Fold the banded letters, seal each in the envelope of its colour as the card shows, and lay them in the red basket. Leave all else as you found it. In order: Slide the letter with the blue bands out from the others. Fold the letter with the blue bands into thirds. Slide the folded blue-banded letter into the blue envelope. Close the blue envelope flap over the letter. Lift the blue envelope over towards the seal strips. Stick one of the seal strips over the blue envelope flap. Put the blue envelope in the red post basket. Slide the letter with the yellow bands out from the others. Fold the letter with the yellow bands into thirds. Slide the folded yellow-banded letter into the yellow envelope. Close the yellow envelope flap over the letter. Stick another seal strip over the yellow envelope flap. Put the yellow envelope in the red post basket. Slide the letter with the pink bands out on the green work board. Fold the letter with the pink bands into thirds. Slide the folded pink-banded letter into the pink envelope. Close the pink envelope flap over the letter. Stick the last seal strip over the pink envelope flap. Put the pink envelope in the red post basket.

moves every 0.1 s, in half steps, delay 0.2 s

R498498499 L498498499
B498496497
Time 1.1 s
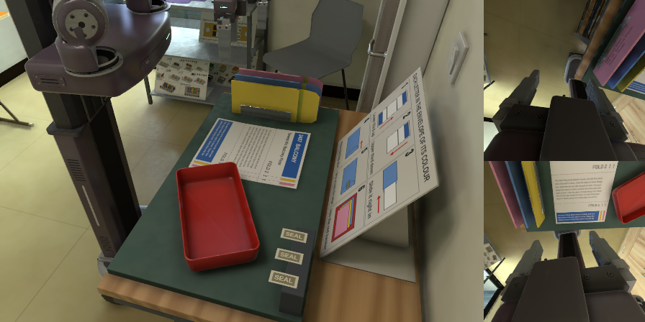C540 R491598475499600500485499401094e442494458 L516609554499600499485499401094e470501547

B493485491
B486471482
B479459475
R488498484 B475451470
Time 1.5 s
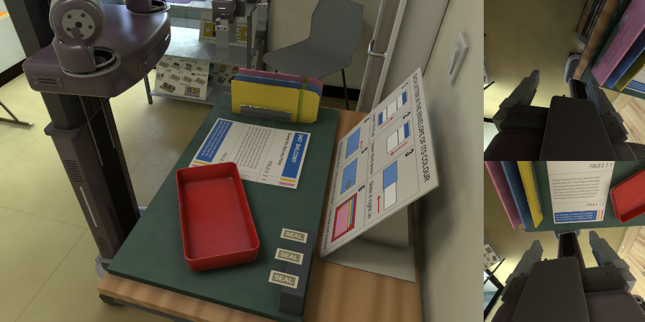C540 R488598469499600499482499402094e437493452 L515610547499600499483498402094e467501540

B474449468
B475452470
B479460475
B486472482
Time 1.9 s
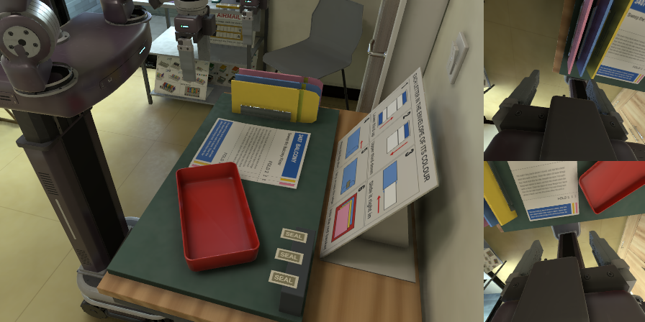C540 R469597440499600500473500404094e419493431 L503609516500600500474500403094e457501516

B494487491
hold
hold
hold
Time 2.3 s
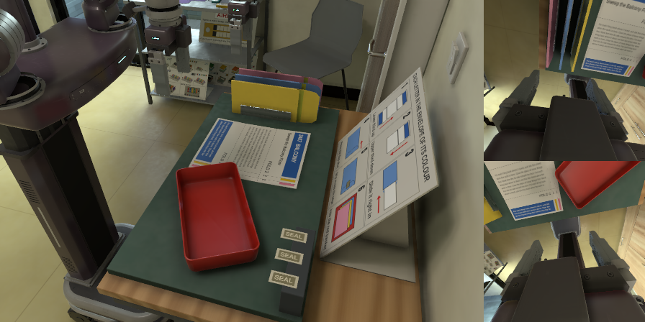C540 R462597432500600500470500405094e413494423 L499609506500600500471500404094e453501507

hold
hold
hold
hold
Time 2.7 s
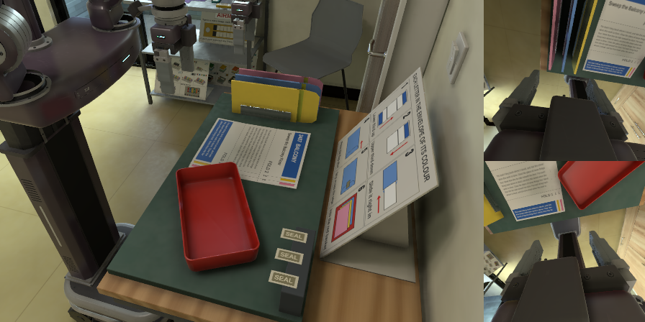C540 R464598433499600500470499405094e413494423 L500609507499600499471499404094e453501508

hold
R519498500505516485460 L507498483498488485460
R537498497510534468460 L514498462497476470460
R549496490515544452460 L516496442492474458460
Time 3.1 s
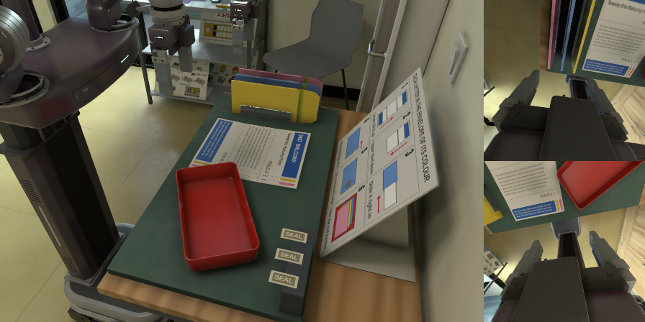C540 R464598433500600500469500405093e413494423 L500609507500600499472499404091e453501507

R558494489517544446469 L519494431486478452477
R557494491515536450500 L520494435485486454500
R552494495515524457500 L521496446485494460500
R552496493513518458500e511504497 L519498445485498462500
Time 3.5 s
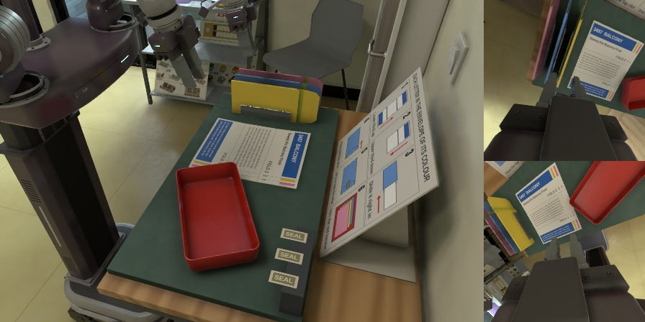C540 R475597431533594505446523419023e409493422 L504609495531595496489499401031e447499503

R556496488514518456500 L519498437481500461500
R558498489514518454500 L518498428476500463500
R556502488513516458500 L514502427470504474500
R554504489514510467500 L511506430467510486500
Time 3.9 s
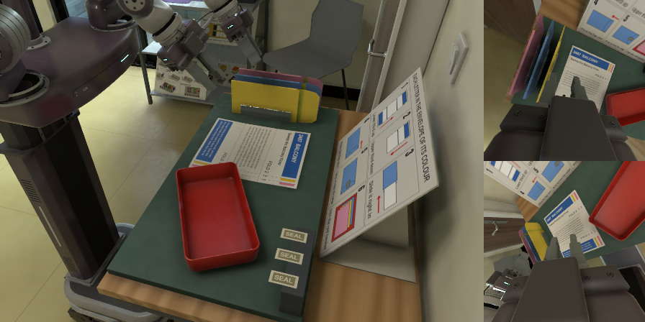C540 R487597430561579507446548431023e411494421 L510609484556582487490491401031e446500500

R552510495519496481500 L509512431466514500500
R548516500522482490500 L506518435465516510500
R542524500521478498500 L502522438467518517500
R538528499520478504500 L501526442471520520500
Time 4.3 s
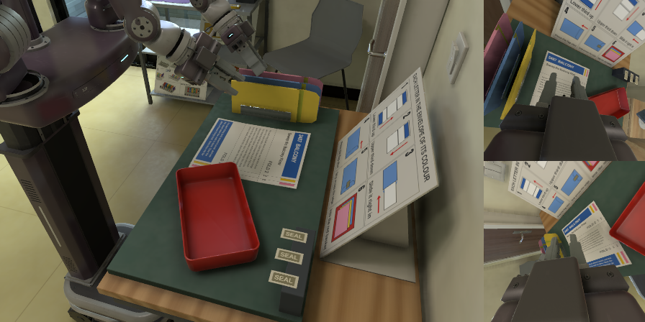C540 R499599428575565514455565439023e420500420 L512611469560572466483470406031e451505496

R534534500519478508500 L499532448476520524500
R529540501516476509500 L498536453479522527500
R527548500513474512500 L497542457484522531500
R523554499508472515500 L495550463491522531500
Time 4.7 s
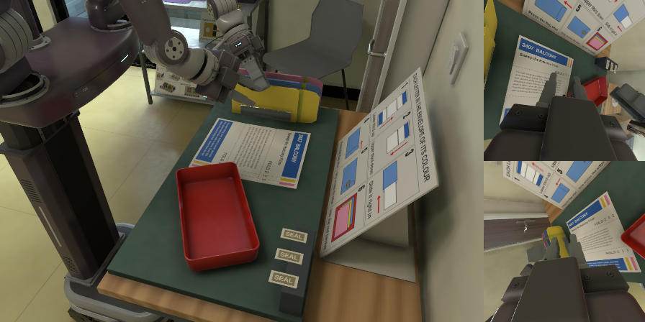C540 R507606428568564535462572442023e432507413 L513617457543571445478449417031e462511495

R519562500504470516500 L495556469497522530500
R513568498500470519500 L493562475503524530500
R509578499495470522500 L491568481510524530500
R505586497489470522500 L491574487517522526500
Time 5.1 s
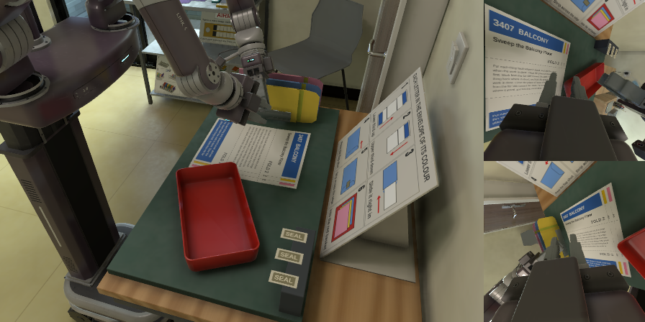C540 R513621428549570552467570437023e447522405 L513630448513576436477439424031e476524493

R501596498485468522500 L493578496523520522500
R497598497481470521500 L494574500524518518500
R495588496480474519500 L493554502519512512500
R495568496481482513500 L494528505513506506500
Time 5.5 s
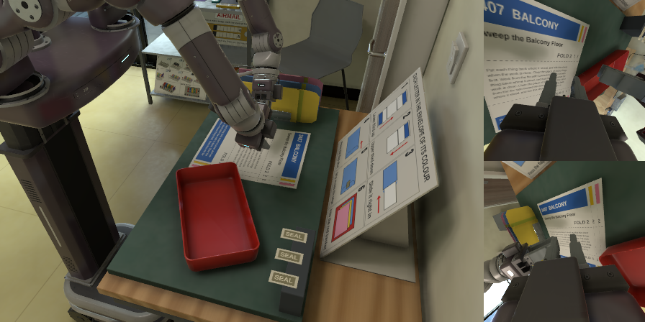C540 R514638428527580554471560426023e455534404 L512644446492583445476445420031e481535489

R494536498487490507500 L495508503
L496500501
hold
hold
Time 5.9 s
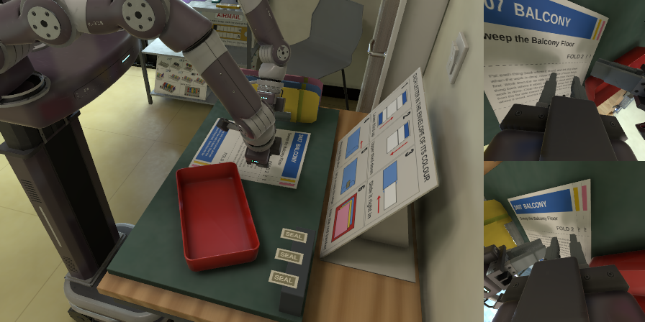C540 R514651427514587548475550417023e460547406 L512650447485586452475450417031e484542486

hold
hold
R496496501 L496496499
hold
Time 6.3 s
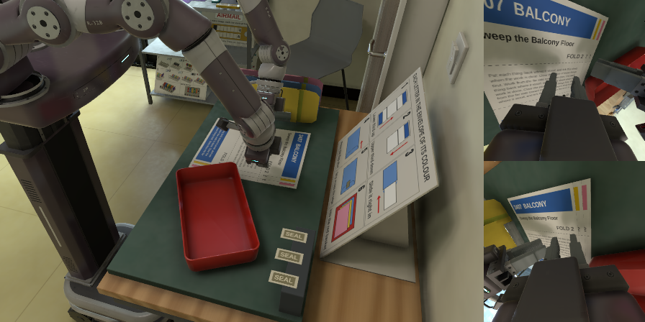C540 R514650427514587548475550417023e460547406 L512650447486586452475450417031e484542486

hold
hold
hold
R501514498 L501514498
R504530499 L503528499
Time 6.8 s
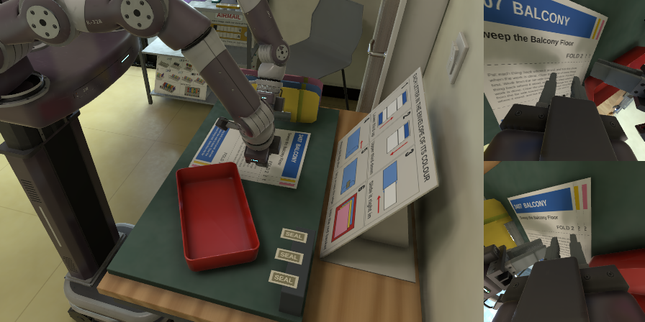C540 R513650427514587548475550417023e460546407 L511650447486586452475450417031e483542486

R504536499 L504534499
R503532499 L504528499
R501522498 L500520500
R498512499 L496512499
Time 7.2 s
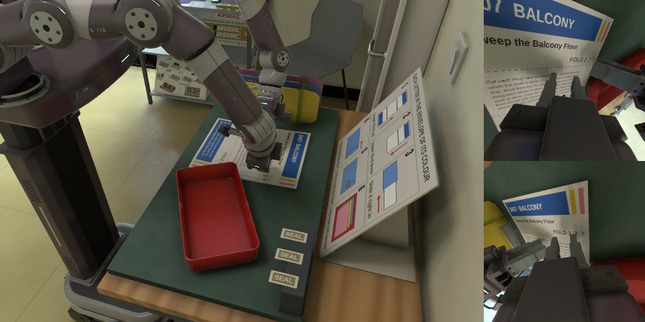C540 R514656427514587548475550417023e461553406 L512655446485586452475450417031e485548485

hold
R498502499
hold
hold
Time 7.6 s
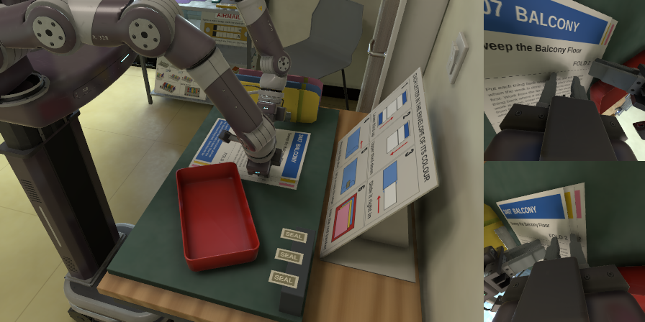C540 R514659427514587548475550417023e462555406 L513657446486587452475450417030e485549485

hold
R498502499 L491504501
L484504504
R500504500 L473504506
L462504509
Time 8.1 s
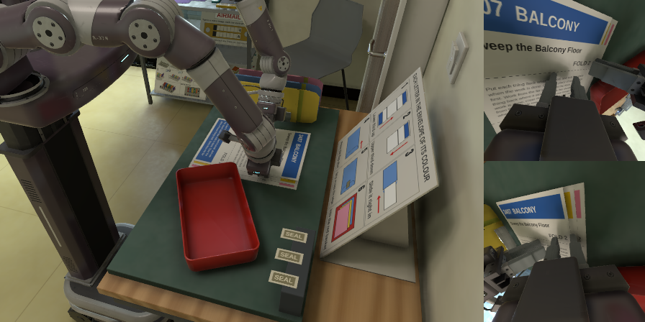C540 R514659427514587548475550417022e462555406 L513657446486587452474450417030e485548485

L452506512
L450506514
L448506513
L448506511
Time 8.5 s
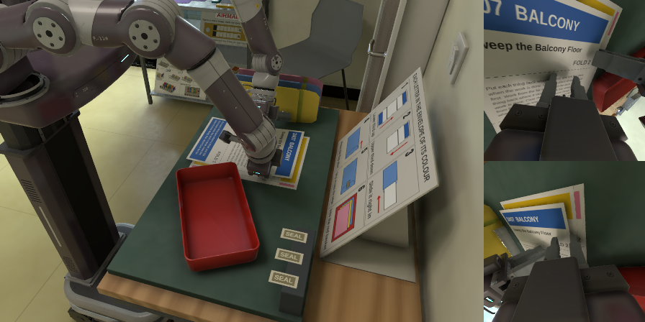C540 R515659427514587548475550417022e462555406 L507657448487587452474450417030e484546485

L448506511
L450504514
L450504514
L457504512
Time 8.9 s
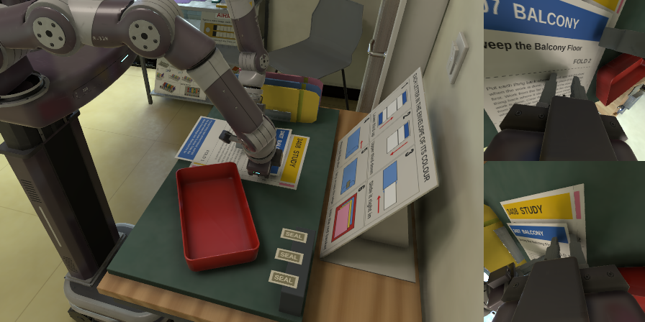C540 R515659427514587548475550417022e462556406 L498657450487587452474450417030e483542486

L464506510
L475506505
hold
L491504501
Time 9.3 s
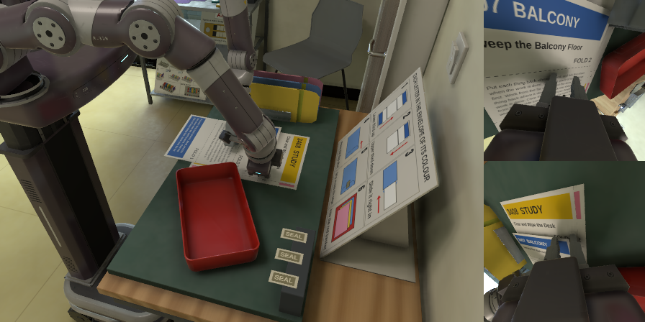C540 R515659427515587548475550417022e462556406 L491657453487587452474450417030e481540486

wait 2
L492504500
R497504501 L489504501
R497506501 L480504504
L469504507
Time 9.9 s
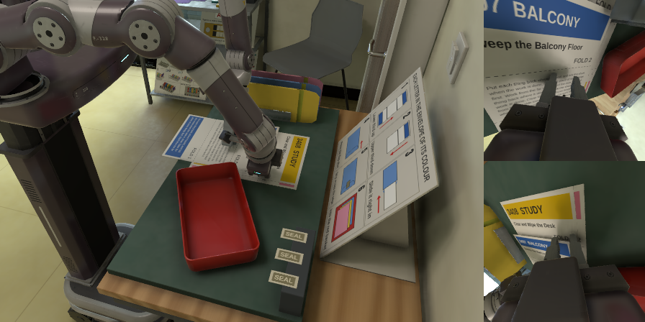C540 R515659427514587548475550417022e462555406 L490657453487587452475450417031e481540486

L460504508
L453504509
L453504511
R497502501 L459500510
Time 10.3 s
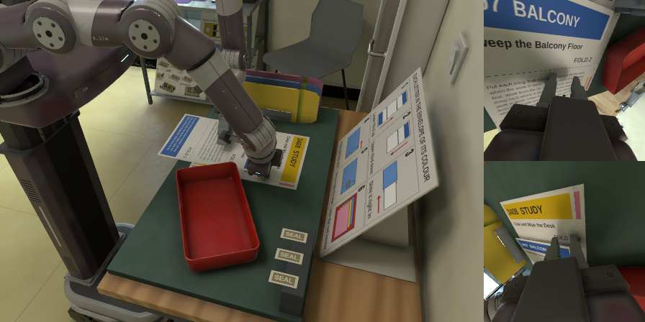C540 R515659427515587548475550417022e462556406 L485657454487587452474450417030e480539486

R496488501 L472486508
R496470501 L483466507497500503500
R496448501 L490440518486500506500
R491438501503500499500 L489420536472500508500
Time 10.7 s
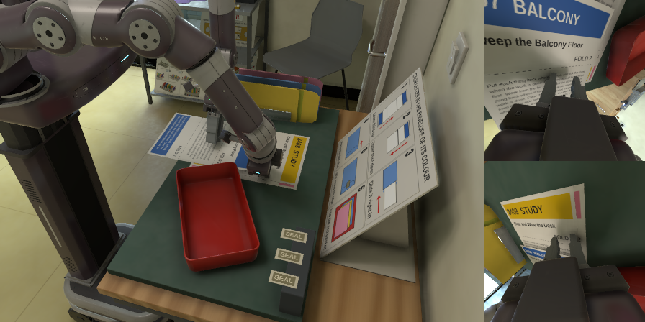C540 R514658427514587548475550417023e461555406 L478656456486587452475450417031e478538487

R469444505507502498500 L487406555458500514500
R443458509514504496500 L487404563451500516500
R412472513521506492500 L487422557458502514500
R389484514526508489500 L490446539470502510500
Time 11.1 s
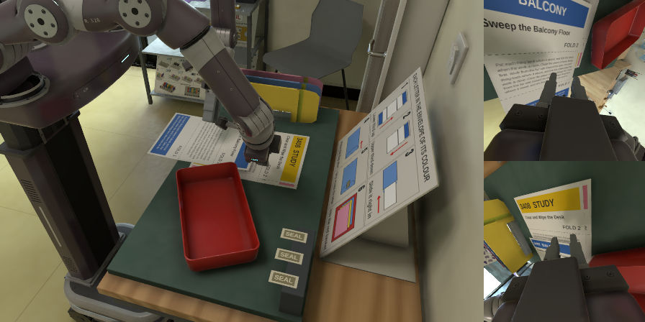C540 R512647427516586549475552418023e459544406 L477641463482576437478435428031e478529501

R377490512529508488500 L493472517483502507500
R373492511531508489500
R373492511531508489500
R374492514531508489500
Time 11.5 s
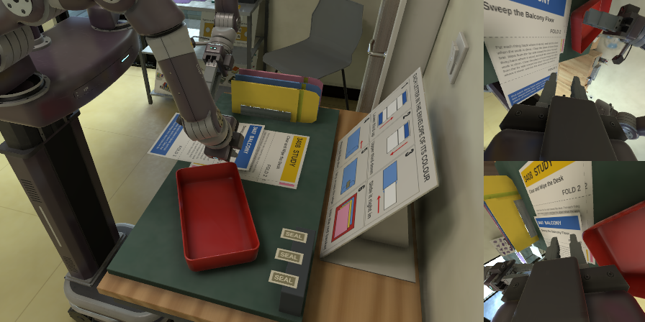C540 R491643430525575562475567430023e453535400 L475629472477558422483418445031e477527516

R374492515531508489500
R374494514531508489500
R383502514533506487500
R393512515538506485500 L498498499
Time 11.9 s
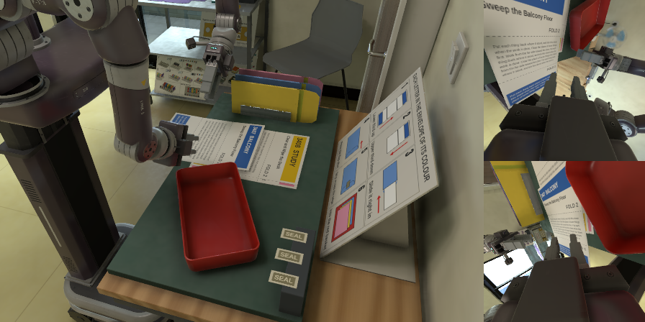C540 R465641433535557574478582447023e447539389 L475629471476557422484418445031e478528516

R413530517546508479500
R431544519552508474500
R444548518547506477500
R456538514535504482500
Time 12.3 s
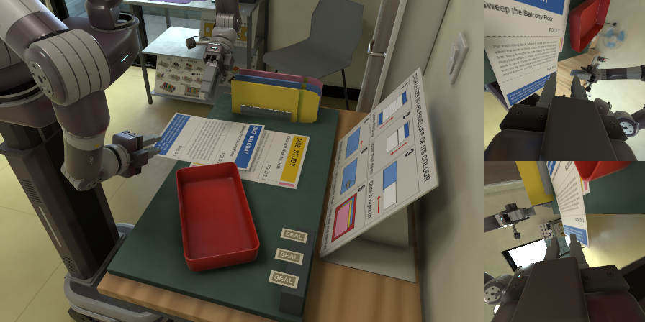C540 R443644436545530584486595473023e436563369 L475628471476557422483418445031e478528516

R474522509520502489500
R490508505
hold
hold
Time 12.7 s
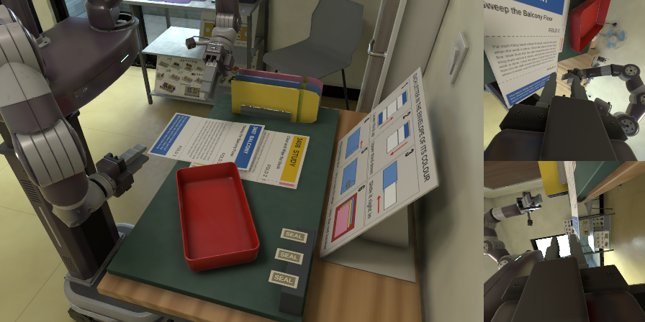C540 R434652439550500587500600500023e423591363 L475628471476557422483418445031e478528516

hold
hold
hold
hold
L497500501
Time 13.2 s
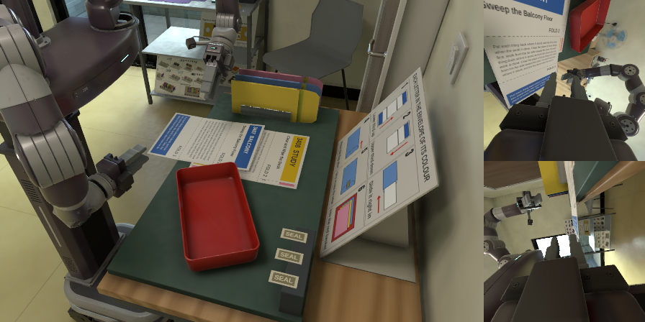C540 R434652439550500587500600500023e423591363 L475628471476557422483418445031e478528516

hold
L497498501
hold
R501510504 L512490508491498501535
R505528510 L538476520477498507500
R511538520 L565460535460500513500
R516534530 L586448547447500517500
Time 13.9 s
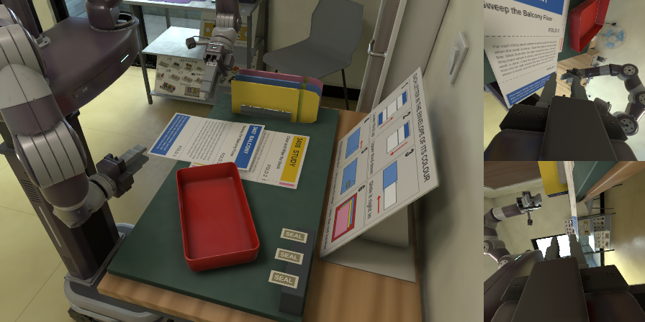C540 R434653439550500587500600500023e424591364 L476628472476555420484417447042e478528517

R521522540 L593444552442500518500
R525510548 L589446551445500516500
R524502549 L565456539456500514500
R520498544 L535472523472498508500
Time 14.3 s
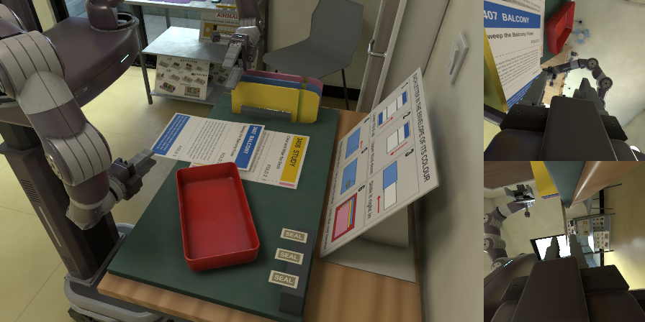C540 R438660445550500587500600500023e431598374 L493618480472523407494403478066e483542528

R512498529 L514486509487498502500
R503498511 L502492501
hold
hold
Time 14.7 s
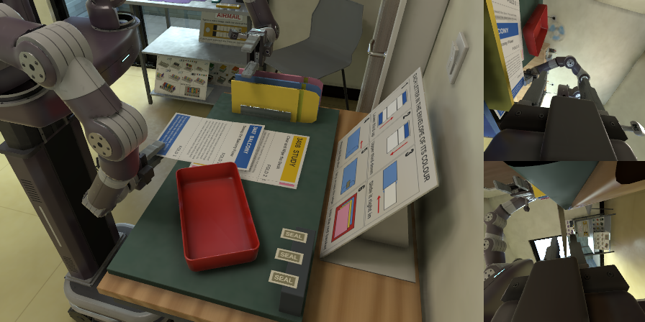C540 R443660454550500587499600500023e441598390 L503612487471500404500400499066e485553532

hold
R498498499501500498500
R498498499501500498477
hold
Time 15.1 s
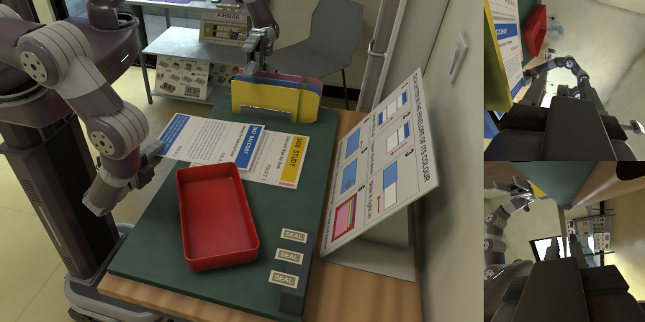C540 R443660454550500587500600500023e441599390 L503612486471500404500400500066e485554532

hold
hold
R498496499
R498486499
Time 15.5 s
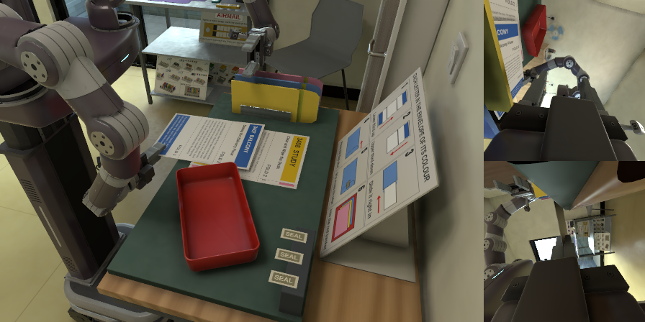C540 R443660454550500587500600500004e441599390 L503612486471500404500400500066e485554532

R499472497
R505454489500500500500
R514438481
R528424465500502500500
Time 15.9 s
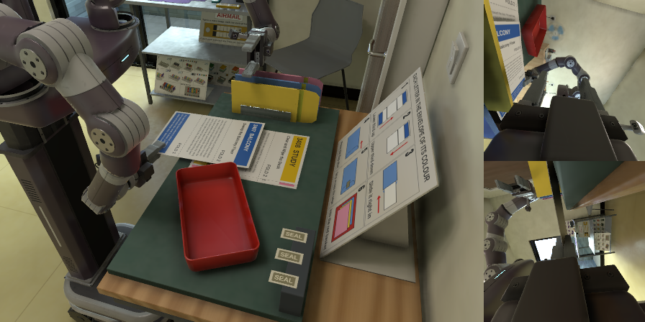C540 R443657454550500587500600500004e442596390 L503612486471500404500400500066e485554532

R541414450 L497498497
R548406439503504499500 L500500487
R549402438 L503504471
R544400438503502499500 L509510442
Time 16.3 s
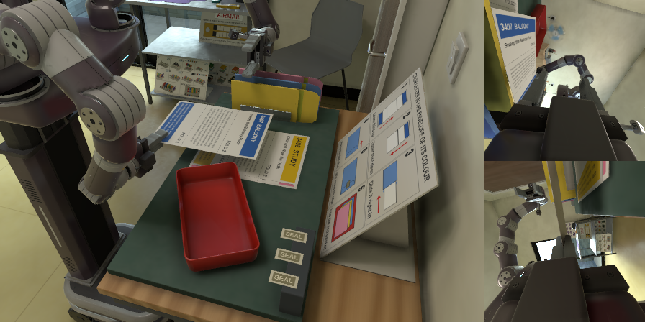C540 R450640446551502586499600499004e444574380 L503612486471500404500400500066e486554531

R540398439 L514516414
R537396440 L516518400
R534398444 L517516403
R527410452 L511512430
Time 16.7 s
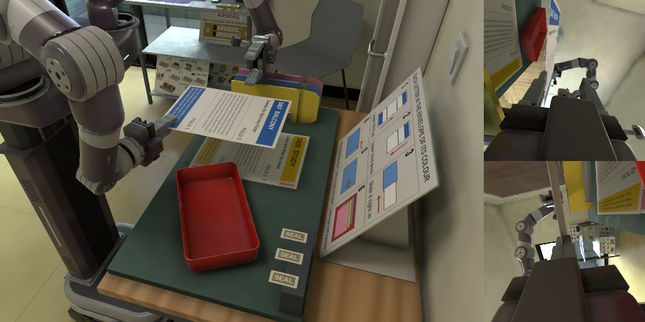C540 R459622434553501585499600499004e441555374 L505614475471500404500400500066e488556524

R520430462 L505506464
R510458480 L502500488
hold
R500496500
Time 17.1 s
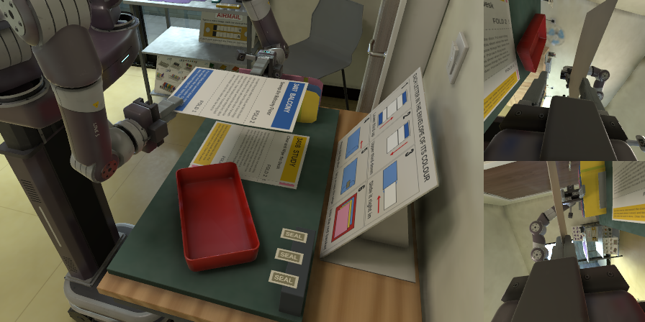C540 R465604424553501585499600500004e435535373 L508617460471500404500400500066e489559514

L498500499
hold
hold
L489498480
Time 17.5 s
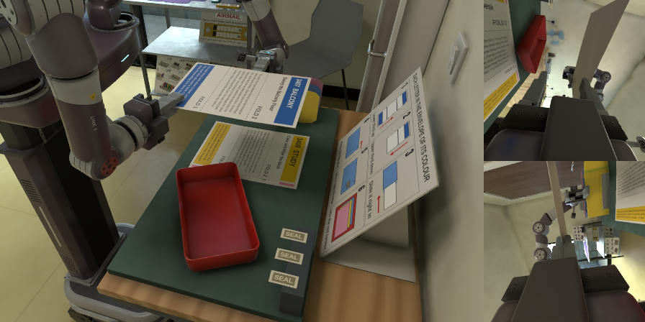C540 R466602423553500585499600500004e435533373 L508617460471500404500400500066e490559513

L482496457
L477494439
L474490435
L479472452
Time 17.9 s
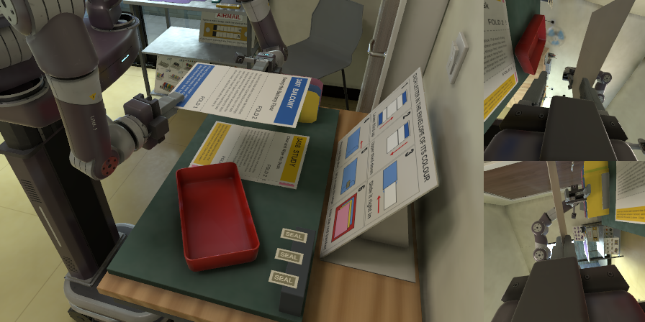C540 R466602423553500585499600500004e435533373 L506617455471500404500400500066e489558510

L485456474
L483446493
L478444504
L467446511
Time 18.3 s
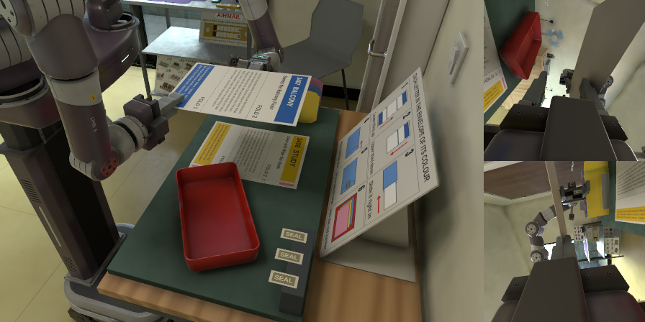C540 R466602423553500585500600500004e435533373 L502611445471500404500400500066e488548503

L460454515
L451470516
L449486518
L454502515
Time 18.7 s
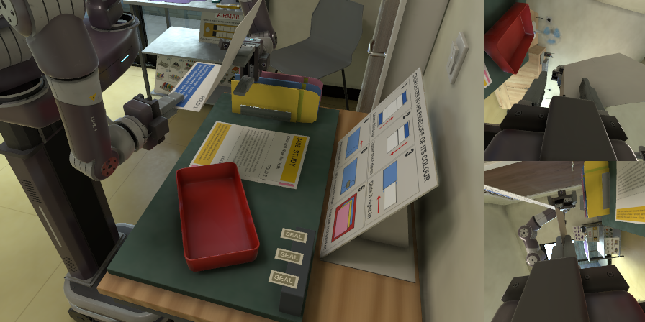C540 R466602423553500585500600500004e435533373 L495601447472501404500400499066e484537505

L465510512
L479508506
hold
hold
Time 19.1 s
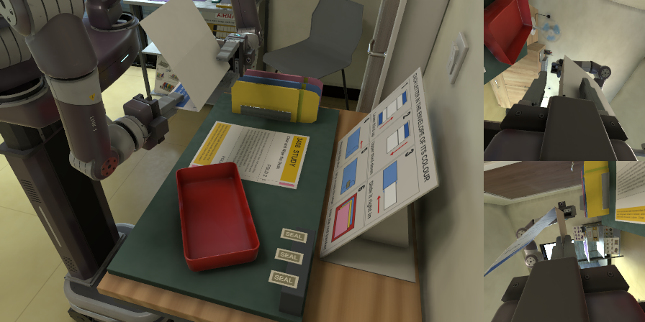C540 R466602423553500585499600500004e435533373 L487601449472500404500400500066e483536506

hold
L497498501500500500460
L497498501498500499460
L497500501498500499460
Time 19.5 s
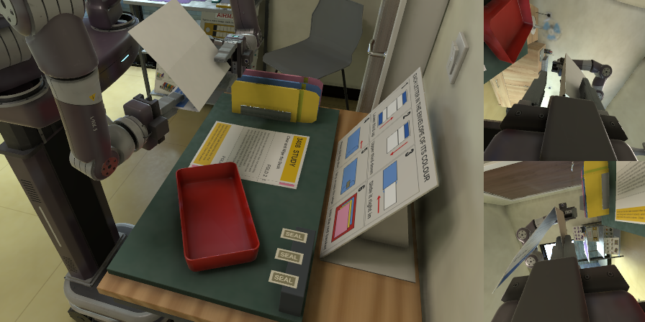C540 R466602423553500585499600500004e435533373 L487601449471500404500400500066e483536506

L497500501500500500483
hold
L497498501500500500496
hold
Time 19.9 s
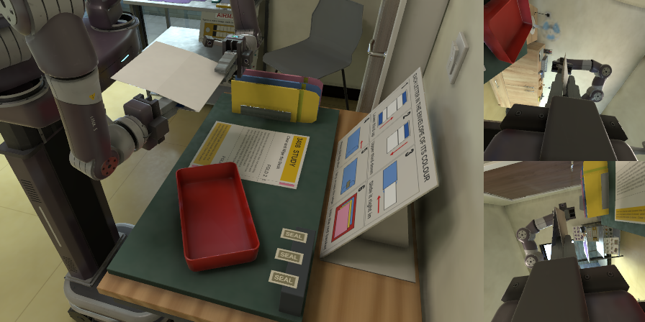C540 R466602423553501585499600500004e435533374 L487602449471500404500400500012e483537506

hold
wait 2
R498502499501500498510
R496504499501500498507
R494504494
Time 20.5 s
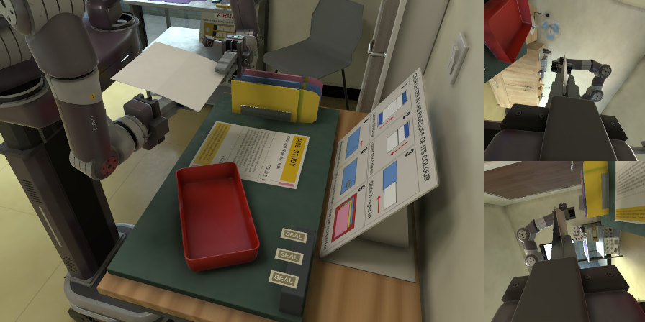C540 R466602423553501585499600500004e435533374 L486601449471499404500400501011e483537506

R486504483
R472502462
R461498444
R459498443
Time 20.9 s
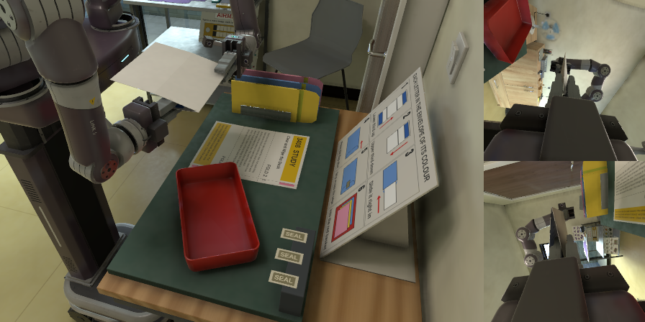C540 R464604421552500585500600500011e432535370 L486602449472499404500400501011e483537506

R465498451 L499498502503500499497
R479498473
R492498491 L499498504500500500497
hold
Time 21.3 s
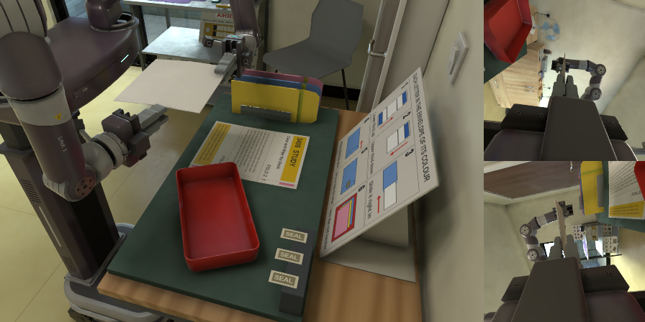C540 R457604411553500585500600500011e425535363 L486601449472500404500400500006e483536506

hold
L497498501500500500504
hold
hold
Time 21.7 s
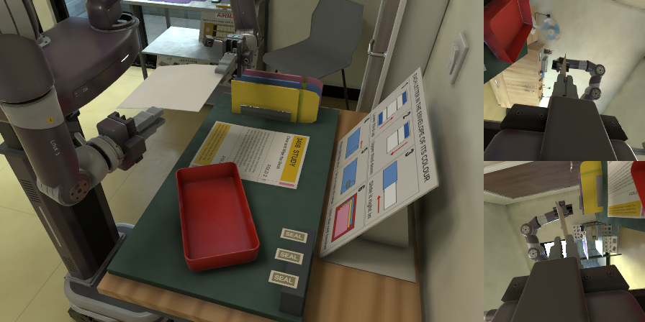C540 R457604410553500585500600500011e424535362 L487601450471500404500400500005e483536506

R482482509500494500540 L498500499500500500490
R466462517500486500540
R449446522500478500540 L497498501
R440438525500472500519
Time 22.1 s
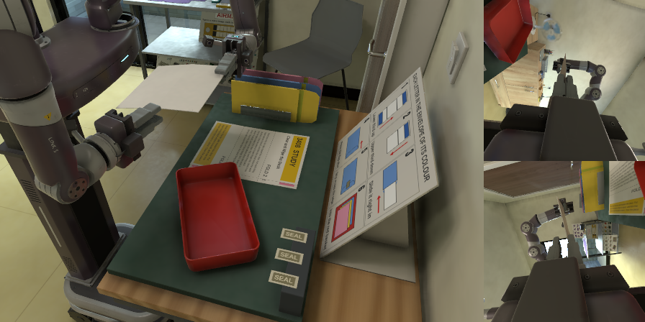C540 R454601411550500586500600500032e424534362 L487602449471500404500400500005e483536506

R442440526500472500500
R450446526500476500500
R471464533501484498500
R491482543503490499500
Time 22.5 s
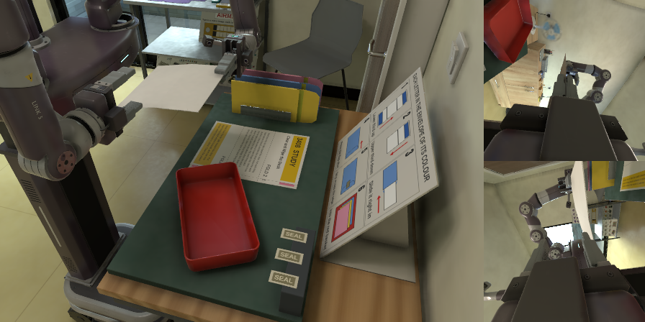C540 R443589415535501594500600499066e419522367 L486601449471500404500400500005e483536506

R509496559
R516506570
R512520556
R506536535
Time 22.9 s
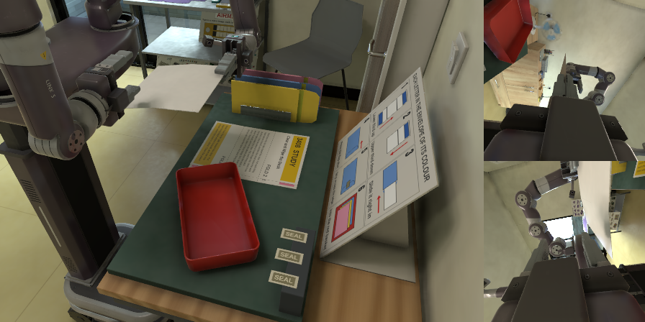C540 R443587428529500596500600500066e424518375 L487602449472500404500400500005e483536506

R508548515
R512554502
R523552493
R535544490
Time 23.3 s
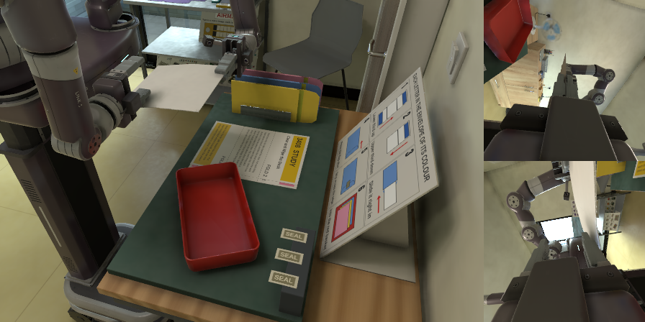C540 R446596432528499596500600501066e431528374 L487602449472500404500400500005e483536506

R543530488
R548514488
R543498488
R532490491
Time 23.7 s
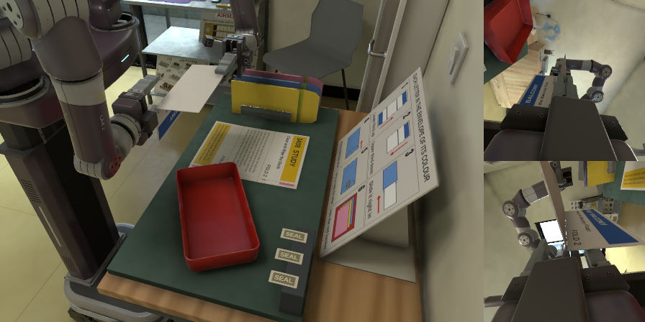C540 R453603430528499596500600501066e436534374 L487602449472501404500400499005e483536506

R516490495
hold
R498498499
hold
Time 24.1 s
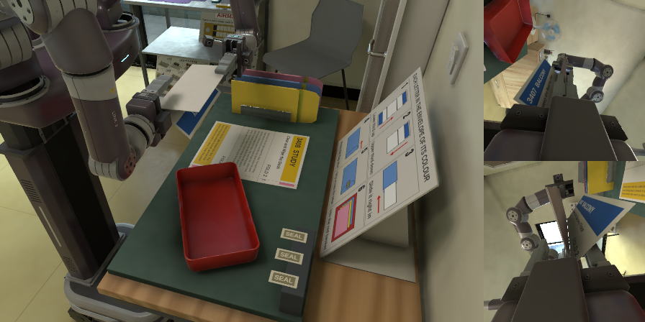C540 R460602428528500596500600500066e438534376 L487602449472500404500400500005e483536506

R498498499500500500460
R497498501500500500460
R497498501500500500460
R497498501500500500482
hold
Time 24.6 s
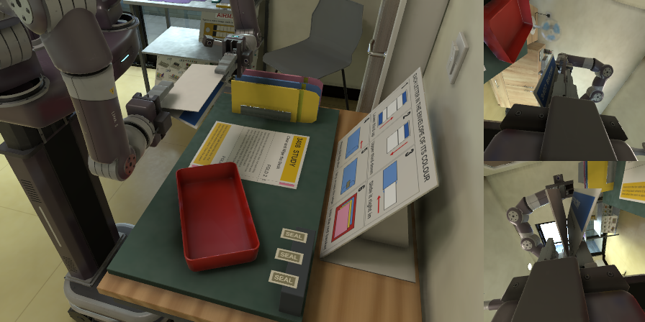C540 R460602428529500596500600500026e438534376 L487601449471500404500400500005e483536506

hold
hold
R497498501501500498497
hold
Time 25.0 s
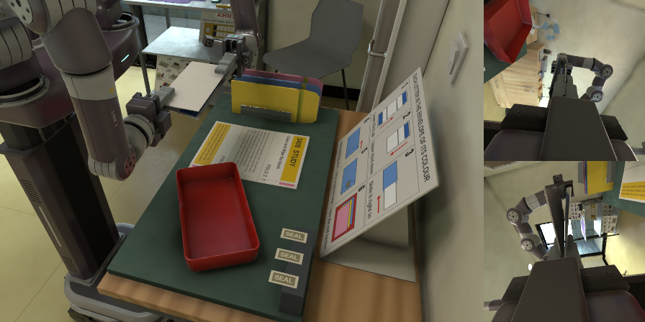C540 R460602428529500596499600500011e438533376 L487601449471500404500400500005e483536506

hold
R497498501501500498497 L497496501500500500510
R497496501501500498497 L499494502500500500506
R497496501501500498504 L504492508
L511494518
L529496536
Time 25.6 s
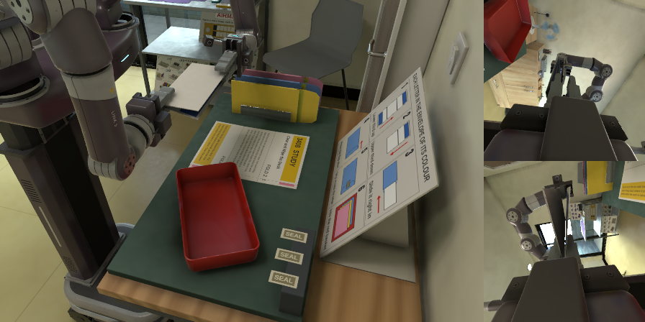C540 R460602428529500596499600500012e438533376 L487601449471499404501400501013e483536506

L542496555
R499498497500500500500 L534488565
R498498499500500500504 L516476570
R496500499 L490458572
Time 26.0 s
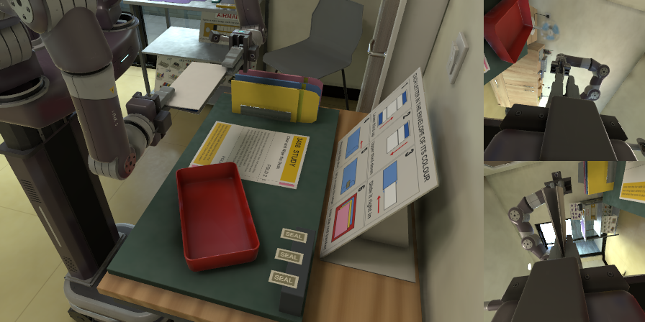C540 R460602428529500596500600500009e438533376 L492600456471499404501400500011e484537511

R496500499500500500504 L468446570
R496498499 L459446558
L464454548500502500500
L479474527
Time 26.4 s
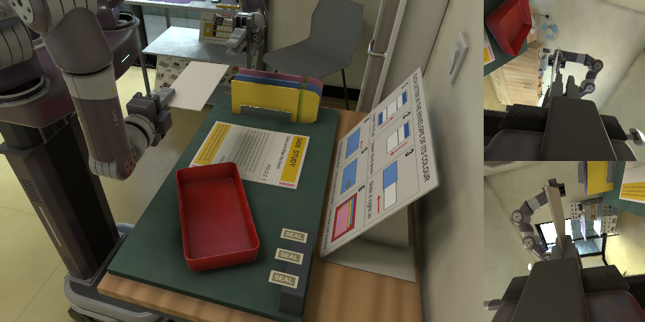C540 R460602428529500596500600500006e438533376 L492593471472500404500400500011e480531521

hold
L498498499
hold
R496498501500500500490 L497498501501496498515
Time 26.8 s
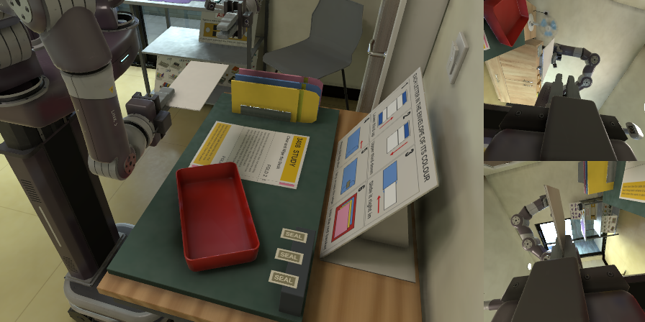C540 R459602428528500596500600500006e438533376 L487587477472500404500400500011e476525526

R496498501 L512502508500472494500
L530508518502446488500
R499500497 L544514526510424480500
R502502492503502503500 L553518533520414475500
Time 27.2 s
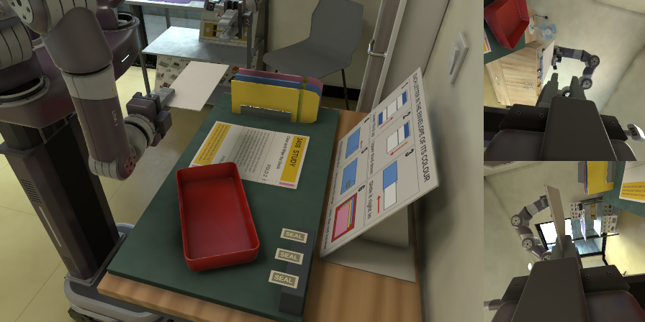C540 R460602428528500596500600500006e438533376 L489587477479500402498400500026e475524527

R508504480506504506500 L550524536535420475500
R514508469509504511500 L545528537547432477500
R516510461512504514500 L541528538557444478500
R519510460514504515500e500518487 L535528536562456482500e466450460
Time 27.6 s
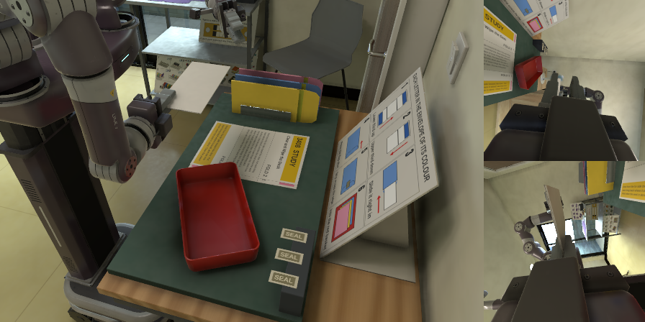C540 R461603426529499596497600502006e438535375 L499591484536513408487403482026e465517533

R519512460514504515500 L531528535565466485500
R518512462514504517500 L527528534566474489500
R519512460514504517500 L522528530567482493500
R519510460512504514500 L519526527564486497500
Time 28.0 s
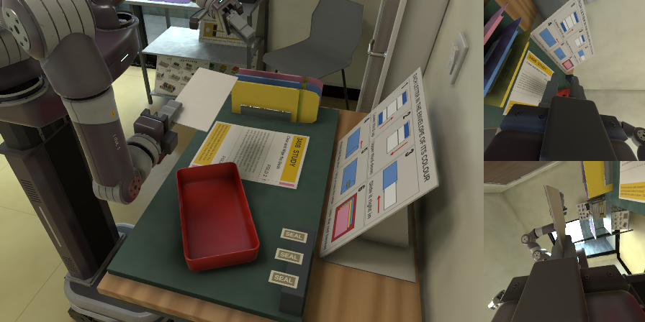C540 R465606417532492594485598513006e437543369 L508599493569543441488427433026e456506523

R518510462512504514500 L517528526560490502500
R518510462514504517500 L515528526556492507500
R518510462514506517500 L514526523550492513500
R520510462512506514500 L511526520545494518500
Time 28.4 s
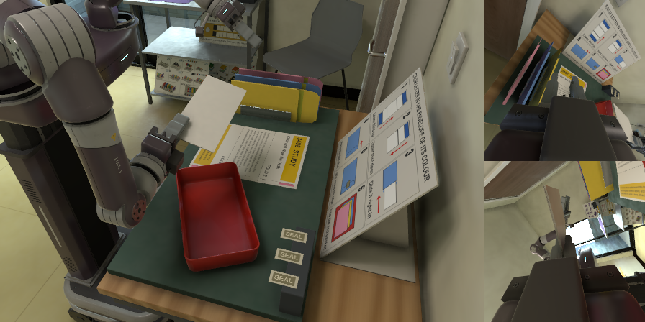C540 R469608409535488593476595522006e437548366 L511605499573560468495459409026e454503515

R520512462512504514500 L506526514537498522500
R518510462512504514500 L503528511529500528500
R516508469510504514500 L501530509520506536500
R511506476509504511500 L498530508512510541500
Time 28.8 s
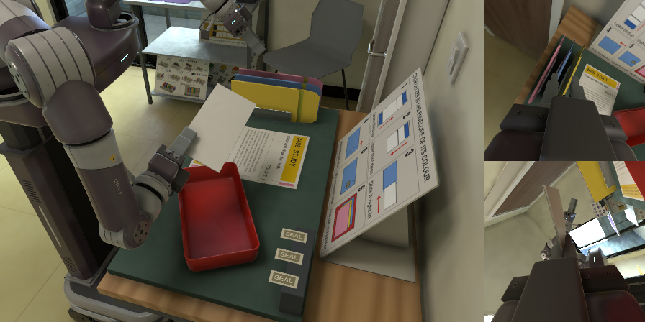C540 R473610401540483590466589531006e436554363 L513611503565576493501490401026e453502508

R506502487 L495530509509512545500
L493530510509516545500
R499498502 L489530509509520547500
L487530507506522548500
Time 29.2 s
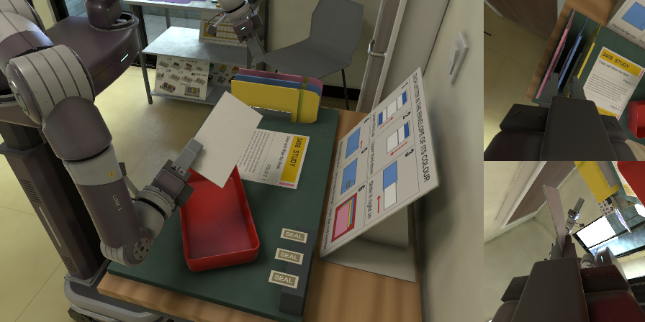C540 R476612395543481588460583538006e436558361 L512619505536593499494501400026e460505507

L488524505506526542500
L491518503505526533500
L493510502503516518500
L495502503500506506500
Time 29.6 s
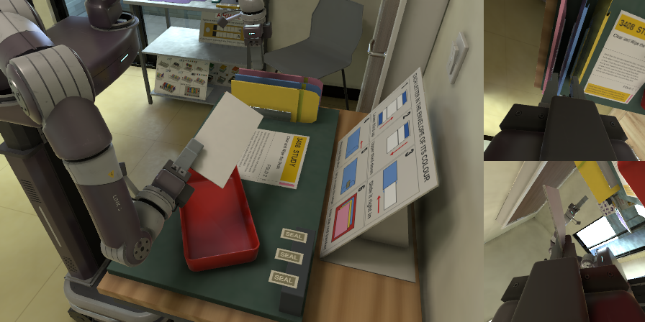C540 R476612395543481588460583538006e436558361 L511624505508600499478501402026e466510507

hold
L497498501
L500500500
L516508495
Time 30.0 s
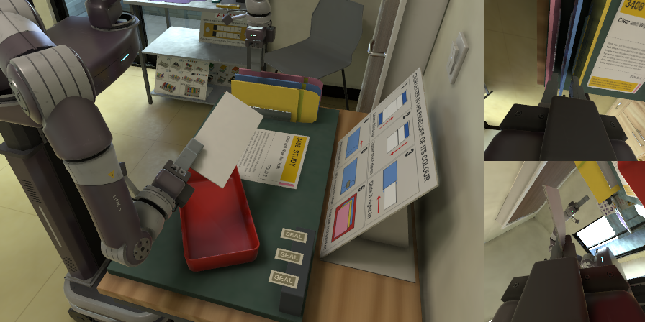C540 R476612395543481588460583538006e436558361 L510625506500600500471500404026e469512507

L530516490
L536528490
L532540491
L519554493
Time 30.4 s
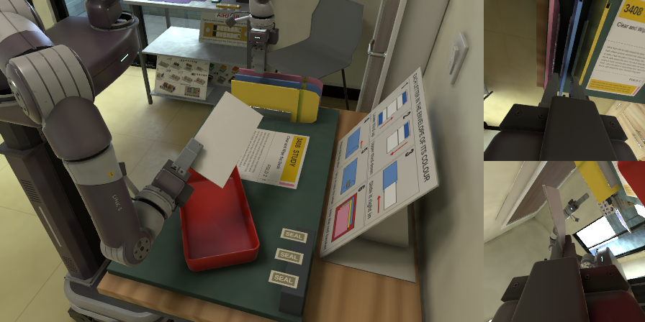C540 R476612395543481588460583538006e436558361 L515628504500600500471500404026e473517506

L507560498
L499556502
L497544501
L496526501
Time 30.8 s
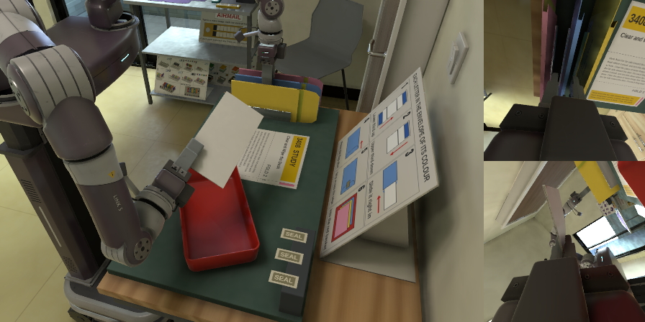C540 R476612395543481588460583538006e436558361 L519638503499600500471500404026e478524505

hold
hold
hold
L500498500500500500474
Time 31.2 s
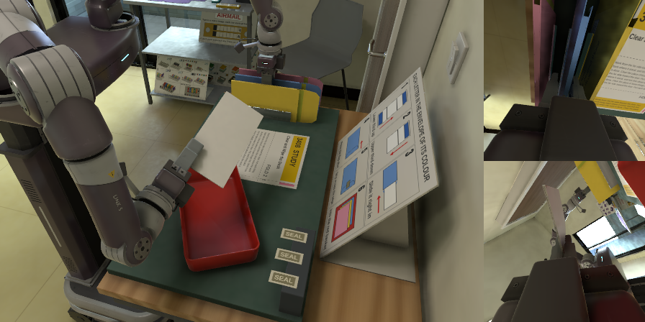C540 R476612395543481588460583538006e436558361 L518645503500600500471500404026e480529505

L500496500
L497478501
L497456501
L497432501
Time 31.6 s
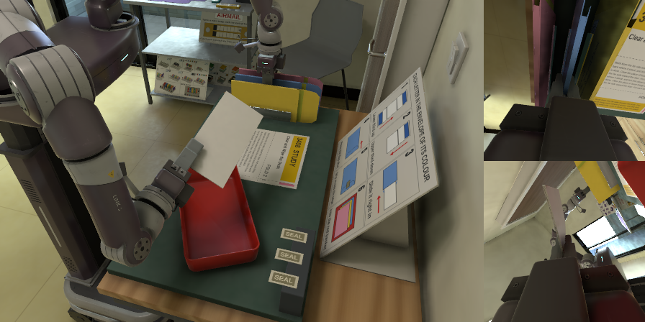C540 R476612395543481588460583538006e436558361 L518644503500600500471500404010e480529505

L497414501
L497396501
L498386499501504498500
L499404489500518485500
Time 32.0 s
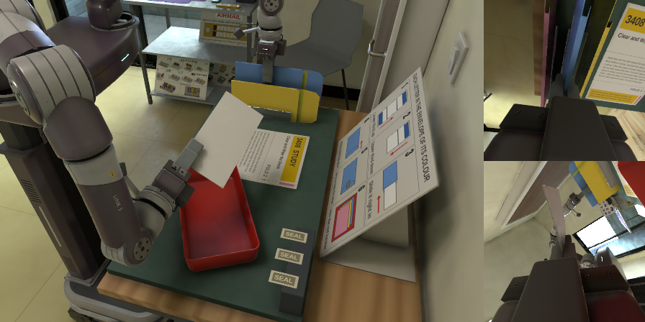C540 R476612395543481588460583538006e436558361 L518631503500600500471500404010e475520505

L498434479502534473500
L497456468503548463500
L497468461503554457500
L498472460506554454500
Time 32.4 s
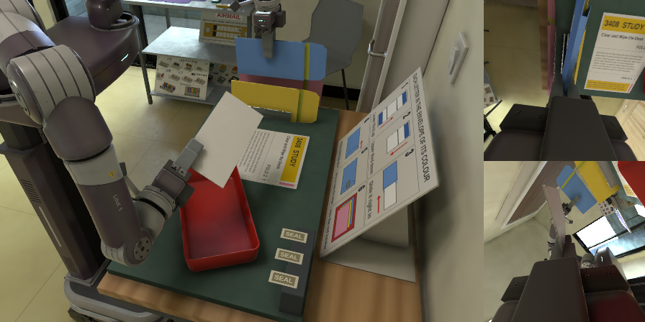C540 R476612395543481588460583538006e436558361 L518612501511599500460504409010e463506504

L497472461510554453500
L495474461512554454500
L494476458515552452500
L493484454520552454500
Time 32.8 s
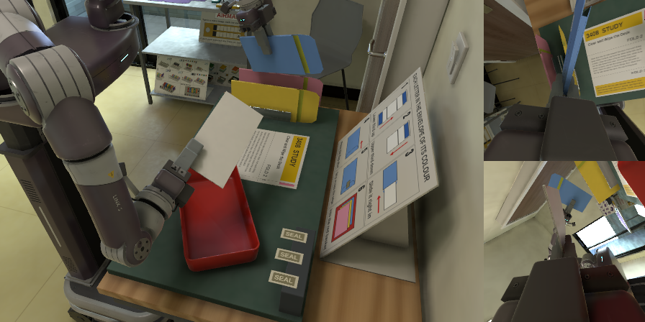C540 R476612395543481588460583538006e436558361 L518606492545589494430531436010e450499502

R500496506 L493492456524554457500
R505494516 L493494456528552456500
R512490529497498501500 L492496458531548455500
R514488536 L492496460533542454500
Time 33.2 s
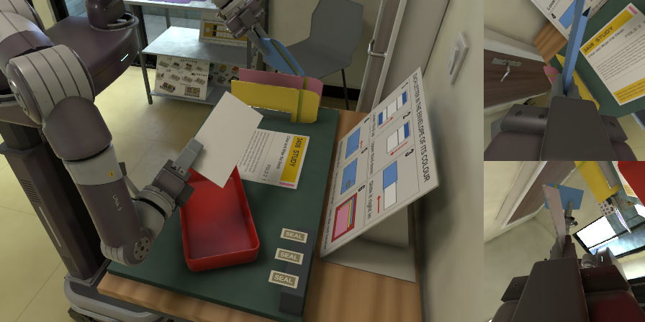C540 R476612395543481588460583538006e436558361 L517603484565575486426558467010e448499499

R515486538497498501500 L491496462532540458500
R518482535496498501500 L492496472523528467500
R520474529496498501500 L494496486512516481500
R524460518496496501500 L497498495
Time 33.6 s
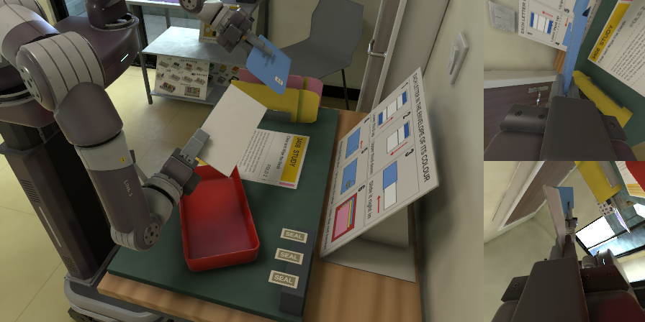C540 R480610403542483589459584536006e440553366 L516603474581554477447584510010e452506493

R527450506496496501500 L498498499501502498500
R527452502496498501500
R518462501496500501500
R503490503500500500500 L497500501
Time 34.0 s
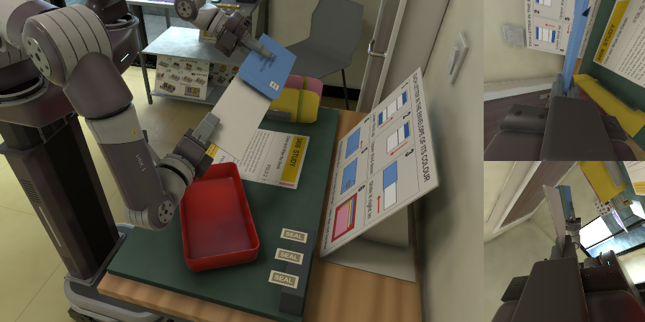C540 R485603405540486591457584532006e442547370 L516602472583550475452587514010e452507492

R487518502504502499500
R474542504507504498500
R467552505508506496500
R467550506508504496500
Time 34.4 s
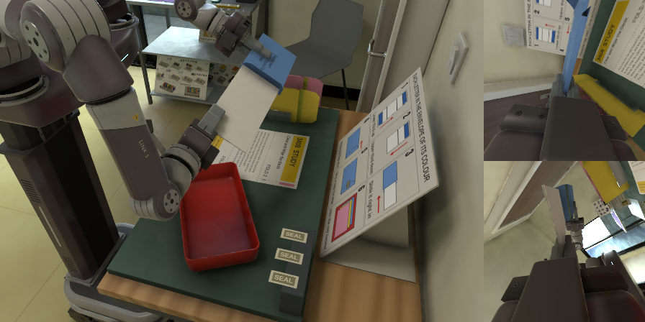C540 R487600406540487591457585531006e442545370 L515603473583550475452586515010e453507492

R471544506507504498500
R484526505
hold
hold
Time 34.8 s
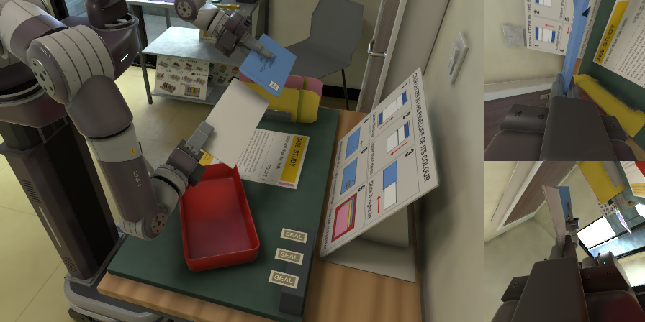C540 R480611406543481588460583538006e441556367 L515603472583550475452586515010e453507492

hold
R497498501
hold
hold
L499498502
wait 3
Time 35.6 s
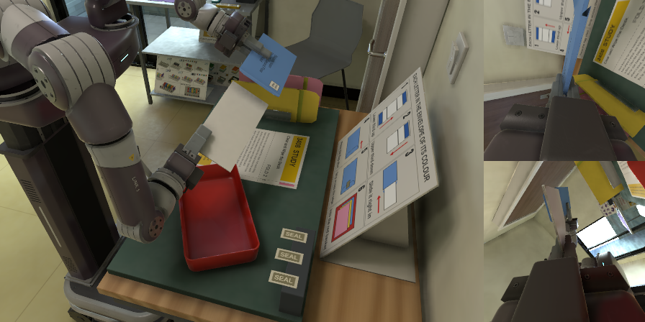C540 R480612407543481588460583538006e441557367 L516603472583550475452587515010e453507492

R507484504495498503500
R515470505488494505500
R521460506483492507500
R521460506483494507500
R518466510486494504500
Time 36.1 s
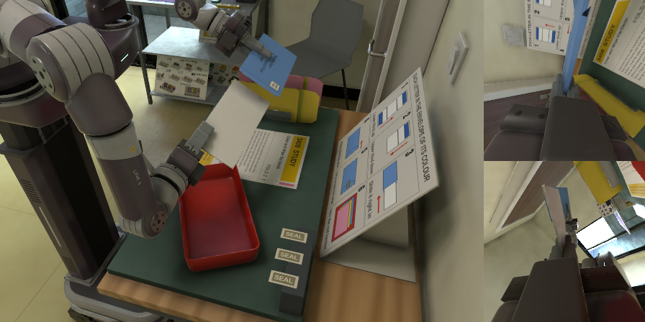C540 R482609407542485589458584534006e441552368 L516603472583550475452587515010e453507492

R515476513491496501500
R512484516496498501500
R512486516
R510486516
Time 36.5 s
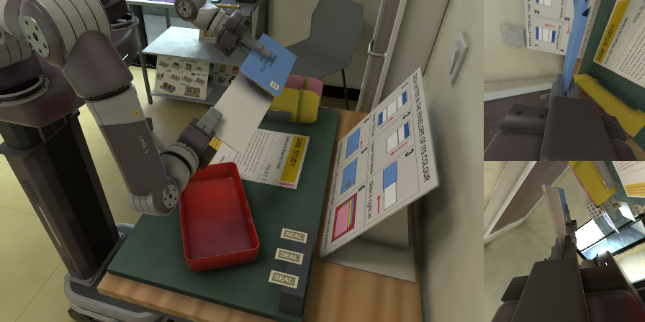C540 R486602409538496592453585523006e442541373 L516603472583550475452587515010e453507492

R510486516497498501500
R510486516
R509488518
R508492521500500500500
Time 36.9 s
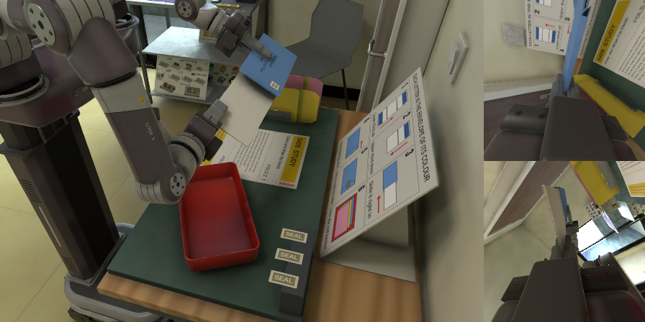C540 R489600412537498593452585521006e443538376 L516602472583550475452587514010e453507493

R507494523498498499500
R506496523498498499500
R504496520
R502496513500500500500
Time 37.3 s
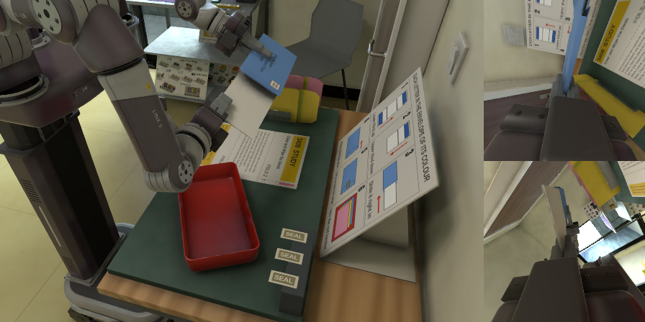C540 R491599416536500593451585519006e444537378 L516602472583550475452587514010e453507493

hold
hold
hold
R503498511500500500500
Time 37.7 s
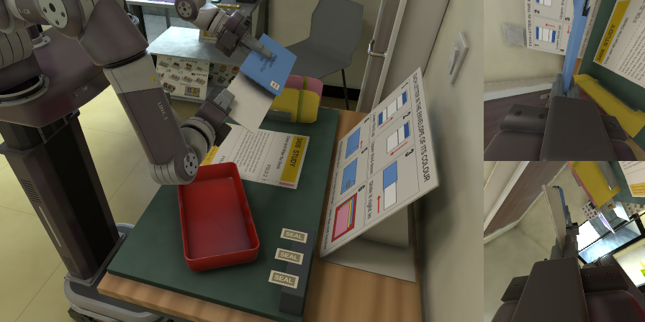C540 R492599418535501594451585518006e445536380 L516603473583550475452587514010e453507493

R507496525
R512494537497498501500
R514494544496498501500
R514496548
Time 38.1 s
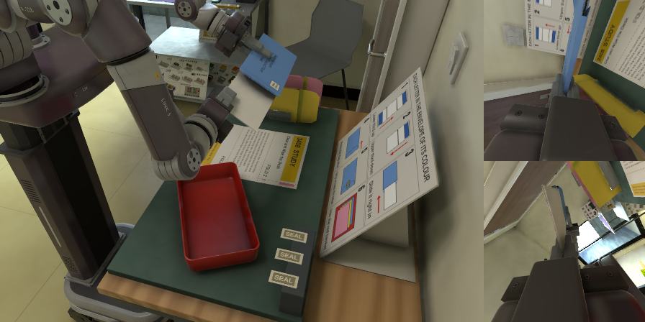C540 R493598421535502594450585517006e446536382 L516603472583550475452586514010e453507493

R514498550498498499500
R513498546497498501500 L497498501
R510498536
R504498520
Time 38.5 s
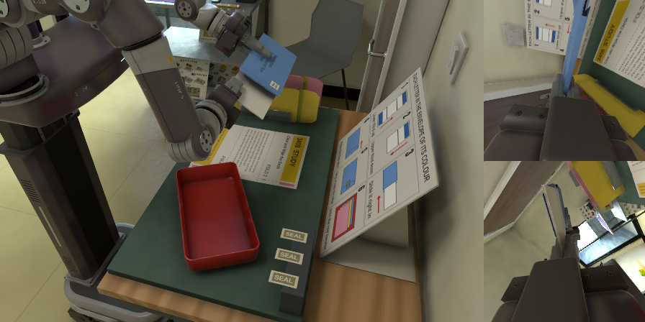C540 R497598432533504594450585514006e448534388 L516603473583550475452586514010e453507492

hold
hold
hold
R497498501500500500537
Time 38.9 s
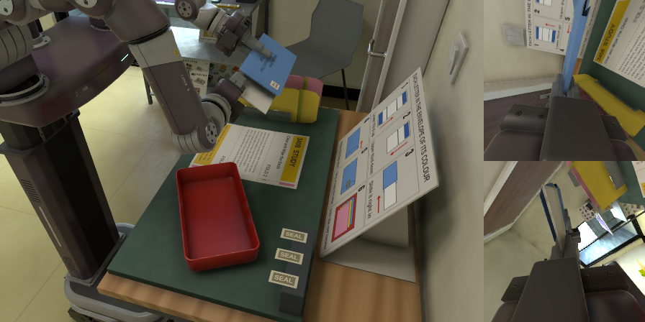C540 R498598435533505594449585513006e449533392 L516602473583550475452586514010e453507493

hold
hold
hold
R495498490501500498500
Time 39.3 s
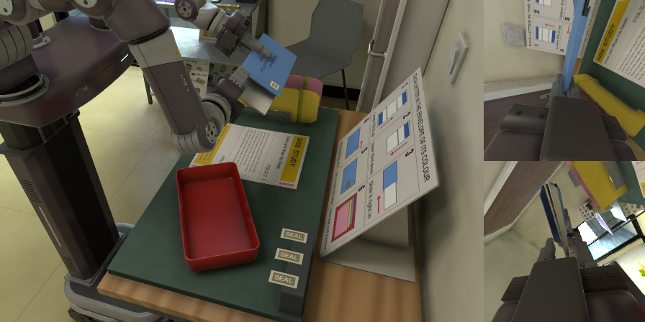C540 R498598435533505594449585513043e449533392 L516603473583550475452586515010e453507493

R490498472
R486500452501498496500
R480500435501496496500
R493498435503496497500
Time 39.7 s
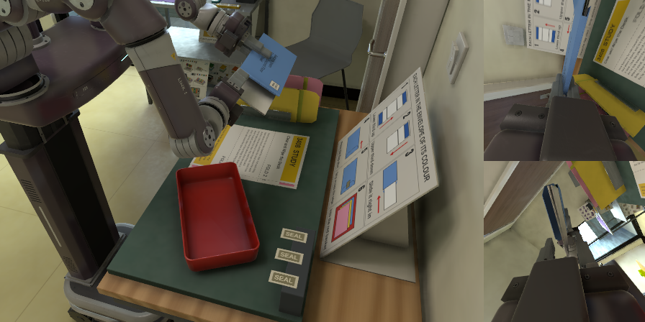C540 R497598431533504594450585514043e449534390 L516603473583550475452586514010e453507493

R516498448
R537500468501498498500
R549502484
R544502507
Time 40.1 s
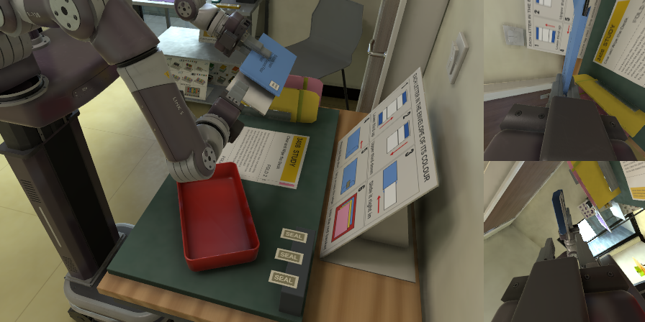C540 R498598419531502595451586514043e447538382 L515602472583550475452586515010e453507493

R532500533
R521500553
R518498562
R519498569
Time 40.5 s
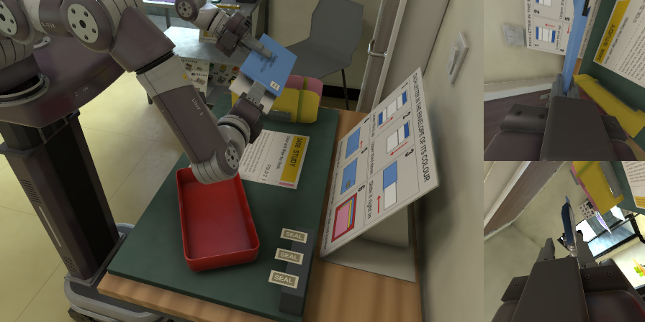C540 R506599422530502595451586513043e451542384 L516603472583550475452586515010e453507493

R519500569
R517502562
R513502552
R508502540
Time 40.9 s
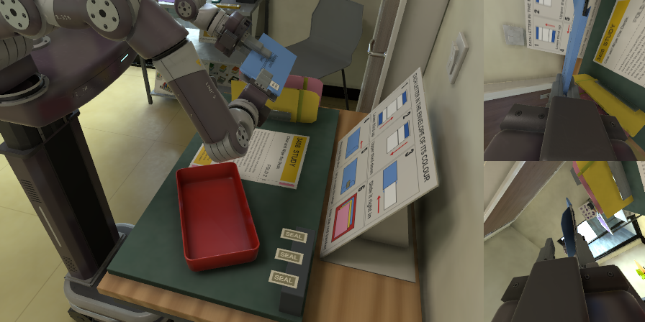C540 R511600437530502595451586513043e455542394 L516603473583550475452586514010e453507493

R506500529
R504498522
R504496520
R504496514
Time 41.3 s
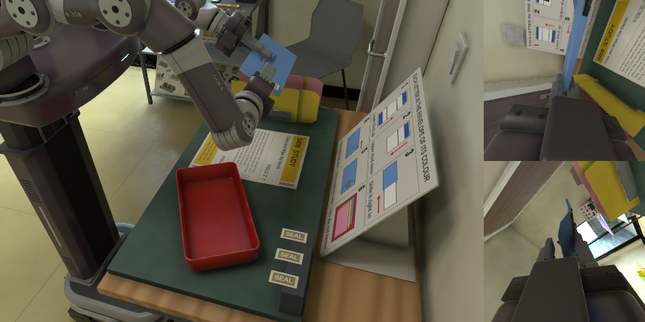C540 R513600444531502595451586513043e456542398 L516603473583550475452586514010e453507493

R501496511
hold
hold
hold
R492502491503502499500
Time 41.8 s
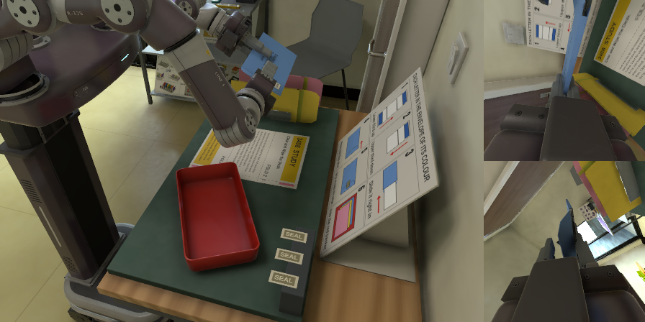C540 R513600445530503595451586513043e456542400 L516603473583550476452587514010e453507493

R485506474504504499500
R476512461507504498500
R473518460508504496500
R471532478509506497500
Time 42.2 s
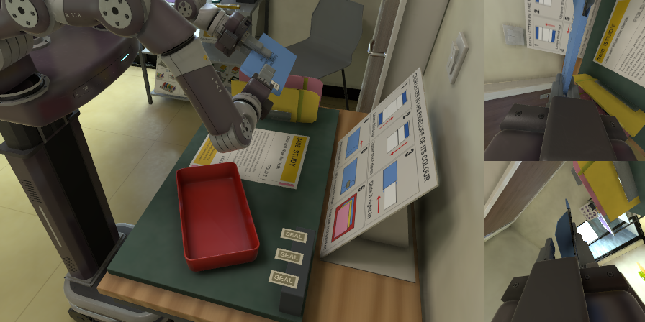C540 R512601442532501595452586515043e456543398 L516603473583550475452586514010e453507493

R471542499511508497500
R474544511514508496500
R478542518514508496500
R488532532514508496500
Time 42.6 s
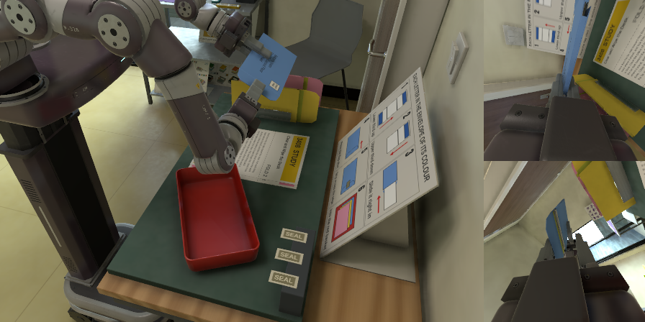C540 R505609438536491593456586525043e456552394 L516603473583550475452586515010e453507493

R499520544512508495500
R507508550512508495500
R514500550509506497500
R515490540507504498500
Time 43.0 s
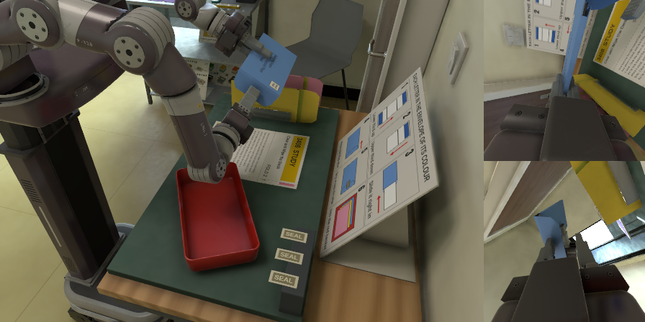C540 R505614445541483590460585535043e458559398 L516603473583550475452586515010e453507493

R513486527
R510480514
R510480503
R507484498
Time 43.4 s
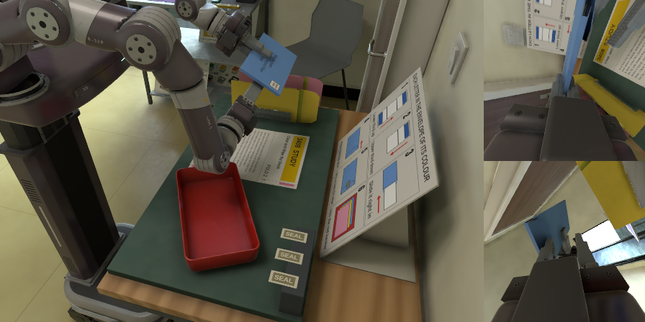C540 R508613453543478588462584539043e459561405 L516603473583550475452587514010e453507493

R505488497
hold
R500492500
hold
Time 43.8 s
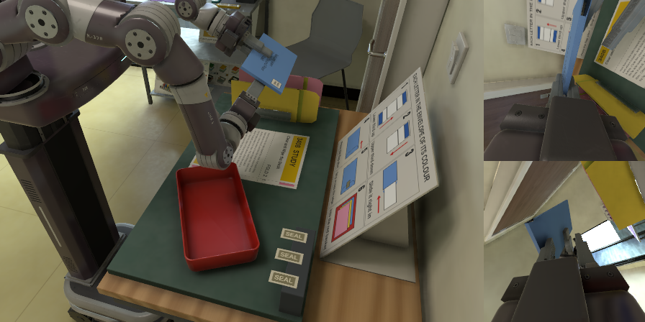C540 R510611453543479588461584539042e459559406 L516602473583549475452587513010e453507493

hold
R493504496498500499500
R486512490496498501500
R477516472491494503500
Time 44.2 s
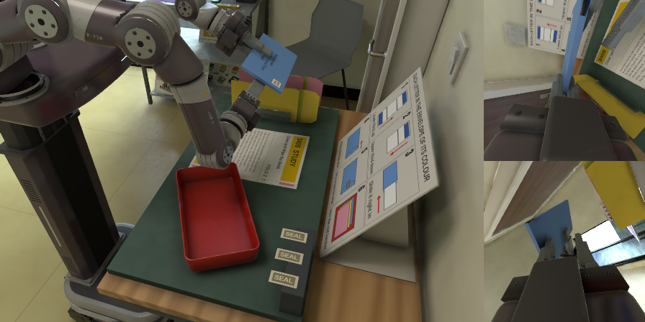C540 R509611453543479588461584539042e459559406 L516602473583549475452587513010e453507493

R473516452486492504500
R471508430481494507500
R473500412474502509500 L496498499498500499500
R477494399469526507500 L494496498491498501500
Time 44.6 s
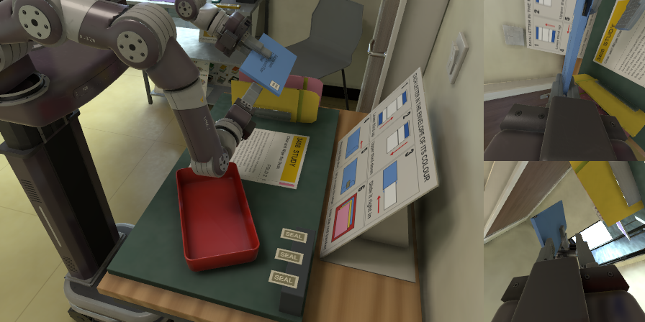C540 R505614445540487591458585530043e458558400 L516603473583550475452586515010e453507493

R483492392461552505500 L489494496482494505500
R488494390449568501500 L482492490463490512500
R490496390435570499500 L474490483444490518500
R493498395425560500500 L471492472434490524500
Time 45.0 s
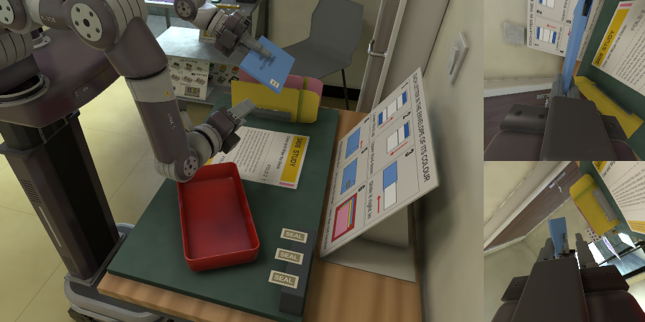C540 R501613421566514573461591517043e447538386 L514602471582549471448586500010e452506493

R497498401422548503500 L472494462432490529500
R500498404420538509500 L471496451431494533500
R502500411422530514500 L469498444432496538500
R505500418428524517500 L468502436435500543500
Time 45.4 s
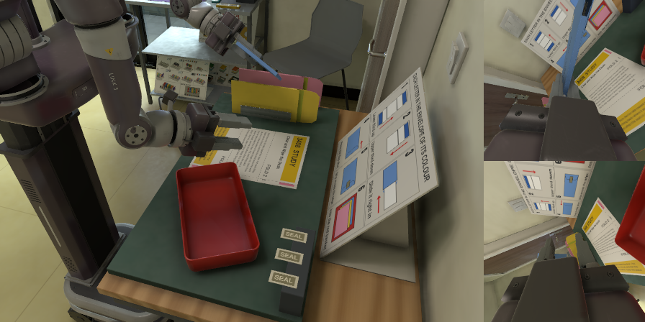C540 R500613402585541534462591486043e438524388 L509601465577547456437568462010e452506495

R507502425433520521500 L467504429436502545500
R509504431442516526500 L467508425438506550500
R511506436451512531500 L466510420440508553500
R515508446462506534500 L465514416444512558500
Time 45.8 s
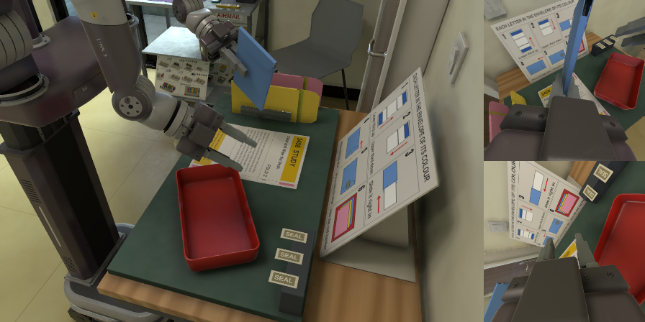C540 R502614385581559495447569451043e434514396 L503601451563542435424521439010e455509493

R516510455474502536500e504498508 L465518412448514561500e547542464
R518514462486496540500 L465522412453516563500
R518518468494490540500 L464524413460518563500
R518518476500488535500 L469526425468518557500
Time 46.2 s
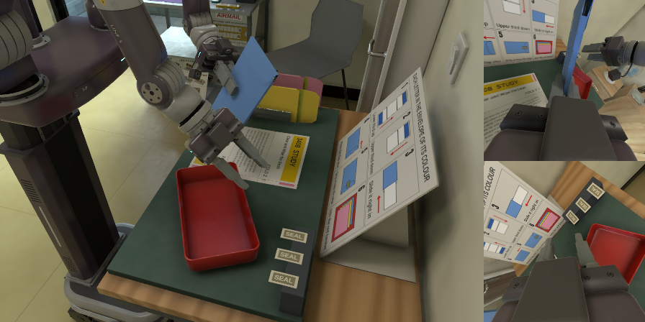C540 R506617373561576478431538438043e435514399 L495606430538534414424458450010e465518485

R515516484502488528500 L473524439476518549500
R511516485501490525500 L475524446480518544500
R513520485499482531500 L473530439480520550500
R519528485499470537500 L469540430482524559500
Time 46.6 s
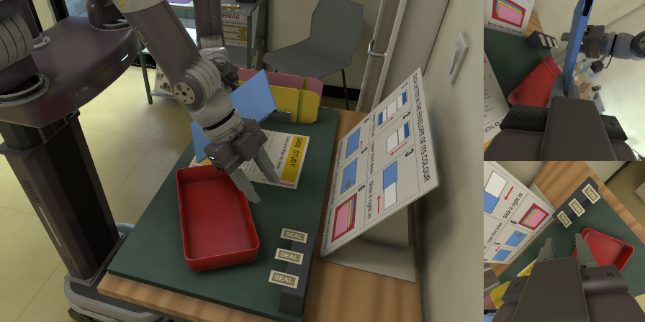C540 R510620369546587483430524433043e439516397 L491610417517527405440427468010e469526479

R523534488498456539500 L467552425486530565500
R522538490499444537500 L468558427491532564500
R519534493499444531500 L470554441496530553500
R511528497499454523500 L474546456500524542500
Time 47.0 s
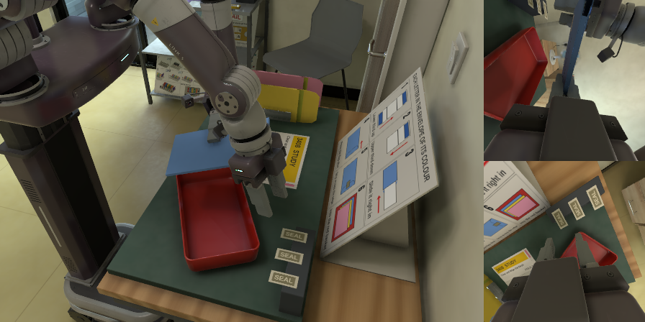C540 R515628365522597492450504414043e449530392 L484621400486515402479403488010e475547468

R504516501500472513500 L482528476501514523500
L490512493500506508500
hold
R497496501
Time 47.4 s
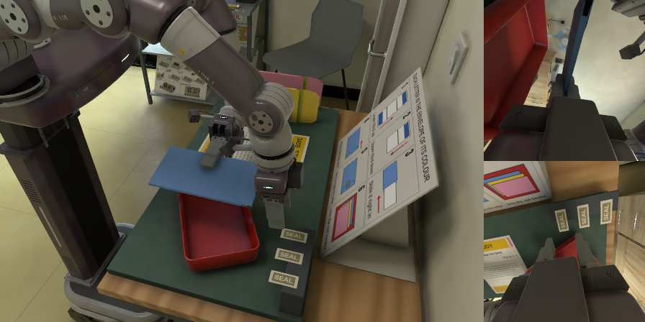C540 R516632365512599496471500404043e453540390 L481628394471511405497401490010e475558464

hold
hold
L500498500
L502496501
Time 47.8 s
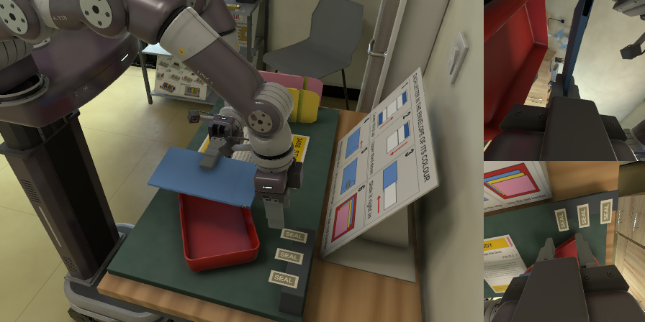C540 R516632365512599496470500404043e453540390 L481628394471511405497401490010e476559464

hold
hold
hold
R504516501500500500492
R506536500
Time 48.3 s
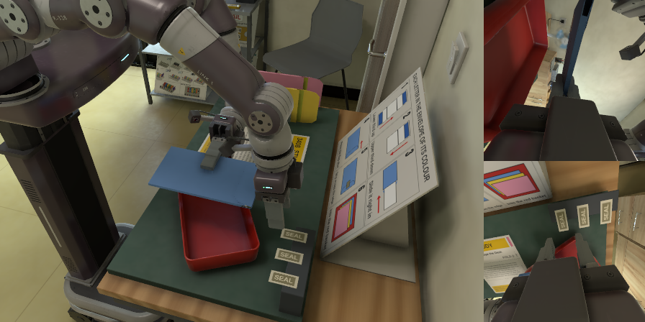C540 R516632364512599496470500405043e453540390 L481628393471511405497401490010e476559464

R508548500
R509546499
R506538500
R502526501
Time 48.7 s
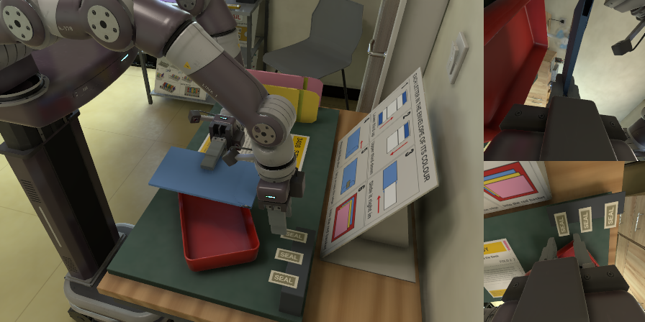C540 R518640364512599497470500405035e456548389 L481628393471511405497401490010e476559464

R499512502
hold
hold
hold
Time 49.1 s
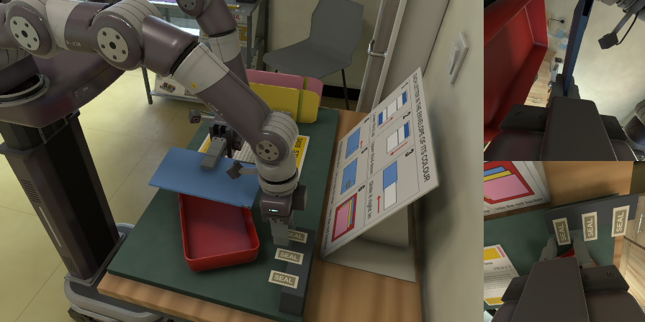C540 R519645364512599496470500405035e456552389 L481628393471511405497401490010e476559464

hold
hold
R497496503
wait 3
R497498503500500500487
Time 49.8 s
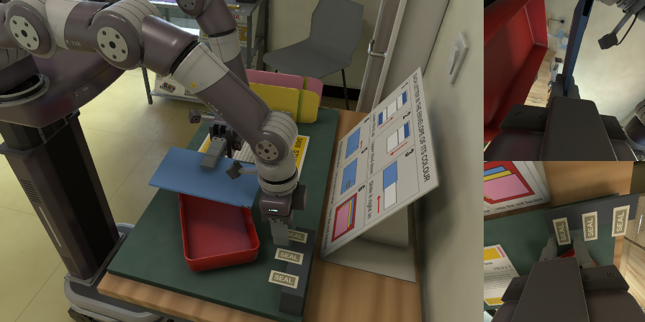C540 R519645364512599496470500405035e456552389 L481628393471511405497401490010e476559464

hold
hold
R499498502500500500497
R497488501
R497474503
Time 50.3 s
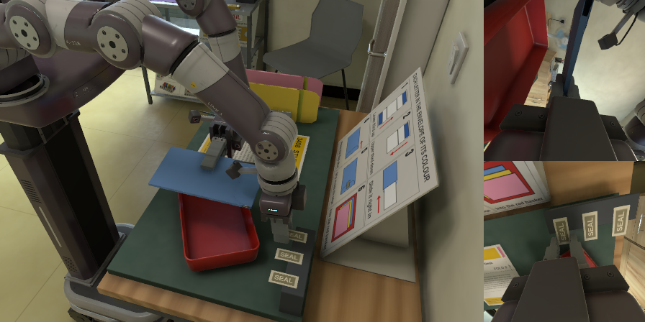C540 R519645364512599496470500405024e456552389 L481628393471511405497401490010e476559464

R491448508
R485422514
R471404525
R457400537502498501500
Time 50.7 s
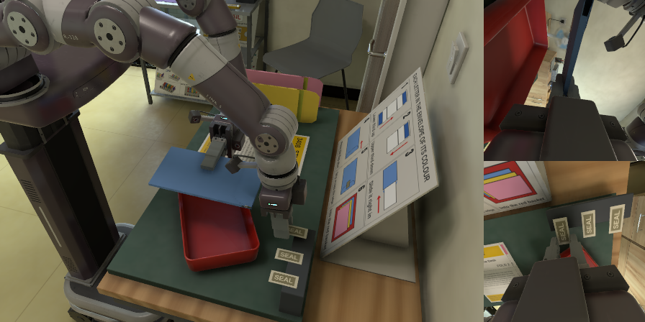C540 R519640364513599496470500405024e455547389 L481628393471511405497401490010e476559464

R437422554506498500500
R419456573511500497500
R411482579513500498500
R417494571513500500500
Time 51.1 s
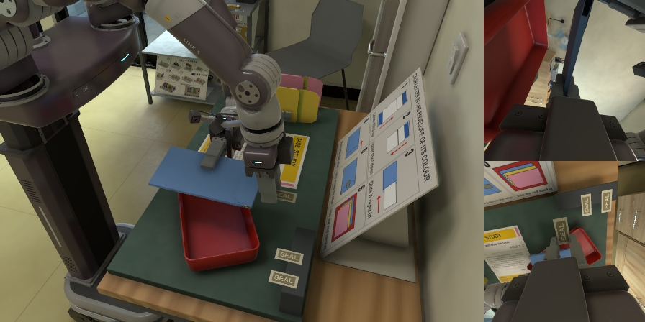C540 R511622371514599498471502404024e448526394 L481628394471510405497401490010e476559464

R442498551510500501500
R471500527
R491500508502500501500
hold
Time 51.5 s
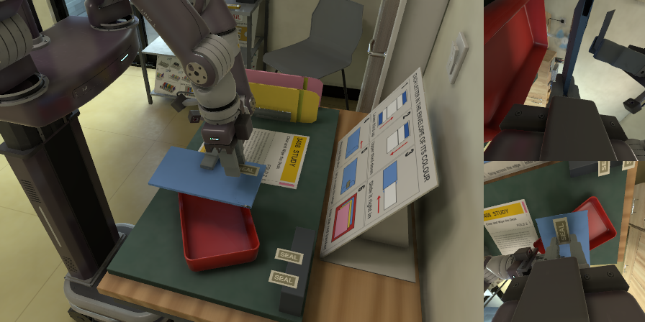C540 R495619385516599505471510405024e438514399 L481628394471510405497401490010e476559464

R499498502
hold
hold
hold
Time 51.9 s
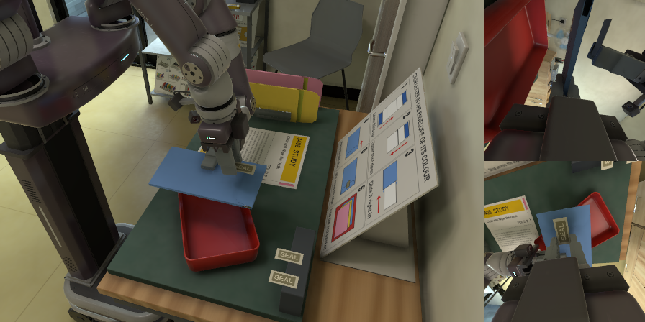C540 R494620386515599506471511405024e438513399 L481628393471511405497401490010e476559464

R499498504
hold
hold
hold
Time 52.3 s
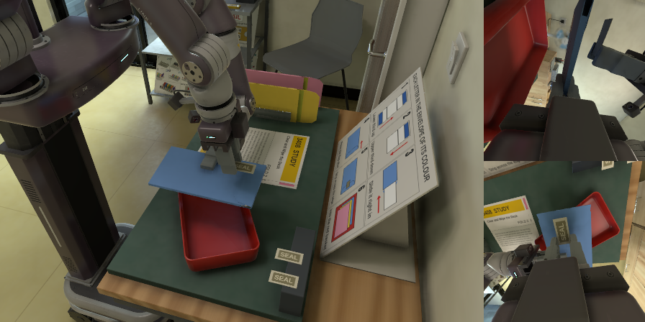C540 R494620386515599506471511405024e438513399 L481628393471511405497401490010e476559464

R497510501
R497522501
R497530501500502500500
R497530501
R496524501
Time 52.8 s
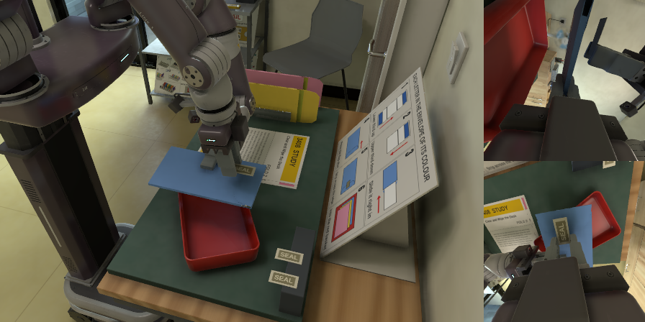C540 R494622386515599506471511405024e439515399 L481628394471511405497401490010e476559464

R496514501
R497506501
hold
hold
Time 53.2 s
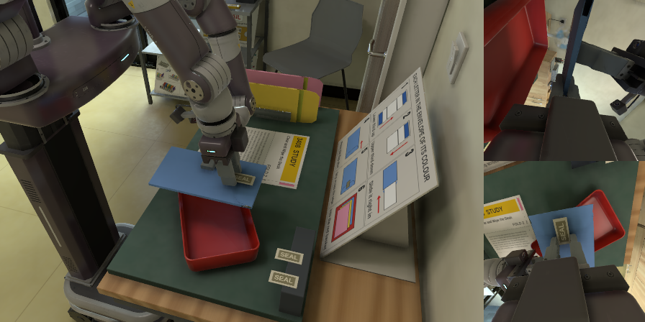C540 R494628386515599506470511405024e441518398 L481628393471511405497401490010e476559464

hold
hold
hold
R498498499
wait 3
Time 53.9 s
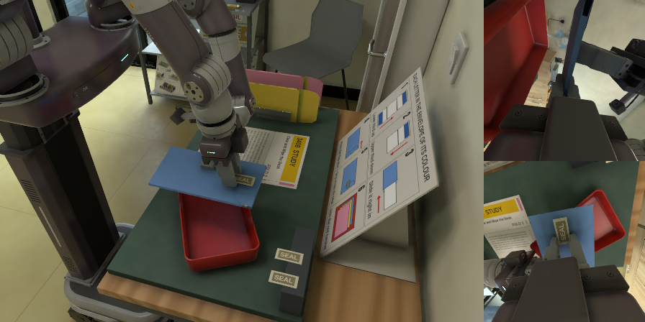C540 R494628386515599506470511405024e441518398 L481628394471511405497401490010e476559464

R497498503500502500510
hold
hold
hold
R500492500
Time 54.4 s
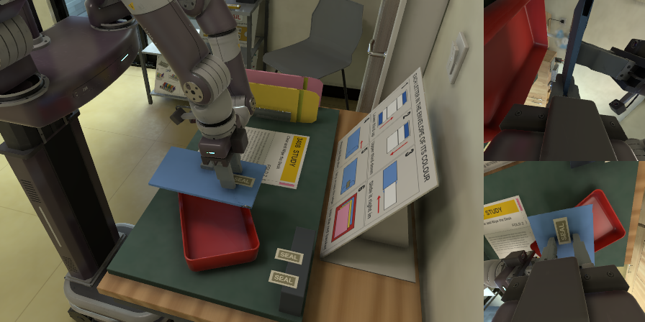C540 R494628386515599506469511405034e441518398 L481628393471511405497401490010e476559464

R499480497
R504478489496498507500
R510486474490498518500
R516500469489500522500
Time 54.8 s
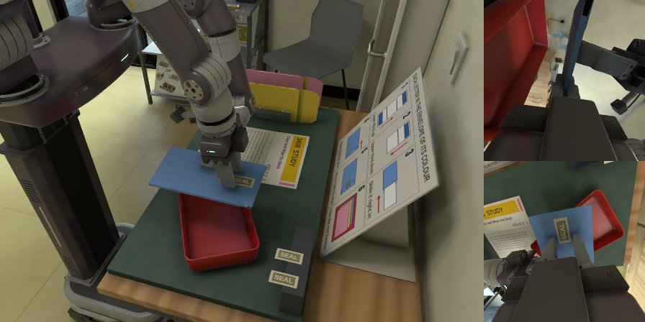C540 R494626386515599506469511405034e441517398 L481628393471511405497401490010e476559464

R514512475490500520500
R509522486492500512500
R501526496
R499522504
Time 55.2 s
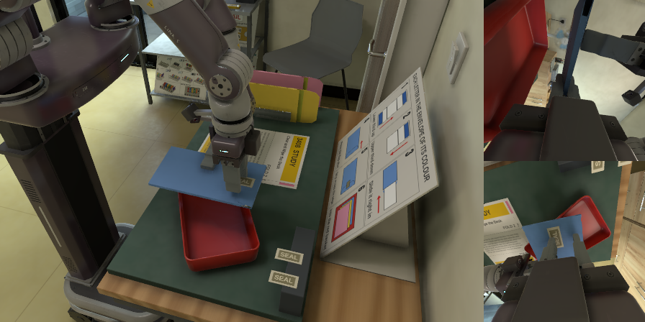C540 R497626380502600500469500405034e446522397 L481628393471511405497401490010e476559464

R498516506
R499512504
hold
hold
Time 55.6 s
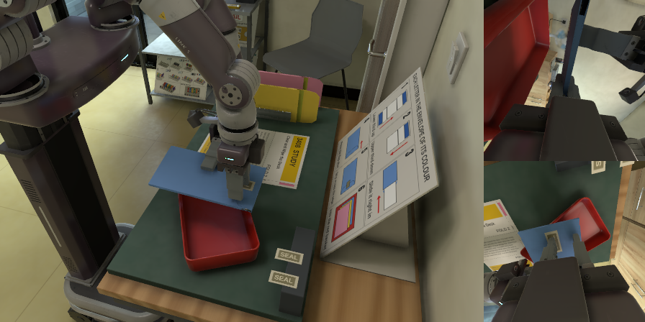C540 R497630380499600499470498405033e448525397 L481629394472512405499401488010e476559464

hold
hold
R497488501
R496470501
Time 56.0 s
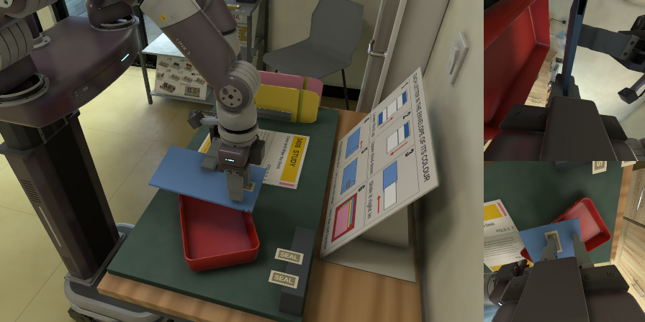C540 R497630380500600499470499405034e448526397 L481629394472512405499401488011e476559464

R485454493 L498494499497498497500
R471444485500500500500 L498498499500494500500
R444446466 L500500494503480503500
R420454448502498501500 L502502488506464508500
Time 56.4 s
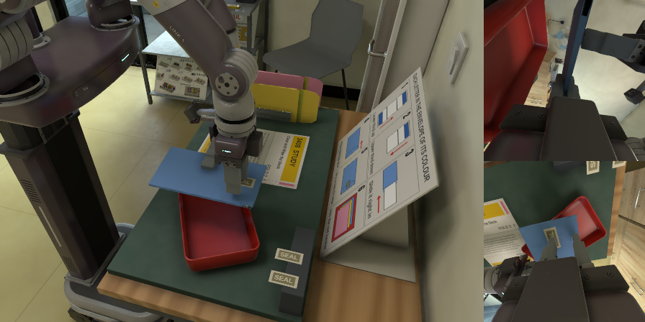C540 R496624378500600498469498405034e445522397 L481628393473510404497401490010e475559464

R404458437 L503504484510450509500
R401460434 L505506485512442510500
R413466444 L507508485514440510500
R432472456500498500500 L508508488513438512500
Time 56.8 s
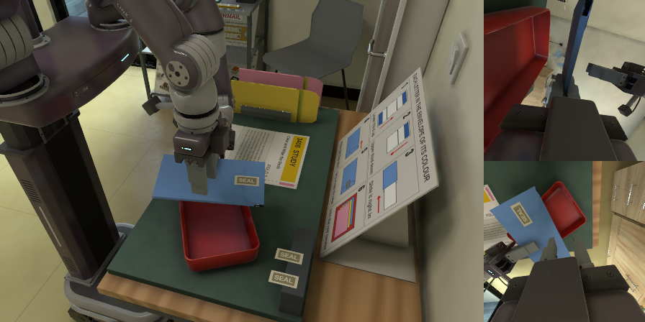C540 R479614367500600499470500404034e434511393 L482629391499515401506401485010e471555460

R460482475 L509508490513438512500
R482490490499500502500 L509508492512436510500
L506508494512436510500
L506508495514436510500
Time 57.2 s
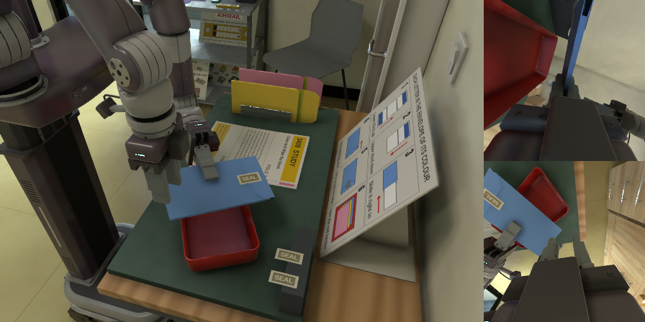C540 R467609359501600500471500404034e424505390 L484631388539526412522404482010e458549449

L504506495513436512500
R497498503 L501504496511436512500
L498506499512436510500
L496506499512438510500
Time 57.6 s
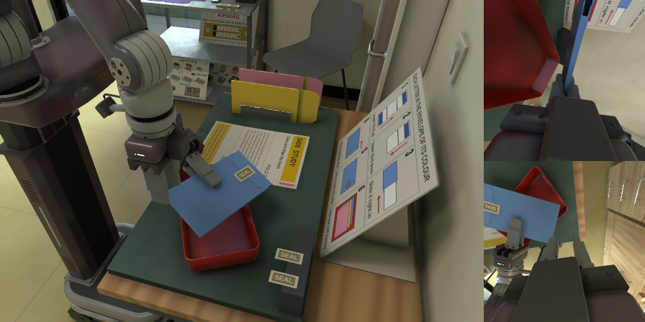C540 R467609359500600500471500404034e424505389 L486633387571537440536408487010e440546439

L496506499511438512500
L494506498511438512500
L492508500511440512500
L489512501509444511500
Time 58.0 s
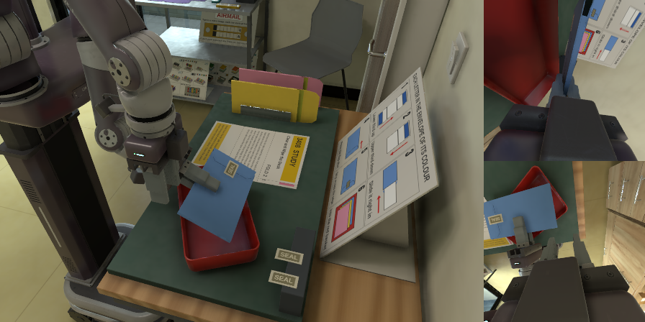C540 R467609359500600500471500404034e424505390 L486635386587547486548412500010e427550432

L491522503508458509500
L492534504505476506500
L496544505501490503500
L499548504
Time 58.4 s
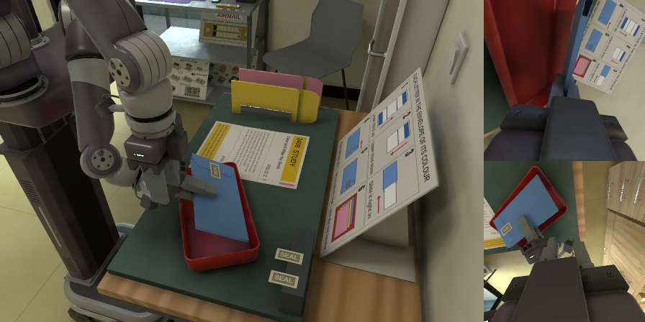C540 R467609359500600500471500404034e424505390 L484640386583553516552415510010e425566429

L499544504
L499532504
L499518502
L499504502
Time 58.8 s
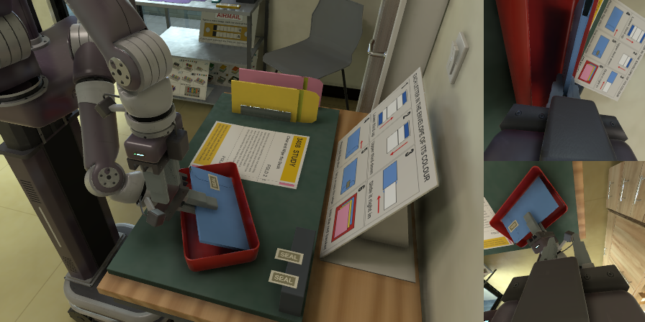C540 R467609359500600500471500404034e424505390 L484648386583553517552415510010e425575429

hold
hold
hold
hold
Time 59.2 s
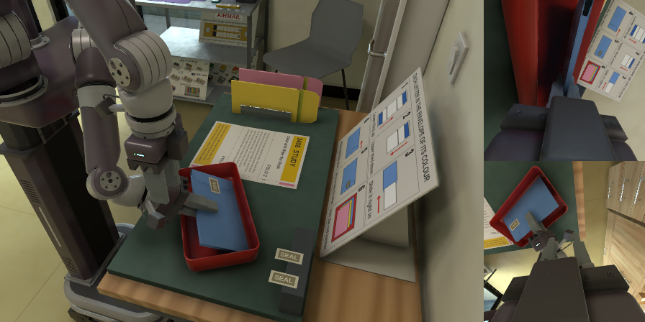C540 R467609359500600500471500404034e424505390 L484650386583553517552415510010e425577430

hold
L497496503
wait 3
L499498504500500500521
L497498503499500502500
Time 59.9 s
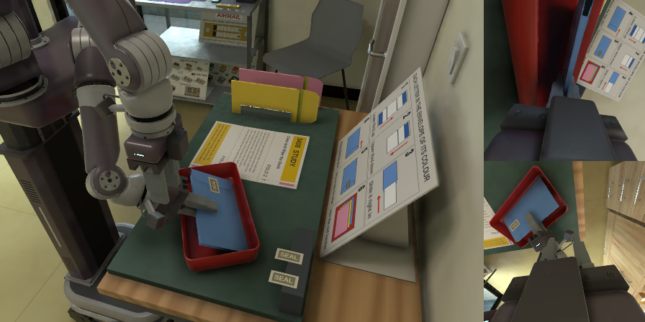C540 R467609359500600500471500404034e424505390 L484650386583553517552415510010e425577430

L493498502498500512500
L489496501495500524500
L484494499492500533500
L477494499491500541500
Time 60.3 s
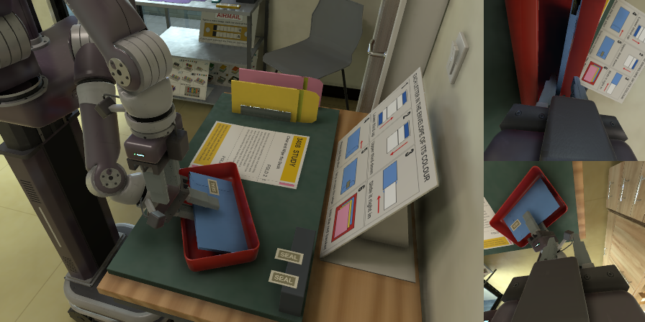C540 R467609359500600500471500404034e424505390 L483650386580558516557419511031e425575430

L473492498494500540500
L471486497494500532500
L471474497496498520500
L470458497
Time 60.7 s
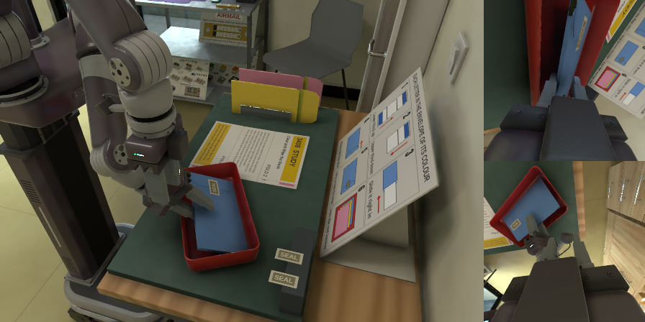C540 R467609359500600500471500404034e424505390 L478649385562578512576437515031e429562430

L465440498501500498500
L465426506502500494500
L468414528502500494500
L476406551
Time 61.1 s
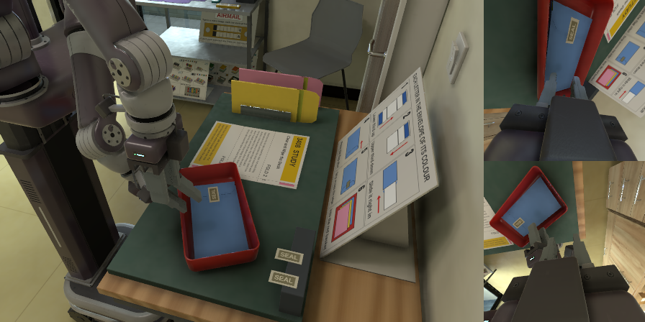C540 R467609359500600500471500404034e424505390 L472639384558580511579441516031e427552430

L480402571
L485402583503498499500
L487414577
L489432562
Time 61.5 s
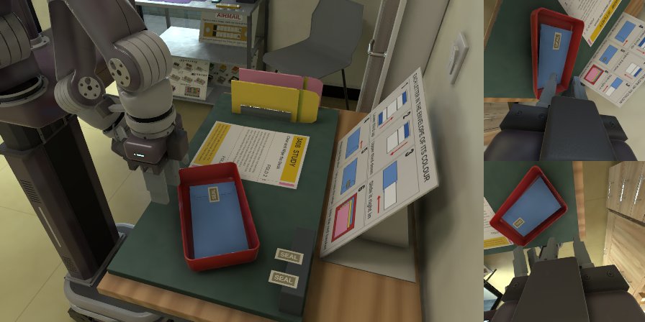C540 R467609359500600500471500404034e424505390 L467620395560579511578439515031e423530437

L495460536
hold
hold
hold
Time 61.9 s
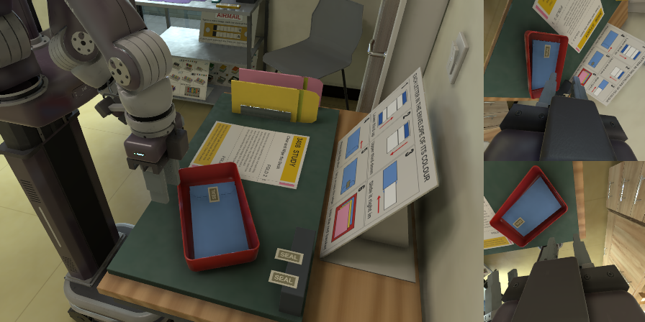C540 R467609359500600500471500404034e424505389 L465608405560579512577439515031e421515447

R499498504500500500490 L513496512504512489500
L528494523509524478500
L541492529513534473500
R502496507499504497500 L548492534516540469500
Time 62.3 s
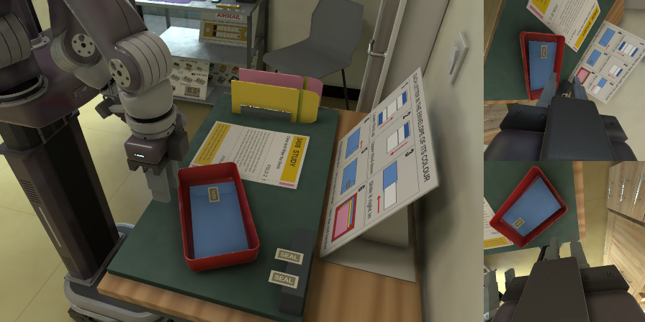C540 R467609359500600500471500404024e424505389 L468608407567574510573433507031e421514447

R515498519494514486500 L548494534515544473500
R529498534489524476500 L546496533511544478500
R545496552486532464500 L546498535509540484500
R556494561485532454500 L544498534505538489500
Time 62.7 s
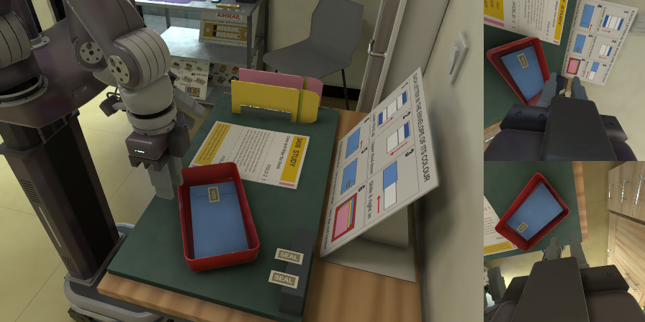C540 R469609361506600497465499406024e424504391 L477607413579561496560422482031e423513449

R561496567487520448500 L542500532504536495500
R560496569489508446500e493496523 L541504531501532498500e551488526
R558496568493502448500e505506533 L539506529497530503500
R558496570496500451500e511518531 L537508528496528507500e530496524
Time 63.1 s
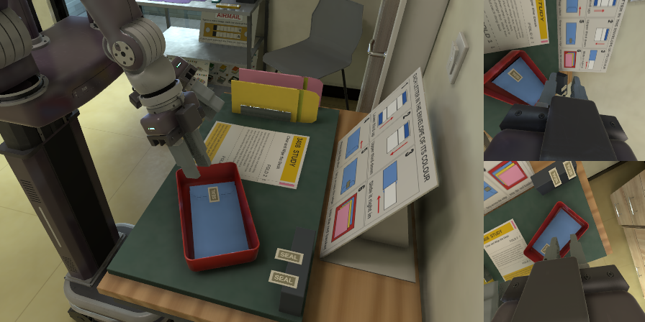C540 R483609375541590483449506414024e421501402 L488608420579556475546419464031e433511457

R556500576501498456500e518526529 L535510530495526509500e557496541
R553500573507494463500 L535510530493526510500
R549508572522486471500 L532514531490524512500
R547514573535476482500 L529516528492524512500
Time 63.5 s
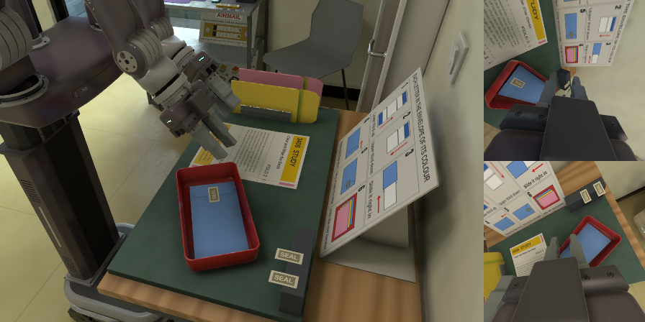C540 R494609387564575482452520414024e423504406 L495610425570559460544420459031e441510463

R541518571540474492500 L528518525492524512500
R536522568540474500500 L526522523492526512500
R533528563536474505500 L525524522494528513500
R530534559535474509500 L522526524496530511500
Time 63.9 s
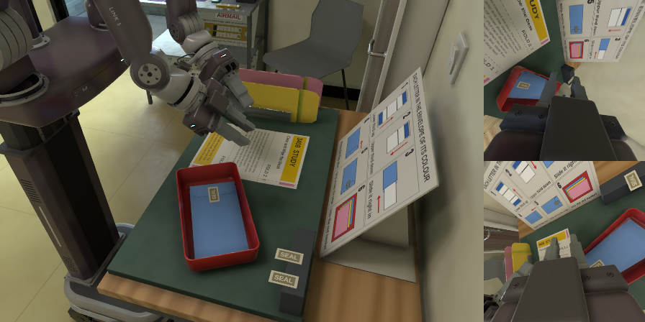C540 R503612402573568508468544416024e430510406 L502614431557562445544421456031e453511472

R525538554531476514500 L520528523497530510500
R520544550528476519500 L515532519500532508500
R516550545521474521500 L513536519502536507500
R513556538515474526500 L511542518505540504500
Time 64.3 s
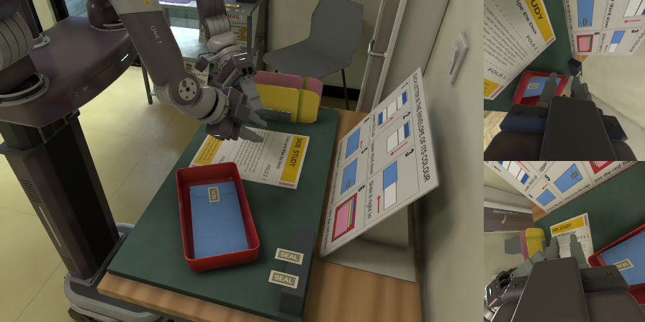C540 R510620414563568536477562425024e441517402 L507620435539564434540423450031e465516481

R510564530508476528500 L509546518510544503500
R505572525501476530500 L505548516515546500500
R501578517494478532500 L504554516518548497500
R496580511486482531500 L500560515521550494500
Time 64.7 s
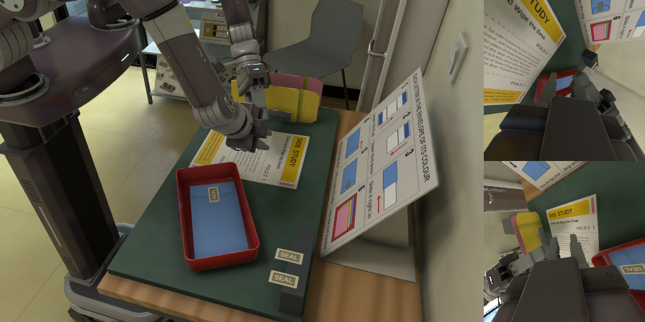C540 R513633422542574553478565427024e451529400 L510629439516568429526427436031e475525488

R494572505483488526500 L497564516526552491500
R496556501485490521500 L497566516528552490500
R496530499490494512500 L496560511528546490500
R496510499 L496548507523538493500
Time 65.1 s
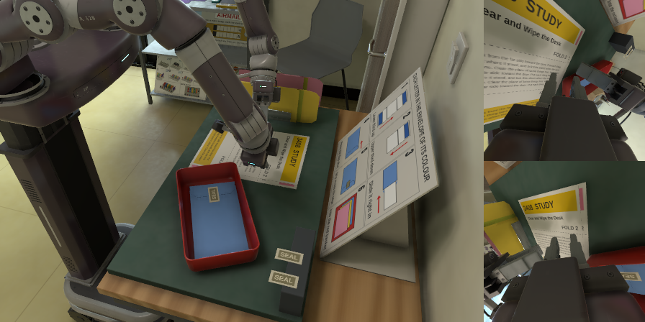C540 R513649424518585550475553419024e459544403 L511642442494579439496439421031e482535487

L496526505514522494500
L495508503
hold
hold
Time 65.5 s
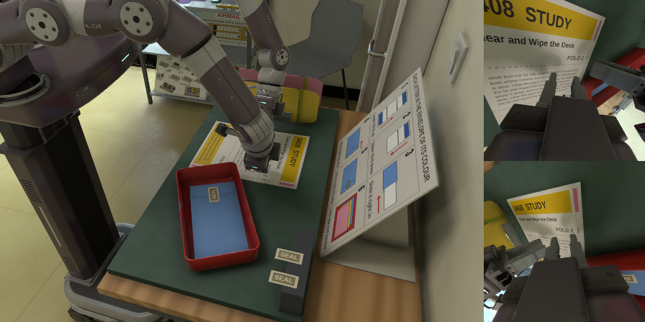C540 R513652424514587548475550417024e460548404 L511651443486587452475450417031e483543483

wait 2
L498500499
R496498499 L496500499
hold
R498498499
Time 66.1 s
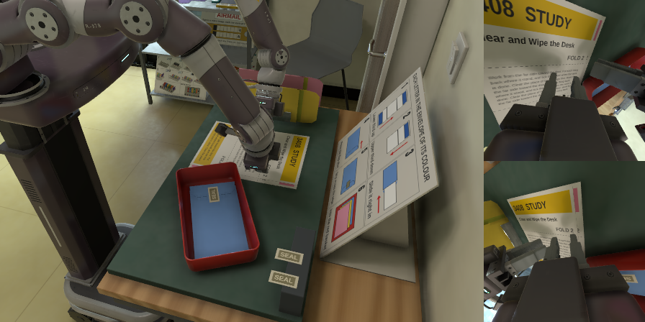C540 R513652424514587548475550417024e460548404 L511651443486587452475450417031e483543483

L498498499
hold
R497506501 L498506499
R500522500 L500518500
R502532501 L502526501
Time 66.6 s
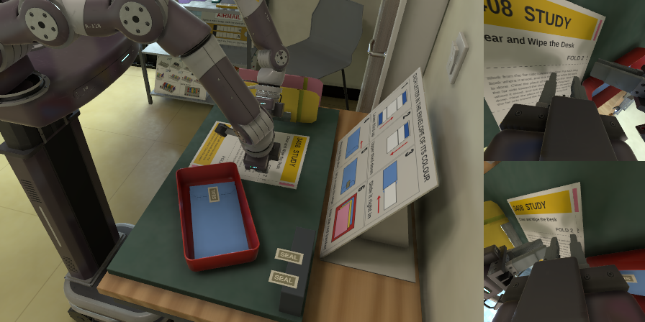C540 R513652423514587548475550417024e460548404 L511651443486587452475450417031e483543483

R502532501 L502526501
R500524500 L499520502
R498516499 L497512501
R496508501 L496506501
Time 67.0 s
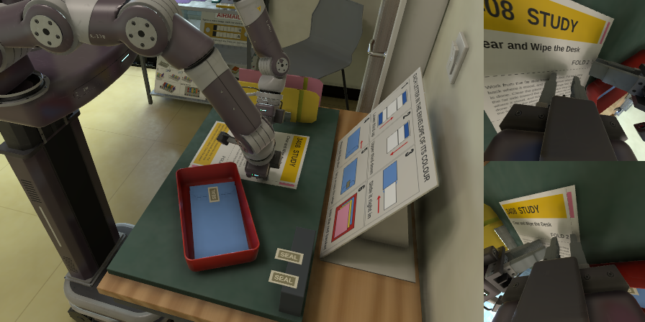C540 R513658423514587548475550417024e461554404 L511657443486587452475450417031e484548483

hold
R497506501 L496506501499500502500
hold
hold
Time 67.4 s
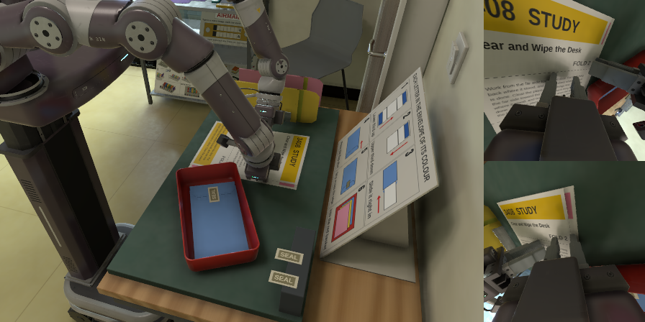C540 R513659423515587548475550417023e461555404 L511657443486587452475450417030e485549483

hold
L493504502
R497508501 L484504504
L472504508
L461504511
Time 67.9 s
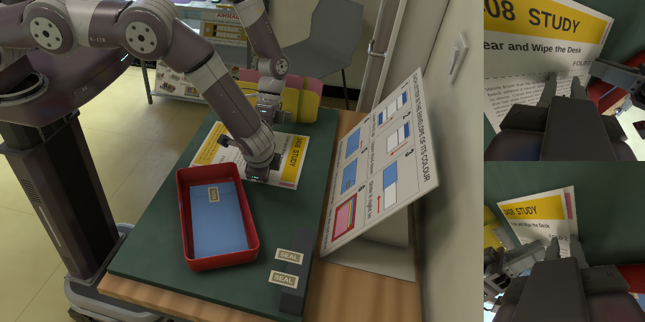C540 R513659423514587548475550417023e461555404 L511657443486587452475450417030e485549483

L455504511
L450506512
L450506514
L450504514
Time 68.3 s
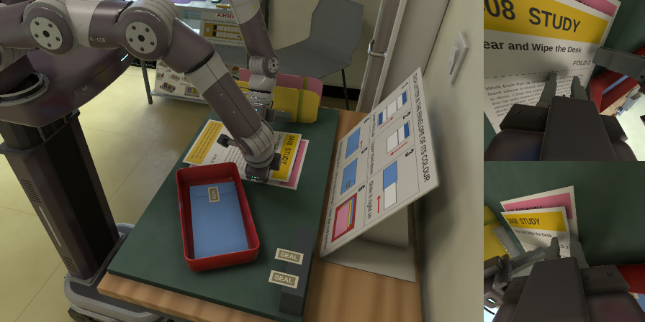C540 R513659423514587548475550417023e461556404 L504657445487587452475450417030e483545483

L450504514
L450504514
L450504512
L457504510
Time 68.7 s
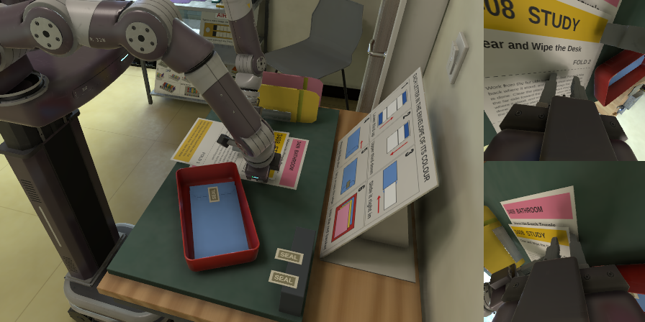C540 R513659423514587548475550417023e461556404 L496657448487587452475450417030e482542483

L466504508
L477504506
hold
hold
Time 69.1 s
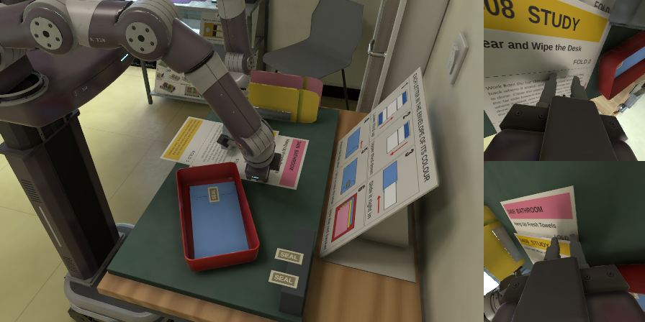C540 R513659423514587548475550417023e461556404 L489657450487587452475450417030e481540483

hold
L491504501
L489504503
L477504506
L469504507
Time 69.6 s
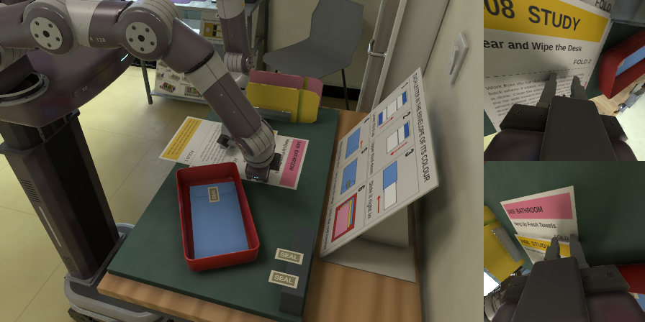C540 R513659423514587548475550417023e461556404 L488657450486587452475450417030e481540483

L457504510
L452504512
R497502501 L457498510
R497492501 L466488508
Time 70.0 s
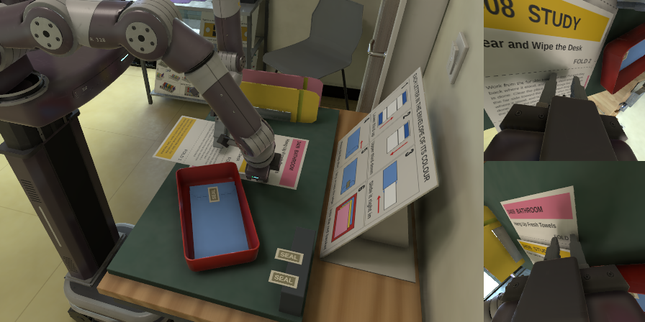C540 R513659423514587548475550417023e461556404 L482657452486587452475450417030e479539483

R496470501 L480464511493500502500
R494446500 L488436517486500504500
R484436504503502499500 L486414540470500510500
R467442506507502498500 L484404560455502516500
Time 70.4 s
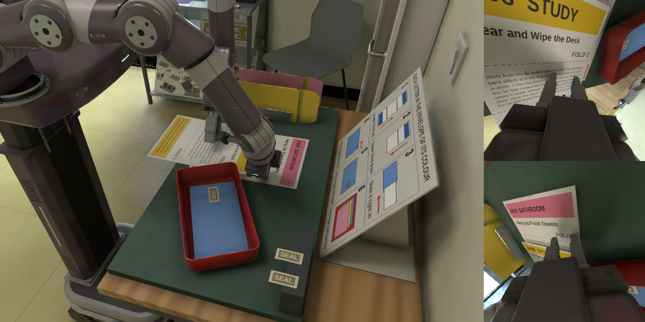C540 R513655423514587548475550417024e461553404 L478652454485585450475448418031e478536485

R434458511516504495500 L482408566451502516500
R401474515524506491500 L484420560456500514500
R380486515529508488500 L489448536472500510500
R368490514531510489500 L493476515487502507500
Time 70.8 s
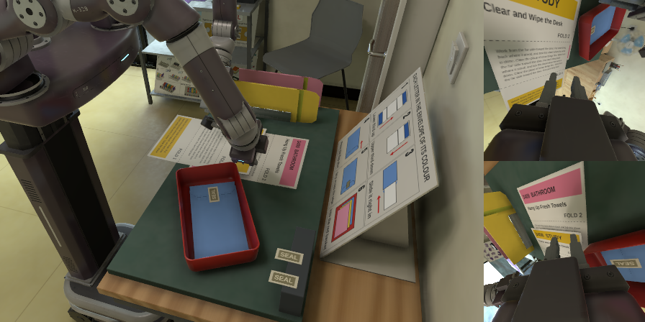C540 R501644426520581556475559423024e455537401 L475632467478563425482422440031e478527510

R366492513533510489500
R366492513533508487500
R367490516533508487500
R369490516533508487500
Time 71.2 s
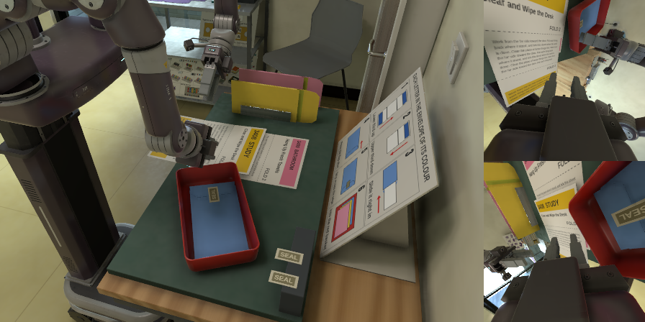C540 R477643429530567569476575438024e450535394 L474629468476558422483418445031e478527514

R373498517536508486500
R381508518538508485500
R402528520546510479500
R423546520552510474500 L498498499
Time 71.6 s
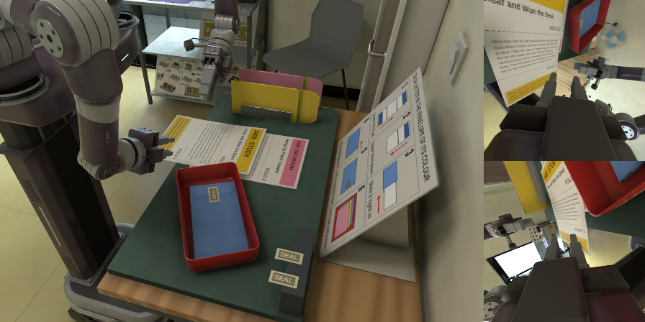C540 R447642433541541581482591463024e439552372 L474629469476558422484418445031e478528514

R440550519548508475500
R454542515538506478500
R474524511523504488500 L497500501498500499500
hold
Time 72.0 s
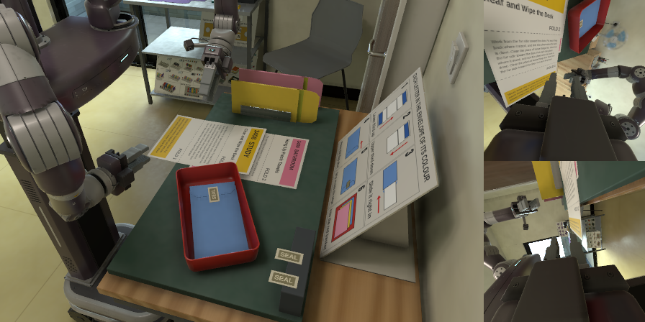C540 R435650436550507586497600494024e425581361 L474629468476558422484418445031e478527514

hold
hold
L497498501
hold
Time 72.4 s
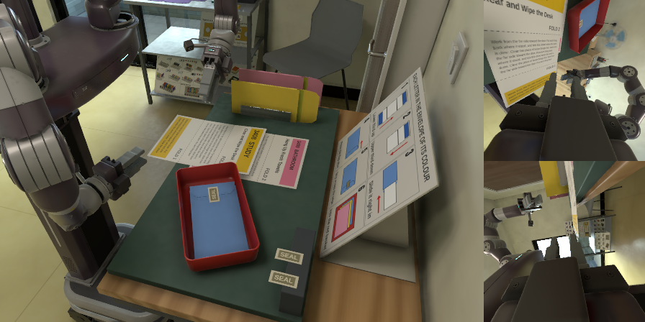C540 R433652437552500586500600500024e420591361 L474629468476557421483418445031e479528514

hold
L497498501
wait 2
R502520507 L524484516486500504535
R506538514 L553468533468500509500
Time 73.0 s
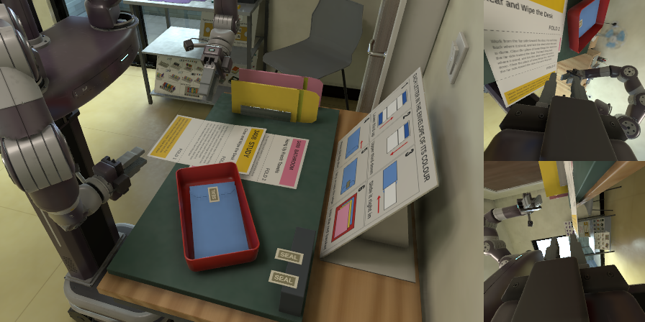C540 R433652437552500586500600500024e420591361 L474629468476557422483418445031e478528514

R513540527 L579454550454500515500
R520530536 L591448559446500519500
R526516546 L592446562444500518500
R528504551 L583448557447498515500
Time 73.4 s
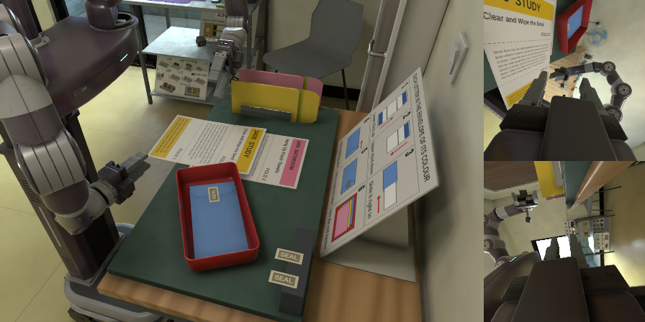C540 R435658439551500586500600500024e423596366 L484623474473539412488408462066e481534522

R525500548 L557462541463498512500
R518498537 L529478522479500506500
R509498519 L510488507
L500494500496498501500
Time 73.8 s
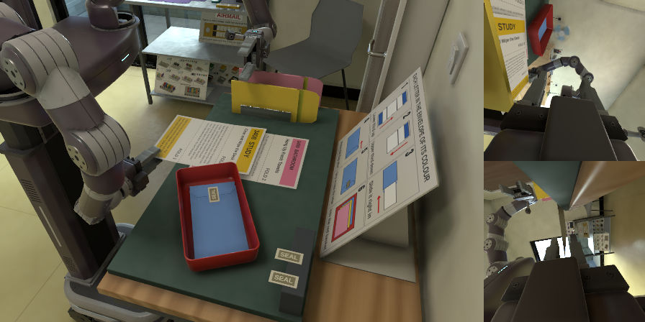C540 R441661449551500586499600500024e436599381 L501613485471504404499400496066e485551531

L499496497498498499500
hold
R498498499 L498498499
hold
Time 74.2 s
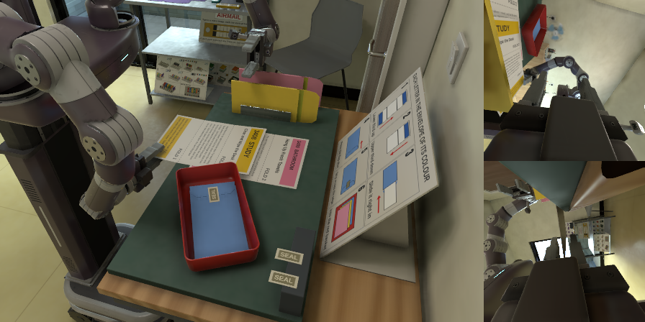C540 R442661452552500586500600500024e439599386 L503612486471500404500400500066e486554532

hold
L499498497
hold
hold
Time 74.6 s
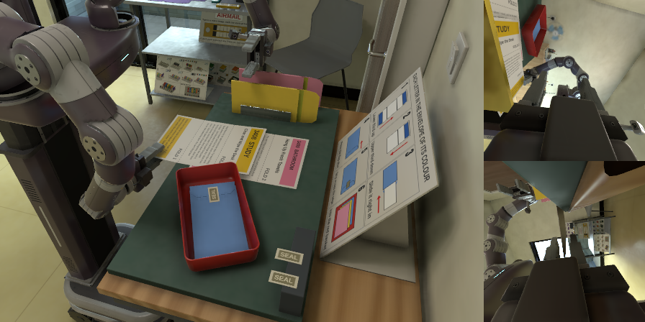C540 R442661452552500586499600500024e439599386 L503612486471500404500400500066e486554532

hold
R498498499501500498476
hold
R498498499500500500500
hold
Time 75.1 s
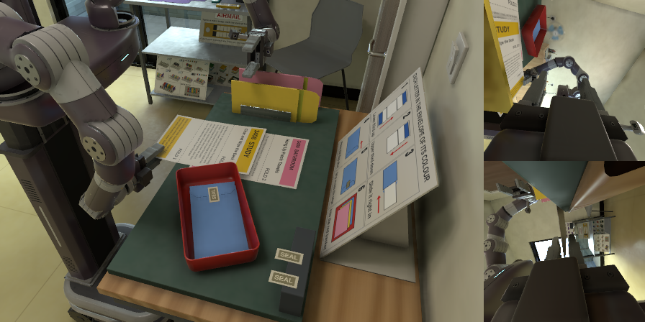C540 R442661452552500586500600500004e439599387 L503612486471500404500400500066e486554532

R498492499
R498480499
R501462496
R508446488
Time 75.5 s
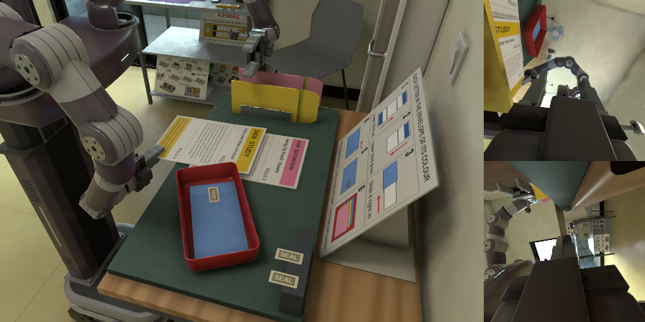C540 R442660452552500586500600500004e440597386 L503612486471500404500400500066e486554532

R520432475
R533418460
R543408448503502499500 L498500493
R549404442 L500502481
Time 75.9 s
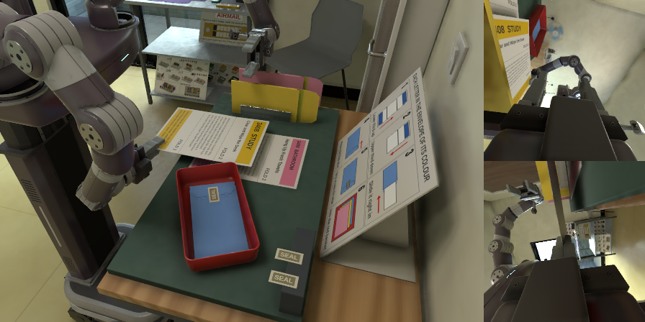C540 R445650449552501585499600499004e442588383 L503612486471500404500400500066e486554532

R547402443 L505506456
R542398444501500498500 L512512426
R538396445 L517518405
R534394445 L517518398
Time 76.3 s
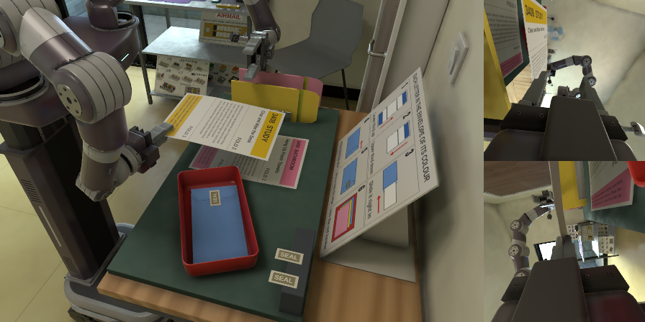C540 R455630438553501585499600499004e442565375 L504613482471500404500400500066e487554529

R530404451 L513516418
R523418461 L505508449
R514442475 L501504477
R505472489 L500500494
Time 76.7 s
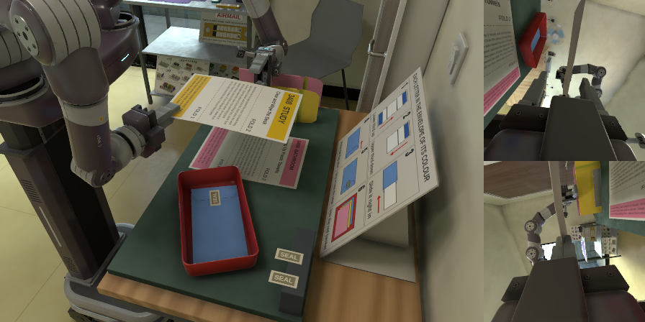C540 R463610427553502585499600499004e437540373 L507617462470500404500400500066e490558515

R501492498
hold
hold
L490498478
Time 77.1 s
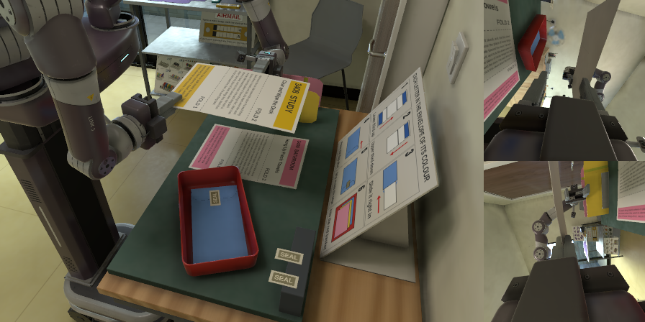C540 R465602423553501585500600500004e435533373 L508617460471500404500400500066e490559513

L480498456
L475494438
L476488436
L479472452
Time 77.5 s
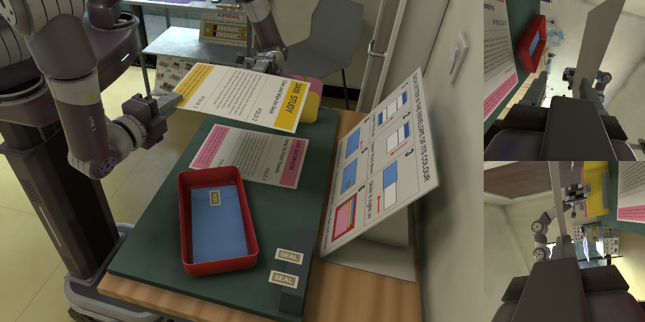C540 R465602423553501585500600500004e435533373 L506617454471500404500400500066e490557508

L482458476
L483446495
L477442506
R497498501499500502500 L467446511
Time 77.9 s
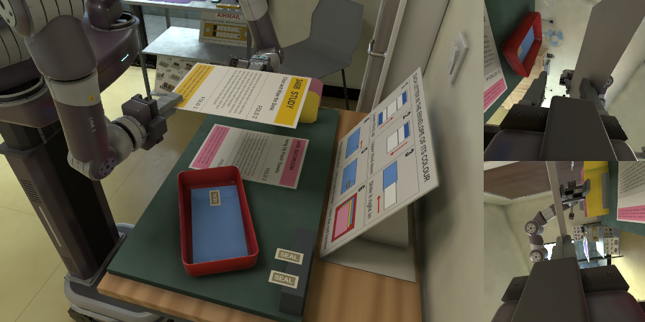C540 R465602423553500585500600500004e435533373 L502612445471500404500400500066e488551503

L458456514
L451472516
L449486516
L455502516
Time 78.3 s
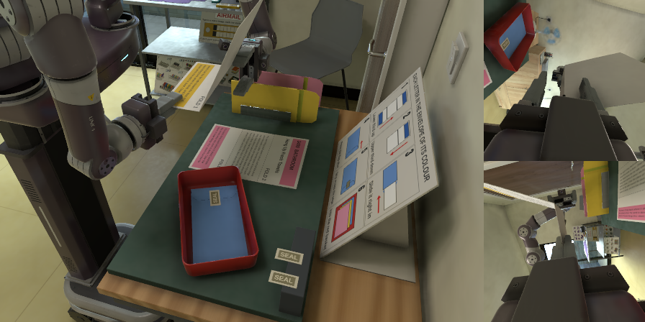C540 R465602423553501585499600500004e435533373 L496602446472500404500400499066e485539504

L465510512
L479508506
hold
L497500501
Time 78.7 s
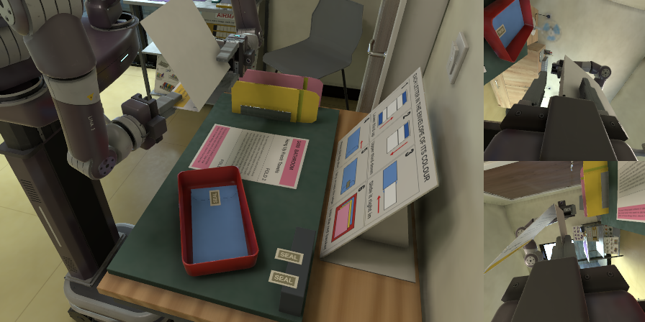C540 R465602423553501585499600500004e434533373 L487601449472500404500400500066e484536506

hold
hold
L497498501
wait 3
L499498502500500500460
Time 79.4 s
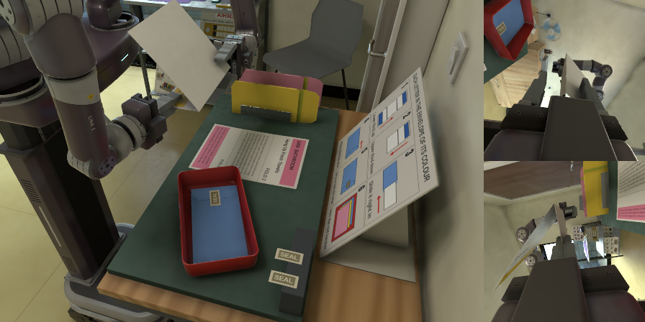C540 R465602423553501585499600500004e434533373 L486602449471500404500400500066e484536506

L499498502500500500460
L497498501498500499460
L497498501498500499473
L497498501500500500500
hold
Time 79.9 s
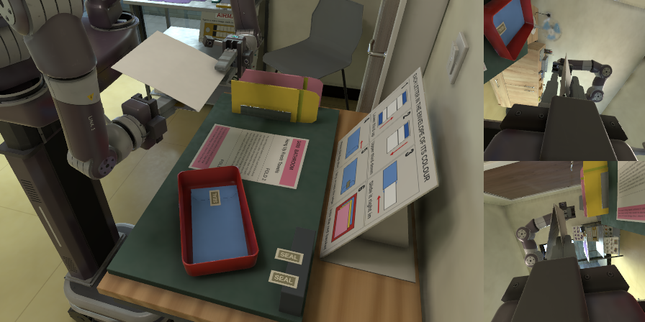C540 R465602423553501585499600500004e434533373 L487602450471500404500400500026e484537506

hold
R498498499501500498500
L497500501500500500497
hold
hold
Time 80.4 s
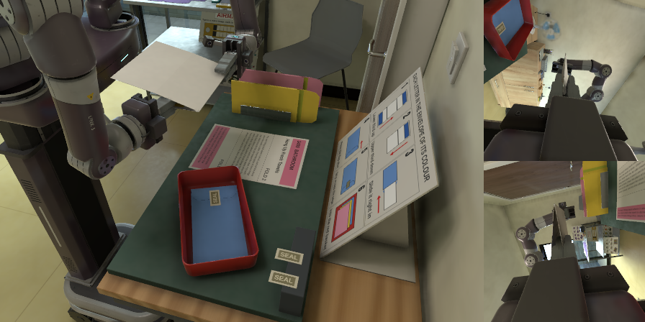C540 R465602423553501585499600499004e434533373 L486602450471500404500400500011e484537506

hold
R497502501501500498510 L497498501501500498497
R498504499501500498507 L497498501501500498497
R494504494 L497500501502500501504
R486502483 L497500501502500501500
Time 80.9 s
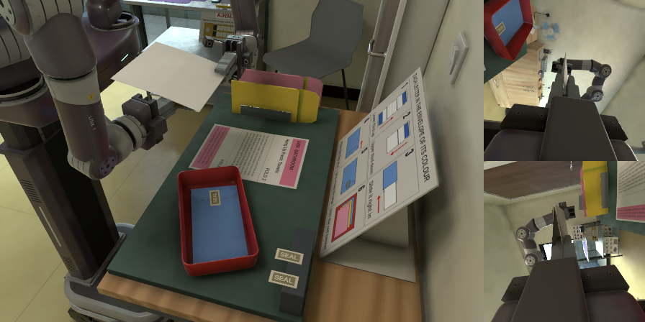C540 R465603423552501585499600499014e435534373 L486602450471499404500400501011e484537506

R471500464 L499498502
R460500446500502500500
R459498443 L499500502501500498504
R465498450
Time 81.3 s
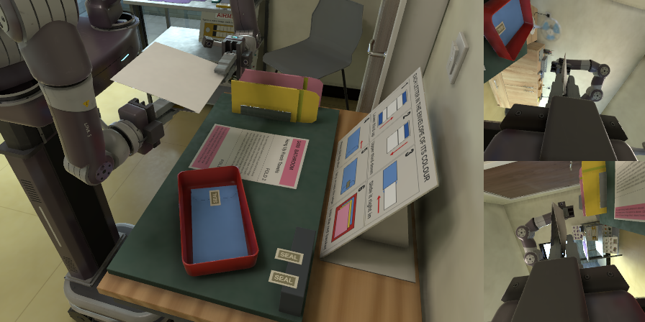C540 R461604418552501585499600499011e429534367 L486602449471499404501400500009e484537506

R478498470 L500498506500502500504
L499498504500502500504
L499498502500500500500
hold
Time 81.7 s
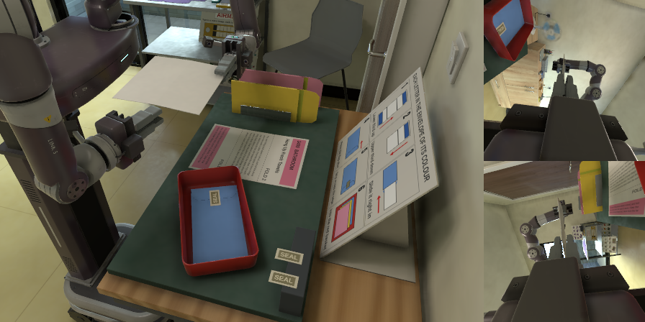C540 R455604410553501585499600499011e424534362 L486602449471500404500400500005e484537506

hold
hold
R481482507500492500540 L497498501500500500490
R466462515500484500540
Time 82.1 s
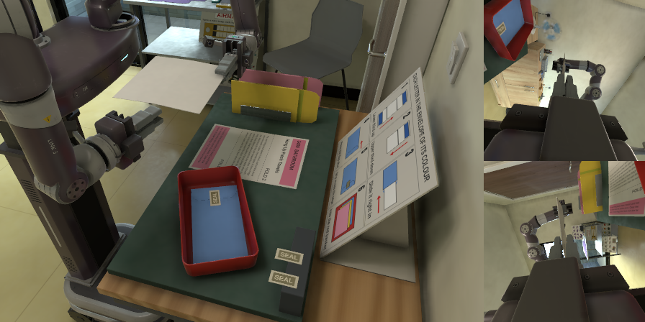C540 R456604410553501585499600499011e424534362 L487602450471500404500400500005e484537506

R452444521500476500540
R443436522501470498522
R445440521501472498500
R456450522503476499500
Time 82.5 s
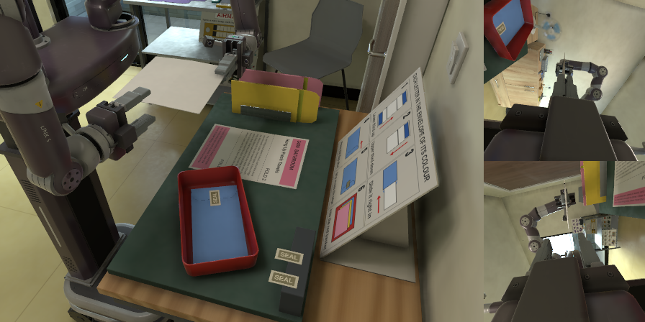C540 R450597412544501590499600499053e421528364 L487602449471500404500400500005e484537506

R476470530502484501500
R496486541
R509498557
R517506568
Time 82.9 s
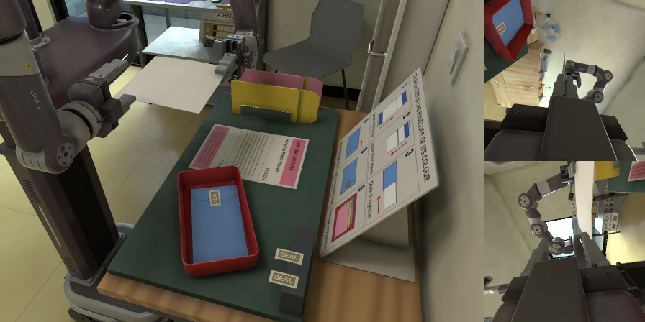C540 R441587417529500596500600500066e419519369 L486602450471500404500400500005e484537506

R513522559
R507536538
R508548515
R513554500
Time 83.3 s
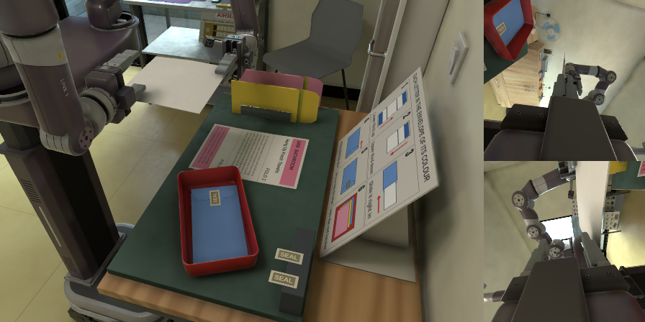C540 R444589430528500596499600500066e426520375 L487602450471500404500400500005e484537506

R523552493
R535544490
R543528488
R548514488
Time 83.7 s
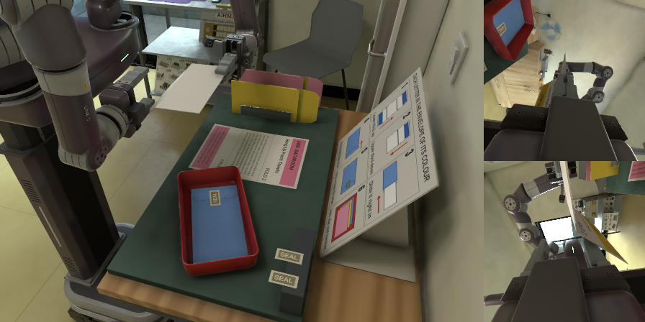C540 R448600431528500596500600500066e433531373 L487602449471500404500400500005e484537506

R541500488
R532490491
R516490495
R505494497
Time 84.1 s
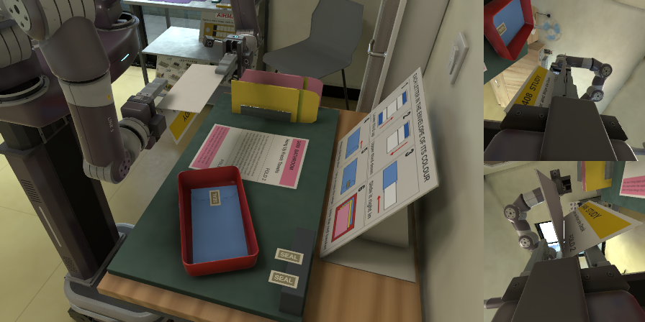C540 R457604428528500596499600500066e438535375 L487602450471500404500400500005e484537506

hold
R497498501501500498500
hold
hold
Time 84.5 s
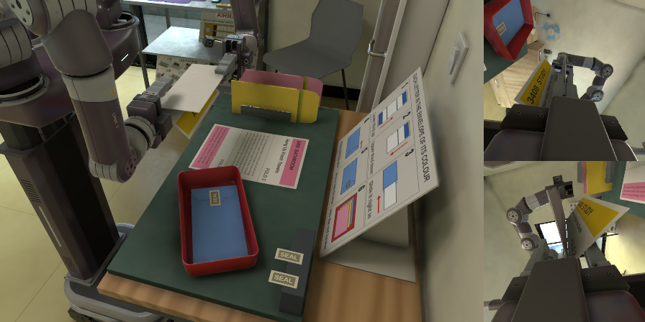C540 R460603427528500596499600500066e438534375 L487602450471500404500400500005e484537506

R498498499500500500460
R498498499500500500460
R497498501500500500460
R497498501500500500483
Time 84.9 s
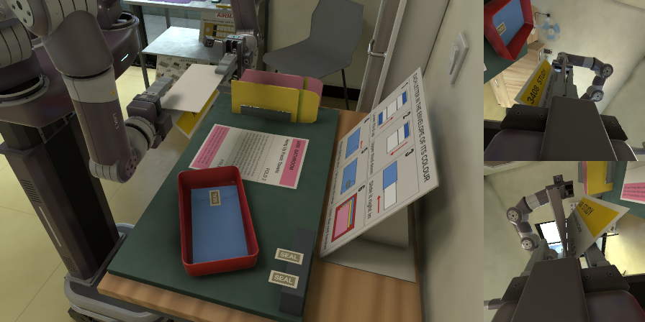C540 R460603427528500596500600500051e438534375 L487602450471500404500400500005e484537506

hold
hold
hold
R497498501501500498497
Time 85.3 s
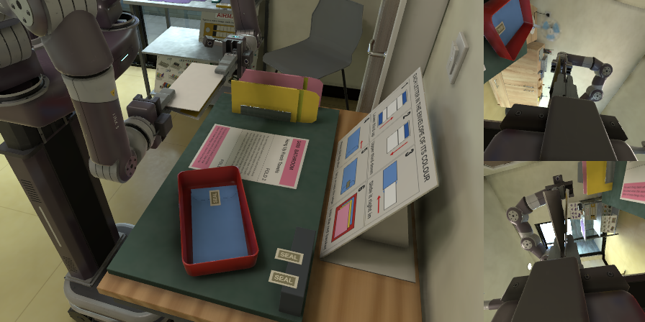C540 R460603427528500596500600500011e438534375 L487602450471499404500400500005e484537506

R497498501501500498505
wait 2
R497498501500500500504 L497496501501500498510
L497494501501500498506
L502494507
R498498499 L510494516
L527496535
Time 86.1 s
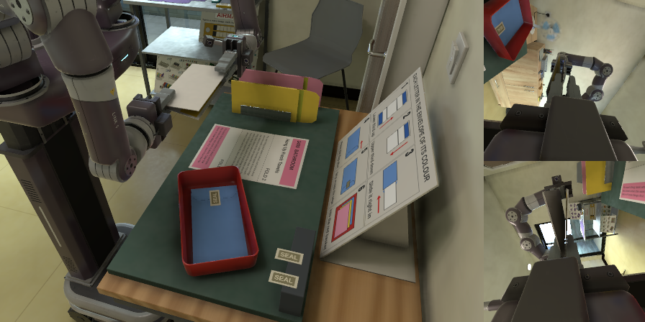C540 R460603427528501596499600499011e438534375 L487601450471500404500400500011e484536506

L540496554
L536490566
R496498499501500498504 L519478569502500501500
R496498499 L493460571
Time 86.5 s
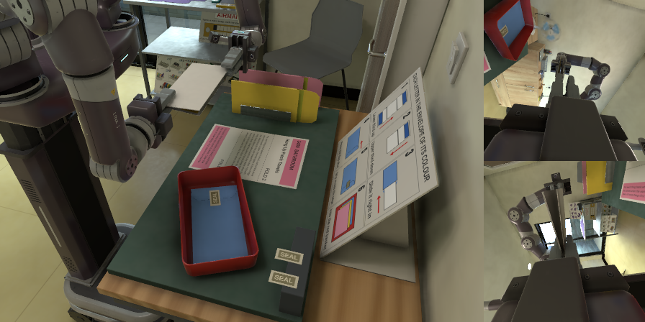C540 R460603427528500596499600500009e438534376 L491600456471500404500400500011e484537511

R496498499500502500504 L469446568
L461446559
L466456548
L479474527
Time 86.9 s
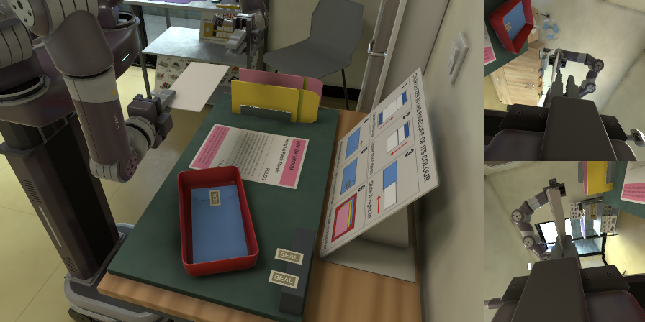C540 R460603427528500596500600500006e438534375 L492593470472500404500400500011e480531521

hold
R500500500
hold
hold
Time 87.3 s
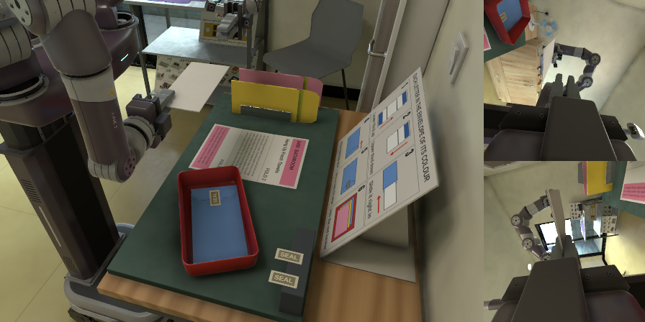C540 R460603427529500596500600500006e438534375 L487588477472500404500400500011e476526526

hold
R496498501
hold
hold
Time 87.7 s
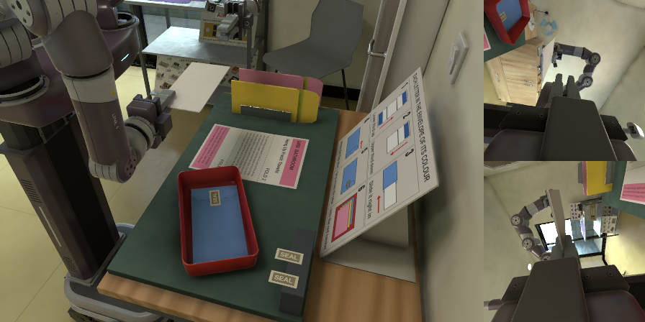C540 R460603427529500596500600500006e438534375 L487588476471500404500400500011e476526525

hold
R497498501500500500490 L514502502500472494515
R496498499 L531508508502442486500
R497500497 L542514513513424479500
R500502492503500503500 L549520517524418476500
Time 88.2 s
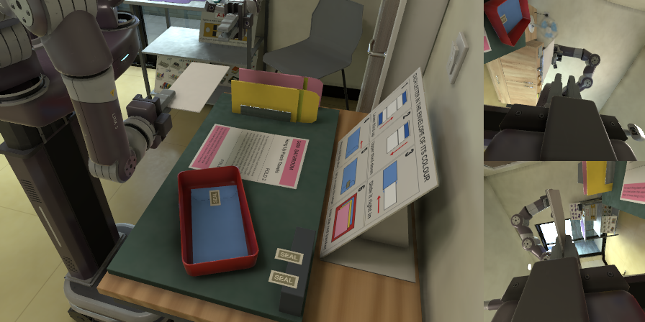C540 R460603427529500596500600500006e438534375 L489588476478501402499400500025e476525527

R508504480508502509500e503508499 L550526522539424474500e459448498
R514508469511502512500 L547530523552434474500
R518510462512504514500 L539530523560448475500
R519512460512504514500 L533532523567460479500
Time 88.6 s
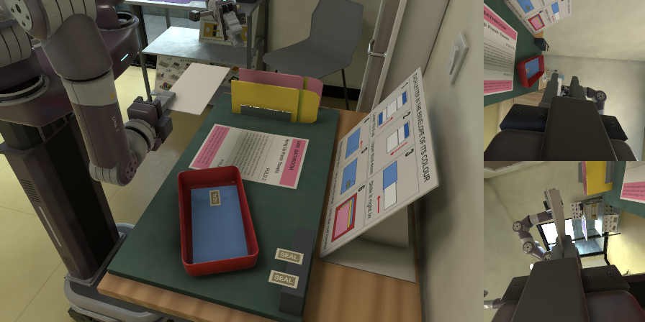C540 R461603425529499596497600503006e438536374 L499593480534515407487403479026e467517530

R517510459512504514500 L528530523570472484500
R516510461514504515500 L524528524569480488500
R518510462514504515500 L522528524567484493500
R521510460512504516500 L518530522566488497500
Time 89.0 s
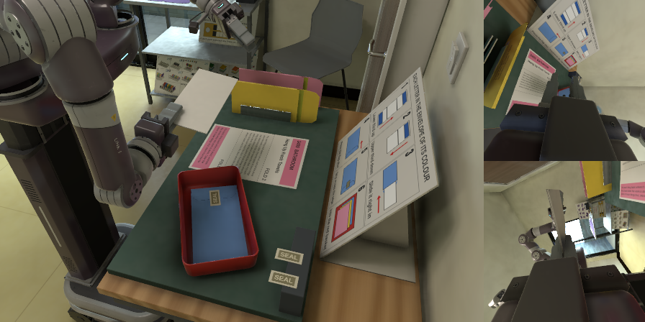C540 R465606416532492595485598513006e437544368 L507601486565548441486431429026e458505517

R521510460512504516500 L517530520560490502500
R521510460514506515500 L513530519554492508500
R518512462514506515500 L509530518547494517500
R518512462512504514500 L508528515539496523500
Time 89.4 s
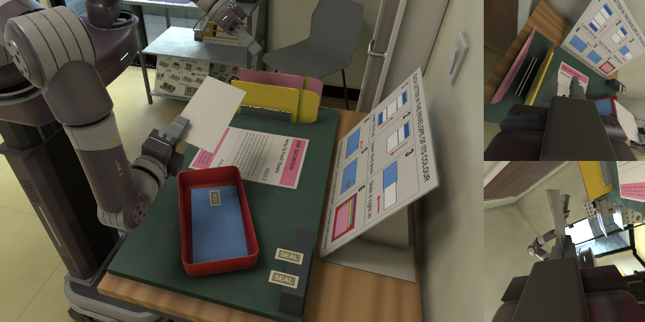C540 R470609407535487593474594523006e437550364 L511608491569567473493469405026e454502506

R518510462512504514500 L503530509530502530500
R519510464512504514500 L498530506520508538500
R514506475509504511500 L496526505512510535500
R506502487506502508500 L496520505508508528500
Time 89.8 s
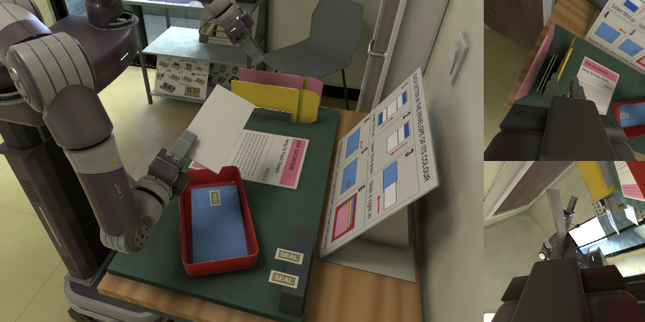C540 R473611399539483590466589532006e436555362 L512614494557582491497492400026e455502502

R502500492 L497514510507506523500
R502500492503502503500 L495514509509508524500
R502500494 L492522506508514534500
R501500498 L490530505509520545500
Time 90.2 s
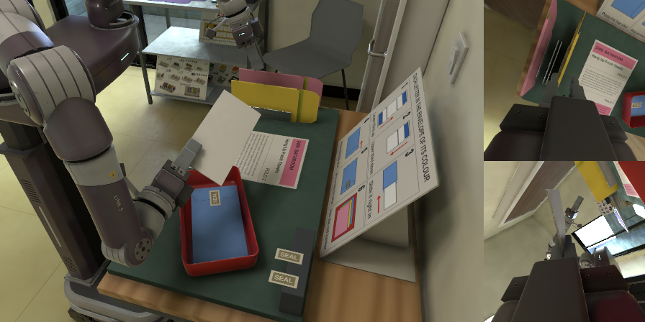C540 R476612395542481589461584537006e436559360 L511619495535594495491498400026e460504501

L491528503510524543500
L490522505510526535500
L490512505504518520500
hold
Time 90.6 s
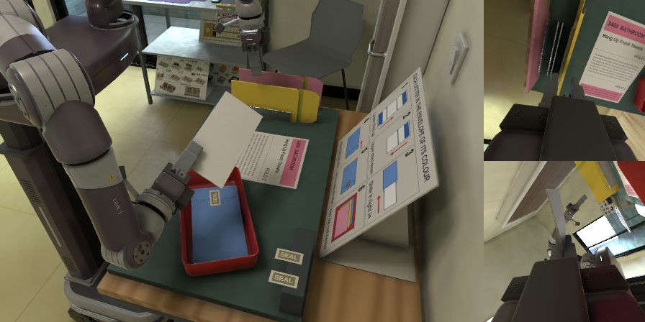C540 R476613394543480588460584538006e436559360 L510624495510600498479500402026e466509501

hold
R497498501
hold
hold
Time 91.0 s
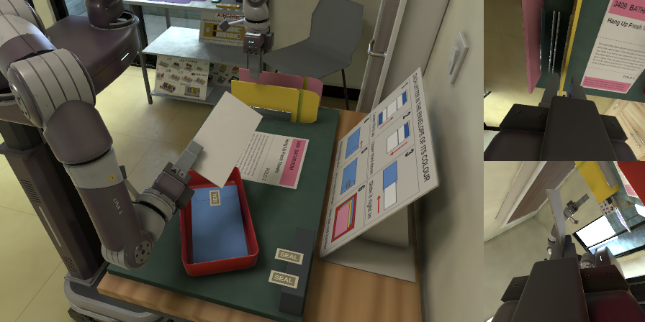C540 R476613394542480588460584538006e436559360 L509626495500600500471500404026e469511501

R501498503 L502500501
R501498503
hold
L499498502
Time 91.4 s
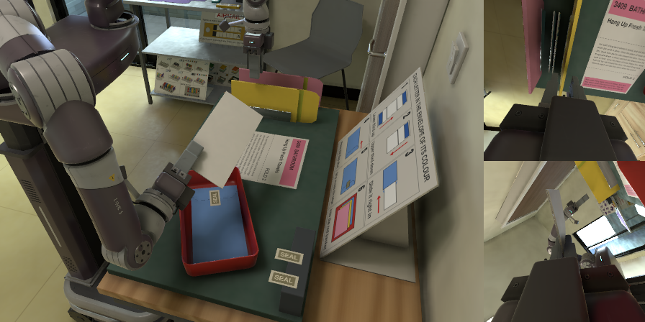C540 R476613394542480588460584538006e436559360 L509626495500600500471500404026e469512501

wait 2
L514506496
L528518492502500501500
L532532491
L527544494500500500500
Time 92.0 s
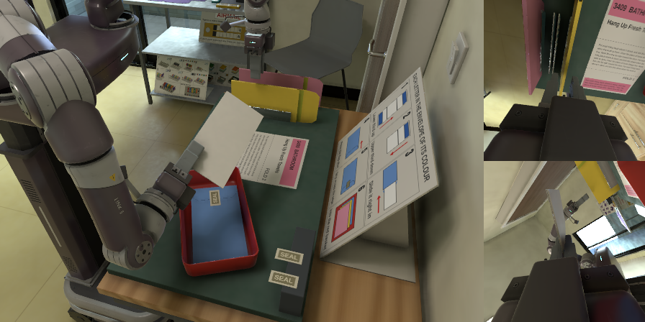C540 R477613394542480588460584538006e436559360 L510626495501600500471500404026e470513500

L516554496
L504558499
L497552501
L496542501
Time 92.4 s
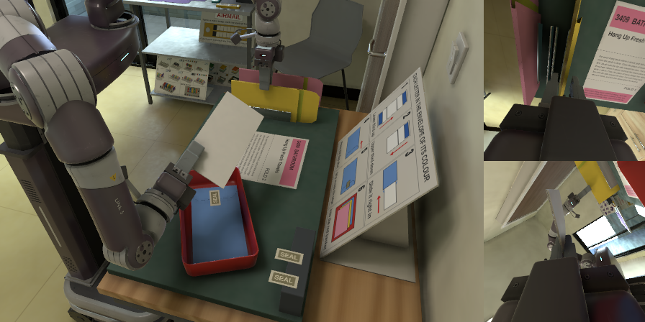C540 R477613394543480588460584538006e436559360 L516635493500600500471500404026e476521499

L497524501
hold
hold
hold
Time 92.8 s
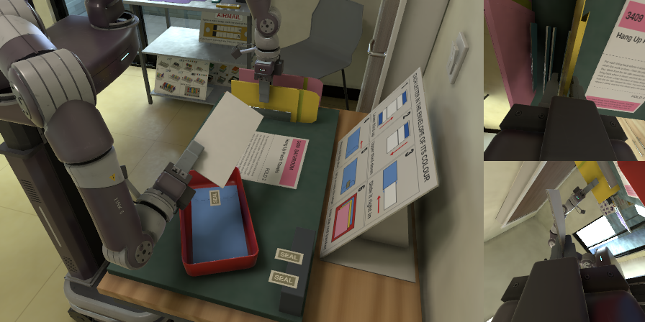C540 R477613394542480588460584538006e436559360 L516645493500600500471500404026e480528498

hold
hold
L497498501
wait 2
L497498501498500499474
L497494501
L497476501
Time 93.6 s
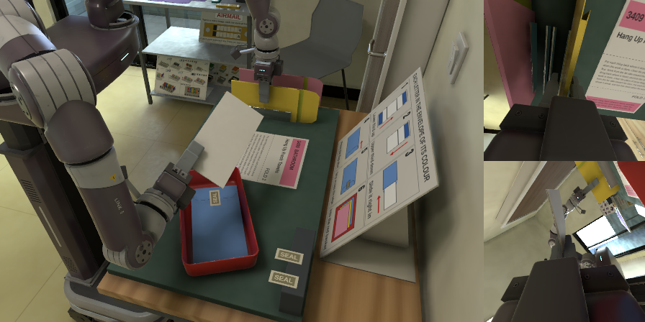C540 R477613394542480588460584538006e436559360 L516645493500600500471500404026e480528498

L499456502
L499432502
L497414501502500501500
L497394501
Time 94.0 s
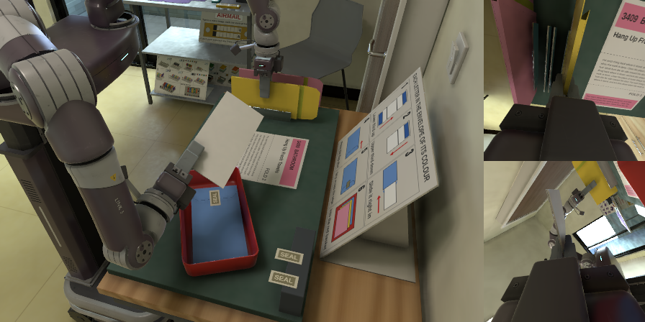C540 R477613394542480588460584538006e436559360 L516640493501600499471500404010e478524499

L498388499501504498500
L500406494498520487500
L500434485497536476500
L500458479500548465500
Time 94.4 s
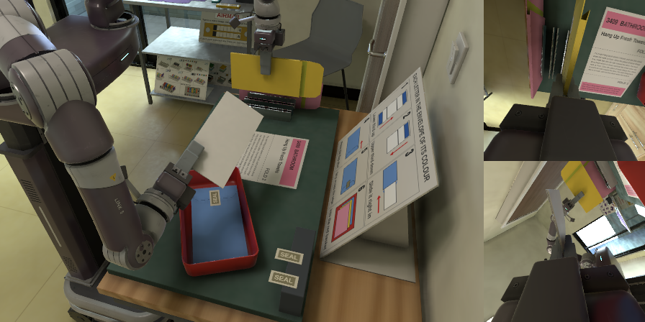C540 R477613394542480588460584538006e436560360 L516617493503600500468501405010e466508500

L501470475503554457500
L499472475505556456500
L499472475508554454500
L499474475512554454500
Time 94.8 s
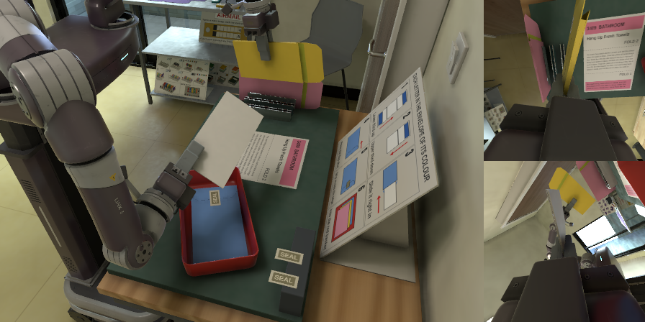C540 R477613394542480588460584538006e436560360 L517610489525597496442511419010e458501499

L500476473515554452500
R499498504 L497482470519552453500
R500498506 L495490469523550453500
R505494516500498500500 L497494470527548452500
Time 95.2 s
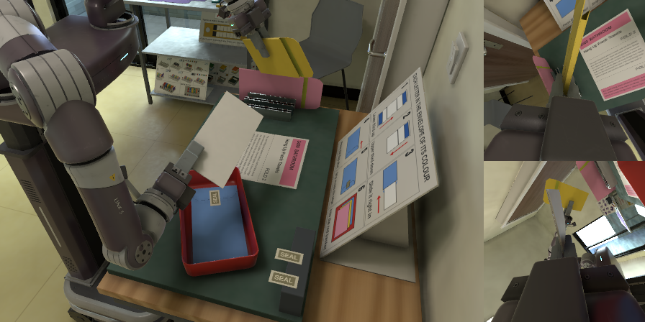C540 R477613394542480588460584538006e436560360 L517604483556582487424545453010e449498498

R512490529497498501500 L497496470531546453500
R515488538 L496496472533542454500
R514486542497498501500 L494496473531538455500
R516480536496498501500 L493496481523526467500
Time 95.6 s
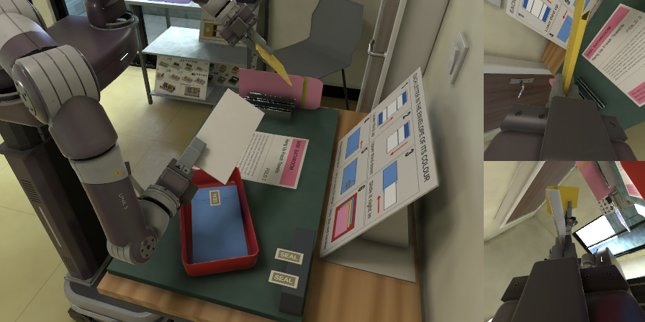C540 R478612397542481589460584537006e438558362 L516603477573566481432572487010e451501496

R520472529496498501500 L495496490512514481500
R524460518496496501500 L497498497505506491500
R529450507496496501500
R527450502496498501500 L499498502
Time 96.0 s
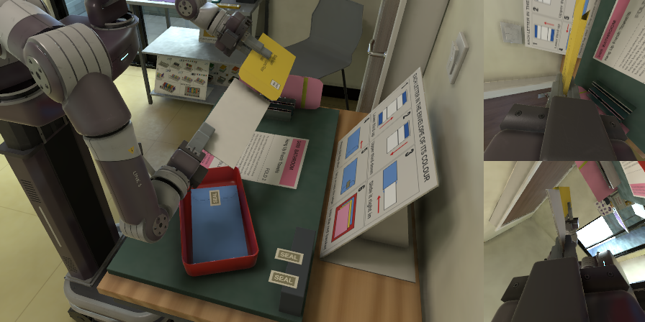C540 R482608404541483590459584534006e441552367 L516603473582551476451586513010e454506492

R518462501497498501500
R501490503500500500500
R487518502505502497500
R474540504507504498500
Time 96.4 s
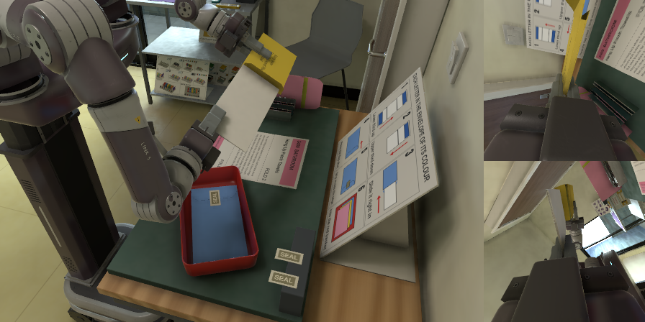C540 R488599405539487591457585530006e442544371 L516603473583550475452586514010e455506492

R467552505507506498500
R467552506507506498500
R471544506505504497500
R482526505
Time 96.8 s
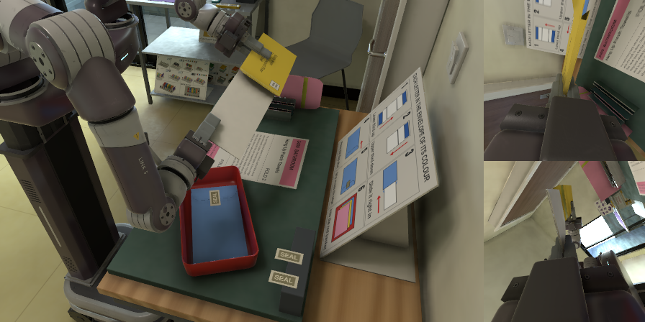C540 R483608406541482589459584536006e442554368 L516603472583550475452586514010e455506492

R492508504500500500500
hold
hold
R510484503495498503500 Le490504505
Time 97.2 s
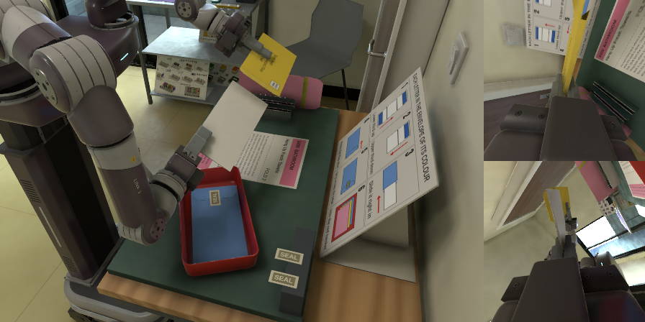C540 R480613406542480588460584538006e441558367 L516603472583550475452586514010e455506492

R518470503488494505500
R524462505484492505500
R523462507486492506500
R520470510488494505500
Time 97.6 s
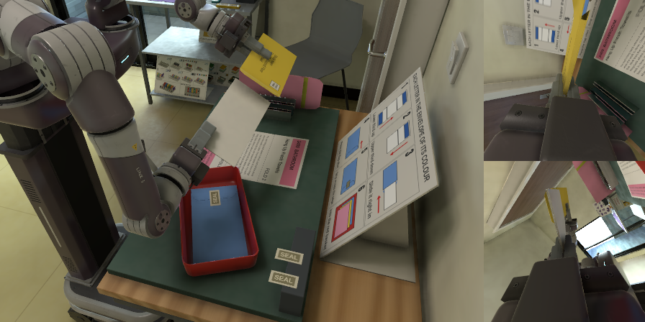C540 R483609407540486591457585532006e442553368 L516603472583550475452586514010e453507492

R517478514491496501500
R512484514496498501500
R510486516
R510486516
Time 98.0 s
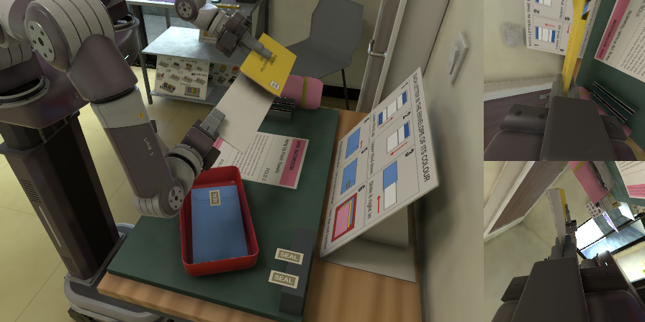C540 R487603409537495593454586523006e442544372 L516603473583550475452586514010e453507492

R510486516498498499500
R509486518
R509488519498500499500
R508492521
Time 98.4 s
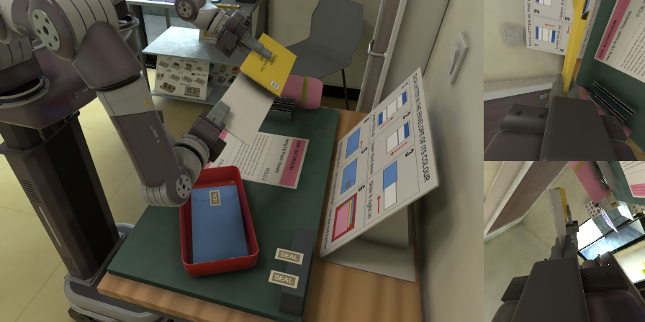C540 R490601412536496593453586521006e444541375 L516603473583550475452586514010e453507492

R507494523499500502500
R506496523
R505496518500500500500
R503496511
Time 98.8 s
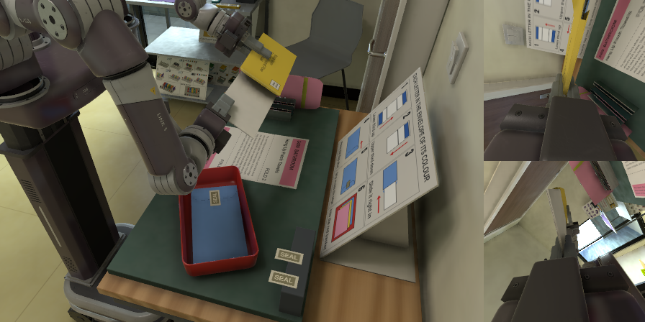C540 R492600416535498594452585519006e445539378 L516603473583550475452586514010e453506492

R500496506
hold
hold
hold
hold
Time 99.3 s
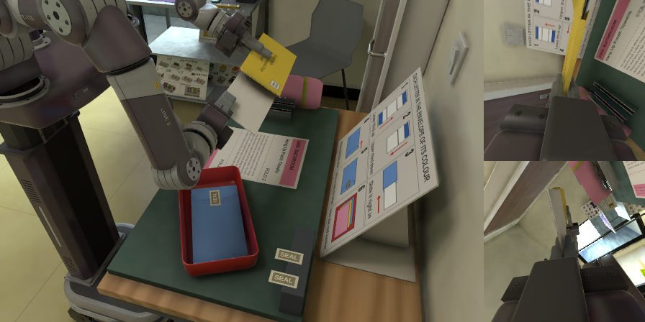C540 R492600418535499594452586519006e445538380 L516603473583550475452586514010e453506492

R502496513500500500500
R507496525498498499500
R512494537497498501500
R515494546497498501500
R517494553497498501500
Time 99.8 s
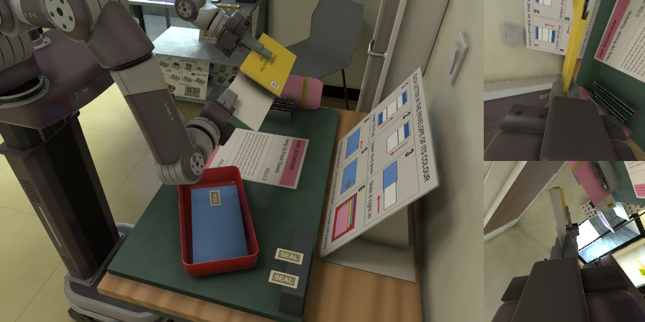C540 R494599421534500594452586517006e446538381 L516603473583550475452586514010e453506492

R515496553
R513498546498500499500
R510498536498500499500
R504498522
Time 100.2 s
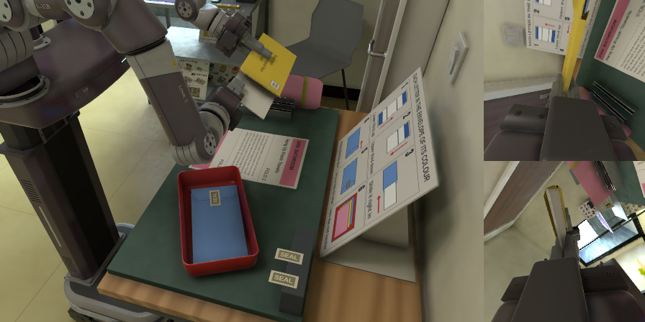C540 R497599432532502595450585515006e449536388 L516603473583550475452586514010e453507492

hold
hold
hold
hold
hold
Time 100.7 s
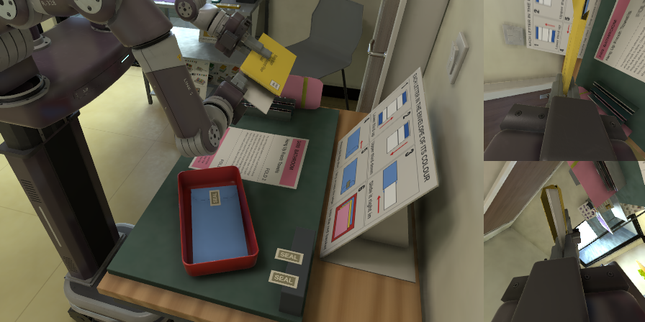C540 R499599435532503595450586514006e450535392 L516603473583550475452586514010e453507492

hold
R498496499
hold
hold
R497498501500500500500
R497498501500500500536
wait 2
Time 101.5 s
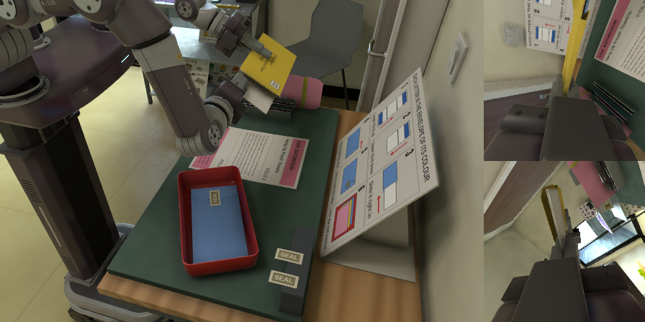C540 R499599435532504595450586514006e450535392 L516603473583550475452586514010e453506492

hold
R497498497
R493500483500498500500
R488500465
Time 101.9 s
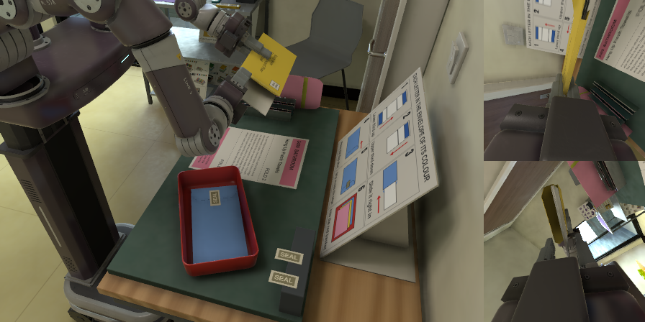C540 R499599435532503595450586514042e450535392 L516603473583550475452586514010e453507492

R484500445501498498500
R483500432503498497500
R502500440503498499500
R524500455
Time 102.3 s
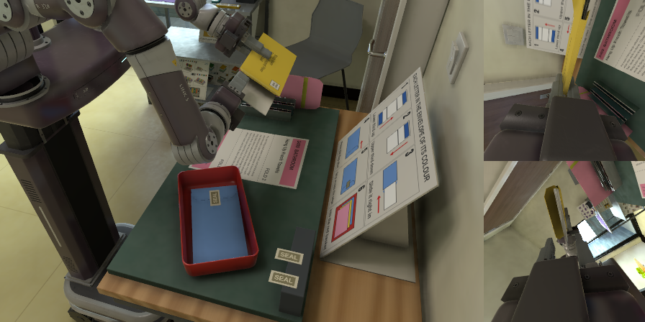C540 R497599428531503595450586513042e449536387 L516603473583550475452586514010e453507492

R541500477
R545500495
R538500520
R525500541
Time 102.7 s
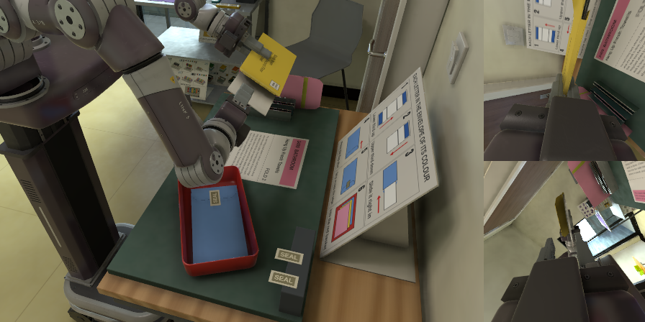C540 R501599418530502595451586514042e449541382 L516603472583550475452586514010e453507492

R518500558
R517500566
R519498569501500498500
R517498566
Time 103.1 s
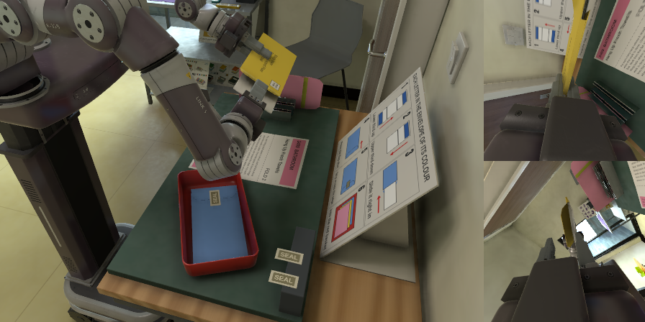C540 R507600425530502595451586514042e452543387 L516603473583550475452586514010e453507492

R514502557
R510502543
R505500533
R503498524
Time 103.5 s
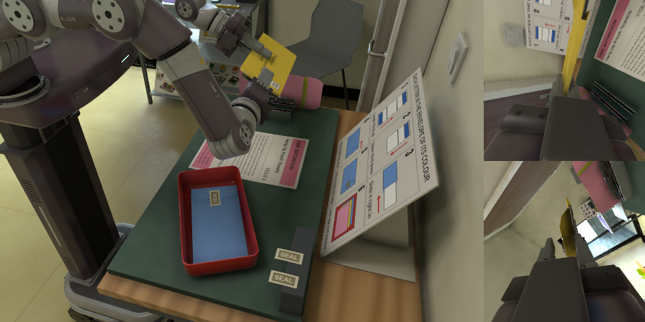C540 R511600438530502595451586514042e455543395 L516603473583550475452586514010e453507492

R504498520
R505498518
hold
R498498506
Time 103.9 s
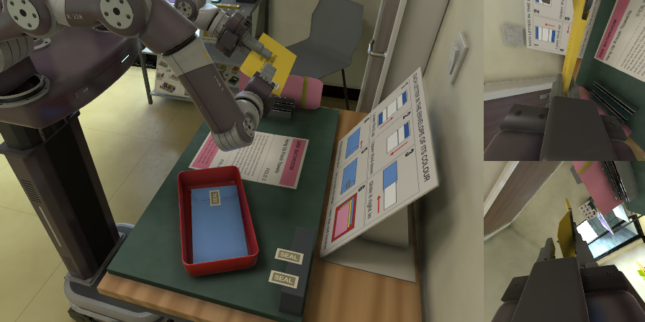C540 R513600444530502595451586514042e456543399 L516603473583550475452586514010e453507492

hold
hold
R491502487502502501500
R482506471504502499500
R476514463505504497500
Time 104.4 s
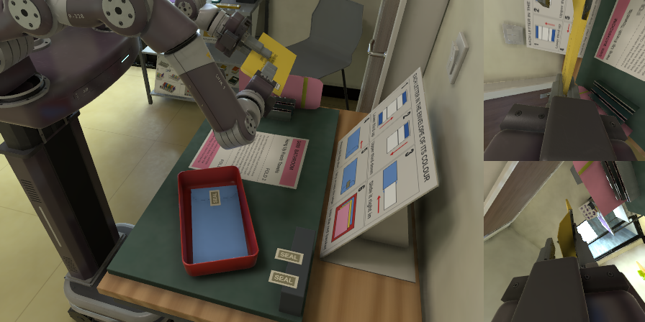C540 R513600445530502595451586514042e456543400 L516603473583550476452586514010e453507492

R473522466508504496500
R472534483511506497500
R470542501511508497500
R473544513512508495500
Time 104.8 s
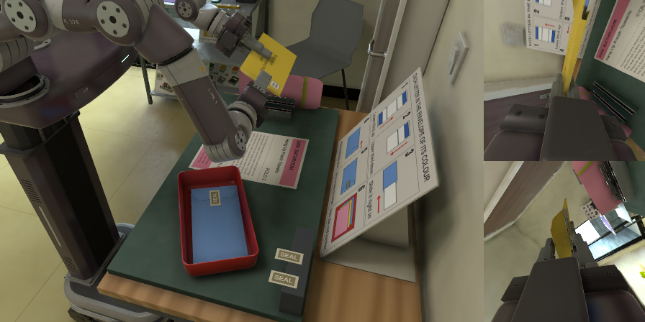C540 R509603439532498595453586518042e455546395 L516603473583550475452586514010e453507492

R478540523514508496500
R489530534514508496500
R499518544512508495500
R508506549511506497500
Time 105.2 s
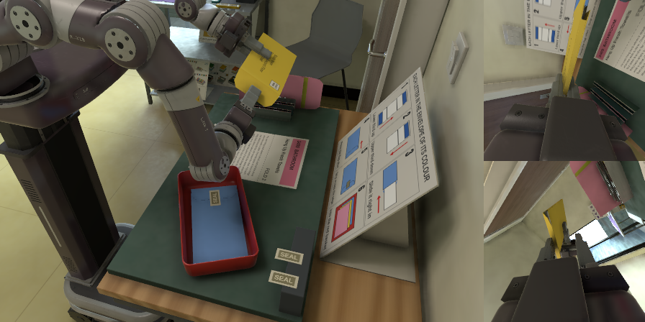C540 R504613440538488592456585529042e457556395 L516603473583550475452586515010e453507492

R514498550509506497500
R515490540507504498500
R513486525
R512480510
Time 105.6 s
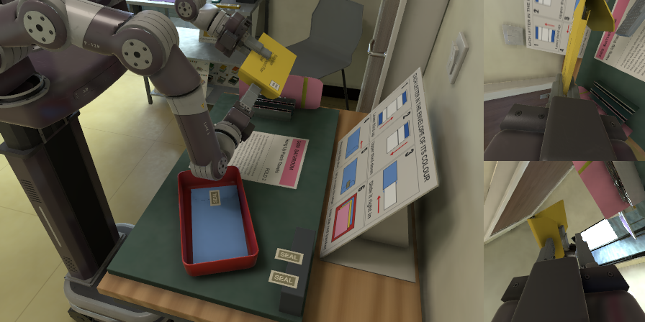C540 R506615450541479589460584538042e459562403 L516603473583550475452586515010e453507492

R508480500
R504484499
R503488499
hold
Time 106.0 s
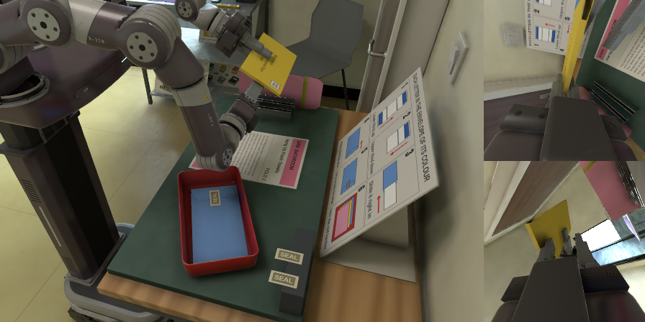C540 R509612453542478588461583539042e460560406 L516603473583550475452587514010e453507492

R500494500
hold
hold
R492504498498500499500
R484514491496498501500
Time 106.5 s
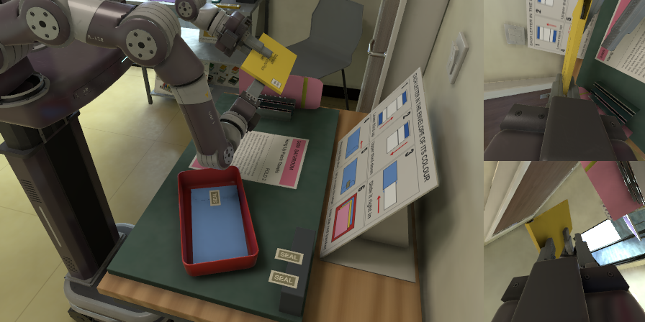C540 R509611453542478588461583539041e460559406 L516602473583549475452587513010e453506492

R477518472491494503500
R473516452486492504500
R472508429479494506500
R471500410474502509500 L496498499498500499500
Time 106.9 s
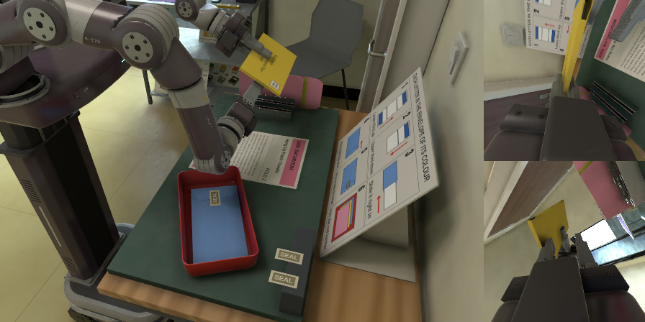C540 R506614449540483590459585534042e459559403 L516603473583550475452586514010e453507492

R477494397469528507500 L494496498491498501500
R484494388459556504500 L489494495479494506500
R487494385446570500500 L480492490460490513500
R487494385435570499500 L474490482444488518500
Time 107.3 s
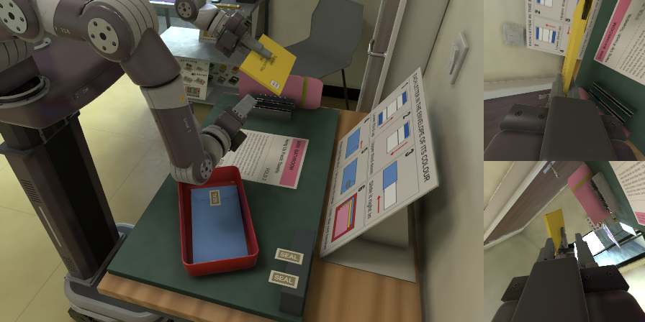C540 R502614426557507582459589521042e450543387 L515602472582550473450586507010e453506493

R491496388425560500500 L472490470434490524500
R494500389419550504500 L471494460430492529500
R497500394418540508500 L471498451431494535500
R498500399421532513500 L470498441431496539500
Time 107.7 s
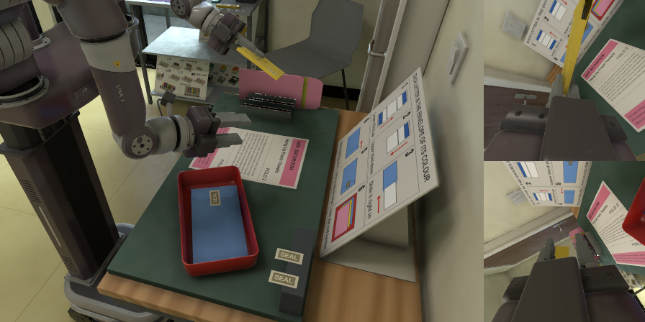C540 R500613405583534544464593495042e440528386 L510601467578548460440575471010e453506494

R500500406427526519500 L469500432433500542500
R502502411432522525500 L466504427435504547500
R505504416441518530500 L465508422438506552500
R507506423450514533500 L467510417441508555500
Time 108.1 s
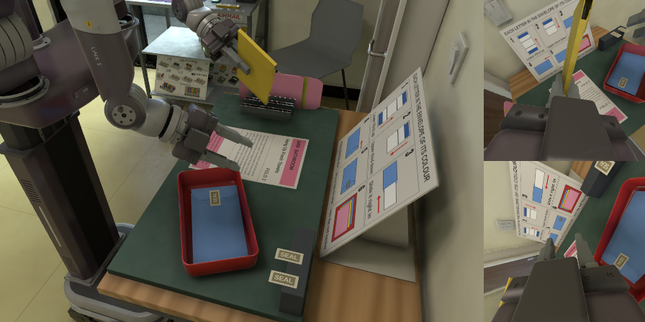C540 R500613384583555501450575457042e433516393 L504601454567544440426532441010e455508493

R508508433464510535500 L466516414444512558500
R510512440476506538500 L465518412448514561500
R514516448488498540500 L465522412455518566500
R514518454498492541500 L465526412459520565500
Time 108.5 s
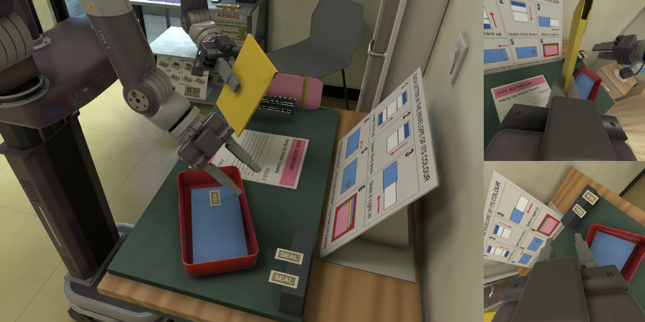C540 R502615369568569475432545442042e433513396 L498604436546537419421475444010e461514488

R513516464501488536500 L467528423467520559500
R511516476503488530500 L471526437476518549500
R508518480502488528500 L473526444481518547500
R511522476500480534500 L471534437482522553500
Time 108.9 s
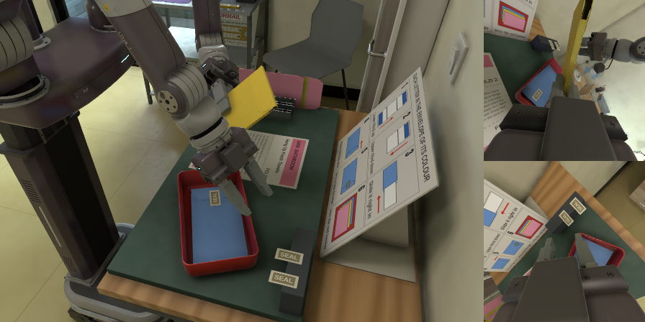C540 R506619360548585478427524436042e437516393 L492610419520528406437430466010e468525480

R518528476501468538500 L468544427483526562500
R521534479501454538500 L469554425489530564500
R521538486501442536500 L469558430494532561500
R517534493504442528500 L473550446498528547500
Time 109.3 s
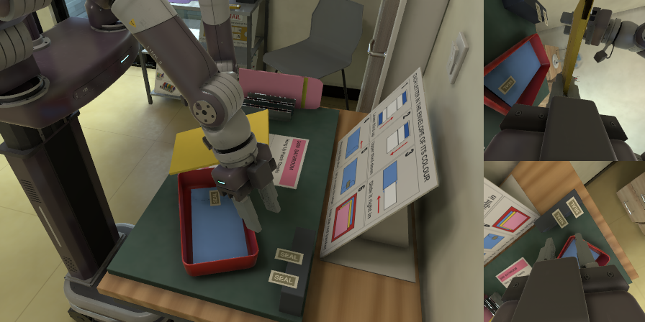C540 R509625355529595486436508423042e443524389 L486618404494518402467407485010e473539472

R511528497504452522500 L480538464498520533500
R504514501501472511500 L486518483499510516500
R499504504499488504500
L497498503500500500500
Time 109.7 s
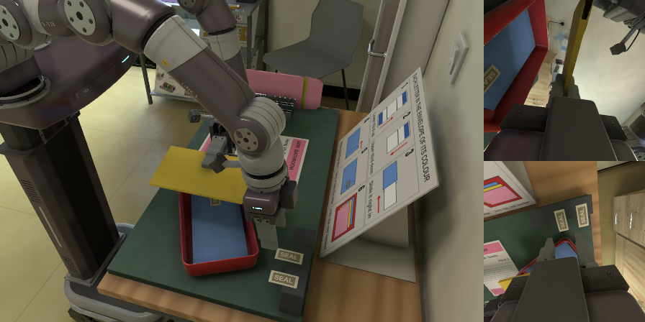C540 R513632352513599496469500405042e450539384 L481628393472511405496401490010e475557465

hold
hold
hold
R499498502
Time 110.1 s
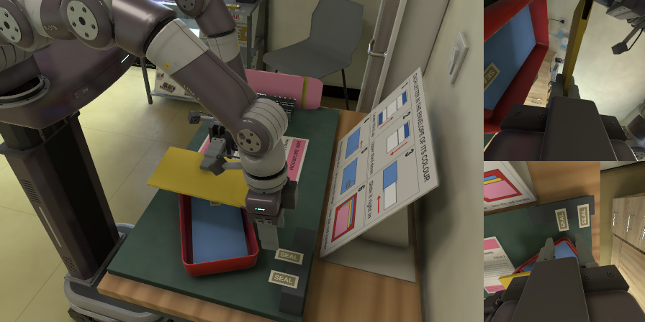C540 R513632353512599496471500404042e451541384 L481628393471511405497401490010e475559464

L499498502
hold
L499498502
hold
R499498502
R501506503500500500493
R504524501
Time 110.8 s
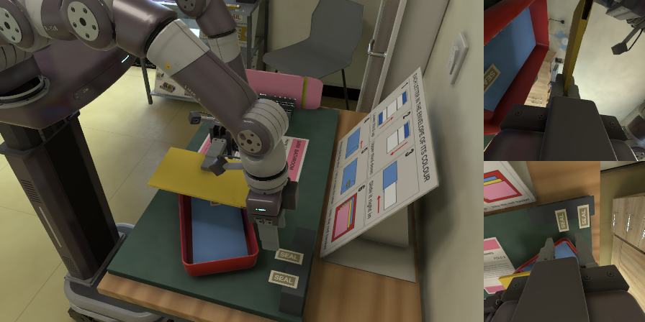C540 R513632353512599496471500404042e451542384 L481628393471511405497401490010e475559464

R506540500
R508548500
R508544500
R504534501
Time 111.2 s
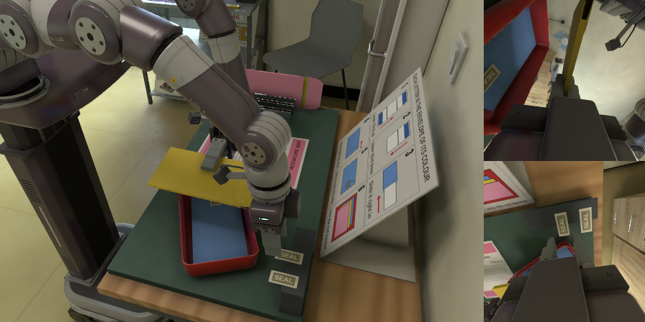C540 R514639352512599496471500404035e452546383 L481628393471511405497401490010e475559464

R501520503
hold
hold
hold
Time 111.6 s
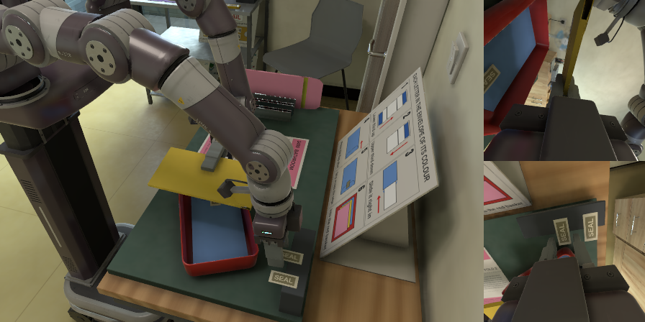C540 R516645352512599496471500404035e454554383 L481628393471511405497401490010e475559464

hold
R497498501
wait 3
R497496503500500500486
hold
R497498503
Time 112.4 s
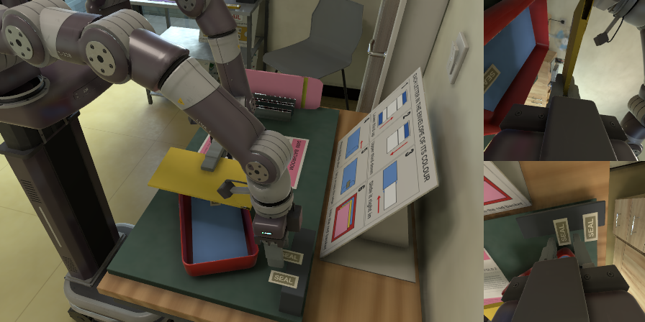C540 R516645352512599496471500404035e454554382 L481628393471511405497401490010e475559464

hold
R497492503500500500497
R497478503
R496460507
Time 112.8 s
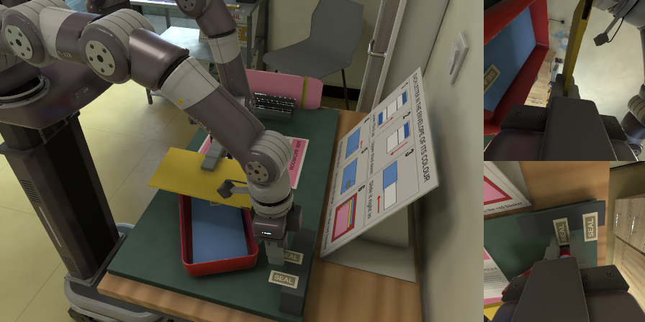C540 R515645352512599496471500404024e454554382 L481628393471511405497401490010e475559464

R491438514
R482420524
R474406536
R464414554504500501500
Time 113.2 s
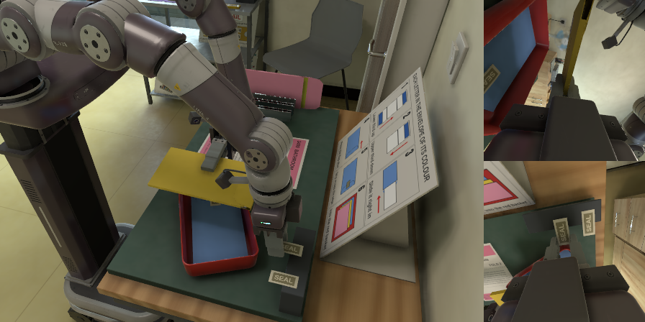C540 R515636354513599496471500404024e452542384 L481628393471511405497401490010e475559464

R452440573506500500500
R443468589509500499500
R438486600511500499500
R438494598513500500500
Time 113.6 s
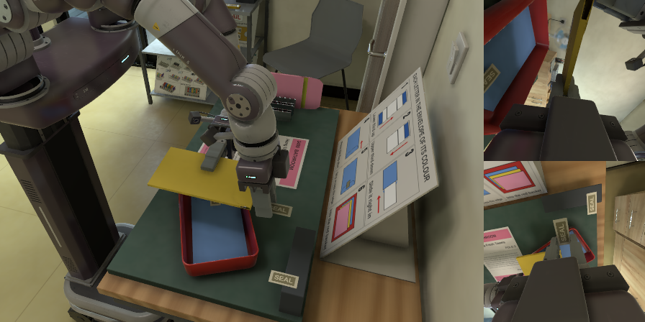C540 R507621366514599498471502404024e444523392 L481628393471511405497401490010e475559464

R445498583511498499500
R461500559
R480500530504500499500
hold
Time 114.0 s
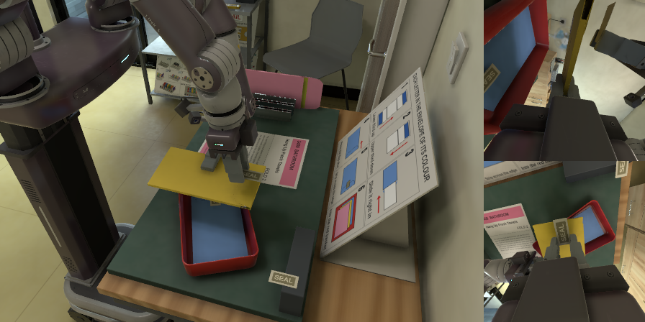C540 R497620382515599504471509405024e439515398 L481628393471511405497401490010e475559464

hold
hold
R496510501
R495522503500502500500
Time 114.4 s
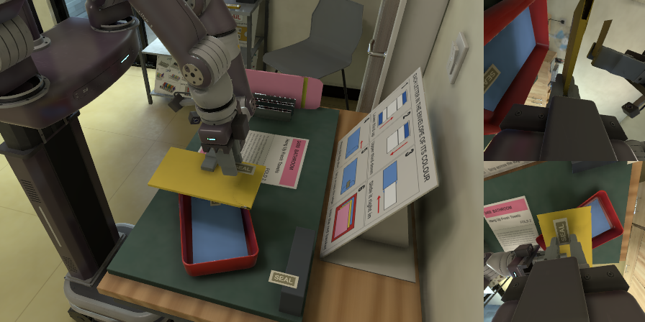C540 R494620386516599506471511405024e438514399 L481628393471511405497401490010e475559464

R495530503
R496530501500502500500
R497524501
R497516501
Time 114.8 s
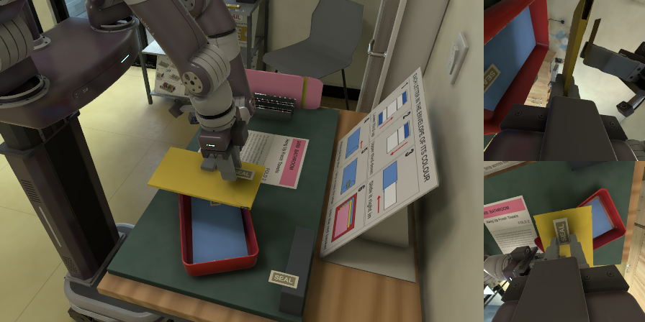C540 R494624386515599506470511405024e440516398 L481628393471511405497401490010e475559464

hold
hold
hold
R499500502500502500510
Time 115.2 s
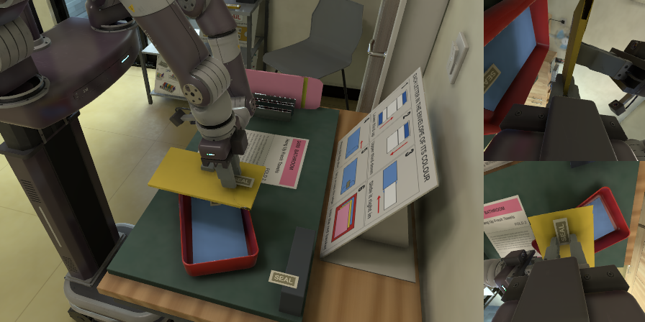C540 R494628386516599506470511405024e441518398 L481628393471511405497401490010e475559464

hold
hold
hold
R497492501
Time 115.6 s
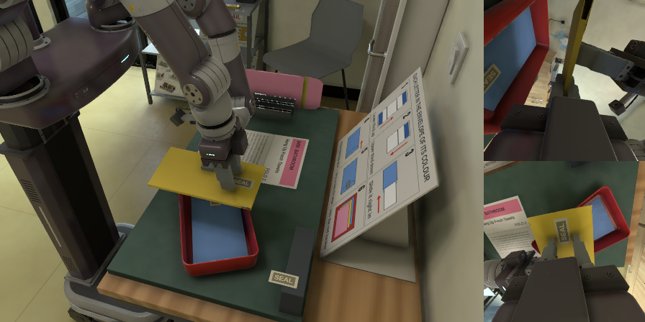C540 R494628386515599506469511406033e441518398 L481628393472511405497401490010e475559464

R498480499497500501500
R504478489496498507500
R510486476492498519500
R514498469489500522500
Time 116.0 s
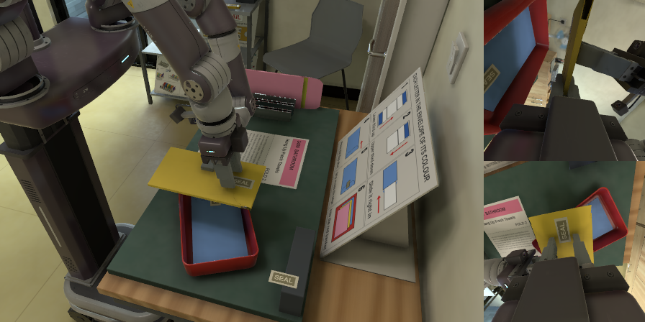C540 R494626385515599505469510405034e441517398 L481628393471511405497401490010e475559464

R512510474490500520500
R507520485492500512500
R501526496
R499522504
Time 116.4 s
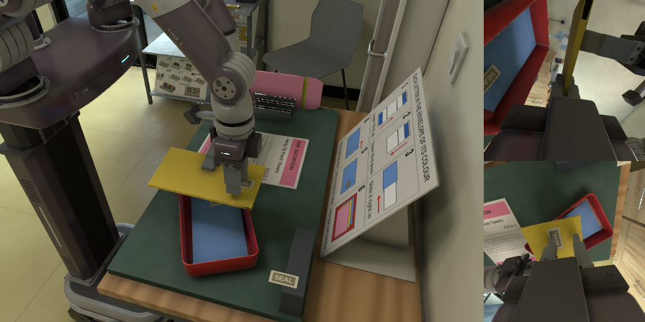C540 R497627379500600499469499405034e445522397 L482628393471511405497401490010e475559464

R499516504
R499512504
hold
hold
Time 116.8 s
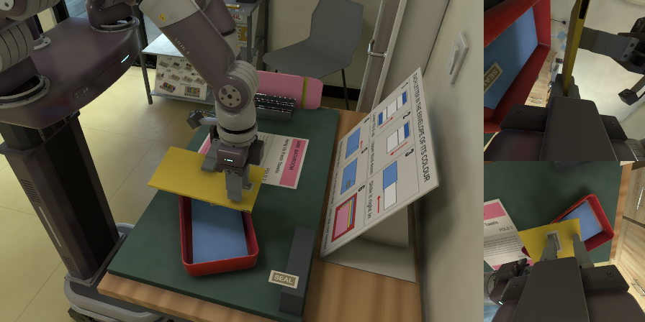C540 R497630379499600499469498405034e448526397 L481629393472512405499401488010e475559464

hold
R497486501
R496468499
R490452486 L498494499497498497500
R479444466500500500500 L499498497501492503500
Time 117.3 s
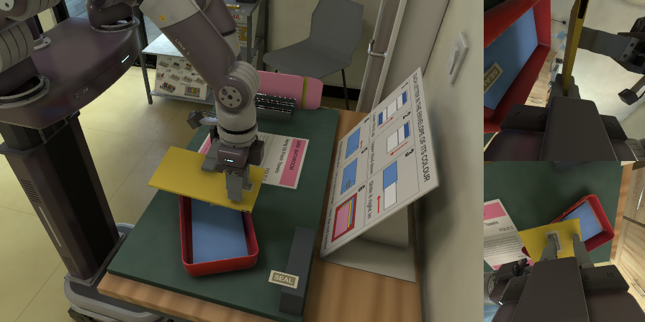C540 R497630379499600499469499405033e447525397 L481629393472511405498401489010e475559464

R462446434 L500500492505476506500
R449454407500498500500 L503502484508458507500
R442458390501498498500 L506504481512444510500
R441460387 L506504479513438512500
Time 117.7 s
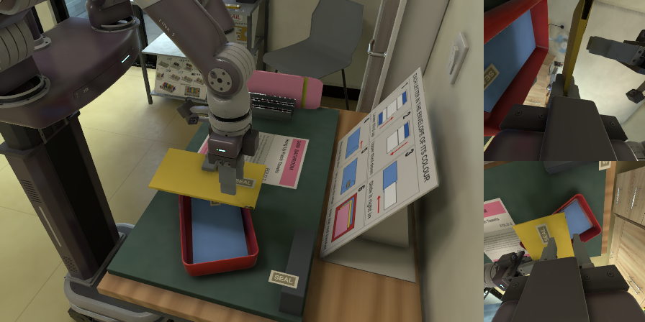C540 R493619372499600499469499405034e442519394 L482628392479511403500401488010e474558463

R445466399500498500500 L508506481513434512500
R456472419 L509506486514432510500
R473482452 L509506490515432511500
R489490480499500502500 L509506492514434510500
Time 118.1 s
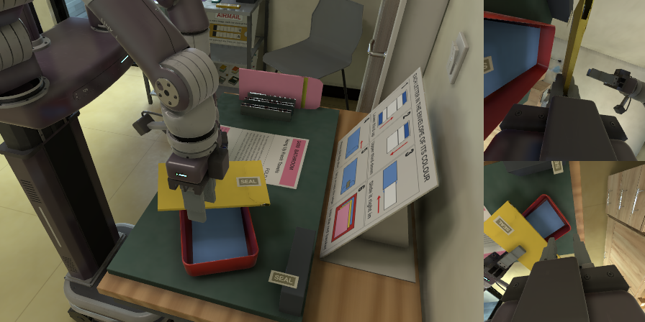C540 R481611349501600500471500404034e433515383 L484630388520520404514403482010e463551453

R497494497 L507506492514432510500
L504504493514432510500
L502504494513432512500
L499504496513432512500
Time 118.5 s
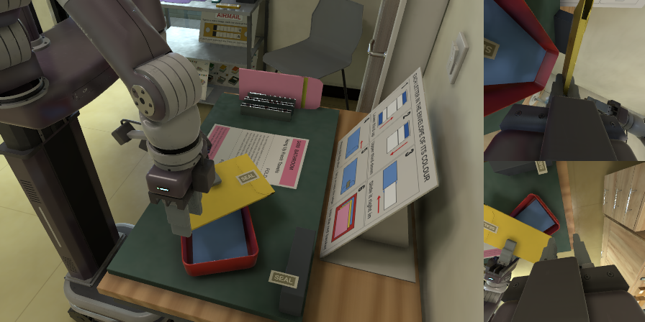C540 R478609342500600500471500404034e431515380 L486631386559532426530406483010e445546442

L497504497513432512500
L495504496513434512500
L492506498511436512500
L490508497511438512500
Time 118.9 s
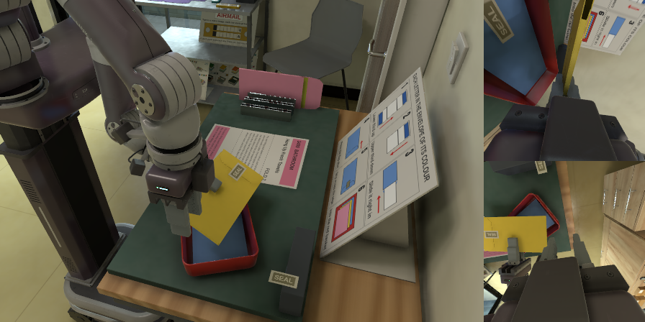C540 R477609342500600500471500404034e431515380 L486633384583544465544410492010e430546434

L490518499510452509500
L492532504506468506500
R499498504 L496544505503484503500
L496550505
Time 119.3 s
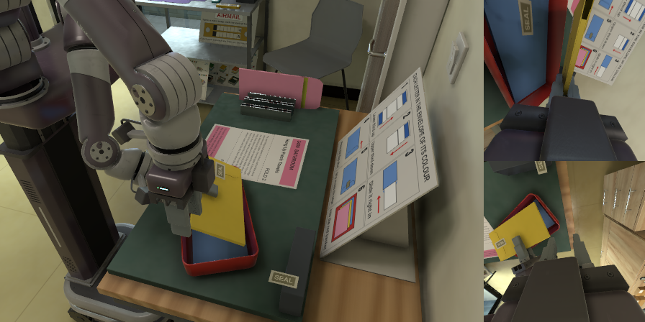C540 R478609342500600500471500404034e431515380 L485635383585552506552415505010e425559429

L499546504
L499536502
L499520502
hold
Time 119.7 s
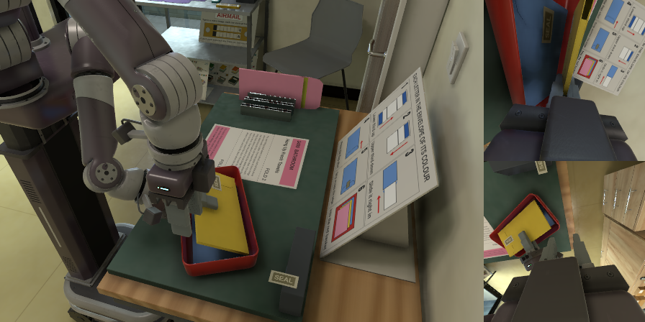C540 R478609342500600500471500404034e431515380 L484645383584553513552415508010e425573429

hold
hold
hold
hold
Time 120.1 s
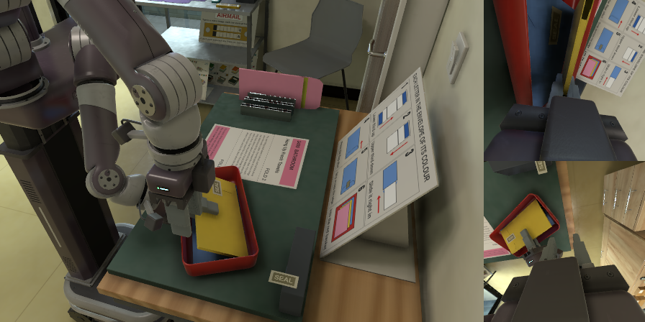C540 R478609342500600500471500404034e431515380 L484648383584553513552415508010e425576430

R499498504 L496496505
hold
hold
hold
hold
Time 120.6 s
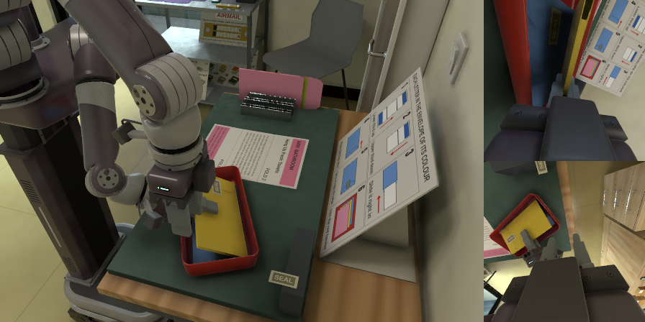C540 R478609342500600500471500404034e431515380 L484648383584553513552415508010e425575429

R499496504500500500490 L499498504500500500521
L497498503499500504500
L493498502498500512500
L487498500495498522500
L481500500494498534500
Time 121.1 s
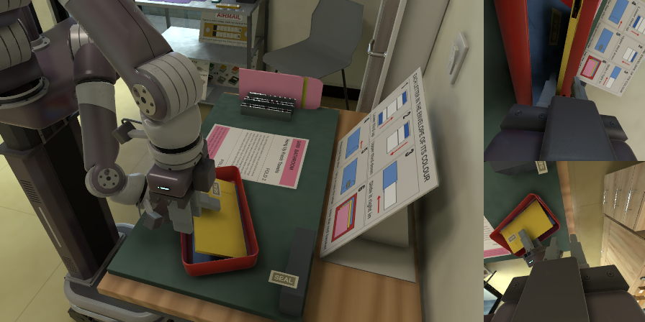C540 R478609342500600500471500404024e431515380 L484648383583554513553416508031e425574429

L477502499493500542500
L475496499494500540500
L471488497496500534500
L469474499498498520500
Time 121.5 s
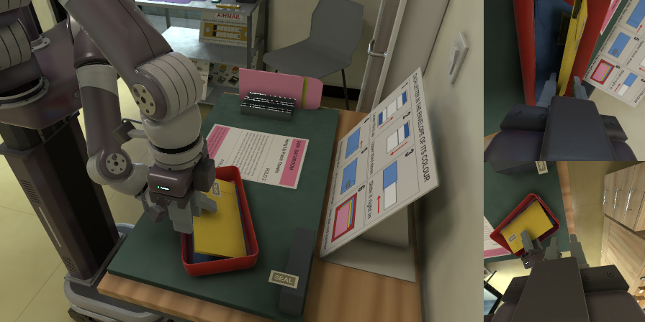C540 R478609342500600500471500404024e431515380 L481649383569571511570430511031e428565430

L469460499
L468444501501502496500
L472434504504504489500
L491442516508512480500
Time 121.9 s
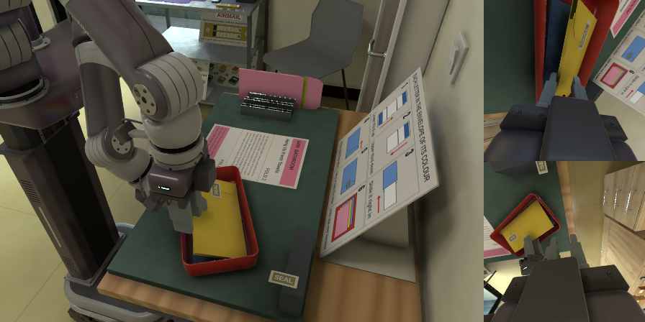C540 R478609342500600500471500404024e431515380 L475644382557581509580442513031e428556430

L513458531516522469500
L532476545519534464500
R499498502499502497500 L543486551521540465500
R497498503496508492500 L544492553522542471500
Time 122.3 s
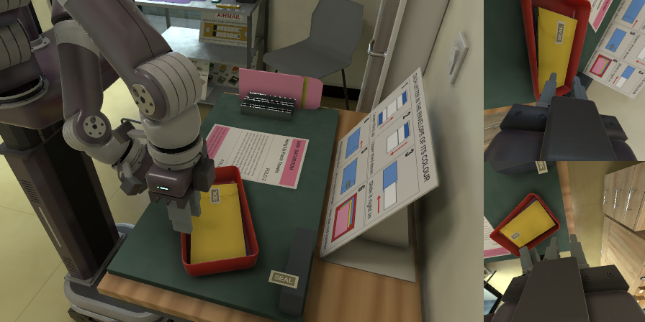C540 R478609342500600500471500404024e431515380 L474632386572569507570428498031e423545432

R494498506491516487500 L543494551520544477500
R491498508486530477500 L541496550515544484500
R488502513483540467500 L539498550511540491500
R488504517480540462500 L535500549509538499500
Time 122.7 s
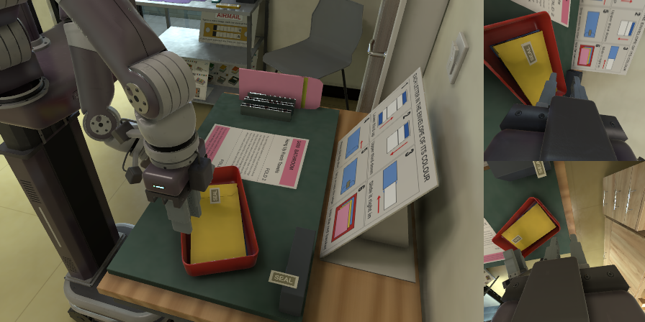C540 R477609343504600497465499406024e429513381 L482631395583555494551419471031e426541434

R489506522480534462500 L535502549505536504500
R491508529482524463500e485490516 L535504549501532509500e564474537
R495510536484514464500 L532506545498528514500e567478542
R496514541483508466500 L531506543495526517500e569478548
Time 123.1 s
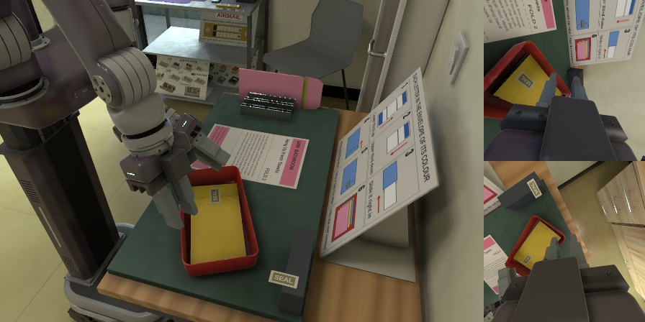C540 R475611346526594480441499420024e422506388 L491631405580554474538421453031e436535441

R492518546485504466500 L530506545492524519500
R492518552488500471500 L529504542490524520500
R491522558495496475500 L525508541490522520500
R491526562511484478500 L524508539488522519500
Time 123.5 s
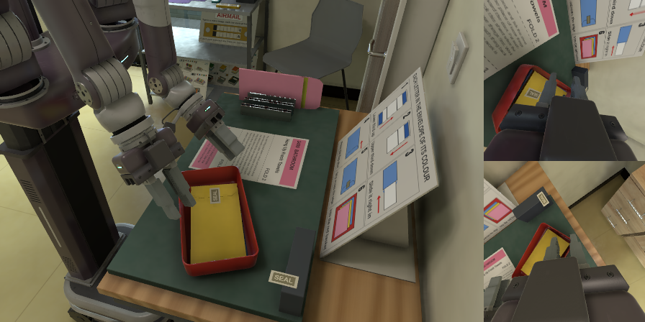C540 R474614353546582467435506424024e420505392 L498633415567561458538423448031e450530451

R491530570530472478500 L524508539488522519500
R488534578542468479500 L520508536490524518500
R483536583547472483500 L519510533491526514500
R478536585553474485500 L517512533492528512500
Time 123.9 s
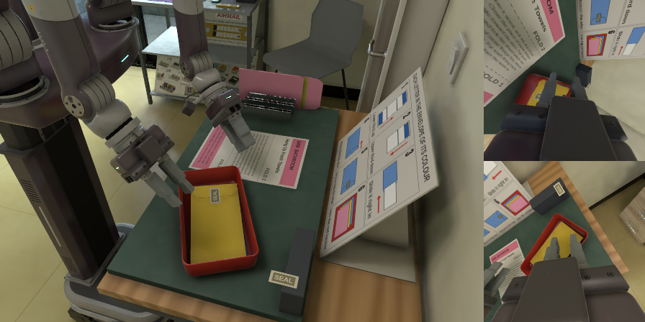C540 R473620366563575478445522419024e421510391 L503635423550565443541424449031e464530465

R475534587559476487500 L515514532495530511500
R470534589564476490500 L512514529500534508500
R466534590568474492500 L509516526503538505500
R458534589571468495500 L507520525508540502500
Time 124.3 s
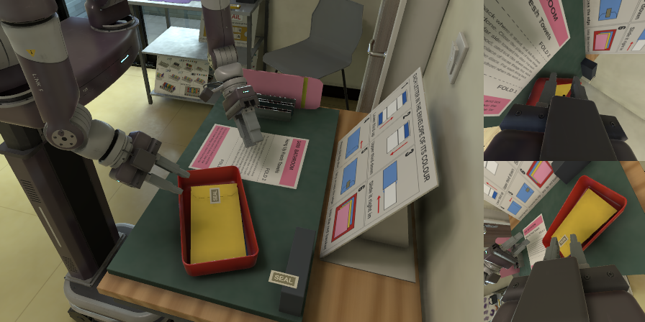C540 R469628384572568517464557426024e423519378 L507638429531566432538425445031e474533477

R449534589570464497500 L505522525511542499500
R439532588561462498500 L504524522516546496500
R429530589550462501500 L502526521521548494500
R417528585531472501500 L500528521524550491500
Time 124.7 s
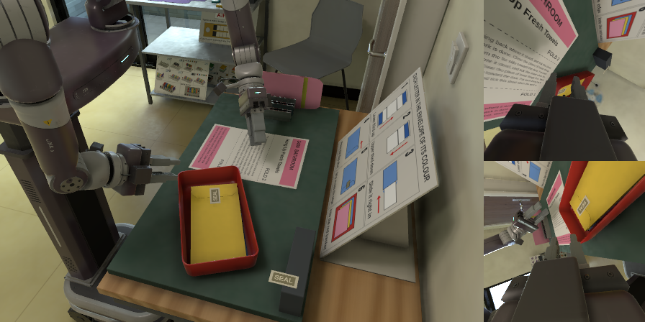C540 R461635403566545560480588457024e426540363 L510642434510570429522429433031e480537484

R408524580515484500500 L498530520527550487500
R414518570 L495526515527544487500
R429514553500498500500 L495520511522536490500
R460508529 L498512508513520493500
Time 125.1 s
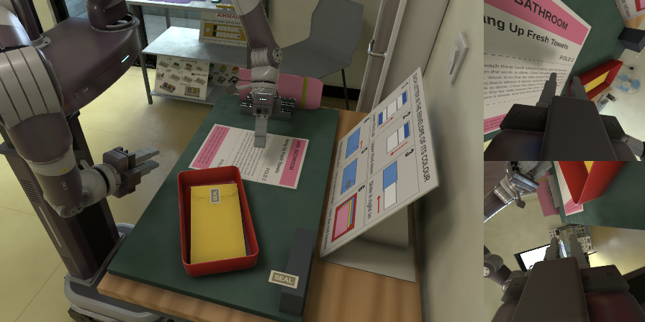C540 R442641423551526582486597478024e423562357 L510649439489582444488443419031e483542483

R486502510 L499504502505508497500
hold
hold
hold
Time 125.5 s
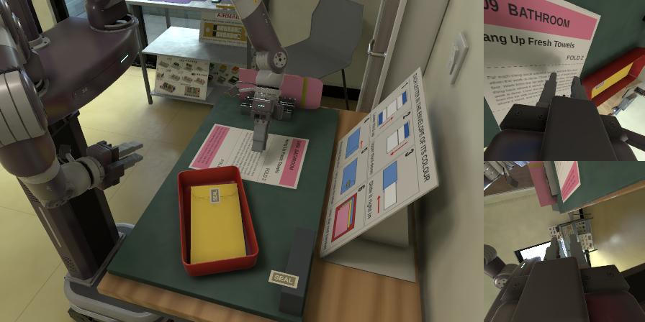C540 R435642428551525582486597479024e420565356 L510651439486587452475450417031e483544481

R497500501
R498502499 L496498501
R498502499
R498502499
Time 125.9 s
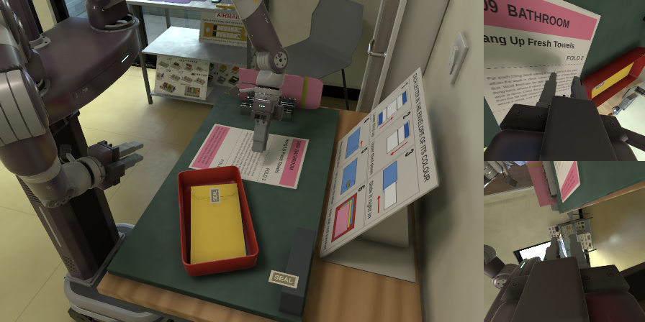C540 R435642429551526582486597478024e420564356 L510651439486587452475450417031e483544481

hold
hold
hold
L499510502
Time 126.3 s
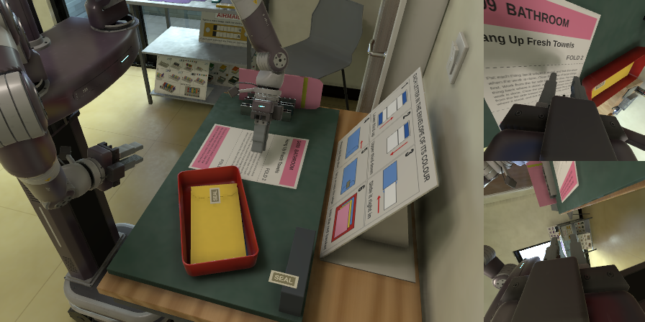C540 R435643428551526582486597478024e419565356 L510651439486587452475450417031e483544481

L499524502
L499528502
L499524502
L501516503
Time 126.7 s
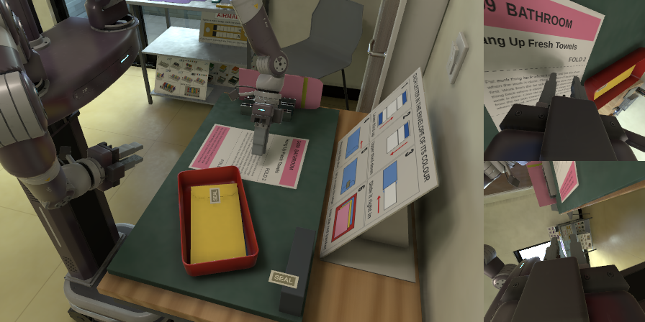C540 R435643428551526582486597478024e419565356 L510655439485587452475450417031e483546481

L499512504
hold
R499498502
hold
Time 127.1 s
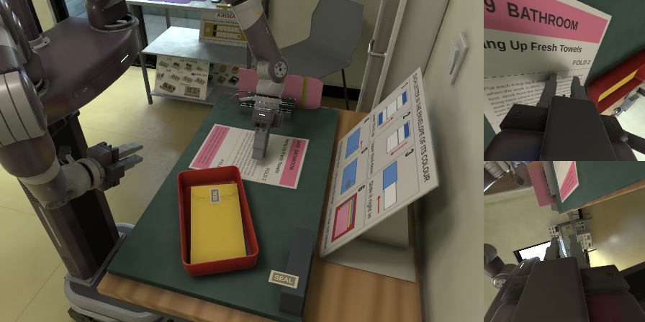C540 R435643428551526582486597478024e419565356 L510657439486587452475450417030e484549480

hold
L497504501
L495504503
L486504506
L474502509
L460504513
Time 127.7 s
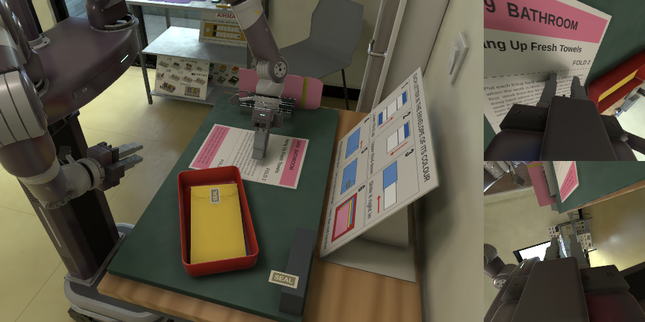C540 R435643428551526582486597478024e419565356 L510657439486587452475450417030e484549480

L454504515
L450504514
L450504514
L449504516
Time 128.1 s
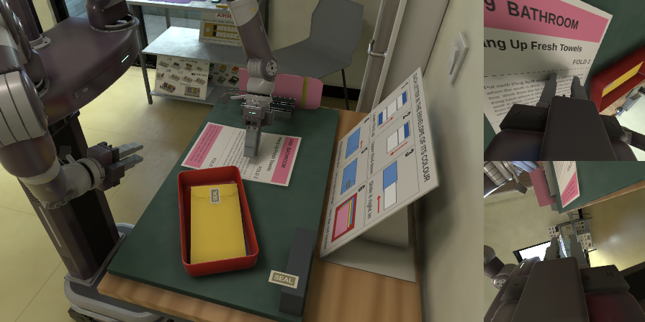C540 R435643428551526582486597478024e419565356 L504657441487587452475450417030e483546481

L452504514
L452504514
L452504514
L456504514
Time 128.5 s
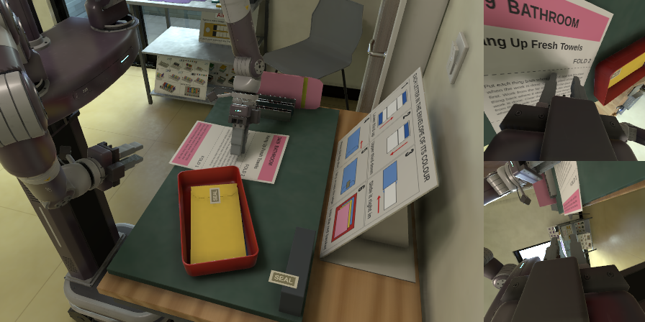C540 R435643428551526582486597478024e419565356 L495657444487587452475450417030e481543481

L465504512
L477504507
hold
hold
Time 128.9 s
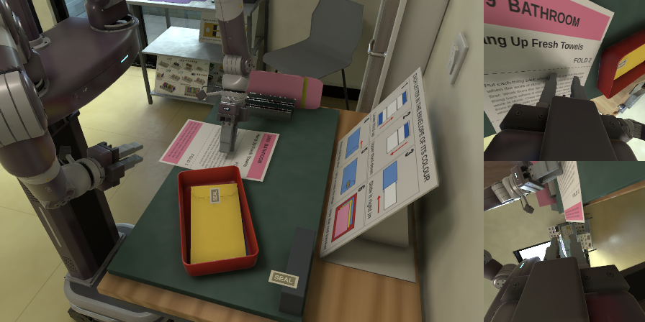C540 R435643428551526582486597478024e419565356 L488657446486587452475451417030e480540481

hold
R494518513513500491500 L491502501
R489538524526500485500 L489502503
R485546527529500482500 L482502503
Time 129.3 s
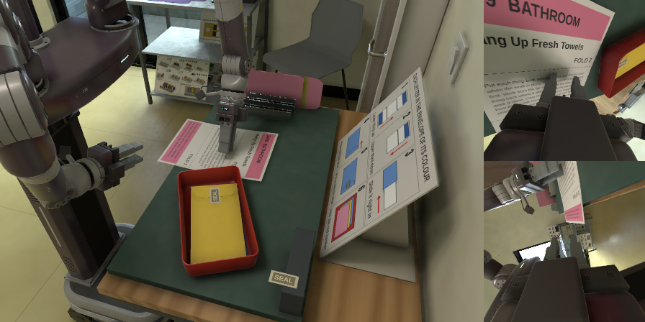C540 R435643428551525582487597479024e419565356 L487657446486587453475451417030e480541481

R486540525526500483500 L475502507
R490524518516500490500 L463502512
R495510509506500495500 L456502514
R497502503 L457502512
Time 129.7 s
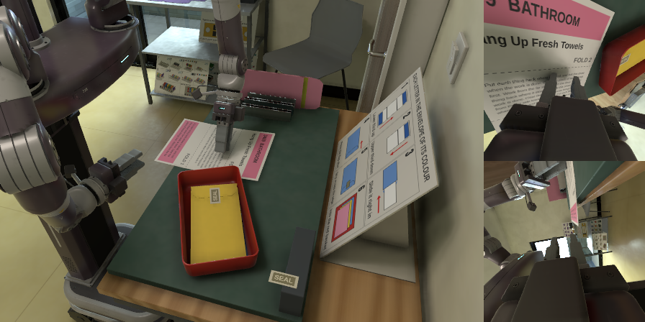C540 R432652433553501585499600499024e416587357 L484657447486587453475451417030e479540481

L463498512
L472486508497500501500
L485470508496500501500
L490446518488500505500
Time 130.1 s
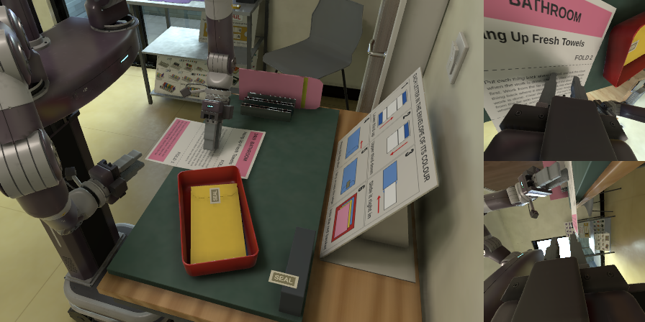C540 R432653434553500585500600500024e415591358 L477657449486587453475451417031e477539480

L492428531479500508500
L491414550463500512500
L489408562454502515500
L487416561455502516500
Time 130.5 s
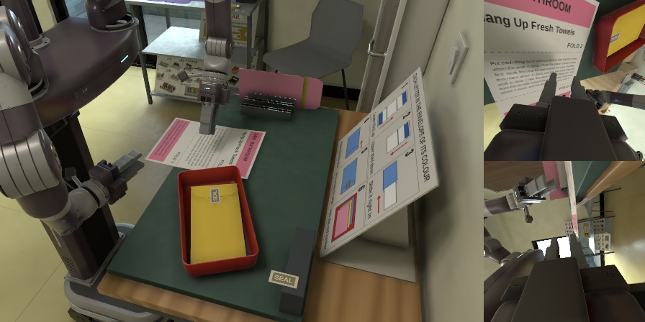C540 R432653434553500585500600500024e415591358 L475645454483580443477441423031e476531487

L488434551462502513500
L491462529479500508500
L495486511492500504500
hold
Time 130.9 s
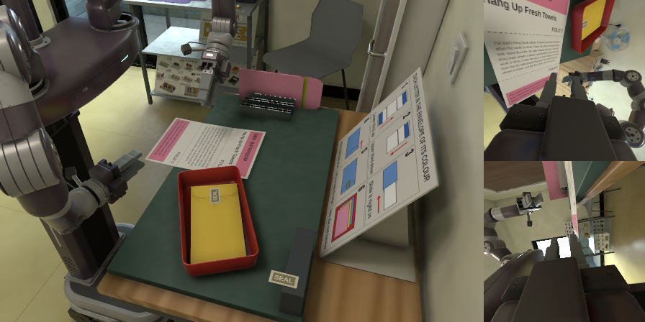C540 R432653434553500585500600500024e415591358 L473629465477559422483419444031e478527509

hold
hold
hold
R499498502 L500500500
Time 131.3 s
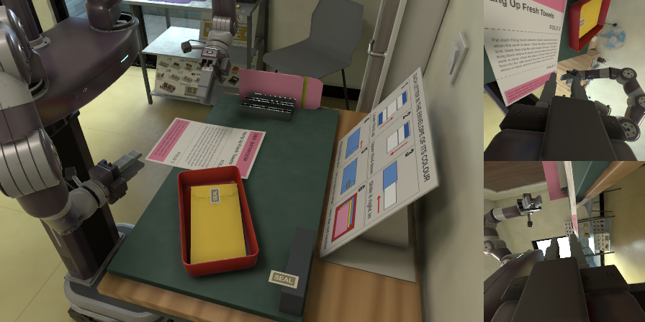C540 R432653434553500585500600500024e416591358 L473629465476558422484418445031e478527511

L502500501
R499498502
hold
hold
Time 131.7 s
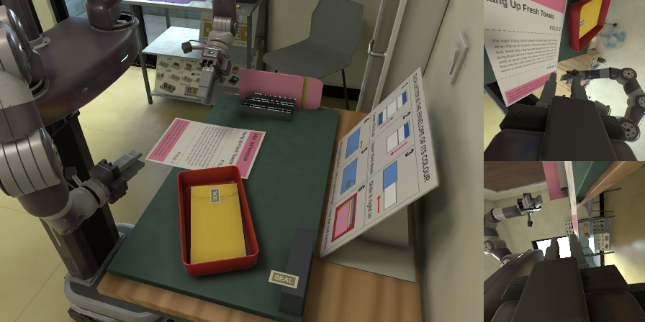C540 R432653434553500585500600500024e416591358 L473629465476558422484418445031e478528511

hold
R503520505 L524484518484500504535
R507538511500498500500 L552470535470500510500
R514540523 L575458555456500514500
R519530533 L589450565449500516500
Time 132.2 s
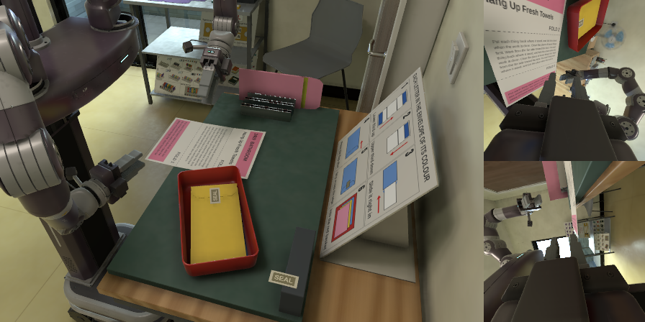C540 R433655434553500585500600500024e418594360 L477627467476551418485414451063e480531516

R524516543 L591448570447500517500
R527506548 L584450566449500516500
R523500547 L560460550461500511500
R520498538 L537474530475500507500
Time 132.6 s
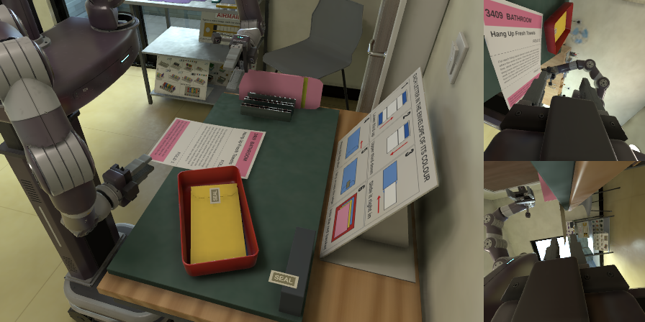C540 R438661442552500586500600500024e429599372 L496617480471517406495401484066e485547529

R509498519 L515486513486498504500
R501498504
hold
hold
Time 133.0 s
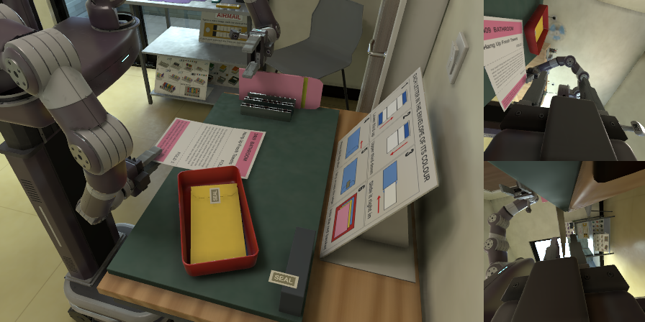C540 R441661448552500586500600500024e436599381 L503612486471501404500400499066e486554532

hold
hold
L499498497
R499498497
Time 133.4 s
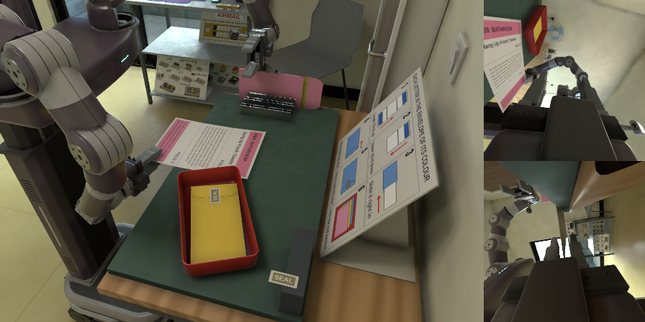C540 R441661448552500585500600500024e436599381 L503612486471500404500400500066e486554532

hold
hold
L498498499
hold
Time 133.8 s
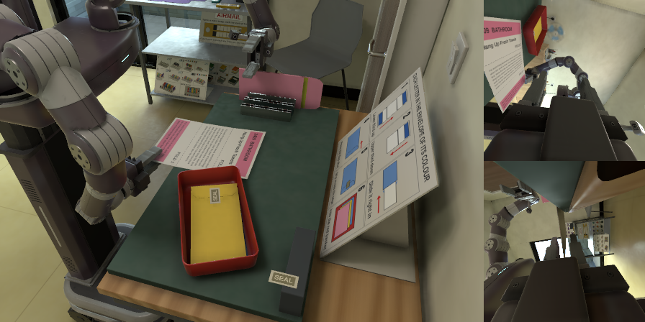C540 R441661448552500585500600500024e436599380 L503612486471500404500400500066e486554532

R498498499500500500476
hold
hold
hold
R499492502
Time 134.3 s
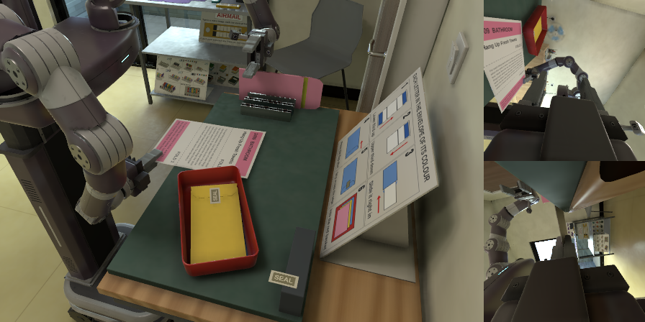C540 R441661448552500585500600500004e436599380 L503612486471500404500400500066e486554532

R500478506
R503460509
R507444511 L498498499
R517428507
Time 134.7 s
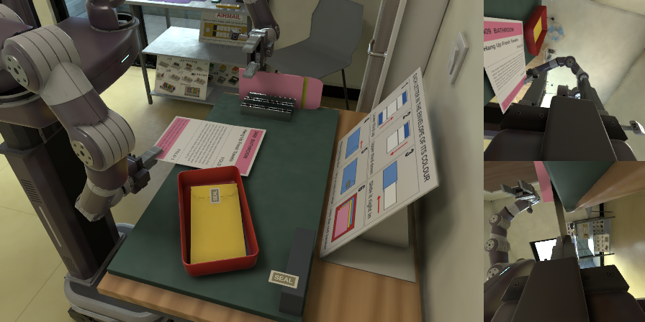C540 R442657449552501585500600499004e438595382 L503612486471500404500400500066e486554532

R525414499
R536406484 L497498495
R547404464 L499500489
R554404448 L504504468
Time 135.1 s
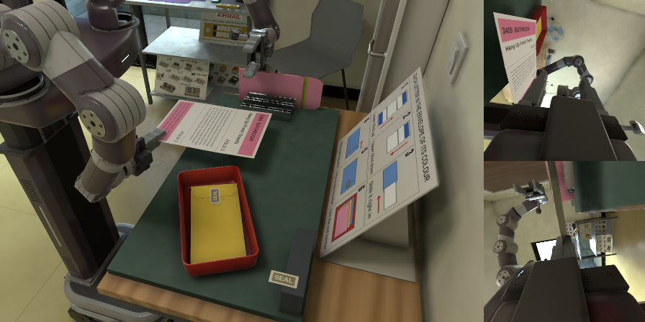C540 R446642450552502585499600499004e443584384 L503612486471500404500400500066e486554531

R556402436503502499500 L510510434
R550400427 L514516406
R539398422 L517520392
R528406429 L514516406
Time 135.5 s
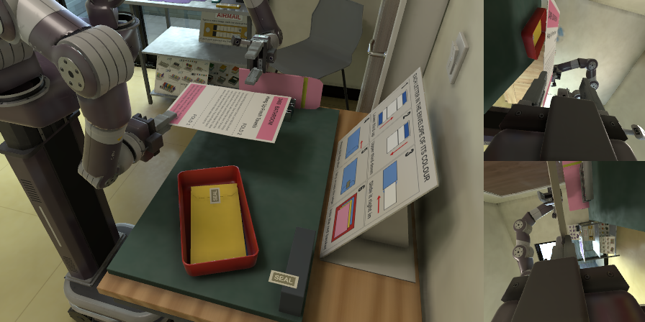C540 R458622438553501585499600499004e444559379 L505614476471500404500400500066e487555527

R523418440 L508510440
R514442460 L504504474
R505470483 L500500492
hold
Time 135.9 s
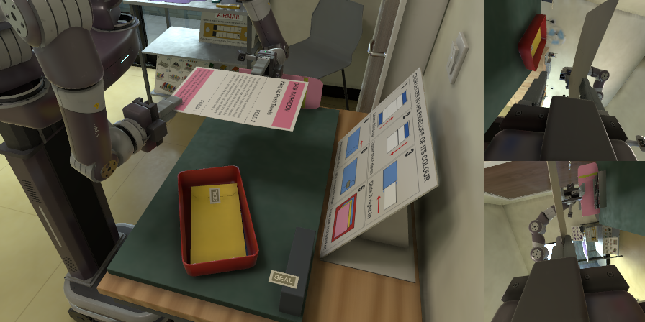C540 R464604425553501585499600499004e436537374 L508617460471500404500400500066e490559514

hold
hold
hold
L497498501
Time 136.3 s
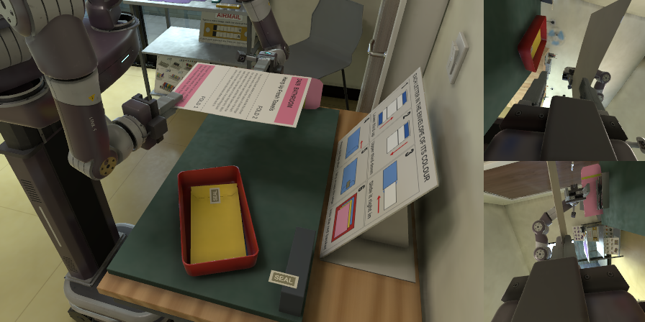C540 R465602424553500585500600500004e435533373 L508617459471500404500400500066e490559513

R496500501 L497498503
hold
hold
hold
L490498478
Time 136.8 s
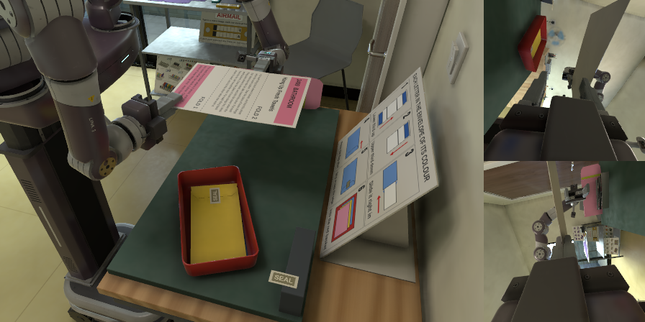C540 R465603423553500585500600500004e435534373 L508617460471500404500400500066e490559513

L480498456
L475496440
L476490436
L479474452
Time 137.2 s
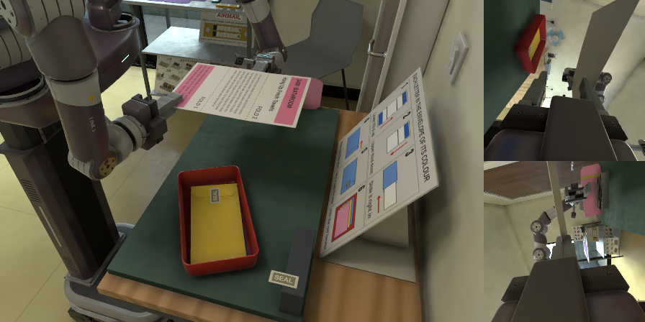C540 R465603424553500585500600500004e435534373 L505617452471500404500400500066e490557508

L484456476
L485444495
L477444506
L467448511
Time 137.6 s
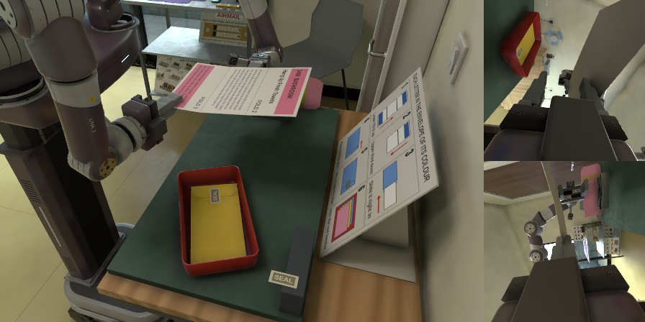C540 R465603423553500585500600500004e435534373 L502611445472500404500400500066e488551503

L458456514
L451470516
L449486518
L455500516
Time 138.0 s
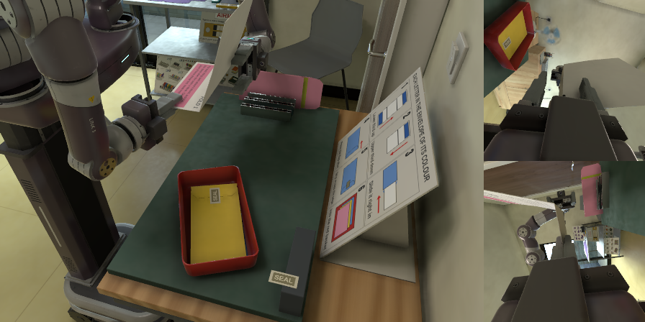C540 R465603423553500585500600500004e435534373 L495601447472501404500400499066e485539504

L465510512
L479508506
hold
L497500501
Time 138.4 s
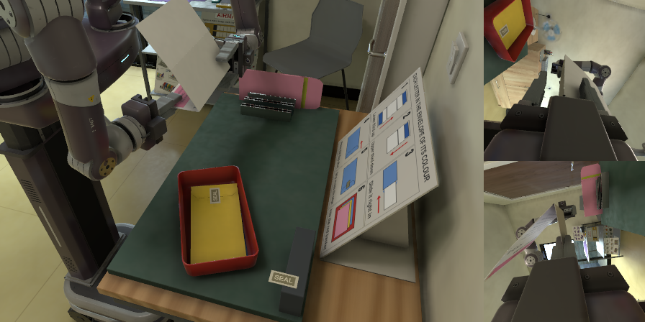C540 R465603423553500585500600500004e435534373 L487602450472500404500400500066e483536506

hold
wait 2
L497498501500500500460
L498498499500500500460
L498498499500500500460
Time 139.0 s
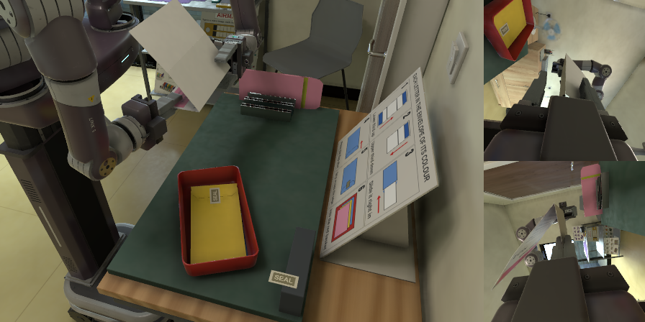C540 R465603423553500585500600500004e435534373 L487602450471500404500400500066e483537506

L497498501500500500479
hold
L497500501
R498498499501500498500
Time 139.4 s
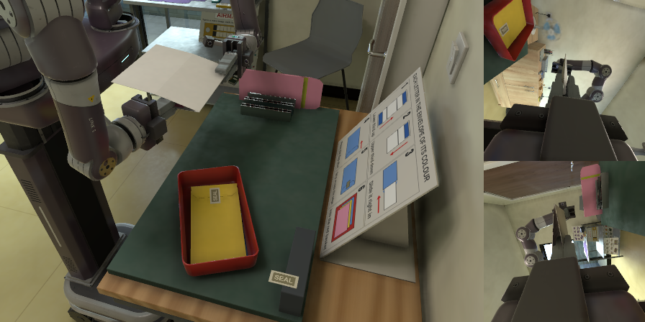C540 R465603423553501585499600500004e435534373 L487602450471500404500400500011e483537506

L497500501500500500497
hold
hold
R497500501500500500510 L497498501501500498497
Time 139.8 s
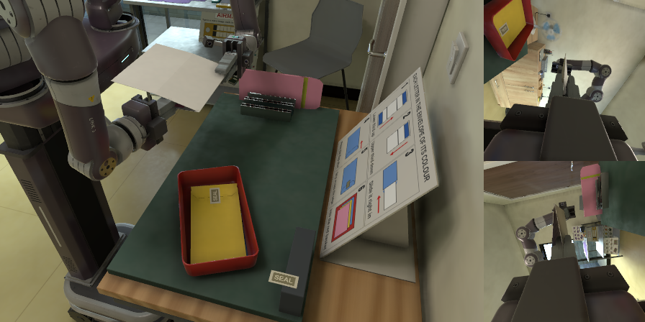C540 R465603423553501585500600499004e435534373 L487602450472500404501400500011e483537506

R498504499500500500507 L497498501501500498497
R494504494
R486502485
R471500464
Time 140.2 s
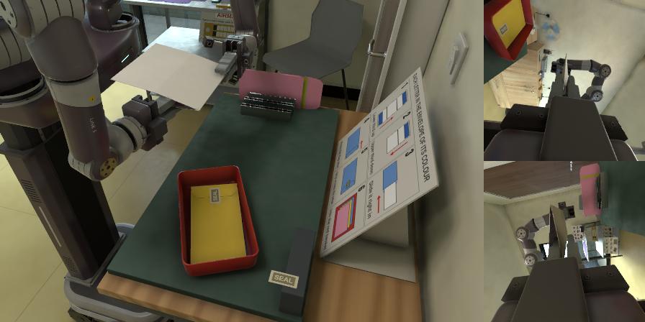C540 R465603423552501585499600499012e435534373 L487602450472500404500400500011e484537506

R460500446
R459498443
R465498451 L499498502500502500497
R479498473
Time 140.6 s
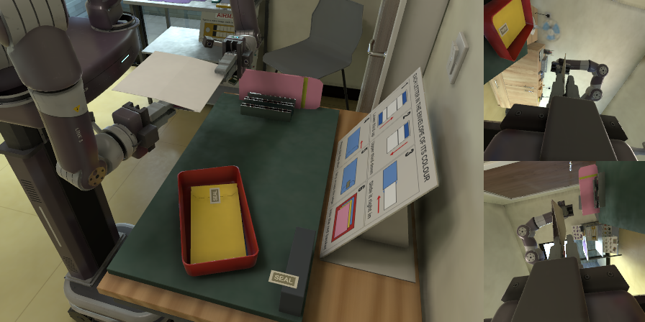C540 R459604415553501585500600499011e427535365 L486602449472500404500400500009e483537506

L499500502500500500500
L499500502500500500497
hold
hold
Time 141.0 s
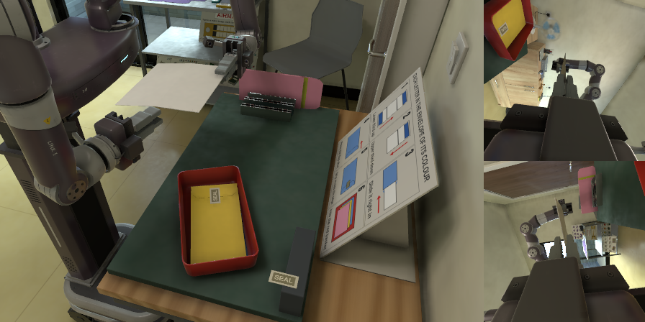C540 R455604410553501585500600500011e424535362 L487602449471500404500400500005e484537506

L497498501500500500504
hold
L497498501
R497498501
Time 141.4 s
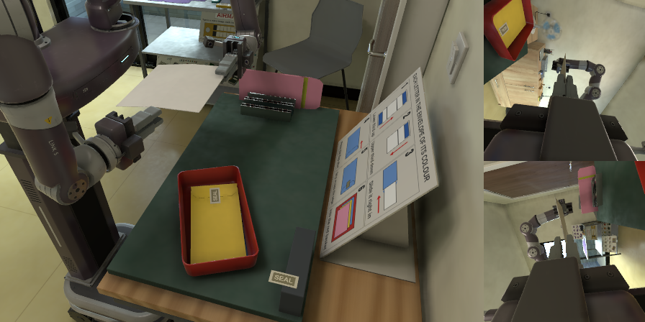C540 R455604410553501585500600500011e424535362 L487602449471500404500400500005e484537506

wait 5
R482480509500494500540 L497498501500500500490
R466462517500484500540
R451446523500476500540
R442438524501472498516
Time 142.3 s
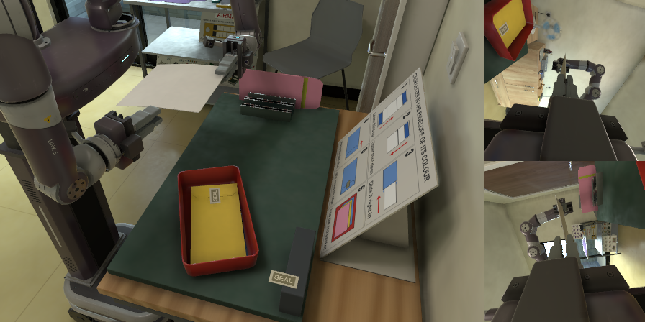C540 R454603411551501586500600500019e423533362 L487602449471500404500400500005e484537506

R445440523501474498500
R455450524500478500500
R476468530502484501500
R496486541
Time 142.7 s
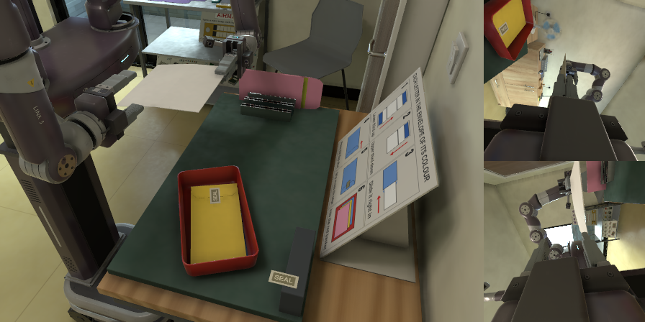C540 R444591415536501593500600499065e419522366 L487602450471500404500400500005e484537506

R509498557
R517506568
R513522559
R508538536
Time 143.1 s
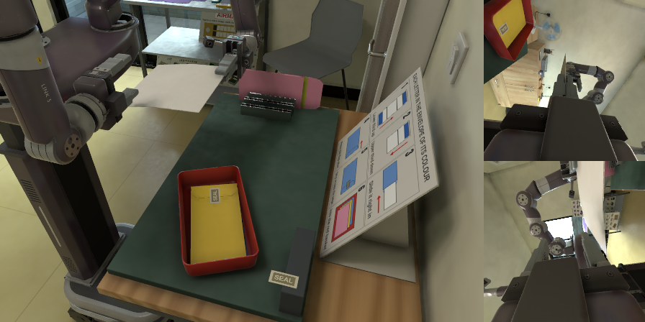C540 R442587424529500596500600500065e422519372 L487602449471500404500400500005e484537506

R508550515
R513554500
R523550493 L498498499
R535544490
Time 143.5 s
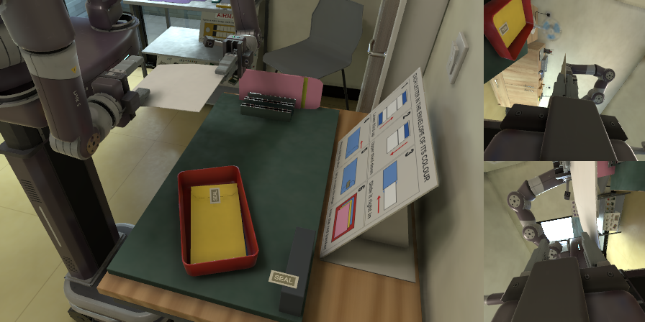C540 R445594432529499596500600501065e430526375 L487602450471500404500400500005e484537506

R543530488
R548514488
R541498488
R533488489
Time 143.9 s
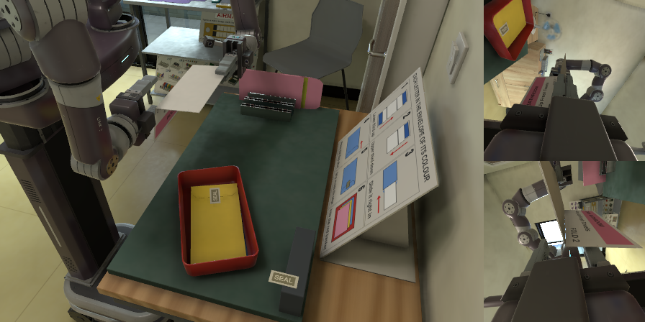C540 R454604430529500596500600501065e437536374 L487602450471500404500400500005e484537506

R517490493
hold
hold
R497498501
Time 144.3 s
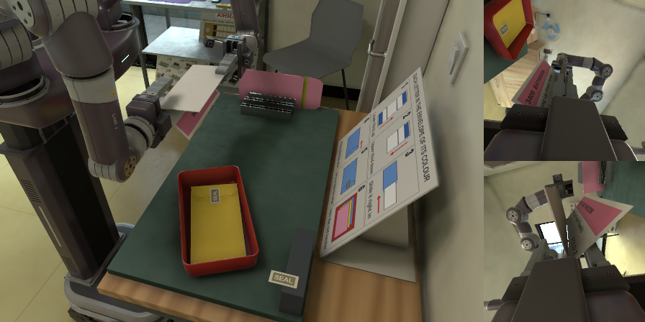C540 R460603428529500596500600500065e438534376 L487602450471500404500400500005e484537506

R499498502500500500460
R497498501500500500460
R497498501500500500460
R497498501500500500480
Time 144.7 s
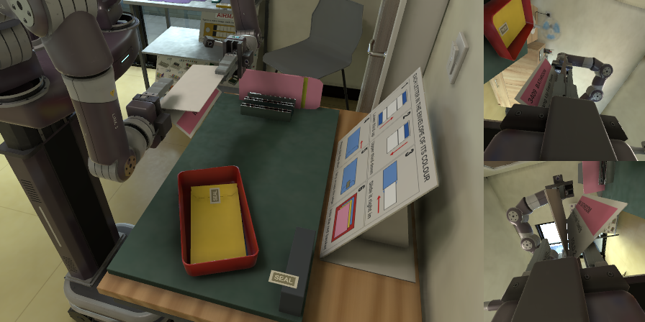C540 R460603428529500596500600500045e438534376 L487602450471500404501400500005e484537506

hold
hold
hold
hold
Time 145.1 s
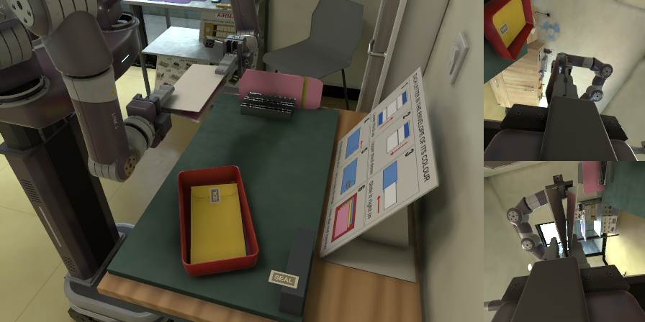C540 R460603428529500596500600500025e438534376 L487602450471500404501400500005e484537506

R497498501501500498497
hold
R498498499500500500497
hold
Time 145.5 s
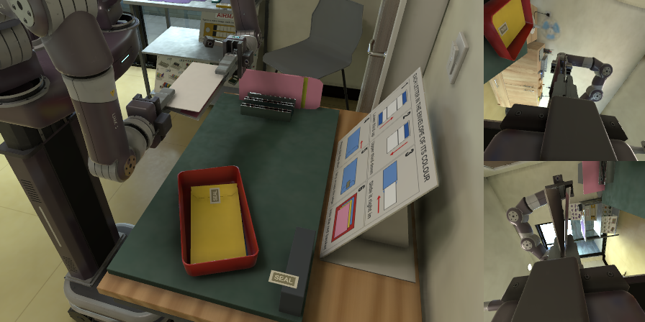C540 R460603428529500596500600500011e438534376 L487602450471499404501400500005e484537506

hold
R497498501501500498497 L497496501501500498510
R497498501501500498497 L499492502501500498506
L504492508
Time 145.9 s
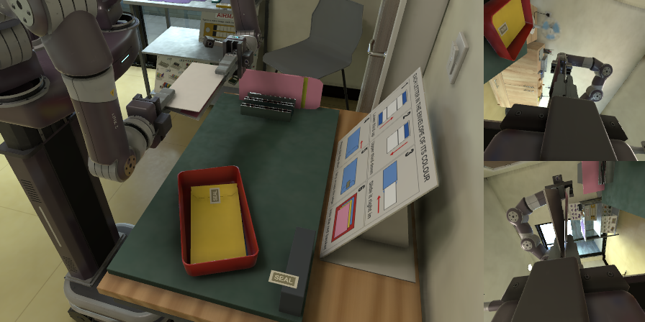C540 R460603428529500596499600500011e438534376 L487602450471499404500400501007e484537506

R497498501501500498504 L510494516
L527498535
L540498554
R496498499500500500500 L536490566
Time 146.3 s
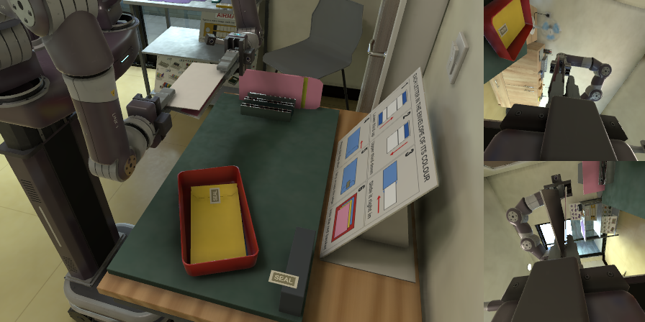C540 R460603428529500596500600500011e438534376 L488601451471500404500400500011e483536507

R496498499500500500504 L519478569
L491460570
R496498499500500500504 L466446569502500501500
L459446558
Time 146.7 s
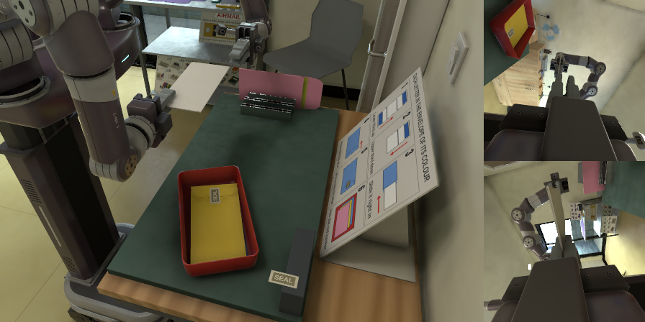C540 R460603428529500596500600500006e438534376 L494597467471500404500400500011e482535519

L467456546
L480474525
L491490508
hold
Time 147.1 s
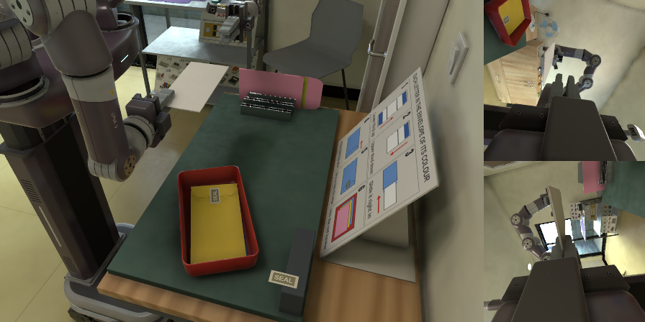C540 R459603428529500596500600500006e438534376 L488588476472501404500400499011e477527525

hold
R496498499500500500490 L515502513500474494515
L534506525500444485500
R499500497 L549510538509424478500
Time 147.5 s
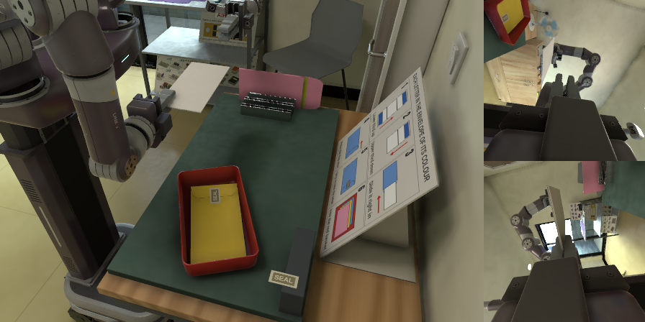C540 R460603428529500596499600500006e438534376 L489588477478501402499400500011e475525527

R502502494501502503500 L557516547518414474500
R508504481506502506500 L556520551531418474500
R512506468510504509500 L552522549543428476500
R516510461512504514500e497514489 L548524548553442479500e465450485
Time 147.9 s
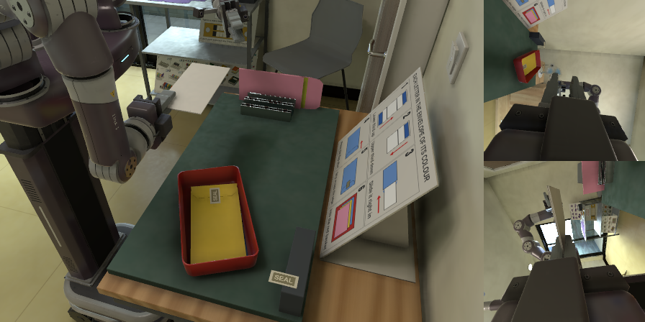C540 R460603426529499596497600502006e438536374 L500592487536511407486403482026e466519535

R519510460514504515500 L542524547558452482500
R519510460514504515500 L535526544561462485500
R518510462512504514500 L531526541564470488500
R518510462512504514500 L528524538563476492500
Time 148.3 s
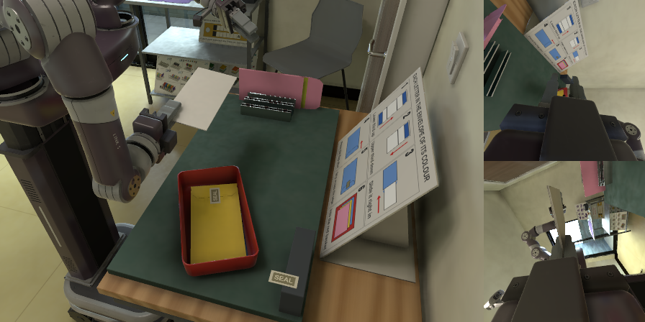C540 R465606418532493594487598512006e437542370 L510598497568536437487420441026e459509530

R518510462512504514500 L525524535562480496500
R518510462514504515500 L522524532560484502500
R519510460512506514500 L518524531556488507500
R519510460512506516500 L515522528551490512500
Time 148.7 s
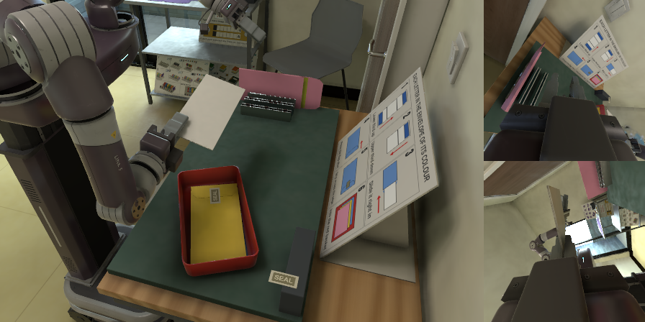C540 R469608409535488593477595521006e437548366 L515604505577556468496455411026e456504520

R518508462512504516500 L513524525546490514500
R518510462514504515500 L512524523542490519500
R518510462512504514500 L509526519537492524500
R516508467511504512500 L504526514524500530500
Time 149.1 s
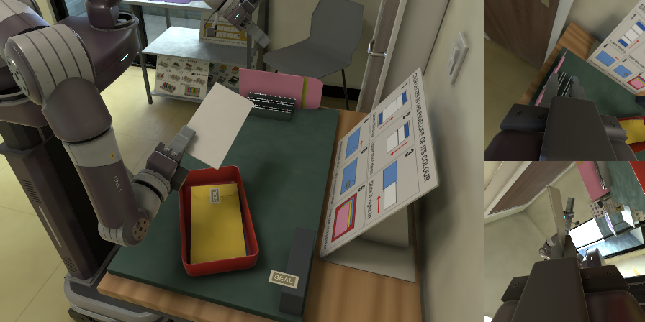C540 R473611401540484590467589531006e436554362 L517609511571570495506487401026e455503512

R512506474510504509500 L501526509515506534500
R506502487 L498526508509510538500
R501500496501502503500 L498526508506512542500
R500498500 L495528509503514543500
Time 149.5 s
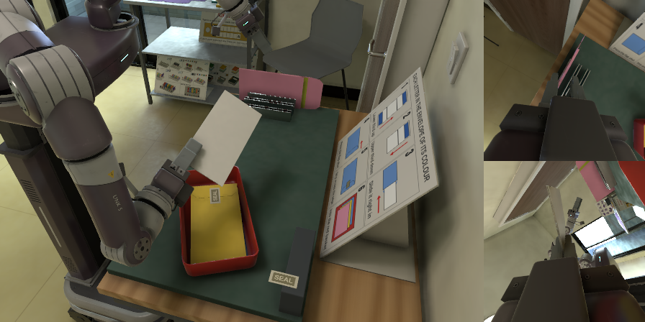C540 R476613395543481588461584537006e436558361 L518615513555584504505501400026e457503510

L491530508503516543500
L489528507505522544500
L488526505505526544500
L489522503503528539500
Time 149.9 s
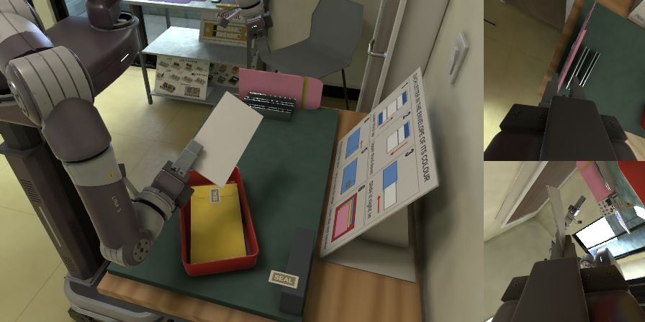C540 R476612395543481588461584537006e435559360 L517621514526596501493503400026e463507511

L489518501501528532500
L491508501499518518500
L496502501500508506500
hold
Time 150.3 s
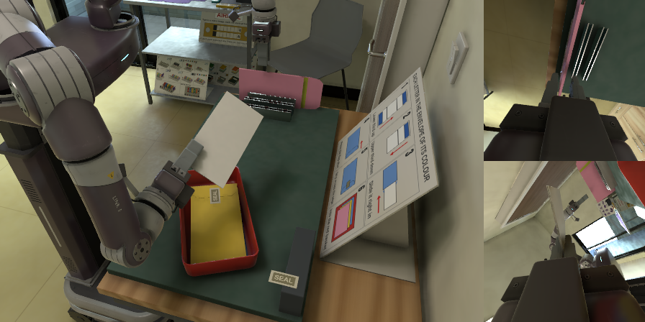C540 R476612395543481588461584537006e435559360 L515626514501600500472500404026e470514512

L497498501
L500500500
L514506494
L531514487
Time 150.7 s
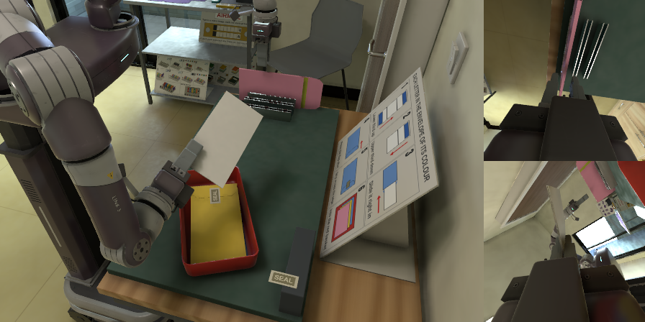C540 R476612395543481588461584537006e435559360 L515626514500600500471500404026e471515512

L538526485
L533538487
L519552493
L505560497
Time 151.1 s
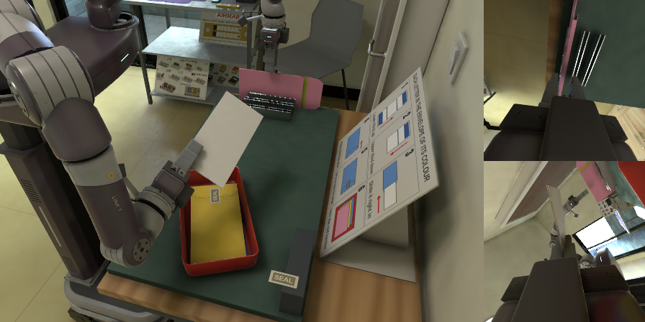C540 R476612395543481588461584537006e435559360 L522630512499600500471500404026e475519510

L498556499
L497546501
R497498501 L497526501
hold
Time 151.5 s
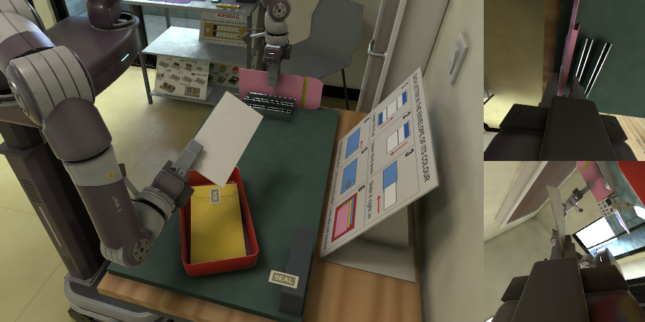C540 R476612395543481588461584537006e435558360 L524642511499600500471500404026e481529510

hold
hold
L498498499498500499474
L498496499
L497478501
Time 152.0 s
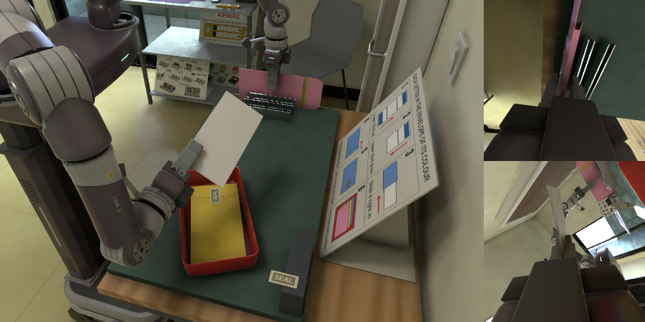C540 R476612395543481588461584537006e435558360 L523644511500600500471500404026e482531510

L497456501
L498430499
L498414499
L498396499502500501500
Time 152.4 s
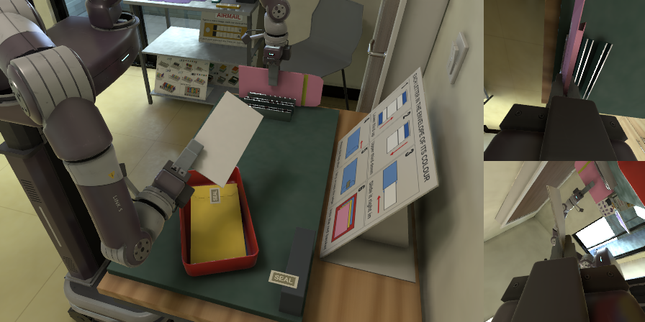C540 R476612395543481588461584537006e435559360 L523640511500600500471500404010e480528510

L499386497501504496500
L496404486502518486500
L494432471502532473500
L492456458504544461500
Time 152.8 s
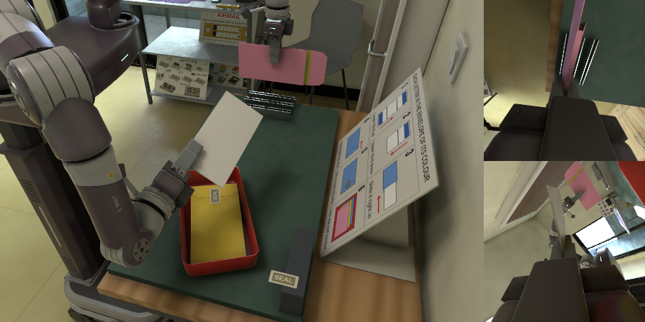C540 R476612395543481588461584537006e435559360 L523620510502600500470501405010e472515509

L492468451505552456500
L491470449508554452500
L491470447511554451500
L489474446515554452500
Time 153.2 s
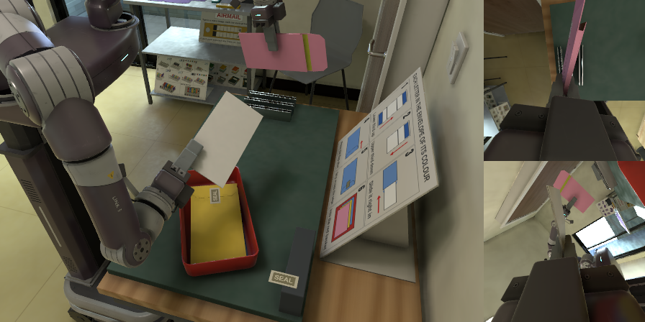C540 R476612395543481588461584537006e435559360 L522609503527596499445515418010e459503506

L489478446516552455500
R499498504 L488486444520554456500
R500498506 L486492443526554458500
R505494516 L486496445529552459500
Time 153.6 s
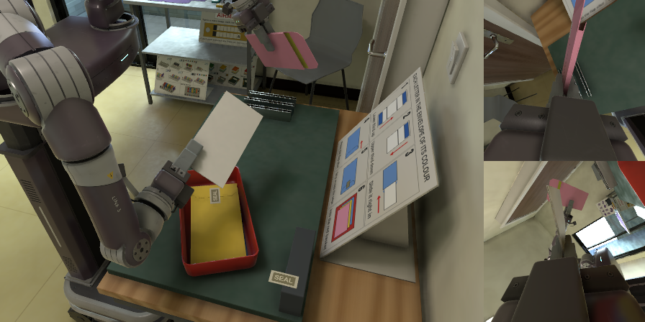C540 R476612395543481588461584537006e435559360 L520604492556582492428544447010e450499502

R512490529497498501500 L485496447532548458500
R515488538 L484496449533546456500
R515486540497498501500 L486496452529542459500
R518480537496498501500 L487498467522530471500
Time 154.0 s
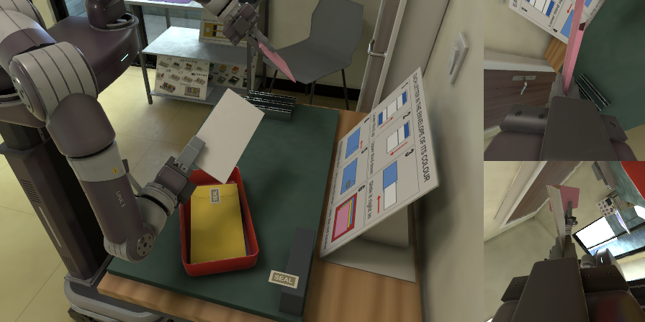C540 R478611399543482589460584536006e438556364 L517603479576562482436576492010e451503495

R520472529496498501500 L491498481512516483500
R524460518496496501500 L495498494505506491500
R527450506496496501500 L498498499
R527452502496496501500
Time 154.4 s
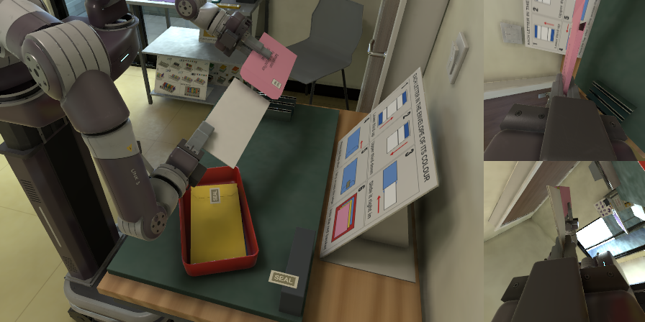C540 R482608405542484590459585534006e441552368 L516603472582551476451586514010e453506492

R519462500496498501500
R503488503500502500500
R486518504504504499500
R474542504507504498500
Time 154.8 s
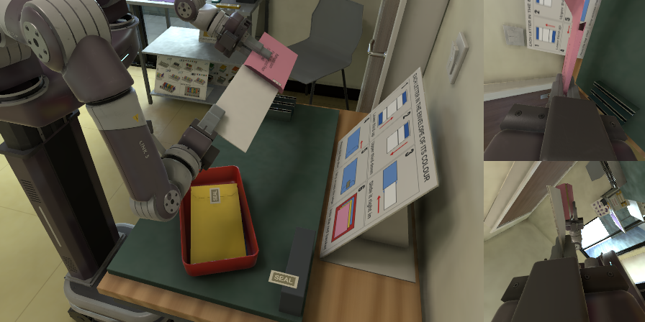C540 R488598405539489591458586529006e442543371 L516603472583550475452587515010e453507492

R467552505508504496500
R467552505507504498500
R471544506506504500500
R482526505
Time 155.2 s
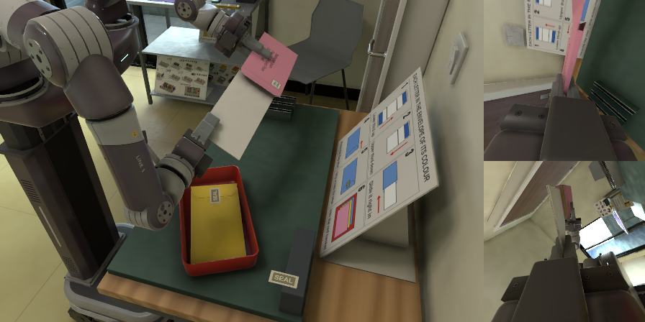C540 R483606406542484589460585534006e442550369 L516603472583550475452587515010e453507492

hold
hold
hold
hold
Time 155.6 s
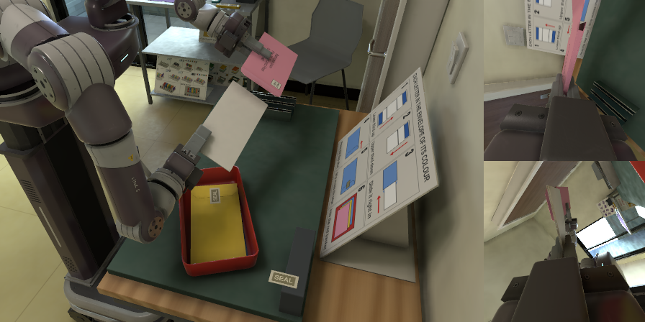C540 R480612407543481588461584537006e441557367 L516603472583550475452587515010e453507492

hold
L499498504
hold
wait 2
R509486505496498501500
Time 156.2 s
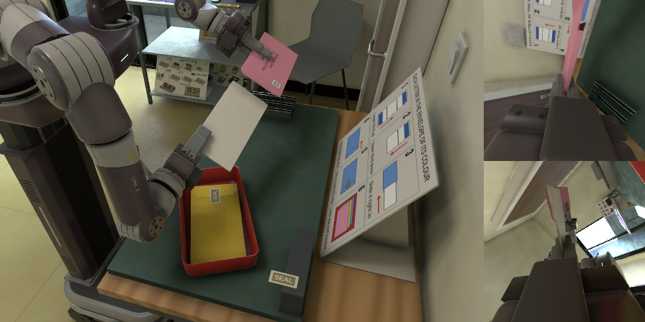C540 R480612407543481588460584537006e441557367 L516603472583550475452587515010e453507492

R519472508489494503500
R524464510484492504500
R524464510484492504500 L499500502
R521472513488494505500
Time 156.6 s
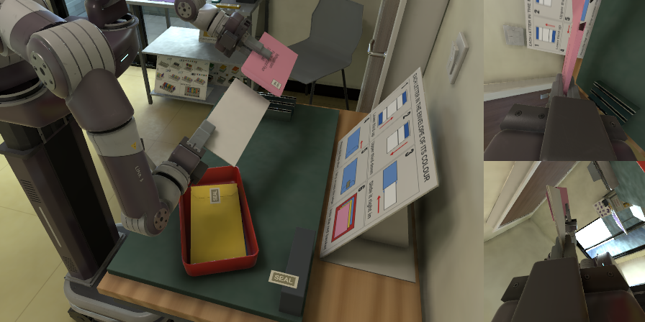C540 R482609407541486590458585532006e442553369 L516603472583550475452587515010e453507492

R516480515492496504500
R512484516496498501500 L497498501
R510486516
R508486515
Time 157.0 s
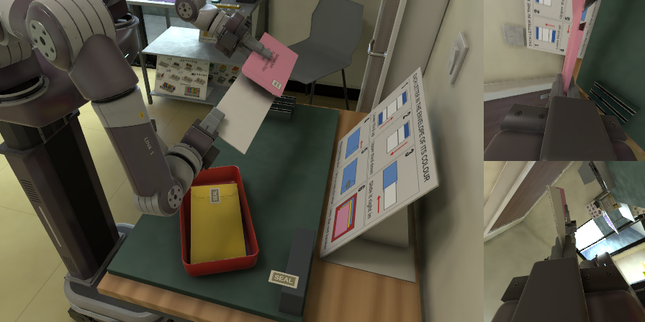C540 R487603410537495593455586523006e443543373 L516603472583550475452587515010e453507492

R510486516
R510488516498498499500
R509488518
R508492521497500501500
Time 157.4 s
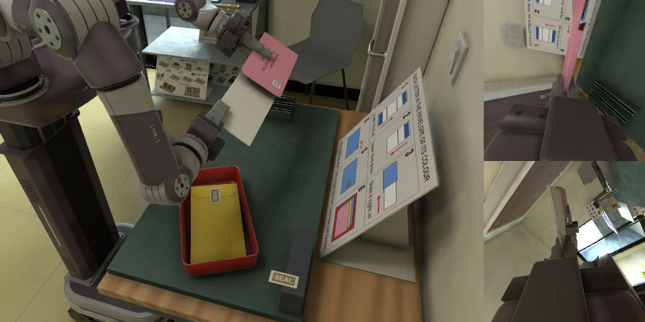C540 R489601413537496593455586522006e444541375 L516603472583550475452587514010e453507492

R507494523 L497498501500502500500
R506496523500500500500
R504496520500498500500
L497500501
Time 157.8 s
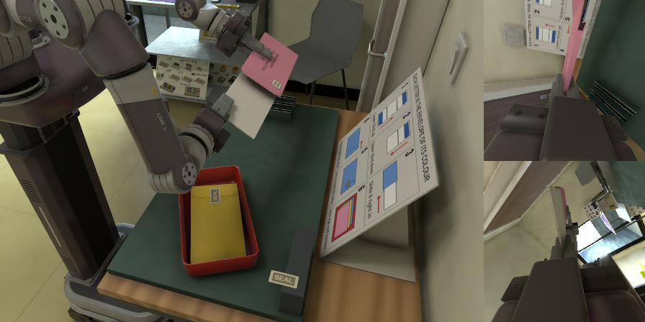C540 R492600417536498593454586520006e445539378 L516603472583550475452587514010e453507492

R499498504500500500500
hold
hold
R502496513500500500500
R509494526498500499500 L497498501
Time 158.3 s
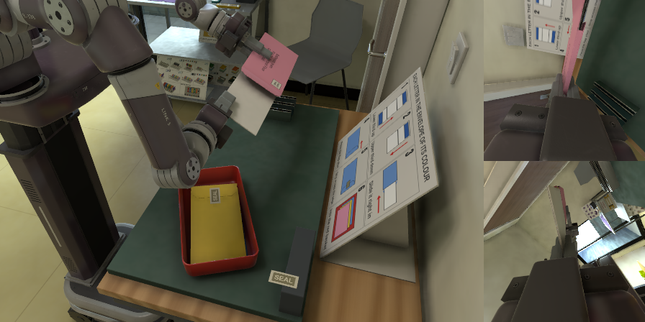C540 R492600419535499594453586519006e446539380 L516603472583550475452587515010e454507492

R513494540496498501500
R514494548
R514496555497498501500
R514496555
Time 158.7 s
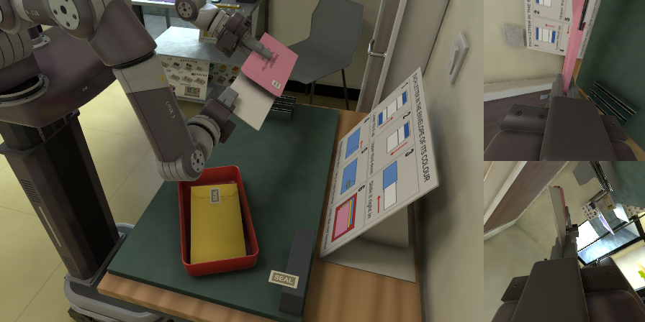C540 R494600423534501594453587517006e447537383 L516603472583550475452587515010e454507492

R514496548498500499500
R509498538498500499500
R504498522
hold
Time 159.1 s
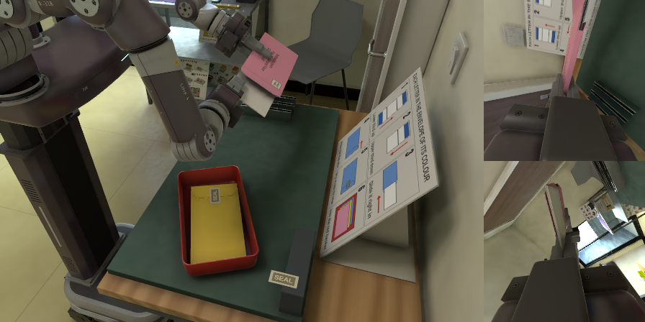C540 R498599435533502594452587515006e450536391 L516603472583550475452587515010e453507492

R498498499
hold
hold
hold
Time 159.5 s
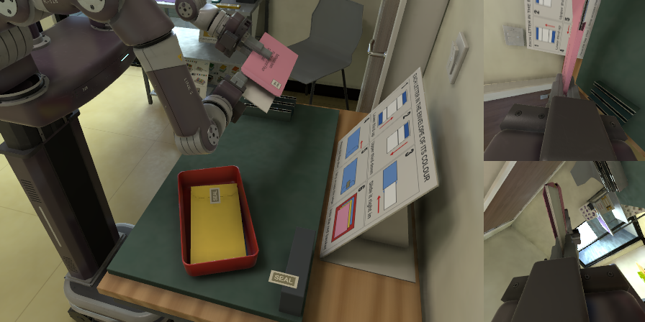C540 R498599437533503594452587515006e451535393 L516603472583550475452587515010e453507492

R497498501497498501537
hold
hold
hold
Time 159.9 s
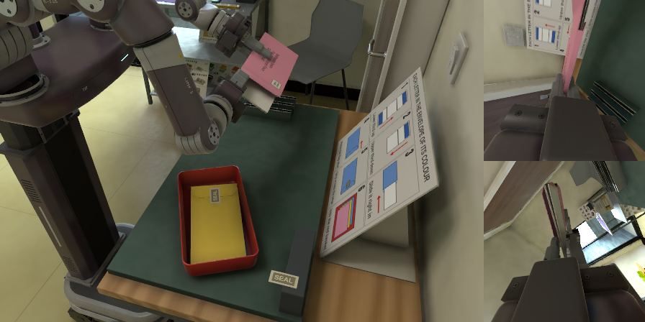C540 R498599437533504594452586513038e451535393 L516603472583550475452587515010e453507492

R497498491
R491500474503500499500
R486500456503498499500
R482498438503496499500
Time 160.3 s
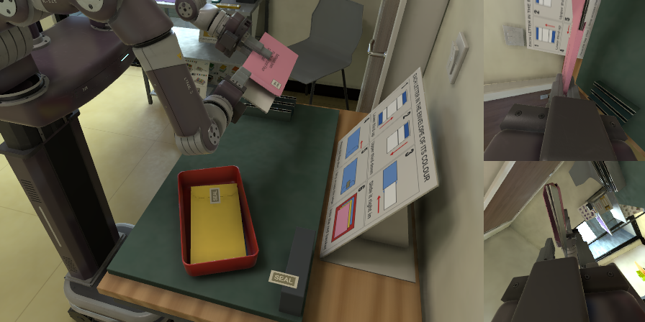C540 R498599435533503594452586514043e450535391 L516603473583550475452587515010e453507492

R493498435503496499500
R516500448
R537500469502498501500
R548500486
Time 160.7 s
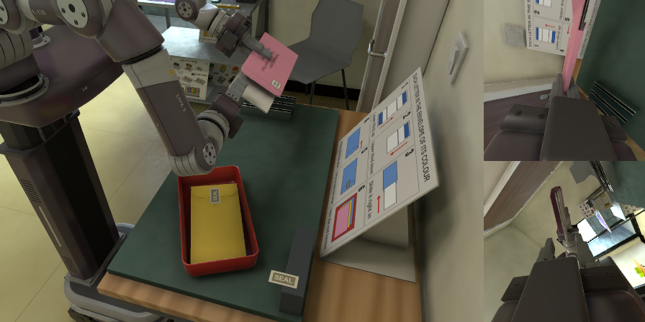C540 R497599423531501595452587514043e448538385 L516603472583550475452587515010e454507492

R544502505
R531500528
R521500548
R518498562
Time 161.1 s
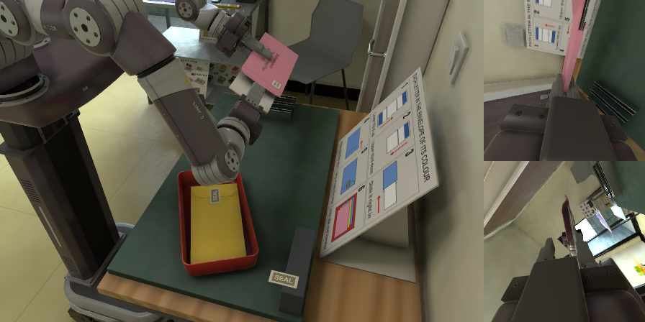C540 R507600422530501596451586514043e452544385 L516603472583550475452587515010e453507492

R517498566
R519498567
R515500559
R510502549
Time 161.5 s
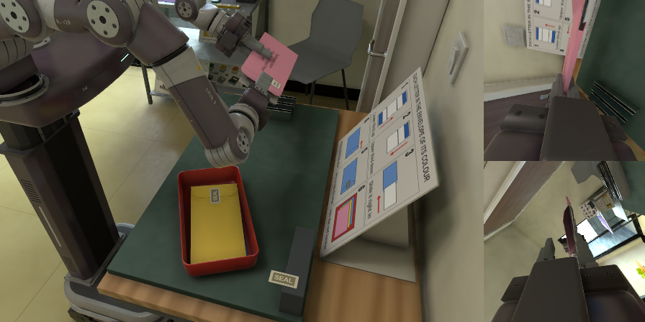C540 R510600434530501595452586514043e454544391 L516603472583550475452587515010e453507492

R507502538
R504500528
R504498522
R505498518
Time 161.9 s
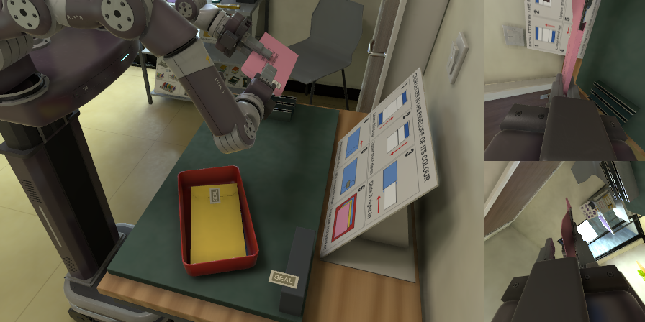C540 R513601444530501595452586514043e457544399 L516603473583550475452587515010e453507492

R504496514
hold
hold
R499498504
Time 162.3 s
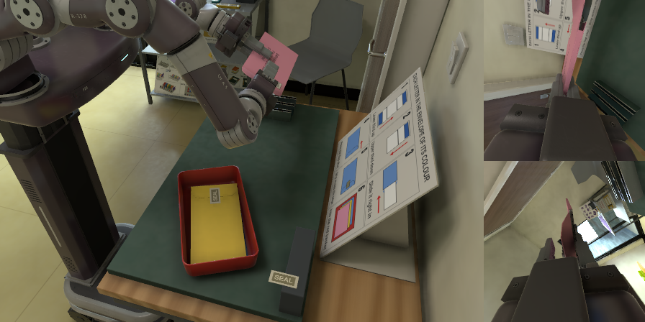C540 R514601447530501595451586514043e457544401 L516603473583550475452587515010e453507492

hold
R493500496
R486504479503502499500
R479510466505504497500
R473518465507504498500
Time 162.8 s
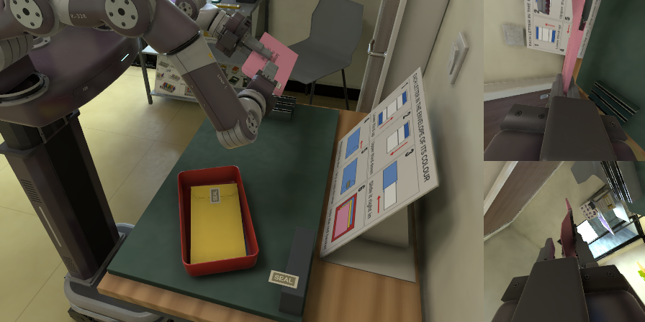C540 R514601446530501595452586514043e457544400 L516603473583550475452587515010e453507492

R472528475509504497500
R473540494512506495500
R474544509514508496500
R476544518514508496500
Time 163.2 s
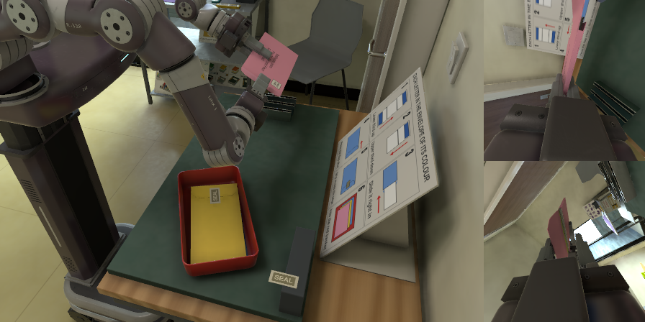C540 R509606440533495594454586521043e456548396 L516603472583550475452587515010e453507492

R483534526512508495500
R495524538512508495500
R504510547511508497500
R511500552511506497500
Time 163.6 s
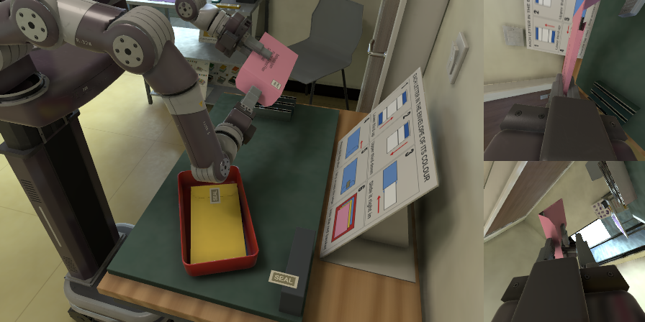C540 R505615445539483591459585533043e458560399 L516603472583550475452586515010e453507492

R514492544507504498500
R513488531504504499500
R513484519503502499500
R510480507
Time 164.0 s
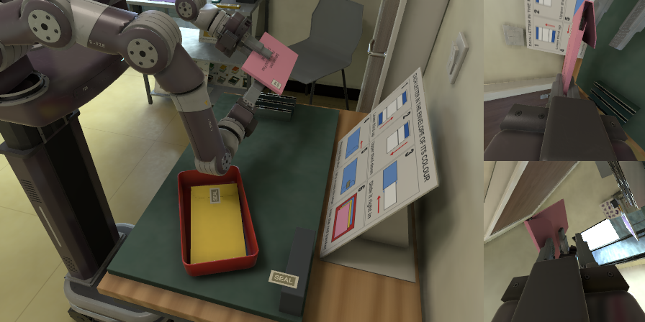C540 R508614454542478588461584539042e460563405 L516603473583550475452587515010e453507492

R507482498
R503486497
R503490499
hold
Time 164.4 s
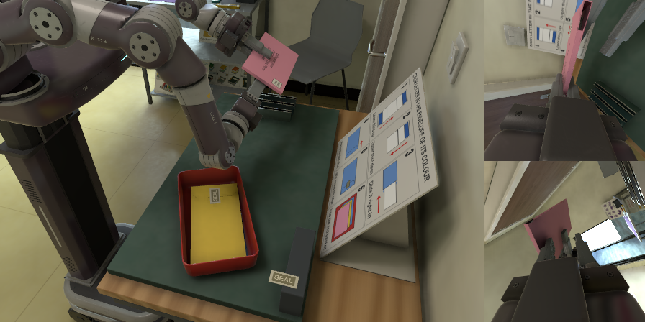C540 R510612455542477588462583540042e460561408 L516602472583549474452587514010e453507492

hold
R493504496498500499500
R485512489496498501500
R476516470491494503500
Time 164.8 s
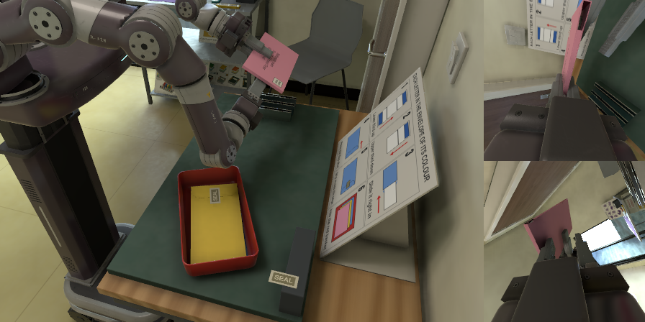C540 R510612455542478588462584539042e460561407 L516602472583549474452587514010e453507492

R472516449484492505500
R471510426479494508500
R472500408474504509500 L496498499498498499500
R477494392466532508500 L492496498489496503500
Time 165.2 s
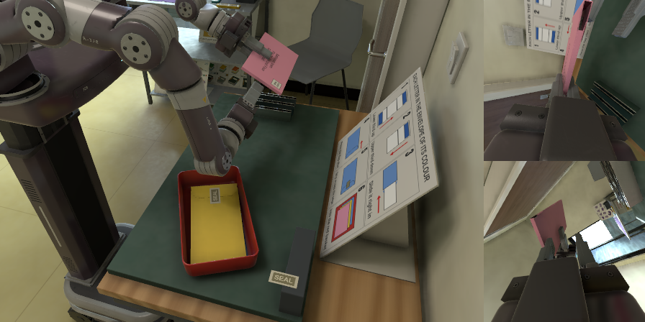C540 R506615447539486591458586531043e459559402 L516603473583550475452587515010e454507492

R482492383457560503500 L487494494477494507500
R483494378444572499500 L480490490458490514500
R484496376431570500500 L472490481442488520500
R488498377422560501500 L470492468432490525500
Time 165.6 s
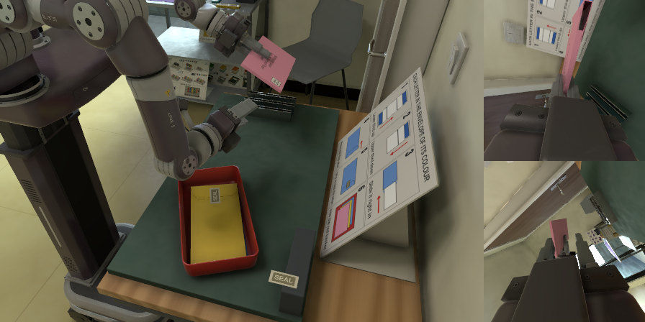C540 R502614424564511576461590519043e450543388 L514602471582550471449586502010e453506493

R490500378419552506500 L471494458428492530500
R493500381419542513500 L472496447430494537500
R492500384419534517500 L471498439431496539500
R494502389426526523500 L469502430432500544500
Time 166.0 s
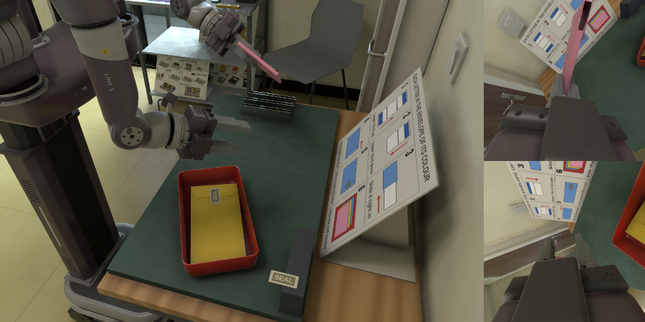C540 R500613395586545523460589478043e435520389 L508601462574546452433559455010e453506494

R495502394433524527500 L467506425435504549500
R499502401442520532500 L467508418438508552500
R499504408451516535500 L466510414441510557500
R503508417467510538500 L465516412446512561500
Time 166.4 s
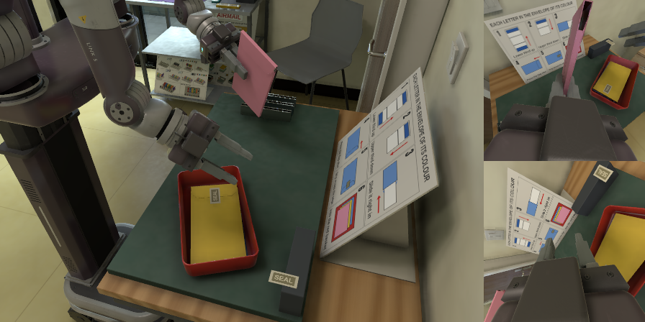C540 R499614372577562484440561449043e432514394 L502602446559541430422508438010e458511491

R506512426481506540500 L465520412449516564500
R508516433491498541500e508506494 L465526410455518566500e551556457
R511518443500492542500 L466528412461520565500
R511516457504490535500 L470528428470518556500
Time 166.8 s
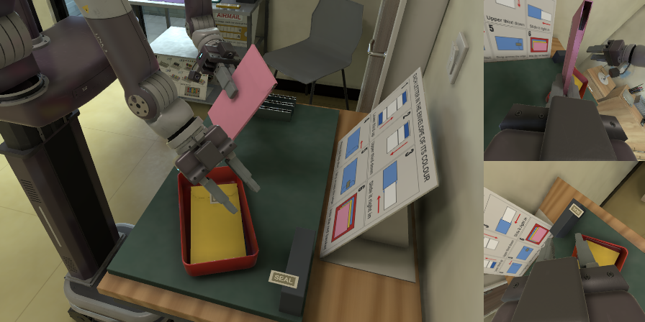C540 R501617356557577471425533442043e433514392 L495606427534533412426451453010e466520483

R506514468502492526500 L475524444480516546500
R502512473502492521500 L479522454484516539500
R504514474502486526500 L477526451485518541500
R513522473503472532500 L471538437486524552500
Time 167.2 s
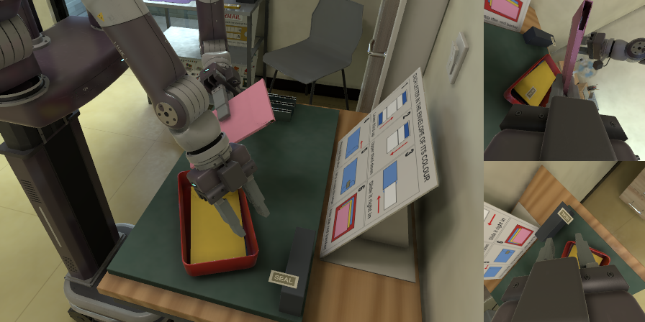C540 R503620349542587475424519438043e436518388 L491611415515526405444423471010e471528477

R517532472501458536500 L468550427487528561500
R520538475503444537500 L470558428491532562500
R520536483505438531500 L472554441496530553500
R515532492505444525500 L476542461499522537500
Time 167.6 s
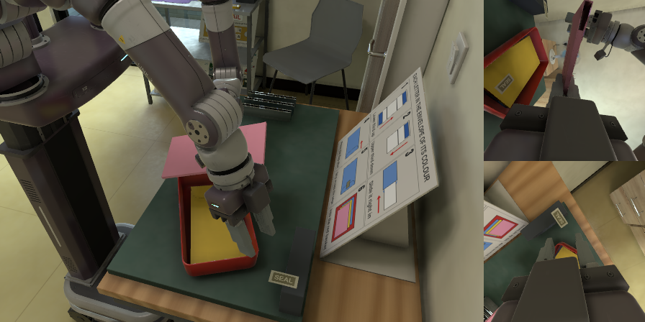C540 R507627342523597487443503418043e444532381 L485622399485515402480403488010e476548468

R509522499504458516500 L483524480500512521500
R501508503502478507500
R499500504 L497500501
hold
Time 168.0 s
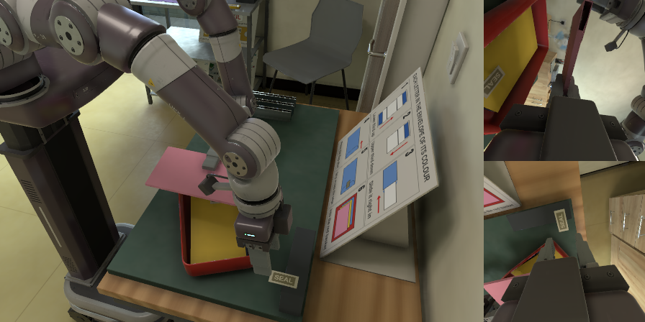C540 R509632341512599497470500405043e449545377 L482628393472511405497401490010e476559464

hold
hold
hold
R499496504
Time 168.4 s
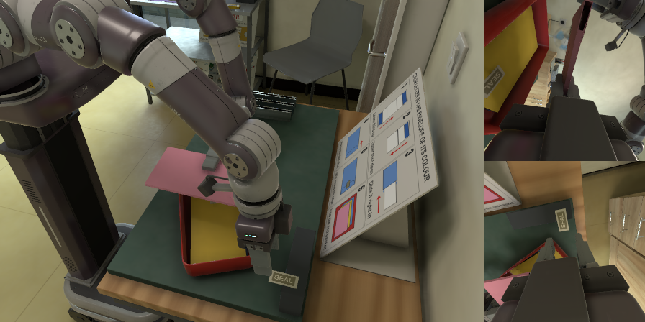C540 R509633341512599497470500405043e449545377 L482628393472511405497401490010e476559464

R499496504
hold
hold
R504516501500500500492
R506536500
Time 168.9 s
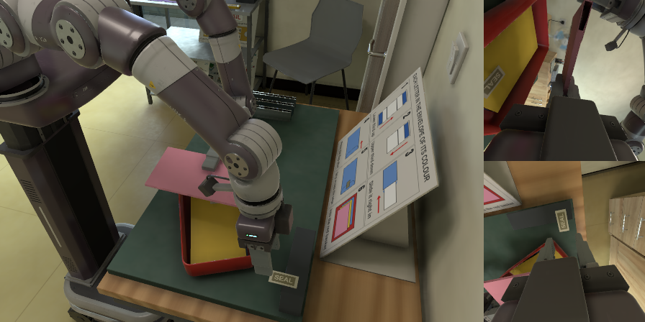C540 R509632341513599496470500405043e449545377 L482628393472511405497401490010e476559464

R508548500
R508546500498498499500 L499498502500502500500
R506538502
R501526503
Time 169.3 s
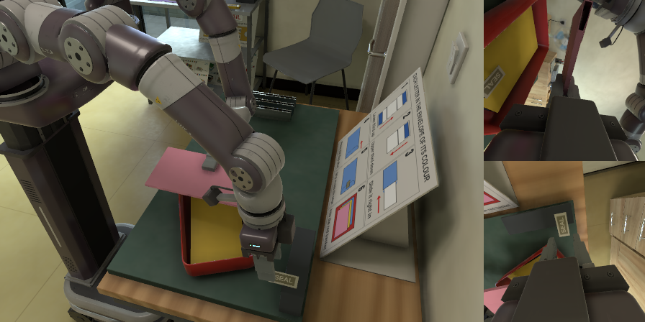C540 R511639340512599497470501405035e450552376 L482628393472511405497401490010e476559464

R499510504 L497498503
hold
hold
R497498501
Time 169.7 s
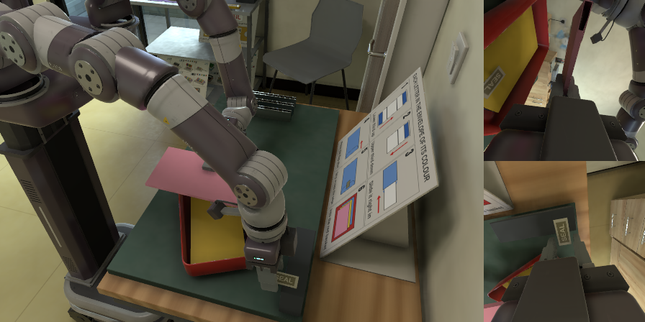C540 R512645340512599496471500404035e451558376 L482628393471511405497401490010e476559464

hold
R497498503500500500487
hold
hold
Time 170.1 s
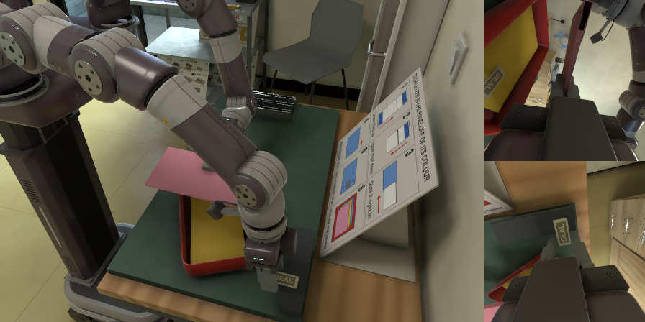C540 R512646340512599496471500404035e451559376 L482628393471511405497401490010e476559464

R499496504500500500497
R499494504
R497482503
R496464507
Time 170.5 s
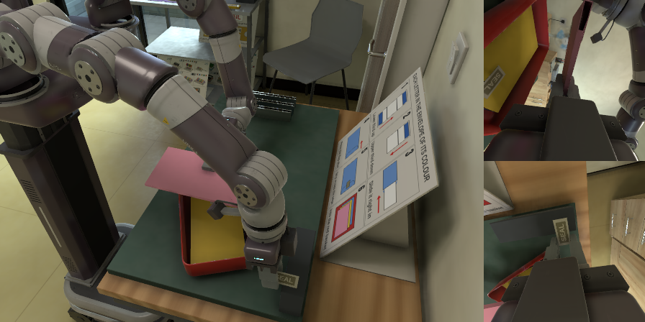C540 R512645340512599496471500404024e451559376 L482628393471511405497401490010e476559464

R490436518
R486416533
R478402552
R470408570502500501500
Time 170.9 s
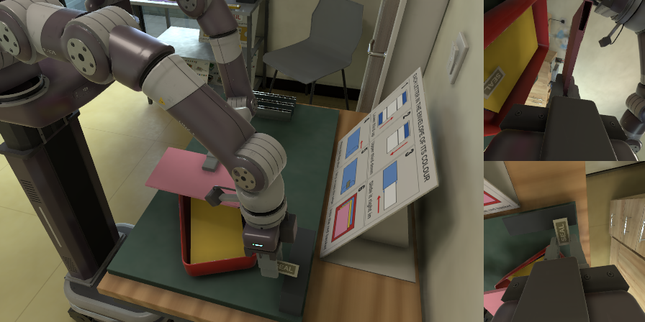C540 R511636342513599496471500404024e450551377 L482628393471511405497401490010e476559464

R460436594506500500500
R453468611511500499500
R450488623511500499500
R451494625511500499500
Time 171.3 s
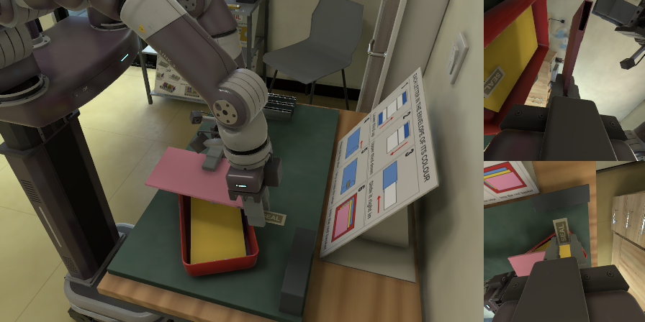C540 R505621358514599498471502404024e445528385 L482628393471511405497401490010e476559464

R454498614511500499500
R463498591511500499500
R478498552
R492498520
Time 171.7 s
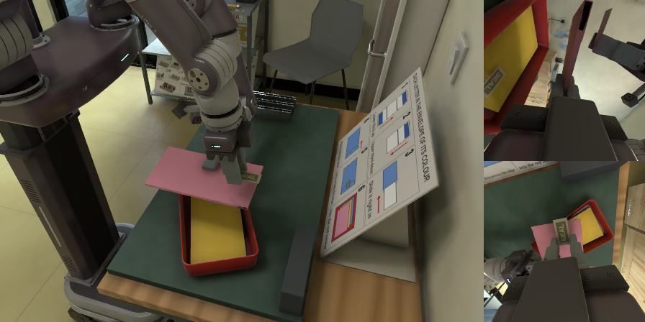C540 R496620382515599504471509405024e439516396 L482628393471511405497401490010e476559464

hold
hold
R493512502
R489522503500502500500
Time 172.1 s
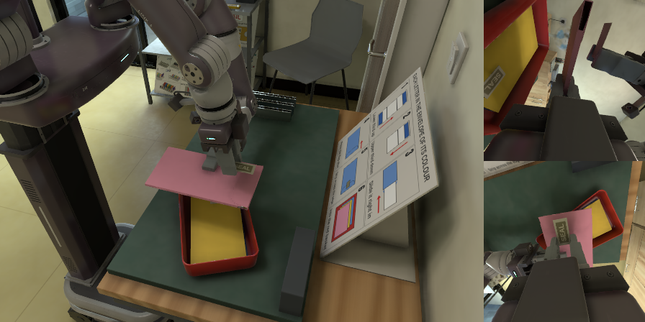C540 R494620386515599507471511405024e438514399 L482628393471511405497401490010e476559464

R489530503
R491530501500502500500
R495524503
R497516503
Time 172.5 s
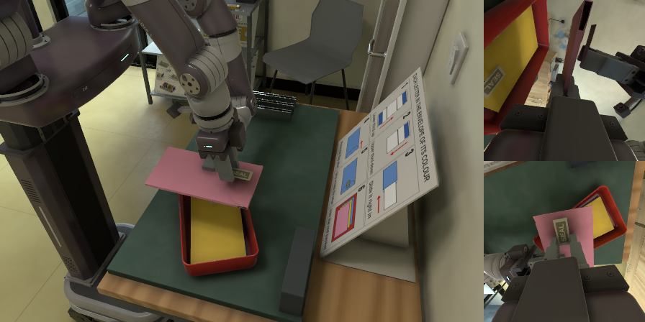C540 R493625386515599507470511405024e439516398 L482628393471511405497401490010e476559464

R497506501
R497500501
hold
hold
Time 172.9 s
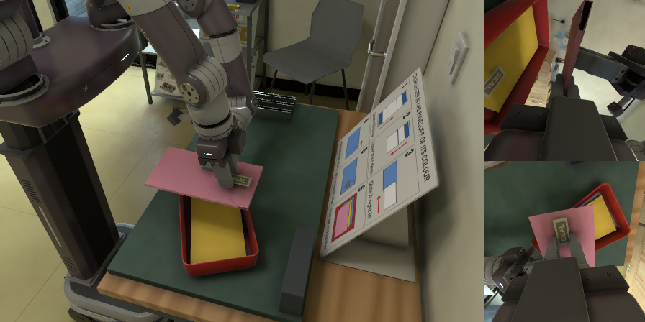C540 R492628386515599507470511405024e440518398 L482628393471511405497401489010e476559464

R499500502498500499510
hold
hold
hold
R497492501
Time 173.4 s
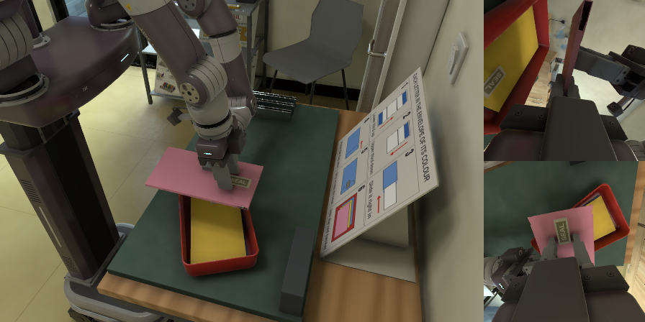C540 R492628386515599506470510405033e440518398 L482628393471511405497401489010e476559464

R499480497
R504476489498500508500
R510486476492500519500
R513500471489500522500
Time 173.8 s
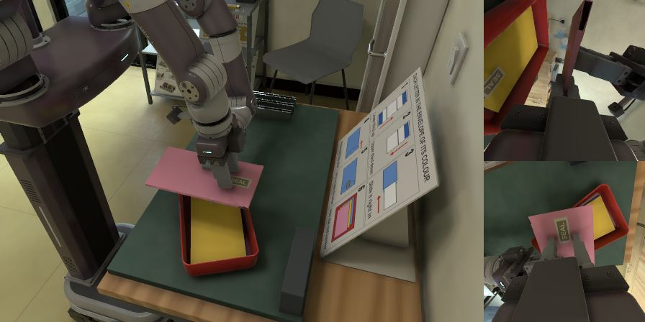C540 R492627386515599506470510405034e440517398 L482628393471511405497401490010e476559464

R512512474490500520500
R509520486492500512500
R501524496
R497522503
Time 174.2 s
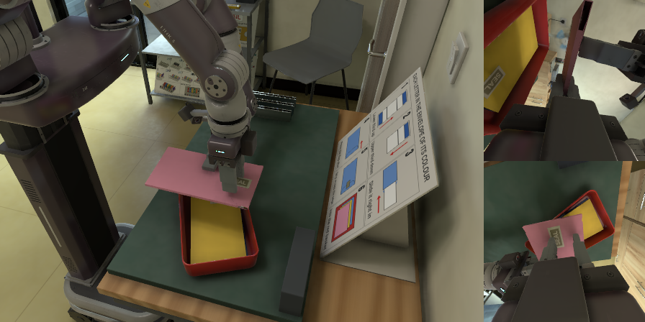C540 R495626380502600500469501405034e445522397 L482628393471511405497401490010e476559464

R497516503
R499512502
R499510502
hold
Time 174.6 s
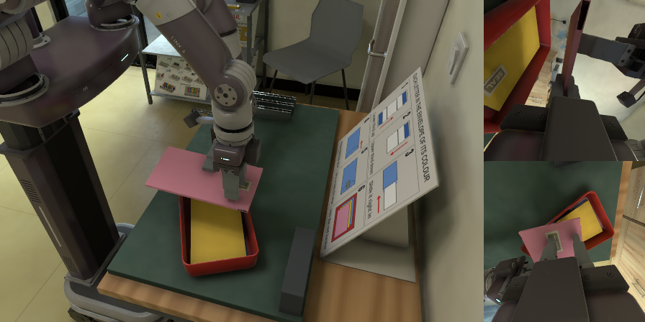C540 R495630380499600499469499405034e447525397 L482629393471512405499401488010e476559464

hold
hold
R497488501498500499500
R496468499 L497488501495500496500
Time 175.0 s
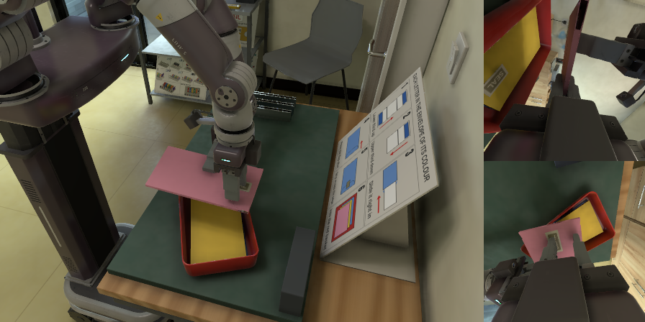C540 R495630380499600499469499405034e447525397 L482629393471512405499401487011e476559464

R490452484 L498494499496498499500
R482442465 L499498497499492502500
R464446432 L500498492505474504500
R452454404500498500500 L503498484508456507500
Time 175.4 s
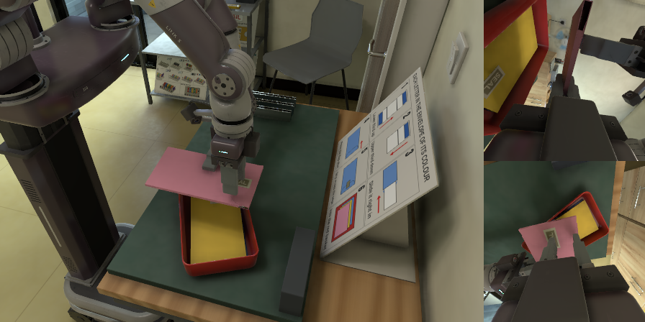C540 R494623377499600498469498405034e445522397 L482628393472510404498401490010e476559464

R444460389502498501500 L504502480512444510500
R445462387503498499500 L506504481513438512500
R452466399 L507504483513436512500
R460470421 L506504487514434510500
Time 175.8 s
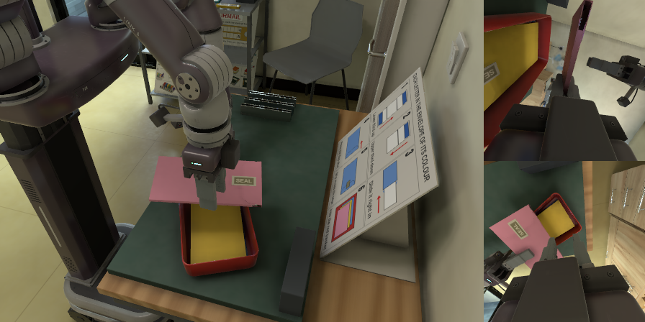C540 R485614357500600500470500405034e437516388 L483628389504516401508402484010e470553459

R477482453497498501500 L507504490514434510500
R489492482 L507504492515432513500
L504502493513432512500
R499496502 L502502494514432510500
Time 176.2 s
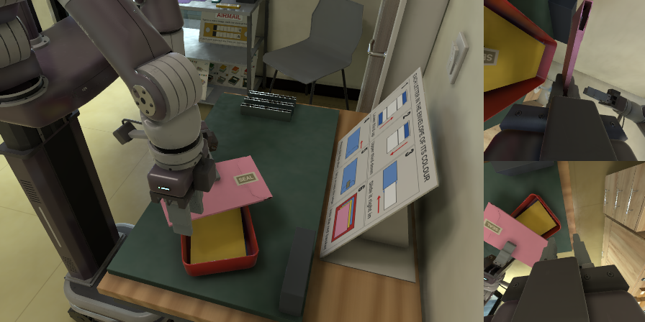C540 R478610343500600500471500404034e431515380 L485630386545528415524405482010e455547447

L499502496514432510500
L499502496513432512500
L497500497513432512500
R499498504 L494502498513434512500
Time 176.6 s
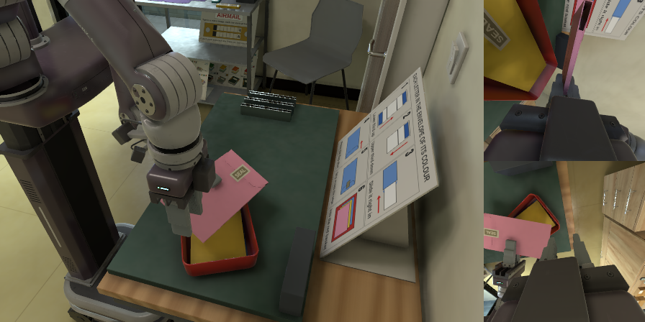C540 R478609342500600500471500404034e431515380 L486631385576539449539409488010e436543437

L492502498513436512500
L490506497511438512500
L488518498510452509500
L491530503506468506500
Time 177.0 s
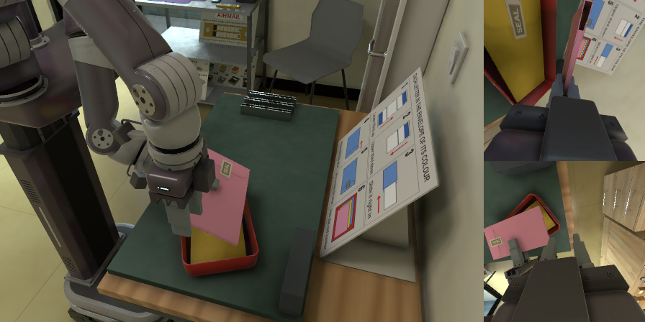C540 R478609342500600500471500404034e431515380 L485632384586550498550414503010e426552430

L494542505503484503500
L498550506
L499546504498500499500
L499536502
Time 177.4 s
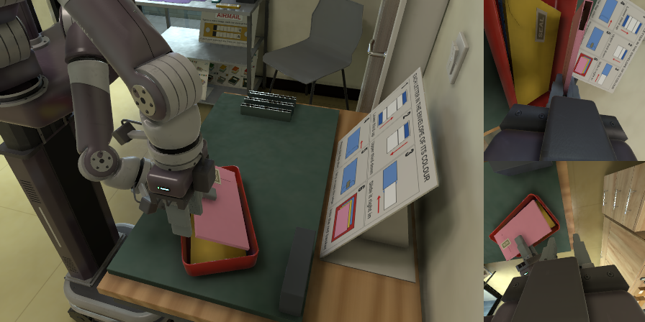C540 R478609342500600500471500404034e431515380 L484639384584553513553415507010e425563429

L497520501
hold
hold
L499496504
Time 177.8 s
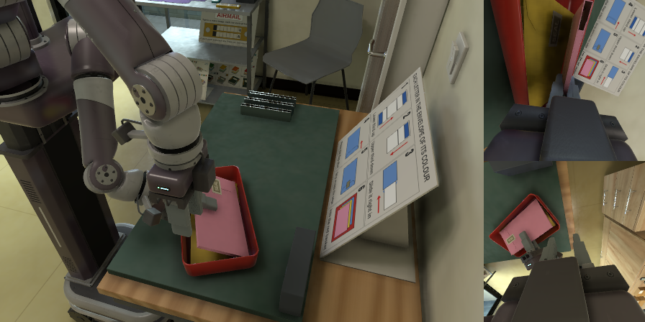C540 R478609342500600500471500404034e431515380 L484646384584553513552415508010e425572429

hold
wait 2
L499496504
hold
hold
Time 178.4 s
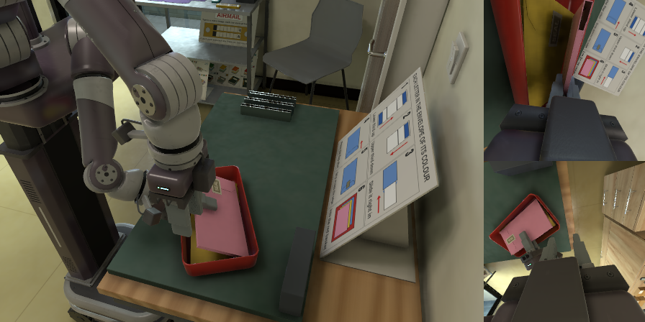C540 R478609342500600500471500404034e431515380 L484646384584553513552415508010e425572429

hold
L499498504500500500521
L497498503499500502500
L493502502498500512500
L487506500497500524500
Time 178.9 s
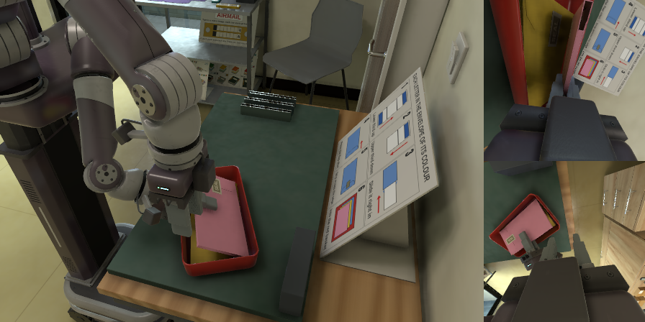C540 R478609342500600500471500404034e431515380 L484646384584553513552415508012e425571429

L481506500495500536500
L477506501493498542500
L475500499494498540500
L473492498494500532500
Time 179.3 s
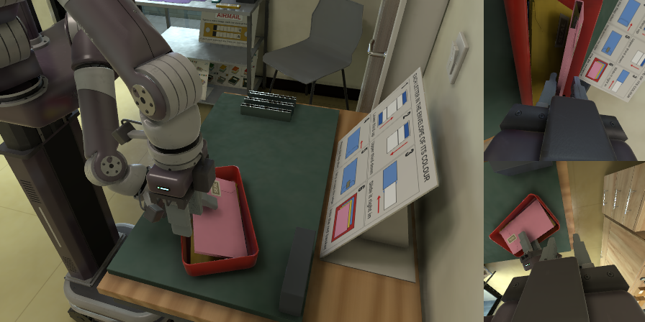C540 R478609342500600500471500404034e431515380 L481647384572569511568427510031e428563430

L471476499497500518500
L468460501
L464440501501500498500
L465424506502500494500
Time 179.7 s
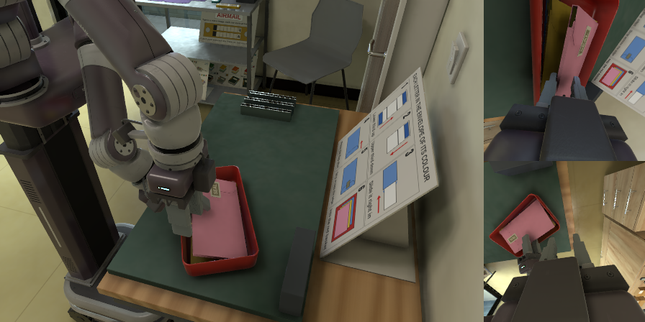C540 R478609342500600500471500404034e431515380 L476645383558581509580441513031e429556430

L468414528
L476406551501498496500
L482402572
L485402583
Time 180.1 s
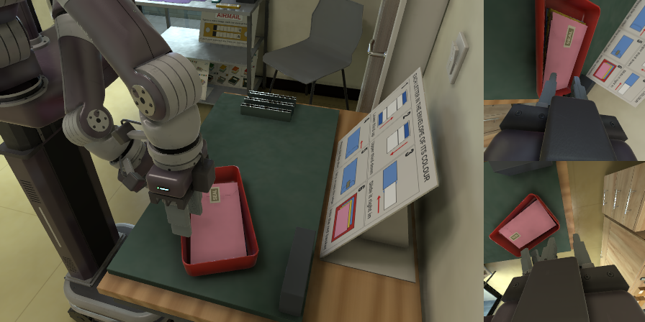C540 R478609342500600500471500404034e431515380 L469631384560580509579439512031e424542432

L487414577
L489432562
L495460536
hold
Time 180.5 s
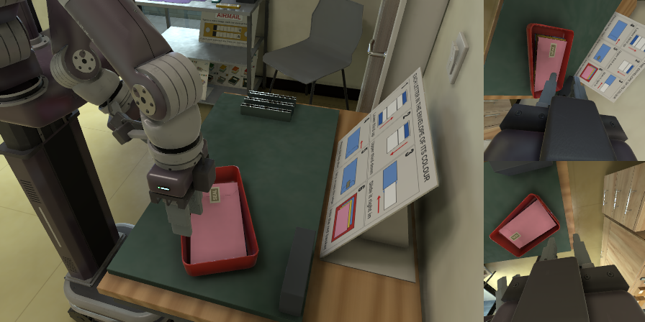C540 R478609342500600500471500404034e431515380 L466612399561579508578439513031e421519444

hold
hold
hold
hold
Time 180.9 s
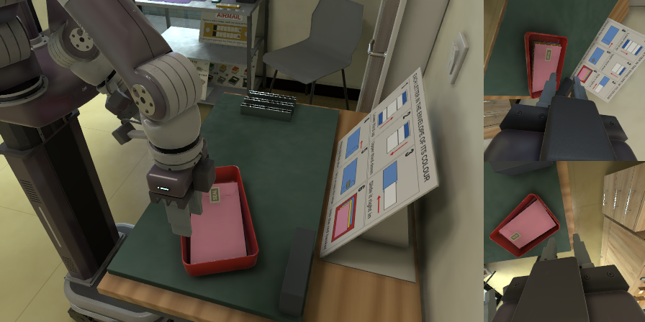C540 R478609342500600500471500404034e431515380 L465607403561579510578439513031e421514447

hold
hold
hold
hold
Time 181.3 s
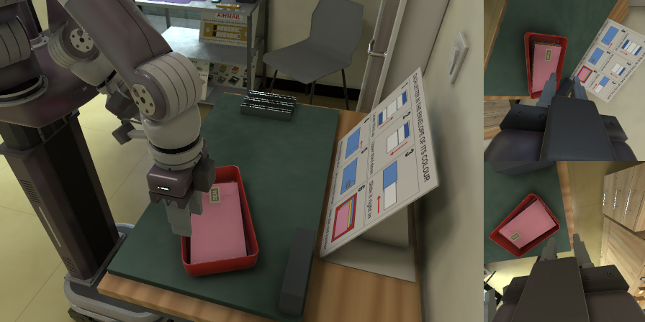C540 R478609342500600500471500404034e431515380 L465607404561579510578439513031e421514447

hold
hold
hold
hold
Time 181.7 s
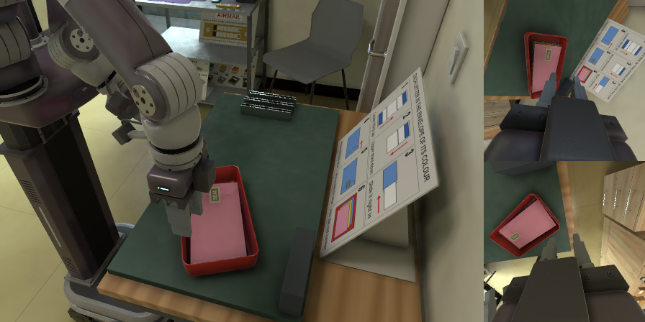C540 R478609342500600500471500404034e431515380 L465607404561579510578438513031e421514447

hold
hold
hold
hold
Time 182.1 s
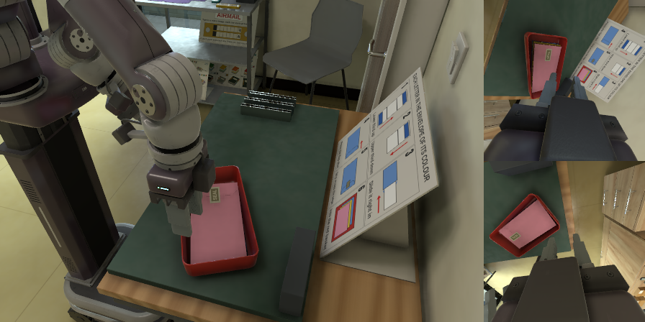C540 R478609342500600500471500404034e431515380 L465607404561579510578438513031e421514447

done
